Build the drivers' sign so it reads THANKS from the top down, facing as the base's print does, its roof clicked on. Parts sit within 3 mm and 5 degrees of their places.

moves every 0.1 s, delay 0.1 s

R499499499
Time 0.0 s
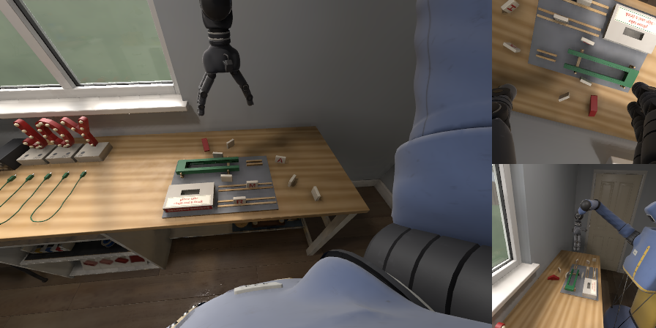C548 R481573387500600500405500468152t500408677i515590678m485590678e587480364

R499498499
R500495498e501498501
R500491498e501494501
R499487498e501491501
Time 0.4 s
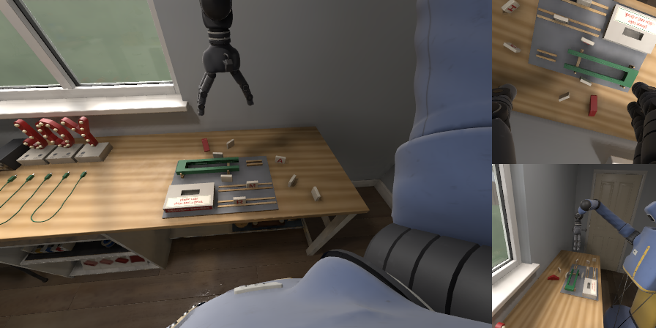C548 R481572387500600500405500468152t500408677i515590678m485590678e587480364

R499484499e501488501
R499481499e501484501
R499478498e501481501
R499475498e501480501
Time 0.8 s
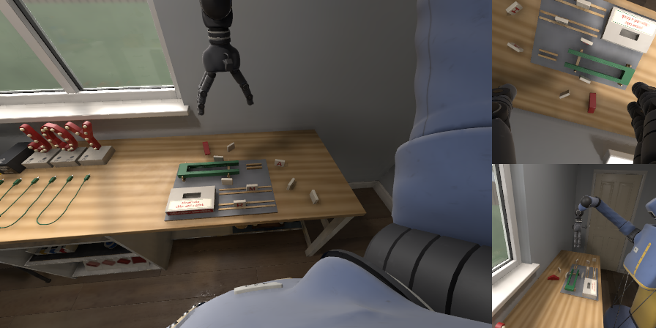C548 R481572387500600500405500468152t500408677i515590678m485590678e587481364

R499473499e501479500
R500474499e501480500
R500477498e501481501
R499479498e501481502
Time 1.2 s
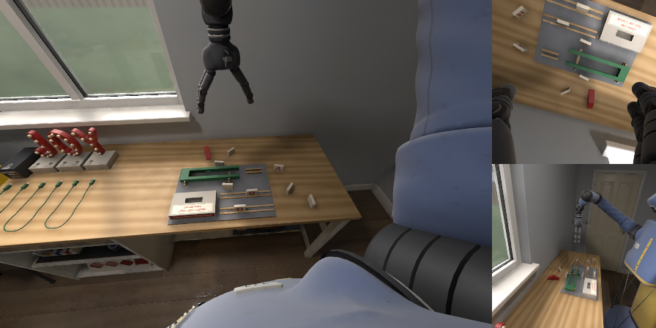C548 R481571387500600500405500468152t500408677i515590678m485590678e587479363

R499477498e500480501
R499478499e501481501
R499478499e501481501
R499477498e501481501
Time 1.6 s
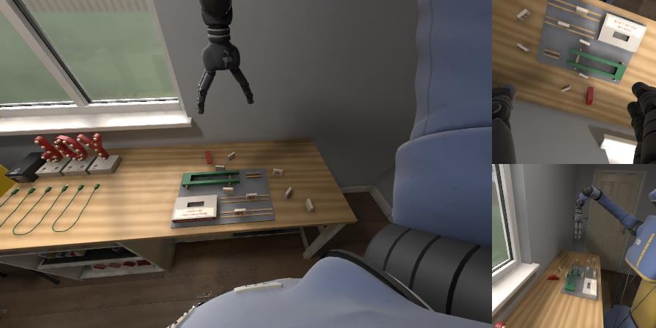C548 R481571387500600500405500468152t500408677i515590678m485590678e587479363

R499477498e501481501
R499479498e501482502
R499478498e501481502
R499476499e501480501
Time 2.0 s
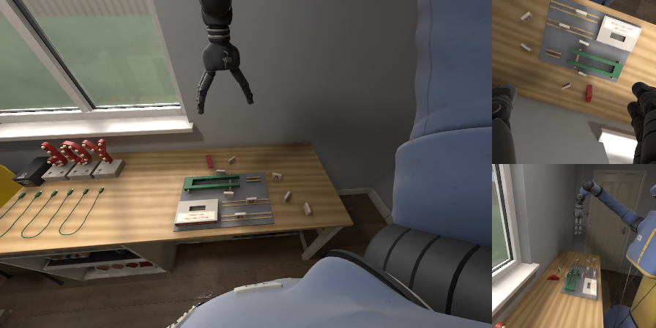C548 R481571387500600500405500468152t500408677i515590678m485590678e587479364

R500476499e501480501
R500476498e501480501
R499477498e501480501
R499477498e501481501
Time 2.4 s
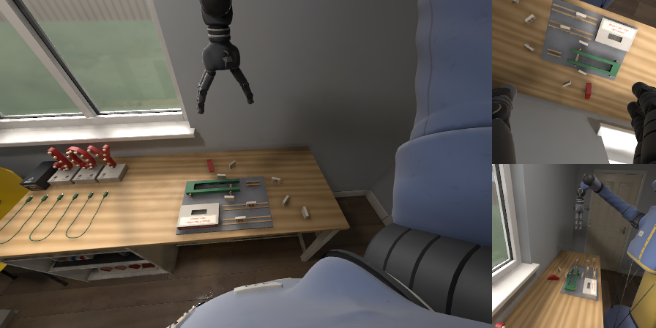C548 R481571387500600500405500468152t500408677i515590678m485590678e587480363

R499478498e501481501
R499479498e501481501
R499478498e501481501
R499478499e501482502
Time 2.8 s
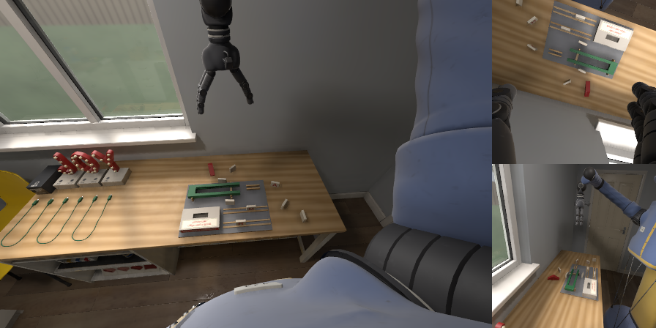C548 R481571387500600500405500468152t500408677i515590678m485590678e587479363

R499477499e501481502
R499476498e501480501
R499476498e501480501
R499477498e501481501
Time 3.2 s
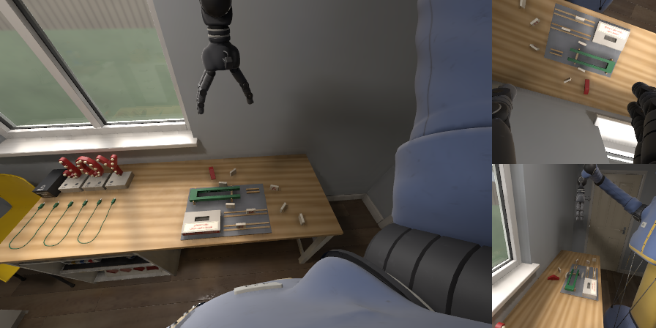C548 R481571387500600500405500468152t500408677i515590678m485590678e587479363

R499478498e501481501
R499479498e501482501
R499479498e501482501
R499479498e501482501
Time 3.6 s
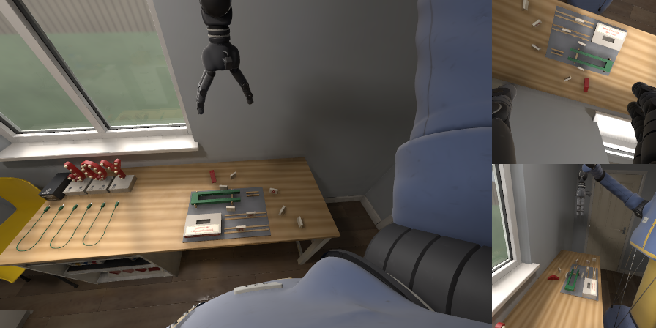C548 R481571387500600500405500468152t500408677i515590678m485590678e587480363

R499479498e501483502
R499478498e501482502
R499478498e501481502
R499481498e501482502
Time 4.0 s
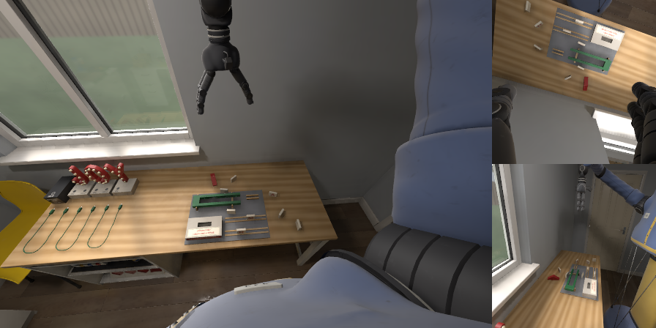C548 R481571387500600500405500468152t500408677i515590678m485590678e587479363

R499485498e501486502
R500489499e502491502
R500492499e502495501
hold
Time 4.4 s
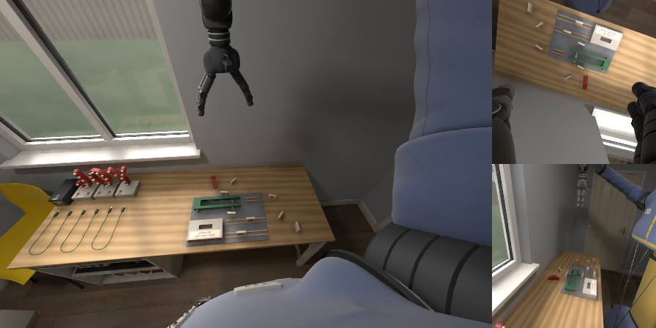C548 R481573387500600500405500468152t500408677i515590678m485590678e587480364

hold
hold
B499504504
B498515514
B495529528
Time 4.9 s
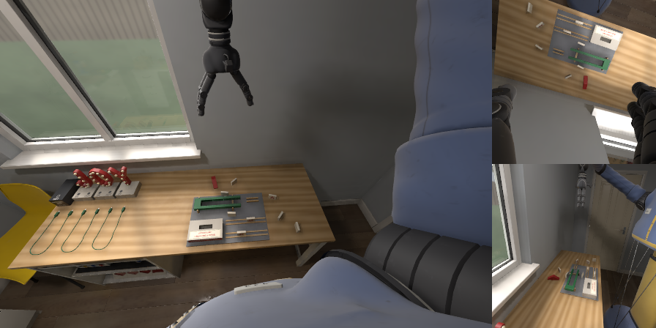C548 R481573387500600500405500468152t500408677i515590678m485590678e583480363

B492542540
B490552549
B489556552
B489554551
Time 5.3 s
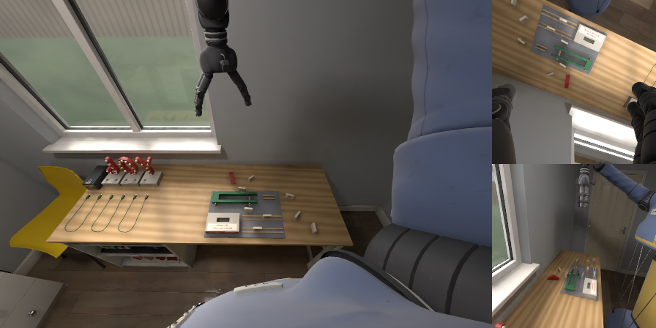C548 R479573386500600500405500468152t500408677i515590678m485590678e579479363

B491546545
B494535534
B496521520
hold
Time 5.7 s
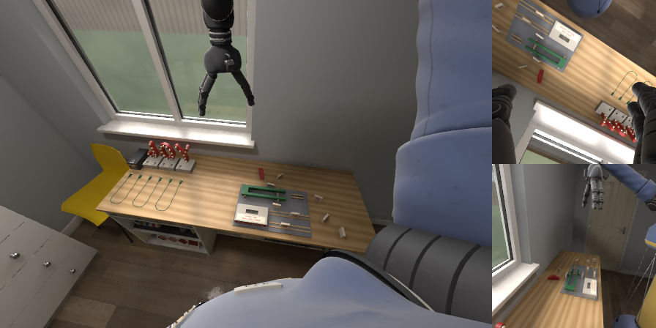C547 R483572387501600500405501468152t500408677i515590678m485590678e590480364

hold
hold
hold
hold
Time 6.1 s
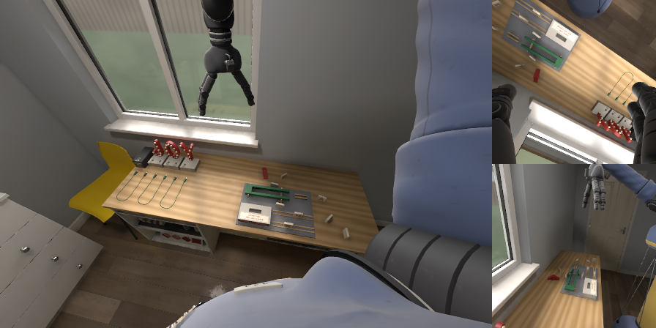C548 R481573387500600500405500469152t500408677i515590678m485590678e587480363

hold
hold
hold
hold
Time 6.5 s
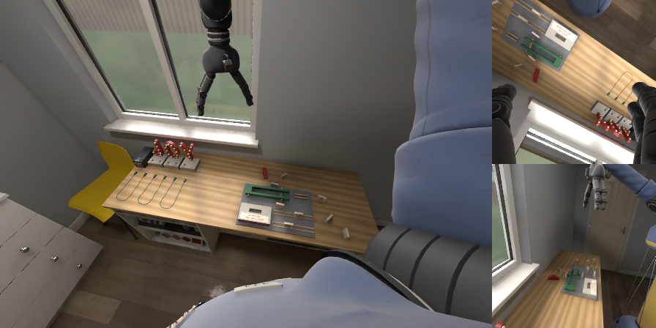C548 R481573387500600500405500468152t500408677i515590678m485590678e588480364

R503510500500498501500t500508500i500492500m500492500e506501499
R505522501501495502500t500512500i500488500m500488500e511504499
R508532502501493503500t500511500i500489500m500489500e519519506
R511538503501492504500t500509499i500490499m500490499e526531510
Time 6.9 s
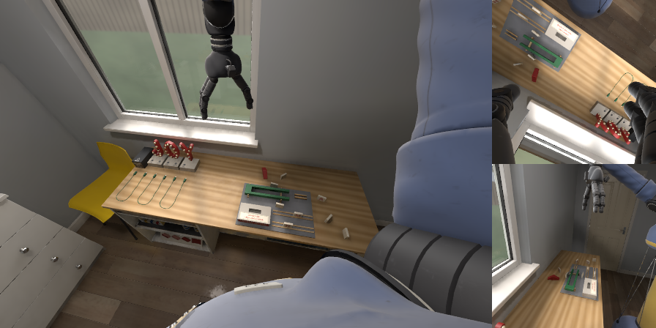C548 R483579388498600500407499464140t500418677i515580679m485580679e591482364

R514547505502490506500t500507500i500489500m500489500e531537510
R517553506502488506500t500506500i500489500m500489500e534540508
R518557506502487507500t500506500i500488500m500488500e536542506
R518560507503486507500t500507500i500490500m500490500e537545505
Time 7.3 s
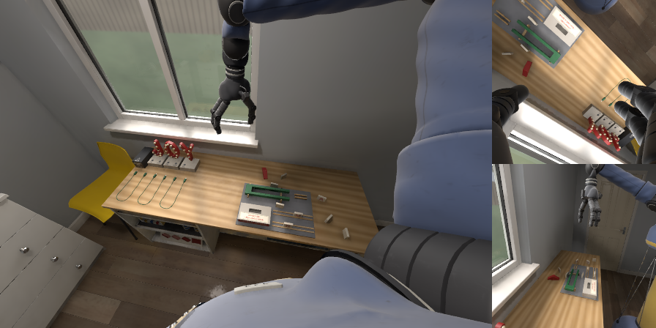C548 R489600391491600501414493450118t500427677i515567678m485567678e603498367

R519560506504486507500t500507500i500496500m500496500e536544502
R518560506504487507500t500508500i500497500m500497500
R518560506505487507500t500499500
R519561507505487507500t500508501i500489500m500489500e535545495
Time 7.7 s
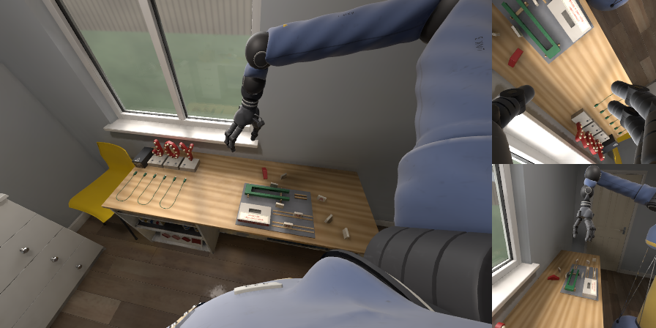C548 R495623394482598502425488435104t500435677i515561678m485561678e613511368

R519561507505487507500t500504500i500499500m500499500e533543493
R518560507506487507500t500507500i500497500m500497500e530543492
R518561507506486507500t500501499i500505500m500504500e529544491
R518561507506487507500i500503500m500503500e526542490
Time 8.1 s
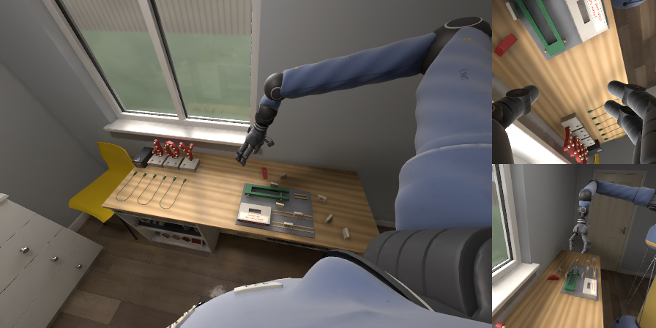C548 R504653398471596504443487419093t500441677i515556678m485556678e627533366

R518562507507487506500e524540490
R517561506508487507500t500499500e520538490
R516561506508488507500e516537491
R515561505508488507500e513538492
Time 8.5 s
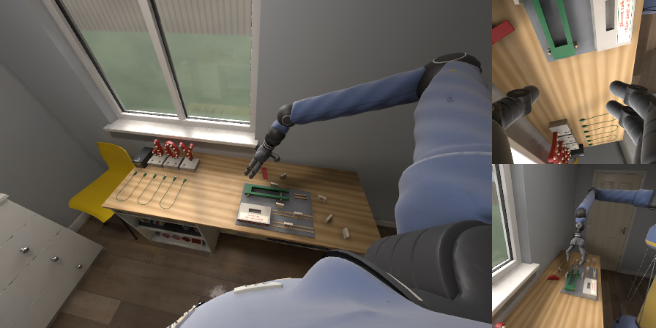C548 R511680401462592506461490409096t500440677i515558678m485558678e634548363

R513558505507489506500e508537494
R511554504507490505500e505532496
R507546503507491505500e504536495
R504538502506493504500e509540490
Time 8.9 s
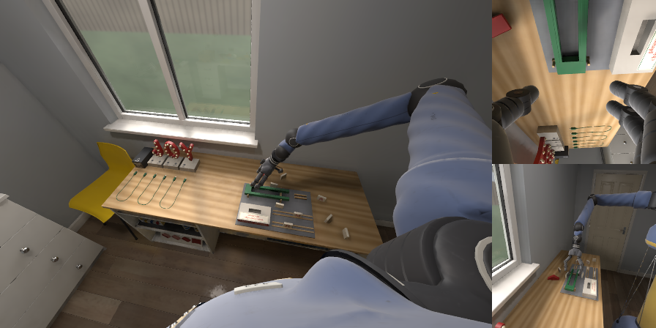C548 R516704403454589507477496403096t500439677i515558678m485558678e636562362

R503528501504496503500e506531492
R501520499e499519498
R499510499
R499503499501500500500
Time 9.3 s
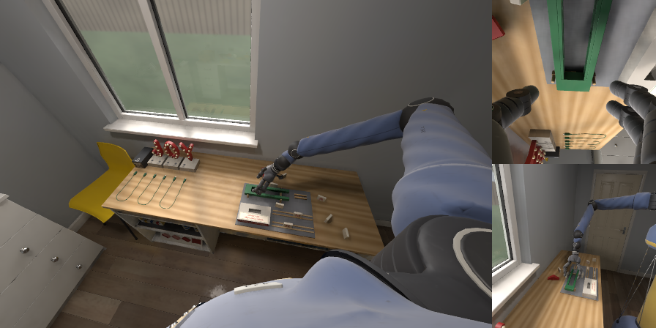C548 R517716403451587508482499402096t500439677i515558678m485558678e636571360

hold
hold
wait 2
R498498498
R497497498
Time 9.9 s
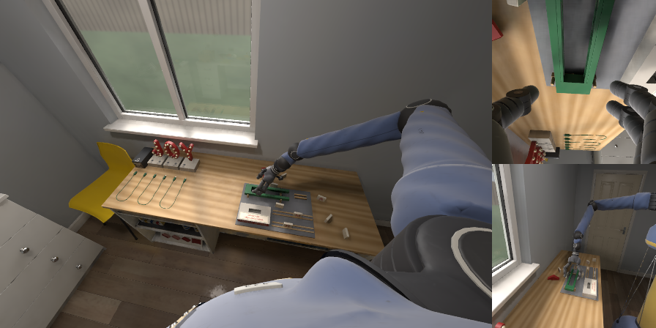C548 R517716404451587509482500402096t500439677i515558678m485558678e636571360

hold
hold
hold
R500506498t500504500i500496500m500496500
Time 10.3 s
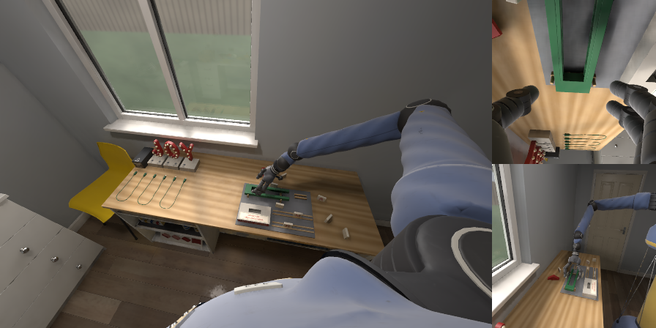C548 R517716403451587509482500402096t500439677i515558678m485558678e636571360

R500515498t500506500
R499523499500499501500t500503500i500498500m500498500
R499525500t500505500i500496500m500496500
R500524498t500513499i500489499m500489499
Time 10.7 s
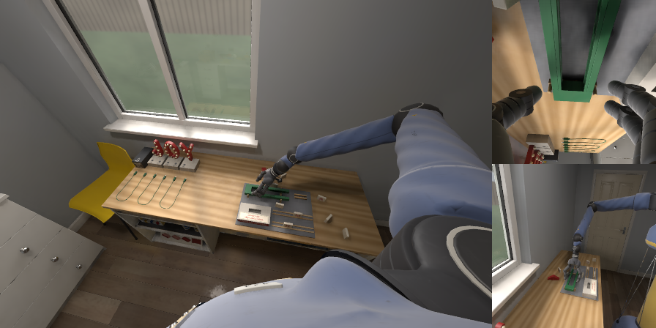C548 R516725403450586508483499401088t500444677i515555678m485555678e633577361

R500520498t500501500i500497500m500497500
R500515499t500496500i500503500m500503500e492508504
R499510499t500492500e494506503
Rt500496500
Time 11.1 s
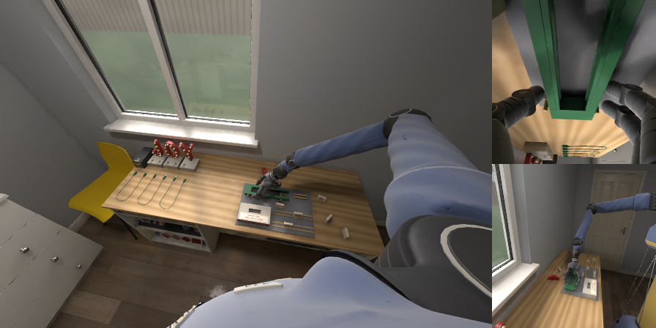C548 R516732403450586508483499401085t500445677i515553678m485553678e631580362

hold
hold
Rt500504500i500496500m500496500
R499499499t500512500i500488500m500488500
Rt500512500i500488500m500488500
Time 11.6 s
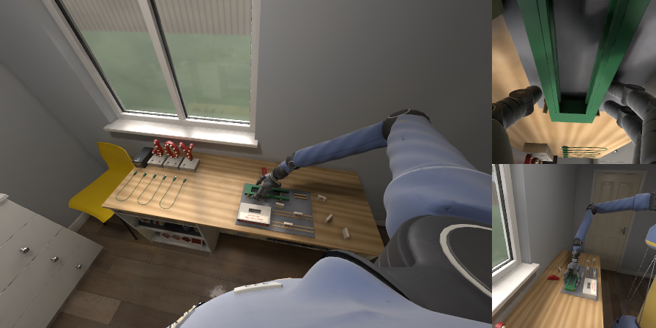C548 R517733403450586508483500401087t500444677i515554678m485554678e631581362

Rt500511500i500489500m500489500
Rt500505499i500497499m500496499
Rt500513498i500491499m500491499
Rt500522495i500485497m500484497
Ri500484497
Rt500523495i500481497m500481497
hold
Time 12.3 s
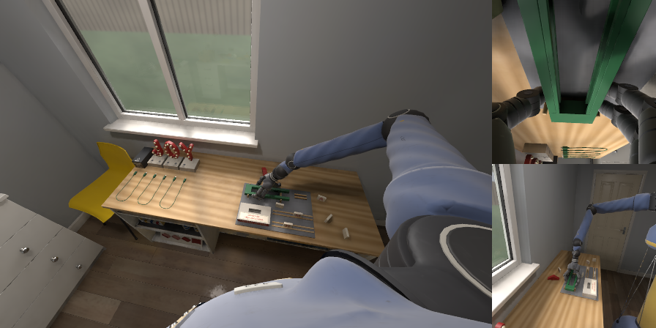C548 R516733403450586508483500401068t500454676i515545678m485545678e631581362

hold
R500486499
R500474498499501500500
R499468496492505499500
R497468493484509497500e496483506
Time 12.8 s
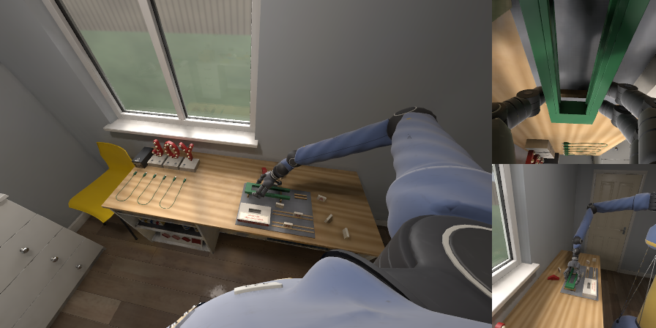C548 R517725402450587506480495402068t500454676i515545678m485545678e633577361

R496470490477513495500e489483511
R496472486473516493500e486486512
R496474481471518491500e482490514
R495476479470518490500e480493514
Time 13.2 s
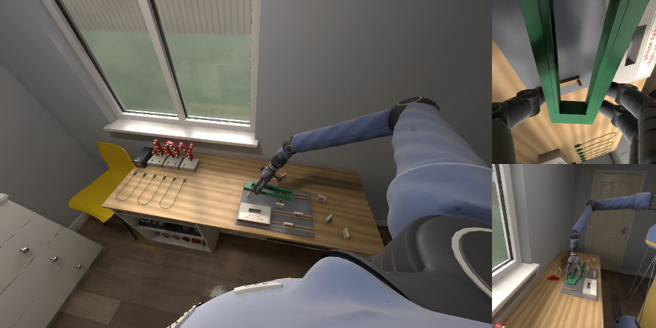C548 R516714396457589485457465417068t500454676i515545678m485545678e630570365

R494478477470518488500e475495516
R495481476471518486500
R494483476472517484500
R495486476472517483500
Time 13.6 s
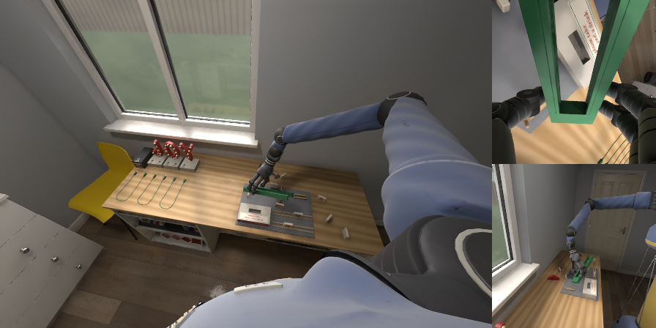C548 R515707388464585463433448446068t500454676i515545678m485545678e624569369

R494487476472516482500
R494490475472515480500
R494494476474514479500e459511517
R494496478475514478500
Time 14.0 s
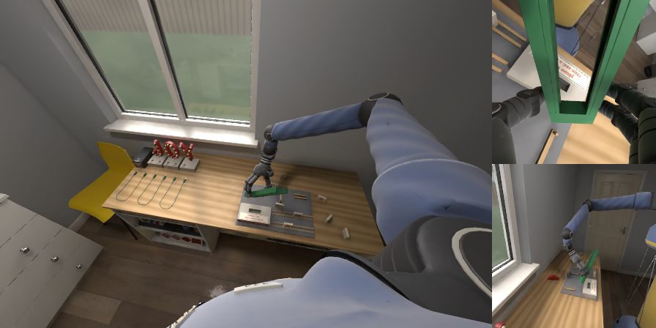C548 R513702376474572436410458489068t500454676i515545678m485545678e609574376

R495500480476512478500
R496504482478510479500e450514515
R496508486482508481500e449510515
R497511491486506484500e452511512
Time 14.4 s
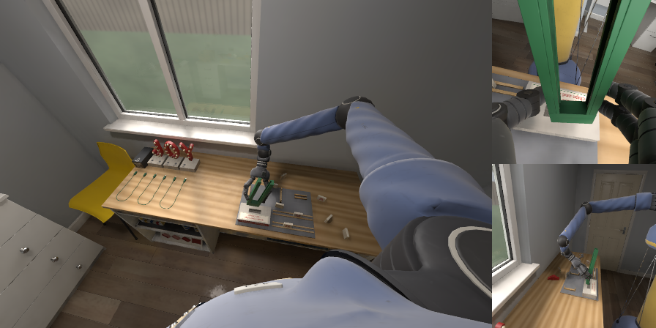C548 R512704369482556419402488513068t500454676i515545678m485545678e592579381

R498514494490504489500e460514508
R499513497495502494500e469509506
R500508497e481504505
hold
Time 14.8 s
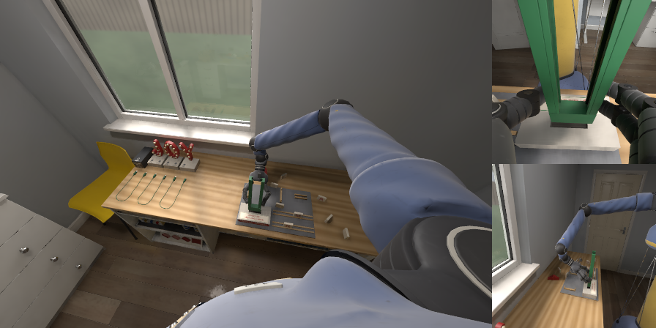C548 R512709367484550415402500518068t500454676i515545678m485545678e582582383

R500499498500499500500
hold
hold
R500502499
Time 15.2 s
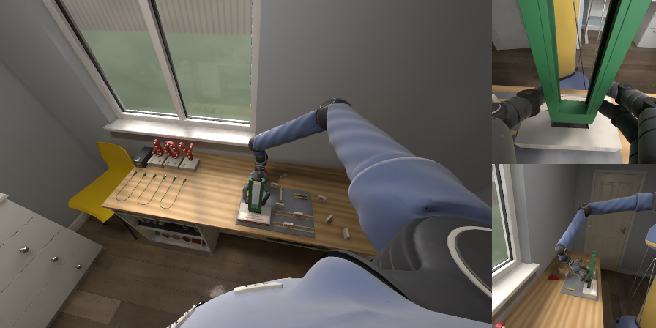C548 R512709367485550415401500517068t500454676i515545678m485545678e580581384

R502505499
R502506498
R501504499
R500503499
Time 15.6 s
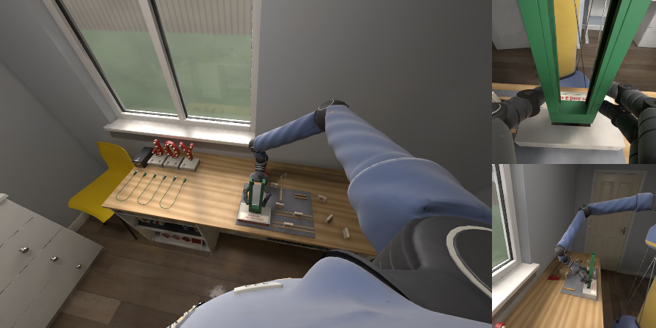C548 R513711367485550415401500517068t500454676i515545678m485545678e579583384

R500503499
R500503498
R500502499
R500502499
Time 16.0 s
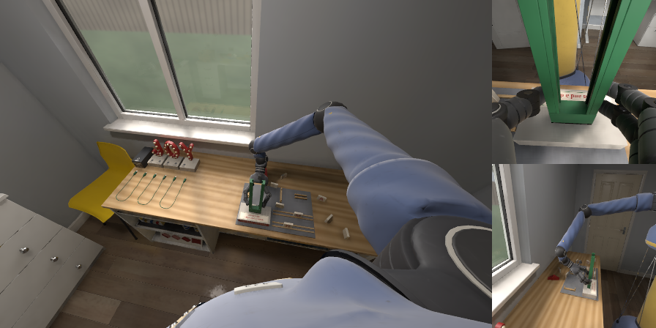C548 R513713367485550415401500517068t500454676i515545678m485545678e578584384

R499503498
R499504498
R499506498
R500507499
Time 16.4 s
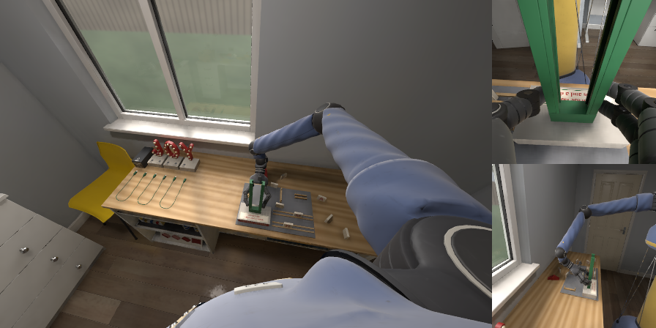C548 R513716367485550415401500517068t500454676i515545678m485545678e577586383

R500506499
R499504498
R499504498t500517497i500486498m500486498
Rt500506500i500495500m500495500
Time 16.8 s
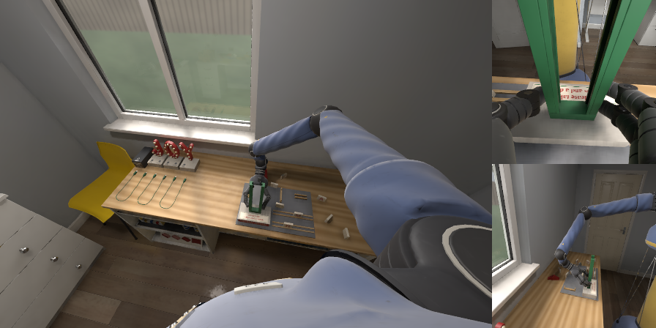C548 R513719367485550415401500517068t500454676i515545678m485545678e576588383

Rt500499500i500501500m500501500
Rt500498500i500502500m500502500
Rt500497500i500503500m500503500
Rt500496500i500504500m500504500
Rt500489500i500511500m500511500
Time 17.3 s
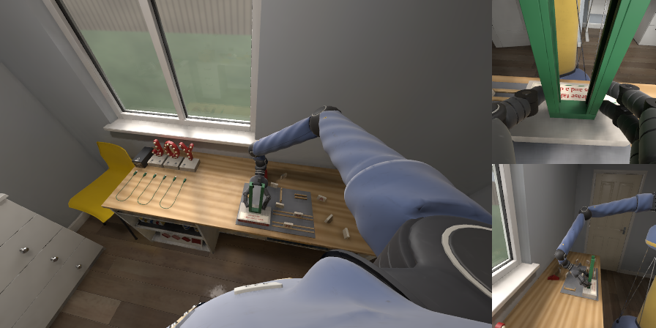C548 R513719367485550415401500517076t500450677i515548678m485548678e576588383

Ri500509500m500509500
Rt500494500
Rt500498500
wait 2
R501492509
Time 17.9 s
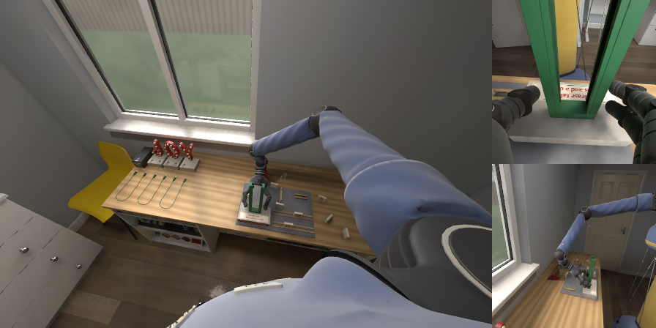C548 R513719367485550415401500517093t500441677i515557678m485557678e576588383

R504486521501500501500t500505500i500496500m500496500
R509480529503498503500t500512500i500488500m500488500
R517479530505496506500t500512500
R531480529509492512500t500511500i500488500m500488500
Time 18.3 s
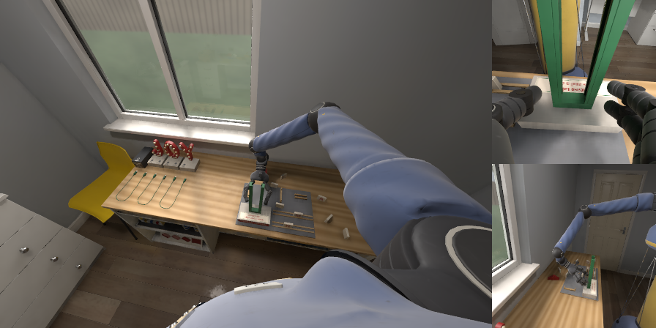C548 R516713377485552416401496515079t500449677i515550678m485550678e574581385

R547485524512489516500t500511500i500488500m500488500e525467501
R557490517514487517500t500512500i500488500m500488500e539469496
R560493513515486516500t500512500i500488500m500488500e548479490
R561497509515485516500t500501500i500499500m500499500e554490484
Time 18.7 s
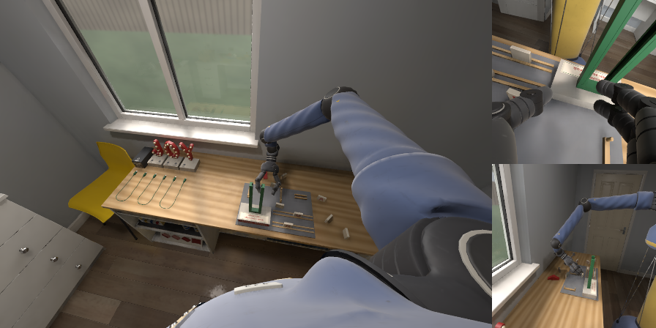C548 R533709387484561422403475500055t500461677i515538678m485538678e586570384

R560498507515484516500t500507499i500494499m500494499e553492483
R560500506515483515500t500504500i500496500m500496500e551494480
R558501505516482514500t500505500i500495500m500495500e552498477
R558502505516481514500t500502500i500498500m500498500e550499475
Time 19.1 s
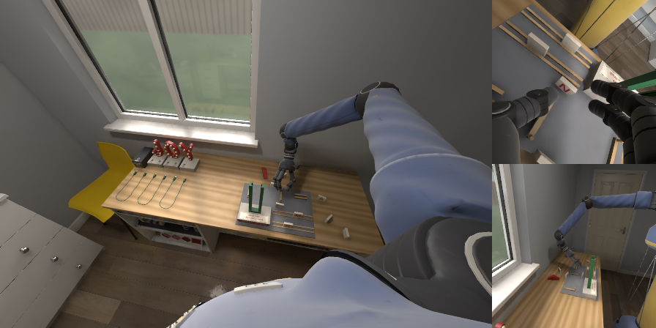C548 R562709392485575435417454467038t500469677i515530678m485530678e616564373

R559503505516479514500t500511497i500492498m500492498e548500472
R556503506516478513500t500501500i500498500m500498500e543499472
R555504506516478512500t500506499i500495499m500495499e542501469
R551504508516479511500t500496501i500502501m500502501e538501470
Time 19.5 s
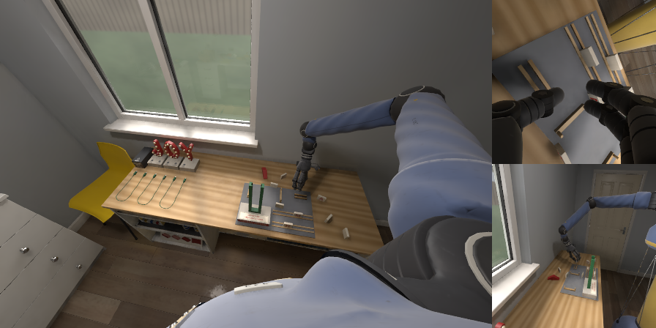C548 R587711395486585449444451433028t500475676i515525677m485525677e637563360

R547503507515480509500t500497501e534503472
R540501508512483507500e525504477
R534500507510486505500e518502484
R526499507507490503500
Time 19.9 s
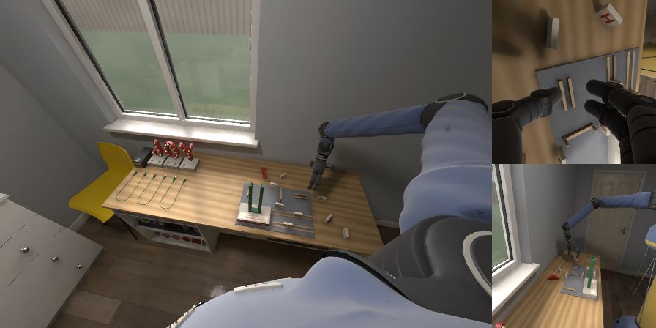C548 R606713400486592463471460413032t500472677i515526678m485527678e649564350

R519498505505494501500
R510498502
R503498500501499500500e500507499
R499498499e498507502
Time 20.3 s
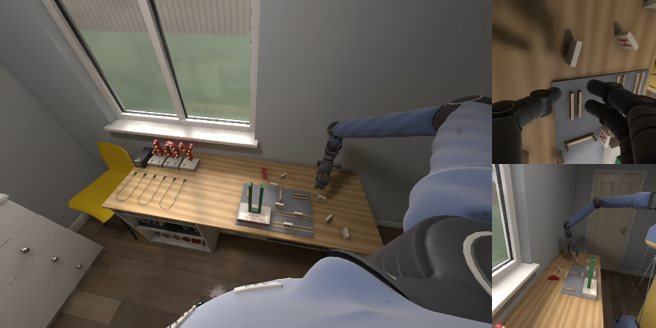C548 R613713402487593467479465409032t500472677i515527678m485527678e651564347

Re497504503
hold
R501498498
R510500493500500502500
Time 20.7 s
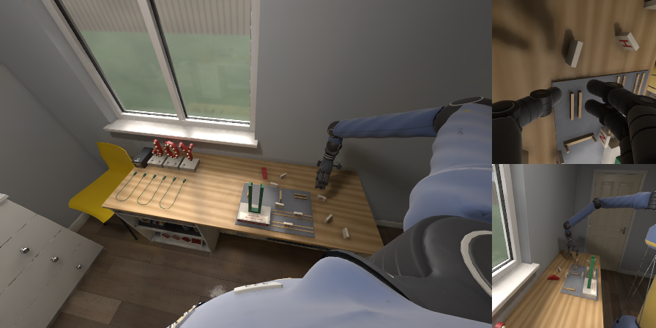C548 R613713402487593467479465409032t500472677i515527678m485527678e652564347

R521503486501501505500
R533505480502501510500
R538506477503501514500
R539506477503501515500
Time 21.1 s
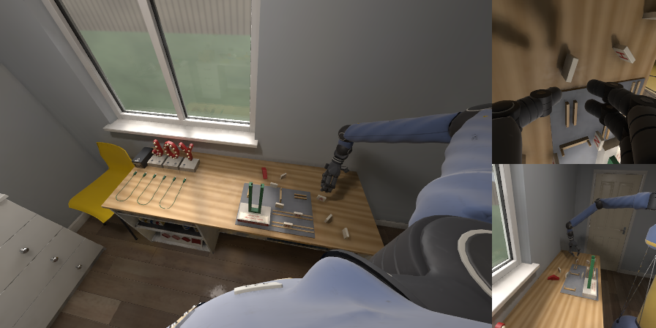C548 R625716395475592469483464408032t500472677i515527678m485527678e661565336

R534505480503501513500
R526504484502500509500
R518502488501500505500
R509500493
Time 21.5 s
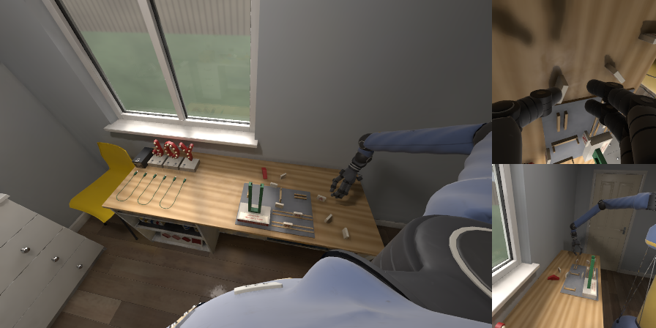C548 R636718389462588471488464407032t500472677i515527678m485527678e666566328

hold
hold
hold
R491498504499504498500
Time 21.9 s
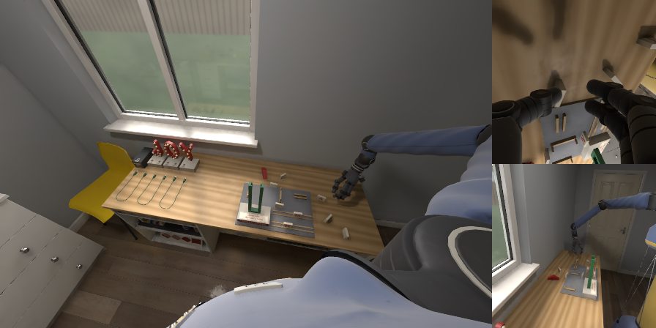C548 R637718388462588471488464407032t500472677i515527678m485527678e667566327

R483496511499509495500
R477494515498514491500e494499509
R476493516497518489500e493497509
R473490519498522488500
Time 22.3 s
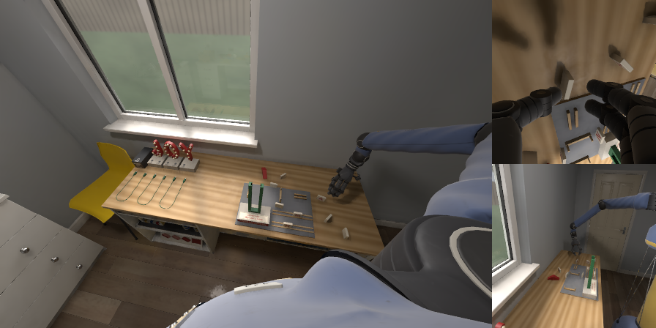C548 R629717394467591476466464413032t500472677i515527678m485527678e666565329

R472488521498526486500
R471487521499528486500
R470487522499530486500
R469487521500531486500
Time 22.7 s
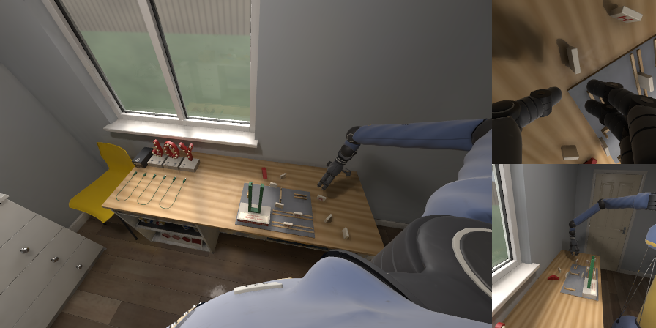C548 R618713404478596485428473436032t500472677i515527678m485527678e665564331

R467488521501531487500
R467489520503530489500
R466489520504531489500e484501520
R466490519504531490500e481501523
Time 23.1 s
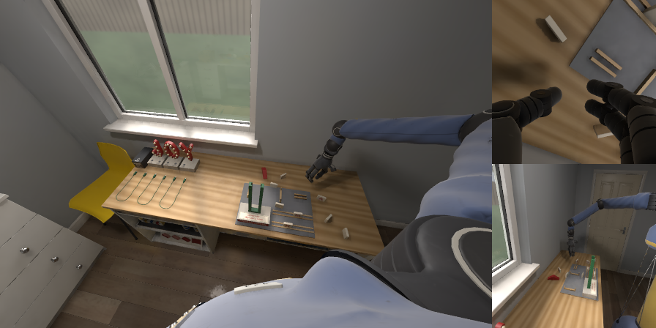C548 R606709412489599494406488469032t500472677i515527678m485527678e662565335

R464491520505531491500e478503525
R463493519506531491500e475506527
R461494519507531492500e472508528
R461497519509531493500e470510528
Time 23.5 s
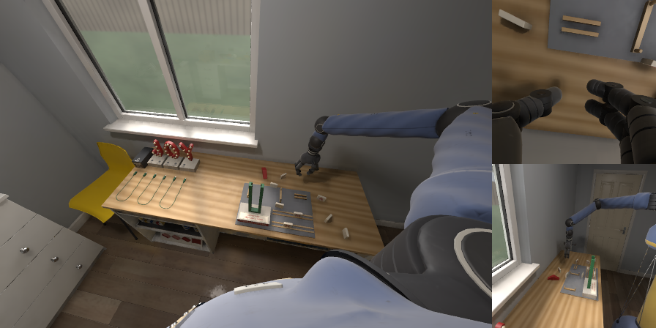C548 R589706423504600505402503520032t500472677i515527678m485527678e650566348

R461499518510531494500e467510529
R460503517511531495500
R462506516511530495500
R467512514511527496500
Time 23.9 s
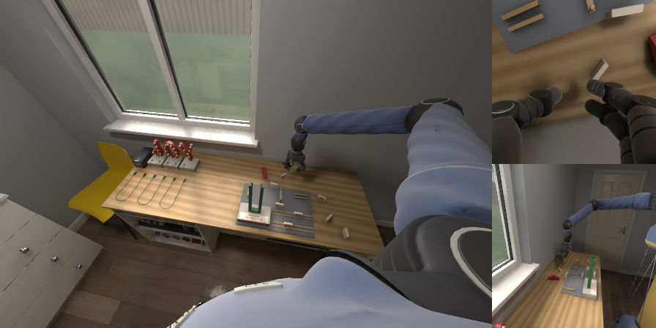C548 R573708431516598515421503562032t500472677i515527678m485527678e636571360

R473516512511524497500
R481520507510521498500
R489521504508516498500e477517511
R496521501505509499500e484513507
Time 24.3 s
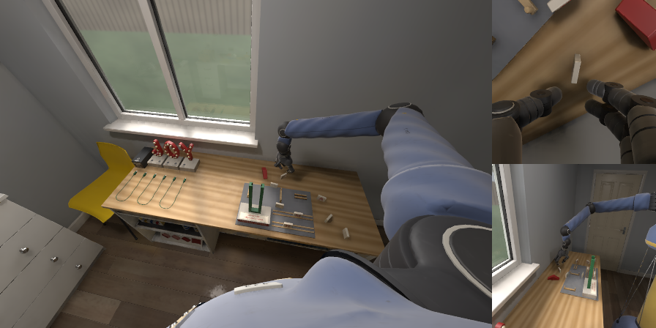C548 R566715435524595521442497582032t500472677i515527678m485527678e626577366

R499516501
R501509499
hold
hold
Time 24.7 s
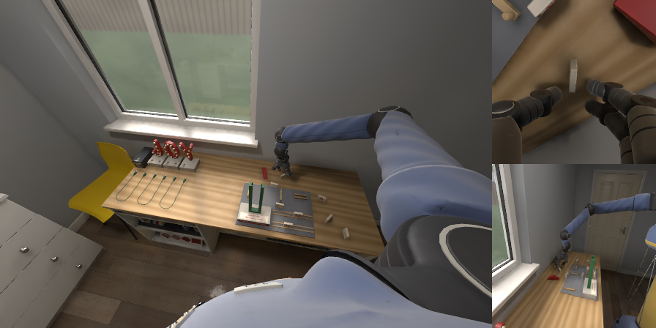C548 R565721436526594523446495584032t500472677i515527678m485527678e622581368

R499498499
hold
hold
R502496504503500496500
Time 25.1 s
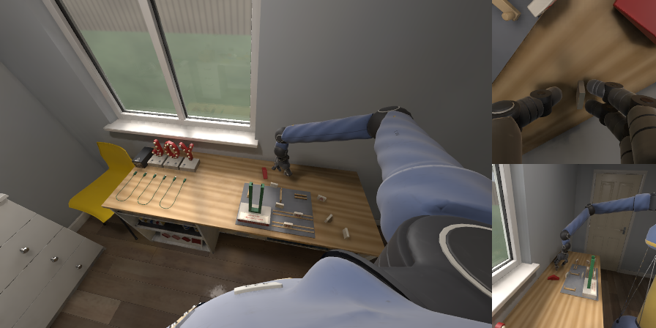C548 R565721436526594523446495584032t500472677i515527678m485527678e622581368

R505494509506500491500
R506493511508500487500
R506493510510500483500
R506493510511500481500
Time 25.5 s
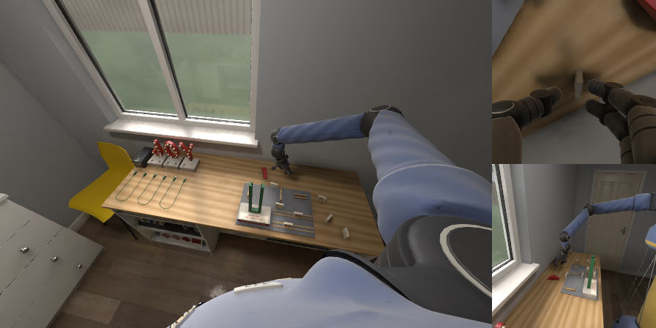C548 R568719441541585532445495583032t500472677i515527678m485527678e613582372

R505495510512500480500
R504501508511500481500e452518515
R503506504509500485500e451514514
R502509502506500491500e462507511
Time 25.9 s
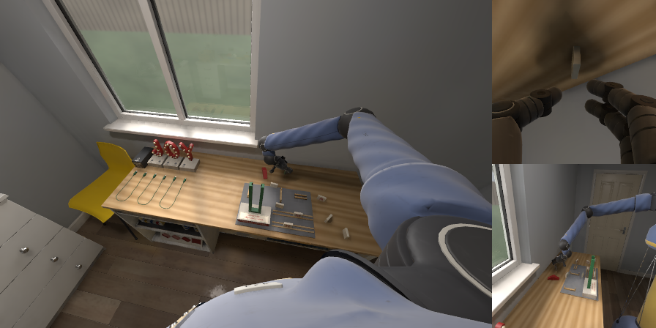C548 R571719444558569543444496583032t500472677i515527678m485527678e601587377

R501510501503500496500e477505506
R501507500
hold
hold
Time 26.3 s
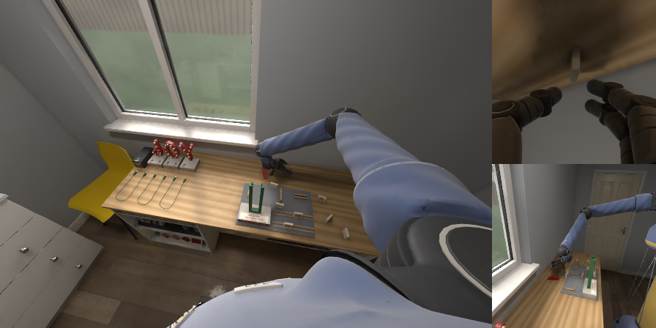C548 R572723445562564545444496583032t500472677i515527678m485527678e591588380

hold
hold
R502506501t500504500i500496500m500496500
R504515503t500503499i500498499m500498499
R505520503t500503500i500497500m500497500
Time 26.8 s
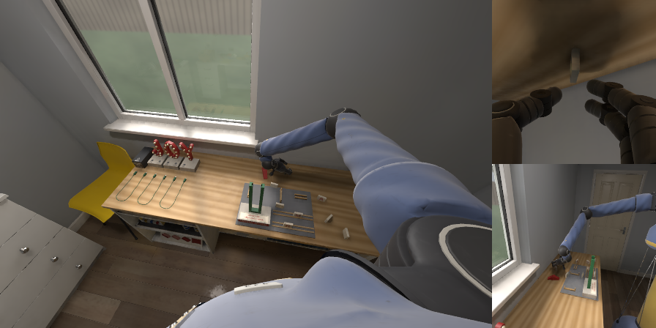C548 R573725446562564545444496583029t500474677i515525678m485525678e590591379

R503520503t500502500i500498500
R502517501t500505499i500496499m500497499
R501511500t500501500i500499500m500499500
R501505499t500499500
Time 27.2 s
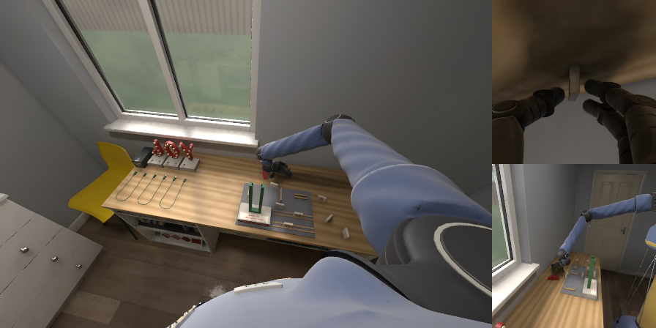C548 R574734448562564545444496583022t500478676i515522677m485523677e588596378

hold
hold
Rt500503500i500496500m500496500
Rt500504500
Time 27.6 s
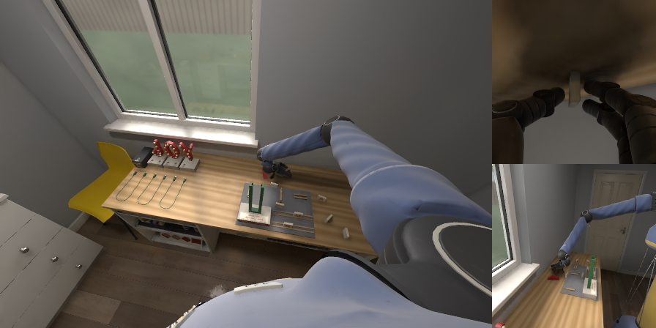C548 R575735448562564545444496583024t500476676i515522678m485523678e588596378

Rt500504500i500495500m500495500
Rt500504500i500495500m500495500
Rt500504500i500495500m500495500
Rt500504500i500495500m500495500
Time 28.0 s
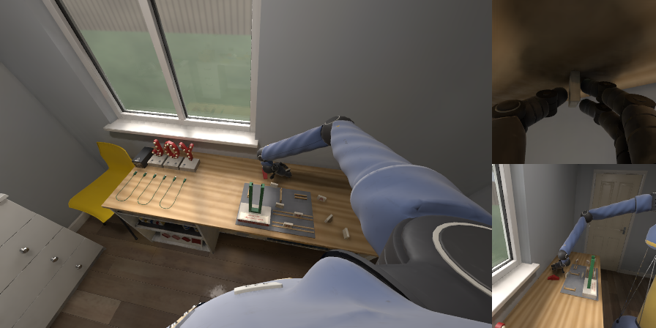C548 R575735448562564545444496583013t500481676i515517678m485517678e588596378

Rt500504500i500495500m500495500
Rt500499500i500499500m500499500
Rt500503499i500498499m500498499
Rt500506497i500496498m500497498
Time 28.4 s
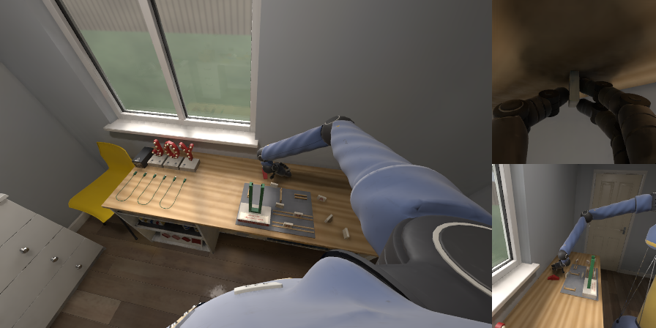C548 R575735448562564545444496583010t500482677i515514678m485514678e588596378

Rt500509497i500495498m500495498
Ri500495498
Rm500494498
Ri500494498
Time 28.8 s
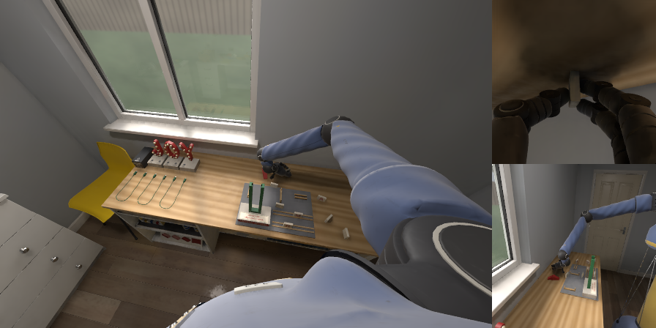C548 R575735448562564545444496583008t500484676i515514678m485514678e588596378

hold
R500496499
R500487499500499500500
R499476498498498500500e508482503
R497467496493493502500
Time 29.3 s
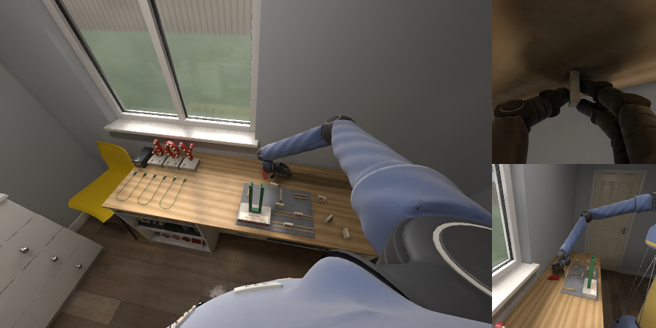C548 R575732448561564546443496582008t500484676i515514678m485514678e591592378

R493463494488488503500
R491461488484483504500
R486459484482479505500e545455491
R483458480482476506500e547457486
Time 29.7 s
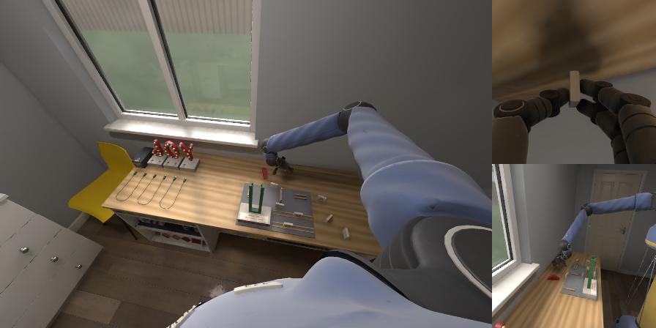C548 R571717444549575544427507568008t500484676i515514678m485514678e607574377

R479459476483475507500e547462482
R478460473484474507500e548466479
R477461471486473507500e544471477
R477462469488472508500e545476473
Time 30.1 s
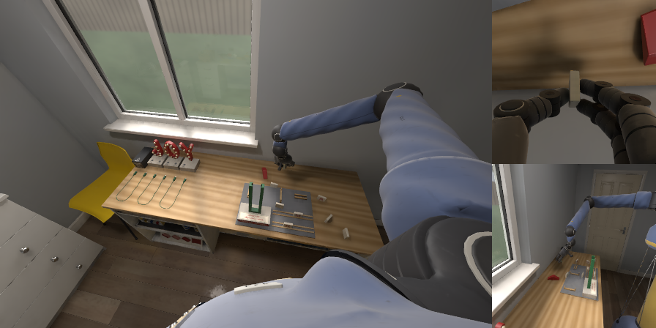C548 R562701434526588539407512535008t500484676i515514678m485514678e626559368

R477463467490472508500e544481472
R477463465492473509500e542485469
R476464464493473509500e540488468
R476464463495472509500e537492467
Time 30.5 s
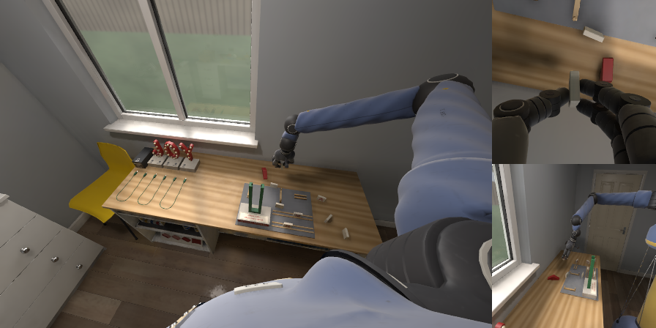C548 R552687420502594533400504494008t500484676i515514678m485514678e642552356

R476465462497472510500e536494467
R477467460498473511500e537499463
R476464461500473511500e535498463
R476467459502473511500e531502465
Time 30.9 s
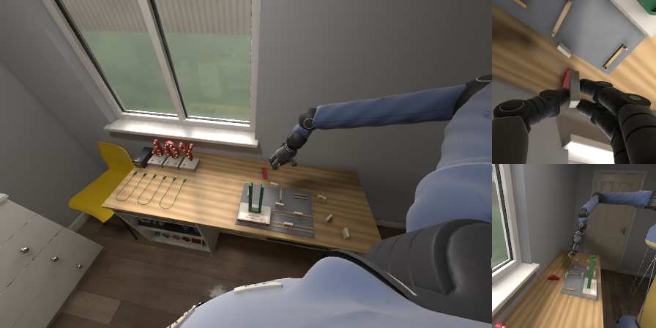C548 R543673407480594527408492461008t500484676i515514678m485514678e653549346

R475468458503474511500e530503465
R475470458505474512500e527506465
R475471458506474513500e526508465
R475474458508475514500e525510464
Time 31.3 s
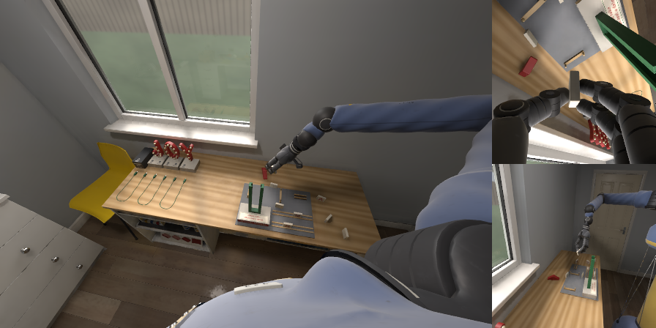C548 R531659388455587519435483426008t500484676i515514678m485514678e666551330

R475475459509476514500
R476482462510477514500
R477489467510479514500
R480497475510483513500
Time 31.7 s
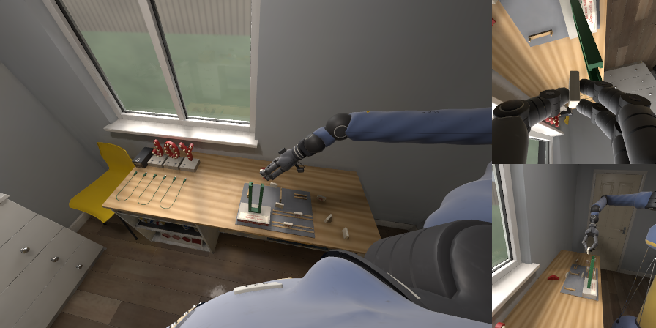C548 R522651373437577512463484408008t500484676i515514678m485514678e672553322

R483504483509486511500
R487510490507490508500
R491512496504494505500
R495507499
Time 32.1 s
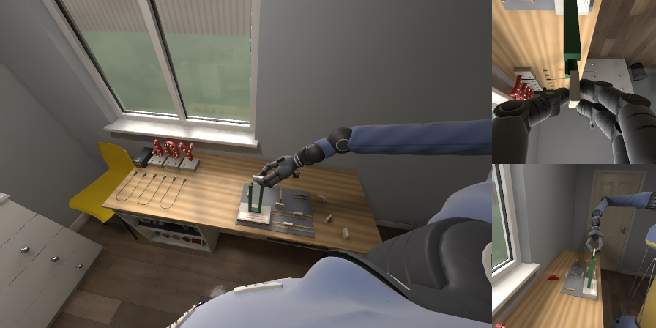C548 R514653366424565506486493401008t500484676i515514678m485514678e673557321

hold
R499499498
hold
hold
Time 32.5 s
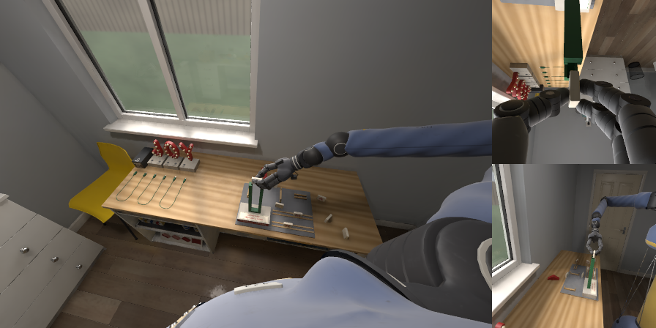C548 R513654365423564506487493401008t500484676i515514678m485514678e672557321

hold
R499502500
R499505501
R499505500
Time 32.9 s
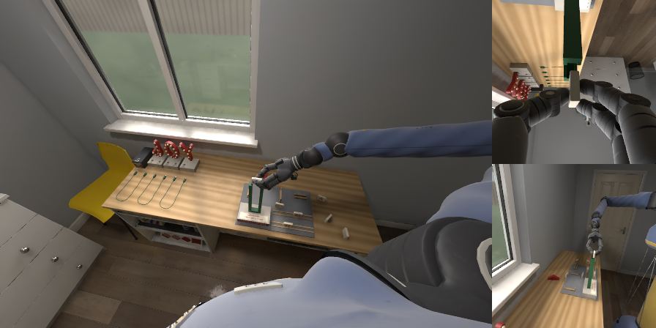C548 R513654366423564506487493401008t500484676i515514678m485514678e672557321

R499503499501499499500
R500502498
R500502498500500500500
R499503499
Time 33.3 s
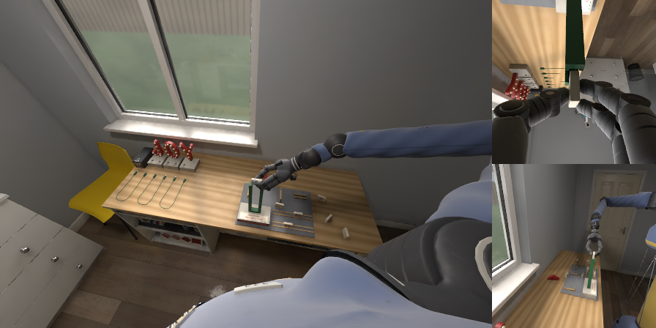C548 R513657366424565505488494401008t500484676i515514678m485514678e672558322

R499503499
hold
hold
hold
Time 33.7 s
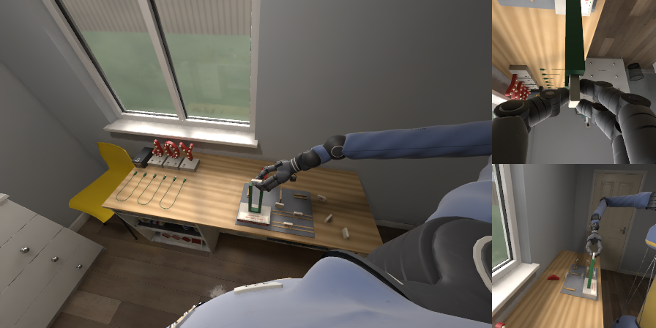C548 R513658366424564505488493401008t500484676i515514678m485514678e671558323

R499506498
R499514499e497501505
R499523499e495503508
R499529499e492506511
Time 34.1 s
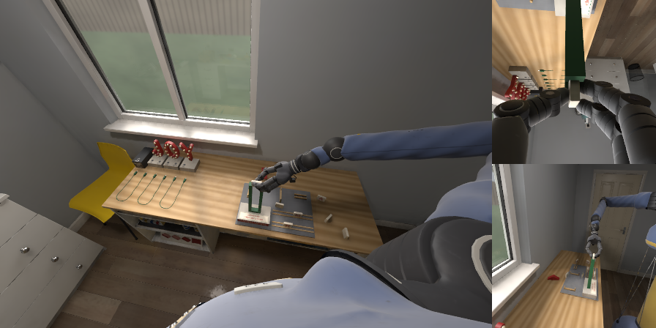C548 R513662366424564505488493401008t500484676i515514678m485514678e670559326

R500537499
R500542499
R500547498
R500550498
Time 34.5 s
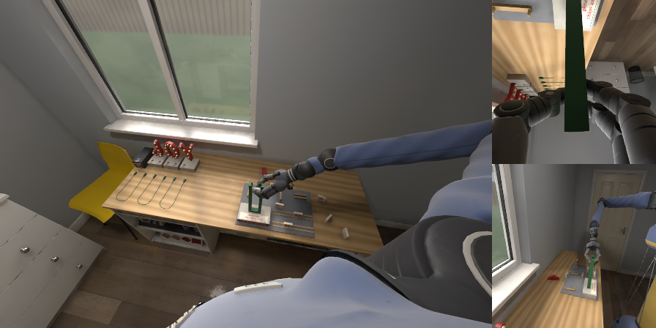C548 R513680366424564505488493401008t500484676i515514678m485514678e665564332

R500551499e481519521
R499551499
R499546499
R500542498
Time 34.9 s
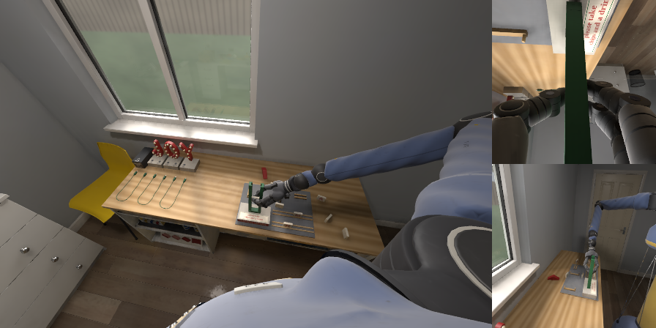C548 R513702366424564505488493401008t500484676i515514678m485514678e657573341

R500535499
R500528499e492523502
R500520499e496518499
R500515498t500505498i500496498m500496499
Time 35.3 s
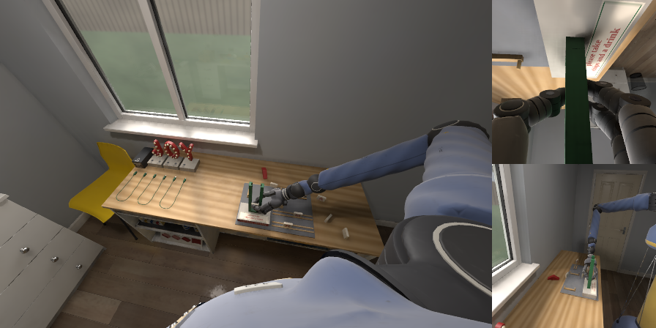C548 R513716366424564505488493401008t500484676i515514678m485514678e653582343

R499507499t500502499i500498499m500499499
Rt500499500i500501500m500501500
Rt500498500i500502500m500502500
Rt500497500i500503500m500503500
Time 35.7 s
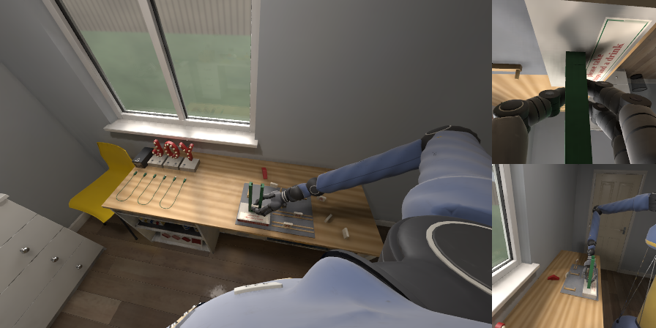C548 R513719366424564505488493401011t500482676i515515678m485516678e652583343

Rt500496500i500504500m500504500
Rt500490500i500511500m500510500
Rm500509500
Rm500507500
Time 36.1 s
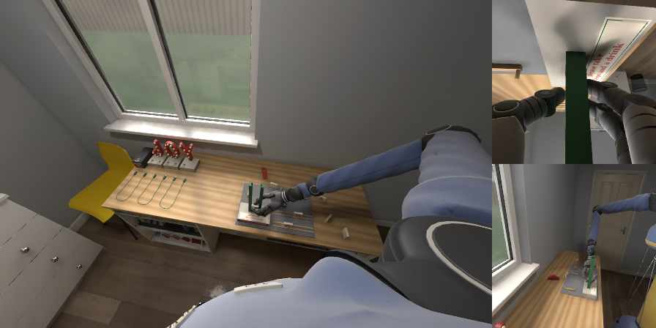C548 R513719366424564505488494401024t500475676i515522678m485522678e652583343

hold
hold
hold
R511497497
R524495495e519495480
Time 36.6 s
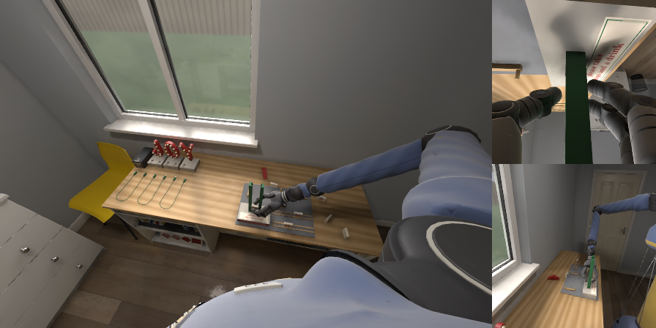C548 R513719366424564505488494401033t500472676i515527678m485527678e652583343

R536494492e528494469
R540493492498502499500e527490469
R536492497490510497500e521486476
R527491504481518495500
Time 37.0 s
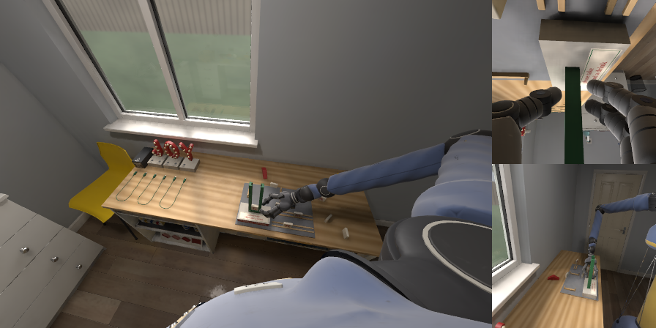C548 R529717363425565506484491402033t500472676i515527678m485527678e664578330

R520492510476522493500
R516491515476524492500
R513491517477525492500
R510490519478526492500
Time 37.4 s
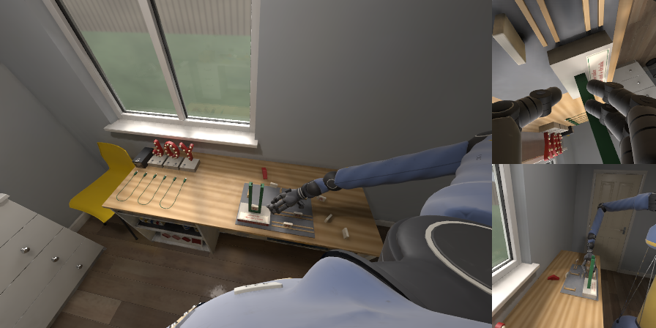C548 R538714368433574506452464421033t500472676i515527678m485527678e667574327

R508491521478527492500
R506491522479527492500e493494512
R505491523481528492500e490494515
R503491524482529492500
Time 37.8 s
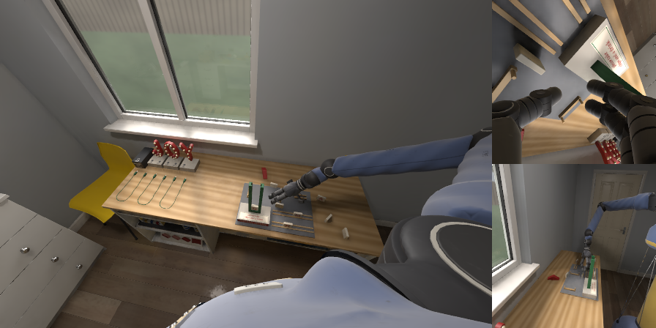C548 R542711378444583506423451460033t500472676i515527678m485527678e665571331

R503493524482530492500
R502493524483530492500
R502494524485530491500
R502494524486531491500
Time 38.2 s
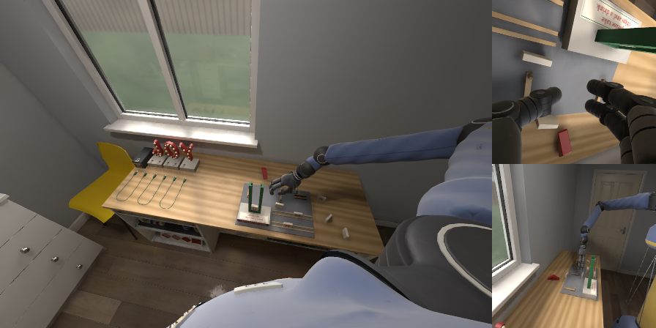C548 R545709388456590506411456510033t500472676i515527678m485527678e660571337

R500494525488532492500e480500523
R500496525488532492500e479499524
R499497524489532492500e476502525
R499498524491533491500e476503524
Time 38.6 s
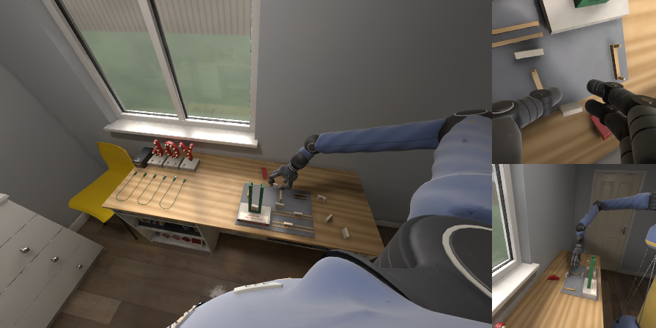C548 R546708399470595506423472557033t500472676i515527678m485527678e652570346

R499500523492534491500e475503524
R498501522493534492500e473505524
R498503522495534492500e472507523
R498506520496533492500e471510522
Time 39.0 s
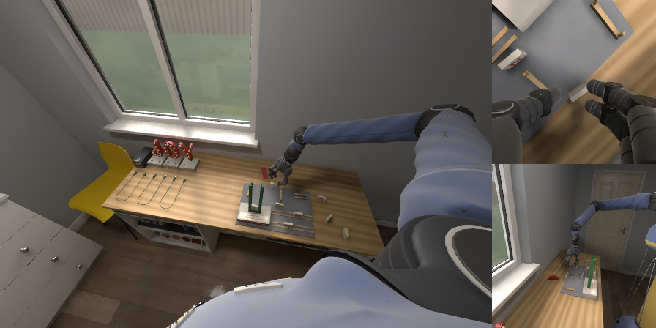C548 R546708408482598506453486587033t500472676i515527678m485527678e644571353

R498509517497532492500e471511521
R498512513498529493500e473512518
R498514508499524494500e477513514
R498516504500520495500e480514511
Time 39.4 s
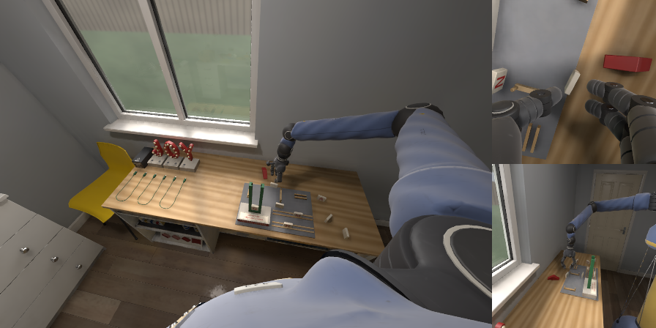C548 R546713416495600506497494600033t500472676i515527678m485527678e633575361

R498517501501511497500e486512507
R499516500
R500509499
R499501499500500500500
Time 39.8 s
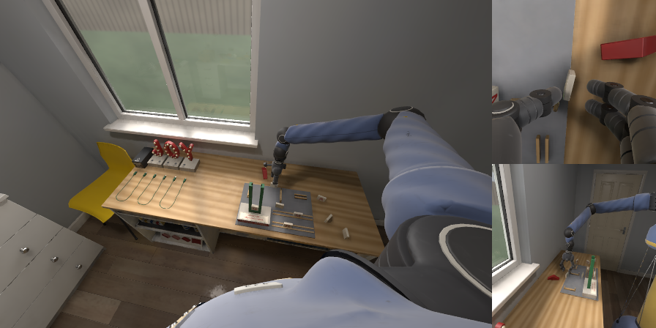C548 R546721417501600506515494599033t500472676i515527678m485527678e627580365

hold
R499498499
R500500498
R501507496t500503499i500497499m500497499
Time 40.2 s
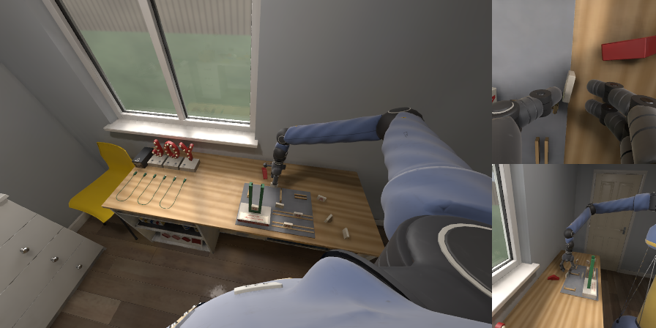C548 R546721417501600505515494599033t500472676i515527678m485527678e627580365

R502514494t500502500i500498500m500498500
R502519494500499500500t500502500i500498500m500498500
R501520496t500504499i500496499m500496499
R500517498501499500500t500500501i500500501m500500501
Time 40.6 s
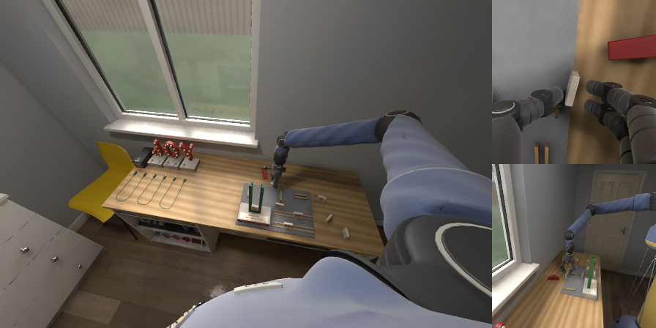C548 R547727416501600505514495599029t500474676i515525678m485525678e627583364

R500512498i500501500m500501500
R500505498t500498501
Ri500501500
hold
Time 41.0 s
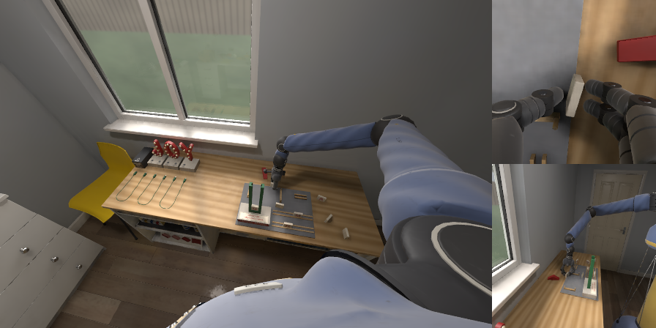C548 R547733415501600506513494599029t500474677i515525678m485525678e626587364

Rt500505499i500496500m500496500
Rt500506500i500495500
Ri500495500m500496500
Rt500505500i500495500m500496500
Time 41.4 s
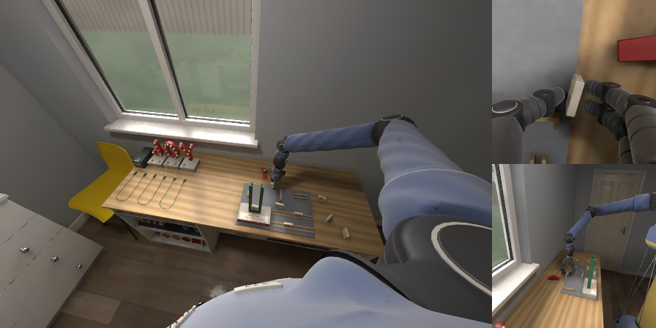C548 R547733415501600506513494599023t500477676i515522678m485523678e626587364

Rt500505500i500495500m500496500
Rt500505500i500495500m500496500
R499498499t500505500i500495500m500496500
Rt500505500i500495500m500496500
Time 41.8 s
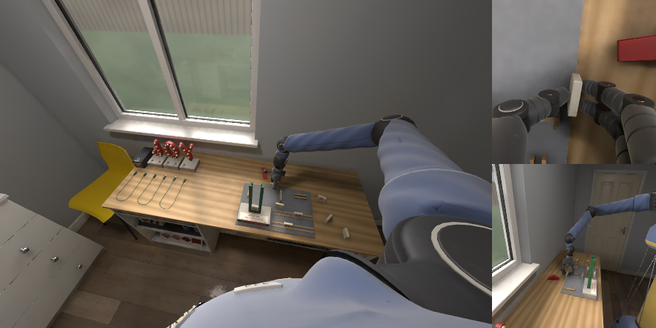C548 R547733415501600506513494599011t500484677i515516678m485518678e626587364

Rt500500499i500499500m500499500
Rt500503498i500498498m500498499
Rt500506497i500495498m500496498
Rt500509497i500494498m500495498
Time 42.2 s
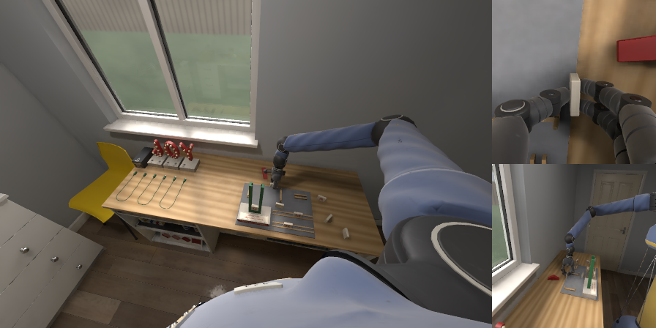C548 R547733415501600506513494599009t500484676i515515678m485517678e626587364

Ri500494498
hold
hold
R500492499500496500500e500493502
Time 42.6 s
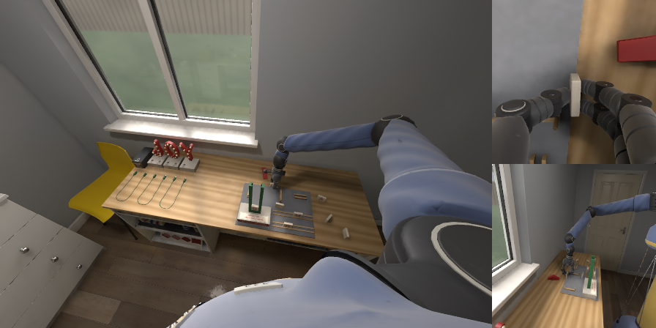C548 R547733415501600506513494599008t500485676i515515678m485516678e626587364

R500486500500492500500e501490502
R499486501499484500500
R499492501499477500500
R500495503500471500500
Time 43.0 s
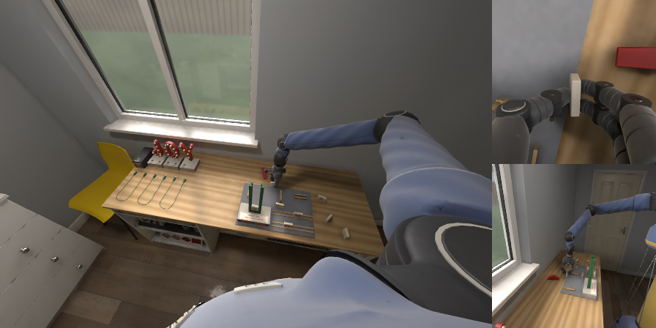C548 R547729416499600505491495599008t500485676i515515678m485516678e626583365

R500497504500467500500e497492504
R500498505499465500500e494491506
R499497506500465500500e495491505
R500498505500464501500e496492504
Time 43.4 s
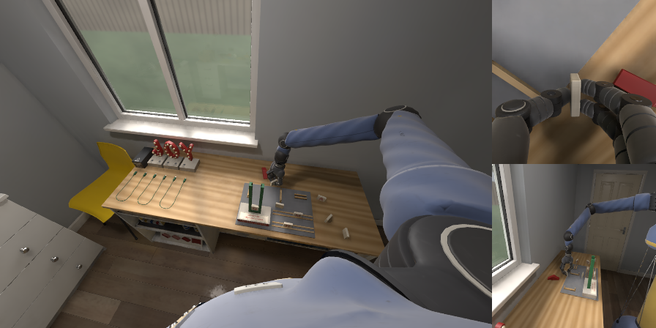C548 R547728418497600504444495583008t500485676i515515678m485516678e625578366

R500498505501464501500
R500499505501466501500
R498500504501469501500
R499501503501474501500e493496505
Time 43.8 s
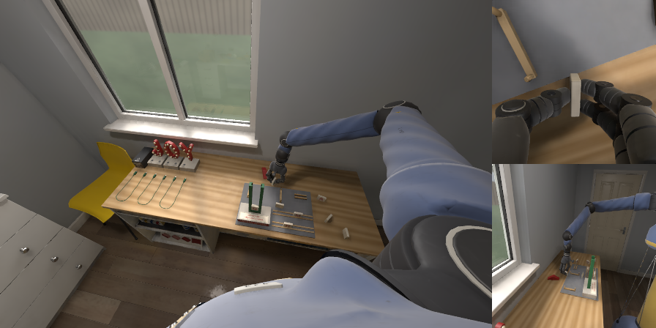C548 R547729421493600502411493545008t500485676i515515678m485516678e623576368

R500502501501479500500
R500507500501487500500
R500510499501493500500t500505498i500495498m500496499
R500507498t500502499i500498499m500499499
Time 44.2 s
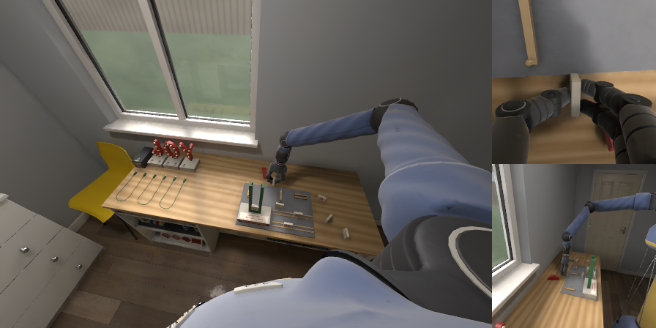C548 R547732421493600502403493524008t500485676i515515678m485516678e621576369

Rt500499500i500501500m500501500
Rt500498500i500502500m500502500
Rt500497500i500503500m500503500
Rt500496500i500504500m500504500
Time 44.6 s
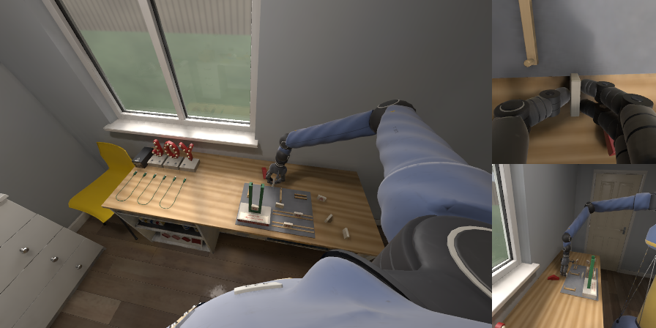C548 R547733421493600502403492524012t500483677i515517678m485518678e621576369

Rt500491500i500508500m500507500
Rm500505500
hold
hold
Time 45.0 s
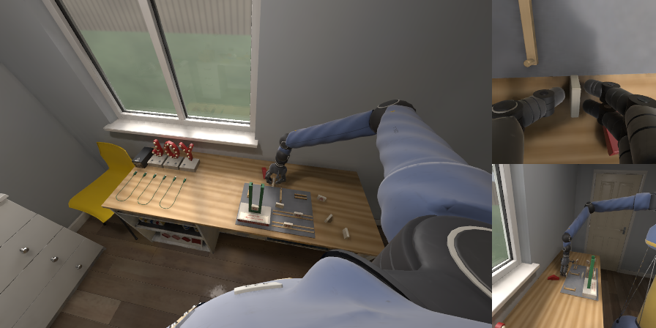C548 R547733421493600502403492524026t500475677i515524678m485524678e621576369

hold
hold
R499498498506500499500
R499499497512499497500
R499499495517499496500
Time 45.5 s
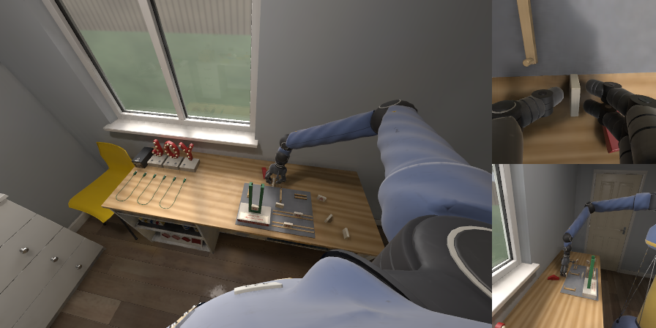C548 R547733421494600507403492523028t500474677i515525678m485524678e622576368

R498498495520500495500e509503494
R498499495525499494500e507507494
R497499496528499493500e504512495
R497500494528499493500e505520493
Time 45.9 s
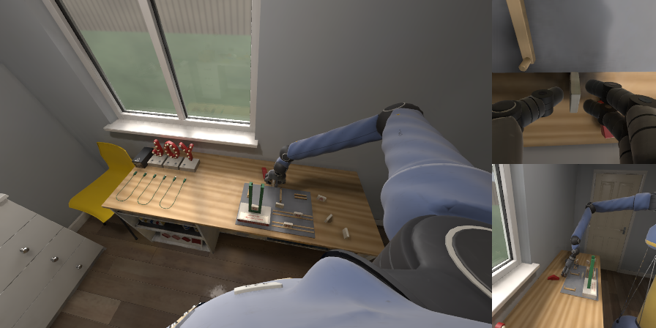C548 R547733421502591542402494519028t500474677i515525678m485524678e626579366

R497500494527499494500e508529488
R499500495524499495500e506529488
R500500496520499496500e499522494
R499500497516499497500e492514501
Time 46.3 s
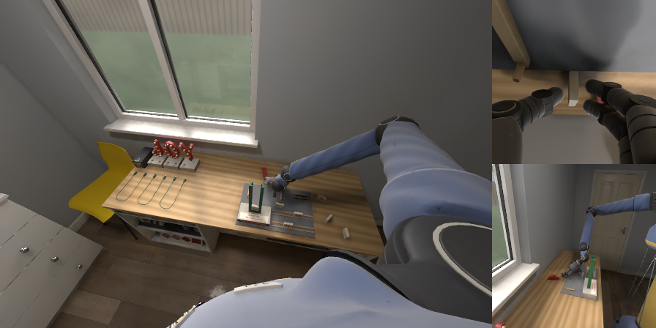C548 R546733420508574566402496517028t500474677i515525678m485524678e628587363

R499499498512500497500
R500499498e490504505
R499498499503500500500e495501503
Re498500501
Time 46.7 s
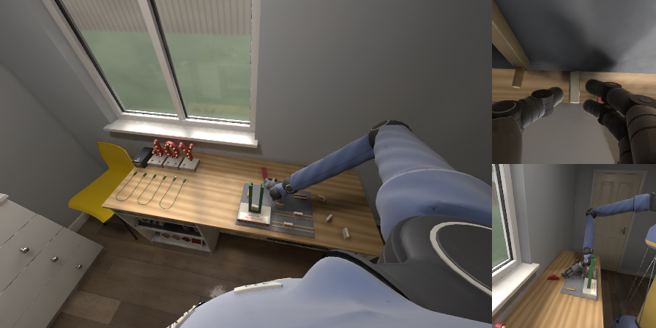C548 R547733420510565575401497516028t500474677i515525678m485524678e625591363

hold
R499499500
R494499504501502500500t500503499i500497499m500498500
R487499509501505500500t500502500i500498500
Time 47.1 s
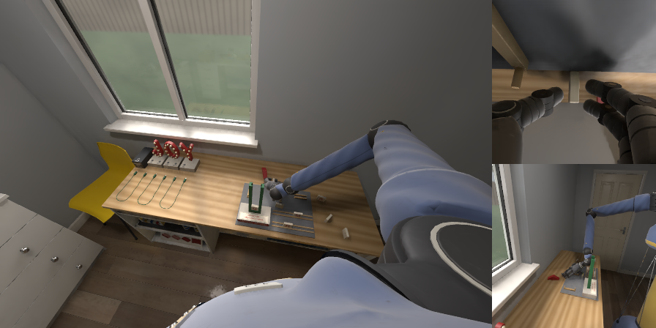C548 R546733421511564576402496517027t500474676i515524678m485524678e624592364

R481499513500508500500t500503500i500498500m500499500
R478498515500510500500t500505499i500496499m500497499
R480497515500511499500t500499500i500500501m500500501e489543488
R482497513500512500500i500501500e486545487
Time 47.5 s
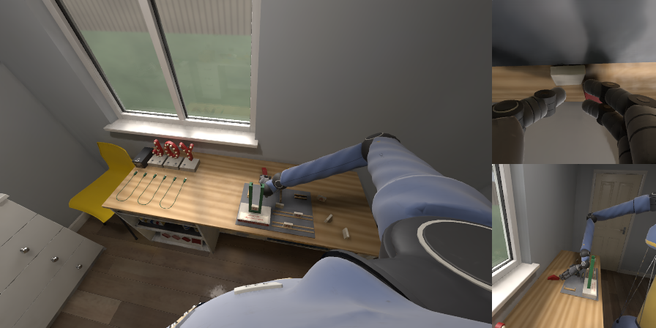C548 R538733427521564574405496530021t500478676i515521678m485522677e621607359

R483498513500513500500m500501501
R486498510500513500500
R489498507501514500500
R491497506501515500500
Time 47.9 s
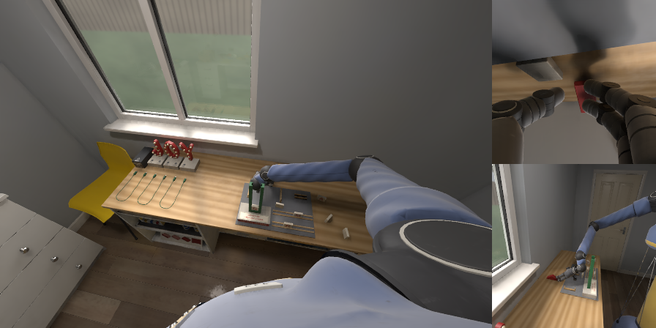C548 R533733432534565568413496548025t500475676i515523678m485523679e615629350

R491497505501515499500
R493498503501515499500
R495498501502514499500
R496498500502511499500
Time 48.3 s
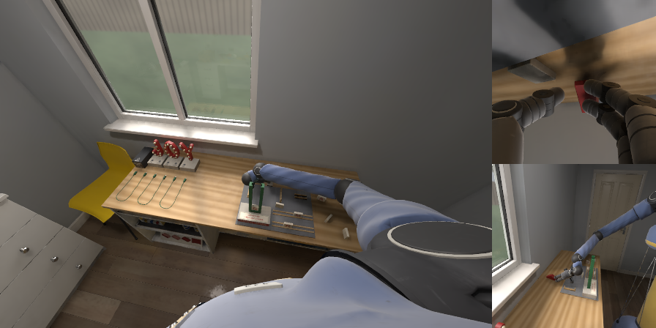C548 R531733433547565559423497564025t500475676i515523678m485523679e606645341

R497497500501507499500t500504500i500496500m500494499
R498497500501504500500
Rt500504500i500496500
Rt500504500i500496500m500495500
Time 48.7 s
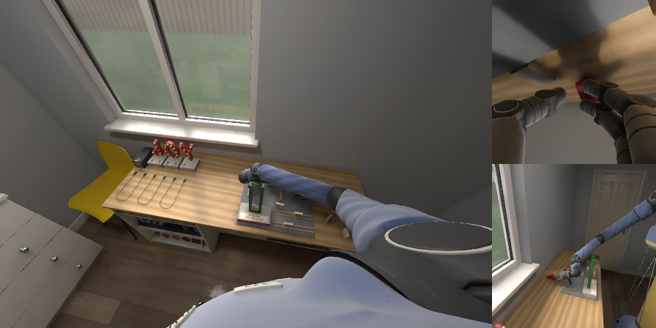C548 R531733433553565555430496571017t500479676i515519678m485518678e600653337

Rt500504500i500496500
Rt500504500i500496500m500496500
Rt500504500i500496500m500495500
Rt500504500i500496500m500495500
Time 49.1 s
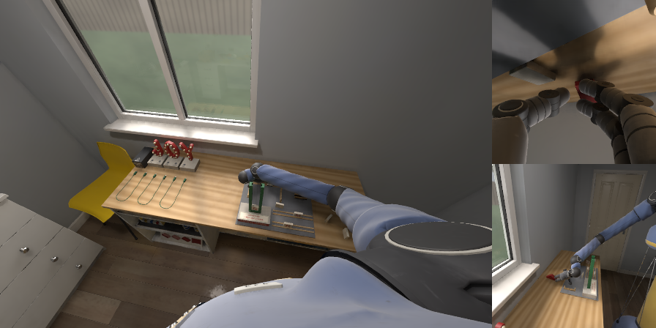C548 R531733433553564555430496571009t500483676i515515678m485514678e600653337

Rt500504500i500496500m500495500
Rt500504500i500496500m500495500
Rt500504500i500496500
Rt500504500i500496500
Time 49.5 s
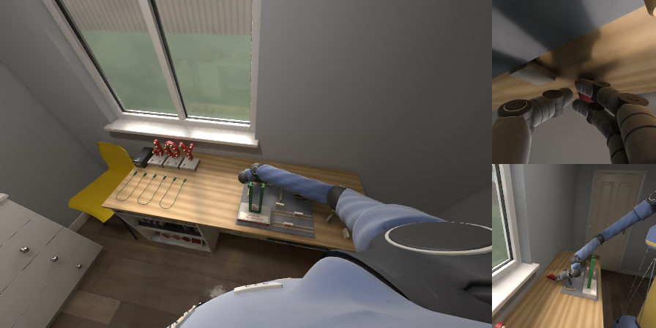C548 R531733433553564555430496571000t500489676i515510678m485507678e600653337

Rt500501500i500499500
Rt500504499i500497499m500496499
Rt500507497i500495498m500494498
Ri500495498
Rt500505498m500496498
R498495497t500501500i500500501m500499499
R494486493499499500500i500500501
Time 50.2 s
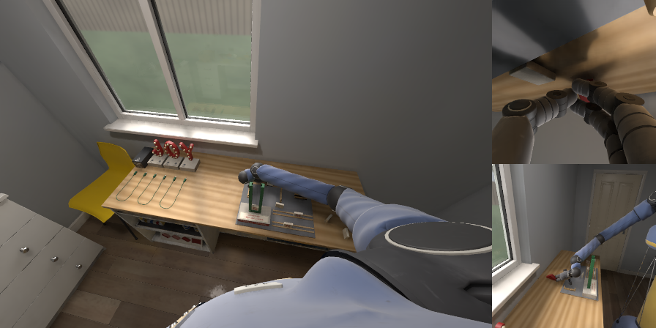C548 R531733433553564555430496571000t500493675i515506677m485505678e600653337

R492480491496497501500t500501500m500499500
R495481492489494502500
R501486494484492504500t500500499i500500499m500499500e493533459
R506490495482490505500t500492500i500508500m500508500e488535454
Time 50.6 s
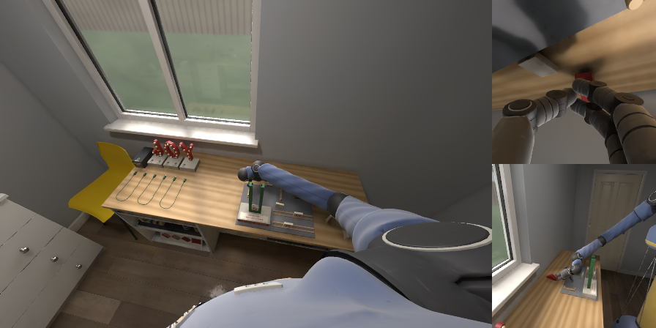C548 R529726430548572551426502567000t500492676i515507678m485506678e598664324

R508491496483489505500t500479501i500518500m500518500e476536455
R508492496484489505500t500473501i500526501m500524500e463536458
R508493497485489505500t500479500i500522500m500523500e454532463
R509494497486489506500e447525470
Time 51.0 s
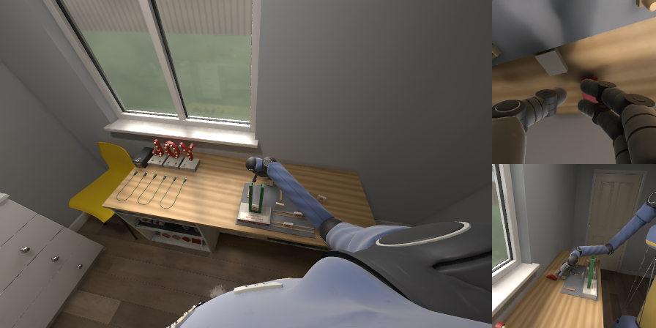C548 R532724429533587536416511553033t500470677i515526678m485524678e582680304

R510494497486488506500e441518478
R511494497486488506500i500502500e437512487
R511493497487488507500e435506496
R511493496487488507500e440499505
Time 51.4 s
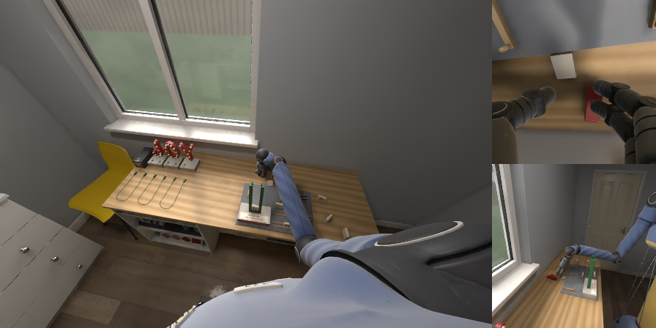C548 R537723428519596522407510536050t500463676i515535678m485535678e561686297

R511493495487488508500e447493511
R510492496489489507500e456489517
R508492495492491505500e468489517
R505492496495494503500e480492514
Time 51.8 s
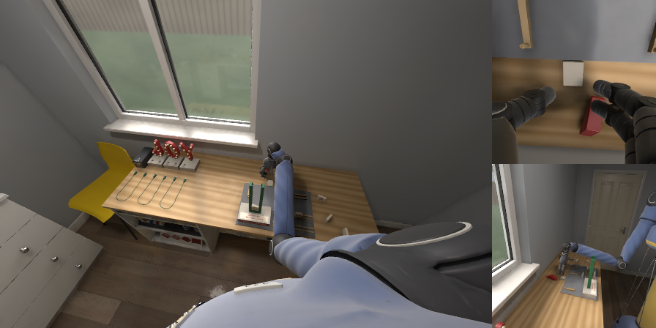C548 R542721426503600506402502518050t500463676i515535678m485535678e535684300

R502494497497497501500e492495509
Re500498505
hold
hold
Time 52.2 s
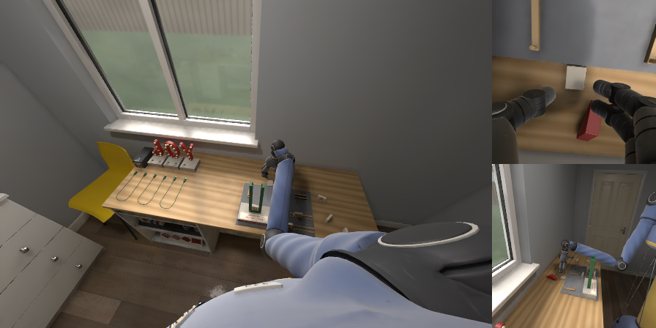C548 R543719424499600501401499512050t500463676i515535678m485535678e529682303

hold
R500497500
R501496501501499499500
R502494504503499498500
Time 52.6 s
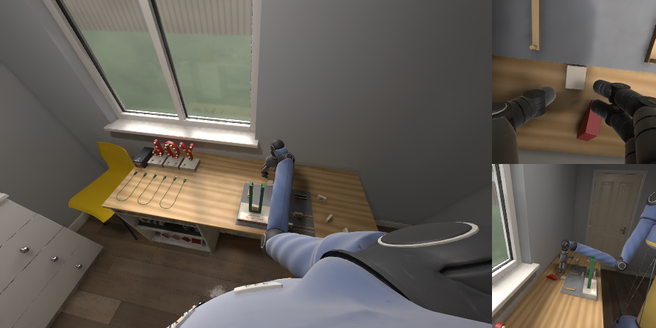C548 R543719425500600501401500512050t500463676i515535678m485535678e530682303

R503492505504498498500
R504490507505497497500
R504488509506496496500
R505486511507495495500
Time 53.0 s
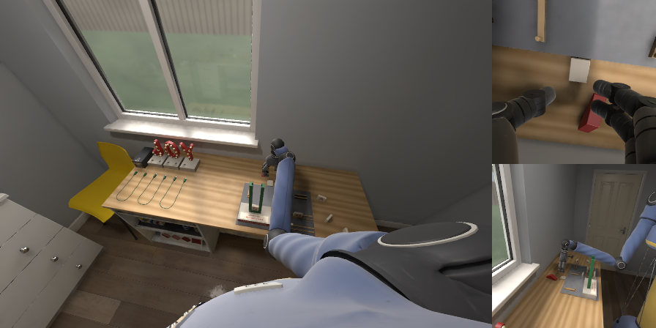C548 R545716428504600507400504509050t500463676i515535678m485535678e535683303

R504485511508494495500
R504484511509494495500e524501502
R502483511510493495500e525501503
R500481512510491494500
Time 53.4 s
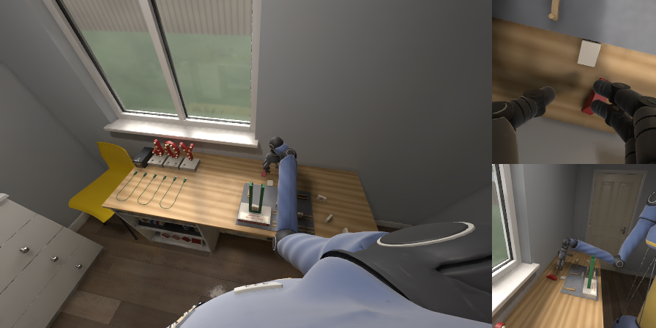C548 R547711433510598518401510502050t500463676i515535678m485535678e542684303

R497482510509490494500
R496483509509490495500
R494484508509489495500
R494485506508489495500e535496505
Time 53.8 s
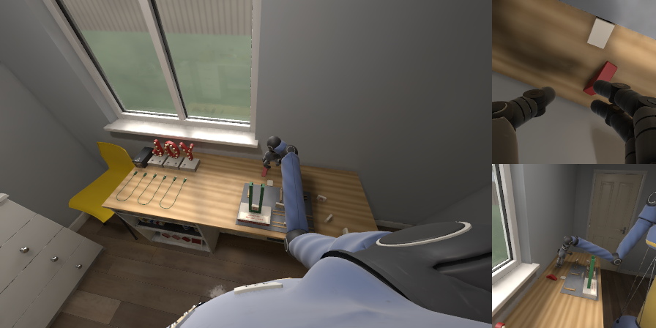C548 R546703439516592534403521489050t500463676i515535678m485535678e560684303

R493487505508489496500e533494506
R493489504507489497500e535493506
R495491503505489497500e537492506
R496493502504490497500e537489507
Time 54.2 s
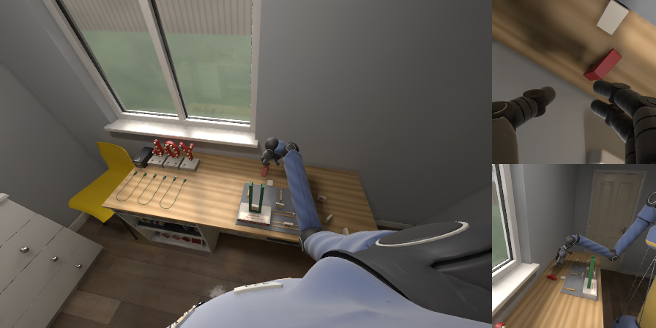C548 R543699441516587546407529478050t500463676i515535678m485535678e571682305

R498495500504491498500e538488509
R500497500503491498500e538487509
R502498499502491498500e537485509
R502500497501492498500e536483509
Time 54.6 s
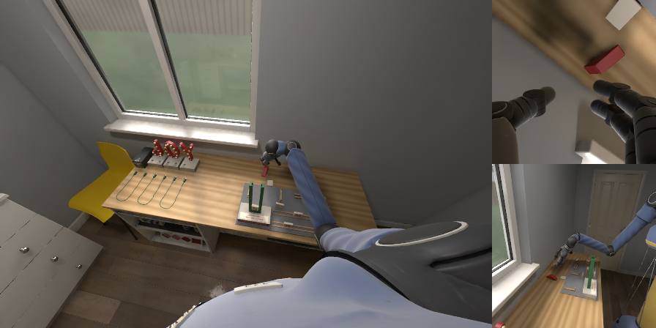C548 R542697442513584553413536466050t500463676i515535678m485535678e591675309

R504501496500493498500e536482509
R506503494499493498500e535482509
R508505493499493498500e535481508
R509507491498494498500e534481506
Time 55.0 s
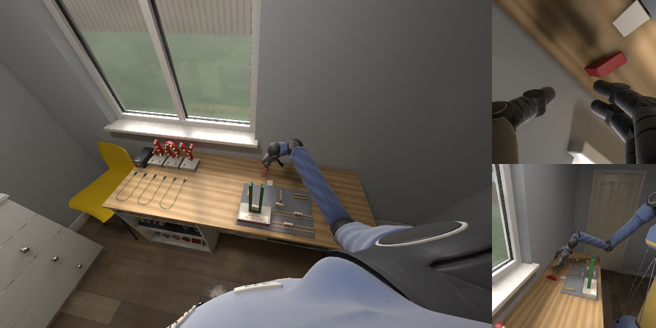C548 R544699441511583555418539458050t500463676i515535678m485535678e606668312

R510508489497495499500e532480506
R511508488497495499500e530479505
R513508487496495498500e529480505
R513508487496495498500e526480505
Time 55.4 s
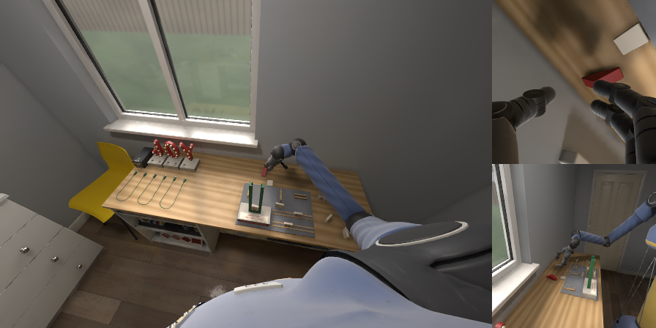C548 R548703436509584553423540450050t500463676i515535678m485535678e619660313

R514508487496496498500e524481504
R513508487496497498500e521483503
R513507487496498498500e519483503
R512506488496498498500e517485503
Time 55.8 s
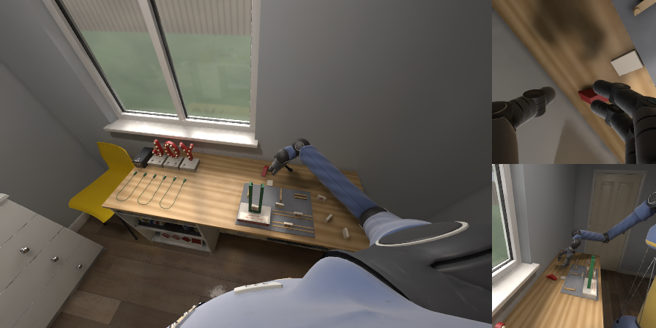C548 R553707432509586550427540445050t500463676i515535678m485535678e626654314

R511506489496498499500e515487502
R510504491497498499500e513489501
R509503492498499499500e510490501
R506502493498500499500e508493501
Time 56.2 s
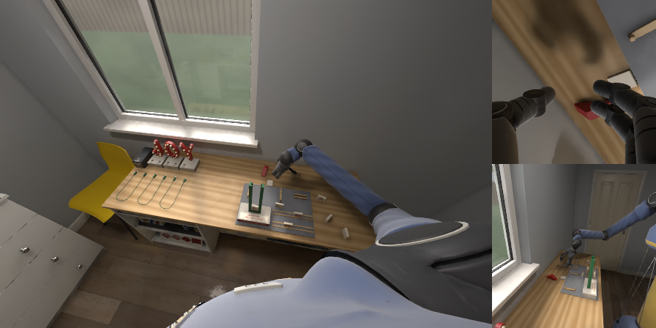C548 R559710427510588546429539441050t500463676i515535678m485535678e633648315

R504501494e505495501
hold
hold
R500498499
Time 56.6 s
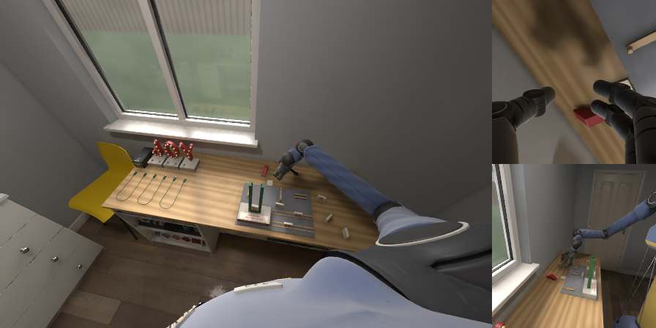C548 R561711426510589544430538440050t500463676i515535678m485535678e634647315

hold
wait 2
R498498499
R496498499499500500500
R494499499499500501500e500497504
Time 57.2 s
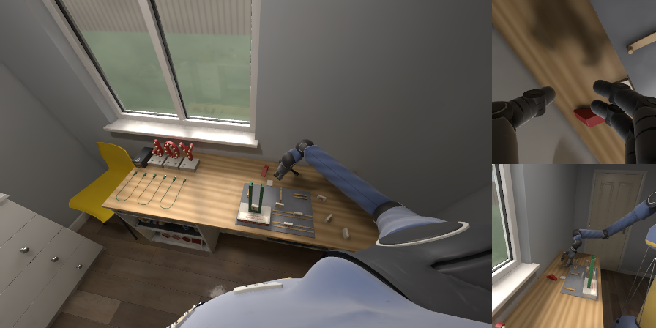C548 R561711426510589544429538440050t500463676i515535678m485535678e634647316

R491500499499500502500e501495504
R489499500500501502500e500495506
R486500499499501503500e499496508
R484501499499501504500e498495509
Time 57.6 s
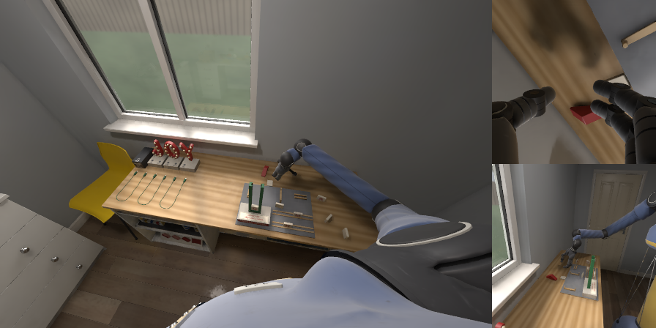C548 R557712426508590543428536440050t500463676i515535678m485535678e633645319

R481501499498502504500e498494511
R479501499498502505500e496492513
R478501499498502505500e497491514
R478501499497503505500e496491515
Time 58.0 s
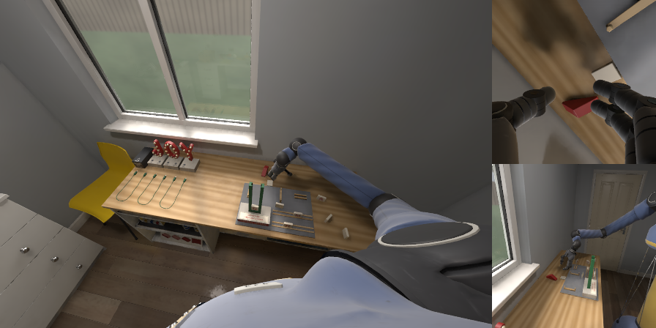C548 R549714426504591541424529441050t500463676i515535678m485535678e632642324

R477502498497503506500e495490516
R476503497496504506500e496488517
R477502497496504506500e496487518
R478501497496504505500e495486519
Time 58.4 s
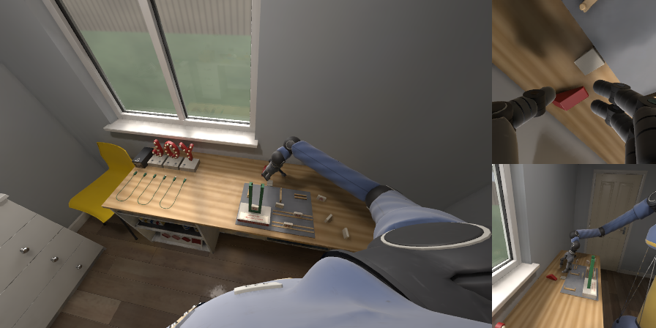C548 R539716425499593536419520445050t500463676i515535678m485535678e629638332

R479502496496505505500e495485519
R480502497495505505500e495484519
R483503497495506505500e495483519
R485502496494506505500e496482519
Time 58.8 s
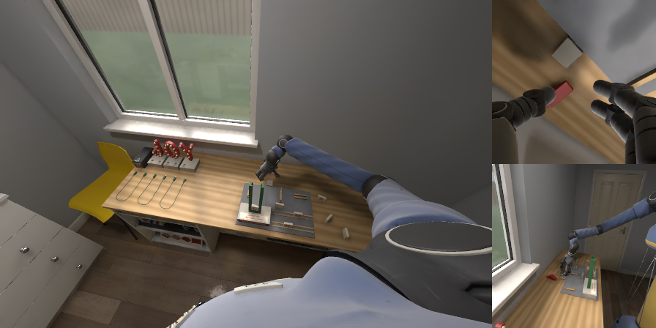C548 R530717424495595531414511450050t500463676i515535678m485535678e627631340

R487502495494507504500e496481519
R489502496494507503500e495480519
R491502496494507503500e495480518
R494501497494508503500e496479517
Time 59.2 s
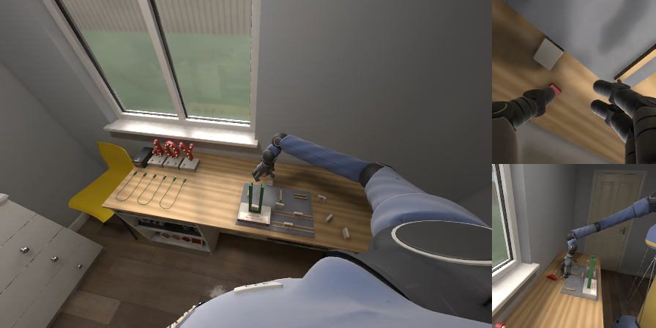C548 R525719423493597525409504458050t500463676i515535678m485535678e625625346

R497501497494509502500e496479517
R499501498494509501500e496479516
R501501498494509501500e496479515
R504500498495509501500e497478514
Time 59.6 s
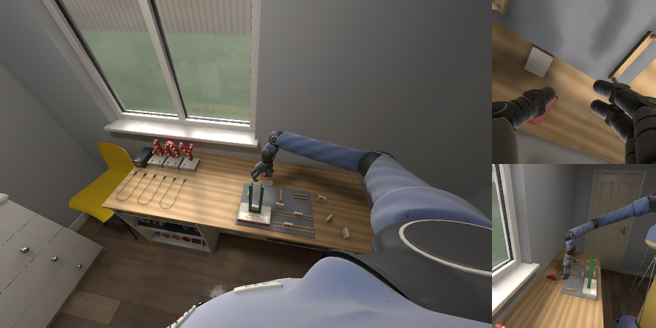C548 R524721422493598517404498471050t500463676i515535678m485535678e623614355

R506499499495509500500e497479513
R508498499495509500500e496480513
R509498500495510500500e497480512
R511498500495510499500e497481511
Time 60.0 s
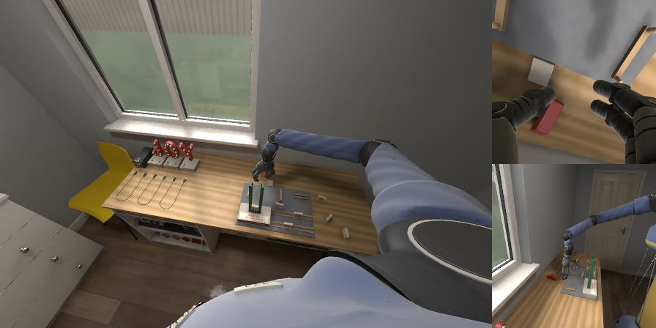C548 R527721422494599511402496483050t500463676i515535678m485535678e622607359

R511497501496509499500e497481510
R511497501496508499500e497482509
R512497501497508499500e498484507
R512497501497508499500e497486507
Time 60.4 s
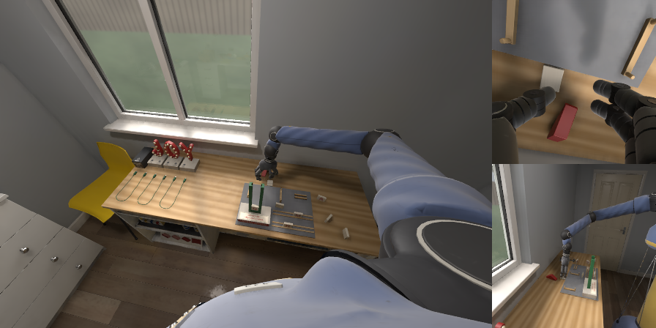C548 R532721422496600506400496497050t500463676i515535678m485535678e622598363

R511496500497507499500e498487506
R510496501498507499500e497489506
R509496501498506498500e497490505
R508496500498505499500e498491504
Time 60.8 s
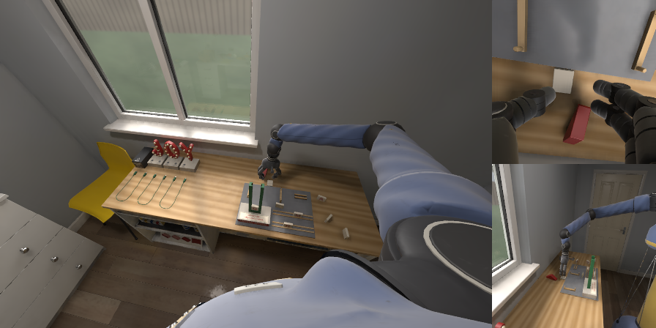C548 R537720423498600502400498509050t500463676i515535678m485535678e622591365

R507497500499504499500e499492503
R506497500499503499500e498494503
R504498499499502499500
R502497500
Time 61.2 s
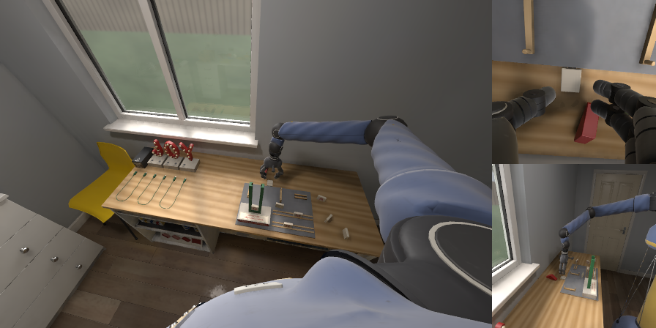C548 R540720423499600500401499514050t500463676i515535678m485535678e622588366

R501498499500501500500
hold
hold
hold
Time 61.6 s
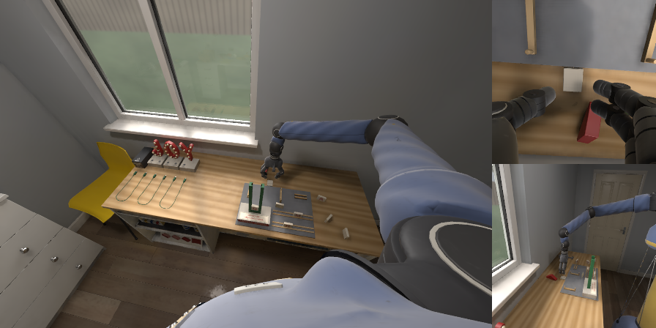C548 R541720424500600500401500516050t500463676i515535678m485535678e622588366

Rt500499501i500501501m500501501
Rt500489504i500511503m500511503
Rt500472505i500528504m500528504
Rt500458502i500545501m500545501
Rt500458497i500543497m500543497
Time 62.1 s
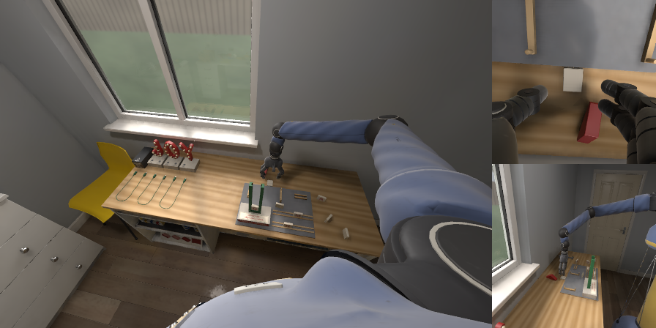C548 R541720424500600500401500516088t500444681i515554682m485554682e622588366

Rt500473495
Rt500486496m500512497
Rt500495498
Rt500498499
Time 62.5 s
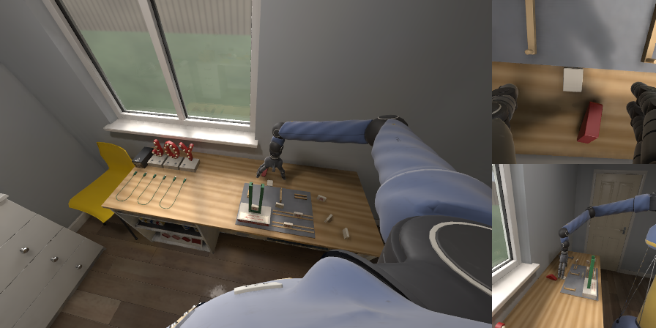C548 R541720424500600500401500516152t500408677i515590679m485590678e622588366

R499501499t500506500i500495500m500495500
R500508501t500512500i500489500m500488500
R500516502501500499500t500511500i500489500
R500520502t500509499i500490499m500490499
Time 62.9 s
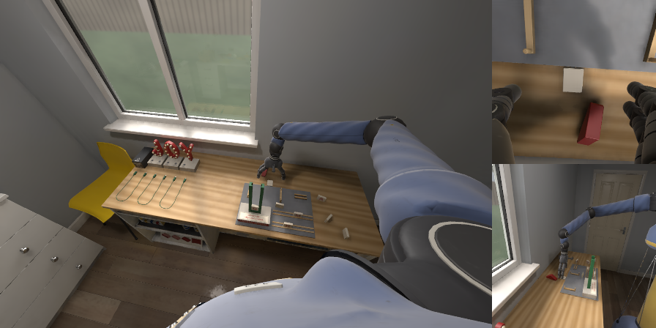C548 R541723424500600500401500516138t500419677i515579679m485579679e620590366

R499520501t500507499i500490499m500490499
R500517499501500500500t500506500i500490500m500489500
R500511499t500506500i500489500m500488500
R500504499t500507500i500488500m500488500
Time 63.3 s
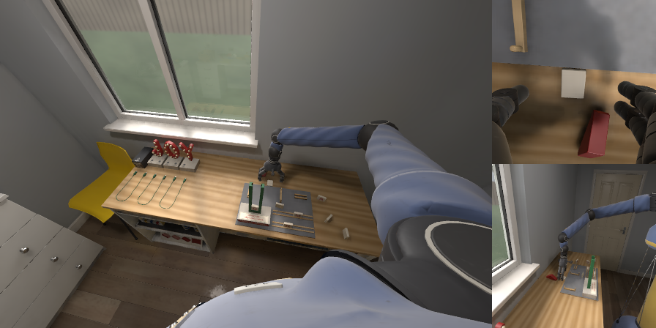C548 R541731425501600501401500516117t500427677i515567678m485567678e618594366

R499500498t500508500i500489500m500488500
Rt500508500i500489500m500488500
Rt500508500i500488500m500488500
Rt500508500i500488498m500488496
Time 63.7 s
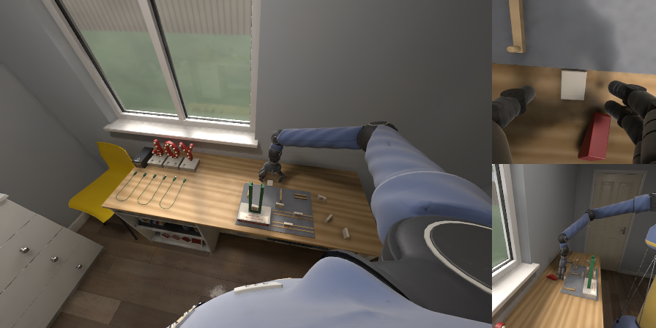C548 R541732425500600501401500516093t500437677i515553678m485552678e618594366

Rt500509500i500488492m500489491
Rt500510500i500495496m500494494
Rt500509500i500496494m500497495
Rt500511493
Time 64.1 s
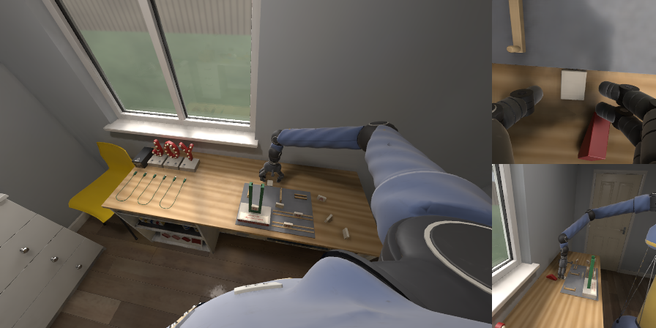C548 R541732425500600501401500516073t500447677i515542673m485541671e618594366

Rt500505497i500499499m500499499
Rt500503501i500497498m500497499
Rt500504495i500500499m500501500
R500501499t500505493i500496493m500496493
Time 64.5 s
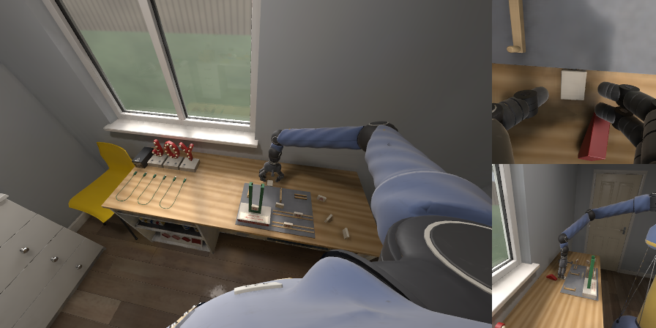C548 R541732425500600501401500516063t500454675i515539670m485539669e618594366

R500506499t500508488i500497493m500496493
R499512499t500504492i500497493m500496493e493506502
R499516499m500499497e492507502
R499516500t500501497
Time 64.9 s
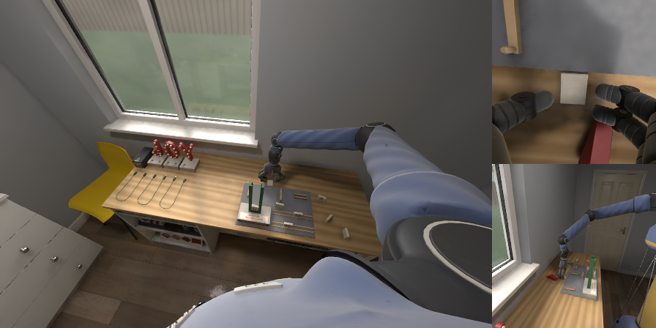C548 R541736425500600501401500516050t500463662i515535662m485535661e617595367

R500515499t500501499
R500511499t500500503i500498499m500498499
R500508498t500499502i500499500m500501500
R500504498t500500499m500501500
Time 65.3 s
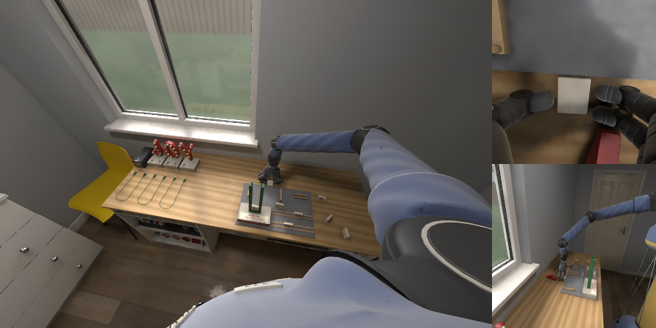C548 R542742425501600501401500516049t500463661i515535660m485534660e615598367

Rt500504497i500496500m500497500
Rt500505498m500495499
Ri500495500
Rt500504500i500495500m500495500
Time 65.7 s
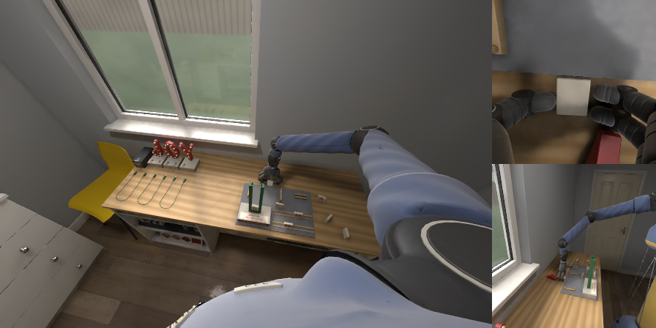C548 R541743425500600501401500516041t500468659i515531660m485531660e614599367

Rt500506500i500495500m500495500
R500500498i500495500m500495500
Rt500500499i500499500m500499500
Rt500502498i500498499m500498499
hold
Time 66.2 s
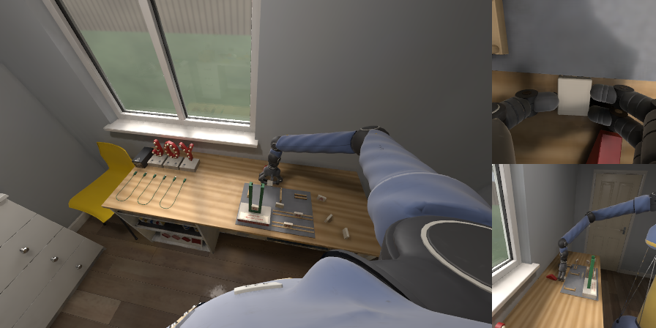C548 R541743425500600501401500516037t500469659i515528660m485528660e614599367

Rt500504499
hold
R500498498
R500497498
R499494499
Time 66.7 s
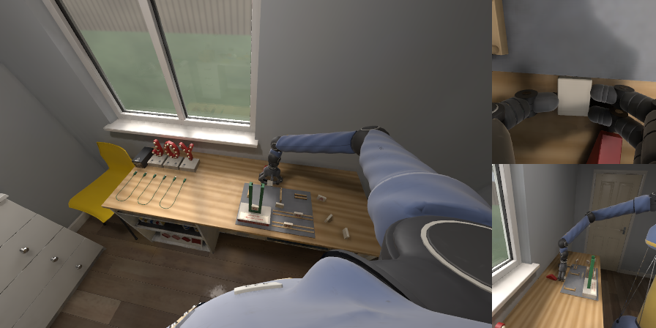C548 R542743425500600501401500516036t500470658i515528660m485529660e615599366

R499491499
R499489499
R500489498
R500492499
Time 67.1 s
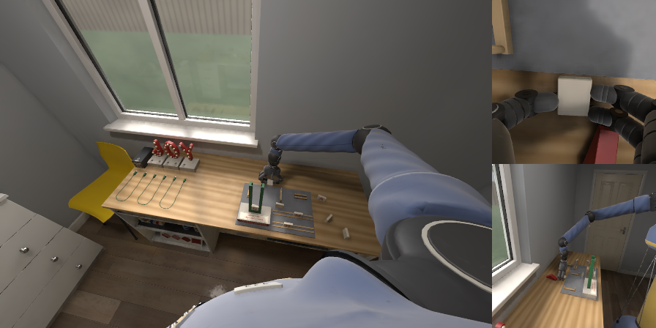C548 R541739425500600501401500516036t500470658i515529660m485529660e616597366

hold
hold
R500489498500496500500
R501480498500491500500
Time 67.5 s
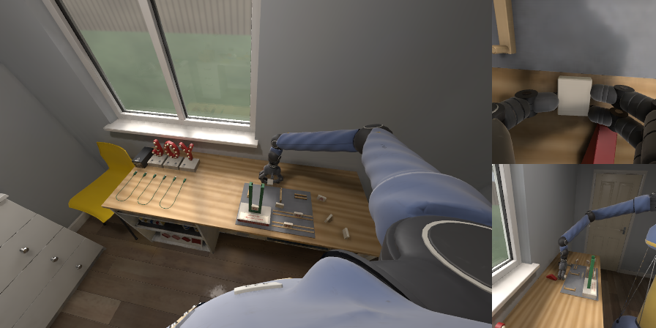C548 R542737425500600501401500514036t500470658i515529660m485529660e617596366

R503476496500483500500
R506477493500477500500e509481501
R511479490499471499500e511481499
R515480489499467499500e514482497
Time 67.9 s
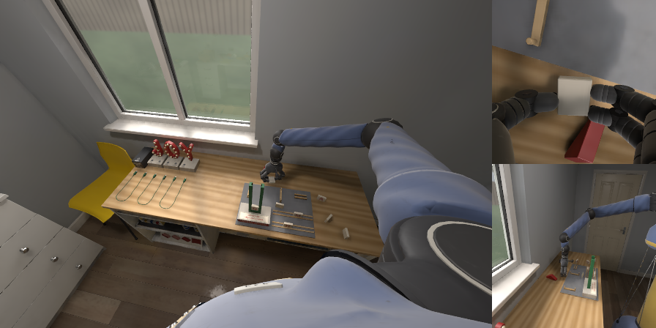C548 R544729423500600502401500488036t500470658i515529660m485529660e620591366

R517483487499465499500e516483495
R519485486500464500500e518484493
R519487485499464500500e517486492
R521490484499464499500e517488491
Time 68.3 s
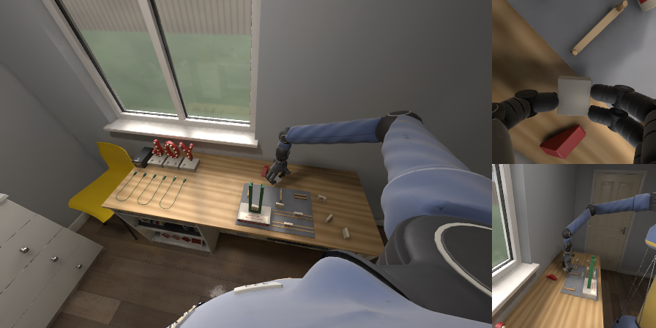C548 R553723417500600501425501434036t500470658i515529660m485529660e630581363

R521491484499464500500e517487491
R522493483499464500500
R522494484500464500500
R522496484500464499500
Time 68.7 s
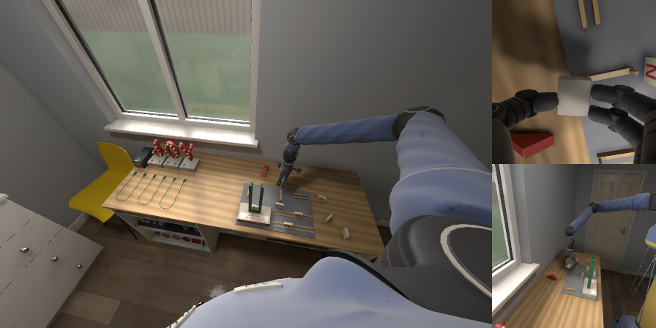C548 R562720411500600500469500405036t500470658i515529660m485529660e638576358

R522497483499464499500
R521497484499465500500e515490489
R522500483499465500500e516490488
R521501484500464500500e515492488
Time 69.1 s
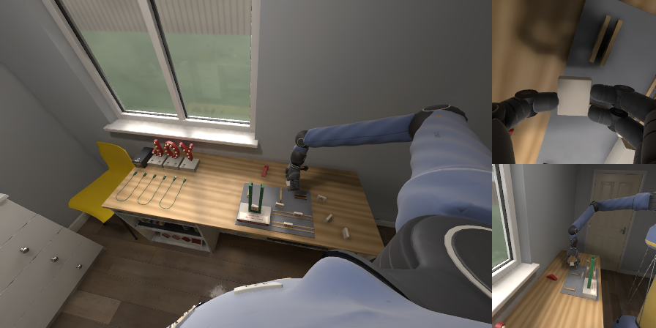C548 R571720404501600500521500402036t500470658i515529660m485529660e645571353

R521503484500463500500
R520504484499464500500
R520507484499464500500
R518509486500465500500
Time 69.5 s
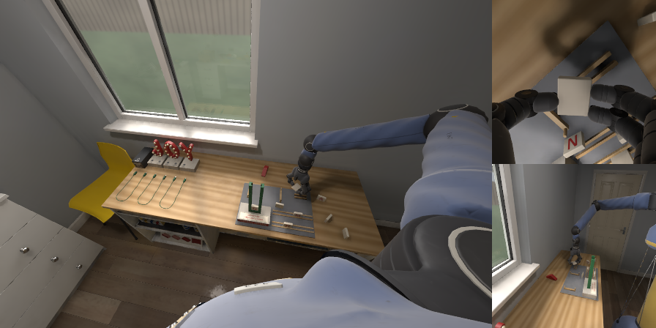C548 R580722398501600499569499428036t500470658i515529660m485529660e650570348

R517512487500467500500e506499494
R514513489500469500500
R509513492500473500500
R506515494500478500500
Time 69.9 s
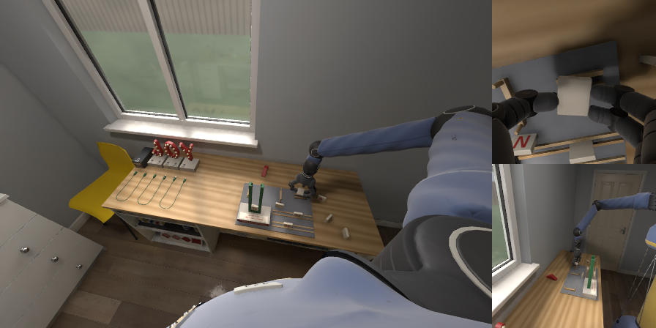C548 R586728394501600499594499466036t500470658i515529660m485529660e652570346

R504514496500485500500
R501512498500491500500
R500506499500496500500
hold
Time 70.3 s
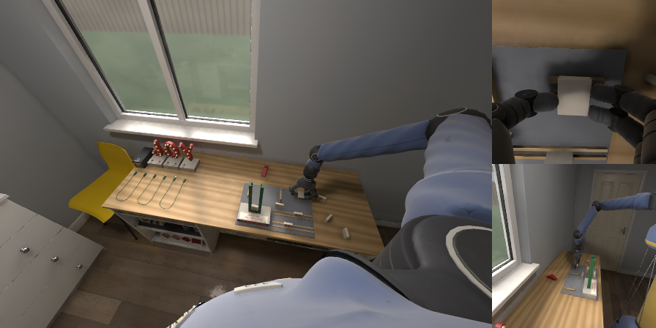C548 R588734393501600499598499481036t500470658i515529660m485529660e651572347

R500498499
hold
hold
R499501499500499500500
R499503499
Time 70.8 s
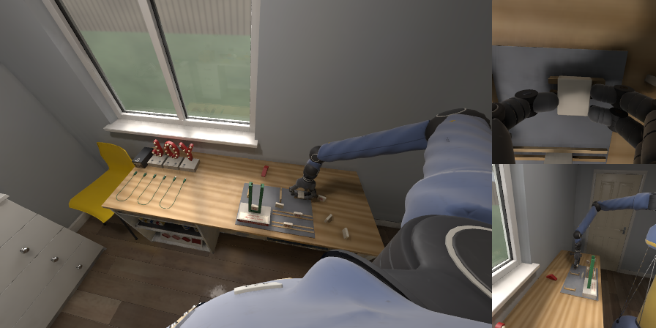C548 R588734393501600499598499482036t500470658i515529660m485529660e651572347

R500503499500500501500
R500503500
R501503500
Rt500502499
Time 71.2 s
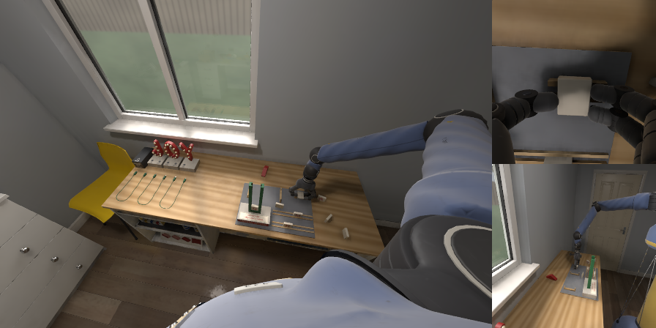C548 R588737393500600499598500482036t500470658i515529660m485529660e650573347

R500500498t500501500i500499500m500499500
Rt500499500i500501500m500501500
Rt500498500i500502500m500502500
Rt500497500i500504500m500504500
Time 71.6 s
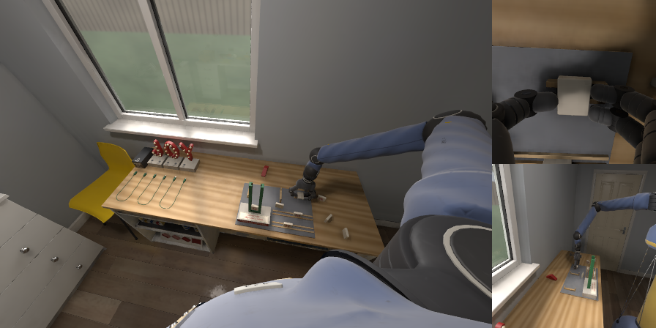C548 R588737393500600499598500482039t500468659i515530660m485530660e650573347

Rt500496500i500505500m500505500
Rt500496501i500504501m500504501
hold
hold
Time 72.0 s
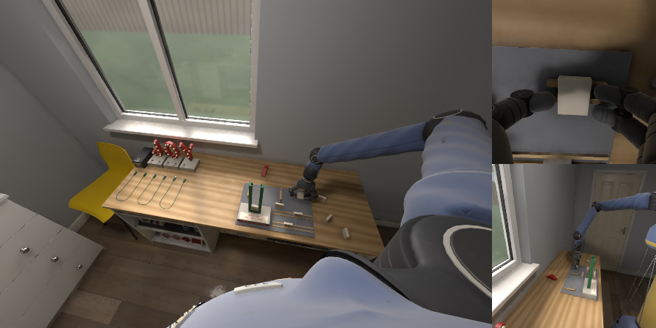C548 R588737393500600499598500482048t500464659i515534660m485534661e650573347

hold
R499488499
R499479499i500501501
R500475499i500501500e505488497
R499476499499500500500e504488498
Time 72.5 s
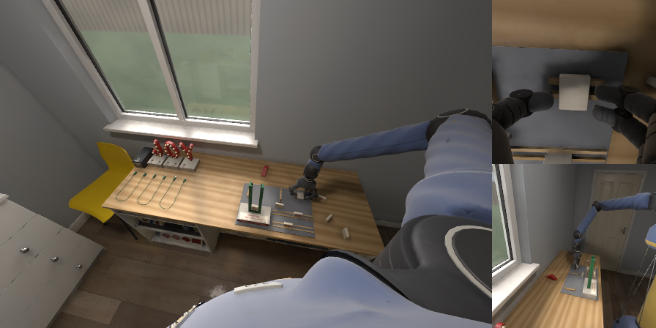C548 R588732393500600499598500481048t500464660i515535661m485535661e653570345

R499484499e502494499
R499494499
hold
hold
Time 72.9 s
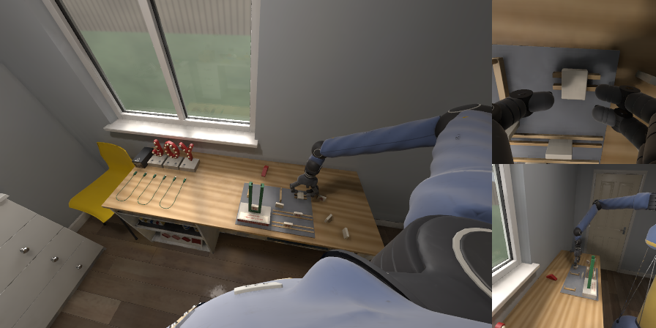C548 R588727393500600498598500481049t500464660i515535661m485535661e653568345

Rm500501500
Rt500493506i500507506m500507506
Rt500477516i500524516m500524516
Rt500459517i500542517m500543517
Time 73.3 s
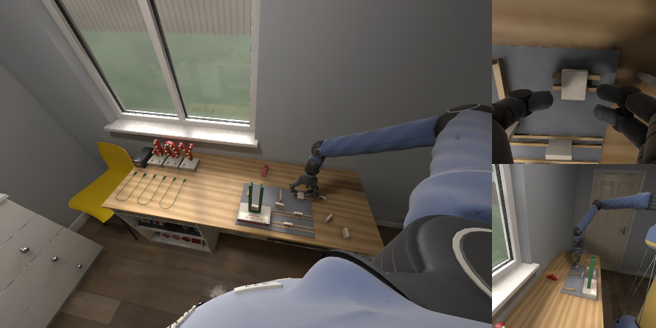C548 R588727393500600498598500481067t500455667i515545669m485544669e653568345

Rt500458511i500545510m500545510
Rt500473503
Rt500484498i500514499m500513499
Rm500504499
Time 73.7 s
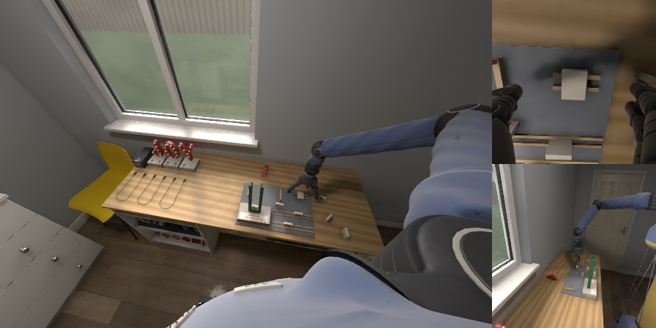C548 R588727393500600498598500481152t500414678i515589679m485588679e653568345

hold
R500497499500501500500t500503500i500496500m500496500
R501493503501505502500t500512500i500487500m500488500
R503488508501510505500
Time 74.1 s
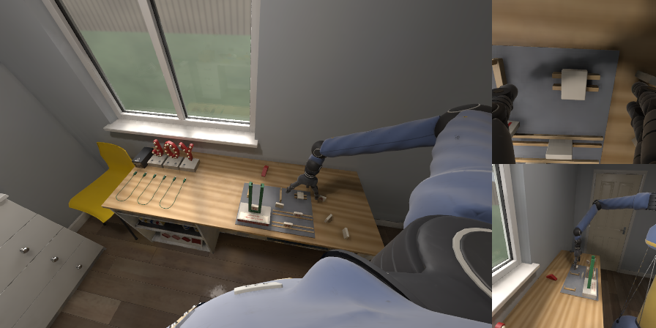C548 R588726394500600498598500480152t500412677i515588679m485587679e653568345

R504481514501516508500t500510499i500490499m500490499
R503476521500520509500t500507499i500490499m500490499
R503472527499524511500t500506500i500489500m500489500
R503470530498527513500t500506500i500488500m500488500
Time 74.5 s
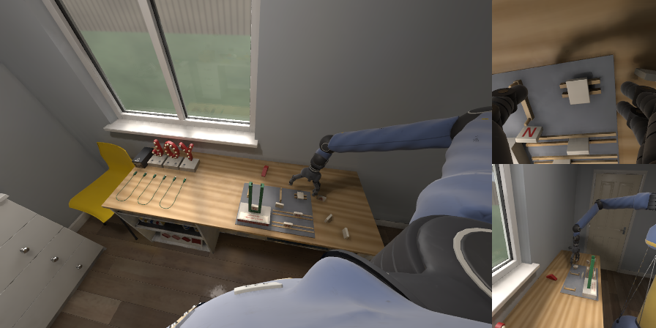C548 R589718401488599500589511456124t500425677i515572678m485572678e659566339

R504472526496529515500t500506500i500488500m500488500
R505475521495531516500t500507500i500488500m500489500
R504482513493531517500t500508500i500488500m500488500
R505489505491530517500t500508500i500488500m500488500
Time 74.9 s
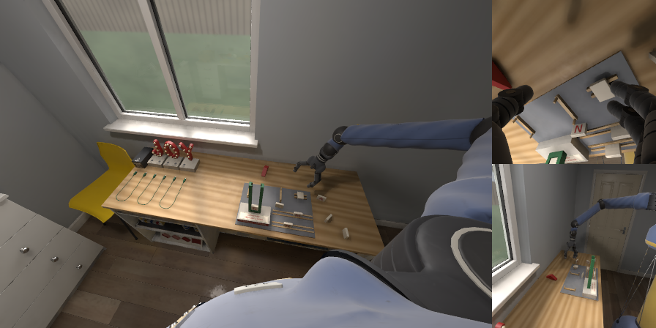C548 R590708412468595504558523422103t500433677i515557678m485558678e665564331

R504496496490529517500t500509500i500490500m500489500e512502481
R504503487488528518500t500509500i500495500m500495500e512504480
R504510478487528518500t500510500i500497500m500497500e512506480
R505517471486526518500t500509500
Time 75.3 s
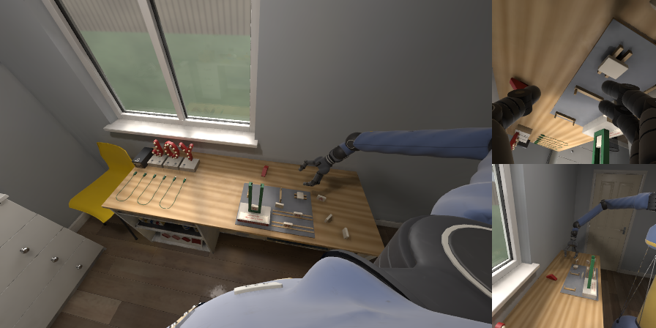C548 R592708409445583507508514401079t500445677i515547678m485547678e672566320

R504520468486523517500t500499500i500498500m500498500
R503522467486520516500t500501500i500496500m500496500
R503521472487517513500i500499500m500499500
R502518478489513511500t500506500i500498500m500498500
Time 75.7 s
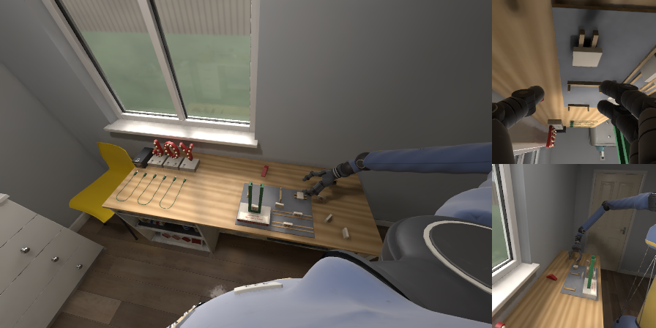C548 R593717397431572510477492403074t500448677i515544678m485544678e675569315

R500515486493508508500t500503500i500501500m500501500
R500513492497505504500i500500499m500500499
R500507497t500502500i500501500m500501500
Ri500501500m500501500
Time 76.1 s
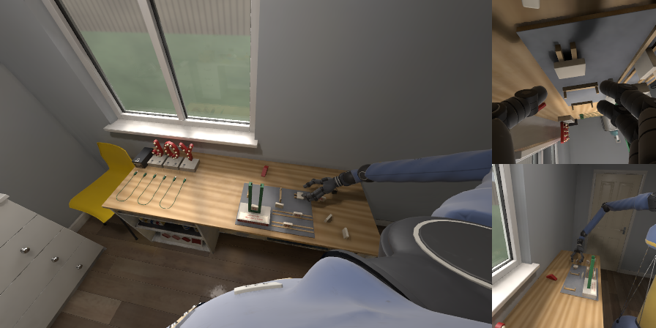C548 R593723394427567511470483406070t500451677i515544678m485544678e674572315

R499499499500500500500
hold
R499499499t500504500i500497500m500497500
R497503499t500503499i500498500m500498500
R496508499t500503500i500497500m500497500
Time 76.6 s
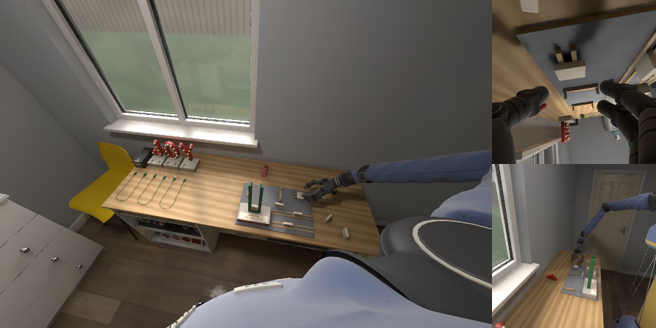C548 R593723394427567511470483406066t500455677i515544678m485544678e674573316

R495513500t500503500
R495515501t500505500i500496500m500496500
R495514500t500501500i500499500m500499500
R494512499t500499500
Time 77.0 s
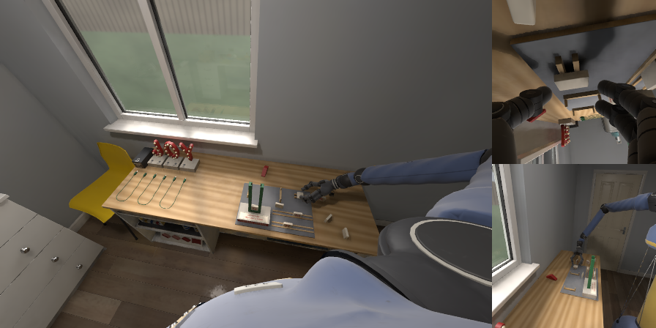C548 R591730394426567511470483406059t500459677i515541678m485541678e671577319

R496508499
R498505499
R499502499
hold
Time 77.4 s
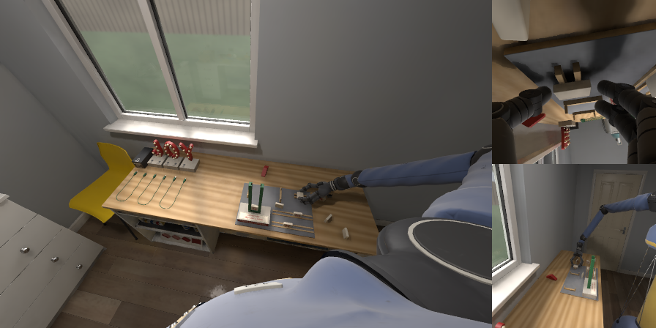C548 R590733394427567511470483406061t500457677i515541678m485541678e670579320

hold
Rt500504500i500496500m500496500
Rt500511500i500488500m500488500
R499498499t500503500i500498500m500498500
Rt500502500i500498500m500498500
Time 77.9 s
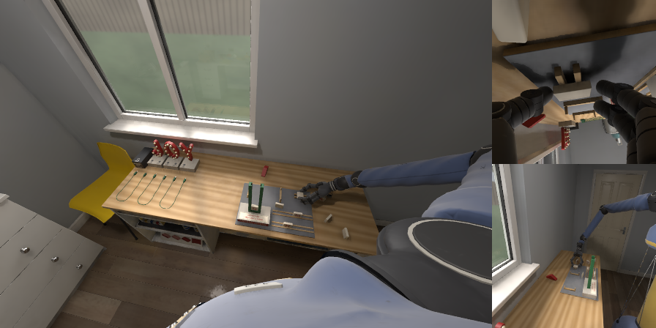C548 R590733394427567511470483406049t500464677i515535678m485535678e670579320

Rt500501500i500499500m500499500
Rt500505499i500495499m500495499
Rt500503500i500497500m500497500
Rt500501500i500499500m500499500
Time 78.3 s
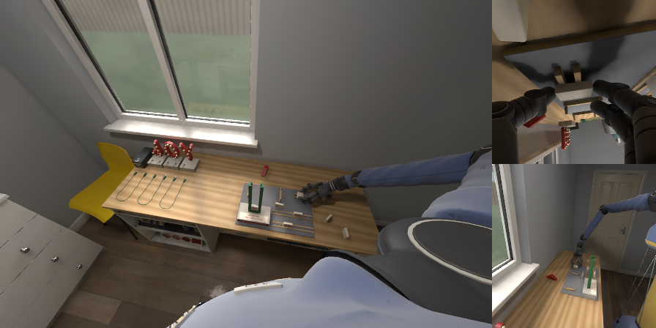C548 R590733394427567511470483406046t500465676i515534678m485533678e670579320

Rt500503500i500497500m500499500
Rt500507498i500494499m500496499
hold
R499497499t500507498i500493498m500496499
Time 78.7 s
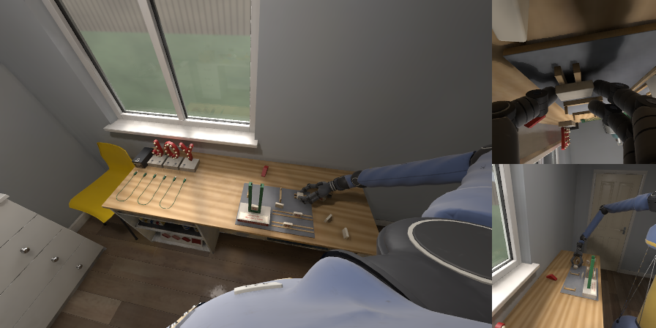C548 R590733394427567511470483406043t500467676i515534678m485531677e670579320

R499495499t500506499
R500493499i500492498m500498500
R500492499
R500490499
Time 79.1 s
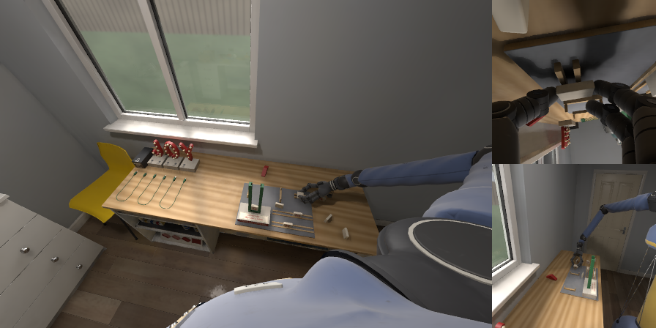C548 R590731394427567511470483406041t500468676i515534678m485527677e670578320

R499489499
R500492498
hold
hold
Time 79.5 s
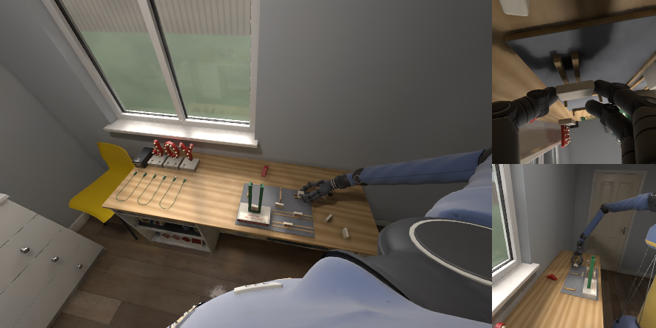C548 R590729394427567511470483406040t500468676i515534678m485527677e671577318

hold
R499491500497502500500
R499484500493505500500
R499483502488508500500
R498487504483511500500
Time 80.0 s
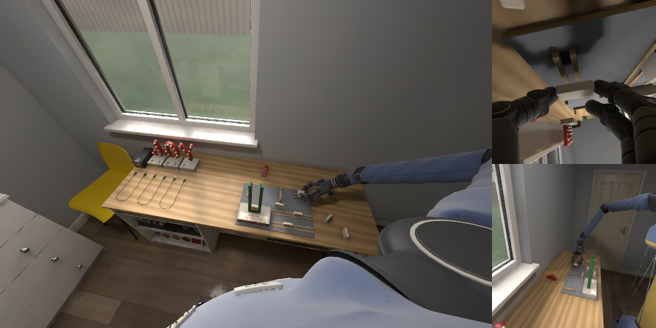C548 R590725394427568510465476409040t500468676i515534678m485527677e672574317

R498490508478515500500e494499511
R498491510475517500500
R498492513473518499500
R498495512472519498500
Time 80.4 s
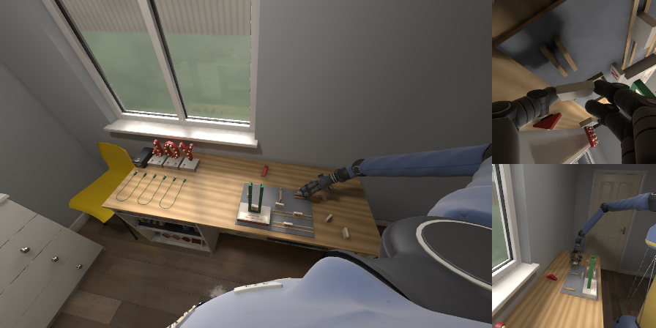C548 R590721398429570504447450432040t500468676i515534678m485527677e670574321

R497495514473519497500
R498496514473520496500
R497497515473520496500
R497499515473520495500
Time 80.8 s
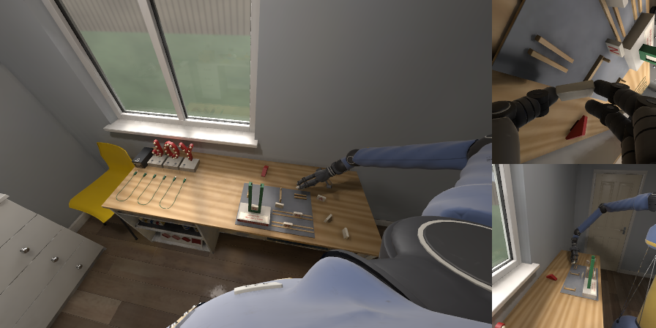C548 R589720404432573496430433475040t500468676i515534678m485527677e666577327

R497500516473520495500
R497501515474520494500
R497502515474520493500e475512527
R497502515474520493500e472511529
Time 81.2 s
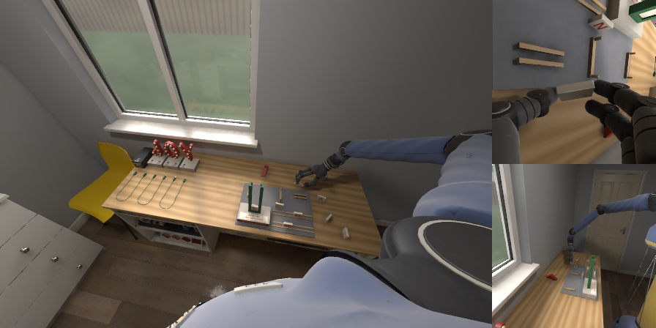C548 R588721411434574487425438524040t500468676i515534678m485527677e658581336

R497503515474521492500
R497505514475521491500
R497506513475520490500
R497507512476520490500
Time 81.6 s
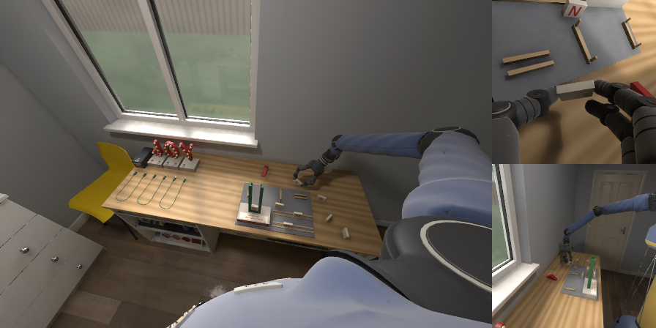C548 R588724417438575478434464566040t500468676i515534678m485527677e647586346

R497508511478519490500
R498508508480517491500
R498508506483514492500
R498508503486512493500
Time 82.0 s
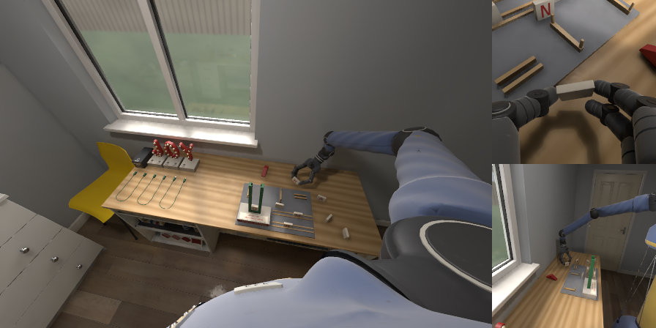C548 R588728422441575471452496588040t500468676i515534678m485527677e635593355

R499509501490508495500
R499508499494505497500
R499504498498502498500
hold
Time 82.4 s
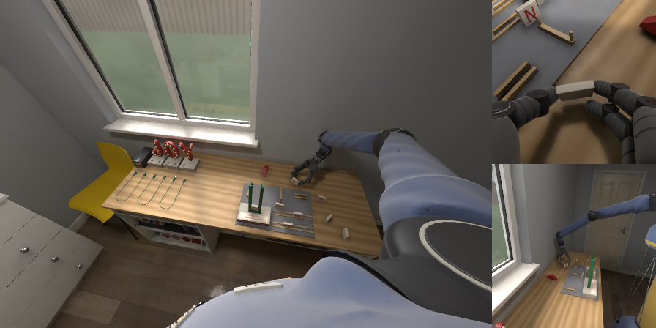C548 R588732423442574468463511592040t500468676i515534678m485527677e628597358

hold
R499501498
R499504499
R499505499
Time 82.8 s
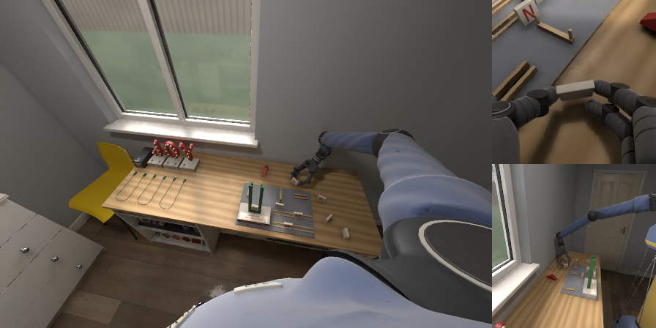C548 R587733423442575468463511592040t500468676i515534678m485527677e627598359

R499503499
R499502498500500501500
R499501498t500504499i500494499
Rt500501500i500498500
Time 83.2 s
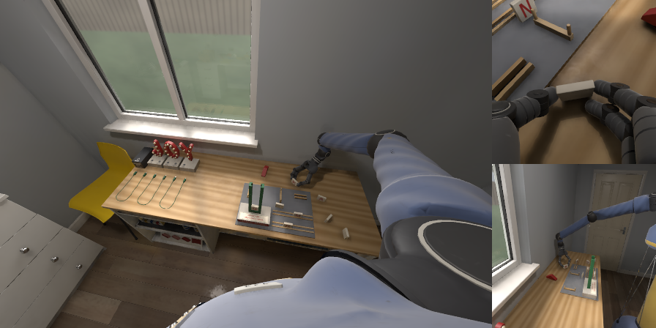C548 R588735423441574467463511592040t500468676i515534678m485527677e625599360

Rt500499500i500501500m500501500
Rt500498500i500502500m500502500
Rt500497500i500503500m500504500
Rt500496500i500504500m500505500
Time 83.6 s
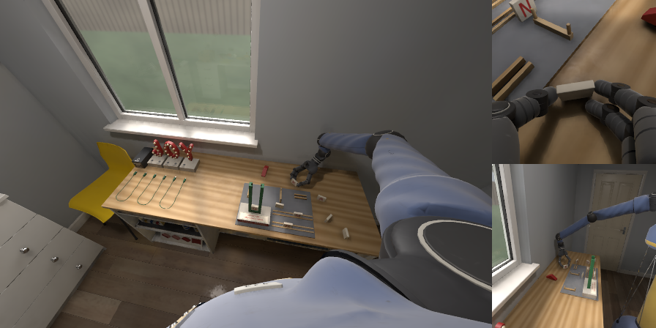C548 R588735423441574467463511592044t500466676i515536678m485528677e625599360

Rt500492500i500507500m500511501
Rt500493500i500504500m500510501
Rm500508501
hold
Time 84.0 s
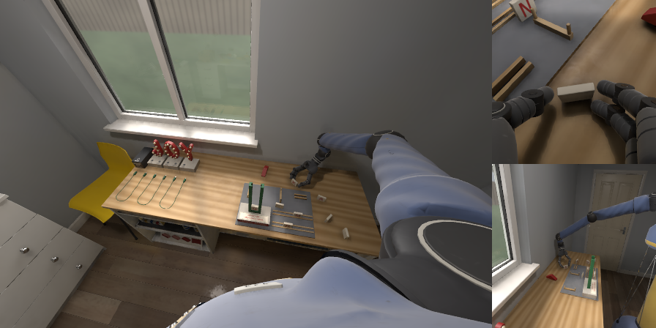C548 R588735423441574467463511592058t500459676i515542678m485537678e625599360

Rt500499500m500503500
Rm500503500
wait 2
Rm500502500
hold
R499498496
hold
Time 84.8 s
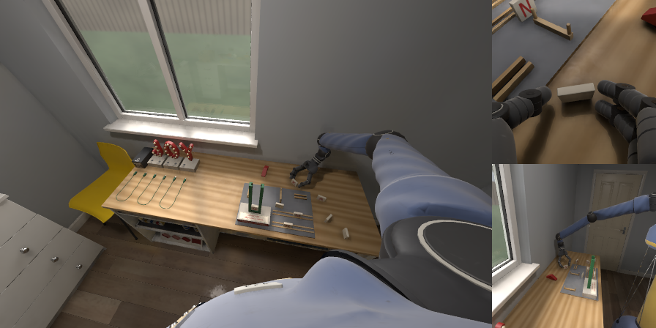C548 R588735423441574468463511592062t500457676i515542678m485542678e625599360

hold
Rm500499500
hold
R499497497
R499486497
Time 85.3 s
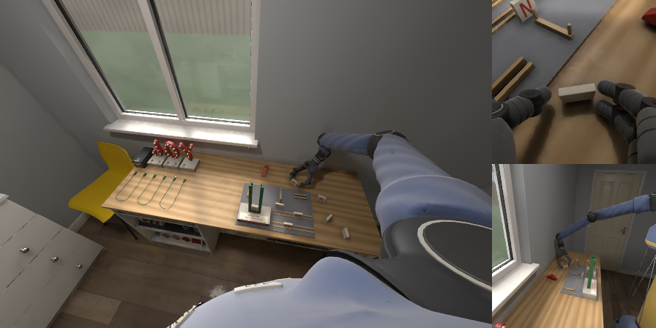C548 R588735423441574468463511592062t500457676i515542678m485542678e625599360

R499475497501500500500t500504500i500496500m500496500
R499471497506497501500t500512500i500488500m500488500
R500474495512493502500t500512500i500488500e531480484
R500477495520489503500t500506500i500494500m500493500e540478475
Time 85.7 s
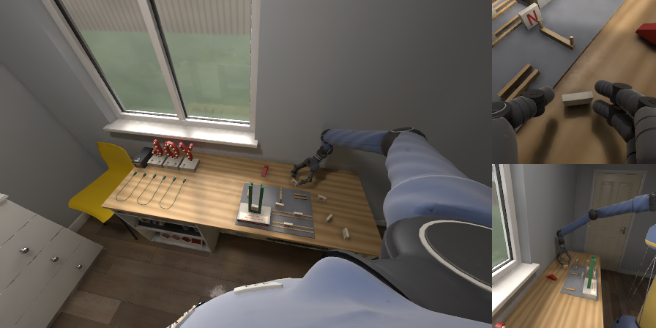C548 R588725422442576471458502591044t500467677i515533678m485533678e638591353

R499479495526486504500t500503499i500497499e543479468
R499480495530484504500t500503500i500496500m500497500
R499481495532483503500t500502500i500498500m500499500
R499484495532482501500t500504499i500496499m500497499
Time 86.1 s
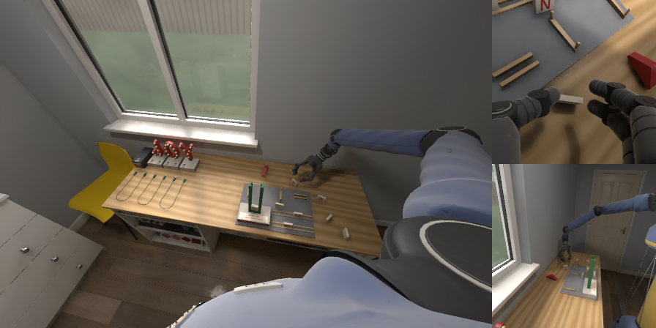C548 R587718422443581488442470576037t500470676i515529678m485530678e652583342

R500487495532482499500t500500501i500499500m500499500
R499489495531482498500t500503500i500497500m500498500
R500491495531482497500t500500501i500500501
R500495494531482495500t500502500i500498500
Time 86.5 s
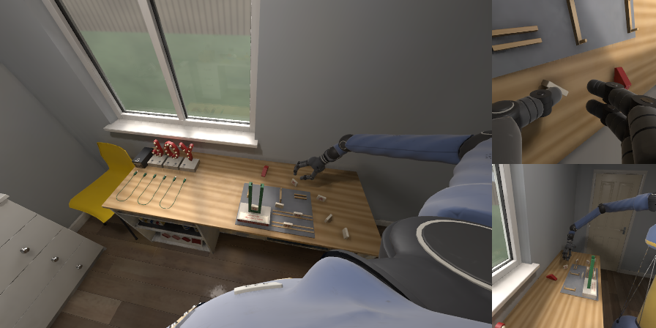C548 R587713421445583513423444532032t500473676i515526678m485528678e668575325

R500498494532482493500t500499500i500501500
R499500495531482492500
R500503495531483491500i500501500
R499506495531483489500
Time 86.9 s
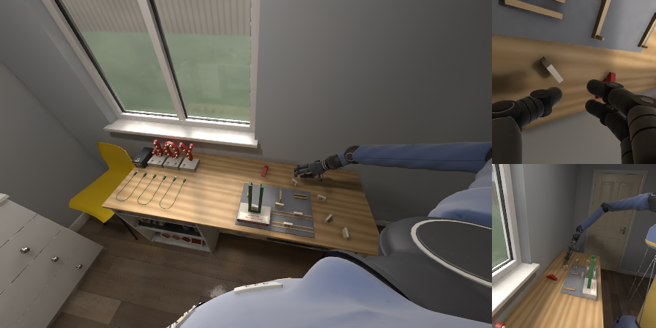C548 R587713420448578535415450485033t500472676i515527678m485527678e673573317

R499508495530484488500
R499510495528485487500e500507498
R500511496526487487500e498509501
R499509497522490489500e496511504
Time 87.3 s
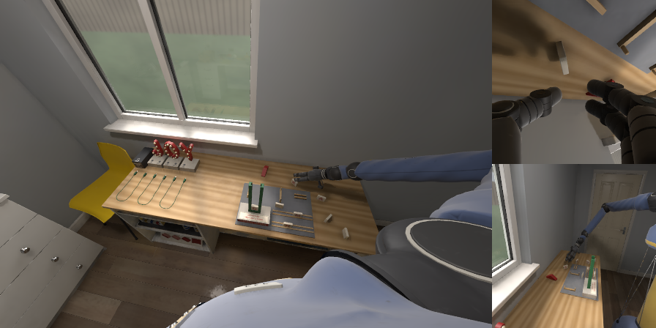C548 R587717419452570553415480451033t500472676i515527678m485527678e674574315

R499509497518492491500
R499512499511495494500
R499515500
R498509501
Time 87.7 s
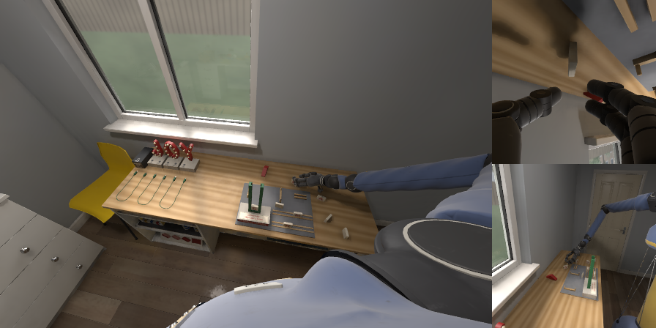C548 R587722419454565561418496442033t500472676i515527678m485527678e672579317

R499502499501500500500
hold
R500499498
hold
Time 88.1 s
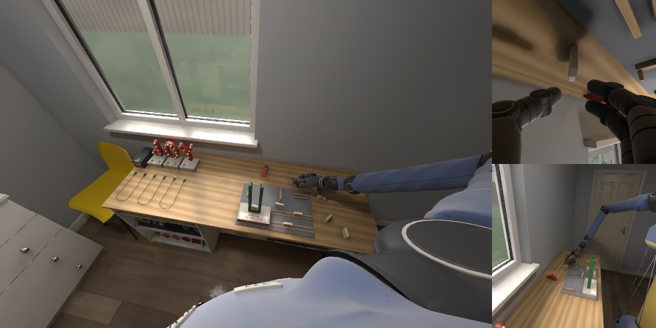C548 R587723419454564561419496442033t500472676i515527678m485527678e672579317

hold
R500498500
R500498501
hold
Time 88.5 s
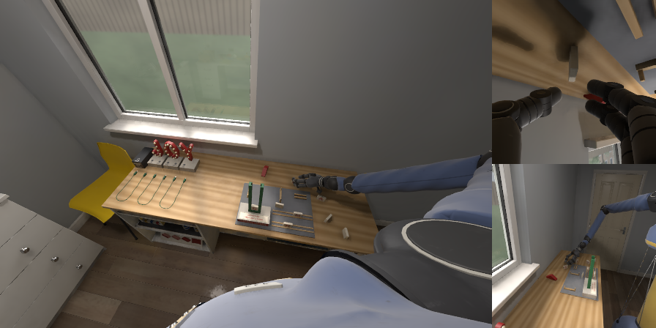C548 R587723420454564561418496442033t500472676i515527678m485527678e672580317

hold
hold
R497507501t500504500i500496500m500496500
R495516503
R494521504500501500500t500500501i500499500m500500501
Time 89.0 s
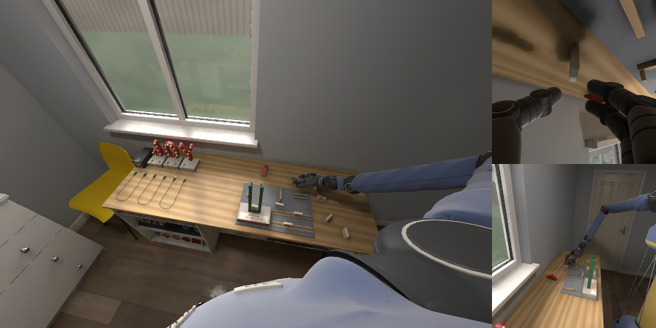C548 R586725420454564561418496442032t500472676i515526678m485527678e671581318

R496521504t500503499i500497499m500498500
R497518502t500501500i500499500
R498512500t500503499i500498499
R499505500t500505498i500496499m500496499
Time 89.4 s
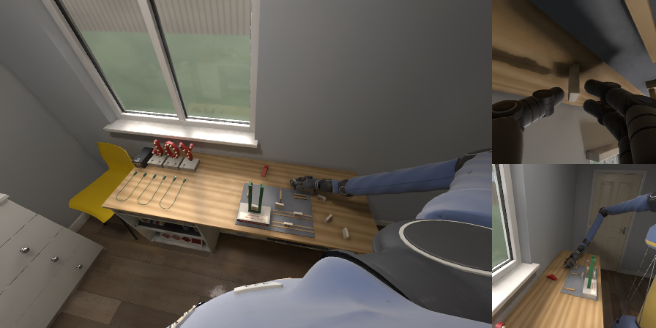C548 R585734422454564561418496443025t500476676i515523678m485524678e667587322

Rt500499500i500500501m500499500
Rt500498501i500501501
Rt500501502i500498501m500498501
Rt500503501i500495500m500496501
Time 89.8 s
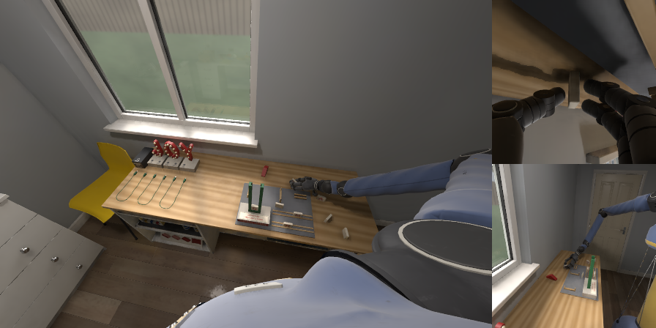C548 R585736422454564561418496443024t500476676i515522678m485522678e666589323

Rt500505500i500495500m500495500
Rt500506500i500494500m500494500
Rt500506500i500495500m500494500
Rt500505500i500495500m500495500
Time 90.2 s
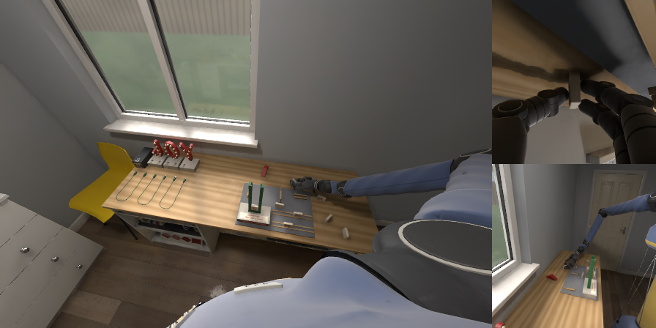C548 R585736422454564561418496443011t500482677i515516678m485517678e666589323

Rt500501500i500499500m500499500
Rt500504498i500497499m500497499
Rt500507497i500495498m500495498
Rt500509496i500493497m500494497
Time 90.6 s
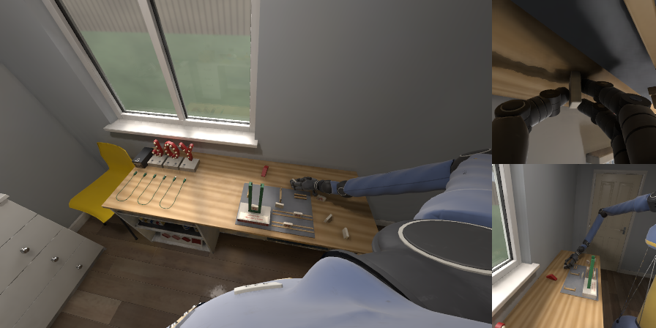C548 R585736422454564561418496443008t500484677i515515679m485515679e666589323

hold
Rt500509497m500493498
Rm500493498
hold
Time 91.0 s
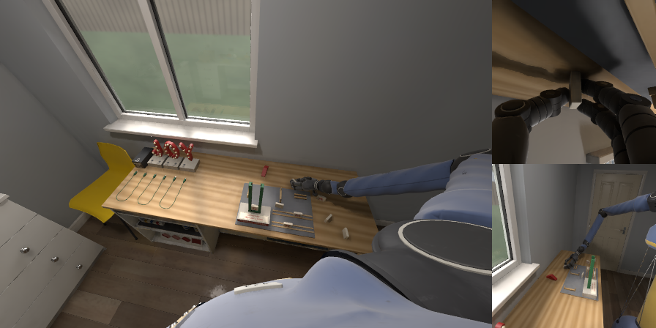C548 R585736422454564561418496443007t500484677i515514678m485515678e666589323

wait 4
R500497498
hold
hold
hold
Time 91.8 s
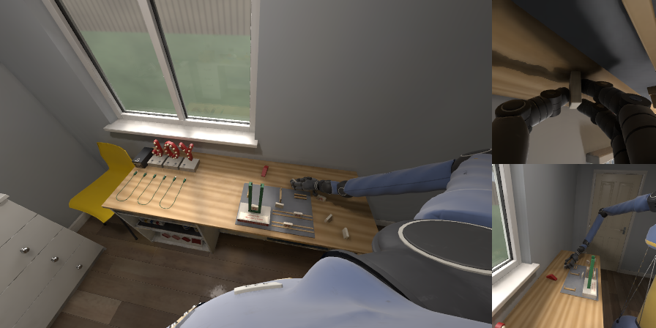C548 R585735422454564561418496443007t500484677i515514678m485515678e666588322

R499486499499500499500
R498473499498499498500
R494464499493496494500
R489460498487493489500
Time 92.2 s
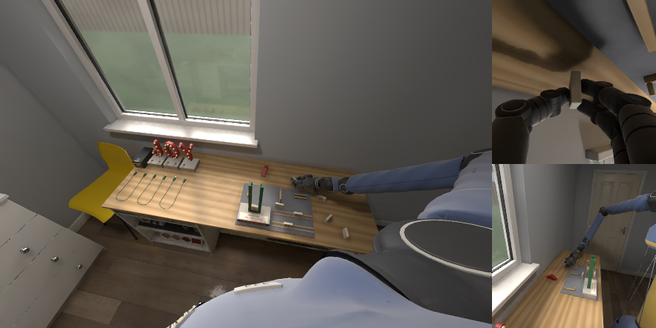C548 R584729422455567559418497442007t500484677i515514678m485515678e668585321

R481456496484491487500e501471508
R475455492484490486500
R469450486484488485500
R464447481485487485500
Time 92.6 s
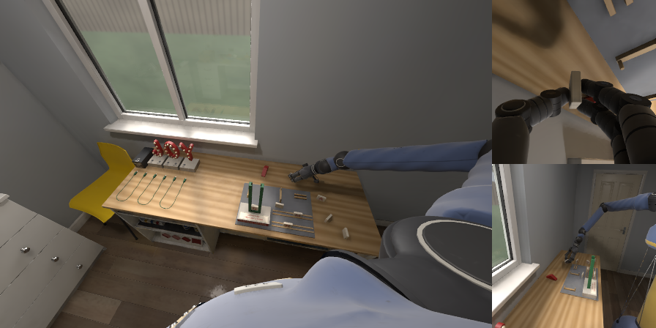C548 R574709418464586536428498431007t500484677i515514678m485515678e669571323

R461449477488487487500
R460450474491487490500
R459451470493487493500
R459453468495487495500e489488518
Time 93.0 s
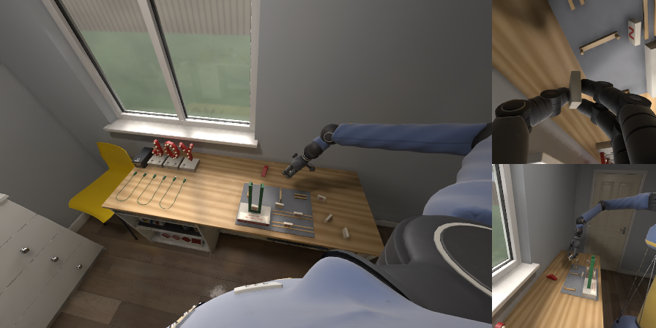C548 R559689407472594519441499419007t500484677i515514678m485515678e665567331

R459454466498487498500
R459454465499487501500
R460457462500488505500
R461458461501488508500
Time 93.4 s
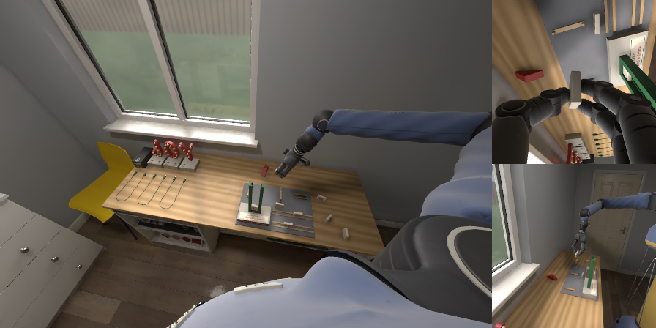C548 R542670392468594514457498410007t500484677i515514678m485515678e664563333

R461461459502488511500
R461462459503488514500
R462468460503488517500e517494476
R464475463503488520500
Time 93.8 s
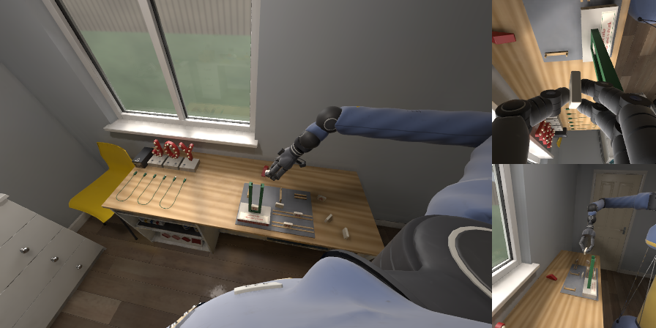C548 R526655376449586511473497404007t500484677i515514678m485515678e668561327

R467486470502489522500
R474498478502491521500
R481506487502494517500
R487511494501496512500
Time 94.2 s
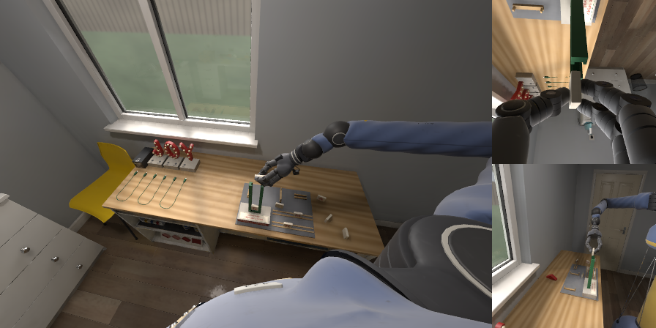C548 R514653367428569506487495401007t500484677i515514678m485515678e672563321

R492510498500498507500
R496505499500499503500
hold
hold
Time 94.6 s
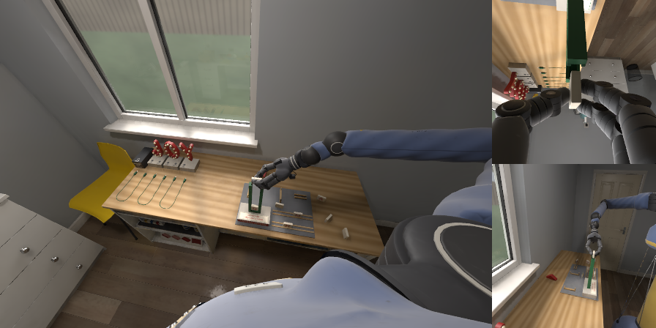C548 R512655366424565504489494401007t500484677i515514678m485515678e672565320

hold
hold
hold
R498499498
hold
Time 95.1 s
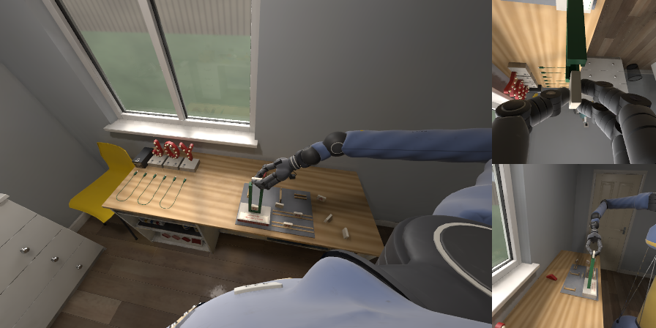C548 R512655366424564504489494401007t500484677i515514678m485515678e672565320

hold
R499499499
R499501499
R499503498
R499503498501500501500
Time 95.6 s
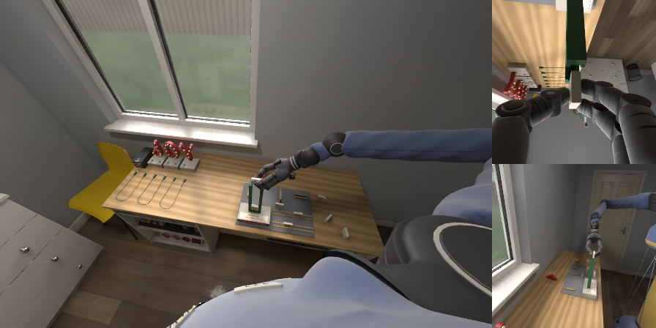C548 R512656366424564504489494401007t500484677i515514678m485515678e672565321

R499502499
R500502499
R499502498
R499502498
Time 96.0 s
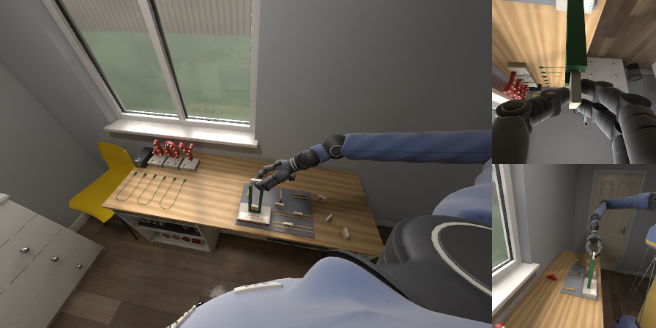C548 R512658366423564505489495401007t500484677i515514678m485515678e672566321

R499503499
hold
hold
hold
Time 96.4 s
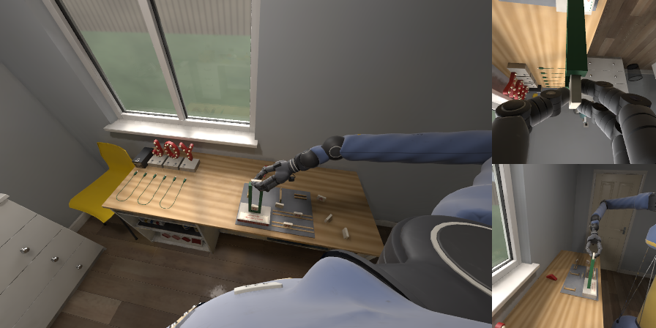C548 R512659366423564505489495401007t500484677i515514678m485515678e672566321

R499506498
R499515498
R499524499
R500530499
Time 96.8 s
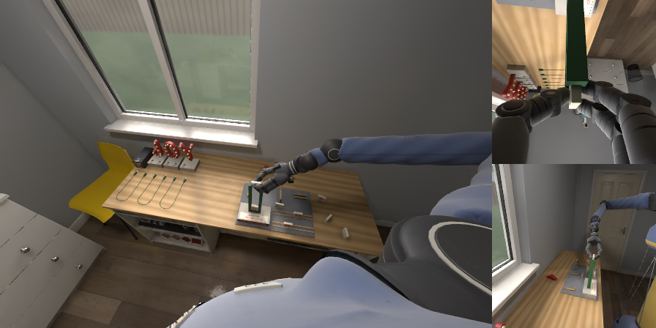C548 R512665366423564505489495401007t500484677i515514678m485515678e671568322

R499538498
R499544499e490514512
R499549499
R500551499t500508497i500494498m500494498
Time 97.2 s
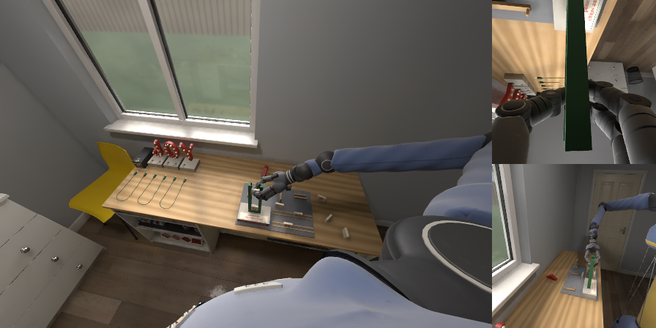C548 R511683366423563504490495401007t500484677i515514678m485514678e667574328

R500548498t500507497i500495498
R500544499t500506497m500495498
R499537499
R499530499
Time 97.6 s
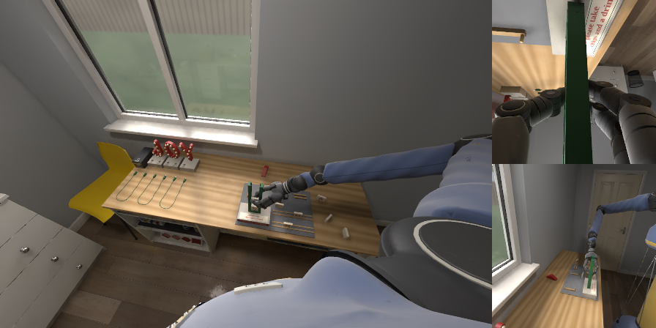C548 R512703366423563504490494401008t500484677i515514678m485514678e662583331

R499521499i500496499
R500515499t500505498i500497499m500497499
R500507499500500499500t500502500i500499500m500499500
Rt500499500i500501500m500501500
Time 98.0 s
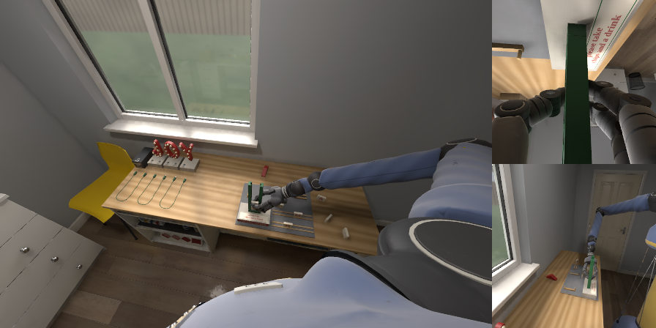C548 R512710366423564504490494401009t500484677i515515678m485515678e660587333

Rt500498500i500502500m500502500
Rt500497500i500503500m500503500
Rt500496500i500504500m500504500
Rt500490500i500510500m500512500
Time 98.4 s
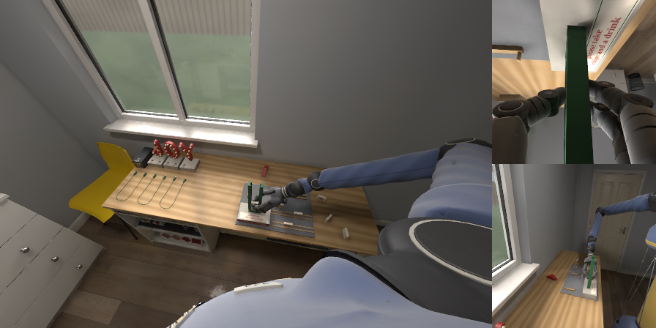C548 R512710366423564504490494401015t500480677i515518678m485518678e660587333

Rm500513500
R499499499m500509500
Ri500503500m500502500e499498502
hold
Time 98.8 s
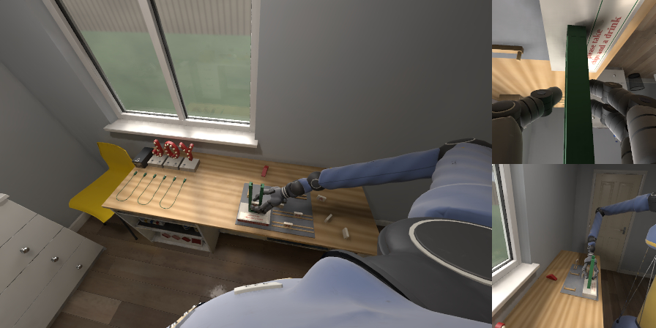C548 R512710366423564504490494401033t500472677i515526678m485529678e660587333

Rm500498500
hold
hold
R512497497t500492500i500508500m500507500
R525495495t500484500i500516500m500516500
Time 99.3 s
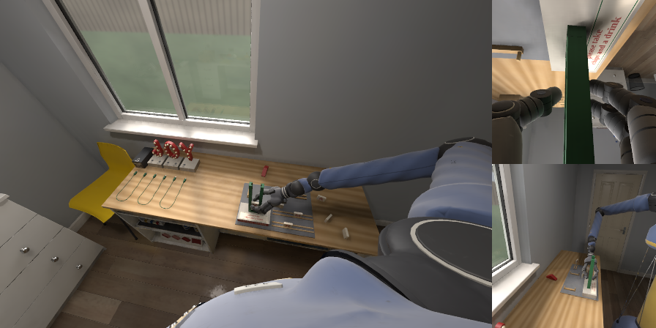C548 R512710366423564504490494401033t500471677i515527678m485527678e660587333

R536493493501500499500t500483500i500517500m500517500
R540493493503498497500
R537495497509491490500
R529496502514483483500
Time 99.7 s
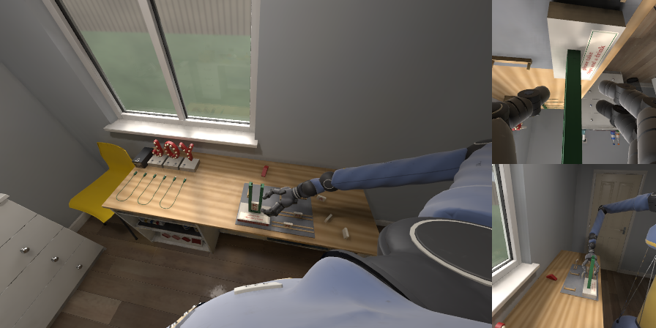C548 R528708364426567505492498400067t500454677i515544678m485544678e667580325

R521497506516479479500
R518499509516477477500e491491516
R517501510515475476500e485493524
R516502510513473476500
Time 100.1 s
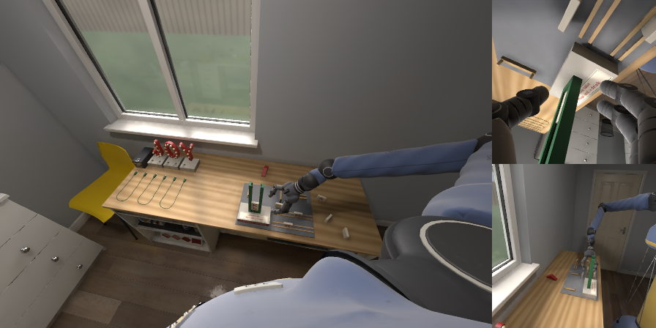C548 R539708367450587503531521407069t500453677i515545678m485545678e666574328

R514505510510473476500
R512506511508473476500
R509508511506473477500
R507510509504474479500e459504543
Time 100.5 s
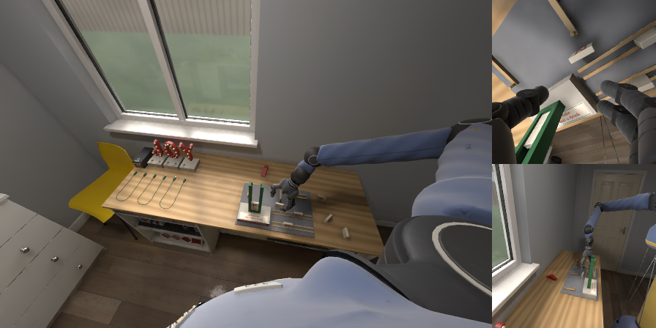C548 R546712372479598501570515430069t500453677i515545678m485545678e655575342

R505512506502478482500e461502539
R503512504501482485500e465505532
R500513502500489490500
R499513500500494494500
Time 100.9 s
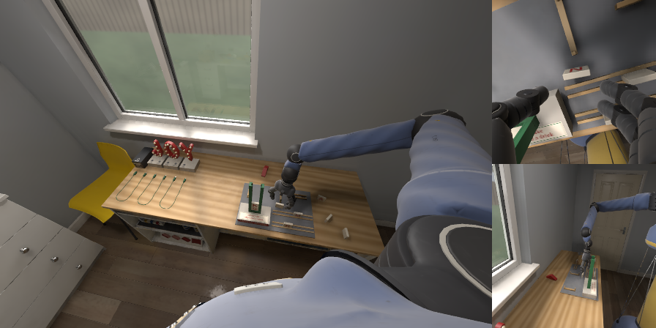C548 R549718374499600499587501451069t500453677i515545678m485545678e642577355

R499509499
hold
hold
hold
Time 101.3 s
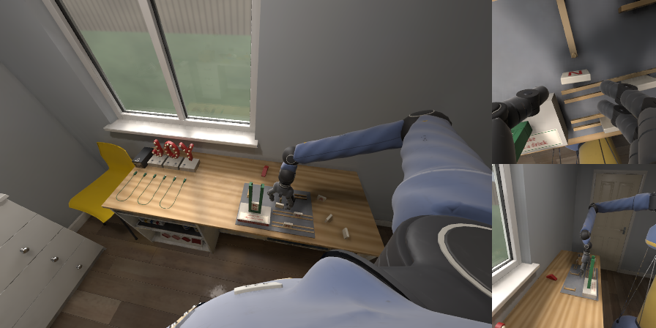C548 R549721374501600499588499453069t500453677i515545678m485545678e639578356

R499504499t500502500i500499500m500499500
R500510499t500505499i500496499m500496499
R501516499t500501500i500499500m500499500
R501518500500500499500t500504499i500496499m500496499
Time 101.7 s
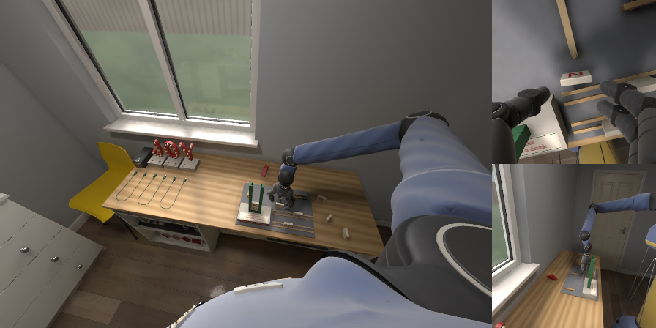C548 R549725374501600499588499453064t500456677i515543678m485543678e638580357

R501517500t500502500i500499500m500499500
R501514499500500500500t500505500i500497500m500497500
R501511499t500499500i500500501m500500501
R500506499
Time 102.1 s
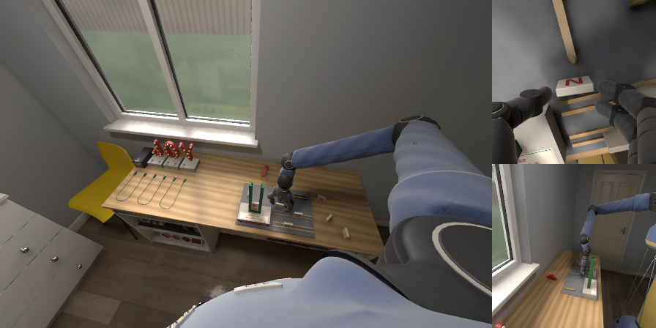C548 R550731374502600499588498453059t500459676i515541678m485541678e637583357

R499502499i500501500
R499500499
hold
Rt500504500i500495500m500495500
Rt500512500i500488500m500488500
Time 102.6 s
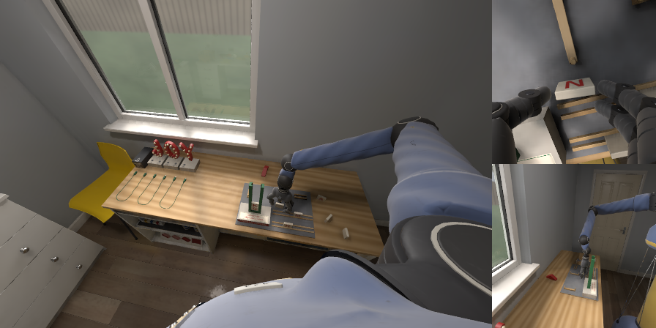C548 R550733374502600499588498453062t500457676i515542678m485542678e636585357

hold
Rt500503499i500497499m500497499
Rt500504499i500496499m500496499
Rt500507498i500494498m500496498
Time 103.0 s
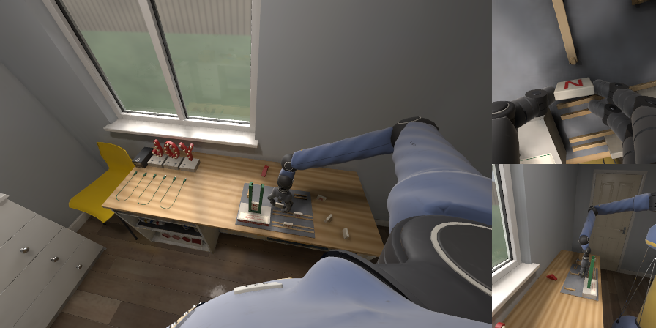C548 R550733374502600499588498453045t500465676i515534678m485532678e636585357

hold
R500497499t500507499i500492499m500496500
R500495499
R499493499m500498500
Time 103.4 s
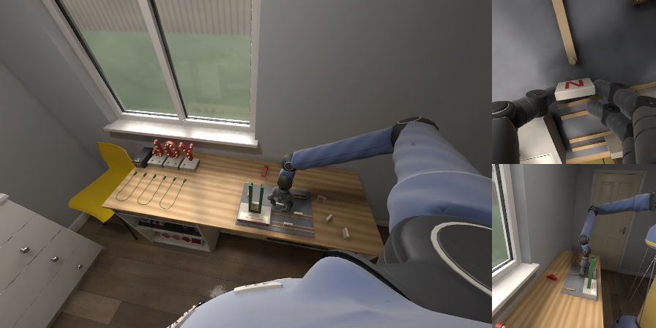C548 R550733374502600499588498453041t500467676i515534678m485528677e636584357

R499492499t500506499i500490498m500498500
R499490499i500489498e501493501
R499489499
R499492499
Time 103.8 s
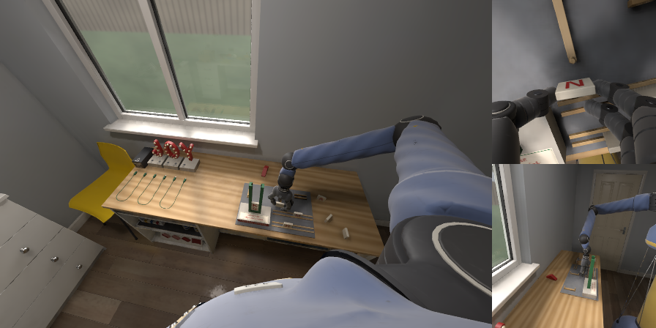C548 R550729374502600499588498453039t500468676i515534678m485525677e637582357

hold
hold
hold
hold
R499491499500503500500
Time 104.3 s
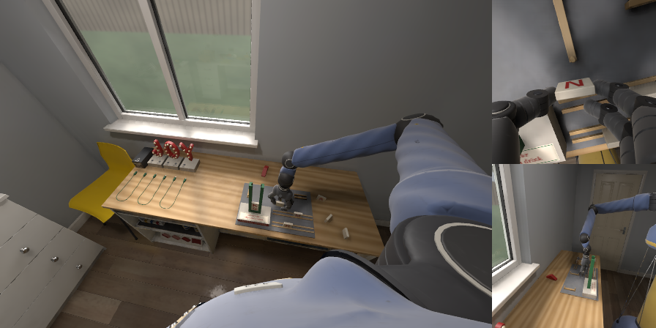C548 R550728374502600499588498453039t500467676i515534678m485525677e637582357

R498482499500508500500
R497476501500514500500
R495474501500520500500
R494473503500525499500
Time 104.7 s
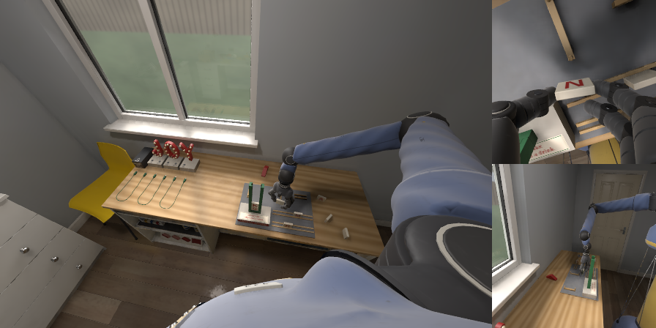C548 R549721375501600499580498440039t500467676i515534678m485525677e639579357

R494472504500529499500
R497474504499532500500e504492498
R500477504499533500500e506491497
R504483504500533499500e507493496
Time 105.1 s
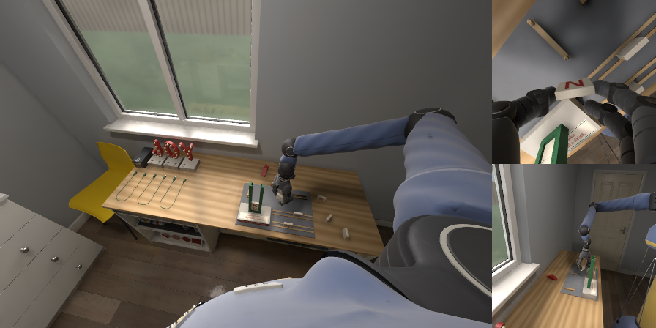C548 R548709377501600498541498409039t500467676i515534678m485525677e641575356

R507489503500533499500
R511496503500533499500
R514503502500534499500
R518509501500533500500
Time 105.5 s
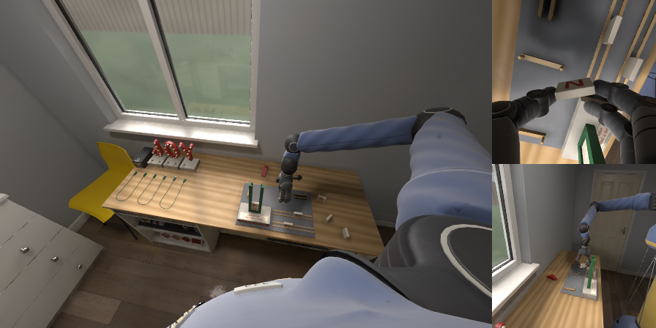C548 R552708379501600498493498400039t500467676i515534678m485525677e645575353

R520514500500533500500
R523520500499532499500e512505488
R524524500500531499500e511506488
R523526499500529499500e511509487
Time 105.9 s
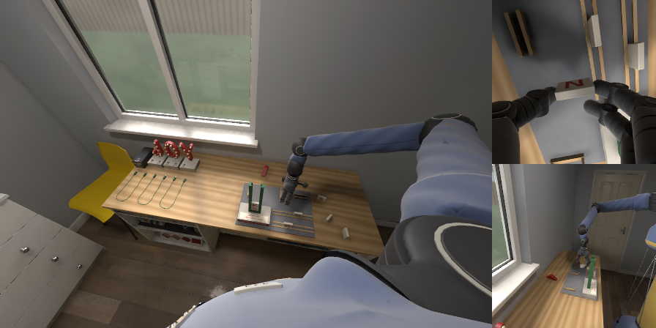C548 R560715380500600496452497412039t500467676i515534678m485525677e648577349

R521526497500526500500e509509488
R517523498500522500500
R513518499500517500500
R507515499500512499500
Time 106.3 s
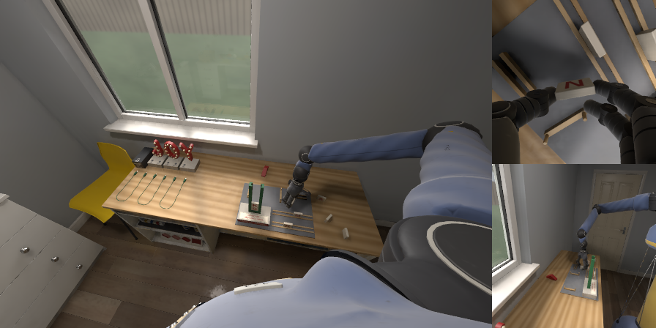C548 R569727379499600496422497437039t500467676i515534678m485525677e652581344

R502510499501508499500
R500505498
hold
hold
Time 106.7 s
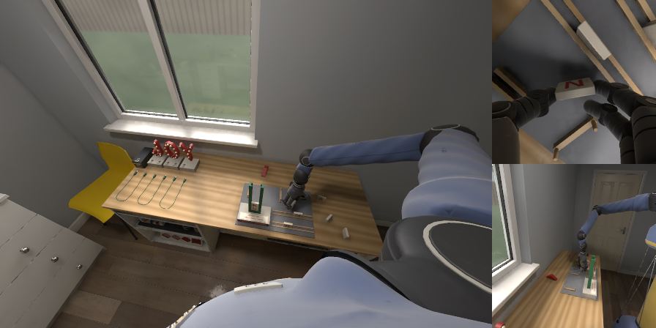C548 R570731379500600496418498443039t500467676i515534678m485525677e652583344

hold
hold
R499501500
R499503500
R499504500
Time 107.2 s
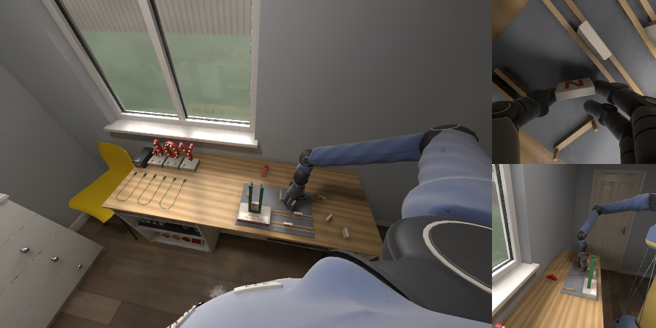C548 R570731379500600496418498443039t500467676i515534678m485525677e651583344

R500503500
R500502499
R500502499t500506499i500492499
Rt500502500i500497500
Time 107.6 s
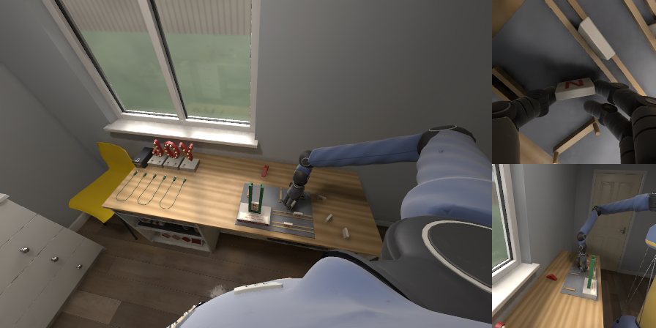C548 R570733380500600496418498443039t500468676i515534679m485525677e651584344

R499499499t500499500i500501500m500501500
Rt500498500i500502500m500503500
Rt500496500i500503500m500504500
Rt500496500i500504500m500505500
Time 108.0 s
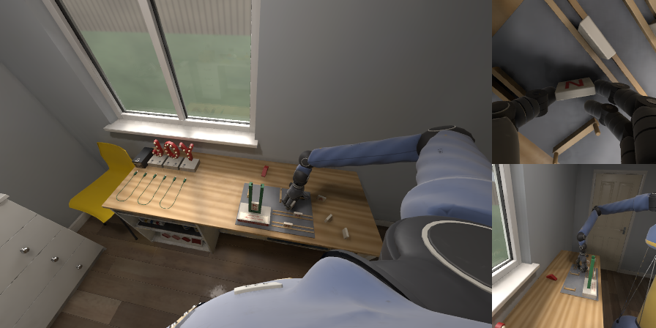C548 R570733380500600496418498443044t500465677i515536679m485527677e651584344

Rt500492500i500507500m500512501
Rt500494500i500504499m500512501
hold
hold
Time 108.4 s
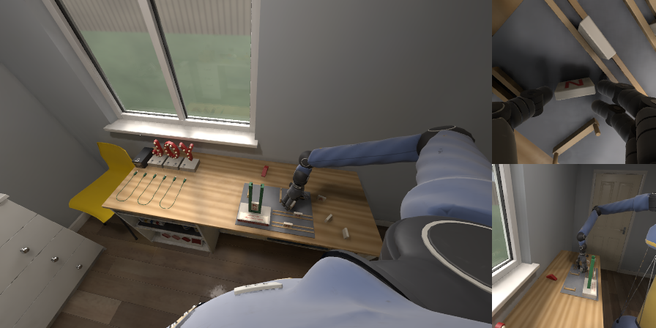C548 R570733380500600496418498443059t500458677i515541678m485538678e651584344

hold
hold
R500487499
R500475499500500501500t500504500i500496500m500496500
R500470499499495502500t500512500i500488500m500488500
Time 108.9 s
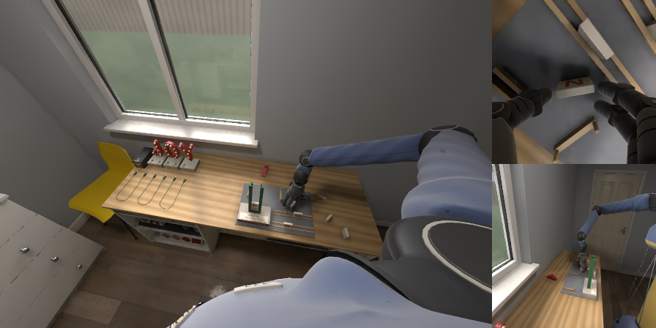C548 R571729380499600496418497443059t500458677i515541678m485540678e653582343

R500472499496488504500t500512500m500488500
R500476500493480507500t500501500i500499500m500499500
R502478501492473510500t500504499i500497499m500497499e505487498
R502480502492470513500t500503500i500497500m500497500e504487499
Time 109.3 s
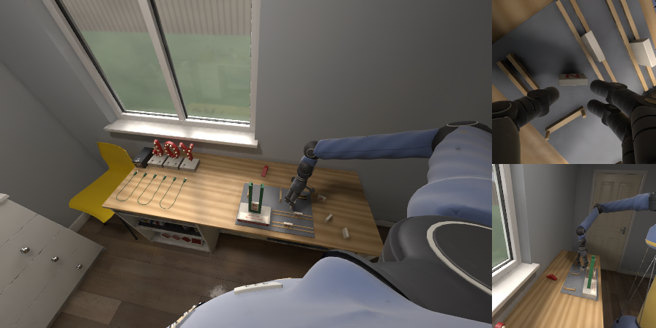C548 R571718380492599487437485423043t500467677i515533678m485532678e656576341

R503481502492469515500t500503500i500498500m500498500
R503484501493470516500t500504499i500497500m500496500
R503488501494470517500t500501500m500498500
R503491501495471519500t500502500i500499500m500499500
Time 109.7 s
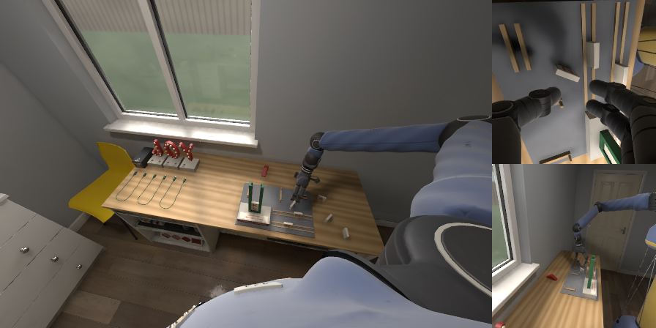C548 R572712380479593471482467407034t500472676i515529678m485527678e657573341

R502494501496472520500t500504499i500497499m500497499
R503498501497472521500t500501500i500499500m500499500
R503501501498473522500t500499501m500500501
R502504501500474523500i500500501m500501501e482507518
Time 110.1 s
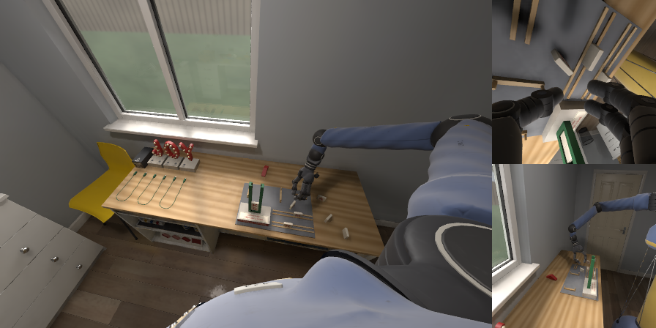C548 R573711381467583455532465412031t500473676i515527677m485526678e653575344

R502507501501475524500e478508521
R502509500501478523500
R502511499501481522500
R501510499502484520500
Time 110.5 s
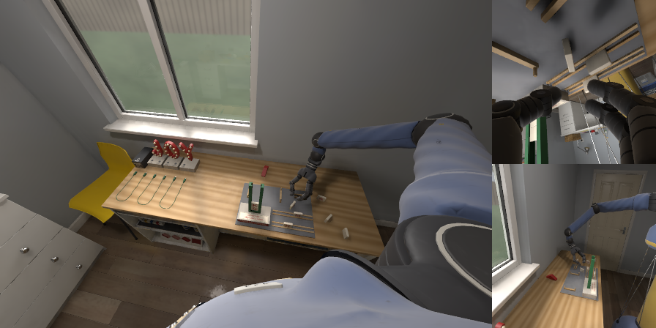C548 R574715381457570443568484428033t500472677i515527678m485527678e645578352

R500509500502487516500
R499510498501493509500
R498513496
R498509496
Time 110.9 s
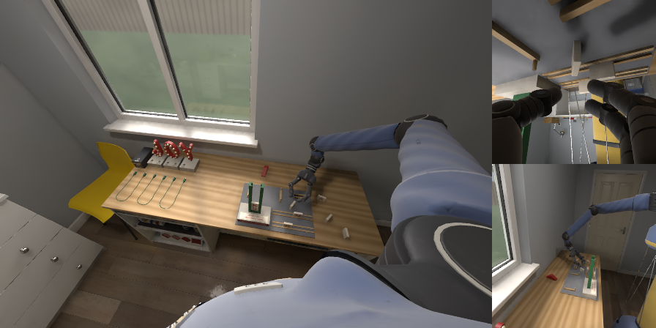C548 R574720380453564439578496437033t500472677i515527678m485527678e638583356

R499502498501500500500
hold
hold
hold
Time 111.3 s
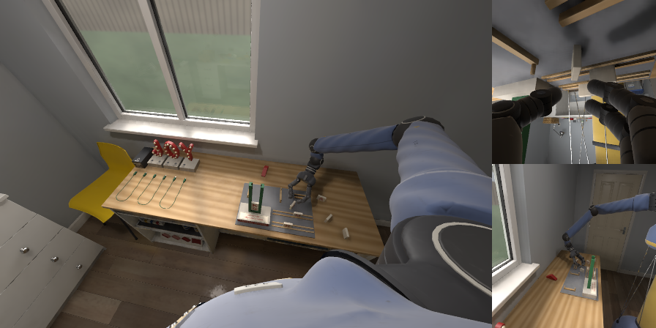C548 R574721380453564439578497437033t500472677i515527678m485527678e638583356

hold
R498507496t500502500i500499500m500499500
R498516493t500505498i500497499m500496499
R498522492t500502500i500499500m500499500
R497522493t500504499i500497499m500497499
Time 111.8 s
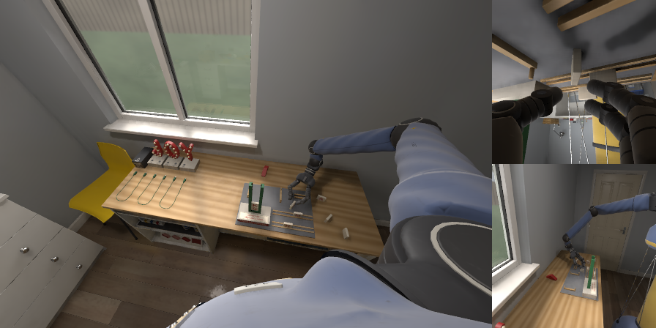C548 R573724379453564439578497437030t500474677i515526678m485526678e637585356

R496518495t500500501i500498500m500498500
R498512496t500502500
R499505497t500499500
Ri500499500
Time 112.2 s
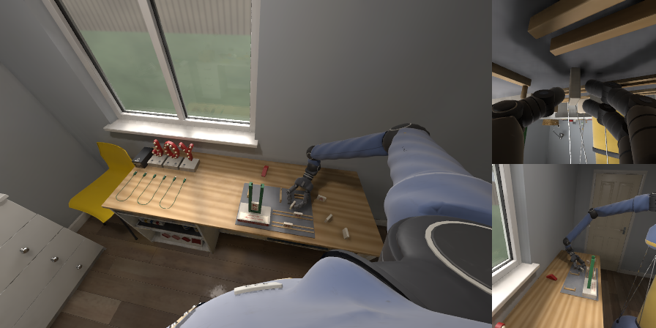C548 R572733377453564439578496437025t500476677i515524678m485523678e634590357

hold
Rt500504500i500497500m500497500
Ri500496500m500496500
Rt500504500m500496500
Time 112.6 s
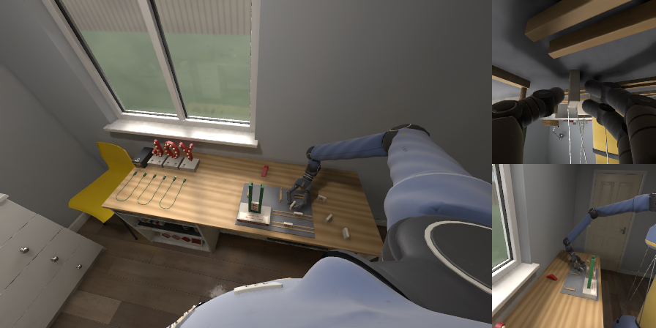C548 R572733377453564439578497437022t500477676i515522678m485521678e634591357

Rt500504500i500496500m500496500
Rt500504500i500496500m500496500
Rt500504500i500496500m500496500
Rt500504500i500496500m500496500
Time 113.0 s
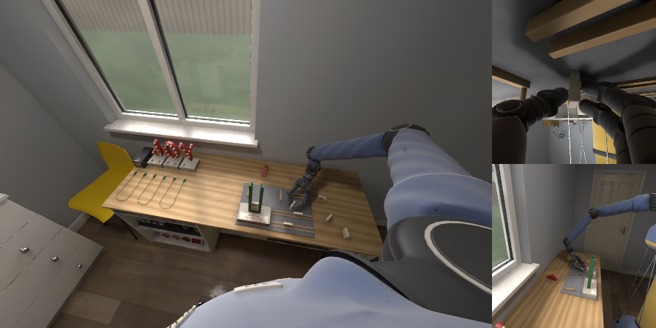C548 R572733377453564439578497437012t500482676i515518678m485517678e634591356

Rt500504500i500496500m500495500
Rt500501500i500501500m500499500
Rt500503499i500499499m500498499
Rt500506497i500496498m500496498
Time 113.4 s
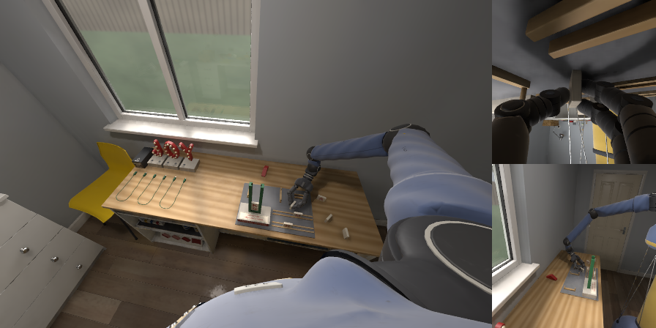C548 R573733377453564439578497437010t500483677i515516678m485515679e634591356

Rt500507497i500494498m500494498
Rm500495498
Rt500507497i500494498m500494497
Rm500494498
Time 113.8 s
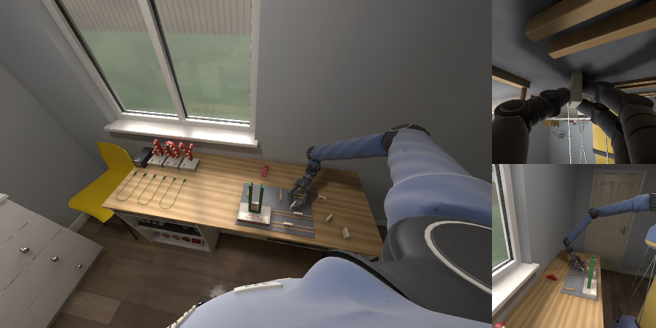C548 R572733377453564439578497437008t500485676i515515677m485515678e634591356

hold
hold
R499487499
R498473500500501499500
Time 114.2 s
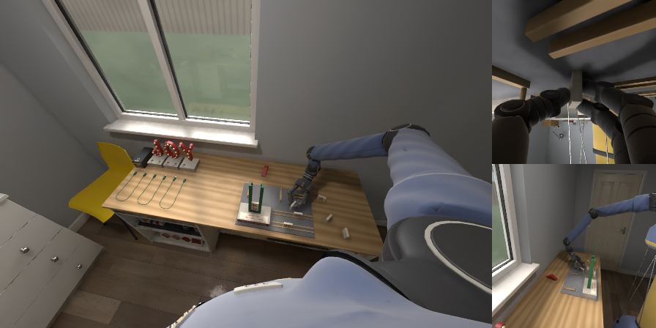C548 R572733377453564439578496437008t500485676i515515677m485515678e635590356

R495462504501504498500
R490456508502507498500
R484451513502509498500
R478446517502511497500
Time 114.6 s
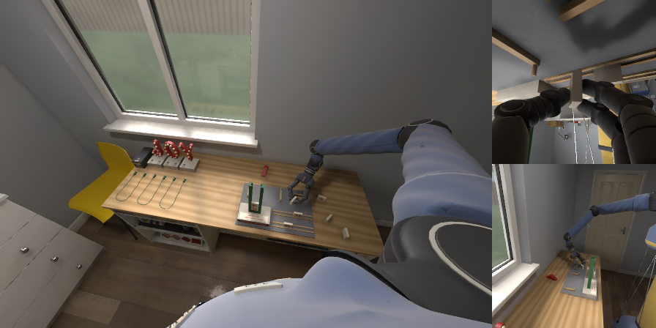C548 R570717380451567444573496431008t500485676i515515677m485515678e646580350

R473444518502512497500e519477486
R470443517502513498500
R467444513502514499500
R467445508502515499500
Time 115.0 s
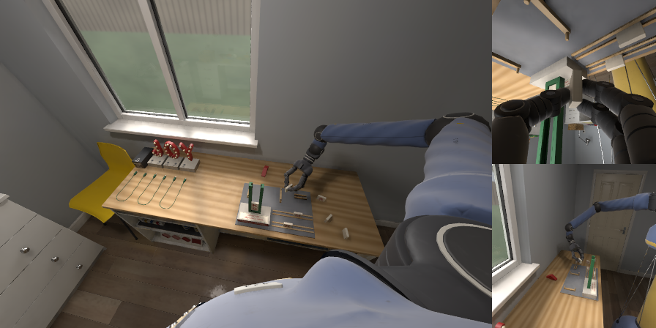C548 R558694389445571456559495419008t500485676i515515677m485514678e655572342

R465444502501516500500
R463444496501517501500
R462447488501517501500
R462449481501517502500
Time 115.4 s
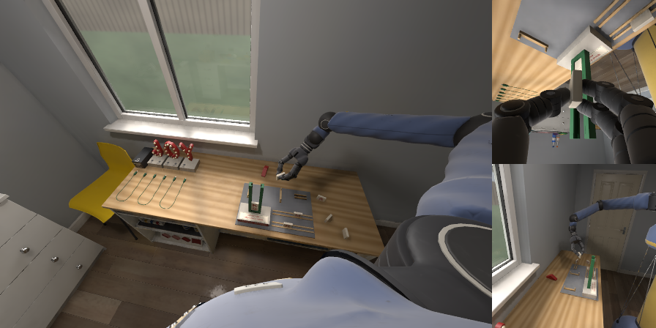C548 R542671390437573472538497408008t500485676i515515677m485514678e664566332

R461454472501518503500
R461460465500518504500
R463470460499517505500
R466480460499516506500
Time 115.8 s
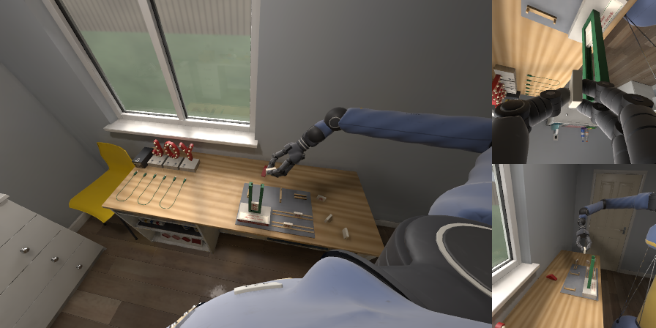C548 R528654381431572488516498401008t500485676i515515677m485514678e670564324

R471494465500514506500
R475506472500511505500e505500492
R482514484499507504500e500504499
R488515494499504503500e498506502
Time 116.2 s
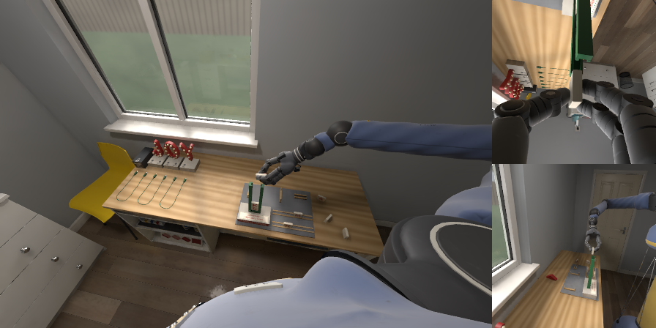C547 R514651367425567503494498400008t500485676i515515677m485514678e673564319

R494511497
hold
R500500498
hold
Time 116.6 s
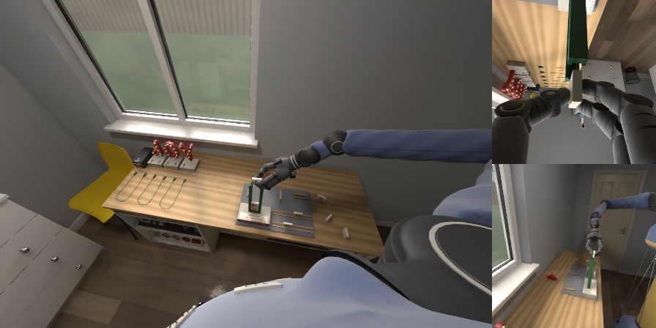C548 R512655366424565504492497400008t500485676i515515677m485514678e673565320

hold
hold
R498502499500501500500
R497504499500501501500
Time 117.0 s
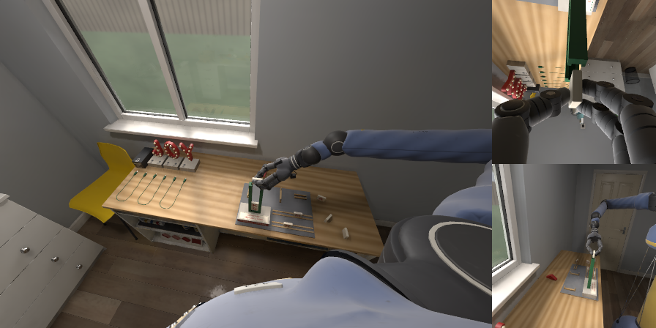C548 R512655366424565504492497400008t500485676i515515677m485514678e672566320

R497504499
R498502499
R499502499
R500502499
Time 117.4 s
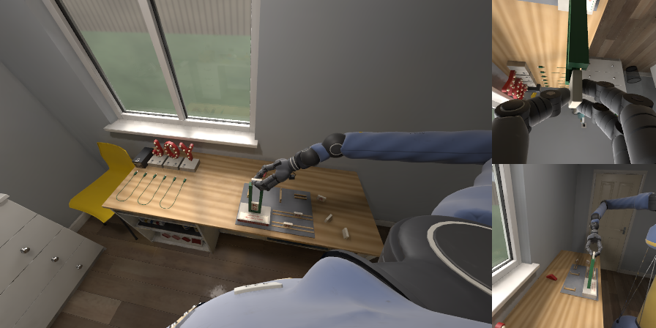C548 R512657366424564505491497400008t500485676i515515677m485514678e672566320

R500503498
R499503498
hold
hold
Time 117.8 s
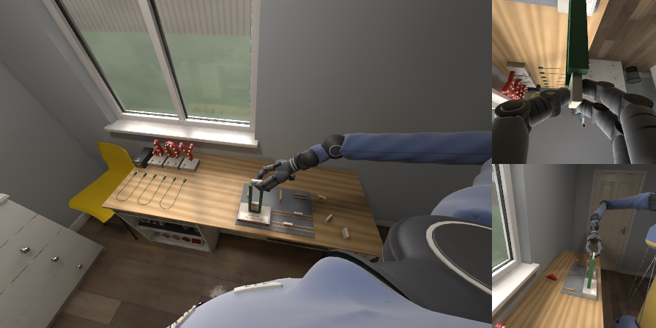C548 R512659366424564504491497400008t500485676i515515677m485514678e672567321

hold
R500505499
R500512499
R499519499
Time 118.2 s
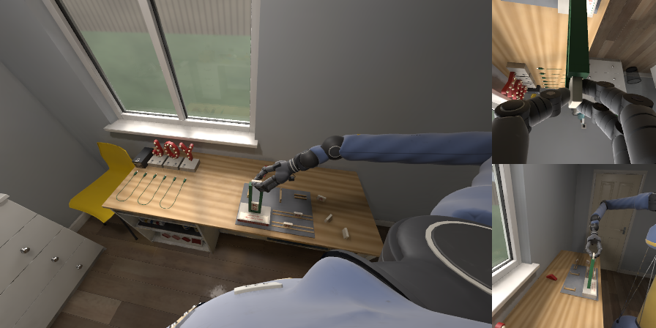C548 R512661366424564505491497400008t500485676i515515677m485514678e672567321

R499524499
R499530498
R500535498
R499539499
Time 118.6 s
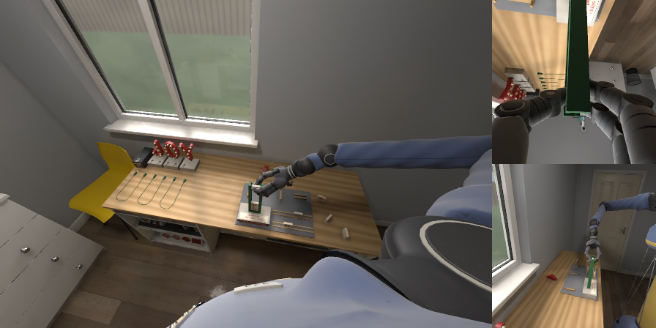C548 R512674366423564504492497400008t500485676i515515677m485514678e669573324

R499541499t500504498i500497499m500496498e492515509
R499539498e491513510
R500534499t500505498
R500528499m500496499
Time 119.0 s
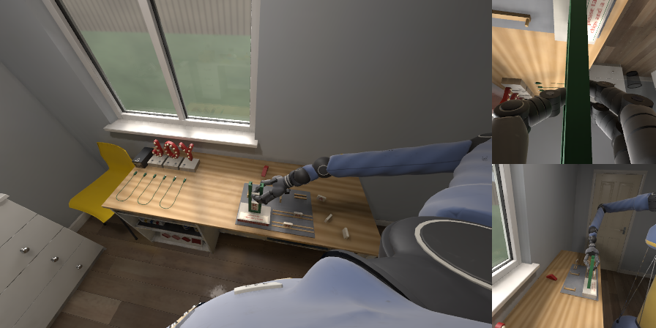C548 R512691366423564504492497400008t500484676i515515677m485514677e665579328

R500523498
R499517499
R499512499t500504499i500498499m500497499
R499506499t500501500i500499500m500499500
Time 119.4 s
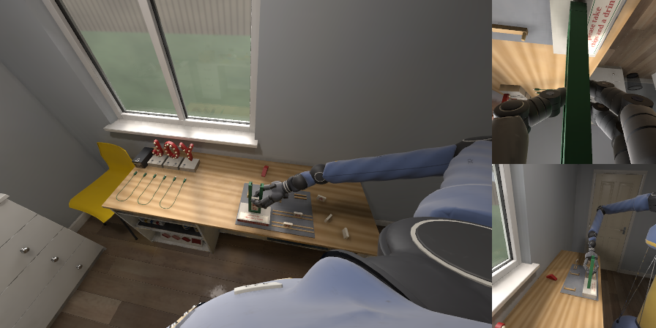C548 R512699366423564504492497400009t500484676i515516678m485514677e663583330

R499501499t500499500i500501500m500501500
Rt500498500i500502500m500502500
Rt500497500i500504500m500504500
Rt500496500i500505500m500505500
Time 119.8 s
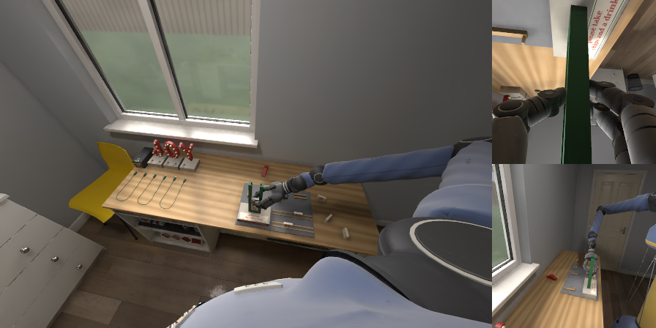C548 R512700366424564505491497400012t500482676i515517678m485516678e663583330

Rt500491500i500509500m500511500
Rt500492500m500512500
Rt500494500m500507500
Rm500502500
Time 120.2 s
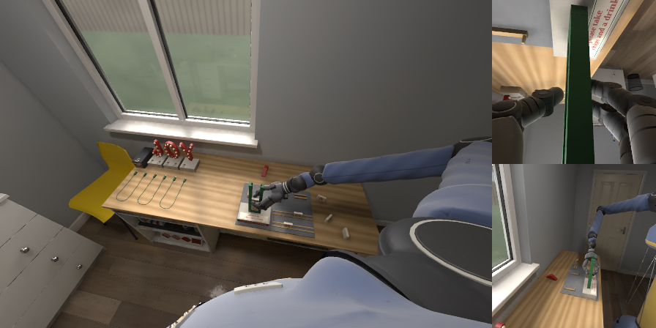C548 R512700366424564505491497400030t500474677i515525678m485527678e663583330

hold
hold
R512497497
R525495494
R537494492
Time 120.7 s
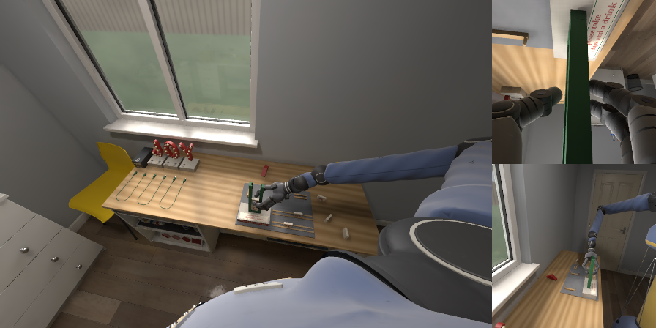C548 R516700366424565505491497400032t500472677i515527678m485527678e664582328

R544495493500501500500
R552503502500503500500
R555512513499504500500
R556520523499505500500
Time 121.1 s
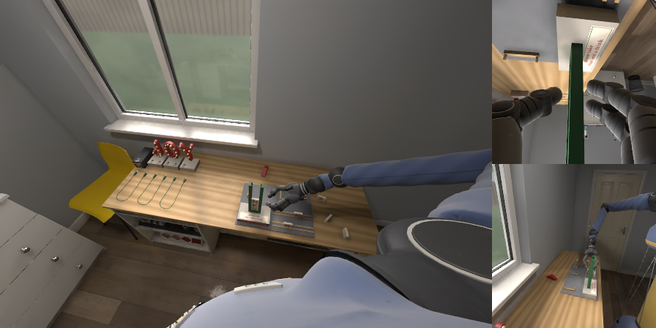C547 R538701367424565507487497401032t500472677i515527678m485527678e674573315

R554523529500505500500
R554524531500505500500
R554523530500506500500e501498499
R555521529501506499500
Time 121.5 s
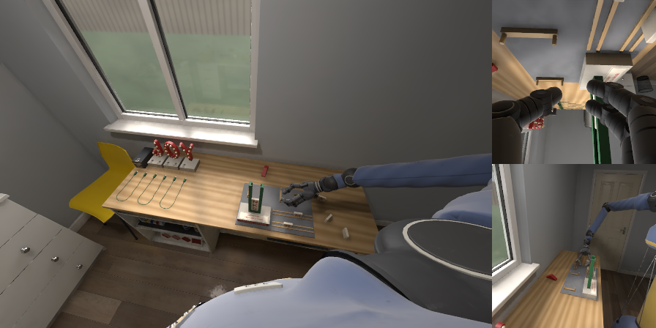C548 R559710378424564512481496402032t500472677i515527678m485527678e676572312

R556518529501506499500
R559515526500506500500
R561511524500506500500
R563506518501506500500
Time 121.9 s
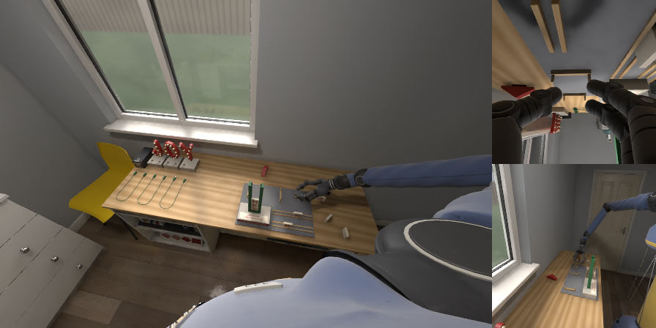C548 R587718392426564518472496404032t500472677i515527678m485527678e676572310

R563501512501505500500
R561495503
R555493496
R542501491
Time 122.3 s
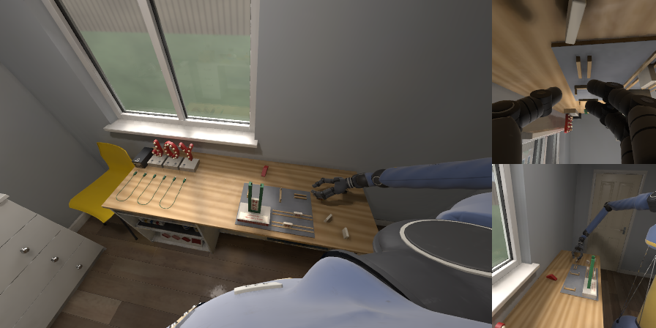C548 R610718395426564522468496405032t500472677i515527678m485527678e678570306

R529511489
R513518492
R504518496
R500510499
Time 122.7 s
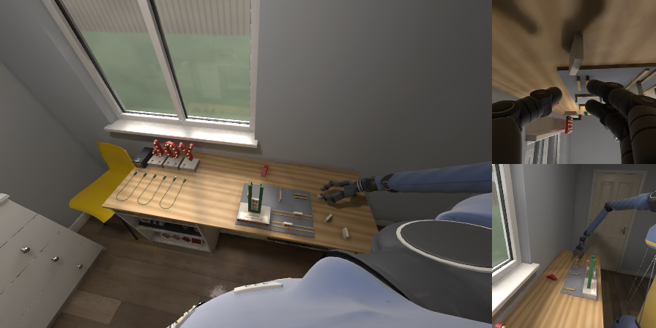C548 R621725392426564522469496405032t500472677i515527678m485527678e678571306

R499502499500501499500
hold
hold
hold
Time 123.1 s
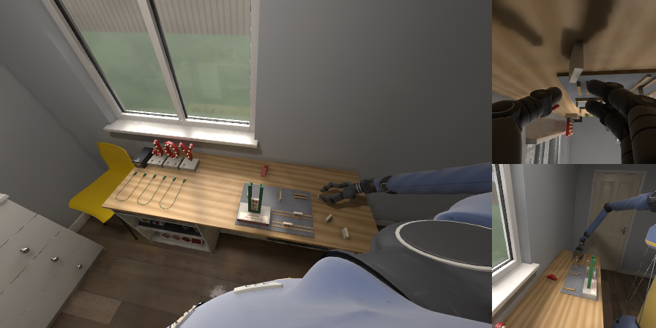C548 R621726392427564522468496405032t500472677i515527678m485527678e678572306

hold
hold
R500498500
hold
hold
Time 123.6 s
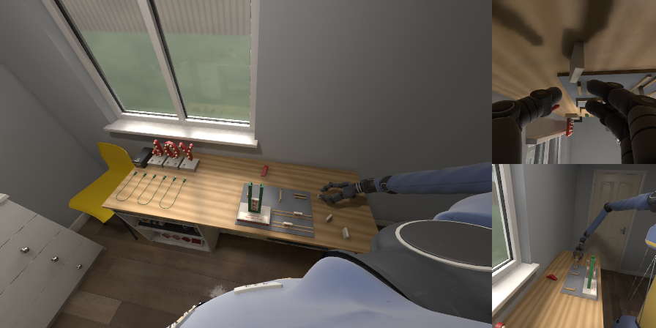C548 R621726392427564522468496405032t500472677i515527678m485527678e678572306

hold
R502505497t500501500
R504512495t500504499i500498500m500498500
R503516495t500502500e492515512
R502517497500500500500t500502500i500499500m500499500
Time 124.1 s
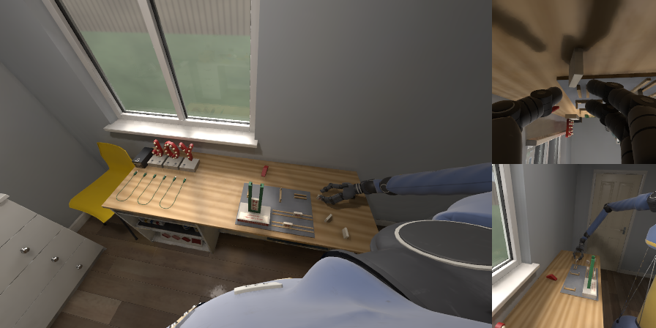C548 R622729391427564522468496405030t500474676i515526678m485527678e677575309

R498513499t500504499i500497499m500497499
R498510498t500501500i500500501m500500501
R499504499t500503499i500498500m500498500
R499500499t500498501i500500501m500499501
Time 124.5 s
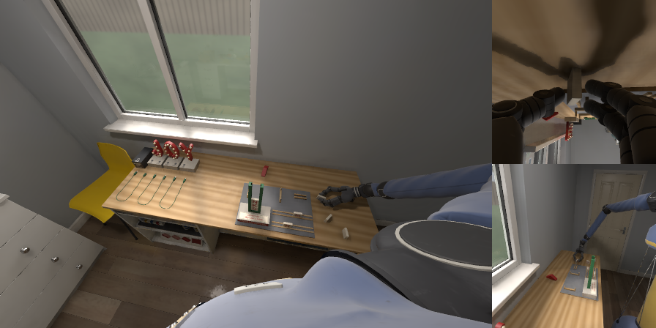C548 R622735391426564522468496405026t500476676i515524678m485525678e675579311

hold
Rt500502501i500496500m500497500
Rt500505500i500495500m500495500
Ri500494500m500495500
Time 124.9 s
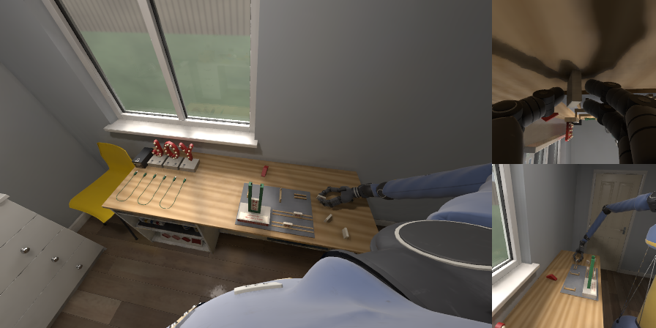C548 R622736391427564522468496405023t500477677i515522678m485523678e675579311

Rt500505500i500495500m500495500
Rt500505500i500495500m500495500
Rt500505500i500494500m500495500
Rt500505500i500495500m500495500
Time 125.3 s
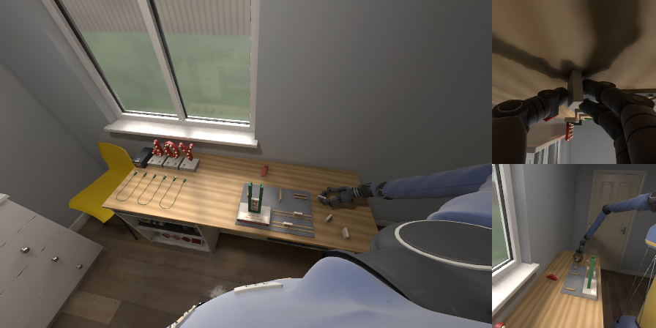C548 R622736391427564522468496405012t500482677i515517678m485517678e675579311

Rt500501500i500499500m500499500
Rt500504498i500497498m500498499
Rt500507497i500495498m500496498
Rt500508496i500494497m500494497
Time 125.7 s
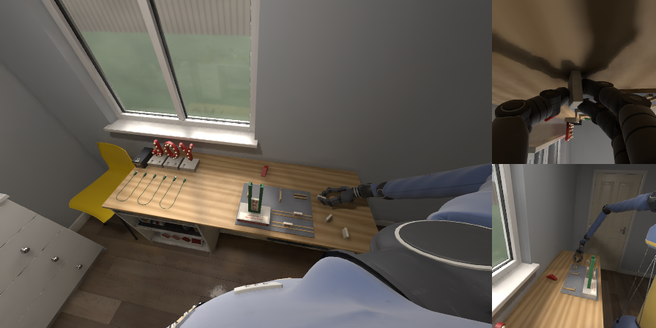C548 R622736391427564522468496405009t500484677i515515679m485516679e675578311

hold
Rt500508497i500493498m500494498
Ri500494498
hold
hold
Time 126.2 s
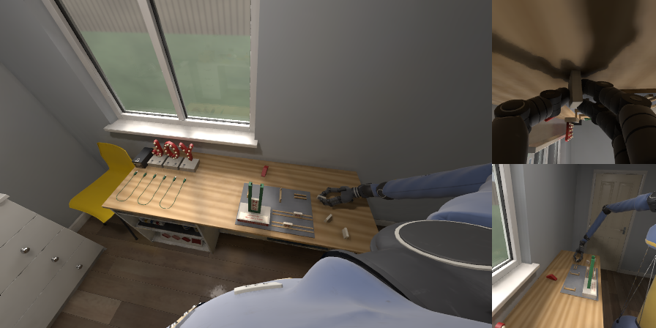C548 R622736391427564522468496405008t500484677i515514678m485515678e675579311

hold
hold
R500498499
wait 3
R499486499
R498474500
R492465507
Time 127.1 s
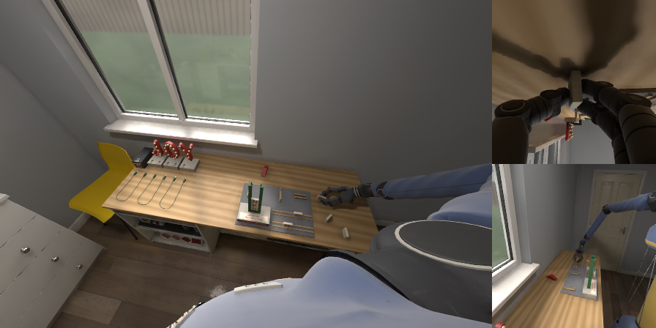C548 R622732391427564522468496405008t500484677i515514678m485515678e677575308

R484462515
R475459524
R468459528
R462459530
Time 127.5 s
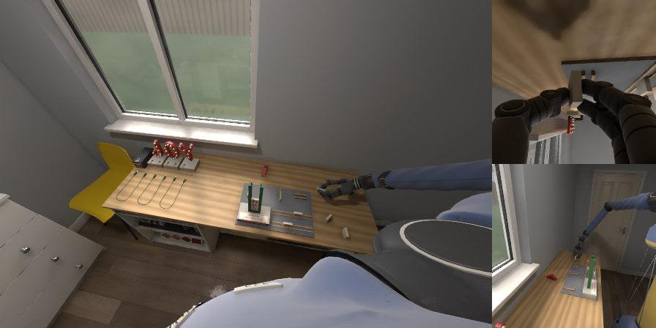C548 R614717399427564523468496405008t500485677i515514678m485515678e679568307

R459458529
R457458527
R454458524
R452459520500499500500
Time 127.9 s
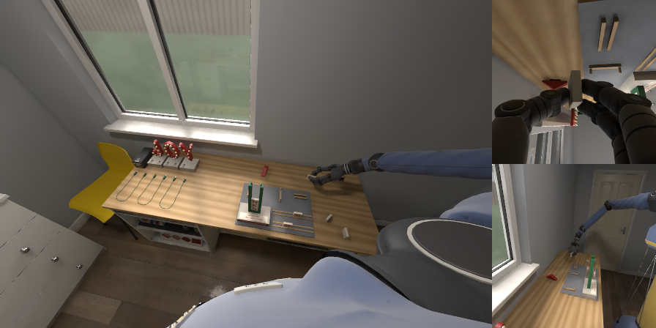C548 R600702410427564522468496405008t500485677i515514678m485515678e678566307

R450459515
R449459510500498501500
R448458505499497501500
R448459498499496500500
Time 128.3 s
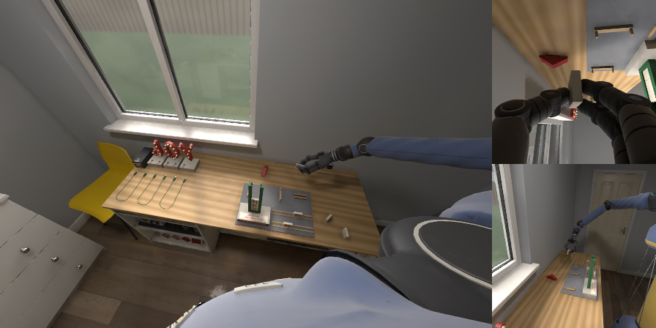C548 R576683417426564521469496405008t500485677i515514678m485515678e677565311

R448460491499496500500e495496511
R449463483499496500500
R449463478499496500500
R452467470499496500500
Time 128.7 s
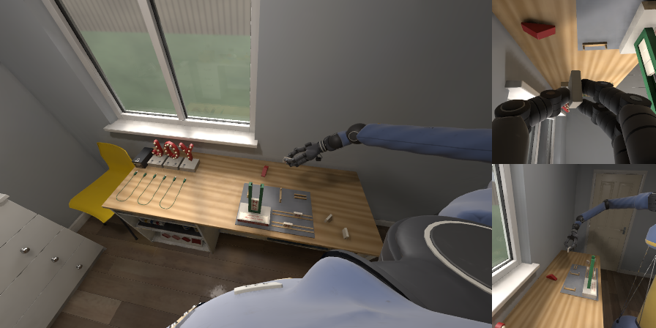C548 R554667413426565516475495403008t500484677i515514678m485515678e675564314

R455469465499495501500
R457473459499495501500
R459476455499495500500
R461480451499495500500
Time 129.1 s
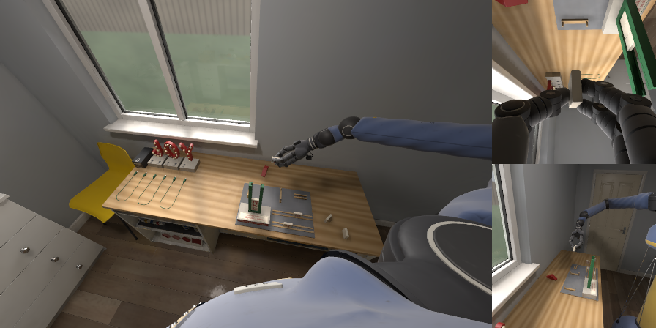C548 R536655398425565511480493402008t500484677i515514678m485515678e675563315

R463483449499495501500
R467490450499495501500
R471495454498495501500e499499503
R475502462499496501500
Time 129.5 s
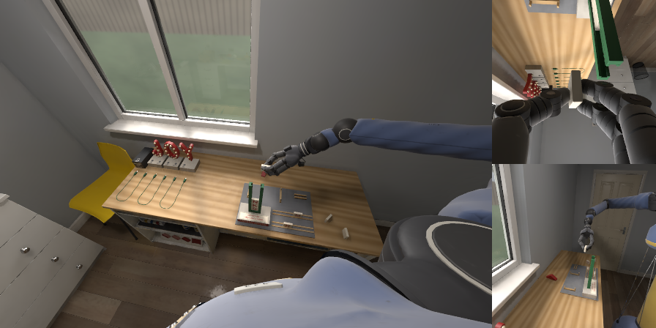C548 R521650377424565505487492401008t500484677i515514678m485515678e675563316

R479508471499496501500
R485513482
R489512492
R494507497500499500500
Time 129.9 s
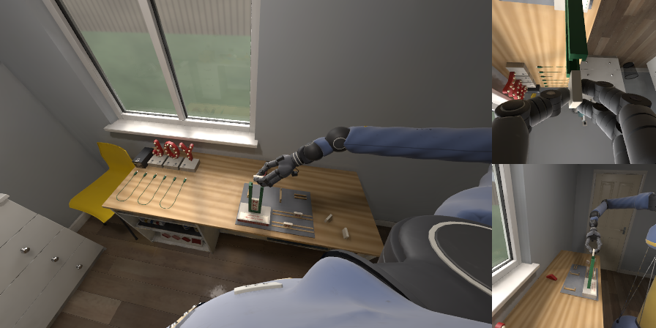C548 R513654367423564501491491401008t500485677i515514678m485515678e673566320

hold
hold
hold
R499501499
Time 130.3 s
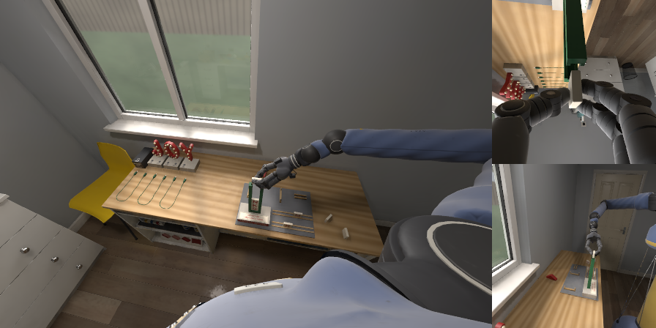C548 R512655366423564500492491401008t500484677i515514678m485515678e672566320

R499503499500501500500
R499503499
R499502499
R499502499
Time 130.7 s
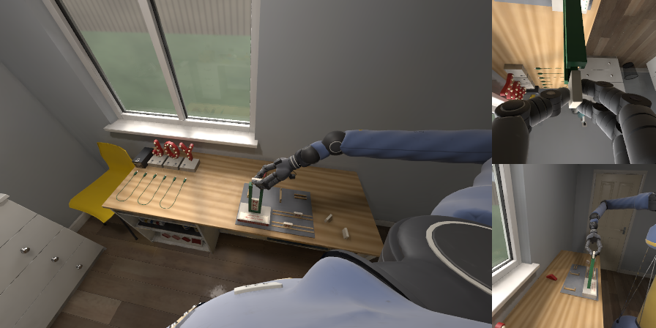C548 R512657367423564501491491401008t500484677i515514678m485515678e672567321

R499502498
R499502498
R499502499
R499501499
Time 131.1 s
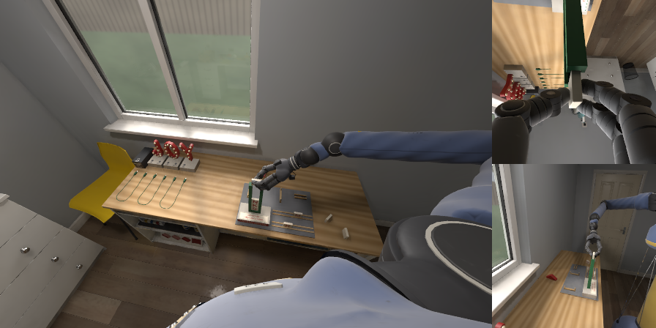C548 R512658367423564501491491401008t500484677i515514678m485515678e672567321

hold
R500499498
hold
hold
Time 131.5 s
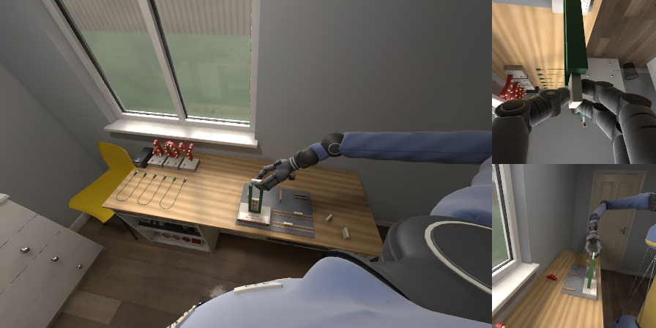C548 R512659367423564501491491401008t500484677i515514678m485515678e672567321

hold
R499499498
hold
R499499498
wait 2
R499505499
R499512499
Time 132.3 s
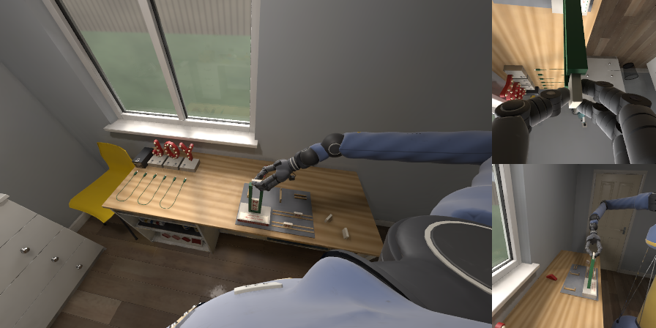C548 R512660366423564501491491401008t500484677i515514678m485515678e672568321

R499519498
R499524498
R499529499
R500533499e495510506
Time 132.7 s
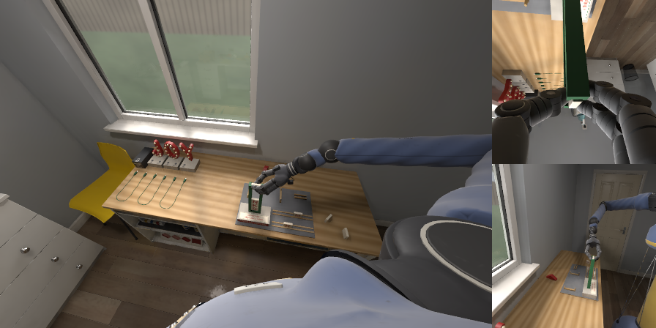C548 R512670366423564501491490401008t500484677i515514678m485515678e670572323

R500534499e494510507
R499533499e494511507
R499529499
R500522499
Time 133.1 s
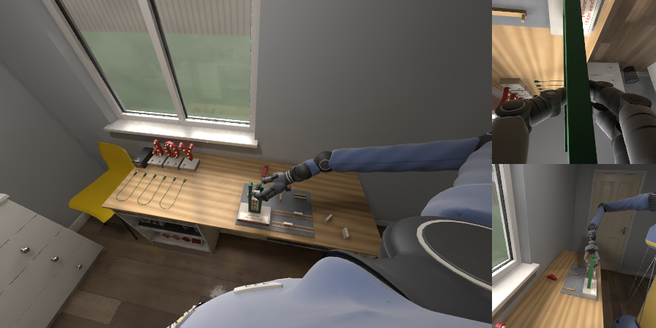C548 R512683366423564501491490401008t500484677i515514678m485515678e667575326

R500517498
R499511498t500507498i500496499m500496499
R499506499t500502499i500499499m500499499
Rt500499500i500501500m500501500
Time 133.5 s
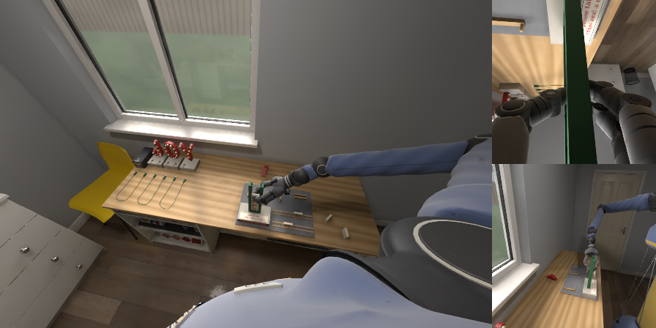C548 R512690366423564501491490401008t500484677i515515678m485515678e666579328

Rt500498500i500502500m500502500
Rt500497500i500503500m500503500
Rt500496500i500504500m500504500
Rt500489500i500510500m500512500
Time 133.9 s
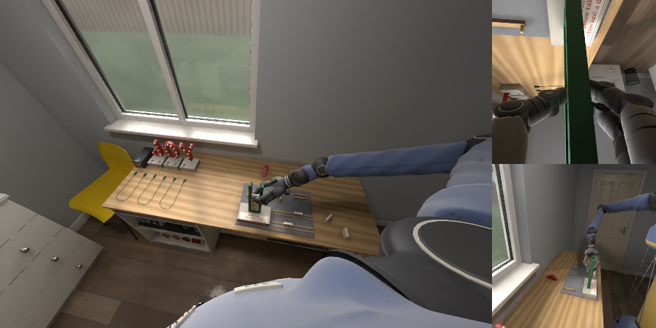C548 R512690366423564501491491401015t500481677i515518678m485518678e665579328

hold
Rm500506500
hold
hold
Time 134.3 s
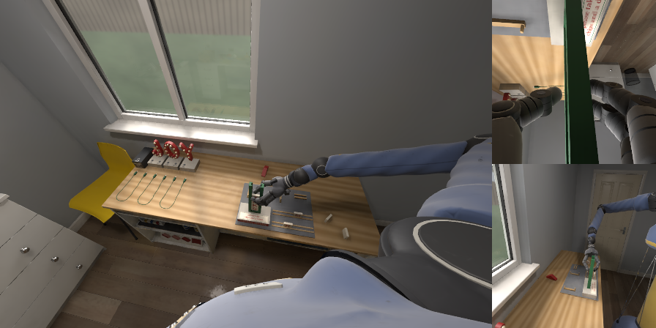C548 R512690366423564501491491401033t500471677i515527678m485528678e665579328

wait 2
Re503502496
Re503508493
hold
Re504506493
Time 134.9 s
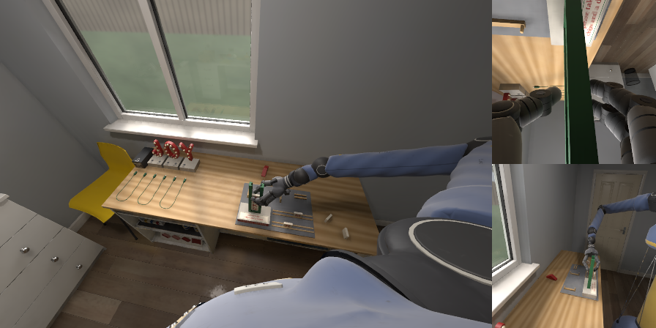C548 R512690366423564501491491401033t500471677i515527678m485527678e666581326

hold
Re504508492
hold
R500499498e503508492
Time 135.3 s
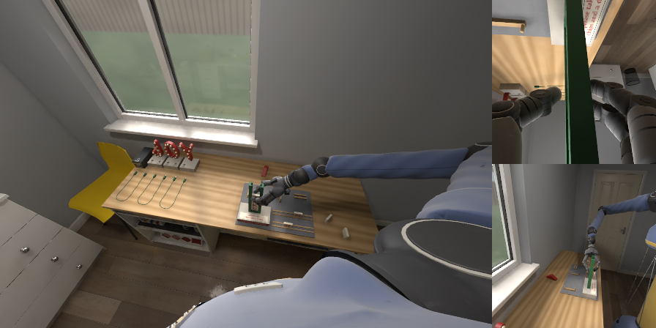C548 R512690366423564501491491401033t500471677i515527678m485527678e667584324

Re503508492
Re502510492
hold
Re502506494
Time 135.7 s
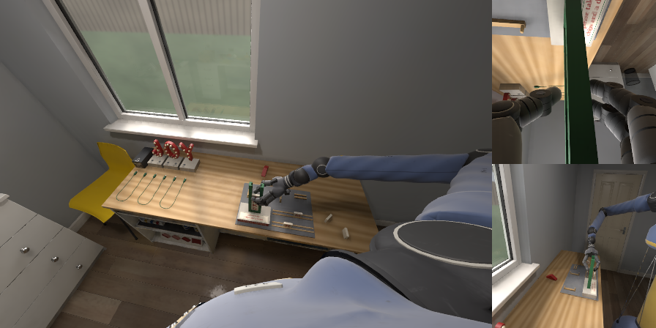C548 R512690366423564501491490401033t500471677i515527678m485527678e667587322

Re502508493
Re502509492
Re502508493
Re501509493
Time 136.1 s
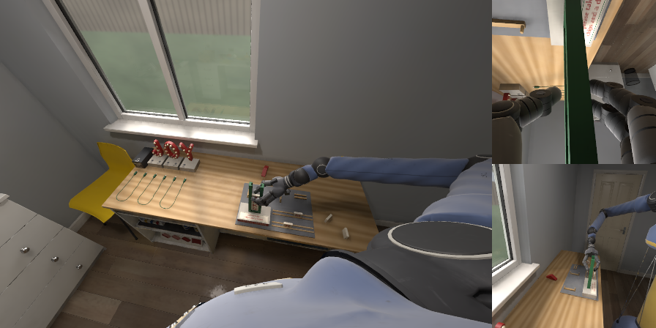C548 R512690366423564501491491401033t500471677i515527678m485527678e668591319

Re501509493
Re501508493
Re501509493
Re501509493
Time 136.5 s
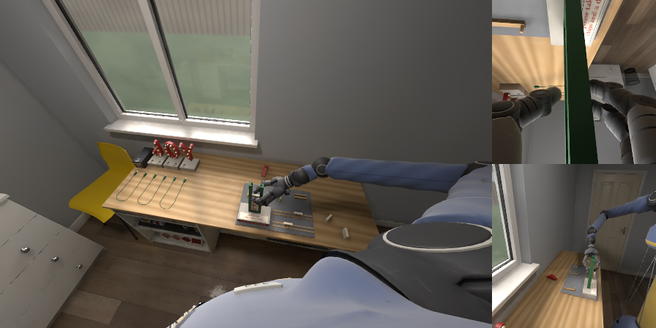C548 R512690366423564501491491401033t500471677i515527678m485527678e668595317

Re501509493
Re501510492
Re500510492
Re500510492
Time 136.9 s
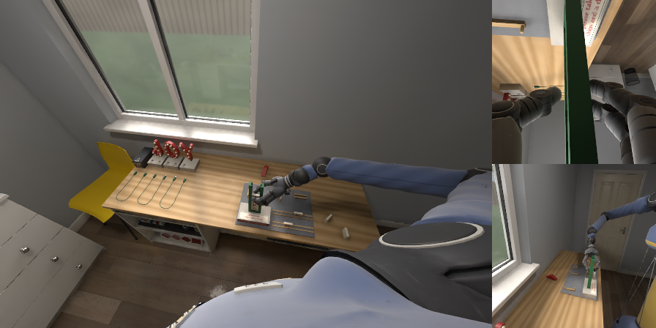C548 R512690366423564501491491401033t500471677i515527678m485527678e668600313

Re500511492
Re500512491
Re500512491
Re499512491
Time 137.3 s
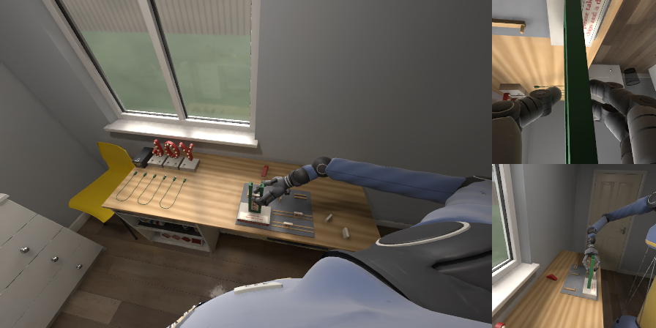C548 R512690366423564501491491401033t500471677i515527678m485527678e668605310

Re499513491
R502498498e501508490
R512497496e507497488
R524495495e515481485
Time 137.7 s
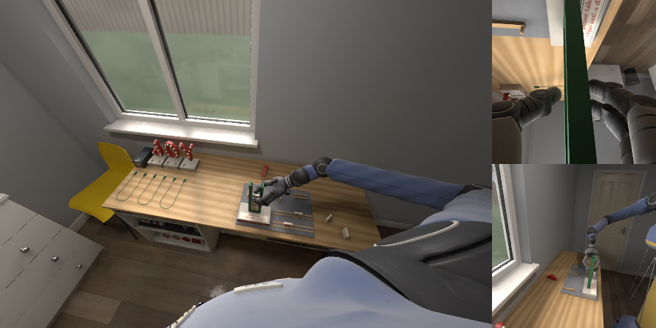C548 R515690366423564501491491401033t500471677i515527678m485527678e669608306

R536494493500500499500
R542495493499502495500
R541503498495508486500
R538513505492514478500
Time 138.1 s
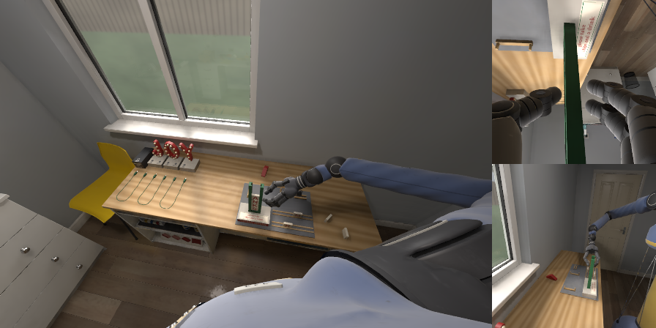C547 R531690364430571503485489402033t500471677i515527678m485527678e676593302

R537523512491518476500
R538529516491520476500
R539533517491521478500
R539534517492522480500
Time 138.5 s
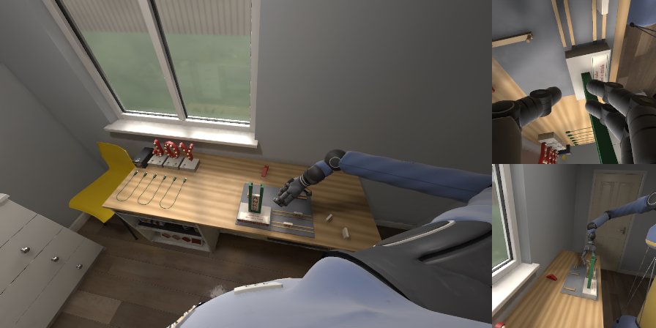C548 R549702371457590508454486412033t500471677i515527678m485527678e673597306

R540534517493524482500
R541533515494526484500
R542532512495529486500
R543528508497530489500
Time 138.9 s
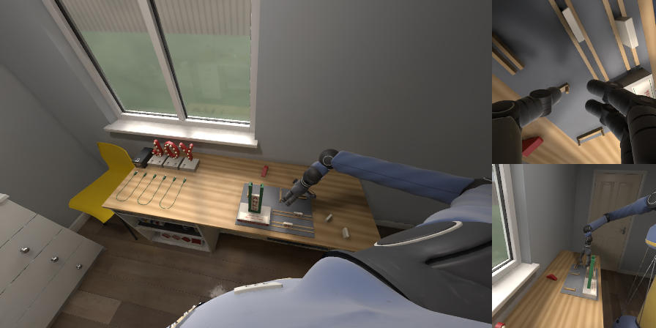C548 R567717377481598510423491437033t500471677i515527678m485527678e669604308

R544524504498532491500
R545519498500533492500
R544512493502533494500
R543505487504534495500
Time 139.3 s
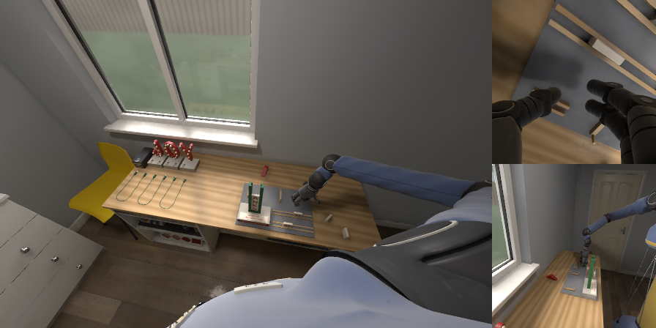C548 R587726377497599514402499480033t500471677i515527678m485527678e672601304

R540497481507534495500
R537492476510532494500
R533487472514531493500
R529485470516529492500
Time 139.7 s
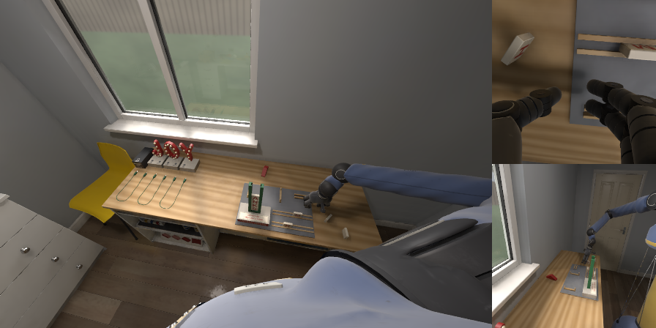C548 R602724370511597523403506523033t500471677i515527678m485527678e677592300

R525484468519527491500
R522485469522525490500
R517490471523522489500
R513496477522518488500
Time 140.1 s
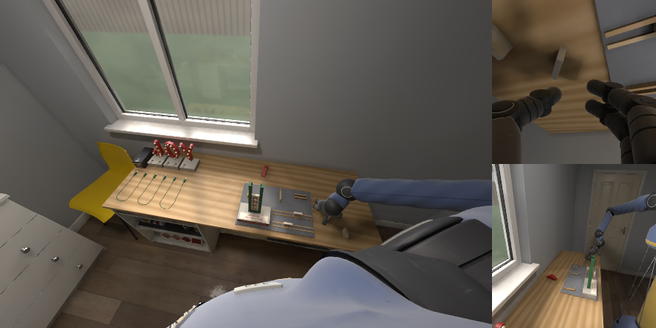C547 R615717357538582542422503563033t500471677i515527678m485527678e680587295

R508505484520514489500e488544494
R504511491517511490500e486541504
R501515498511506493500e484530512
R500515499e486519516
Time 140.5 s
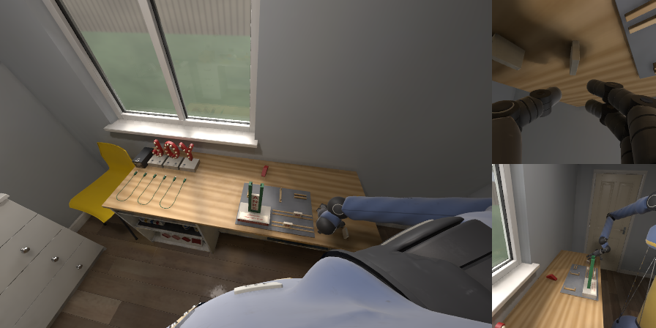C547 R618721353555565552434496575033t500471677i515527678m485527678e675602295

R499509501e490509513
Re496502507
hold
hold
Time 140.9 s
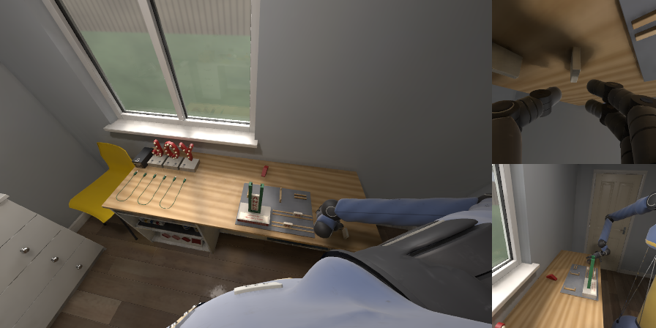C548 R619724353555564553433496574033t500471677i515527678m485527678e673605297

hold
hold
R497497499
R496496500
hold
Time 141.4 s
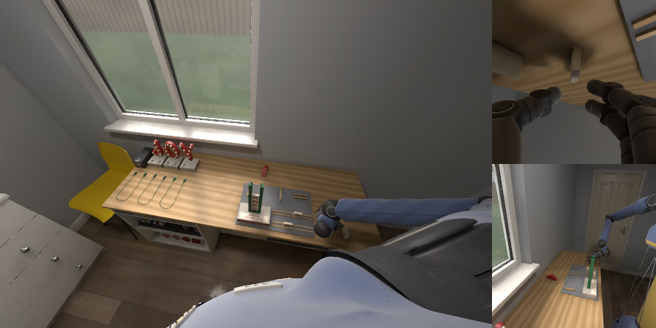C548 R619723353555564553433496575033t500471677i515527678m485527678e673605297

hold
hold
R499505501t500504500i500496500m500496500
R501514503t500503499i500497499m500499500e486512520
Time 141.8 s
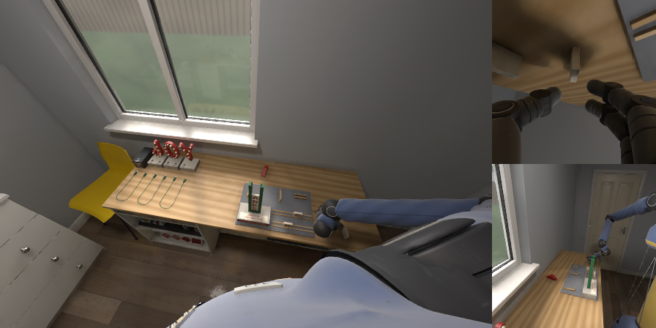C547 R618724354555564553433496575033t500471677i515527678m485527678e672606299

R501515504500501499500t500506498i500495499m500496499e486513522
R501514502t500502500i500499500m500499500e486508523
R502512500t500499500e485505527
R500512500500501500500t500499500i500499500e485502529
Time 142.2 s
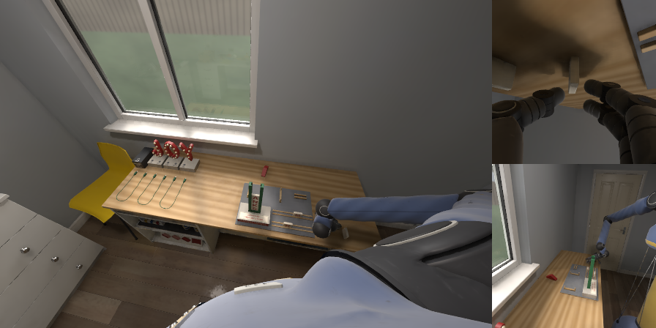C548 R619730355556564553434496575025t500476676i515523678m485524677e668610305

R500509500t500500501i500500501e486498528
R500505500t500501500i500499500m500499500e489497521
Rt500504499i500497499m500497499e494498512
Rt500500501i500500499m500499500
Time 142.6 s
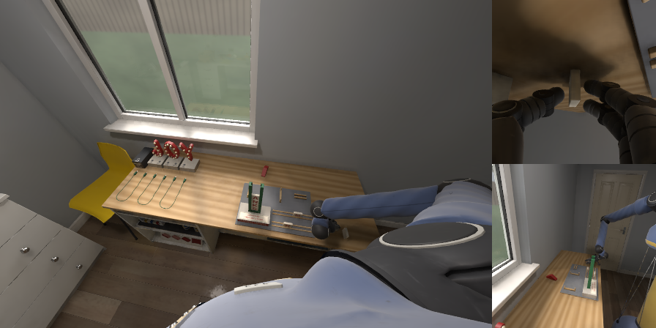C548 R621735356556564553434496575025t500476676i515523678m485524678e663610314

Rt500500501i500498500
Rt500504501i500496501m500497501
Rt500506500
R496497498t500506499i500495500m500495500
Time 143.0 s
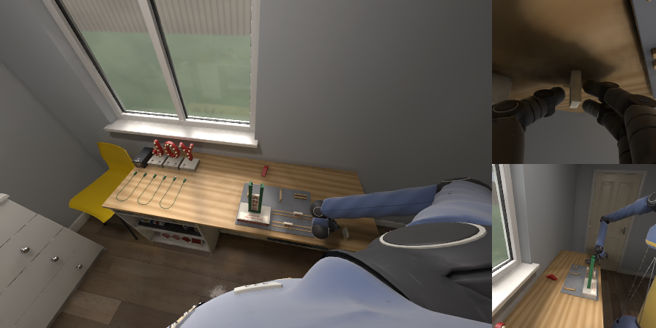C548 R621735356556564552434496575020t500479677i515520678m485522678e663610314

Rt500506500i500494500m500494500
Rt500505500i500494500m500495500
Rt500505500i500494500m500495500
Rt500502499i500498499m500498499
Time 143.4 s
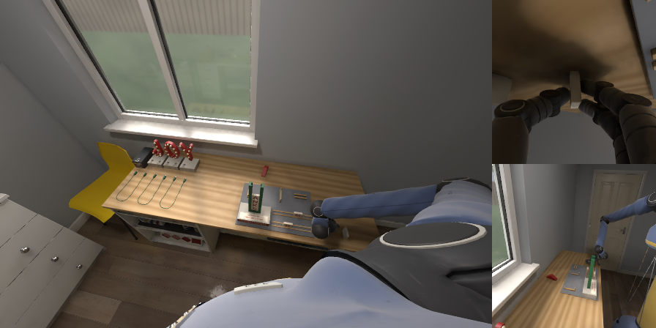C548 R621735356556564552434496575009t500484677i515515679m485517679e663610314

Rt500505497i500496497m500497498
Rt500508496i500494497m500495498
Rt500509496m500494498
Rt500508497
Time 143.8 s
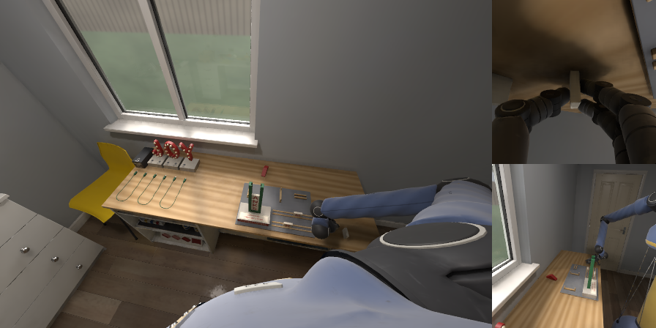C548 R621735356556564552434496575008t500485676i515514678m485516678e663610314

hold
Ri500493498
hold
hold
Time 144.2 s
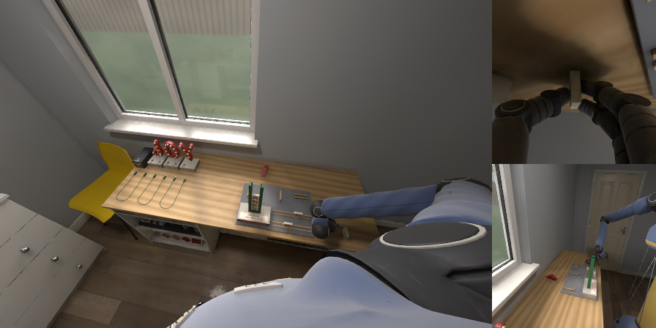C548 R621735356556564552434496575008t500485676i515514678m485516678e663610314

hold
hold
R495496497
hold
hold
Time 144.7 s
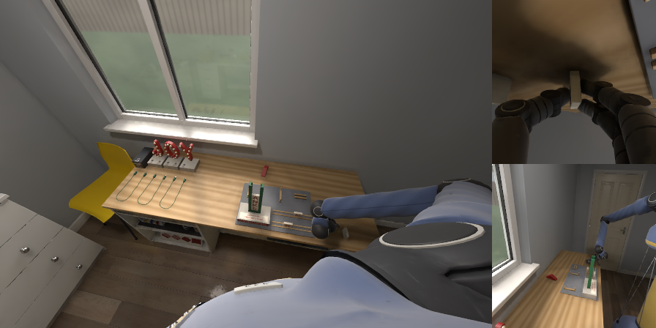C548 R621735356556564552434496575008t500485676i515514678m485516678e663610314

R496496498
hold
R496493498
R496483498499499500500e510488489
R496475498498498500500e515482486
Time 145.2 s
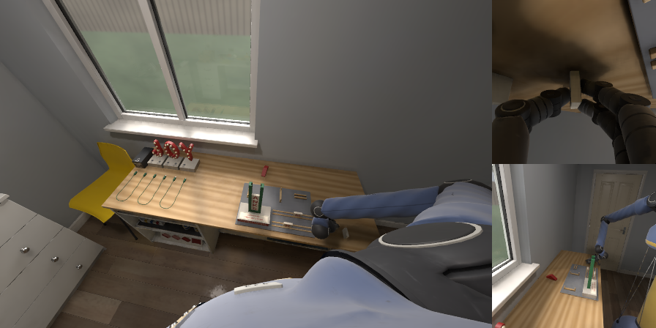C548 R621734356556564552434496575008t500485676i515514678m485516678e666609310

R494478500498498500500e509483499
R492485502498497501500e498484514
R493488504498497500500e496485521
R494489505498498500500e498484520
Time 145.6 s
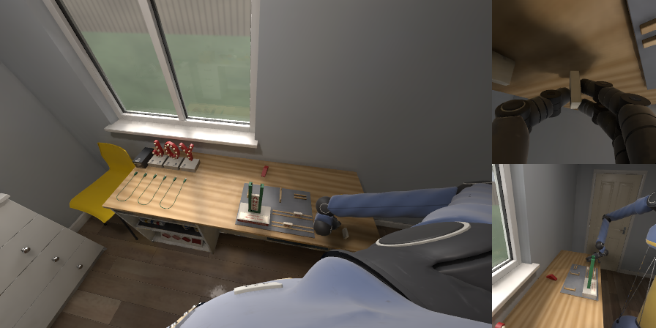C547 R620728357554566552432498573008t500485676i515514678m485516678e668604310

R495489503498498500500e497480520
R496489502497498500500e498479521
R496489502497498500500e499477517
R495489503497498500500e501478513
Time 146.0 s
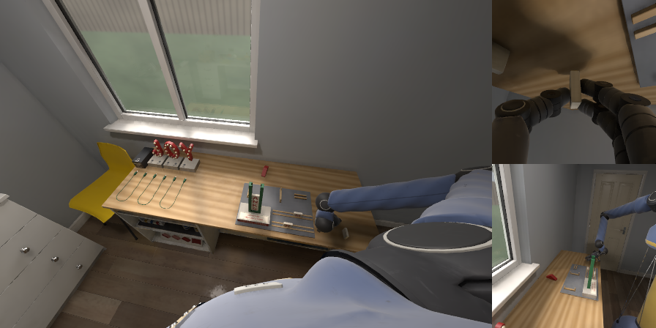C548 R619724359551568552429501570008t500485676i515514678m485516678e667595318

R495489503497498500500e503479509
R493487506497497501500e505474505
R489481514495494501500e512468497
R486476521492491502500e515468487
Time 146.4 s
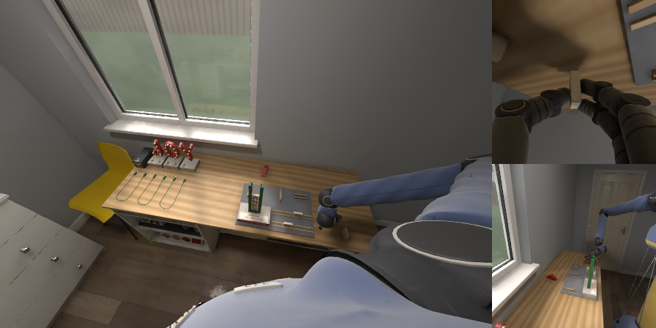C548 R619720362549571551426503567008t500485676i515514678m485516678e669585319

R485472525491490502500e514473486
R481467533490487503500e511473488
R476462540489484504500e509471491
R472460543489481504500
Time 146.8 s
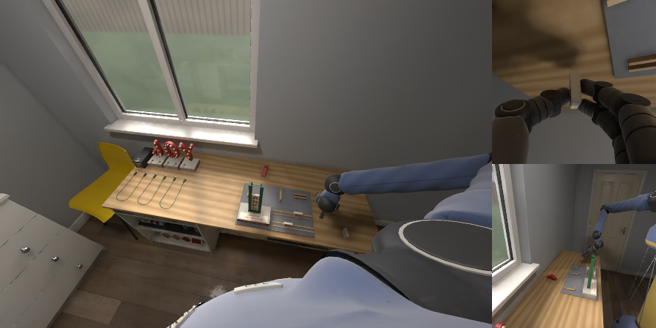C548 R612709375538579548415509552008t500485676i515514678m485516678e673575316

R471459542489480504500
R468459539489479505500
R466459535490478505500
R464460530491476506500
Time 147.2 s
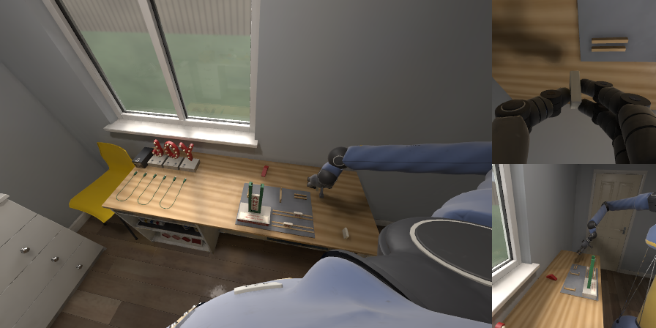C548 R599693392519588543403510523008t500485676i515514678m485516678e674568316

R461460526492476507500
R458460521493475507500
R456462515495474507500
R455464507496474508500
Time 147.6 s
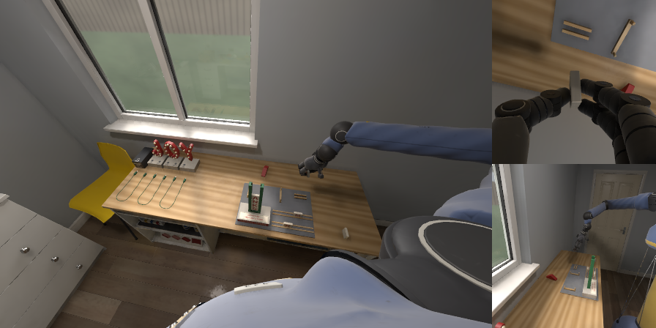C548 R581677403497594535401502486008t500485676i515514678m485516678e673565318

R453465500498474509500
R451466492499474510500
R452469486500474510500
R451472480502475510500
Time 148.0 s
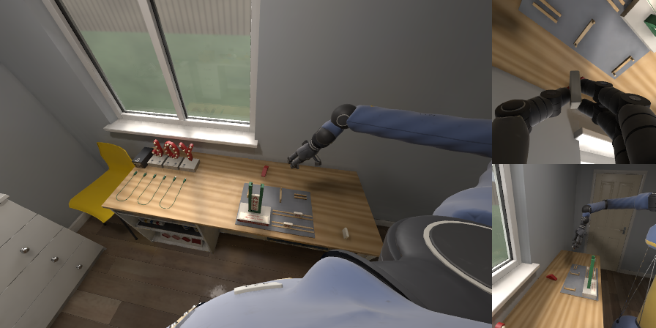C548 R561663402473592527414489450008t500485676i515514678m485516678e673564319

R451475474503475511500e503494496
R451479469505476512500
R453481465506478512500
R455486460506479512500
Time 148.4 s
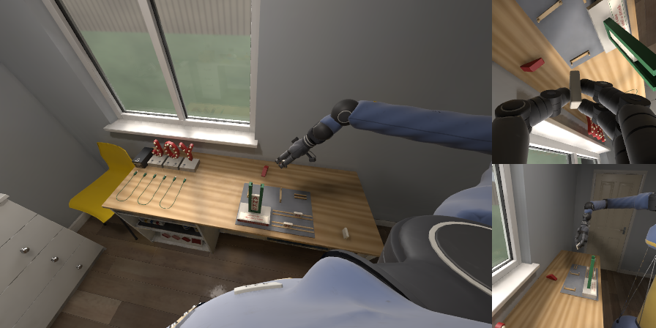C548 R540653391452585519439483423008t500485676i515514678m485516678e673563319

R456489458507480512500
R458495459508481512500
R462500461508483511500
R468505468507486510500
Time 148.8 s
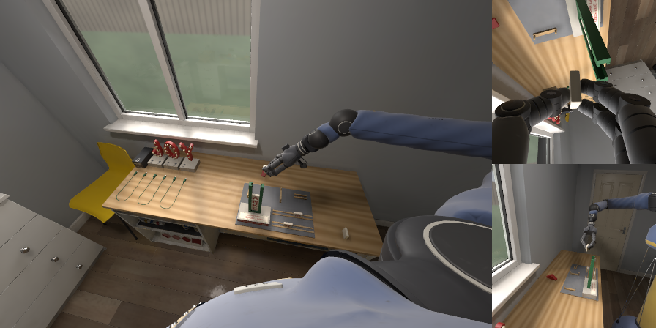C548 R522649375435575511467485407008t500485676i515514678m485516678e674565318

R474510475507488510500
R482514484505491508500
R488515492503495505500
R494510497
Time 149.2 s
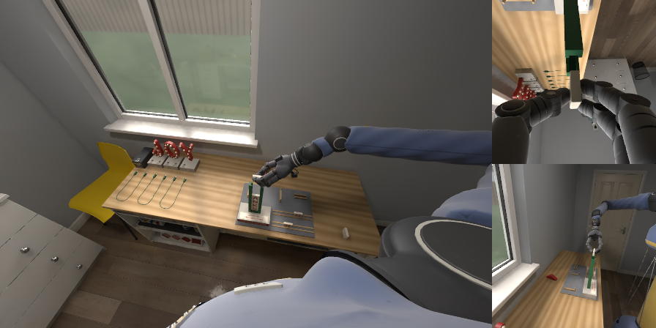C548 R513652366426567507482490402008t500485676i515514678m485516678e673568318

hold
hold
hold
hold
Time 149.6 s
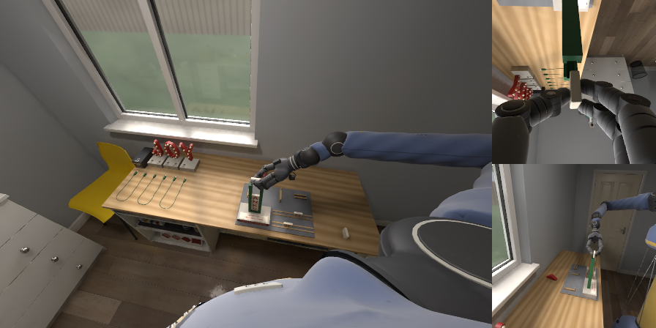C548 R511655366424565506484491402008t500485676i515514678m485516678e673569319

R499499499
R500500500
R501501500
R501500499
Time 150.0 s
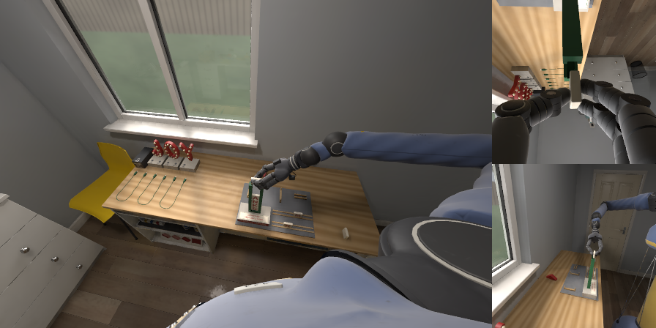C548 R512655366424565506484491402008t500485676i515514678m485516678e673569319

hold
hold
hold
R500501499
R500503500
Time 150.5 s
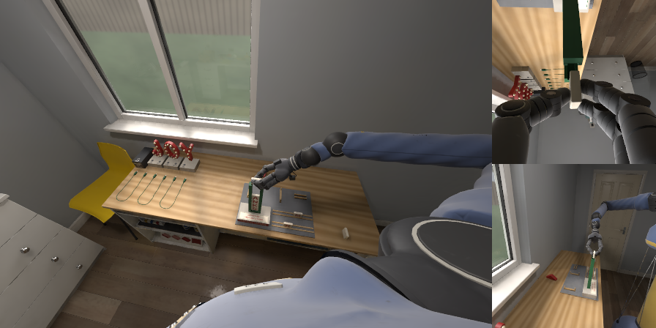C548 R512655366424565506484491402008t500485676i515514678m485516678e673569318

R500504500500500501500
R499503499
R500502498
R499502498
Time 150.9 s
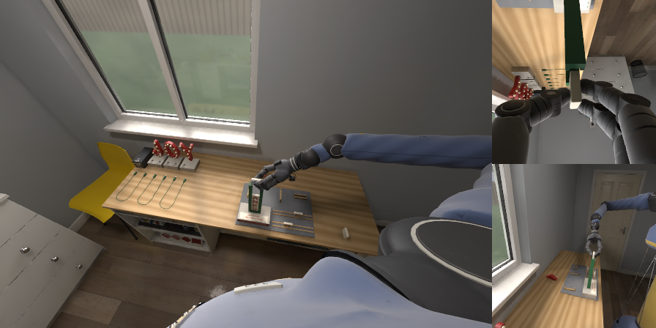C548 R512657366424564506484490402008t500485676i515514678m485516678e673570318

R499503498
R499503498
hold
hold
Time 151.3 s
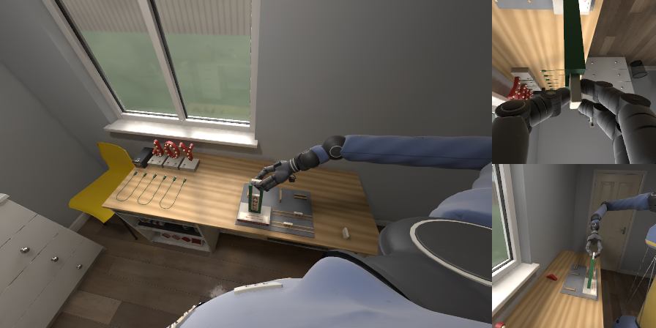C548 R512659366424564506484490402008t500485676i515514678m485516678e673570318

hold
R499504499
R499511499
R499518499
R500522499e497503504
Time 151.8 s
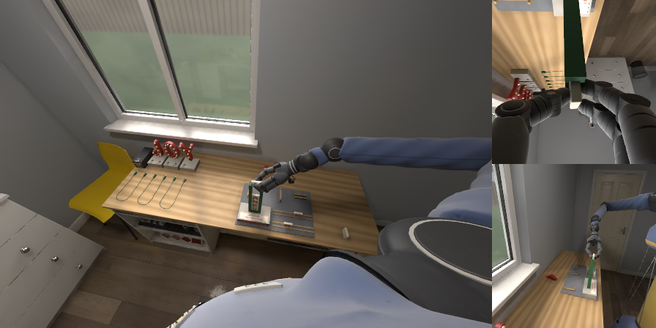C548 R512663366424564506484490402008t500485676i515514678m485516678e672572319

R500525499e495506505
R499527499
R499526498
R500521498
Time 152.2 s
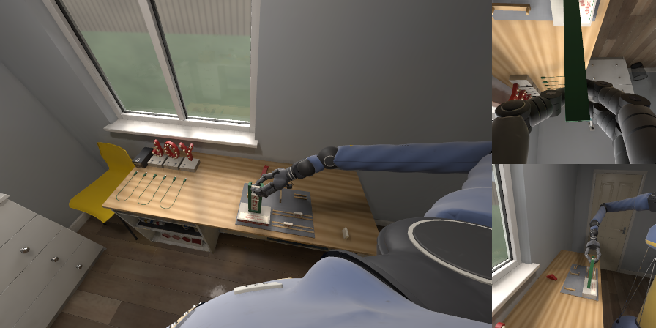C548 R512675366424564506484490402008t500485677i515514678m485516678e670576322

R500515498
R499511498500500499500t500505498i500494498m500496499
R499505499t500502499i500498499m500499499
Rt500499500i500501500m500501500
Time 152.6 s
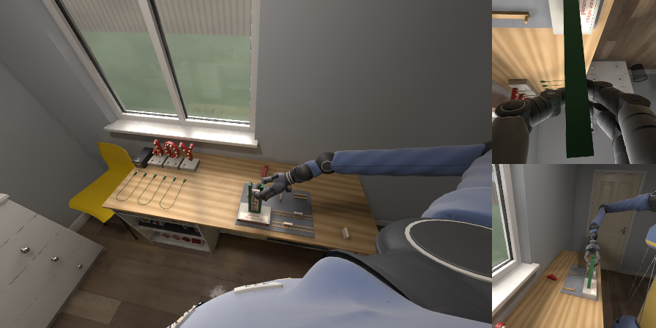C548 R512680366424564506484490402008t500484677i515514678m485516678e669578322

Rt500498500i500502500m500502500
Rt500497500i500503500m500503500
Rt500496500i500504500m500505500
Rt500489500i500512500m500513500
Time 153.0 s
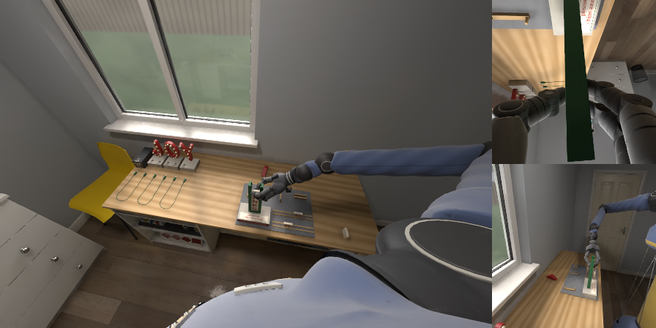C548 R512680366424565506484490402013t500482677i515517679m485518678e669578322

Ri500510500
Rm500506501
Rt500498500m500500501
Rm500498500
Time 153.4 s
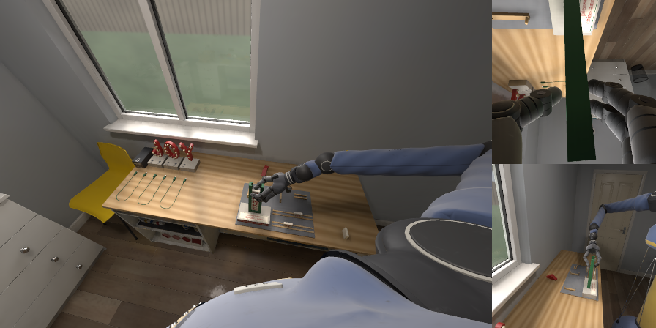C548 R512680366424565506484490402034t500471677i515527679m485528679e669578323

hold
hold
R510498497
R523496494i500500499
R534494492
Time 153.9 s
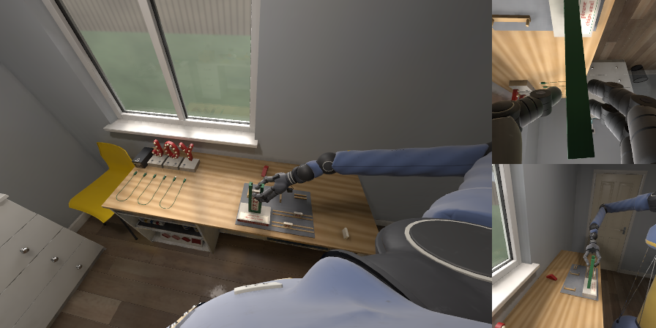C548 R517680365424565506484490402033t500471677i515527678m485527678e672575319

R540495492500499500500
R547501495502494497500
R552510500503488493500
R553518504503485492500
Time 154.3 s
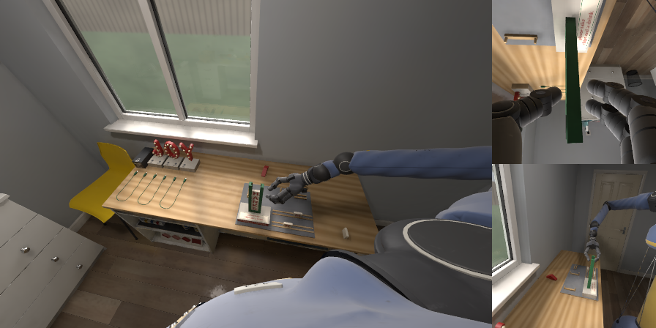C547 R536681364427568501492494401033t500471677i515527678m485527678e678567309

R553524507503483492500
R553527508503482492500
R553528507502482492500
R553527505502482492500
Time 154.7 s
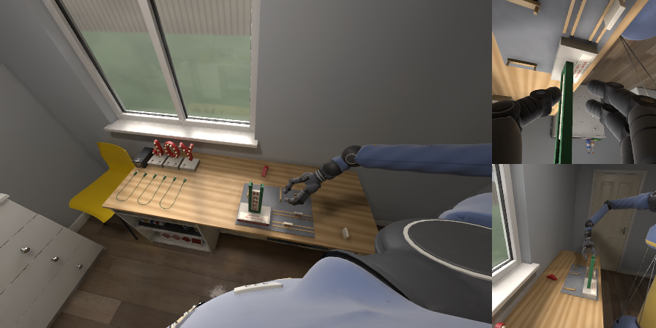C548 R560692366436575487516497401033t500471677i515527678m485527678e678566308

R553526503502481493500
R553524500501480494500e492508515
R553523498500478495500e489509520
R553521496499477495500
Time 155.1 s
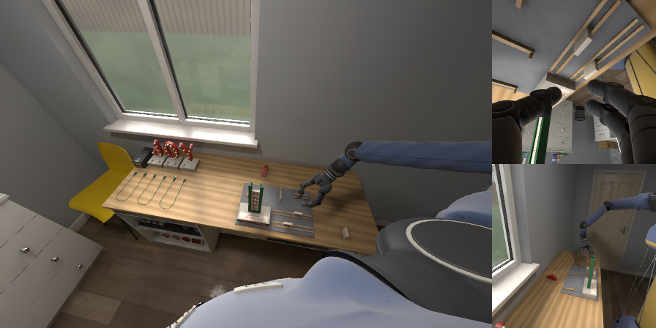C548 R583703367447580472544498410033t500471677i515527678m485527678e676568313

R553519492498477496500
R553516488498476497500
R553512484497475498500
R552509479496475499500
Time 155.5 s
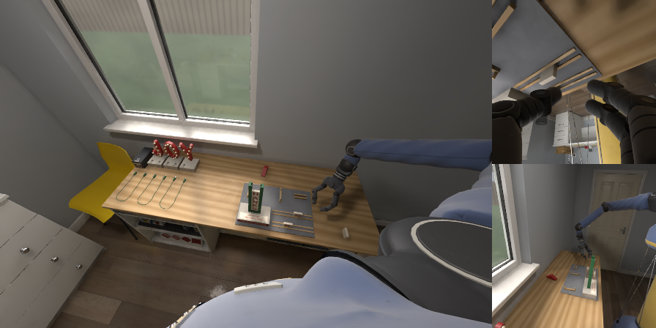C548 R607711361462580454571494430033t500472677i515527678m485527678e672572319

R550506476494475500500
R547504472493474501500e484509524
R542503470492475503500e482504528
R537504468491476504500e480500529
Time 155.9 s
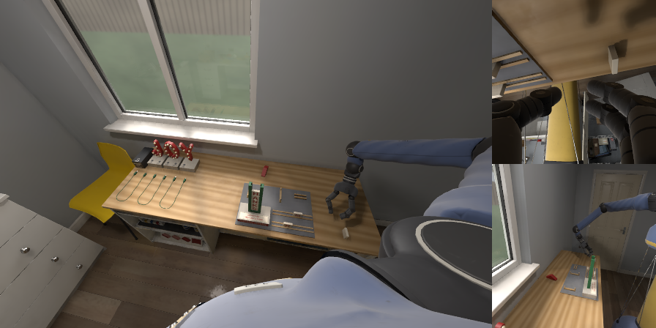C548 R628713350478574437591493459033t500472677i515527678m485527678e667574325

R529506469491478504500e478501530
R519512475492482504500e475507532
R511518482493486503500e472513533
R505519489496491501500e475514529
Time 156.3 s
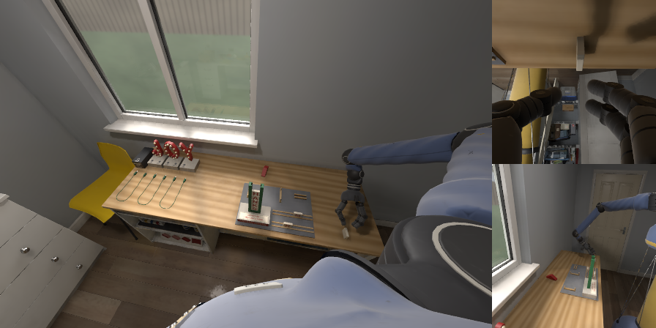C548 R637717339489566426598496482033t500472677i515527678m485527678e662574333

R501516494e483511518
R500508497
R499502497
hold
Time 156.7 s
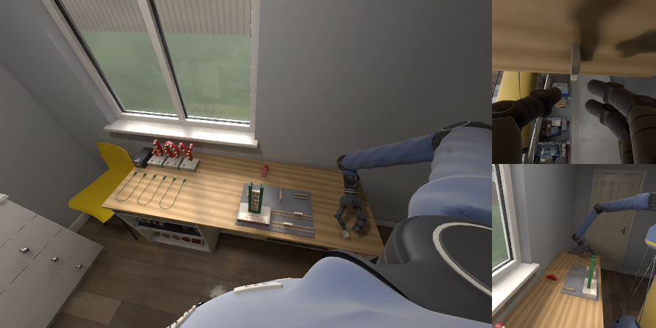C548 R638723337493564424599496488033t500472677i515527678m485527678e656577339

R499498499500500500500
hold
hold
R500507497t500504500i500497500m500496500
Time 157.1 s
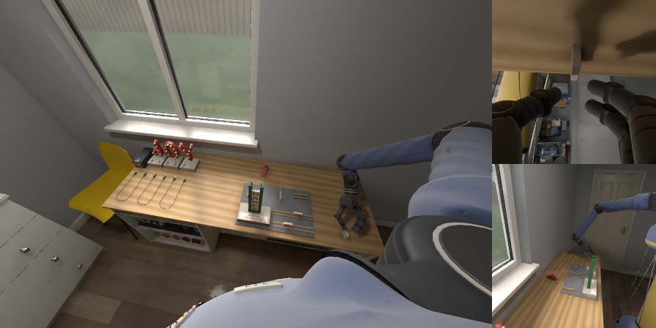C548 R638723337493564424599496488033t500472677i515527678m485527678e656577340

R500516495t500503499i500499500m500498500
R500521495t500506498i500496499m500496499
R500521495t500501500i500500501m500499500
R500517496t500503500i500498500m500498500
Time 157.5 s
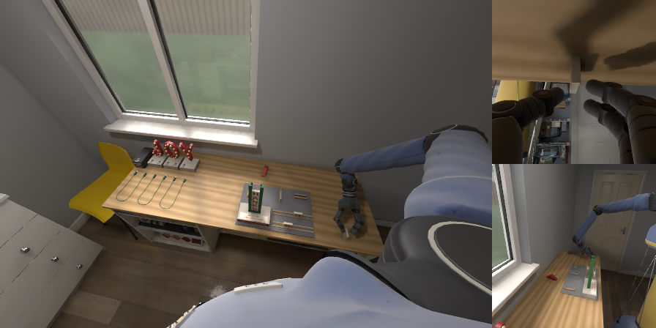C548 R639731336493564423599496488026t500476676i515525677m485524678e654581342

R499511496t500499501
R499505497t500501500
Rt500499500i500499500
hold
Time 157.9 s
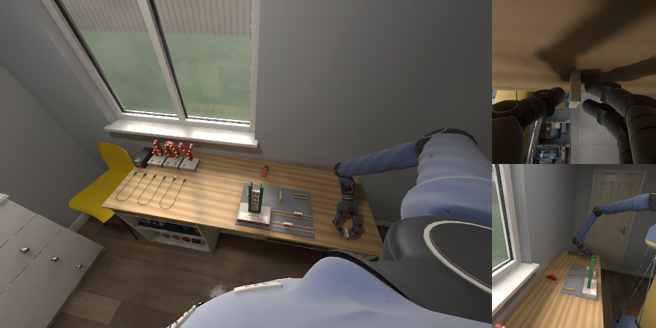C548 R639736335493564423599496488024t500477676i515524678m485523678e651585343

Rt500503500i500497500m500496500
Rt500504500i500496500
Ri500496500m500496500
Rt500504500i500496500m500496500
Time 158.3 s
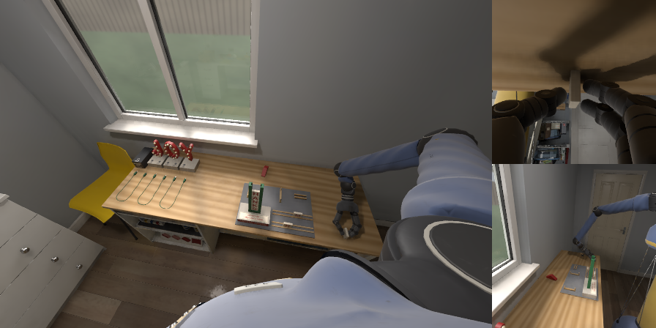C548 R639735335493564424599496488018t500480676i515520678m485519678e652585343

Rt500504500i500496500m500496500
Rt500504500i500496500m500496500
Rt500504500i500496500m500496500
Rt500499500i500496500m500495500
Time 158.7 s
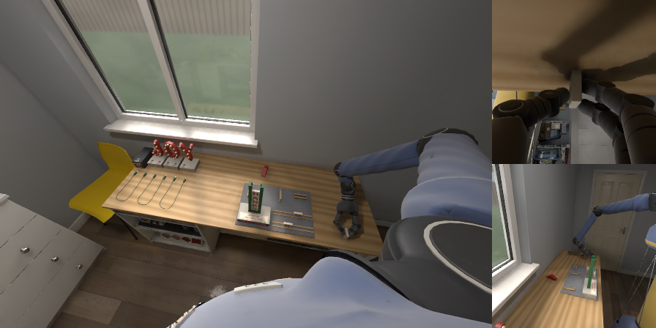C548 R639735335493564424599496488010t500483676i515516678m485516678e652585343

Rt500501500i500499500m500499500
Rt500504499i500498499m500498499
Rt500508497i500497498m500497498
Rt500508497i500495498m500495498
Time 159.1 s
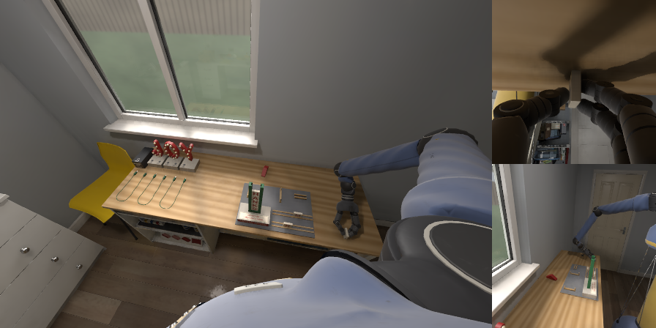C548 R639735335493564424599496488009t500484676i515515678m485515678e652585343

Rt500508497i500494498m500494498
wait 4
R500497499
hold
hold
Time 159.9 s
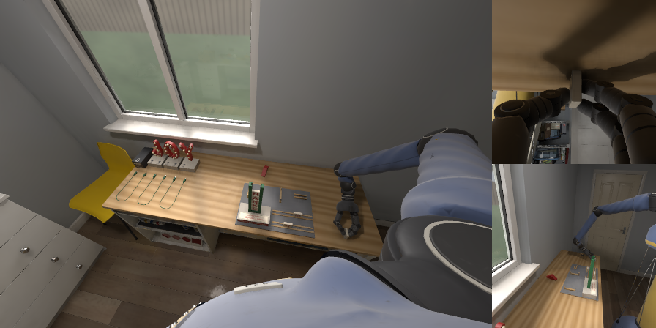C548 R639735335493564424599496488008t500485676i515515678m485515678e652585342

R499499499
hold
R499496499
R500486499
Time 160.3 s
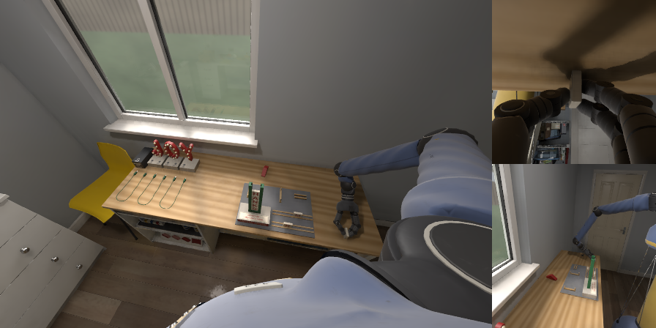C548 R639735335493564423599496488008t500485676i515515678m485515678e652585342

R499474501501501499500
R496466511503505498500
R492463522505509498500
R487461534506511497500
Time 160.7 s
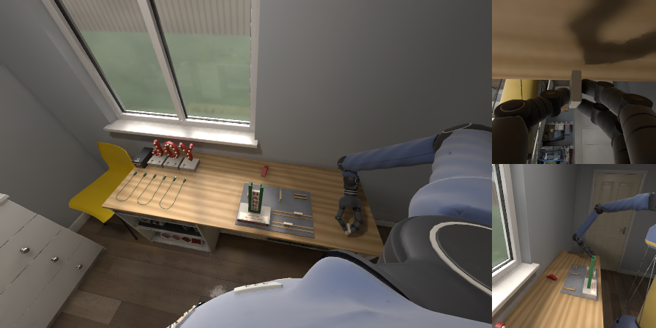C548 R637722340490568427598495481008t500485676i515515678m485515678e659576337

R483461542505512497500e503482500
R478461547505513497500
R475462548505513497500
R472462545505513498500
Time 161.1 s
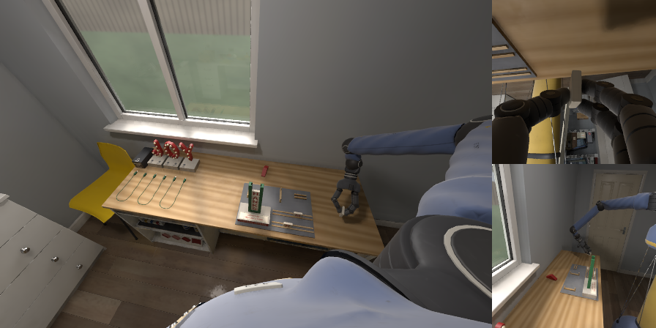C548 R630709358482574435593492465008t500485676i515515678m485515678e662569335

R469461545505514498500
R466462541504515499500
R462462539504516499500
R460463535504516499500e500491502
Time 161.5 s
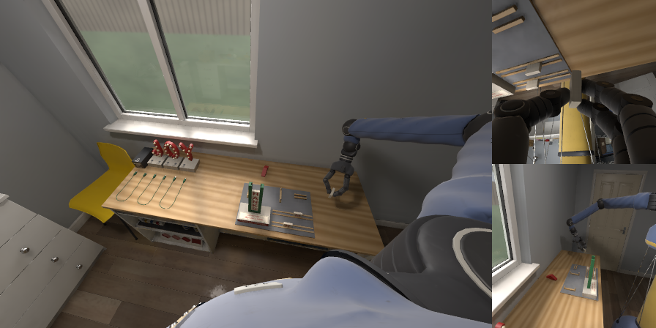C548 R616693377471579445584493446008t500485676i515515678m485515678e663564334

R456462531504516500500e502491500
R453462526503517501500e503492495
R451463520503518502500
R447464514503518502500
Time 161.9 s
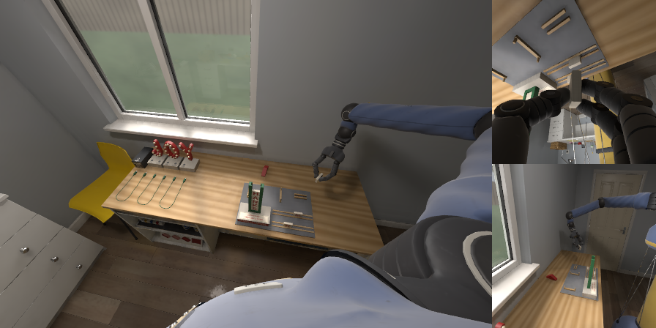C548 R597677391460582458568495427008t500485676i515515678m485515678e664560332

R445466507502518503500
R443467500501519504500
R442469494501518505500
R442472488501518505500
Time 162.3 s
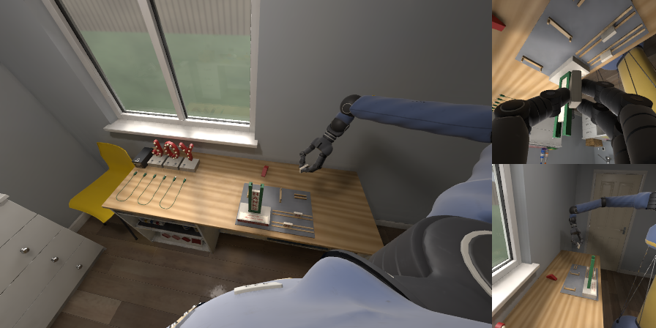C548 R573664394449581472546499411008t500485676i515515678m485515678e669558326

R441474482500517506500
R441478475500517507500
R442480471500516507500
R443485467499516507500e509499487
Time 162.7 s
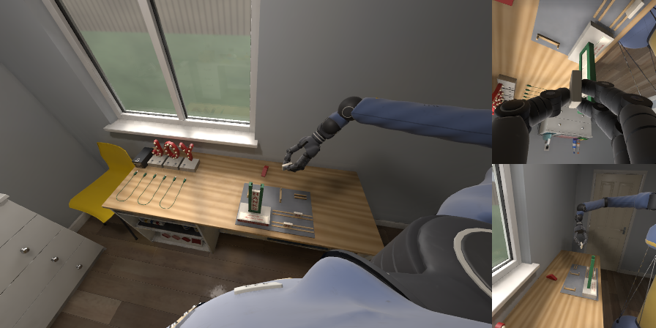C548 R545652386437577488521502402008t500485676i515515678m485515678e674559318

R444488464498515508500e506498490
R447493464498514509500e504503492
R453498465498513508500
R460505469498512507500
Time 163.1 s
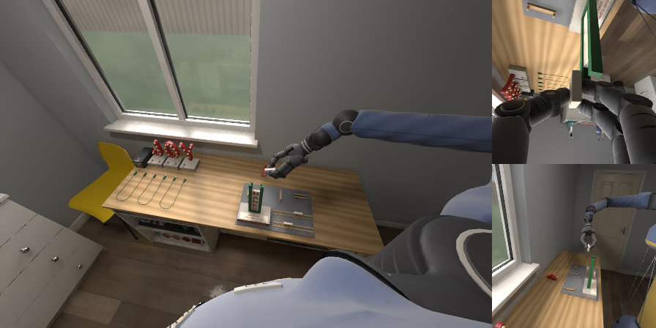C548 R523649372429570500500499400008t500485676i515515678m485515678e674559317

R468509476499510507500
R478513485499507506500
R487515493499504504500
R494511497
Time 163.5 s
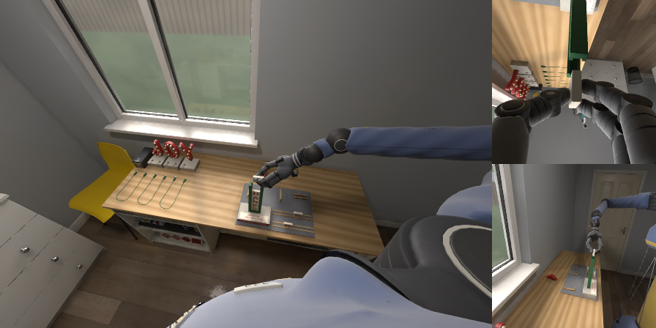C548 R513654366424565506489497401008t500485676i515515678m485515678e673563320

hold
R499499498
hold
R499499498
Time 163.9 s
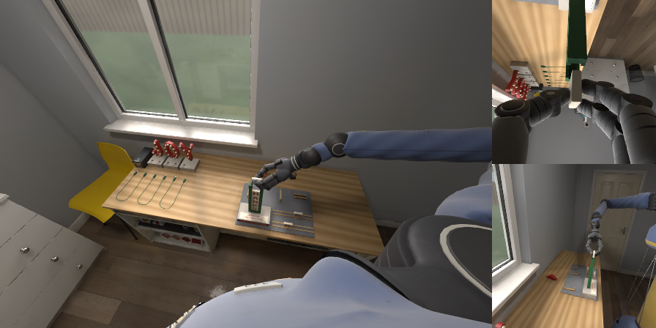C548 R512655366424564507489497401008t500485676i515515678m485515678e673563320

hold
R499500498
hold
hold
R499499499
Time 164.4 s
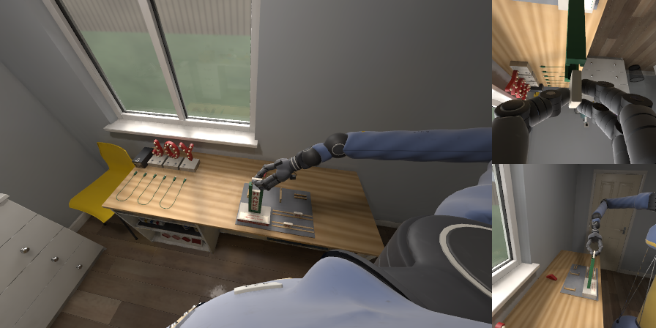C548 R512655366424564506489497401008t500485676i515515678m485515678e673563320

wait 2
R499501499
R499503500
R499503500
R499502500
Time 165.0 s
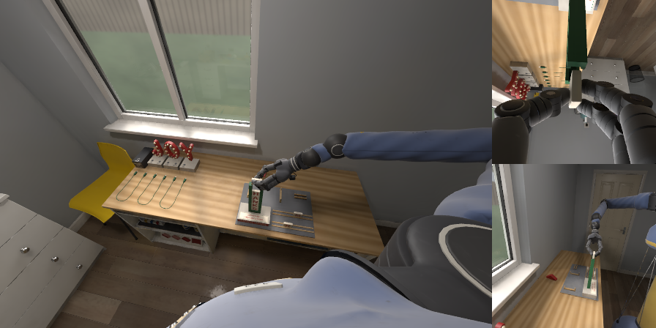C548 R512657366424564506489497401008t500485676i515515678m485515678e672564320

R499502499
R499502498
R499502498
R499503499
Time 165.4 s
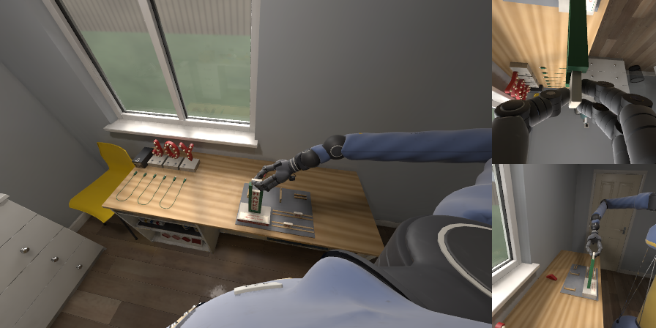C548 R512658366424564506489497401008t500485676i515515678m485515678e672564321

hold
hold
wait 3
R500498498
hold
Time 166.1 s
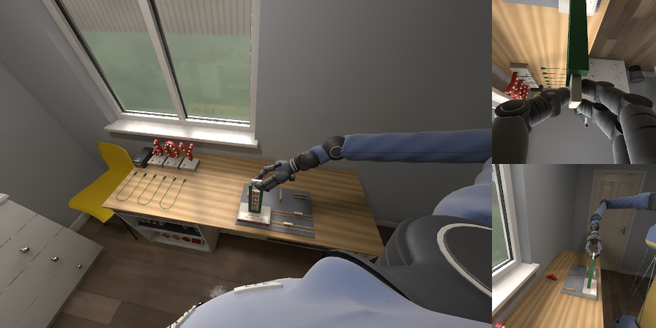C548 R512659367424564506489497401008t500485676i515515678m485515678e672564321

hold
hold
R499505499
R499513499
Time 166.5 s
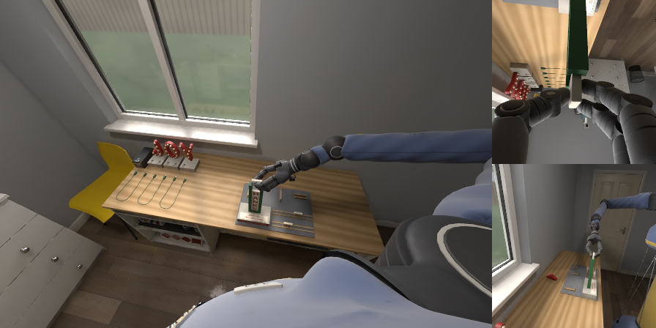C548 R512660367424564507489497401008t500485676i515515678m485515678e672565321

R499519498
R500520498
R500517499
R499513499t500505498i500496499m500495498
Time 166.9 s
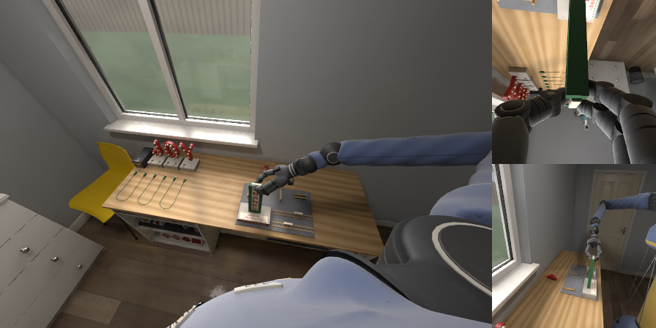C548 R512667366424564506489497401008t500485676i515515678m485515678e671567322

R499507499t500502499i500499499m500498499
Rt500499500i500501500m500501500
Rt500498500i500502500m500502500
R499498498t500497500i500503500m500504500
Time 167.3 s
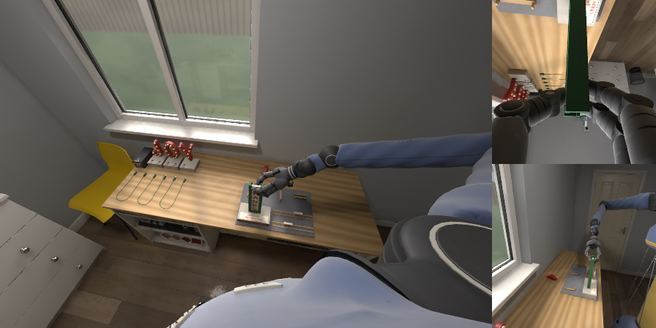C548 R512670366424564506489497401011t500483676i515517678m485516678e670568323

Rt500496500i500504500m500505500
Rt500490500i500510500m500511500
Rt500491500i500508500m500509500
Ri500506500m500506500
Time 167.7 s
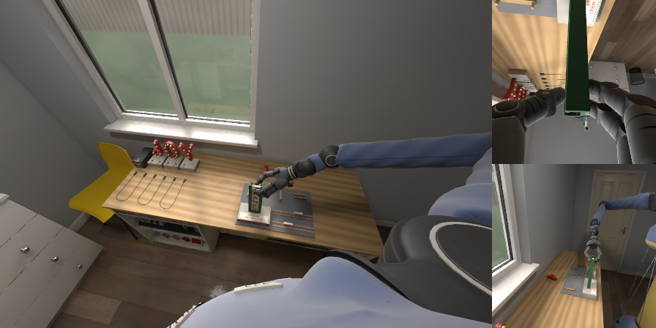C548 R512670366424564507489497401028t500474676i515525678m485525678e670568323

hold
Rt500499500
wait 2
R511497497t500491500i500508500m500508500
R523496495i500509500m500509500
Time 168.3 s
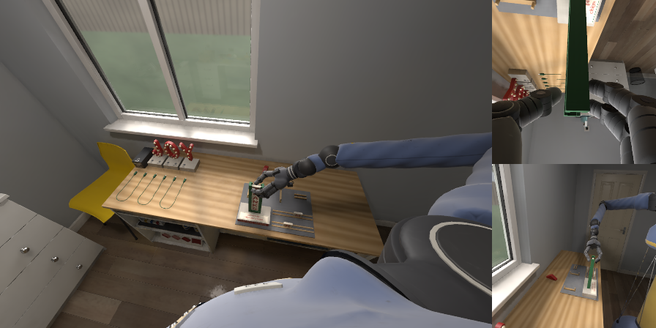C548 R512670366424564507489497401033t500472676i515527678m485527678e670568323

R534494492i500507500m500507500
R539493491499501498500
R539494496496506489500
R535497502492511479500
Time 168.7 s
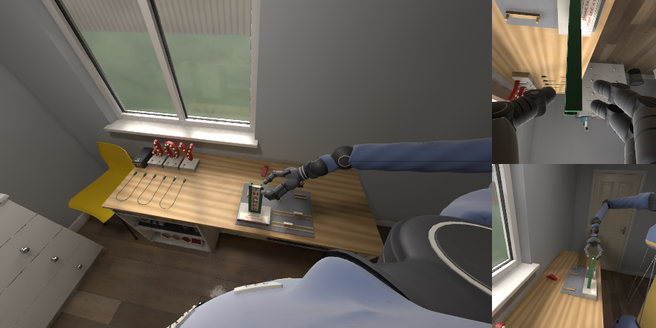C548 R526668364424565507488497401049t500463677i515535678m485535678e677563311

R530500512490516475500
R526504521490520474500e485499531
R523507529490523476500e477499543
R519509536491524478500
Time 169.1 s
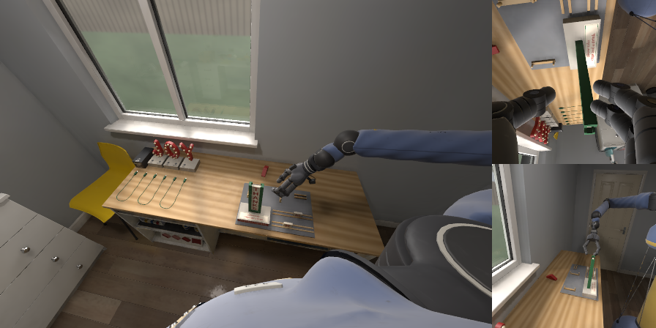C547 R542670371454588512461491409050t500463677i515535678m485535678e674561319

R514512541492526482500
R509515545494527485500
R504517548495528489500
R499519550497528492500e463508543
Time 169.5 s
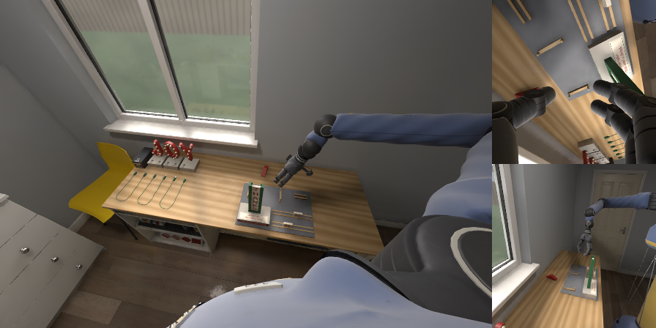C548 R549676388479597513428494431050t500463677i515535678m485535678e660563338

R494521551500528494500e465508539
R490522551503527496500e465511535
R487523550505527498500e466514531
R485524549508526499500e466516528
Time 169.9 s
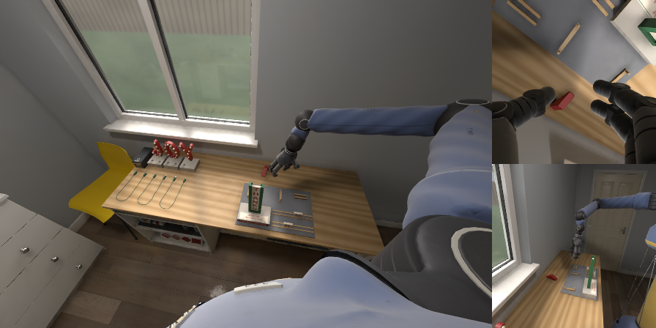C548 R548685407490598517408498460050t500463677i515535678m485535678e649566350

R482525548511525499500
R480526545513524499500
R478529542516524498500
R478530538519522497500
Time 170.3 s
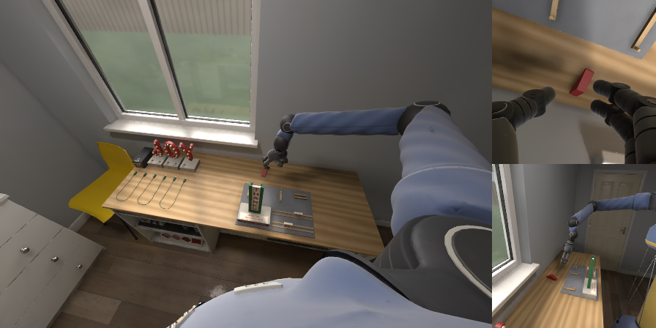C548 R541698431502594533400502500050t500463677i515535678m485535678e630576364

R480531532521519497500e457530520
R483530525521517497500
R488528517519514497500
R492525510517510497500
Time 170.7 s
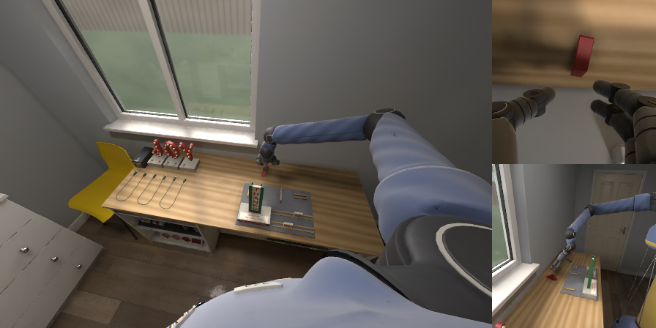C548 R534711444518582554404502528050t500463677i515535678m485535678e613589371

R496521504511505498500
R498517501
R498509500e494502502
R498503499501500500500e496500502
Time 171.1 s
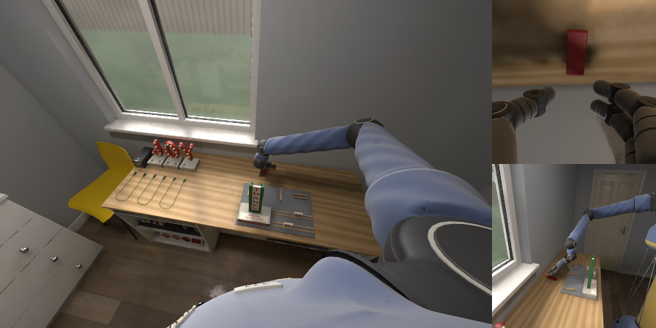C548 R534719447523575562406500535050t500463677i515535678m485535678e608594371

hold
hold
hold
hold
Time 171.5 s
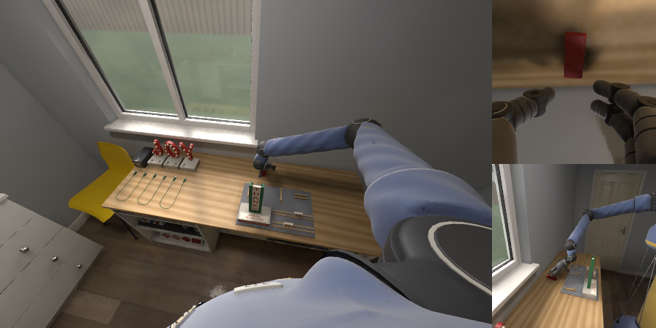C548 R533720447523575562406500535050t500463677i515535678m485535678e608594371

R501504500t500502500i500499500m500499500
R501512502t500508499i500494499m500494499
R502519503t500502500i500498500m500498500
R501521503t500509498i500492499m500493499
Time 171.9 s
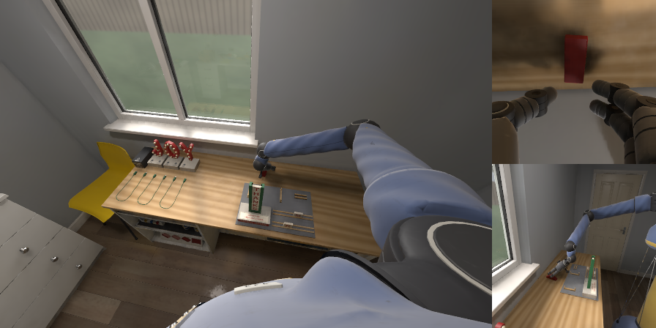C548 R534724448524575562406500535043t500467676i515533678m485533678e607595371

R501519502t500499500i500500501m500500501e492506501
R500516501501499500500i500501500
R500512501t500496501
R500508500m500501500
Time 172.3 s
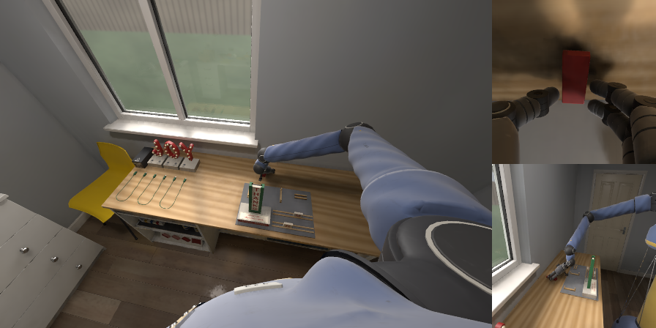C548 R535733449524574563406500535041t500468676i515531678m485531678e604599371

R500503499
hold
hold
Rt500504500i500496500m500495499
hold
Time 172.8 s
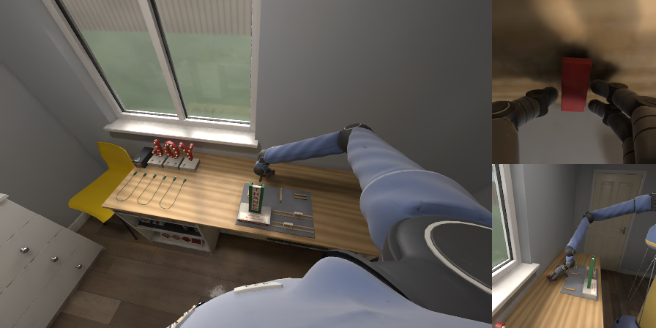C548 R535734450523574563406500535043t500467676i515532678m485532678e604600371

Rt500504500i500496500m500495500
Rt500504500i500496500m500496500
Rt500504500i500496500m500496500
Rt500504500i500496500m500495500
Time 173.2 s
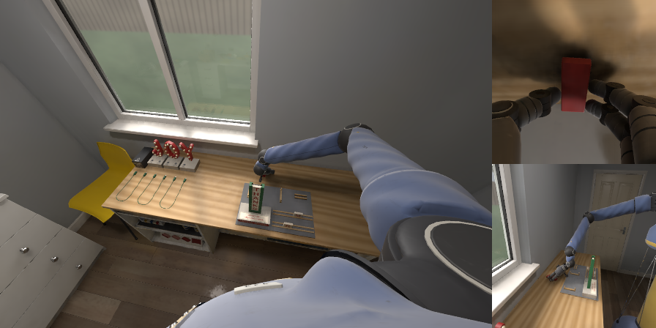C548 R535735450523574563406500535032t500472676i515527678m485526678e604600371

Rt500504500i500496500m500496500
Rt500499500i500496500m500501500
Rt500501500i500500501m500499500
Rt500508497i500495498m500494498
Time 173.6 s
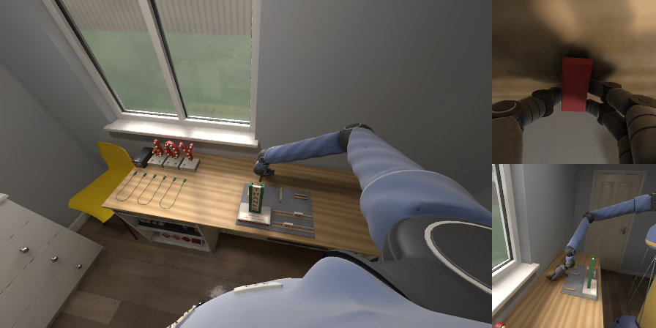C548 R535734450523574563406500535028t500474677i515524678m485524678e604600371

Rt500516494i500490496m500488496
Rt500520493i500486495m500485495
Rt500518493
Rm500485495
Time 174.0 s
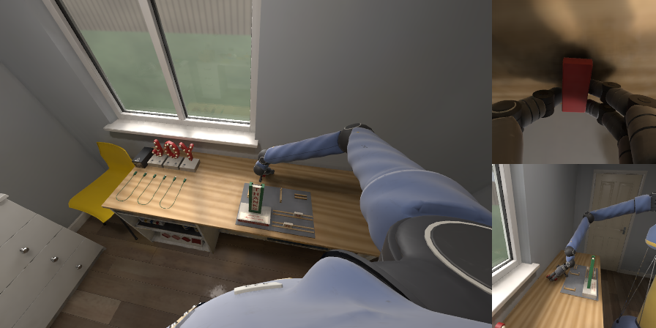C548 R535735450523574563406500535024t500476676i515523678m485523678e604600371

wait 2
R499486499499499500500
R499474498498498500500
R499465497493494500500e516477501
R498460493488488501500e521466501
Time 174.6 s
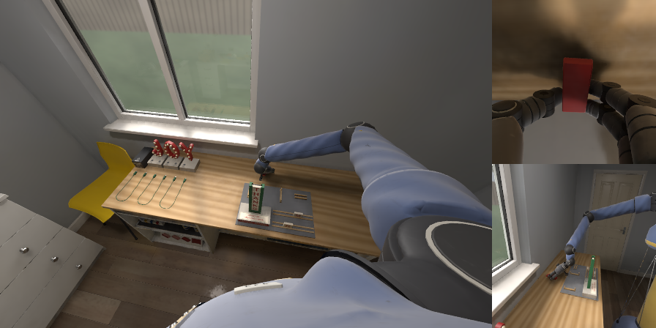C548 R535730449522575562406501533024t500476676i515523678m485523678e607597371

R496455487485483501500
R494453480483479500500
R493451474484477500500
R492452469486476500500e528465491
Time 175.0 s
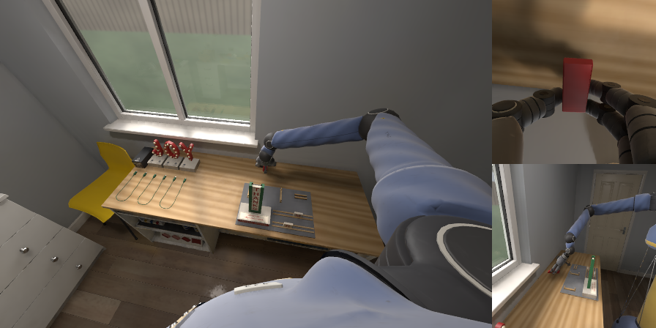C548 R532710443507587548400505506024t500476676i515523678m485523678e621579369

R492453464488475500500
R491454461490475500500
R491455458493476501500
R491456457495477502500
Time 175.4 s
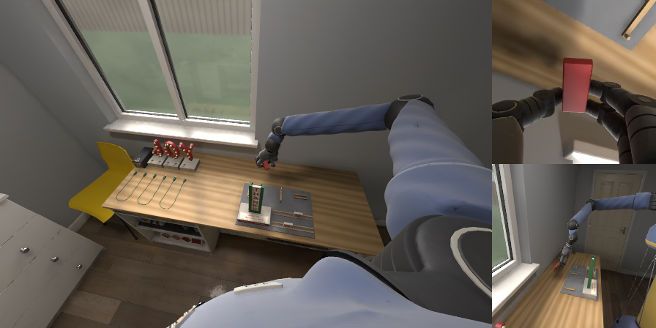C548 R529694430494593536404503474024t500476676i515523678m485523678e630569365

R492457455496476502500e527481481
R491459453497476502500e526482481
R491460452499477503500e528484478
R491461451500478505500
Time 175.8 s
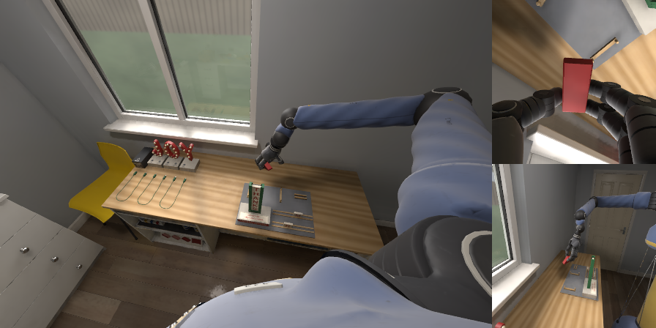C548 R525676411480594527418499443024t500476676i515523678m485523678e641561357

R491462450501477506500
R491464449502477507500
R490466449504478509500
R490470450505478510500
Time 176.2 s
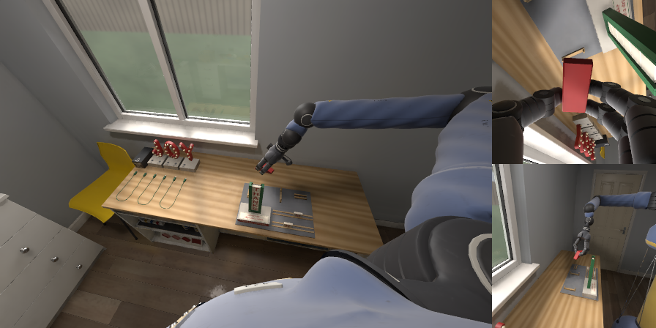C548 R521659388463591520444496417024t500476676i515523678m485523678e657557343

R489476453505478512500
R488483459505480513500
R488494469506483514500
R488502478505486513500
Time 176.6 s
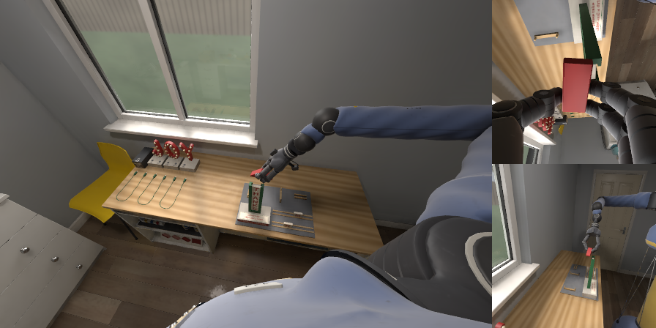C548 R517650372447583514468496405024t500476676i515523678m485523678e665558332

R489509488504490510500
R491511496502494506500e504504494
R495508499501497503500e502501497
Re504499495
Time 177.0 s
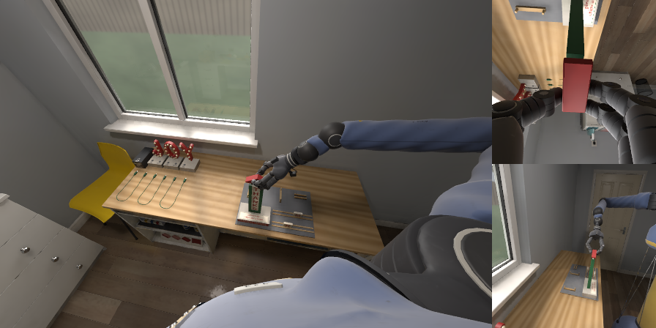C548 R512654366434574510484499401024t500476676i515523678m485523678e669560326

hold
hold
R499501498500501500500
R499503499t500517494i500486495
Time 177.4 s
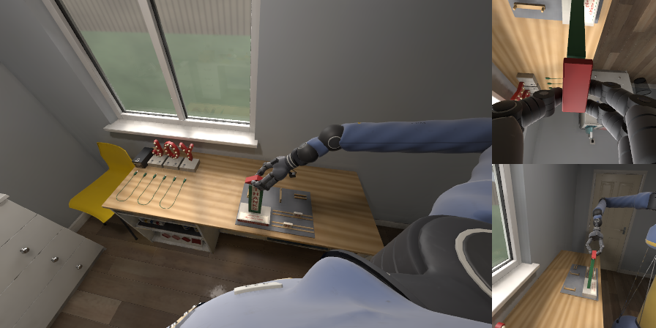C548 R512654366433574510484499401024t500476676i515523678m485523678e669561326

R500503500
R500502499
R499502498
R499502498
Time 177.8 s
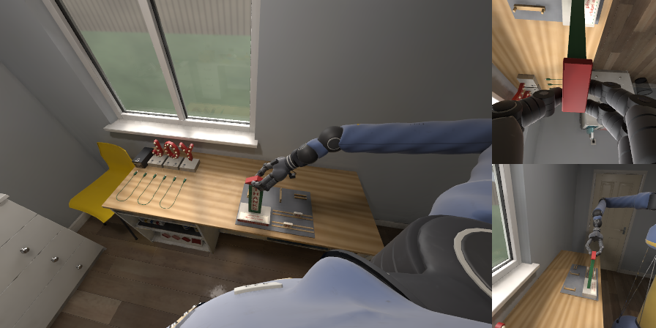C548 R512656366433574510483499401024t500476676i515523677m485523678e669561326

R499502499
R499502499
hold
hold
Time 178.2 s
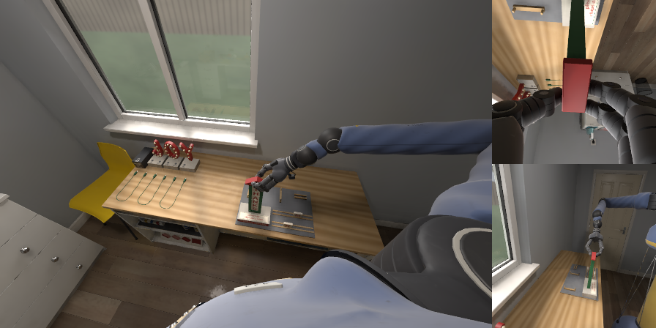C548 R512657366433574510483499401024t500476676i515523677m485523678e669562326

hold
R500500498
R500502498
R499503499
R499502499
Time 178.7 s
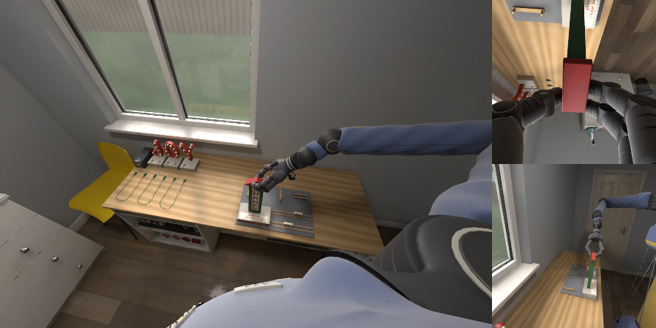C548 R512658366433574510483499401024t500476676i515523677m485523678e669562326

R499501499
R500501498
hold
hold
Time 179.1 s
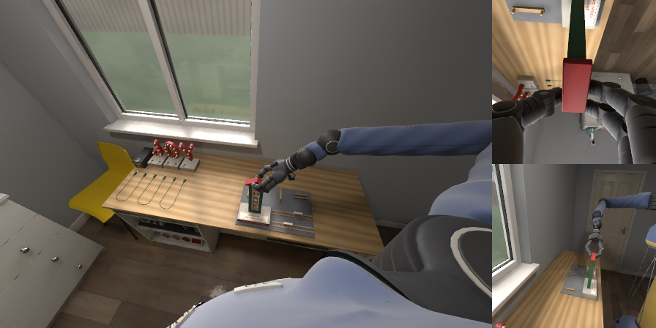C548 R512659366433574510483499401024t500476676i515523677m485523678e669562326

R499499499
R499497499
R499494499
R499492498
hold
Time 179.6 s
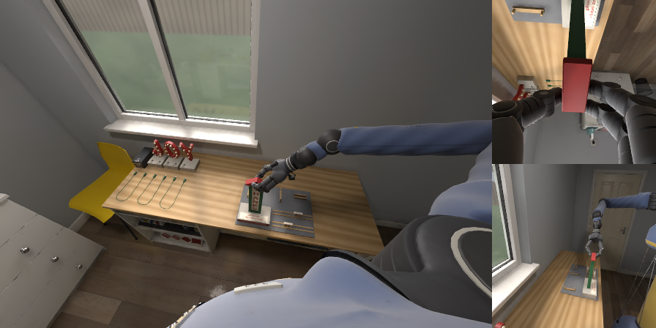C548 R512658366433574510483499401024t500476676i515523677m485523678e669562326

R499496498
hold
hold
R499500499
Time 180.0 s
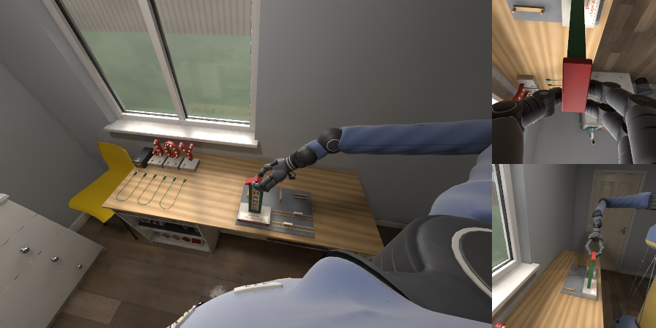C548 R512657366433574510483499401024t500476676i515523677m485523678e669562326

R500502499
R500503499
R499502498500501500500t500513496i500489497m500489497
R499500498t500504499i500496499m500496499
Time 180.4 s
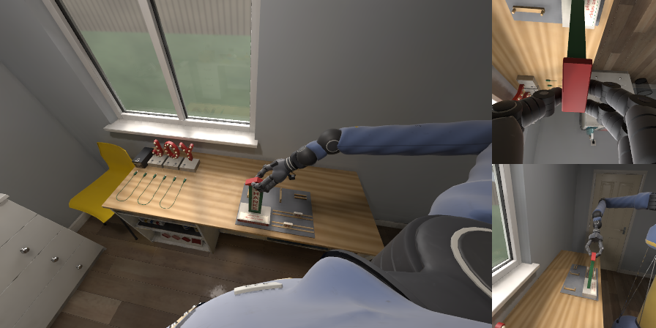C548 R512659366433574510483499401024t500476676i515523677m485523678e669562326

Rt500499500i500501500m500501500
Rt500498500i500502500m500502500
Rt500497500i500503500m500503500
Rt500496500i500504500m500504500
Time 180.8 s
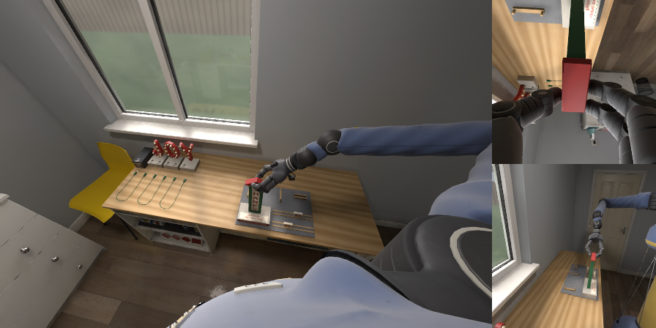C548 R512659366433574511483499402030t500473676i515525678m485525678e669562326

R499499499t500489500i500511500m500511500
hold
hold
hold
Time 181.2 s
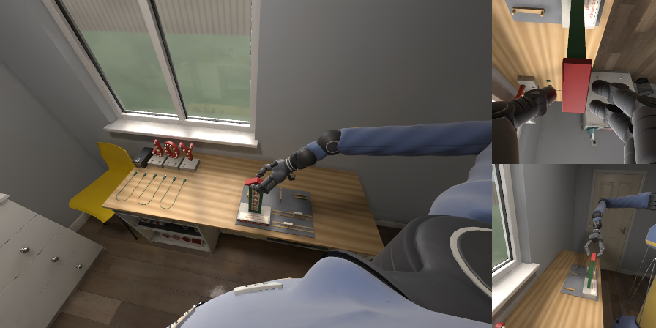C548 R512659366434574511483499402050t500463676i515535678m485535678e669562326

hold
hold
R509494497
R519489495
R529485493
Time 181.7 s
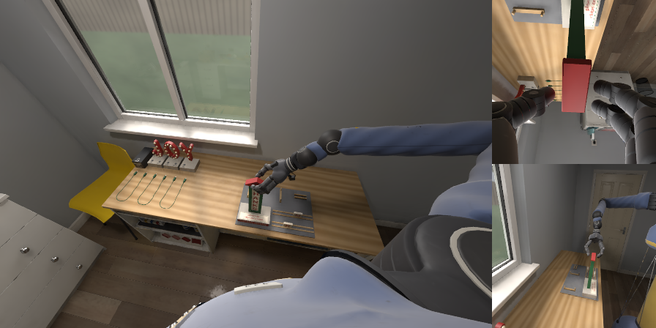C548 R515658366434574511482499402051t500462676i515536678m485536678e672561321

R534483491
R538483491
R539484492
R536487492
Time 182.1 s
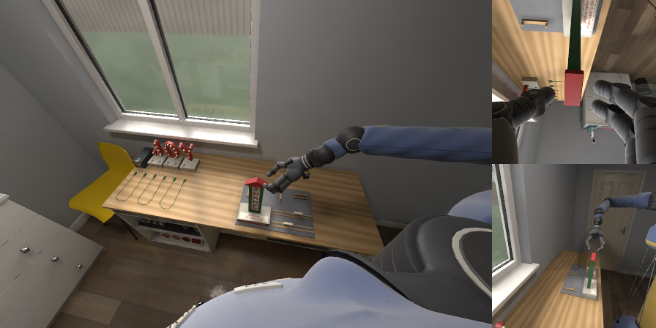C548 R528652363434574511482499402051t500462676i515536678m485536678e679558308

R531490493
R523494495
R516497496e507499479
R509499497e504502486
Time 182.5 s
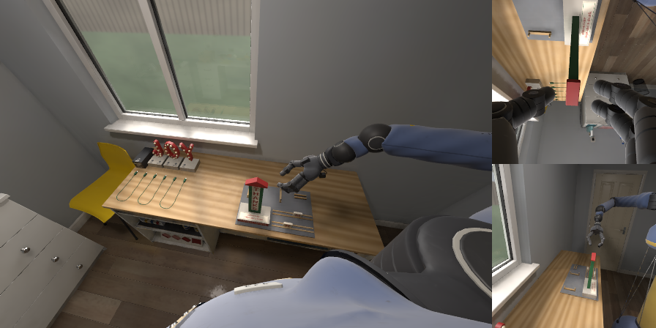C547 R542648361433574511482499402051t500462676i515536678m485536678e686555290

hold
hold
hold
hold
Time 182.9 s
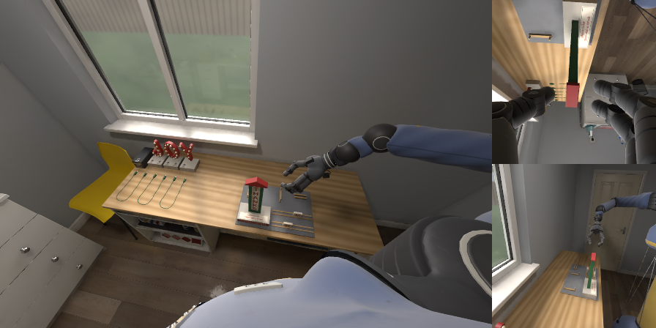C548 R544648361434574511483499402051t500462676i515536678m485536678e686556289

hold
hold
hold
hold
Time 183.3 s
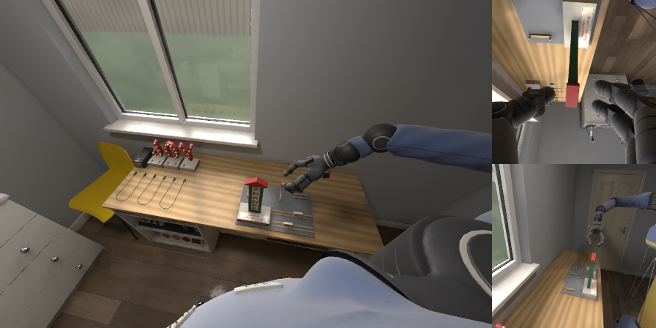C547 R544648361434574511483499402051t500462676i515536678m485536678e686556289

hold
hold
hold
hold
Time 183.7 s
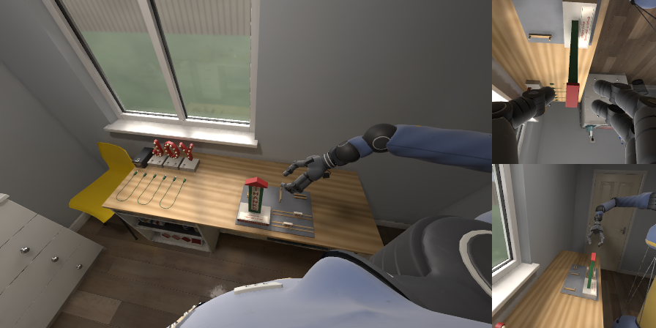C547 R544648361434574511483499402051t500462676i515536678m485536678e686556289

done
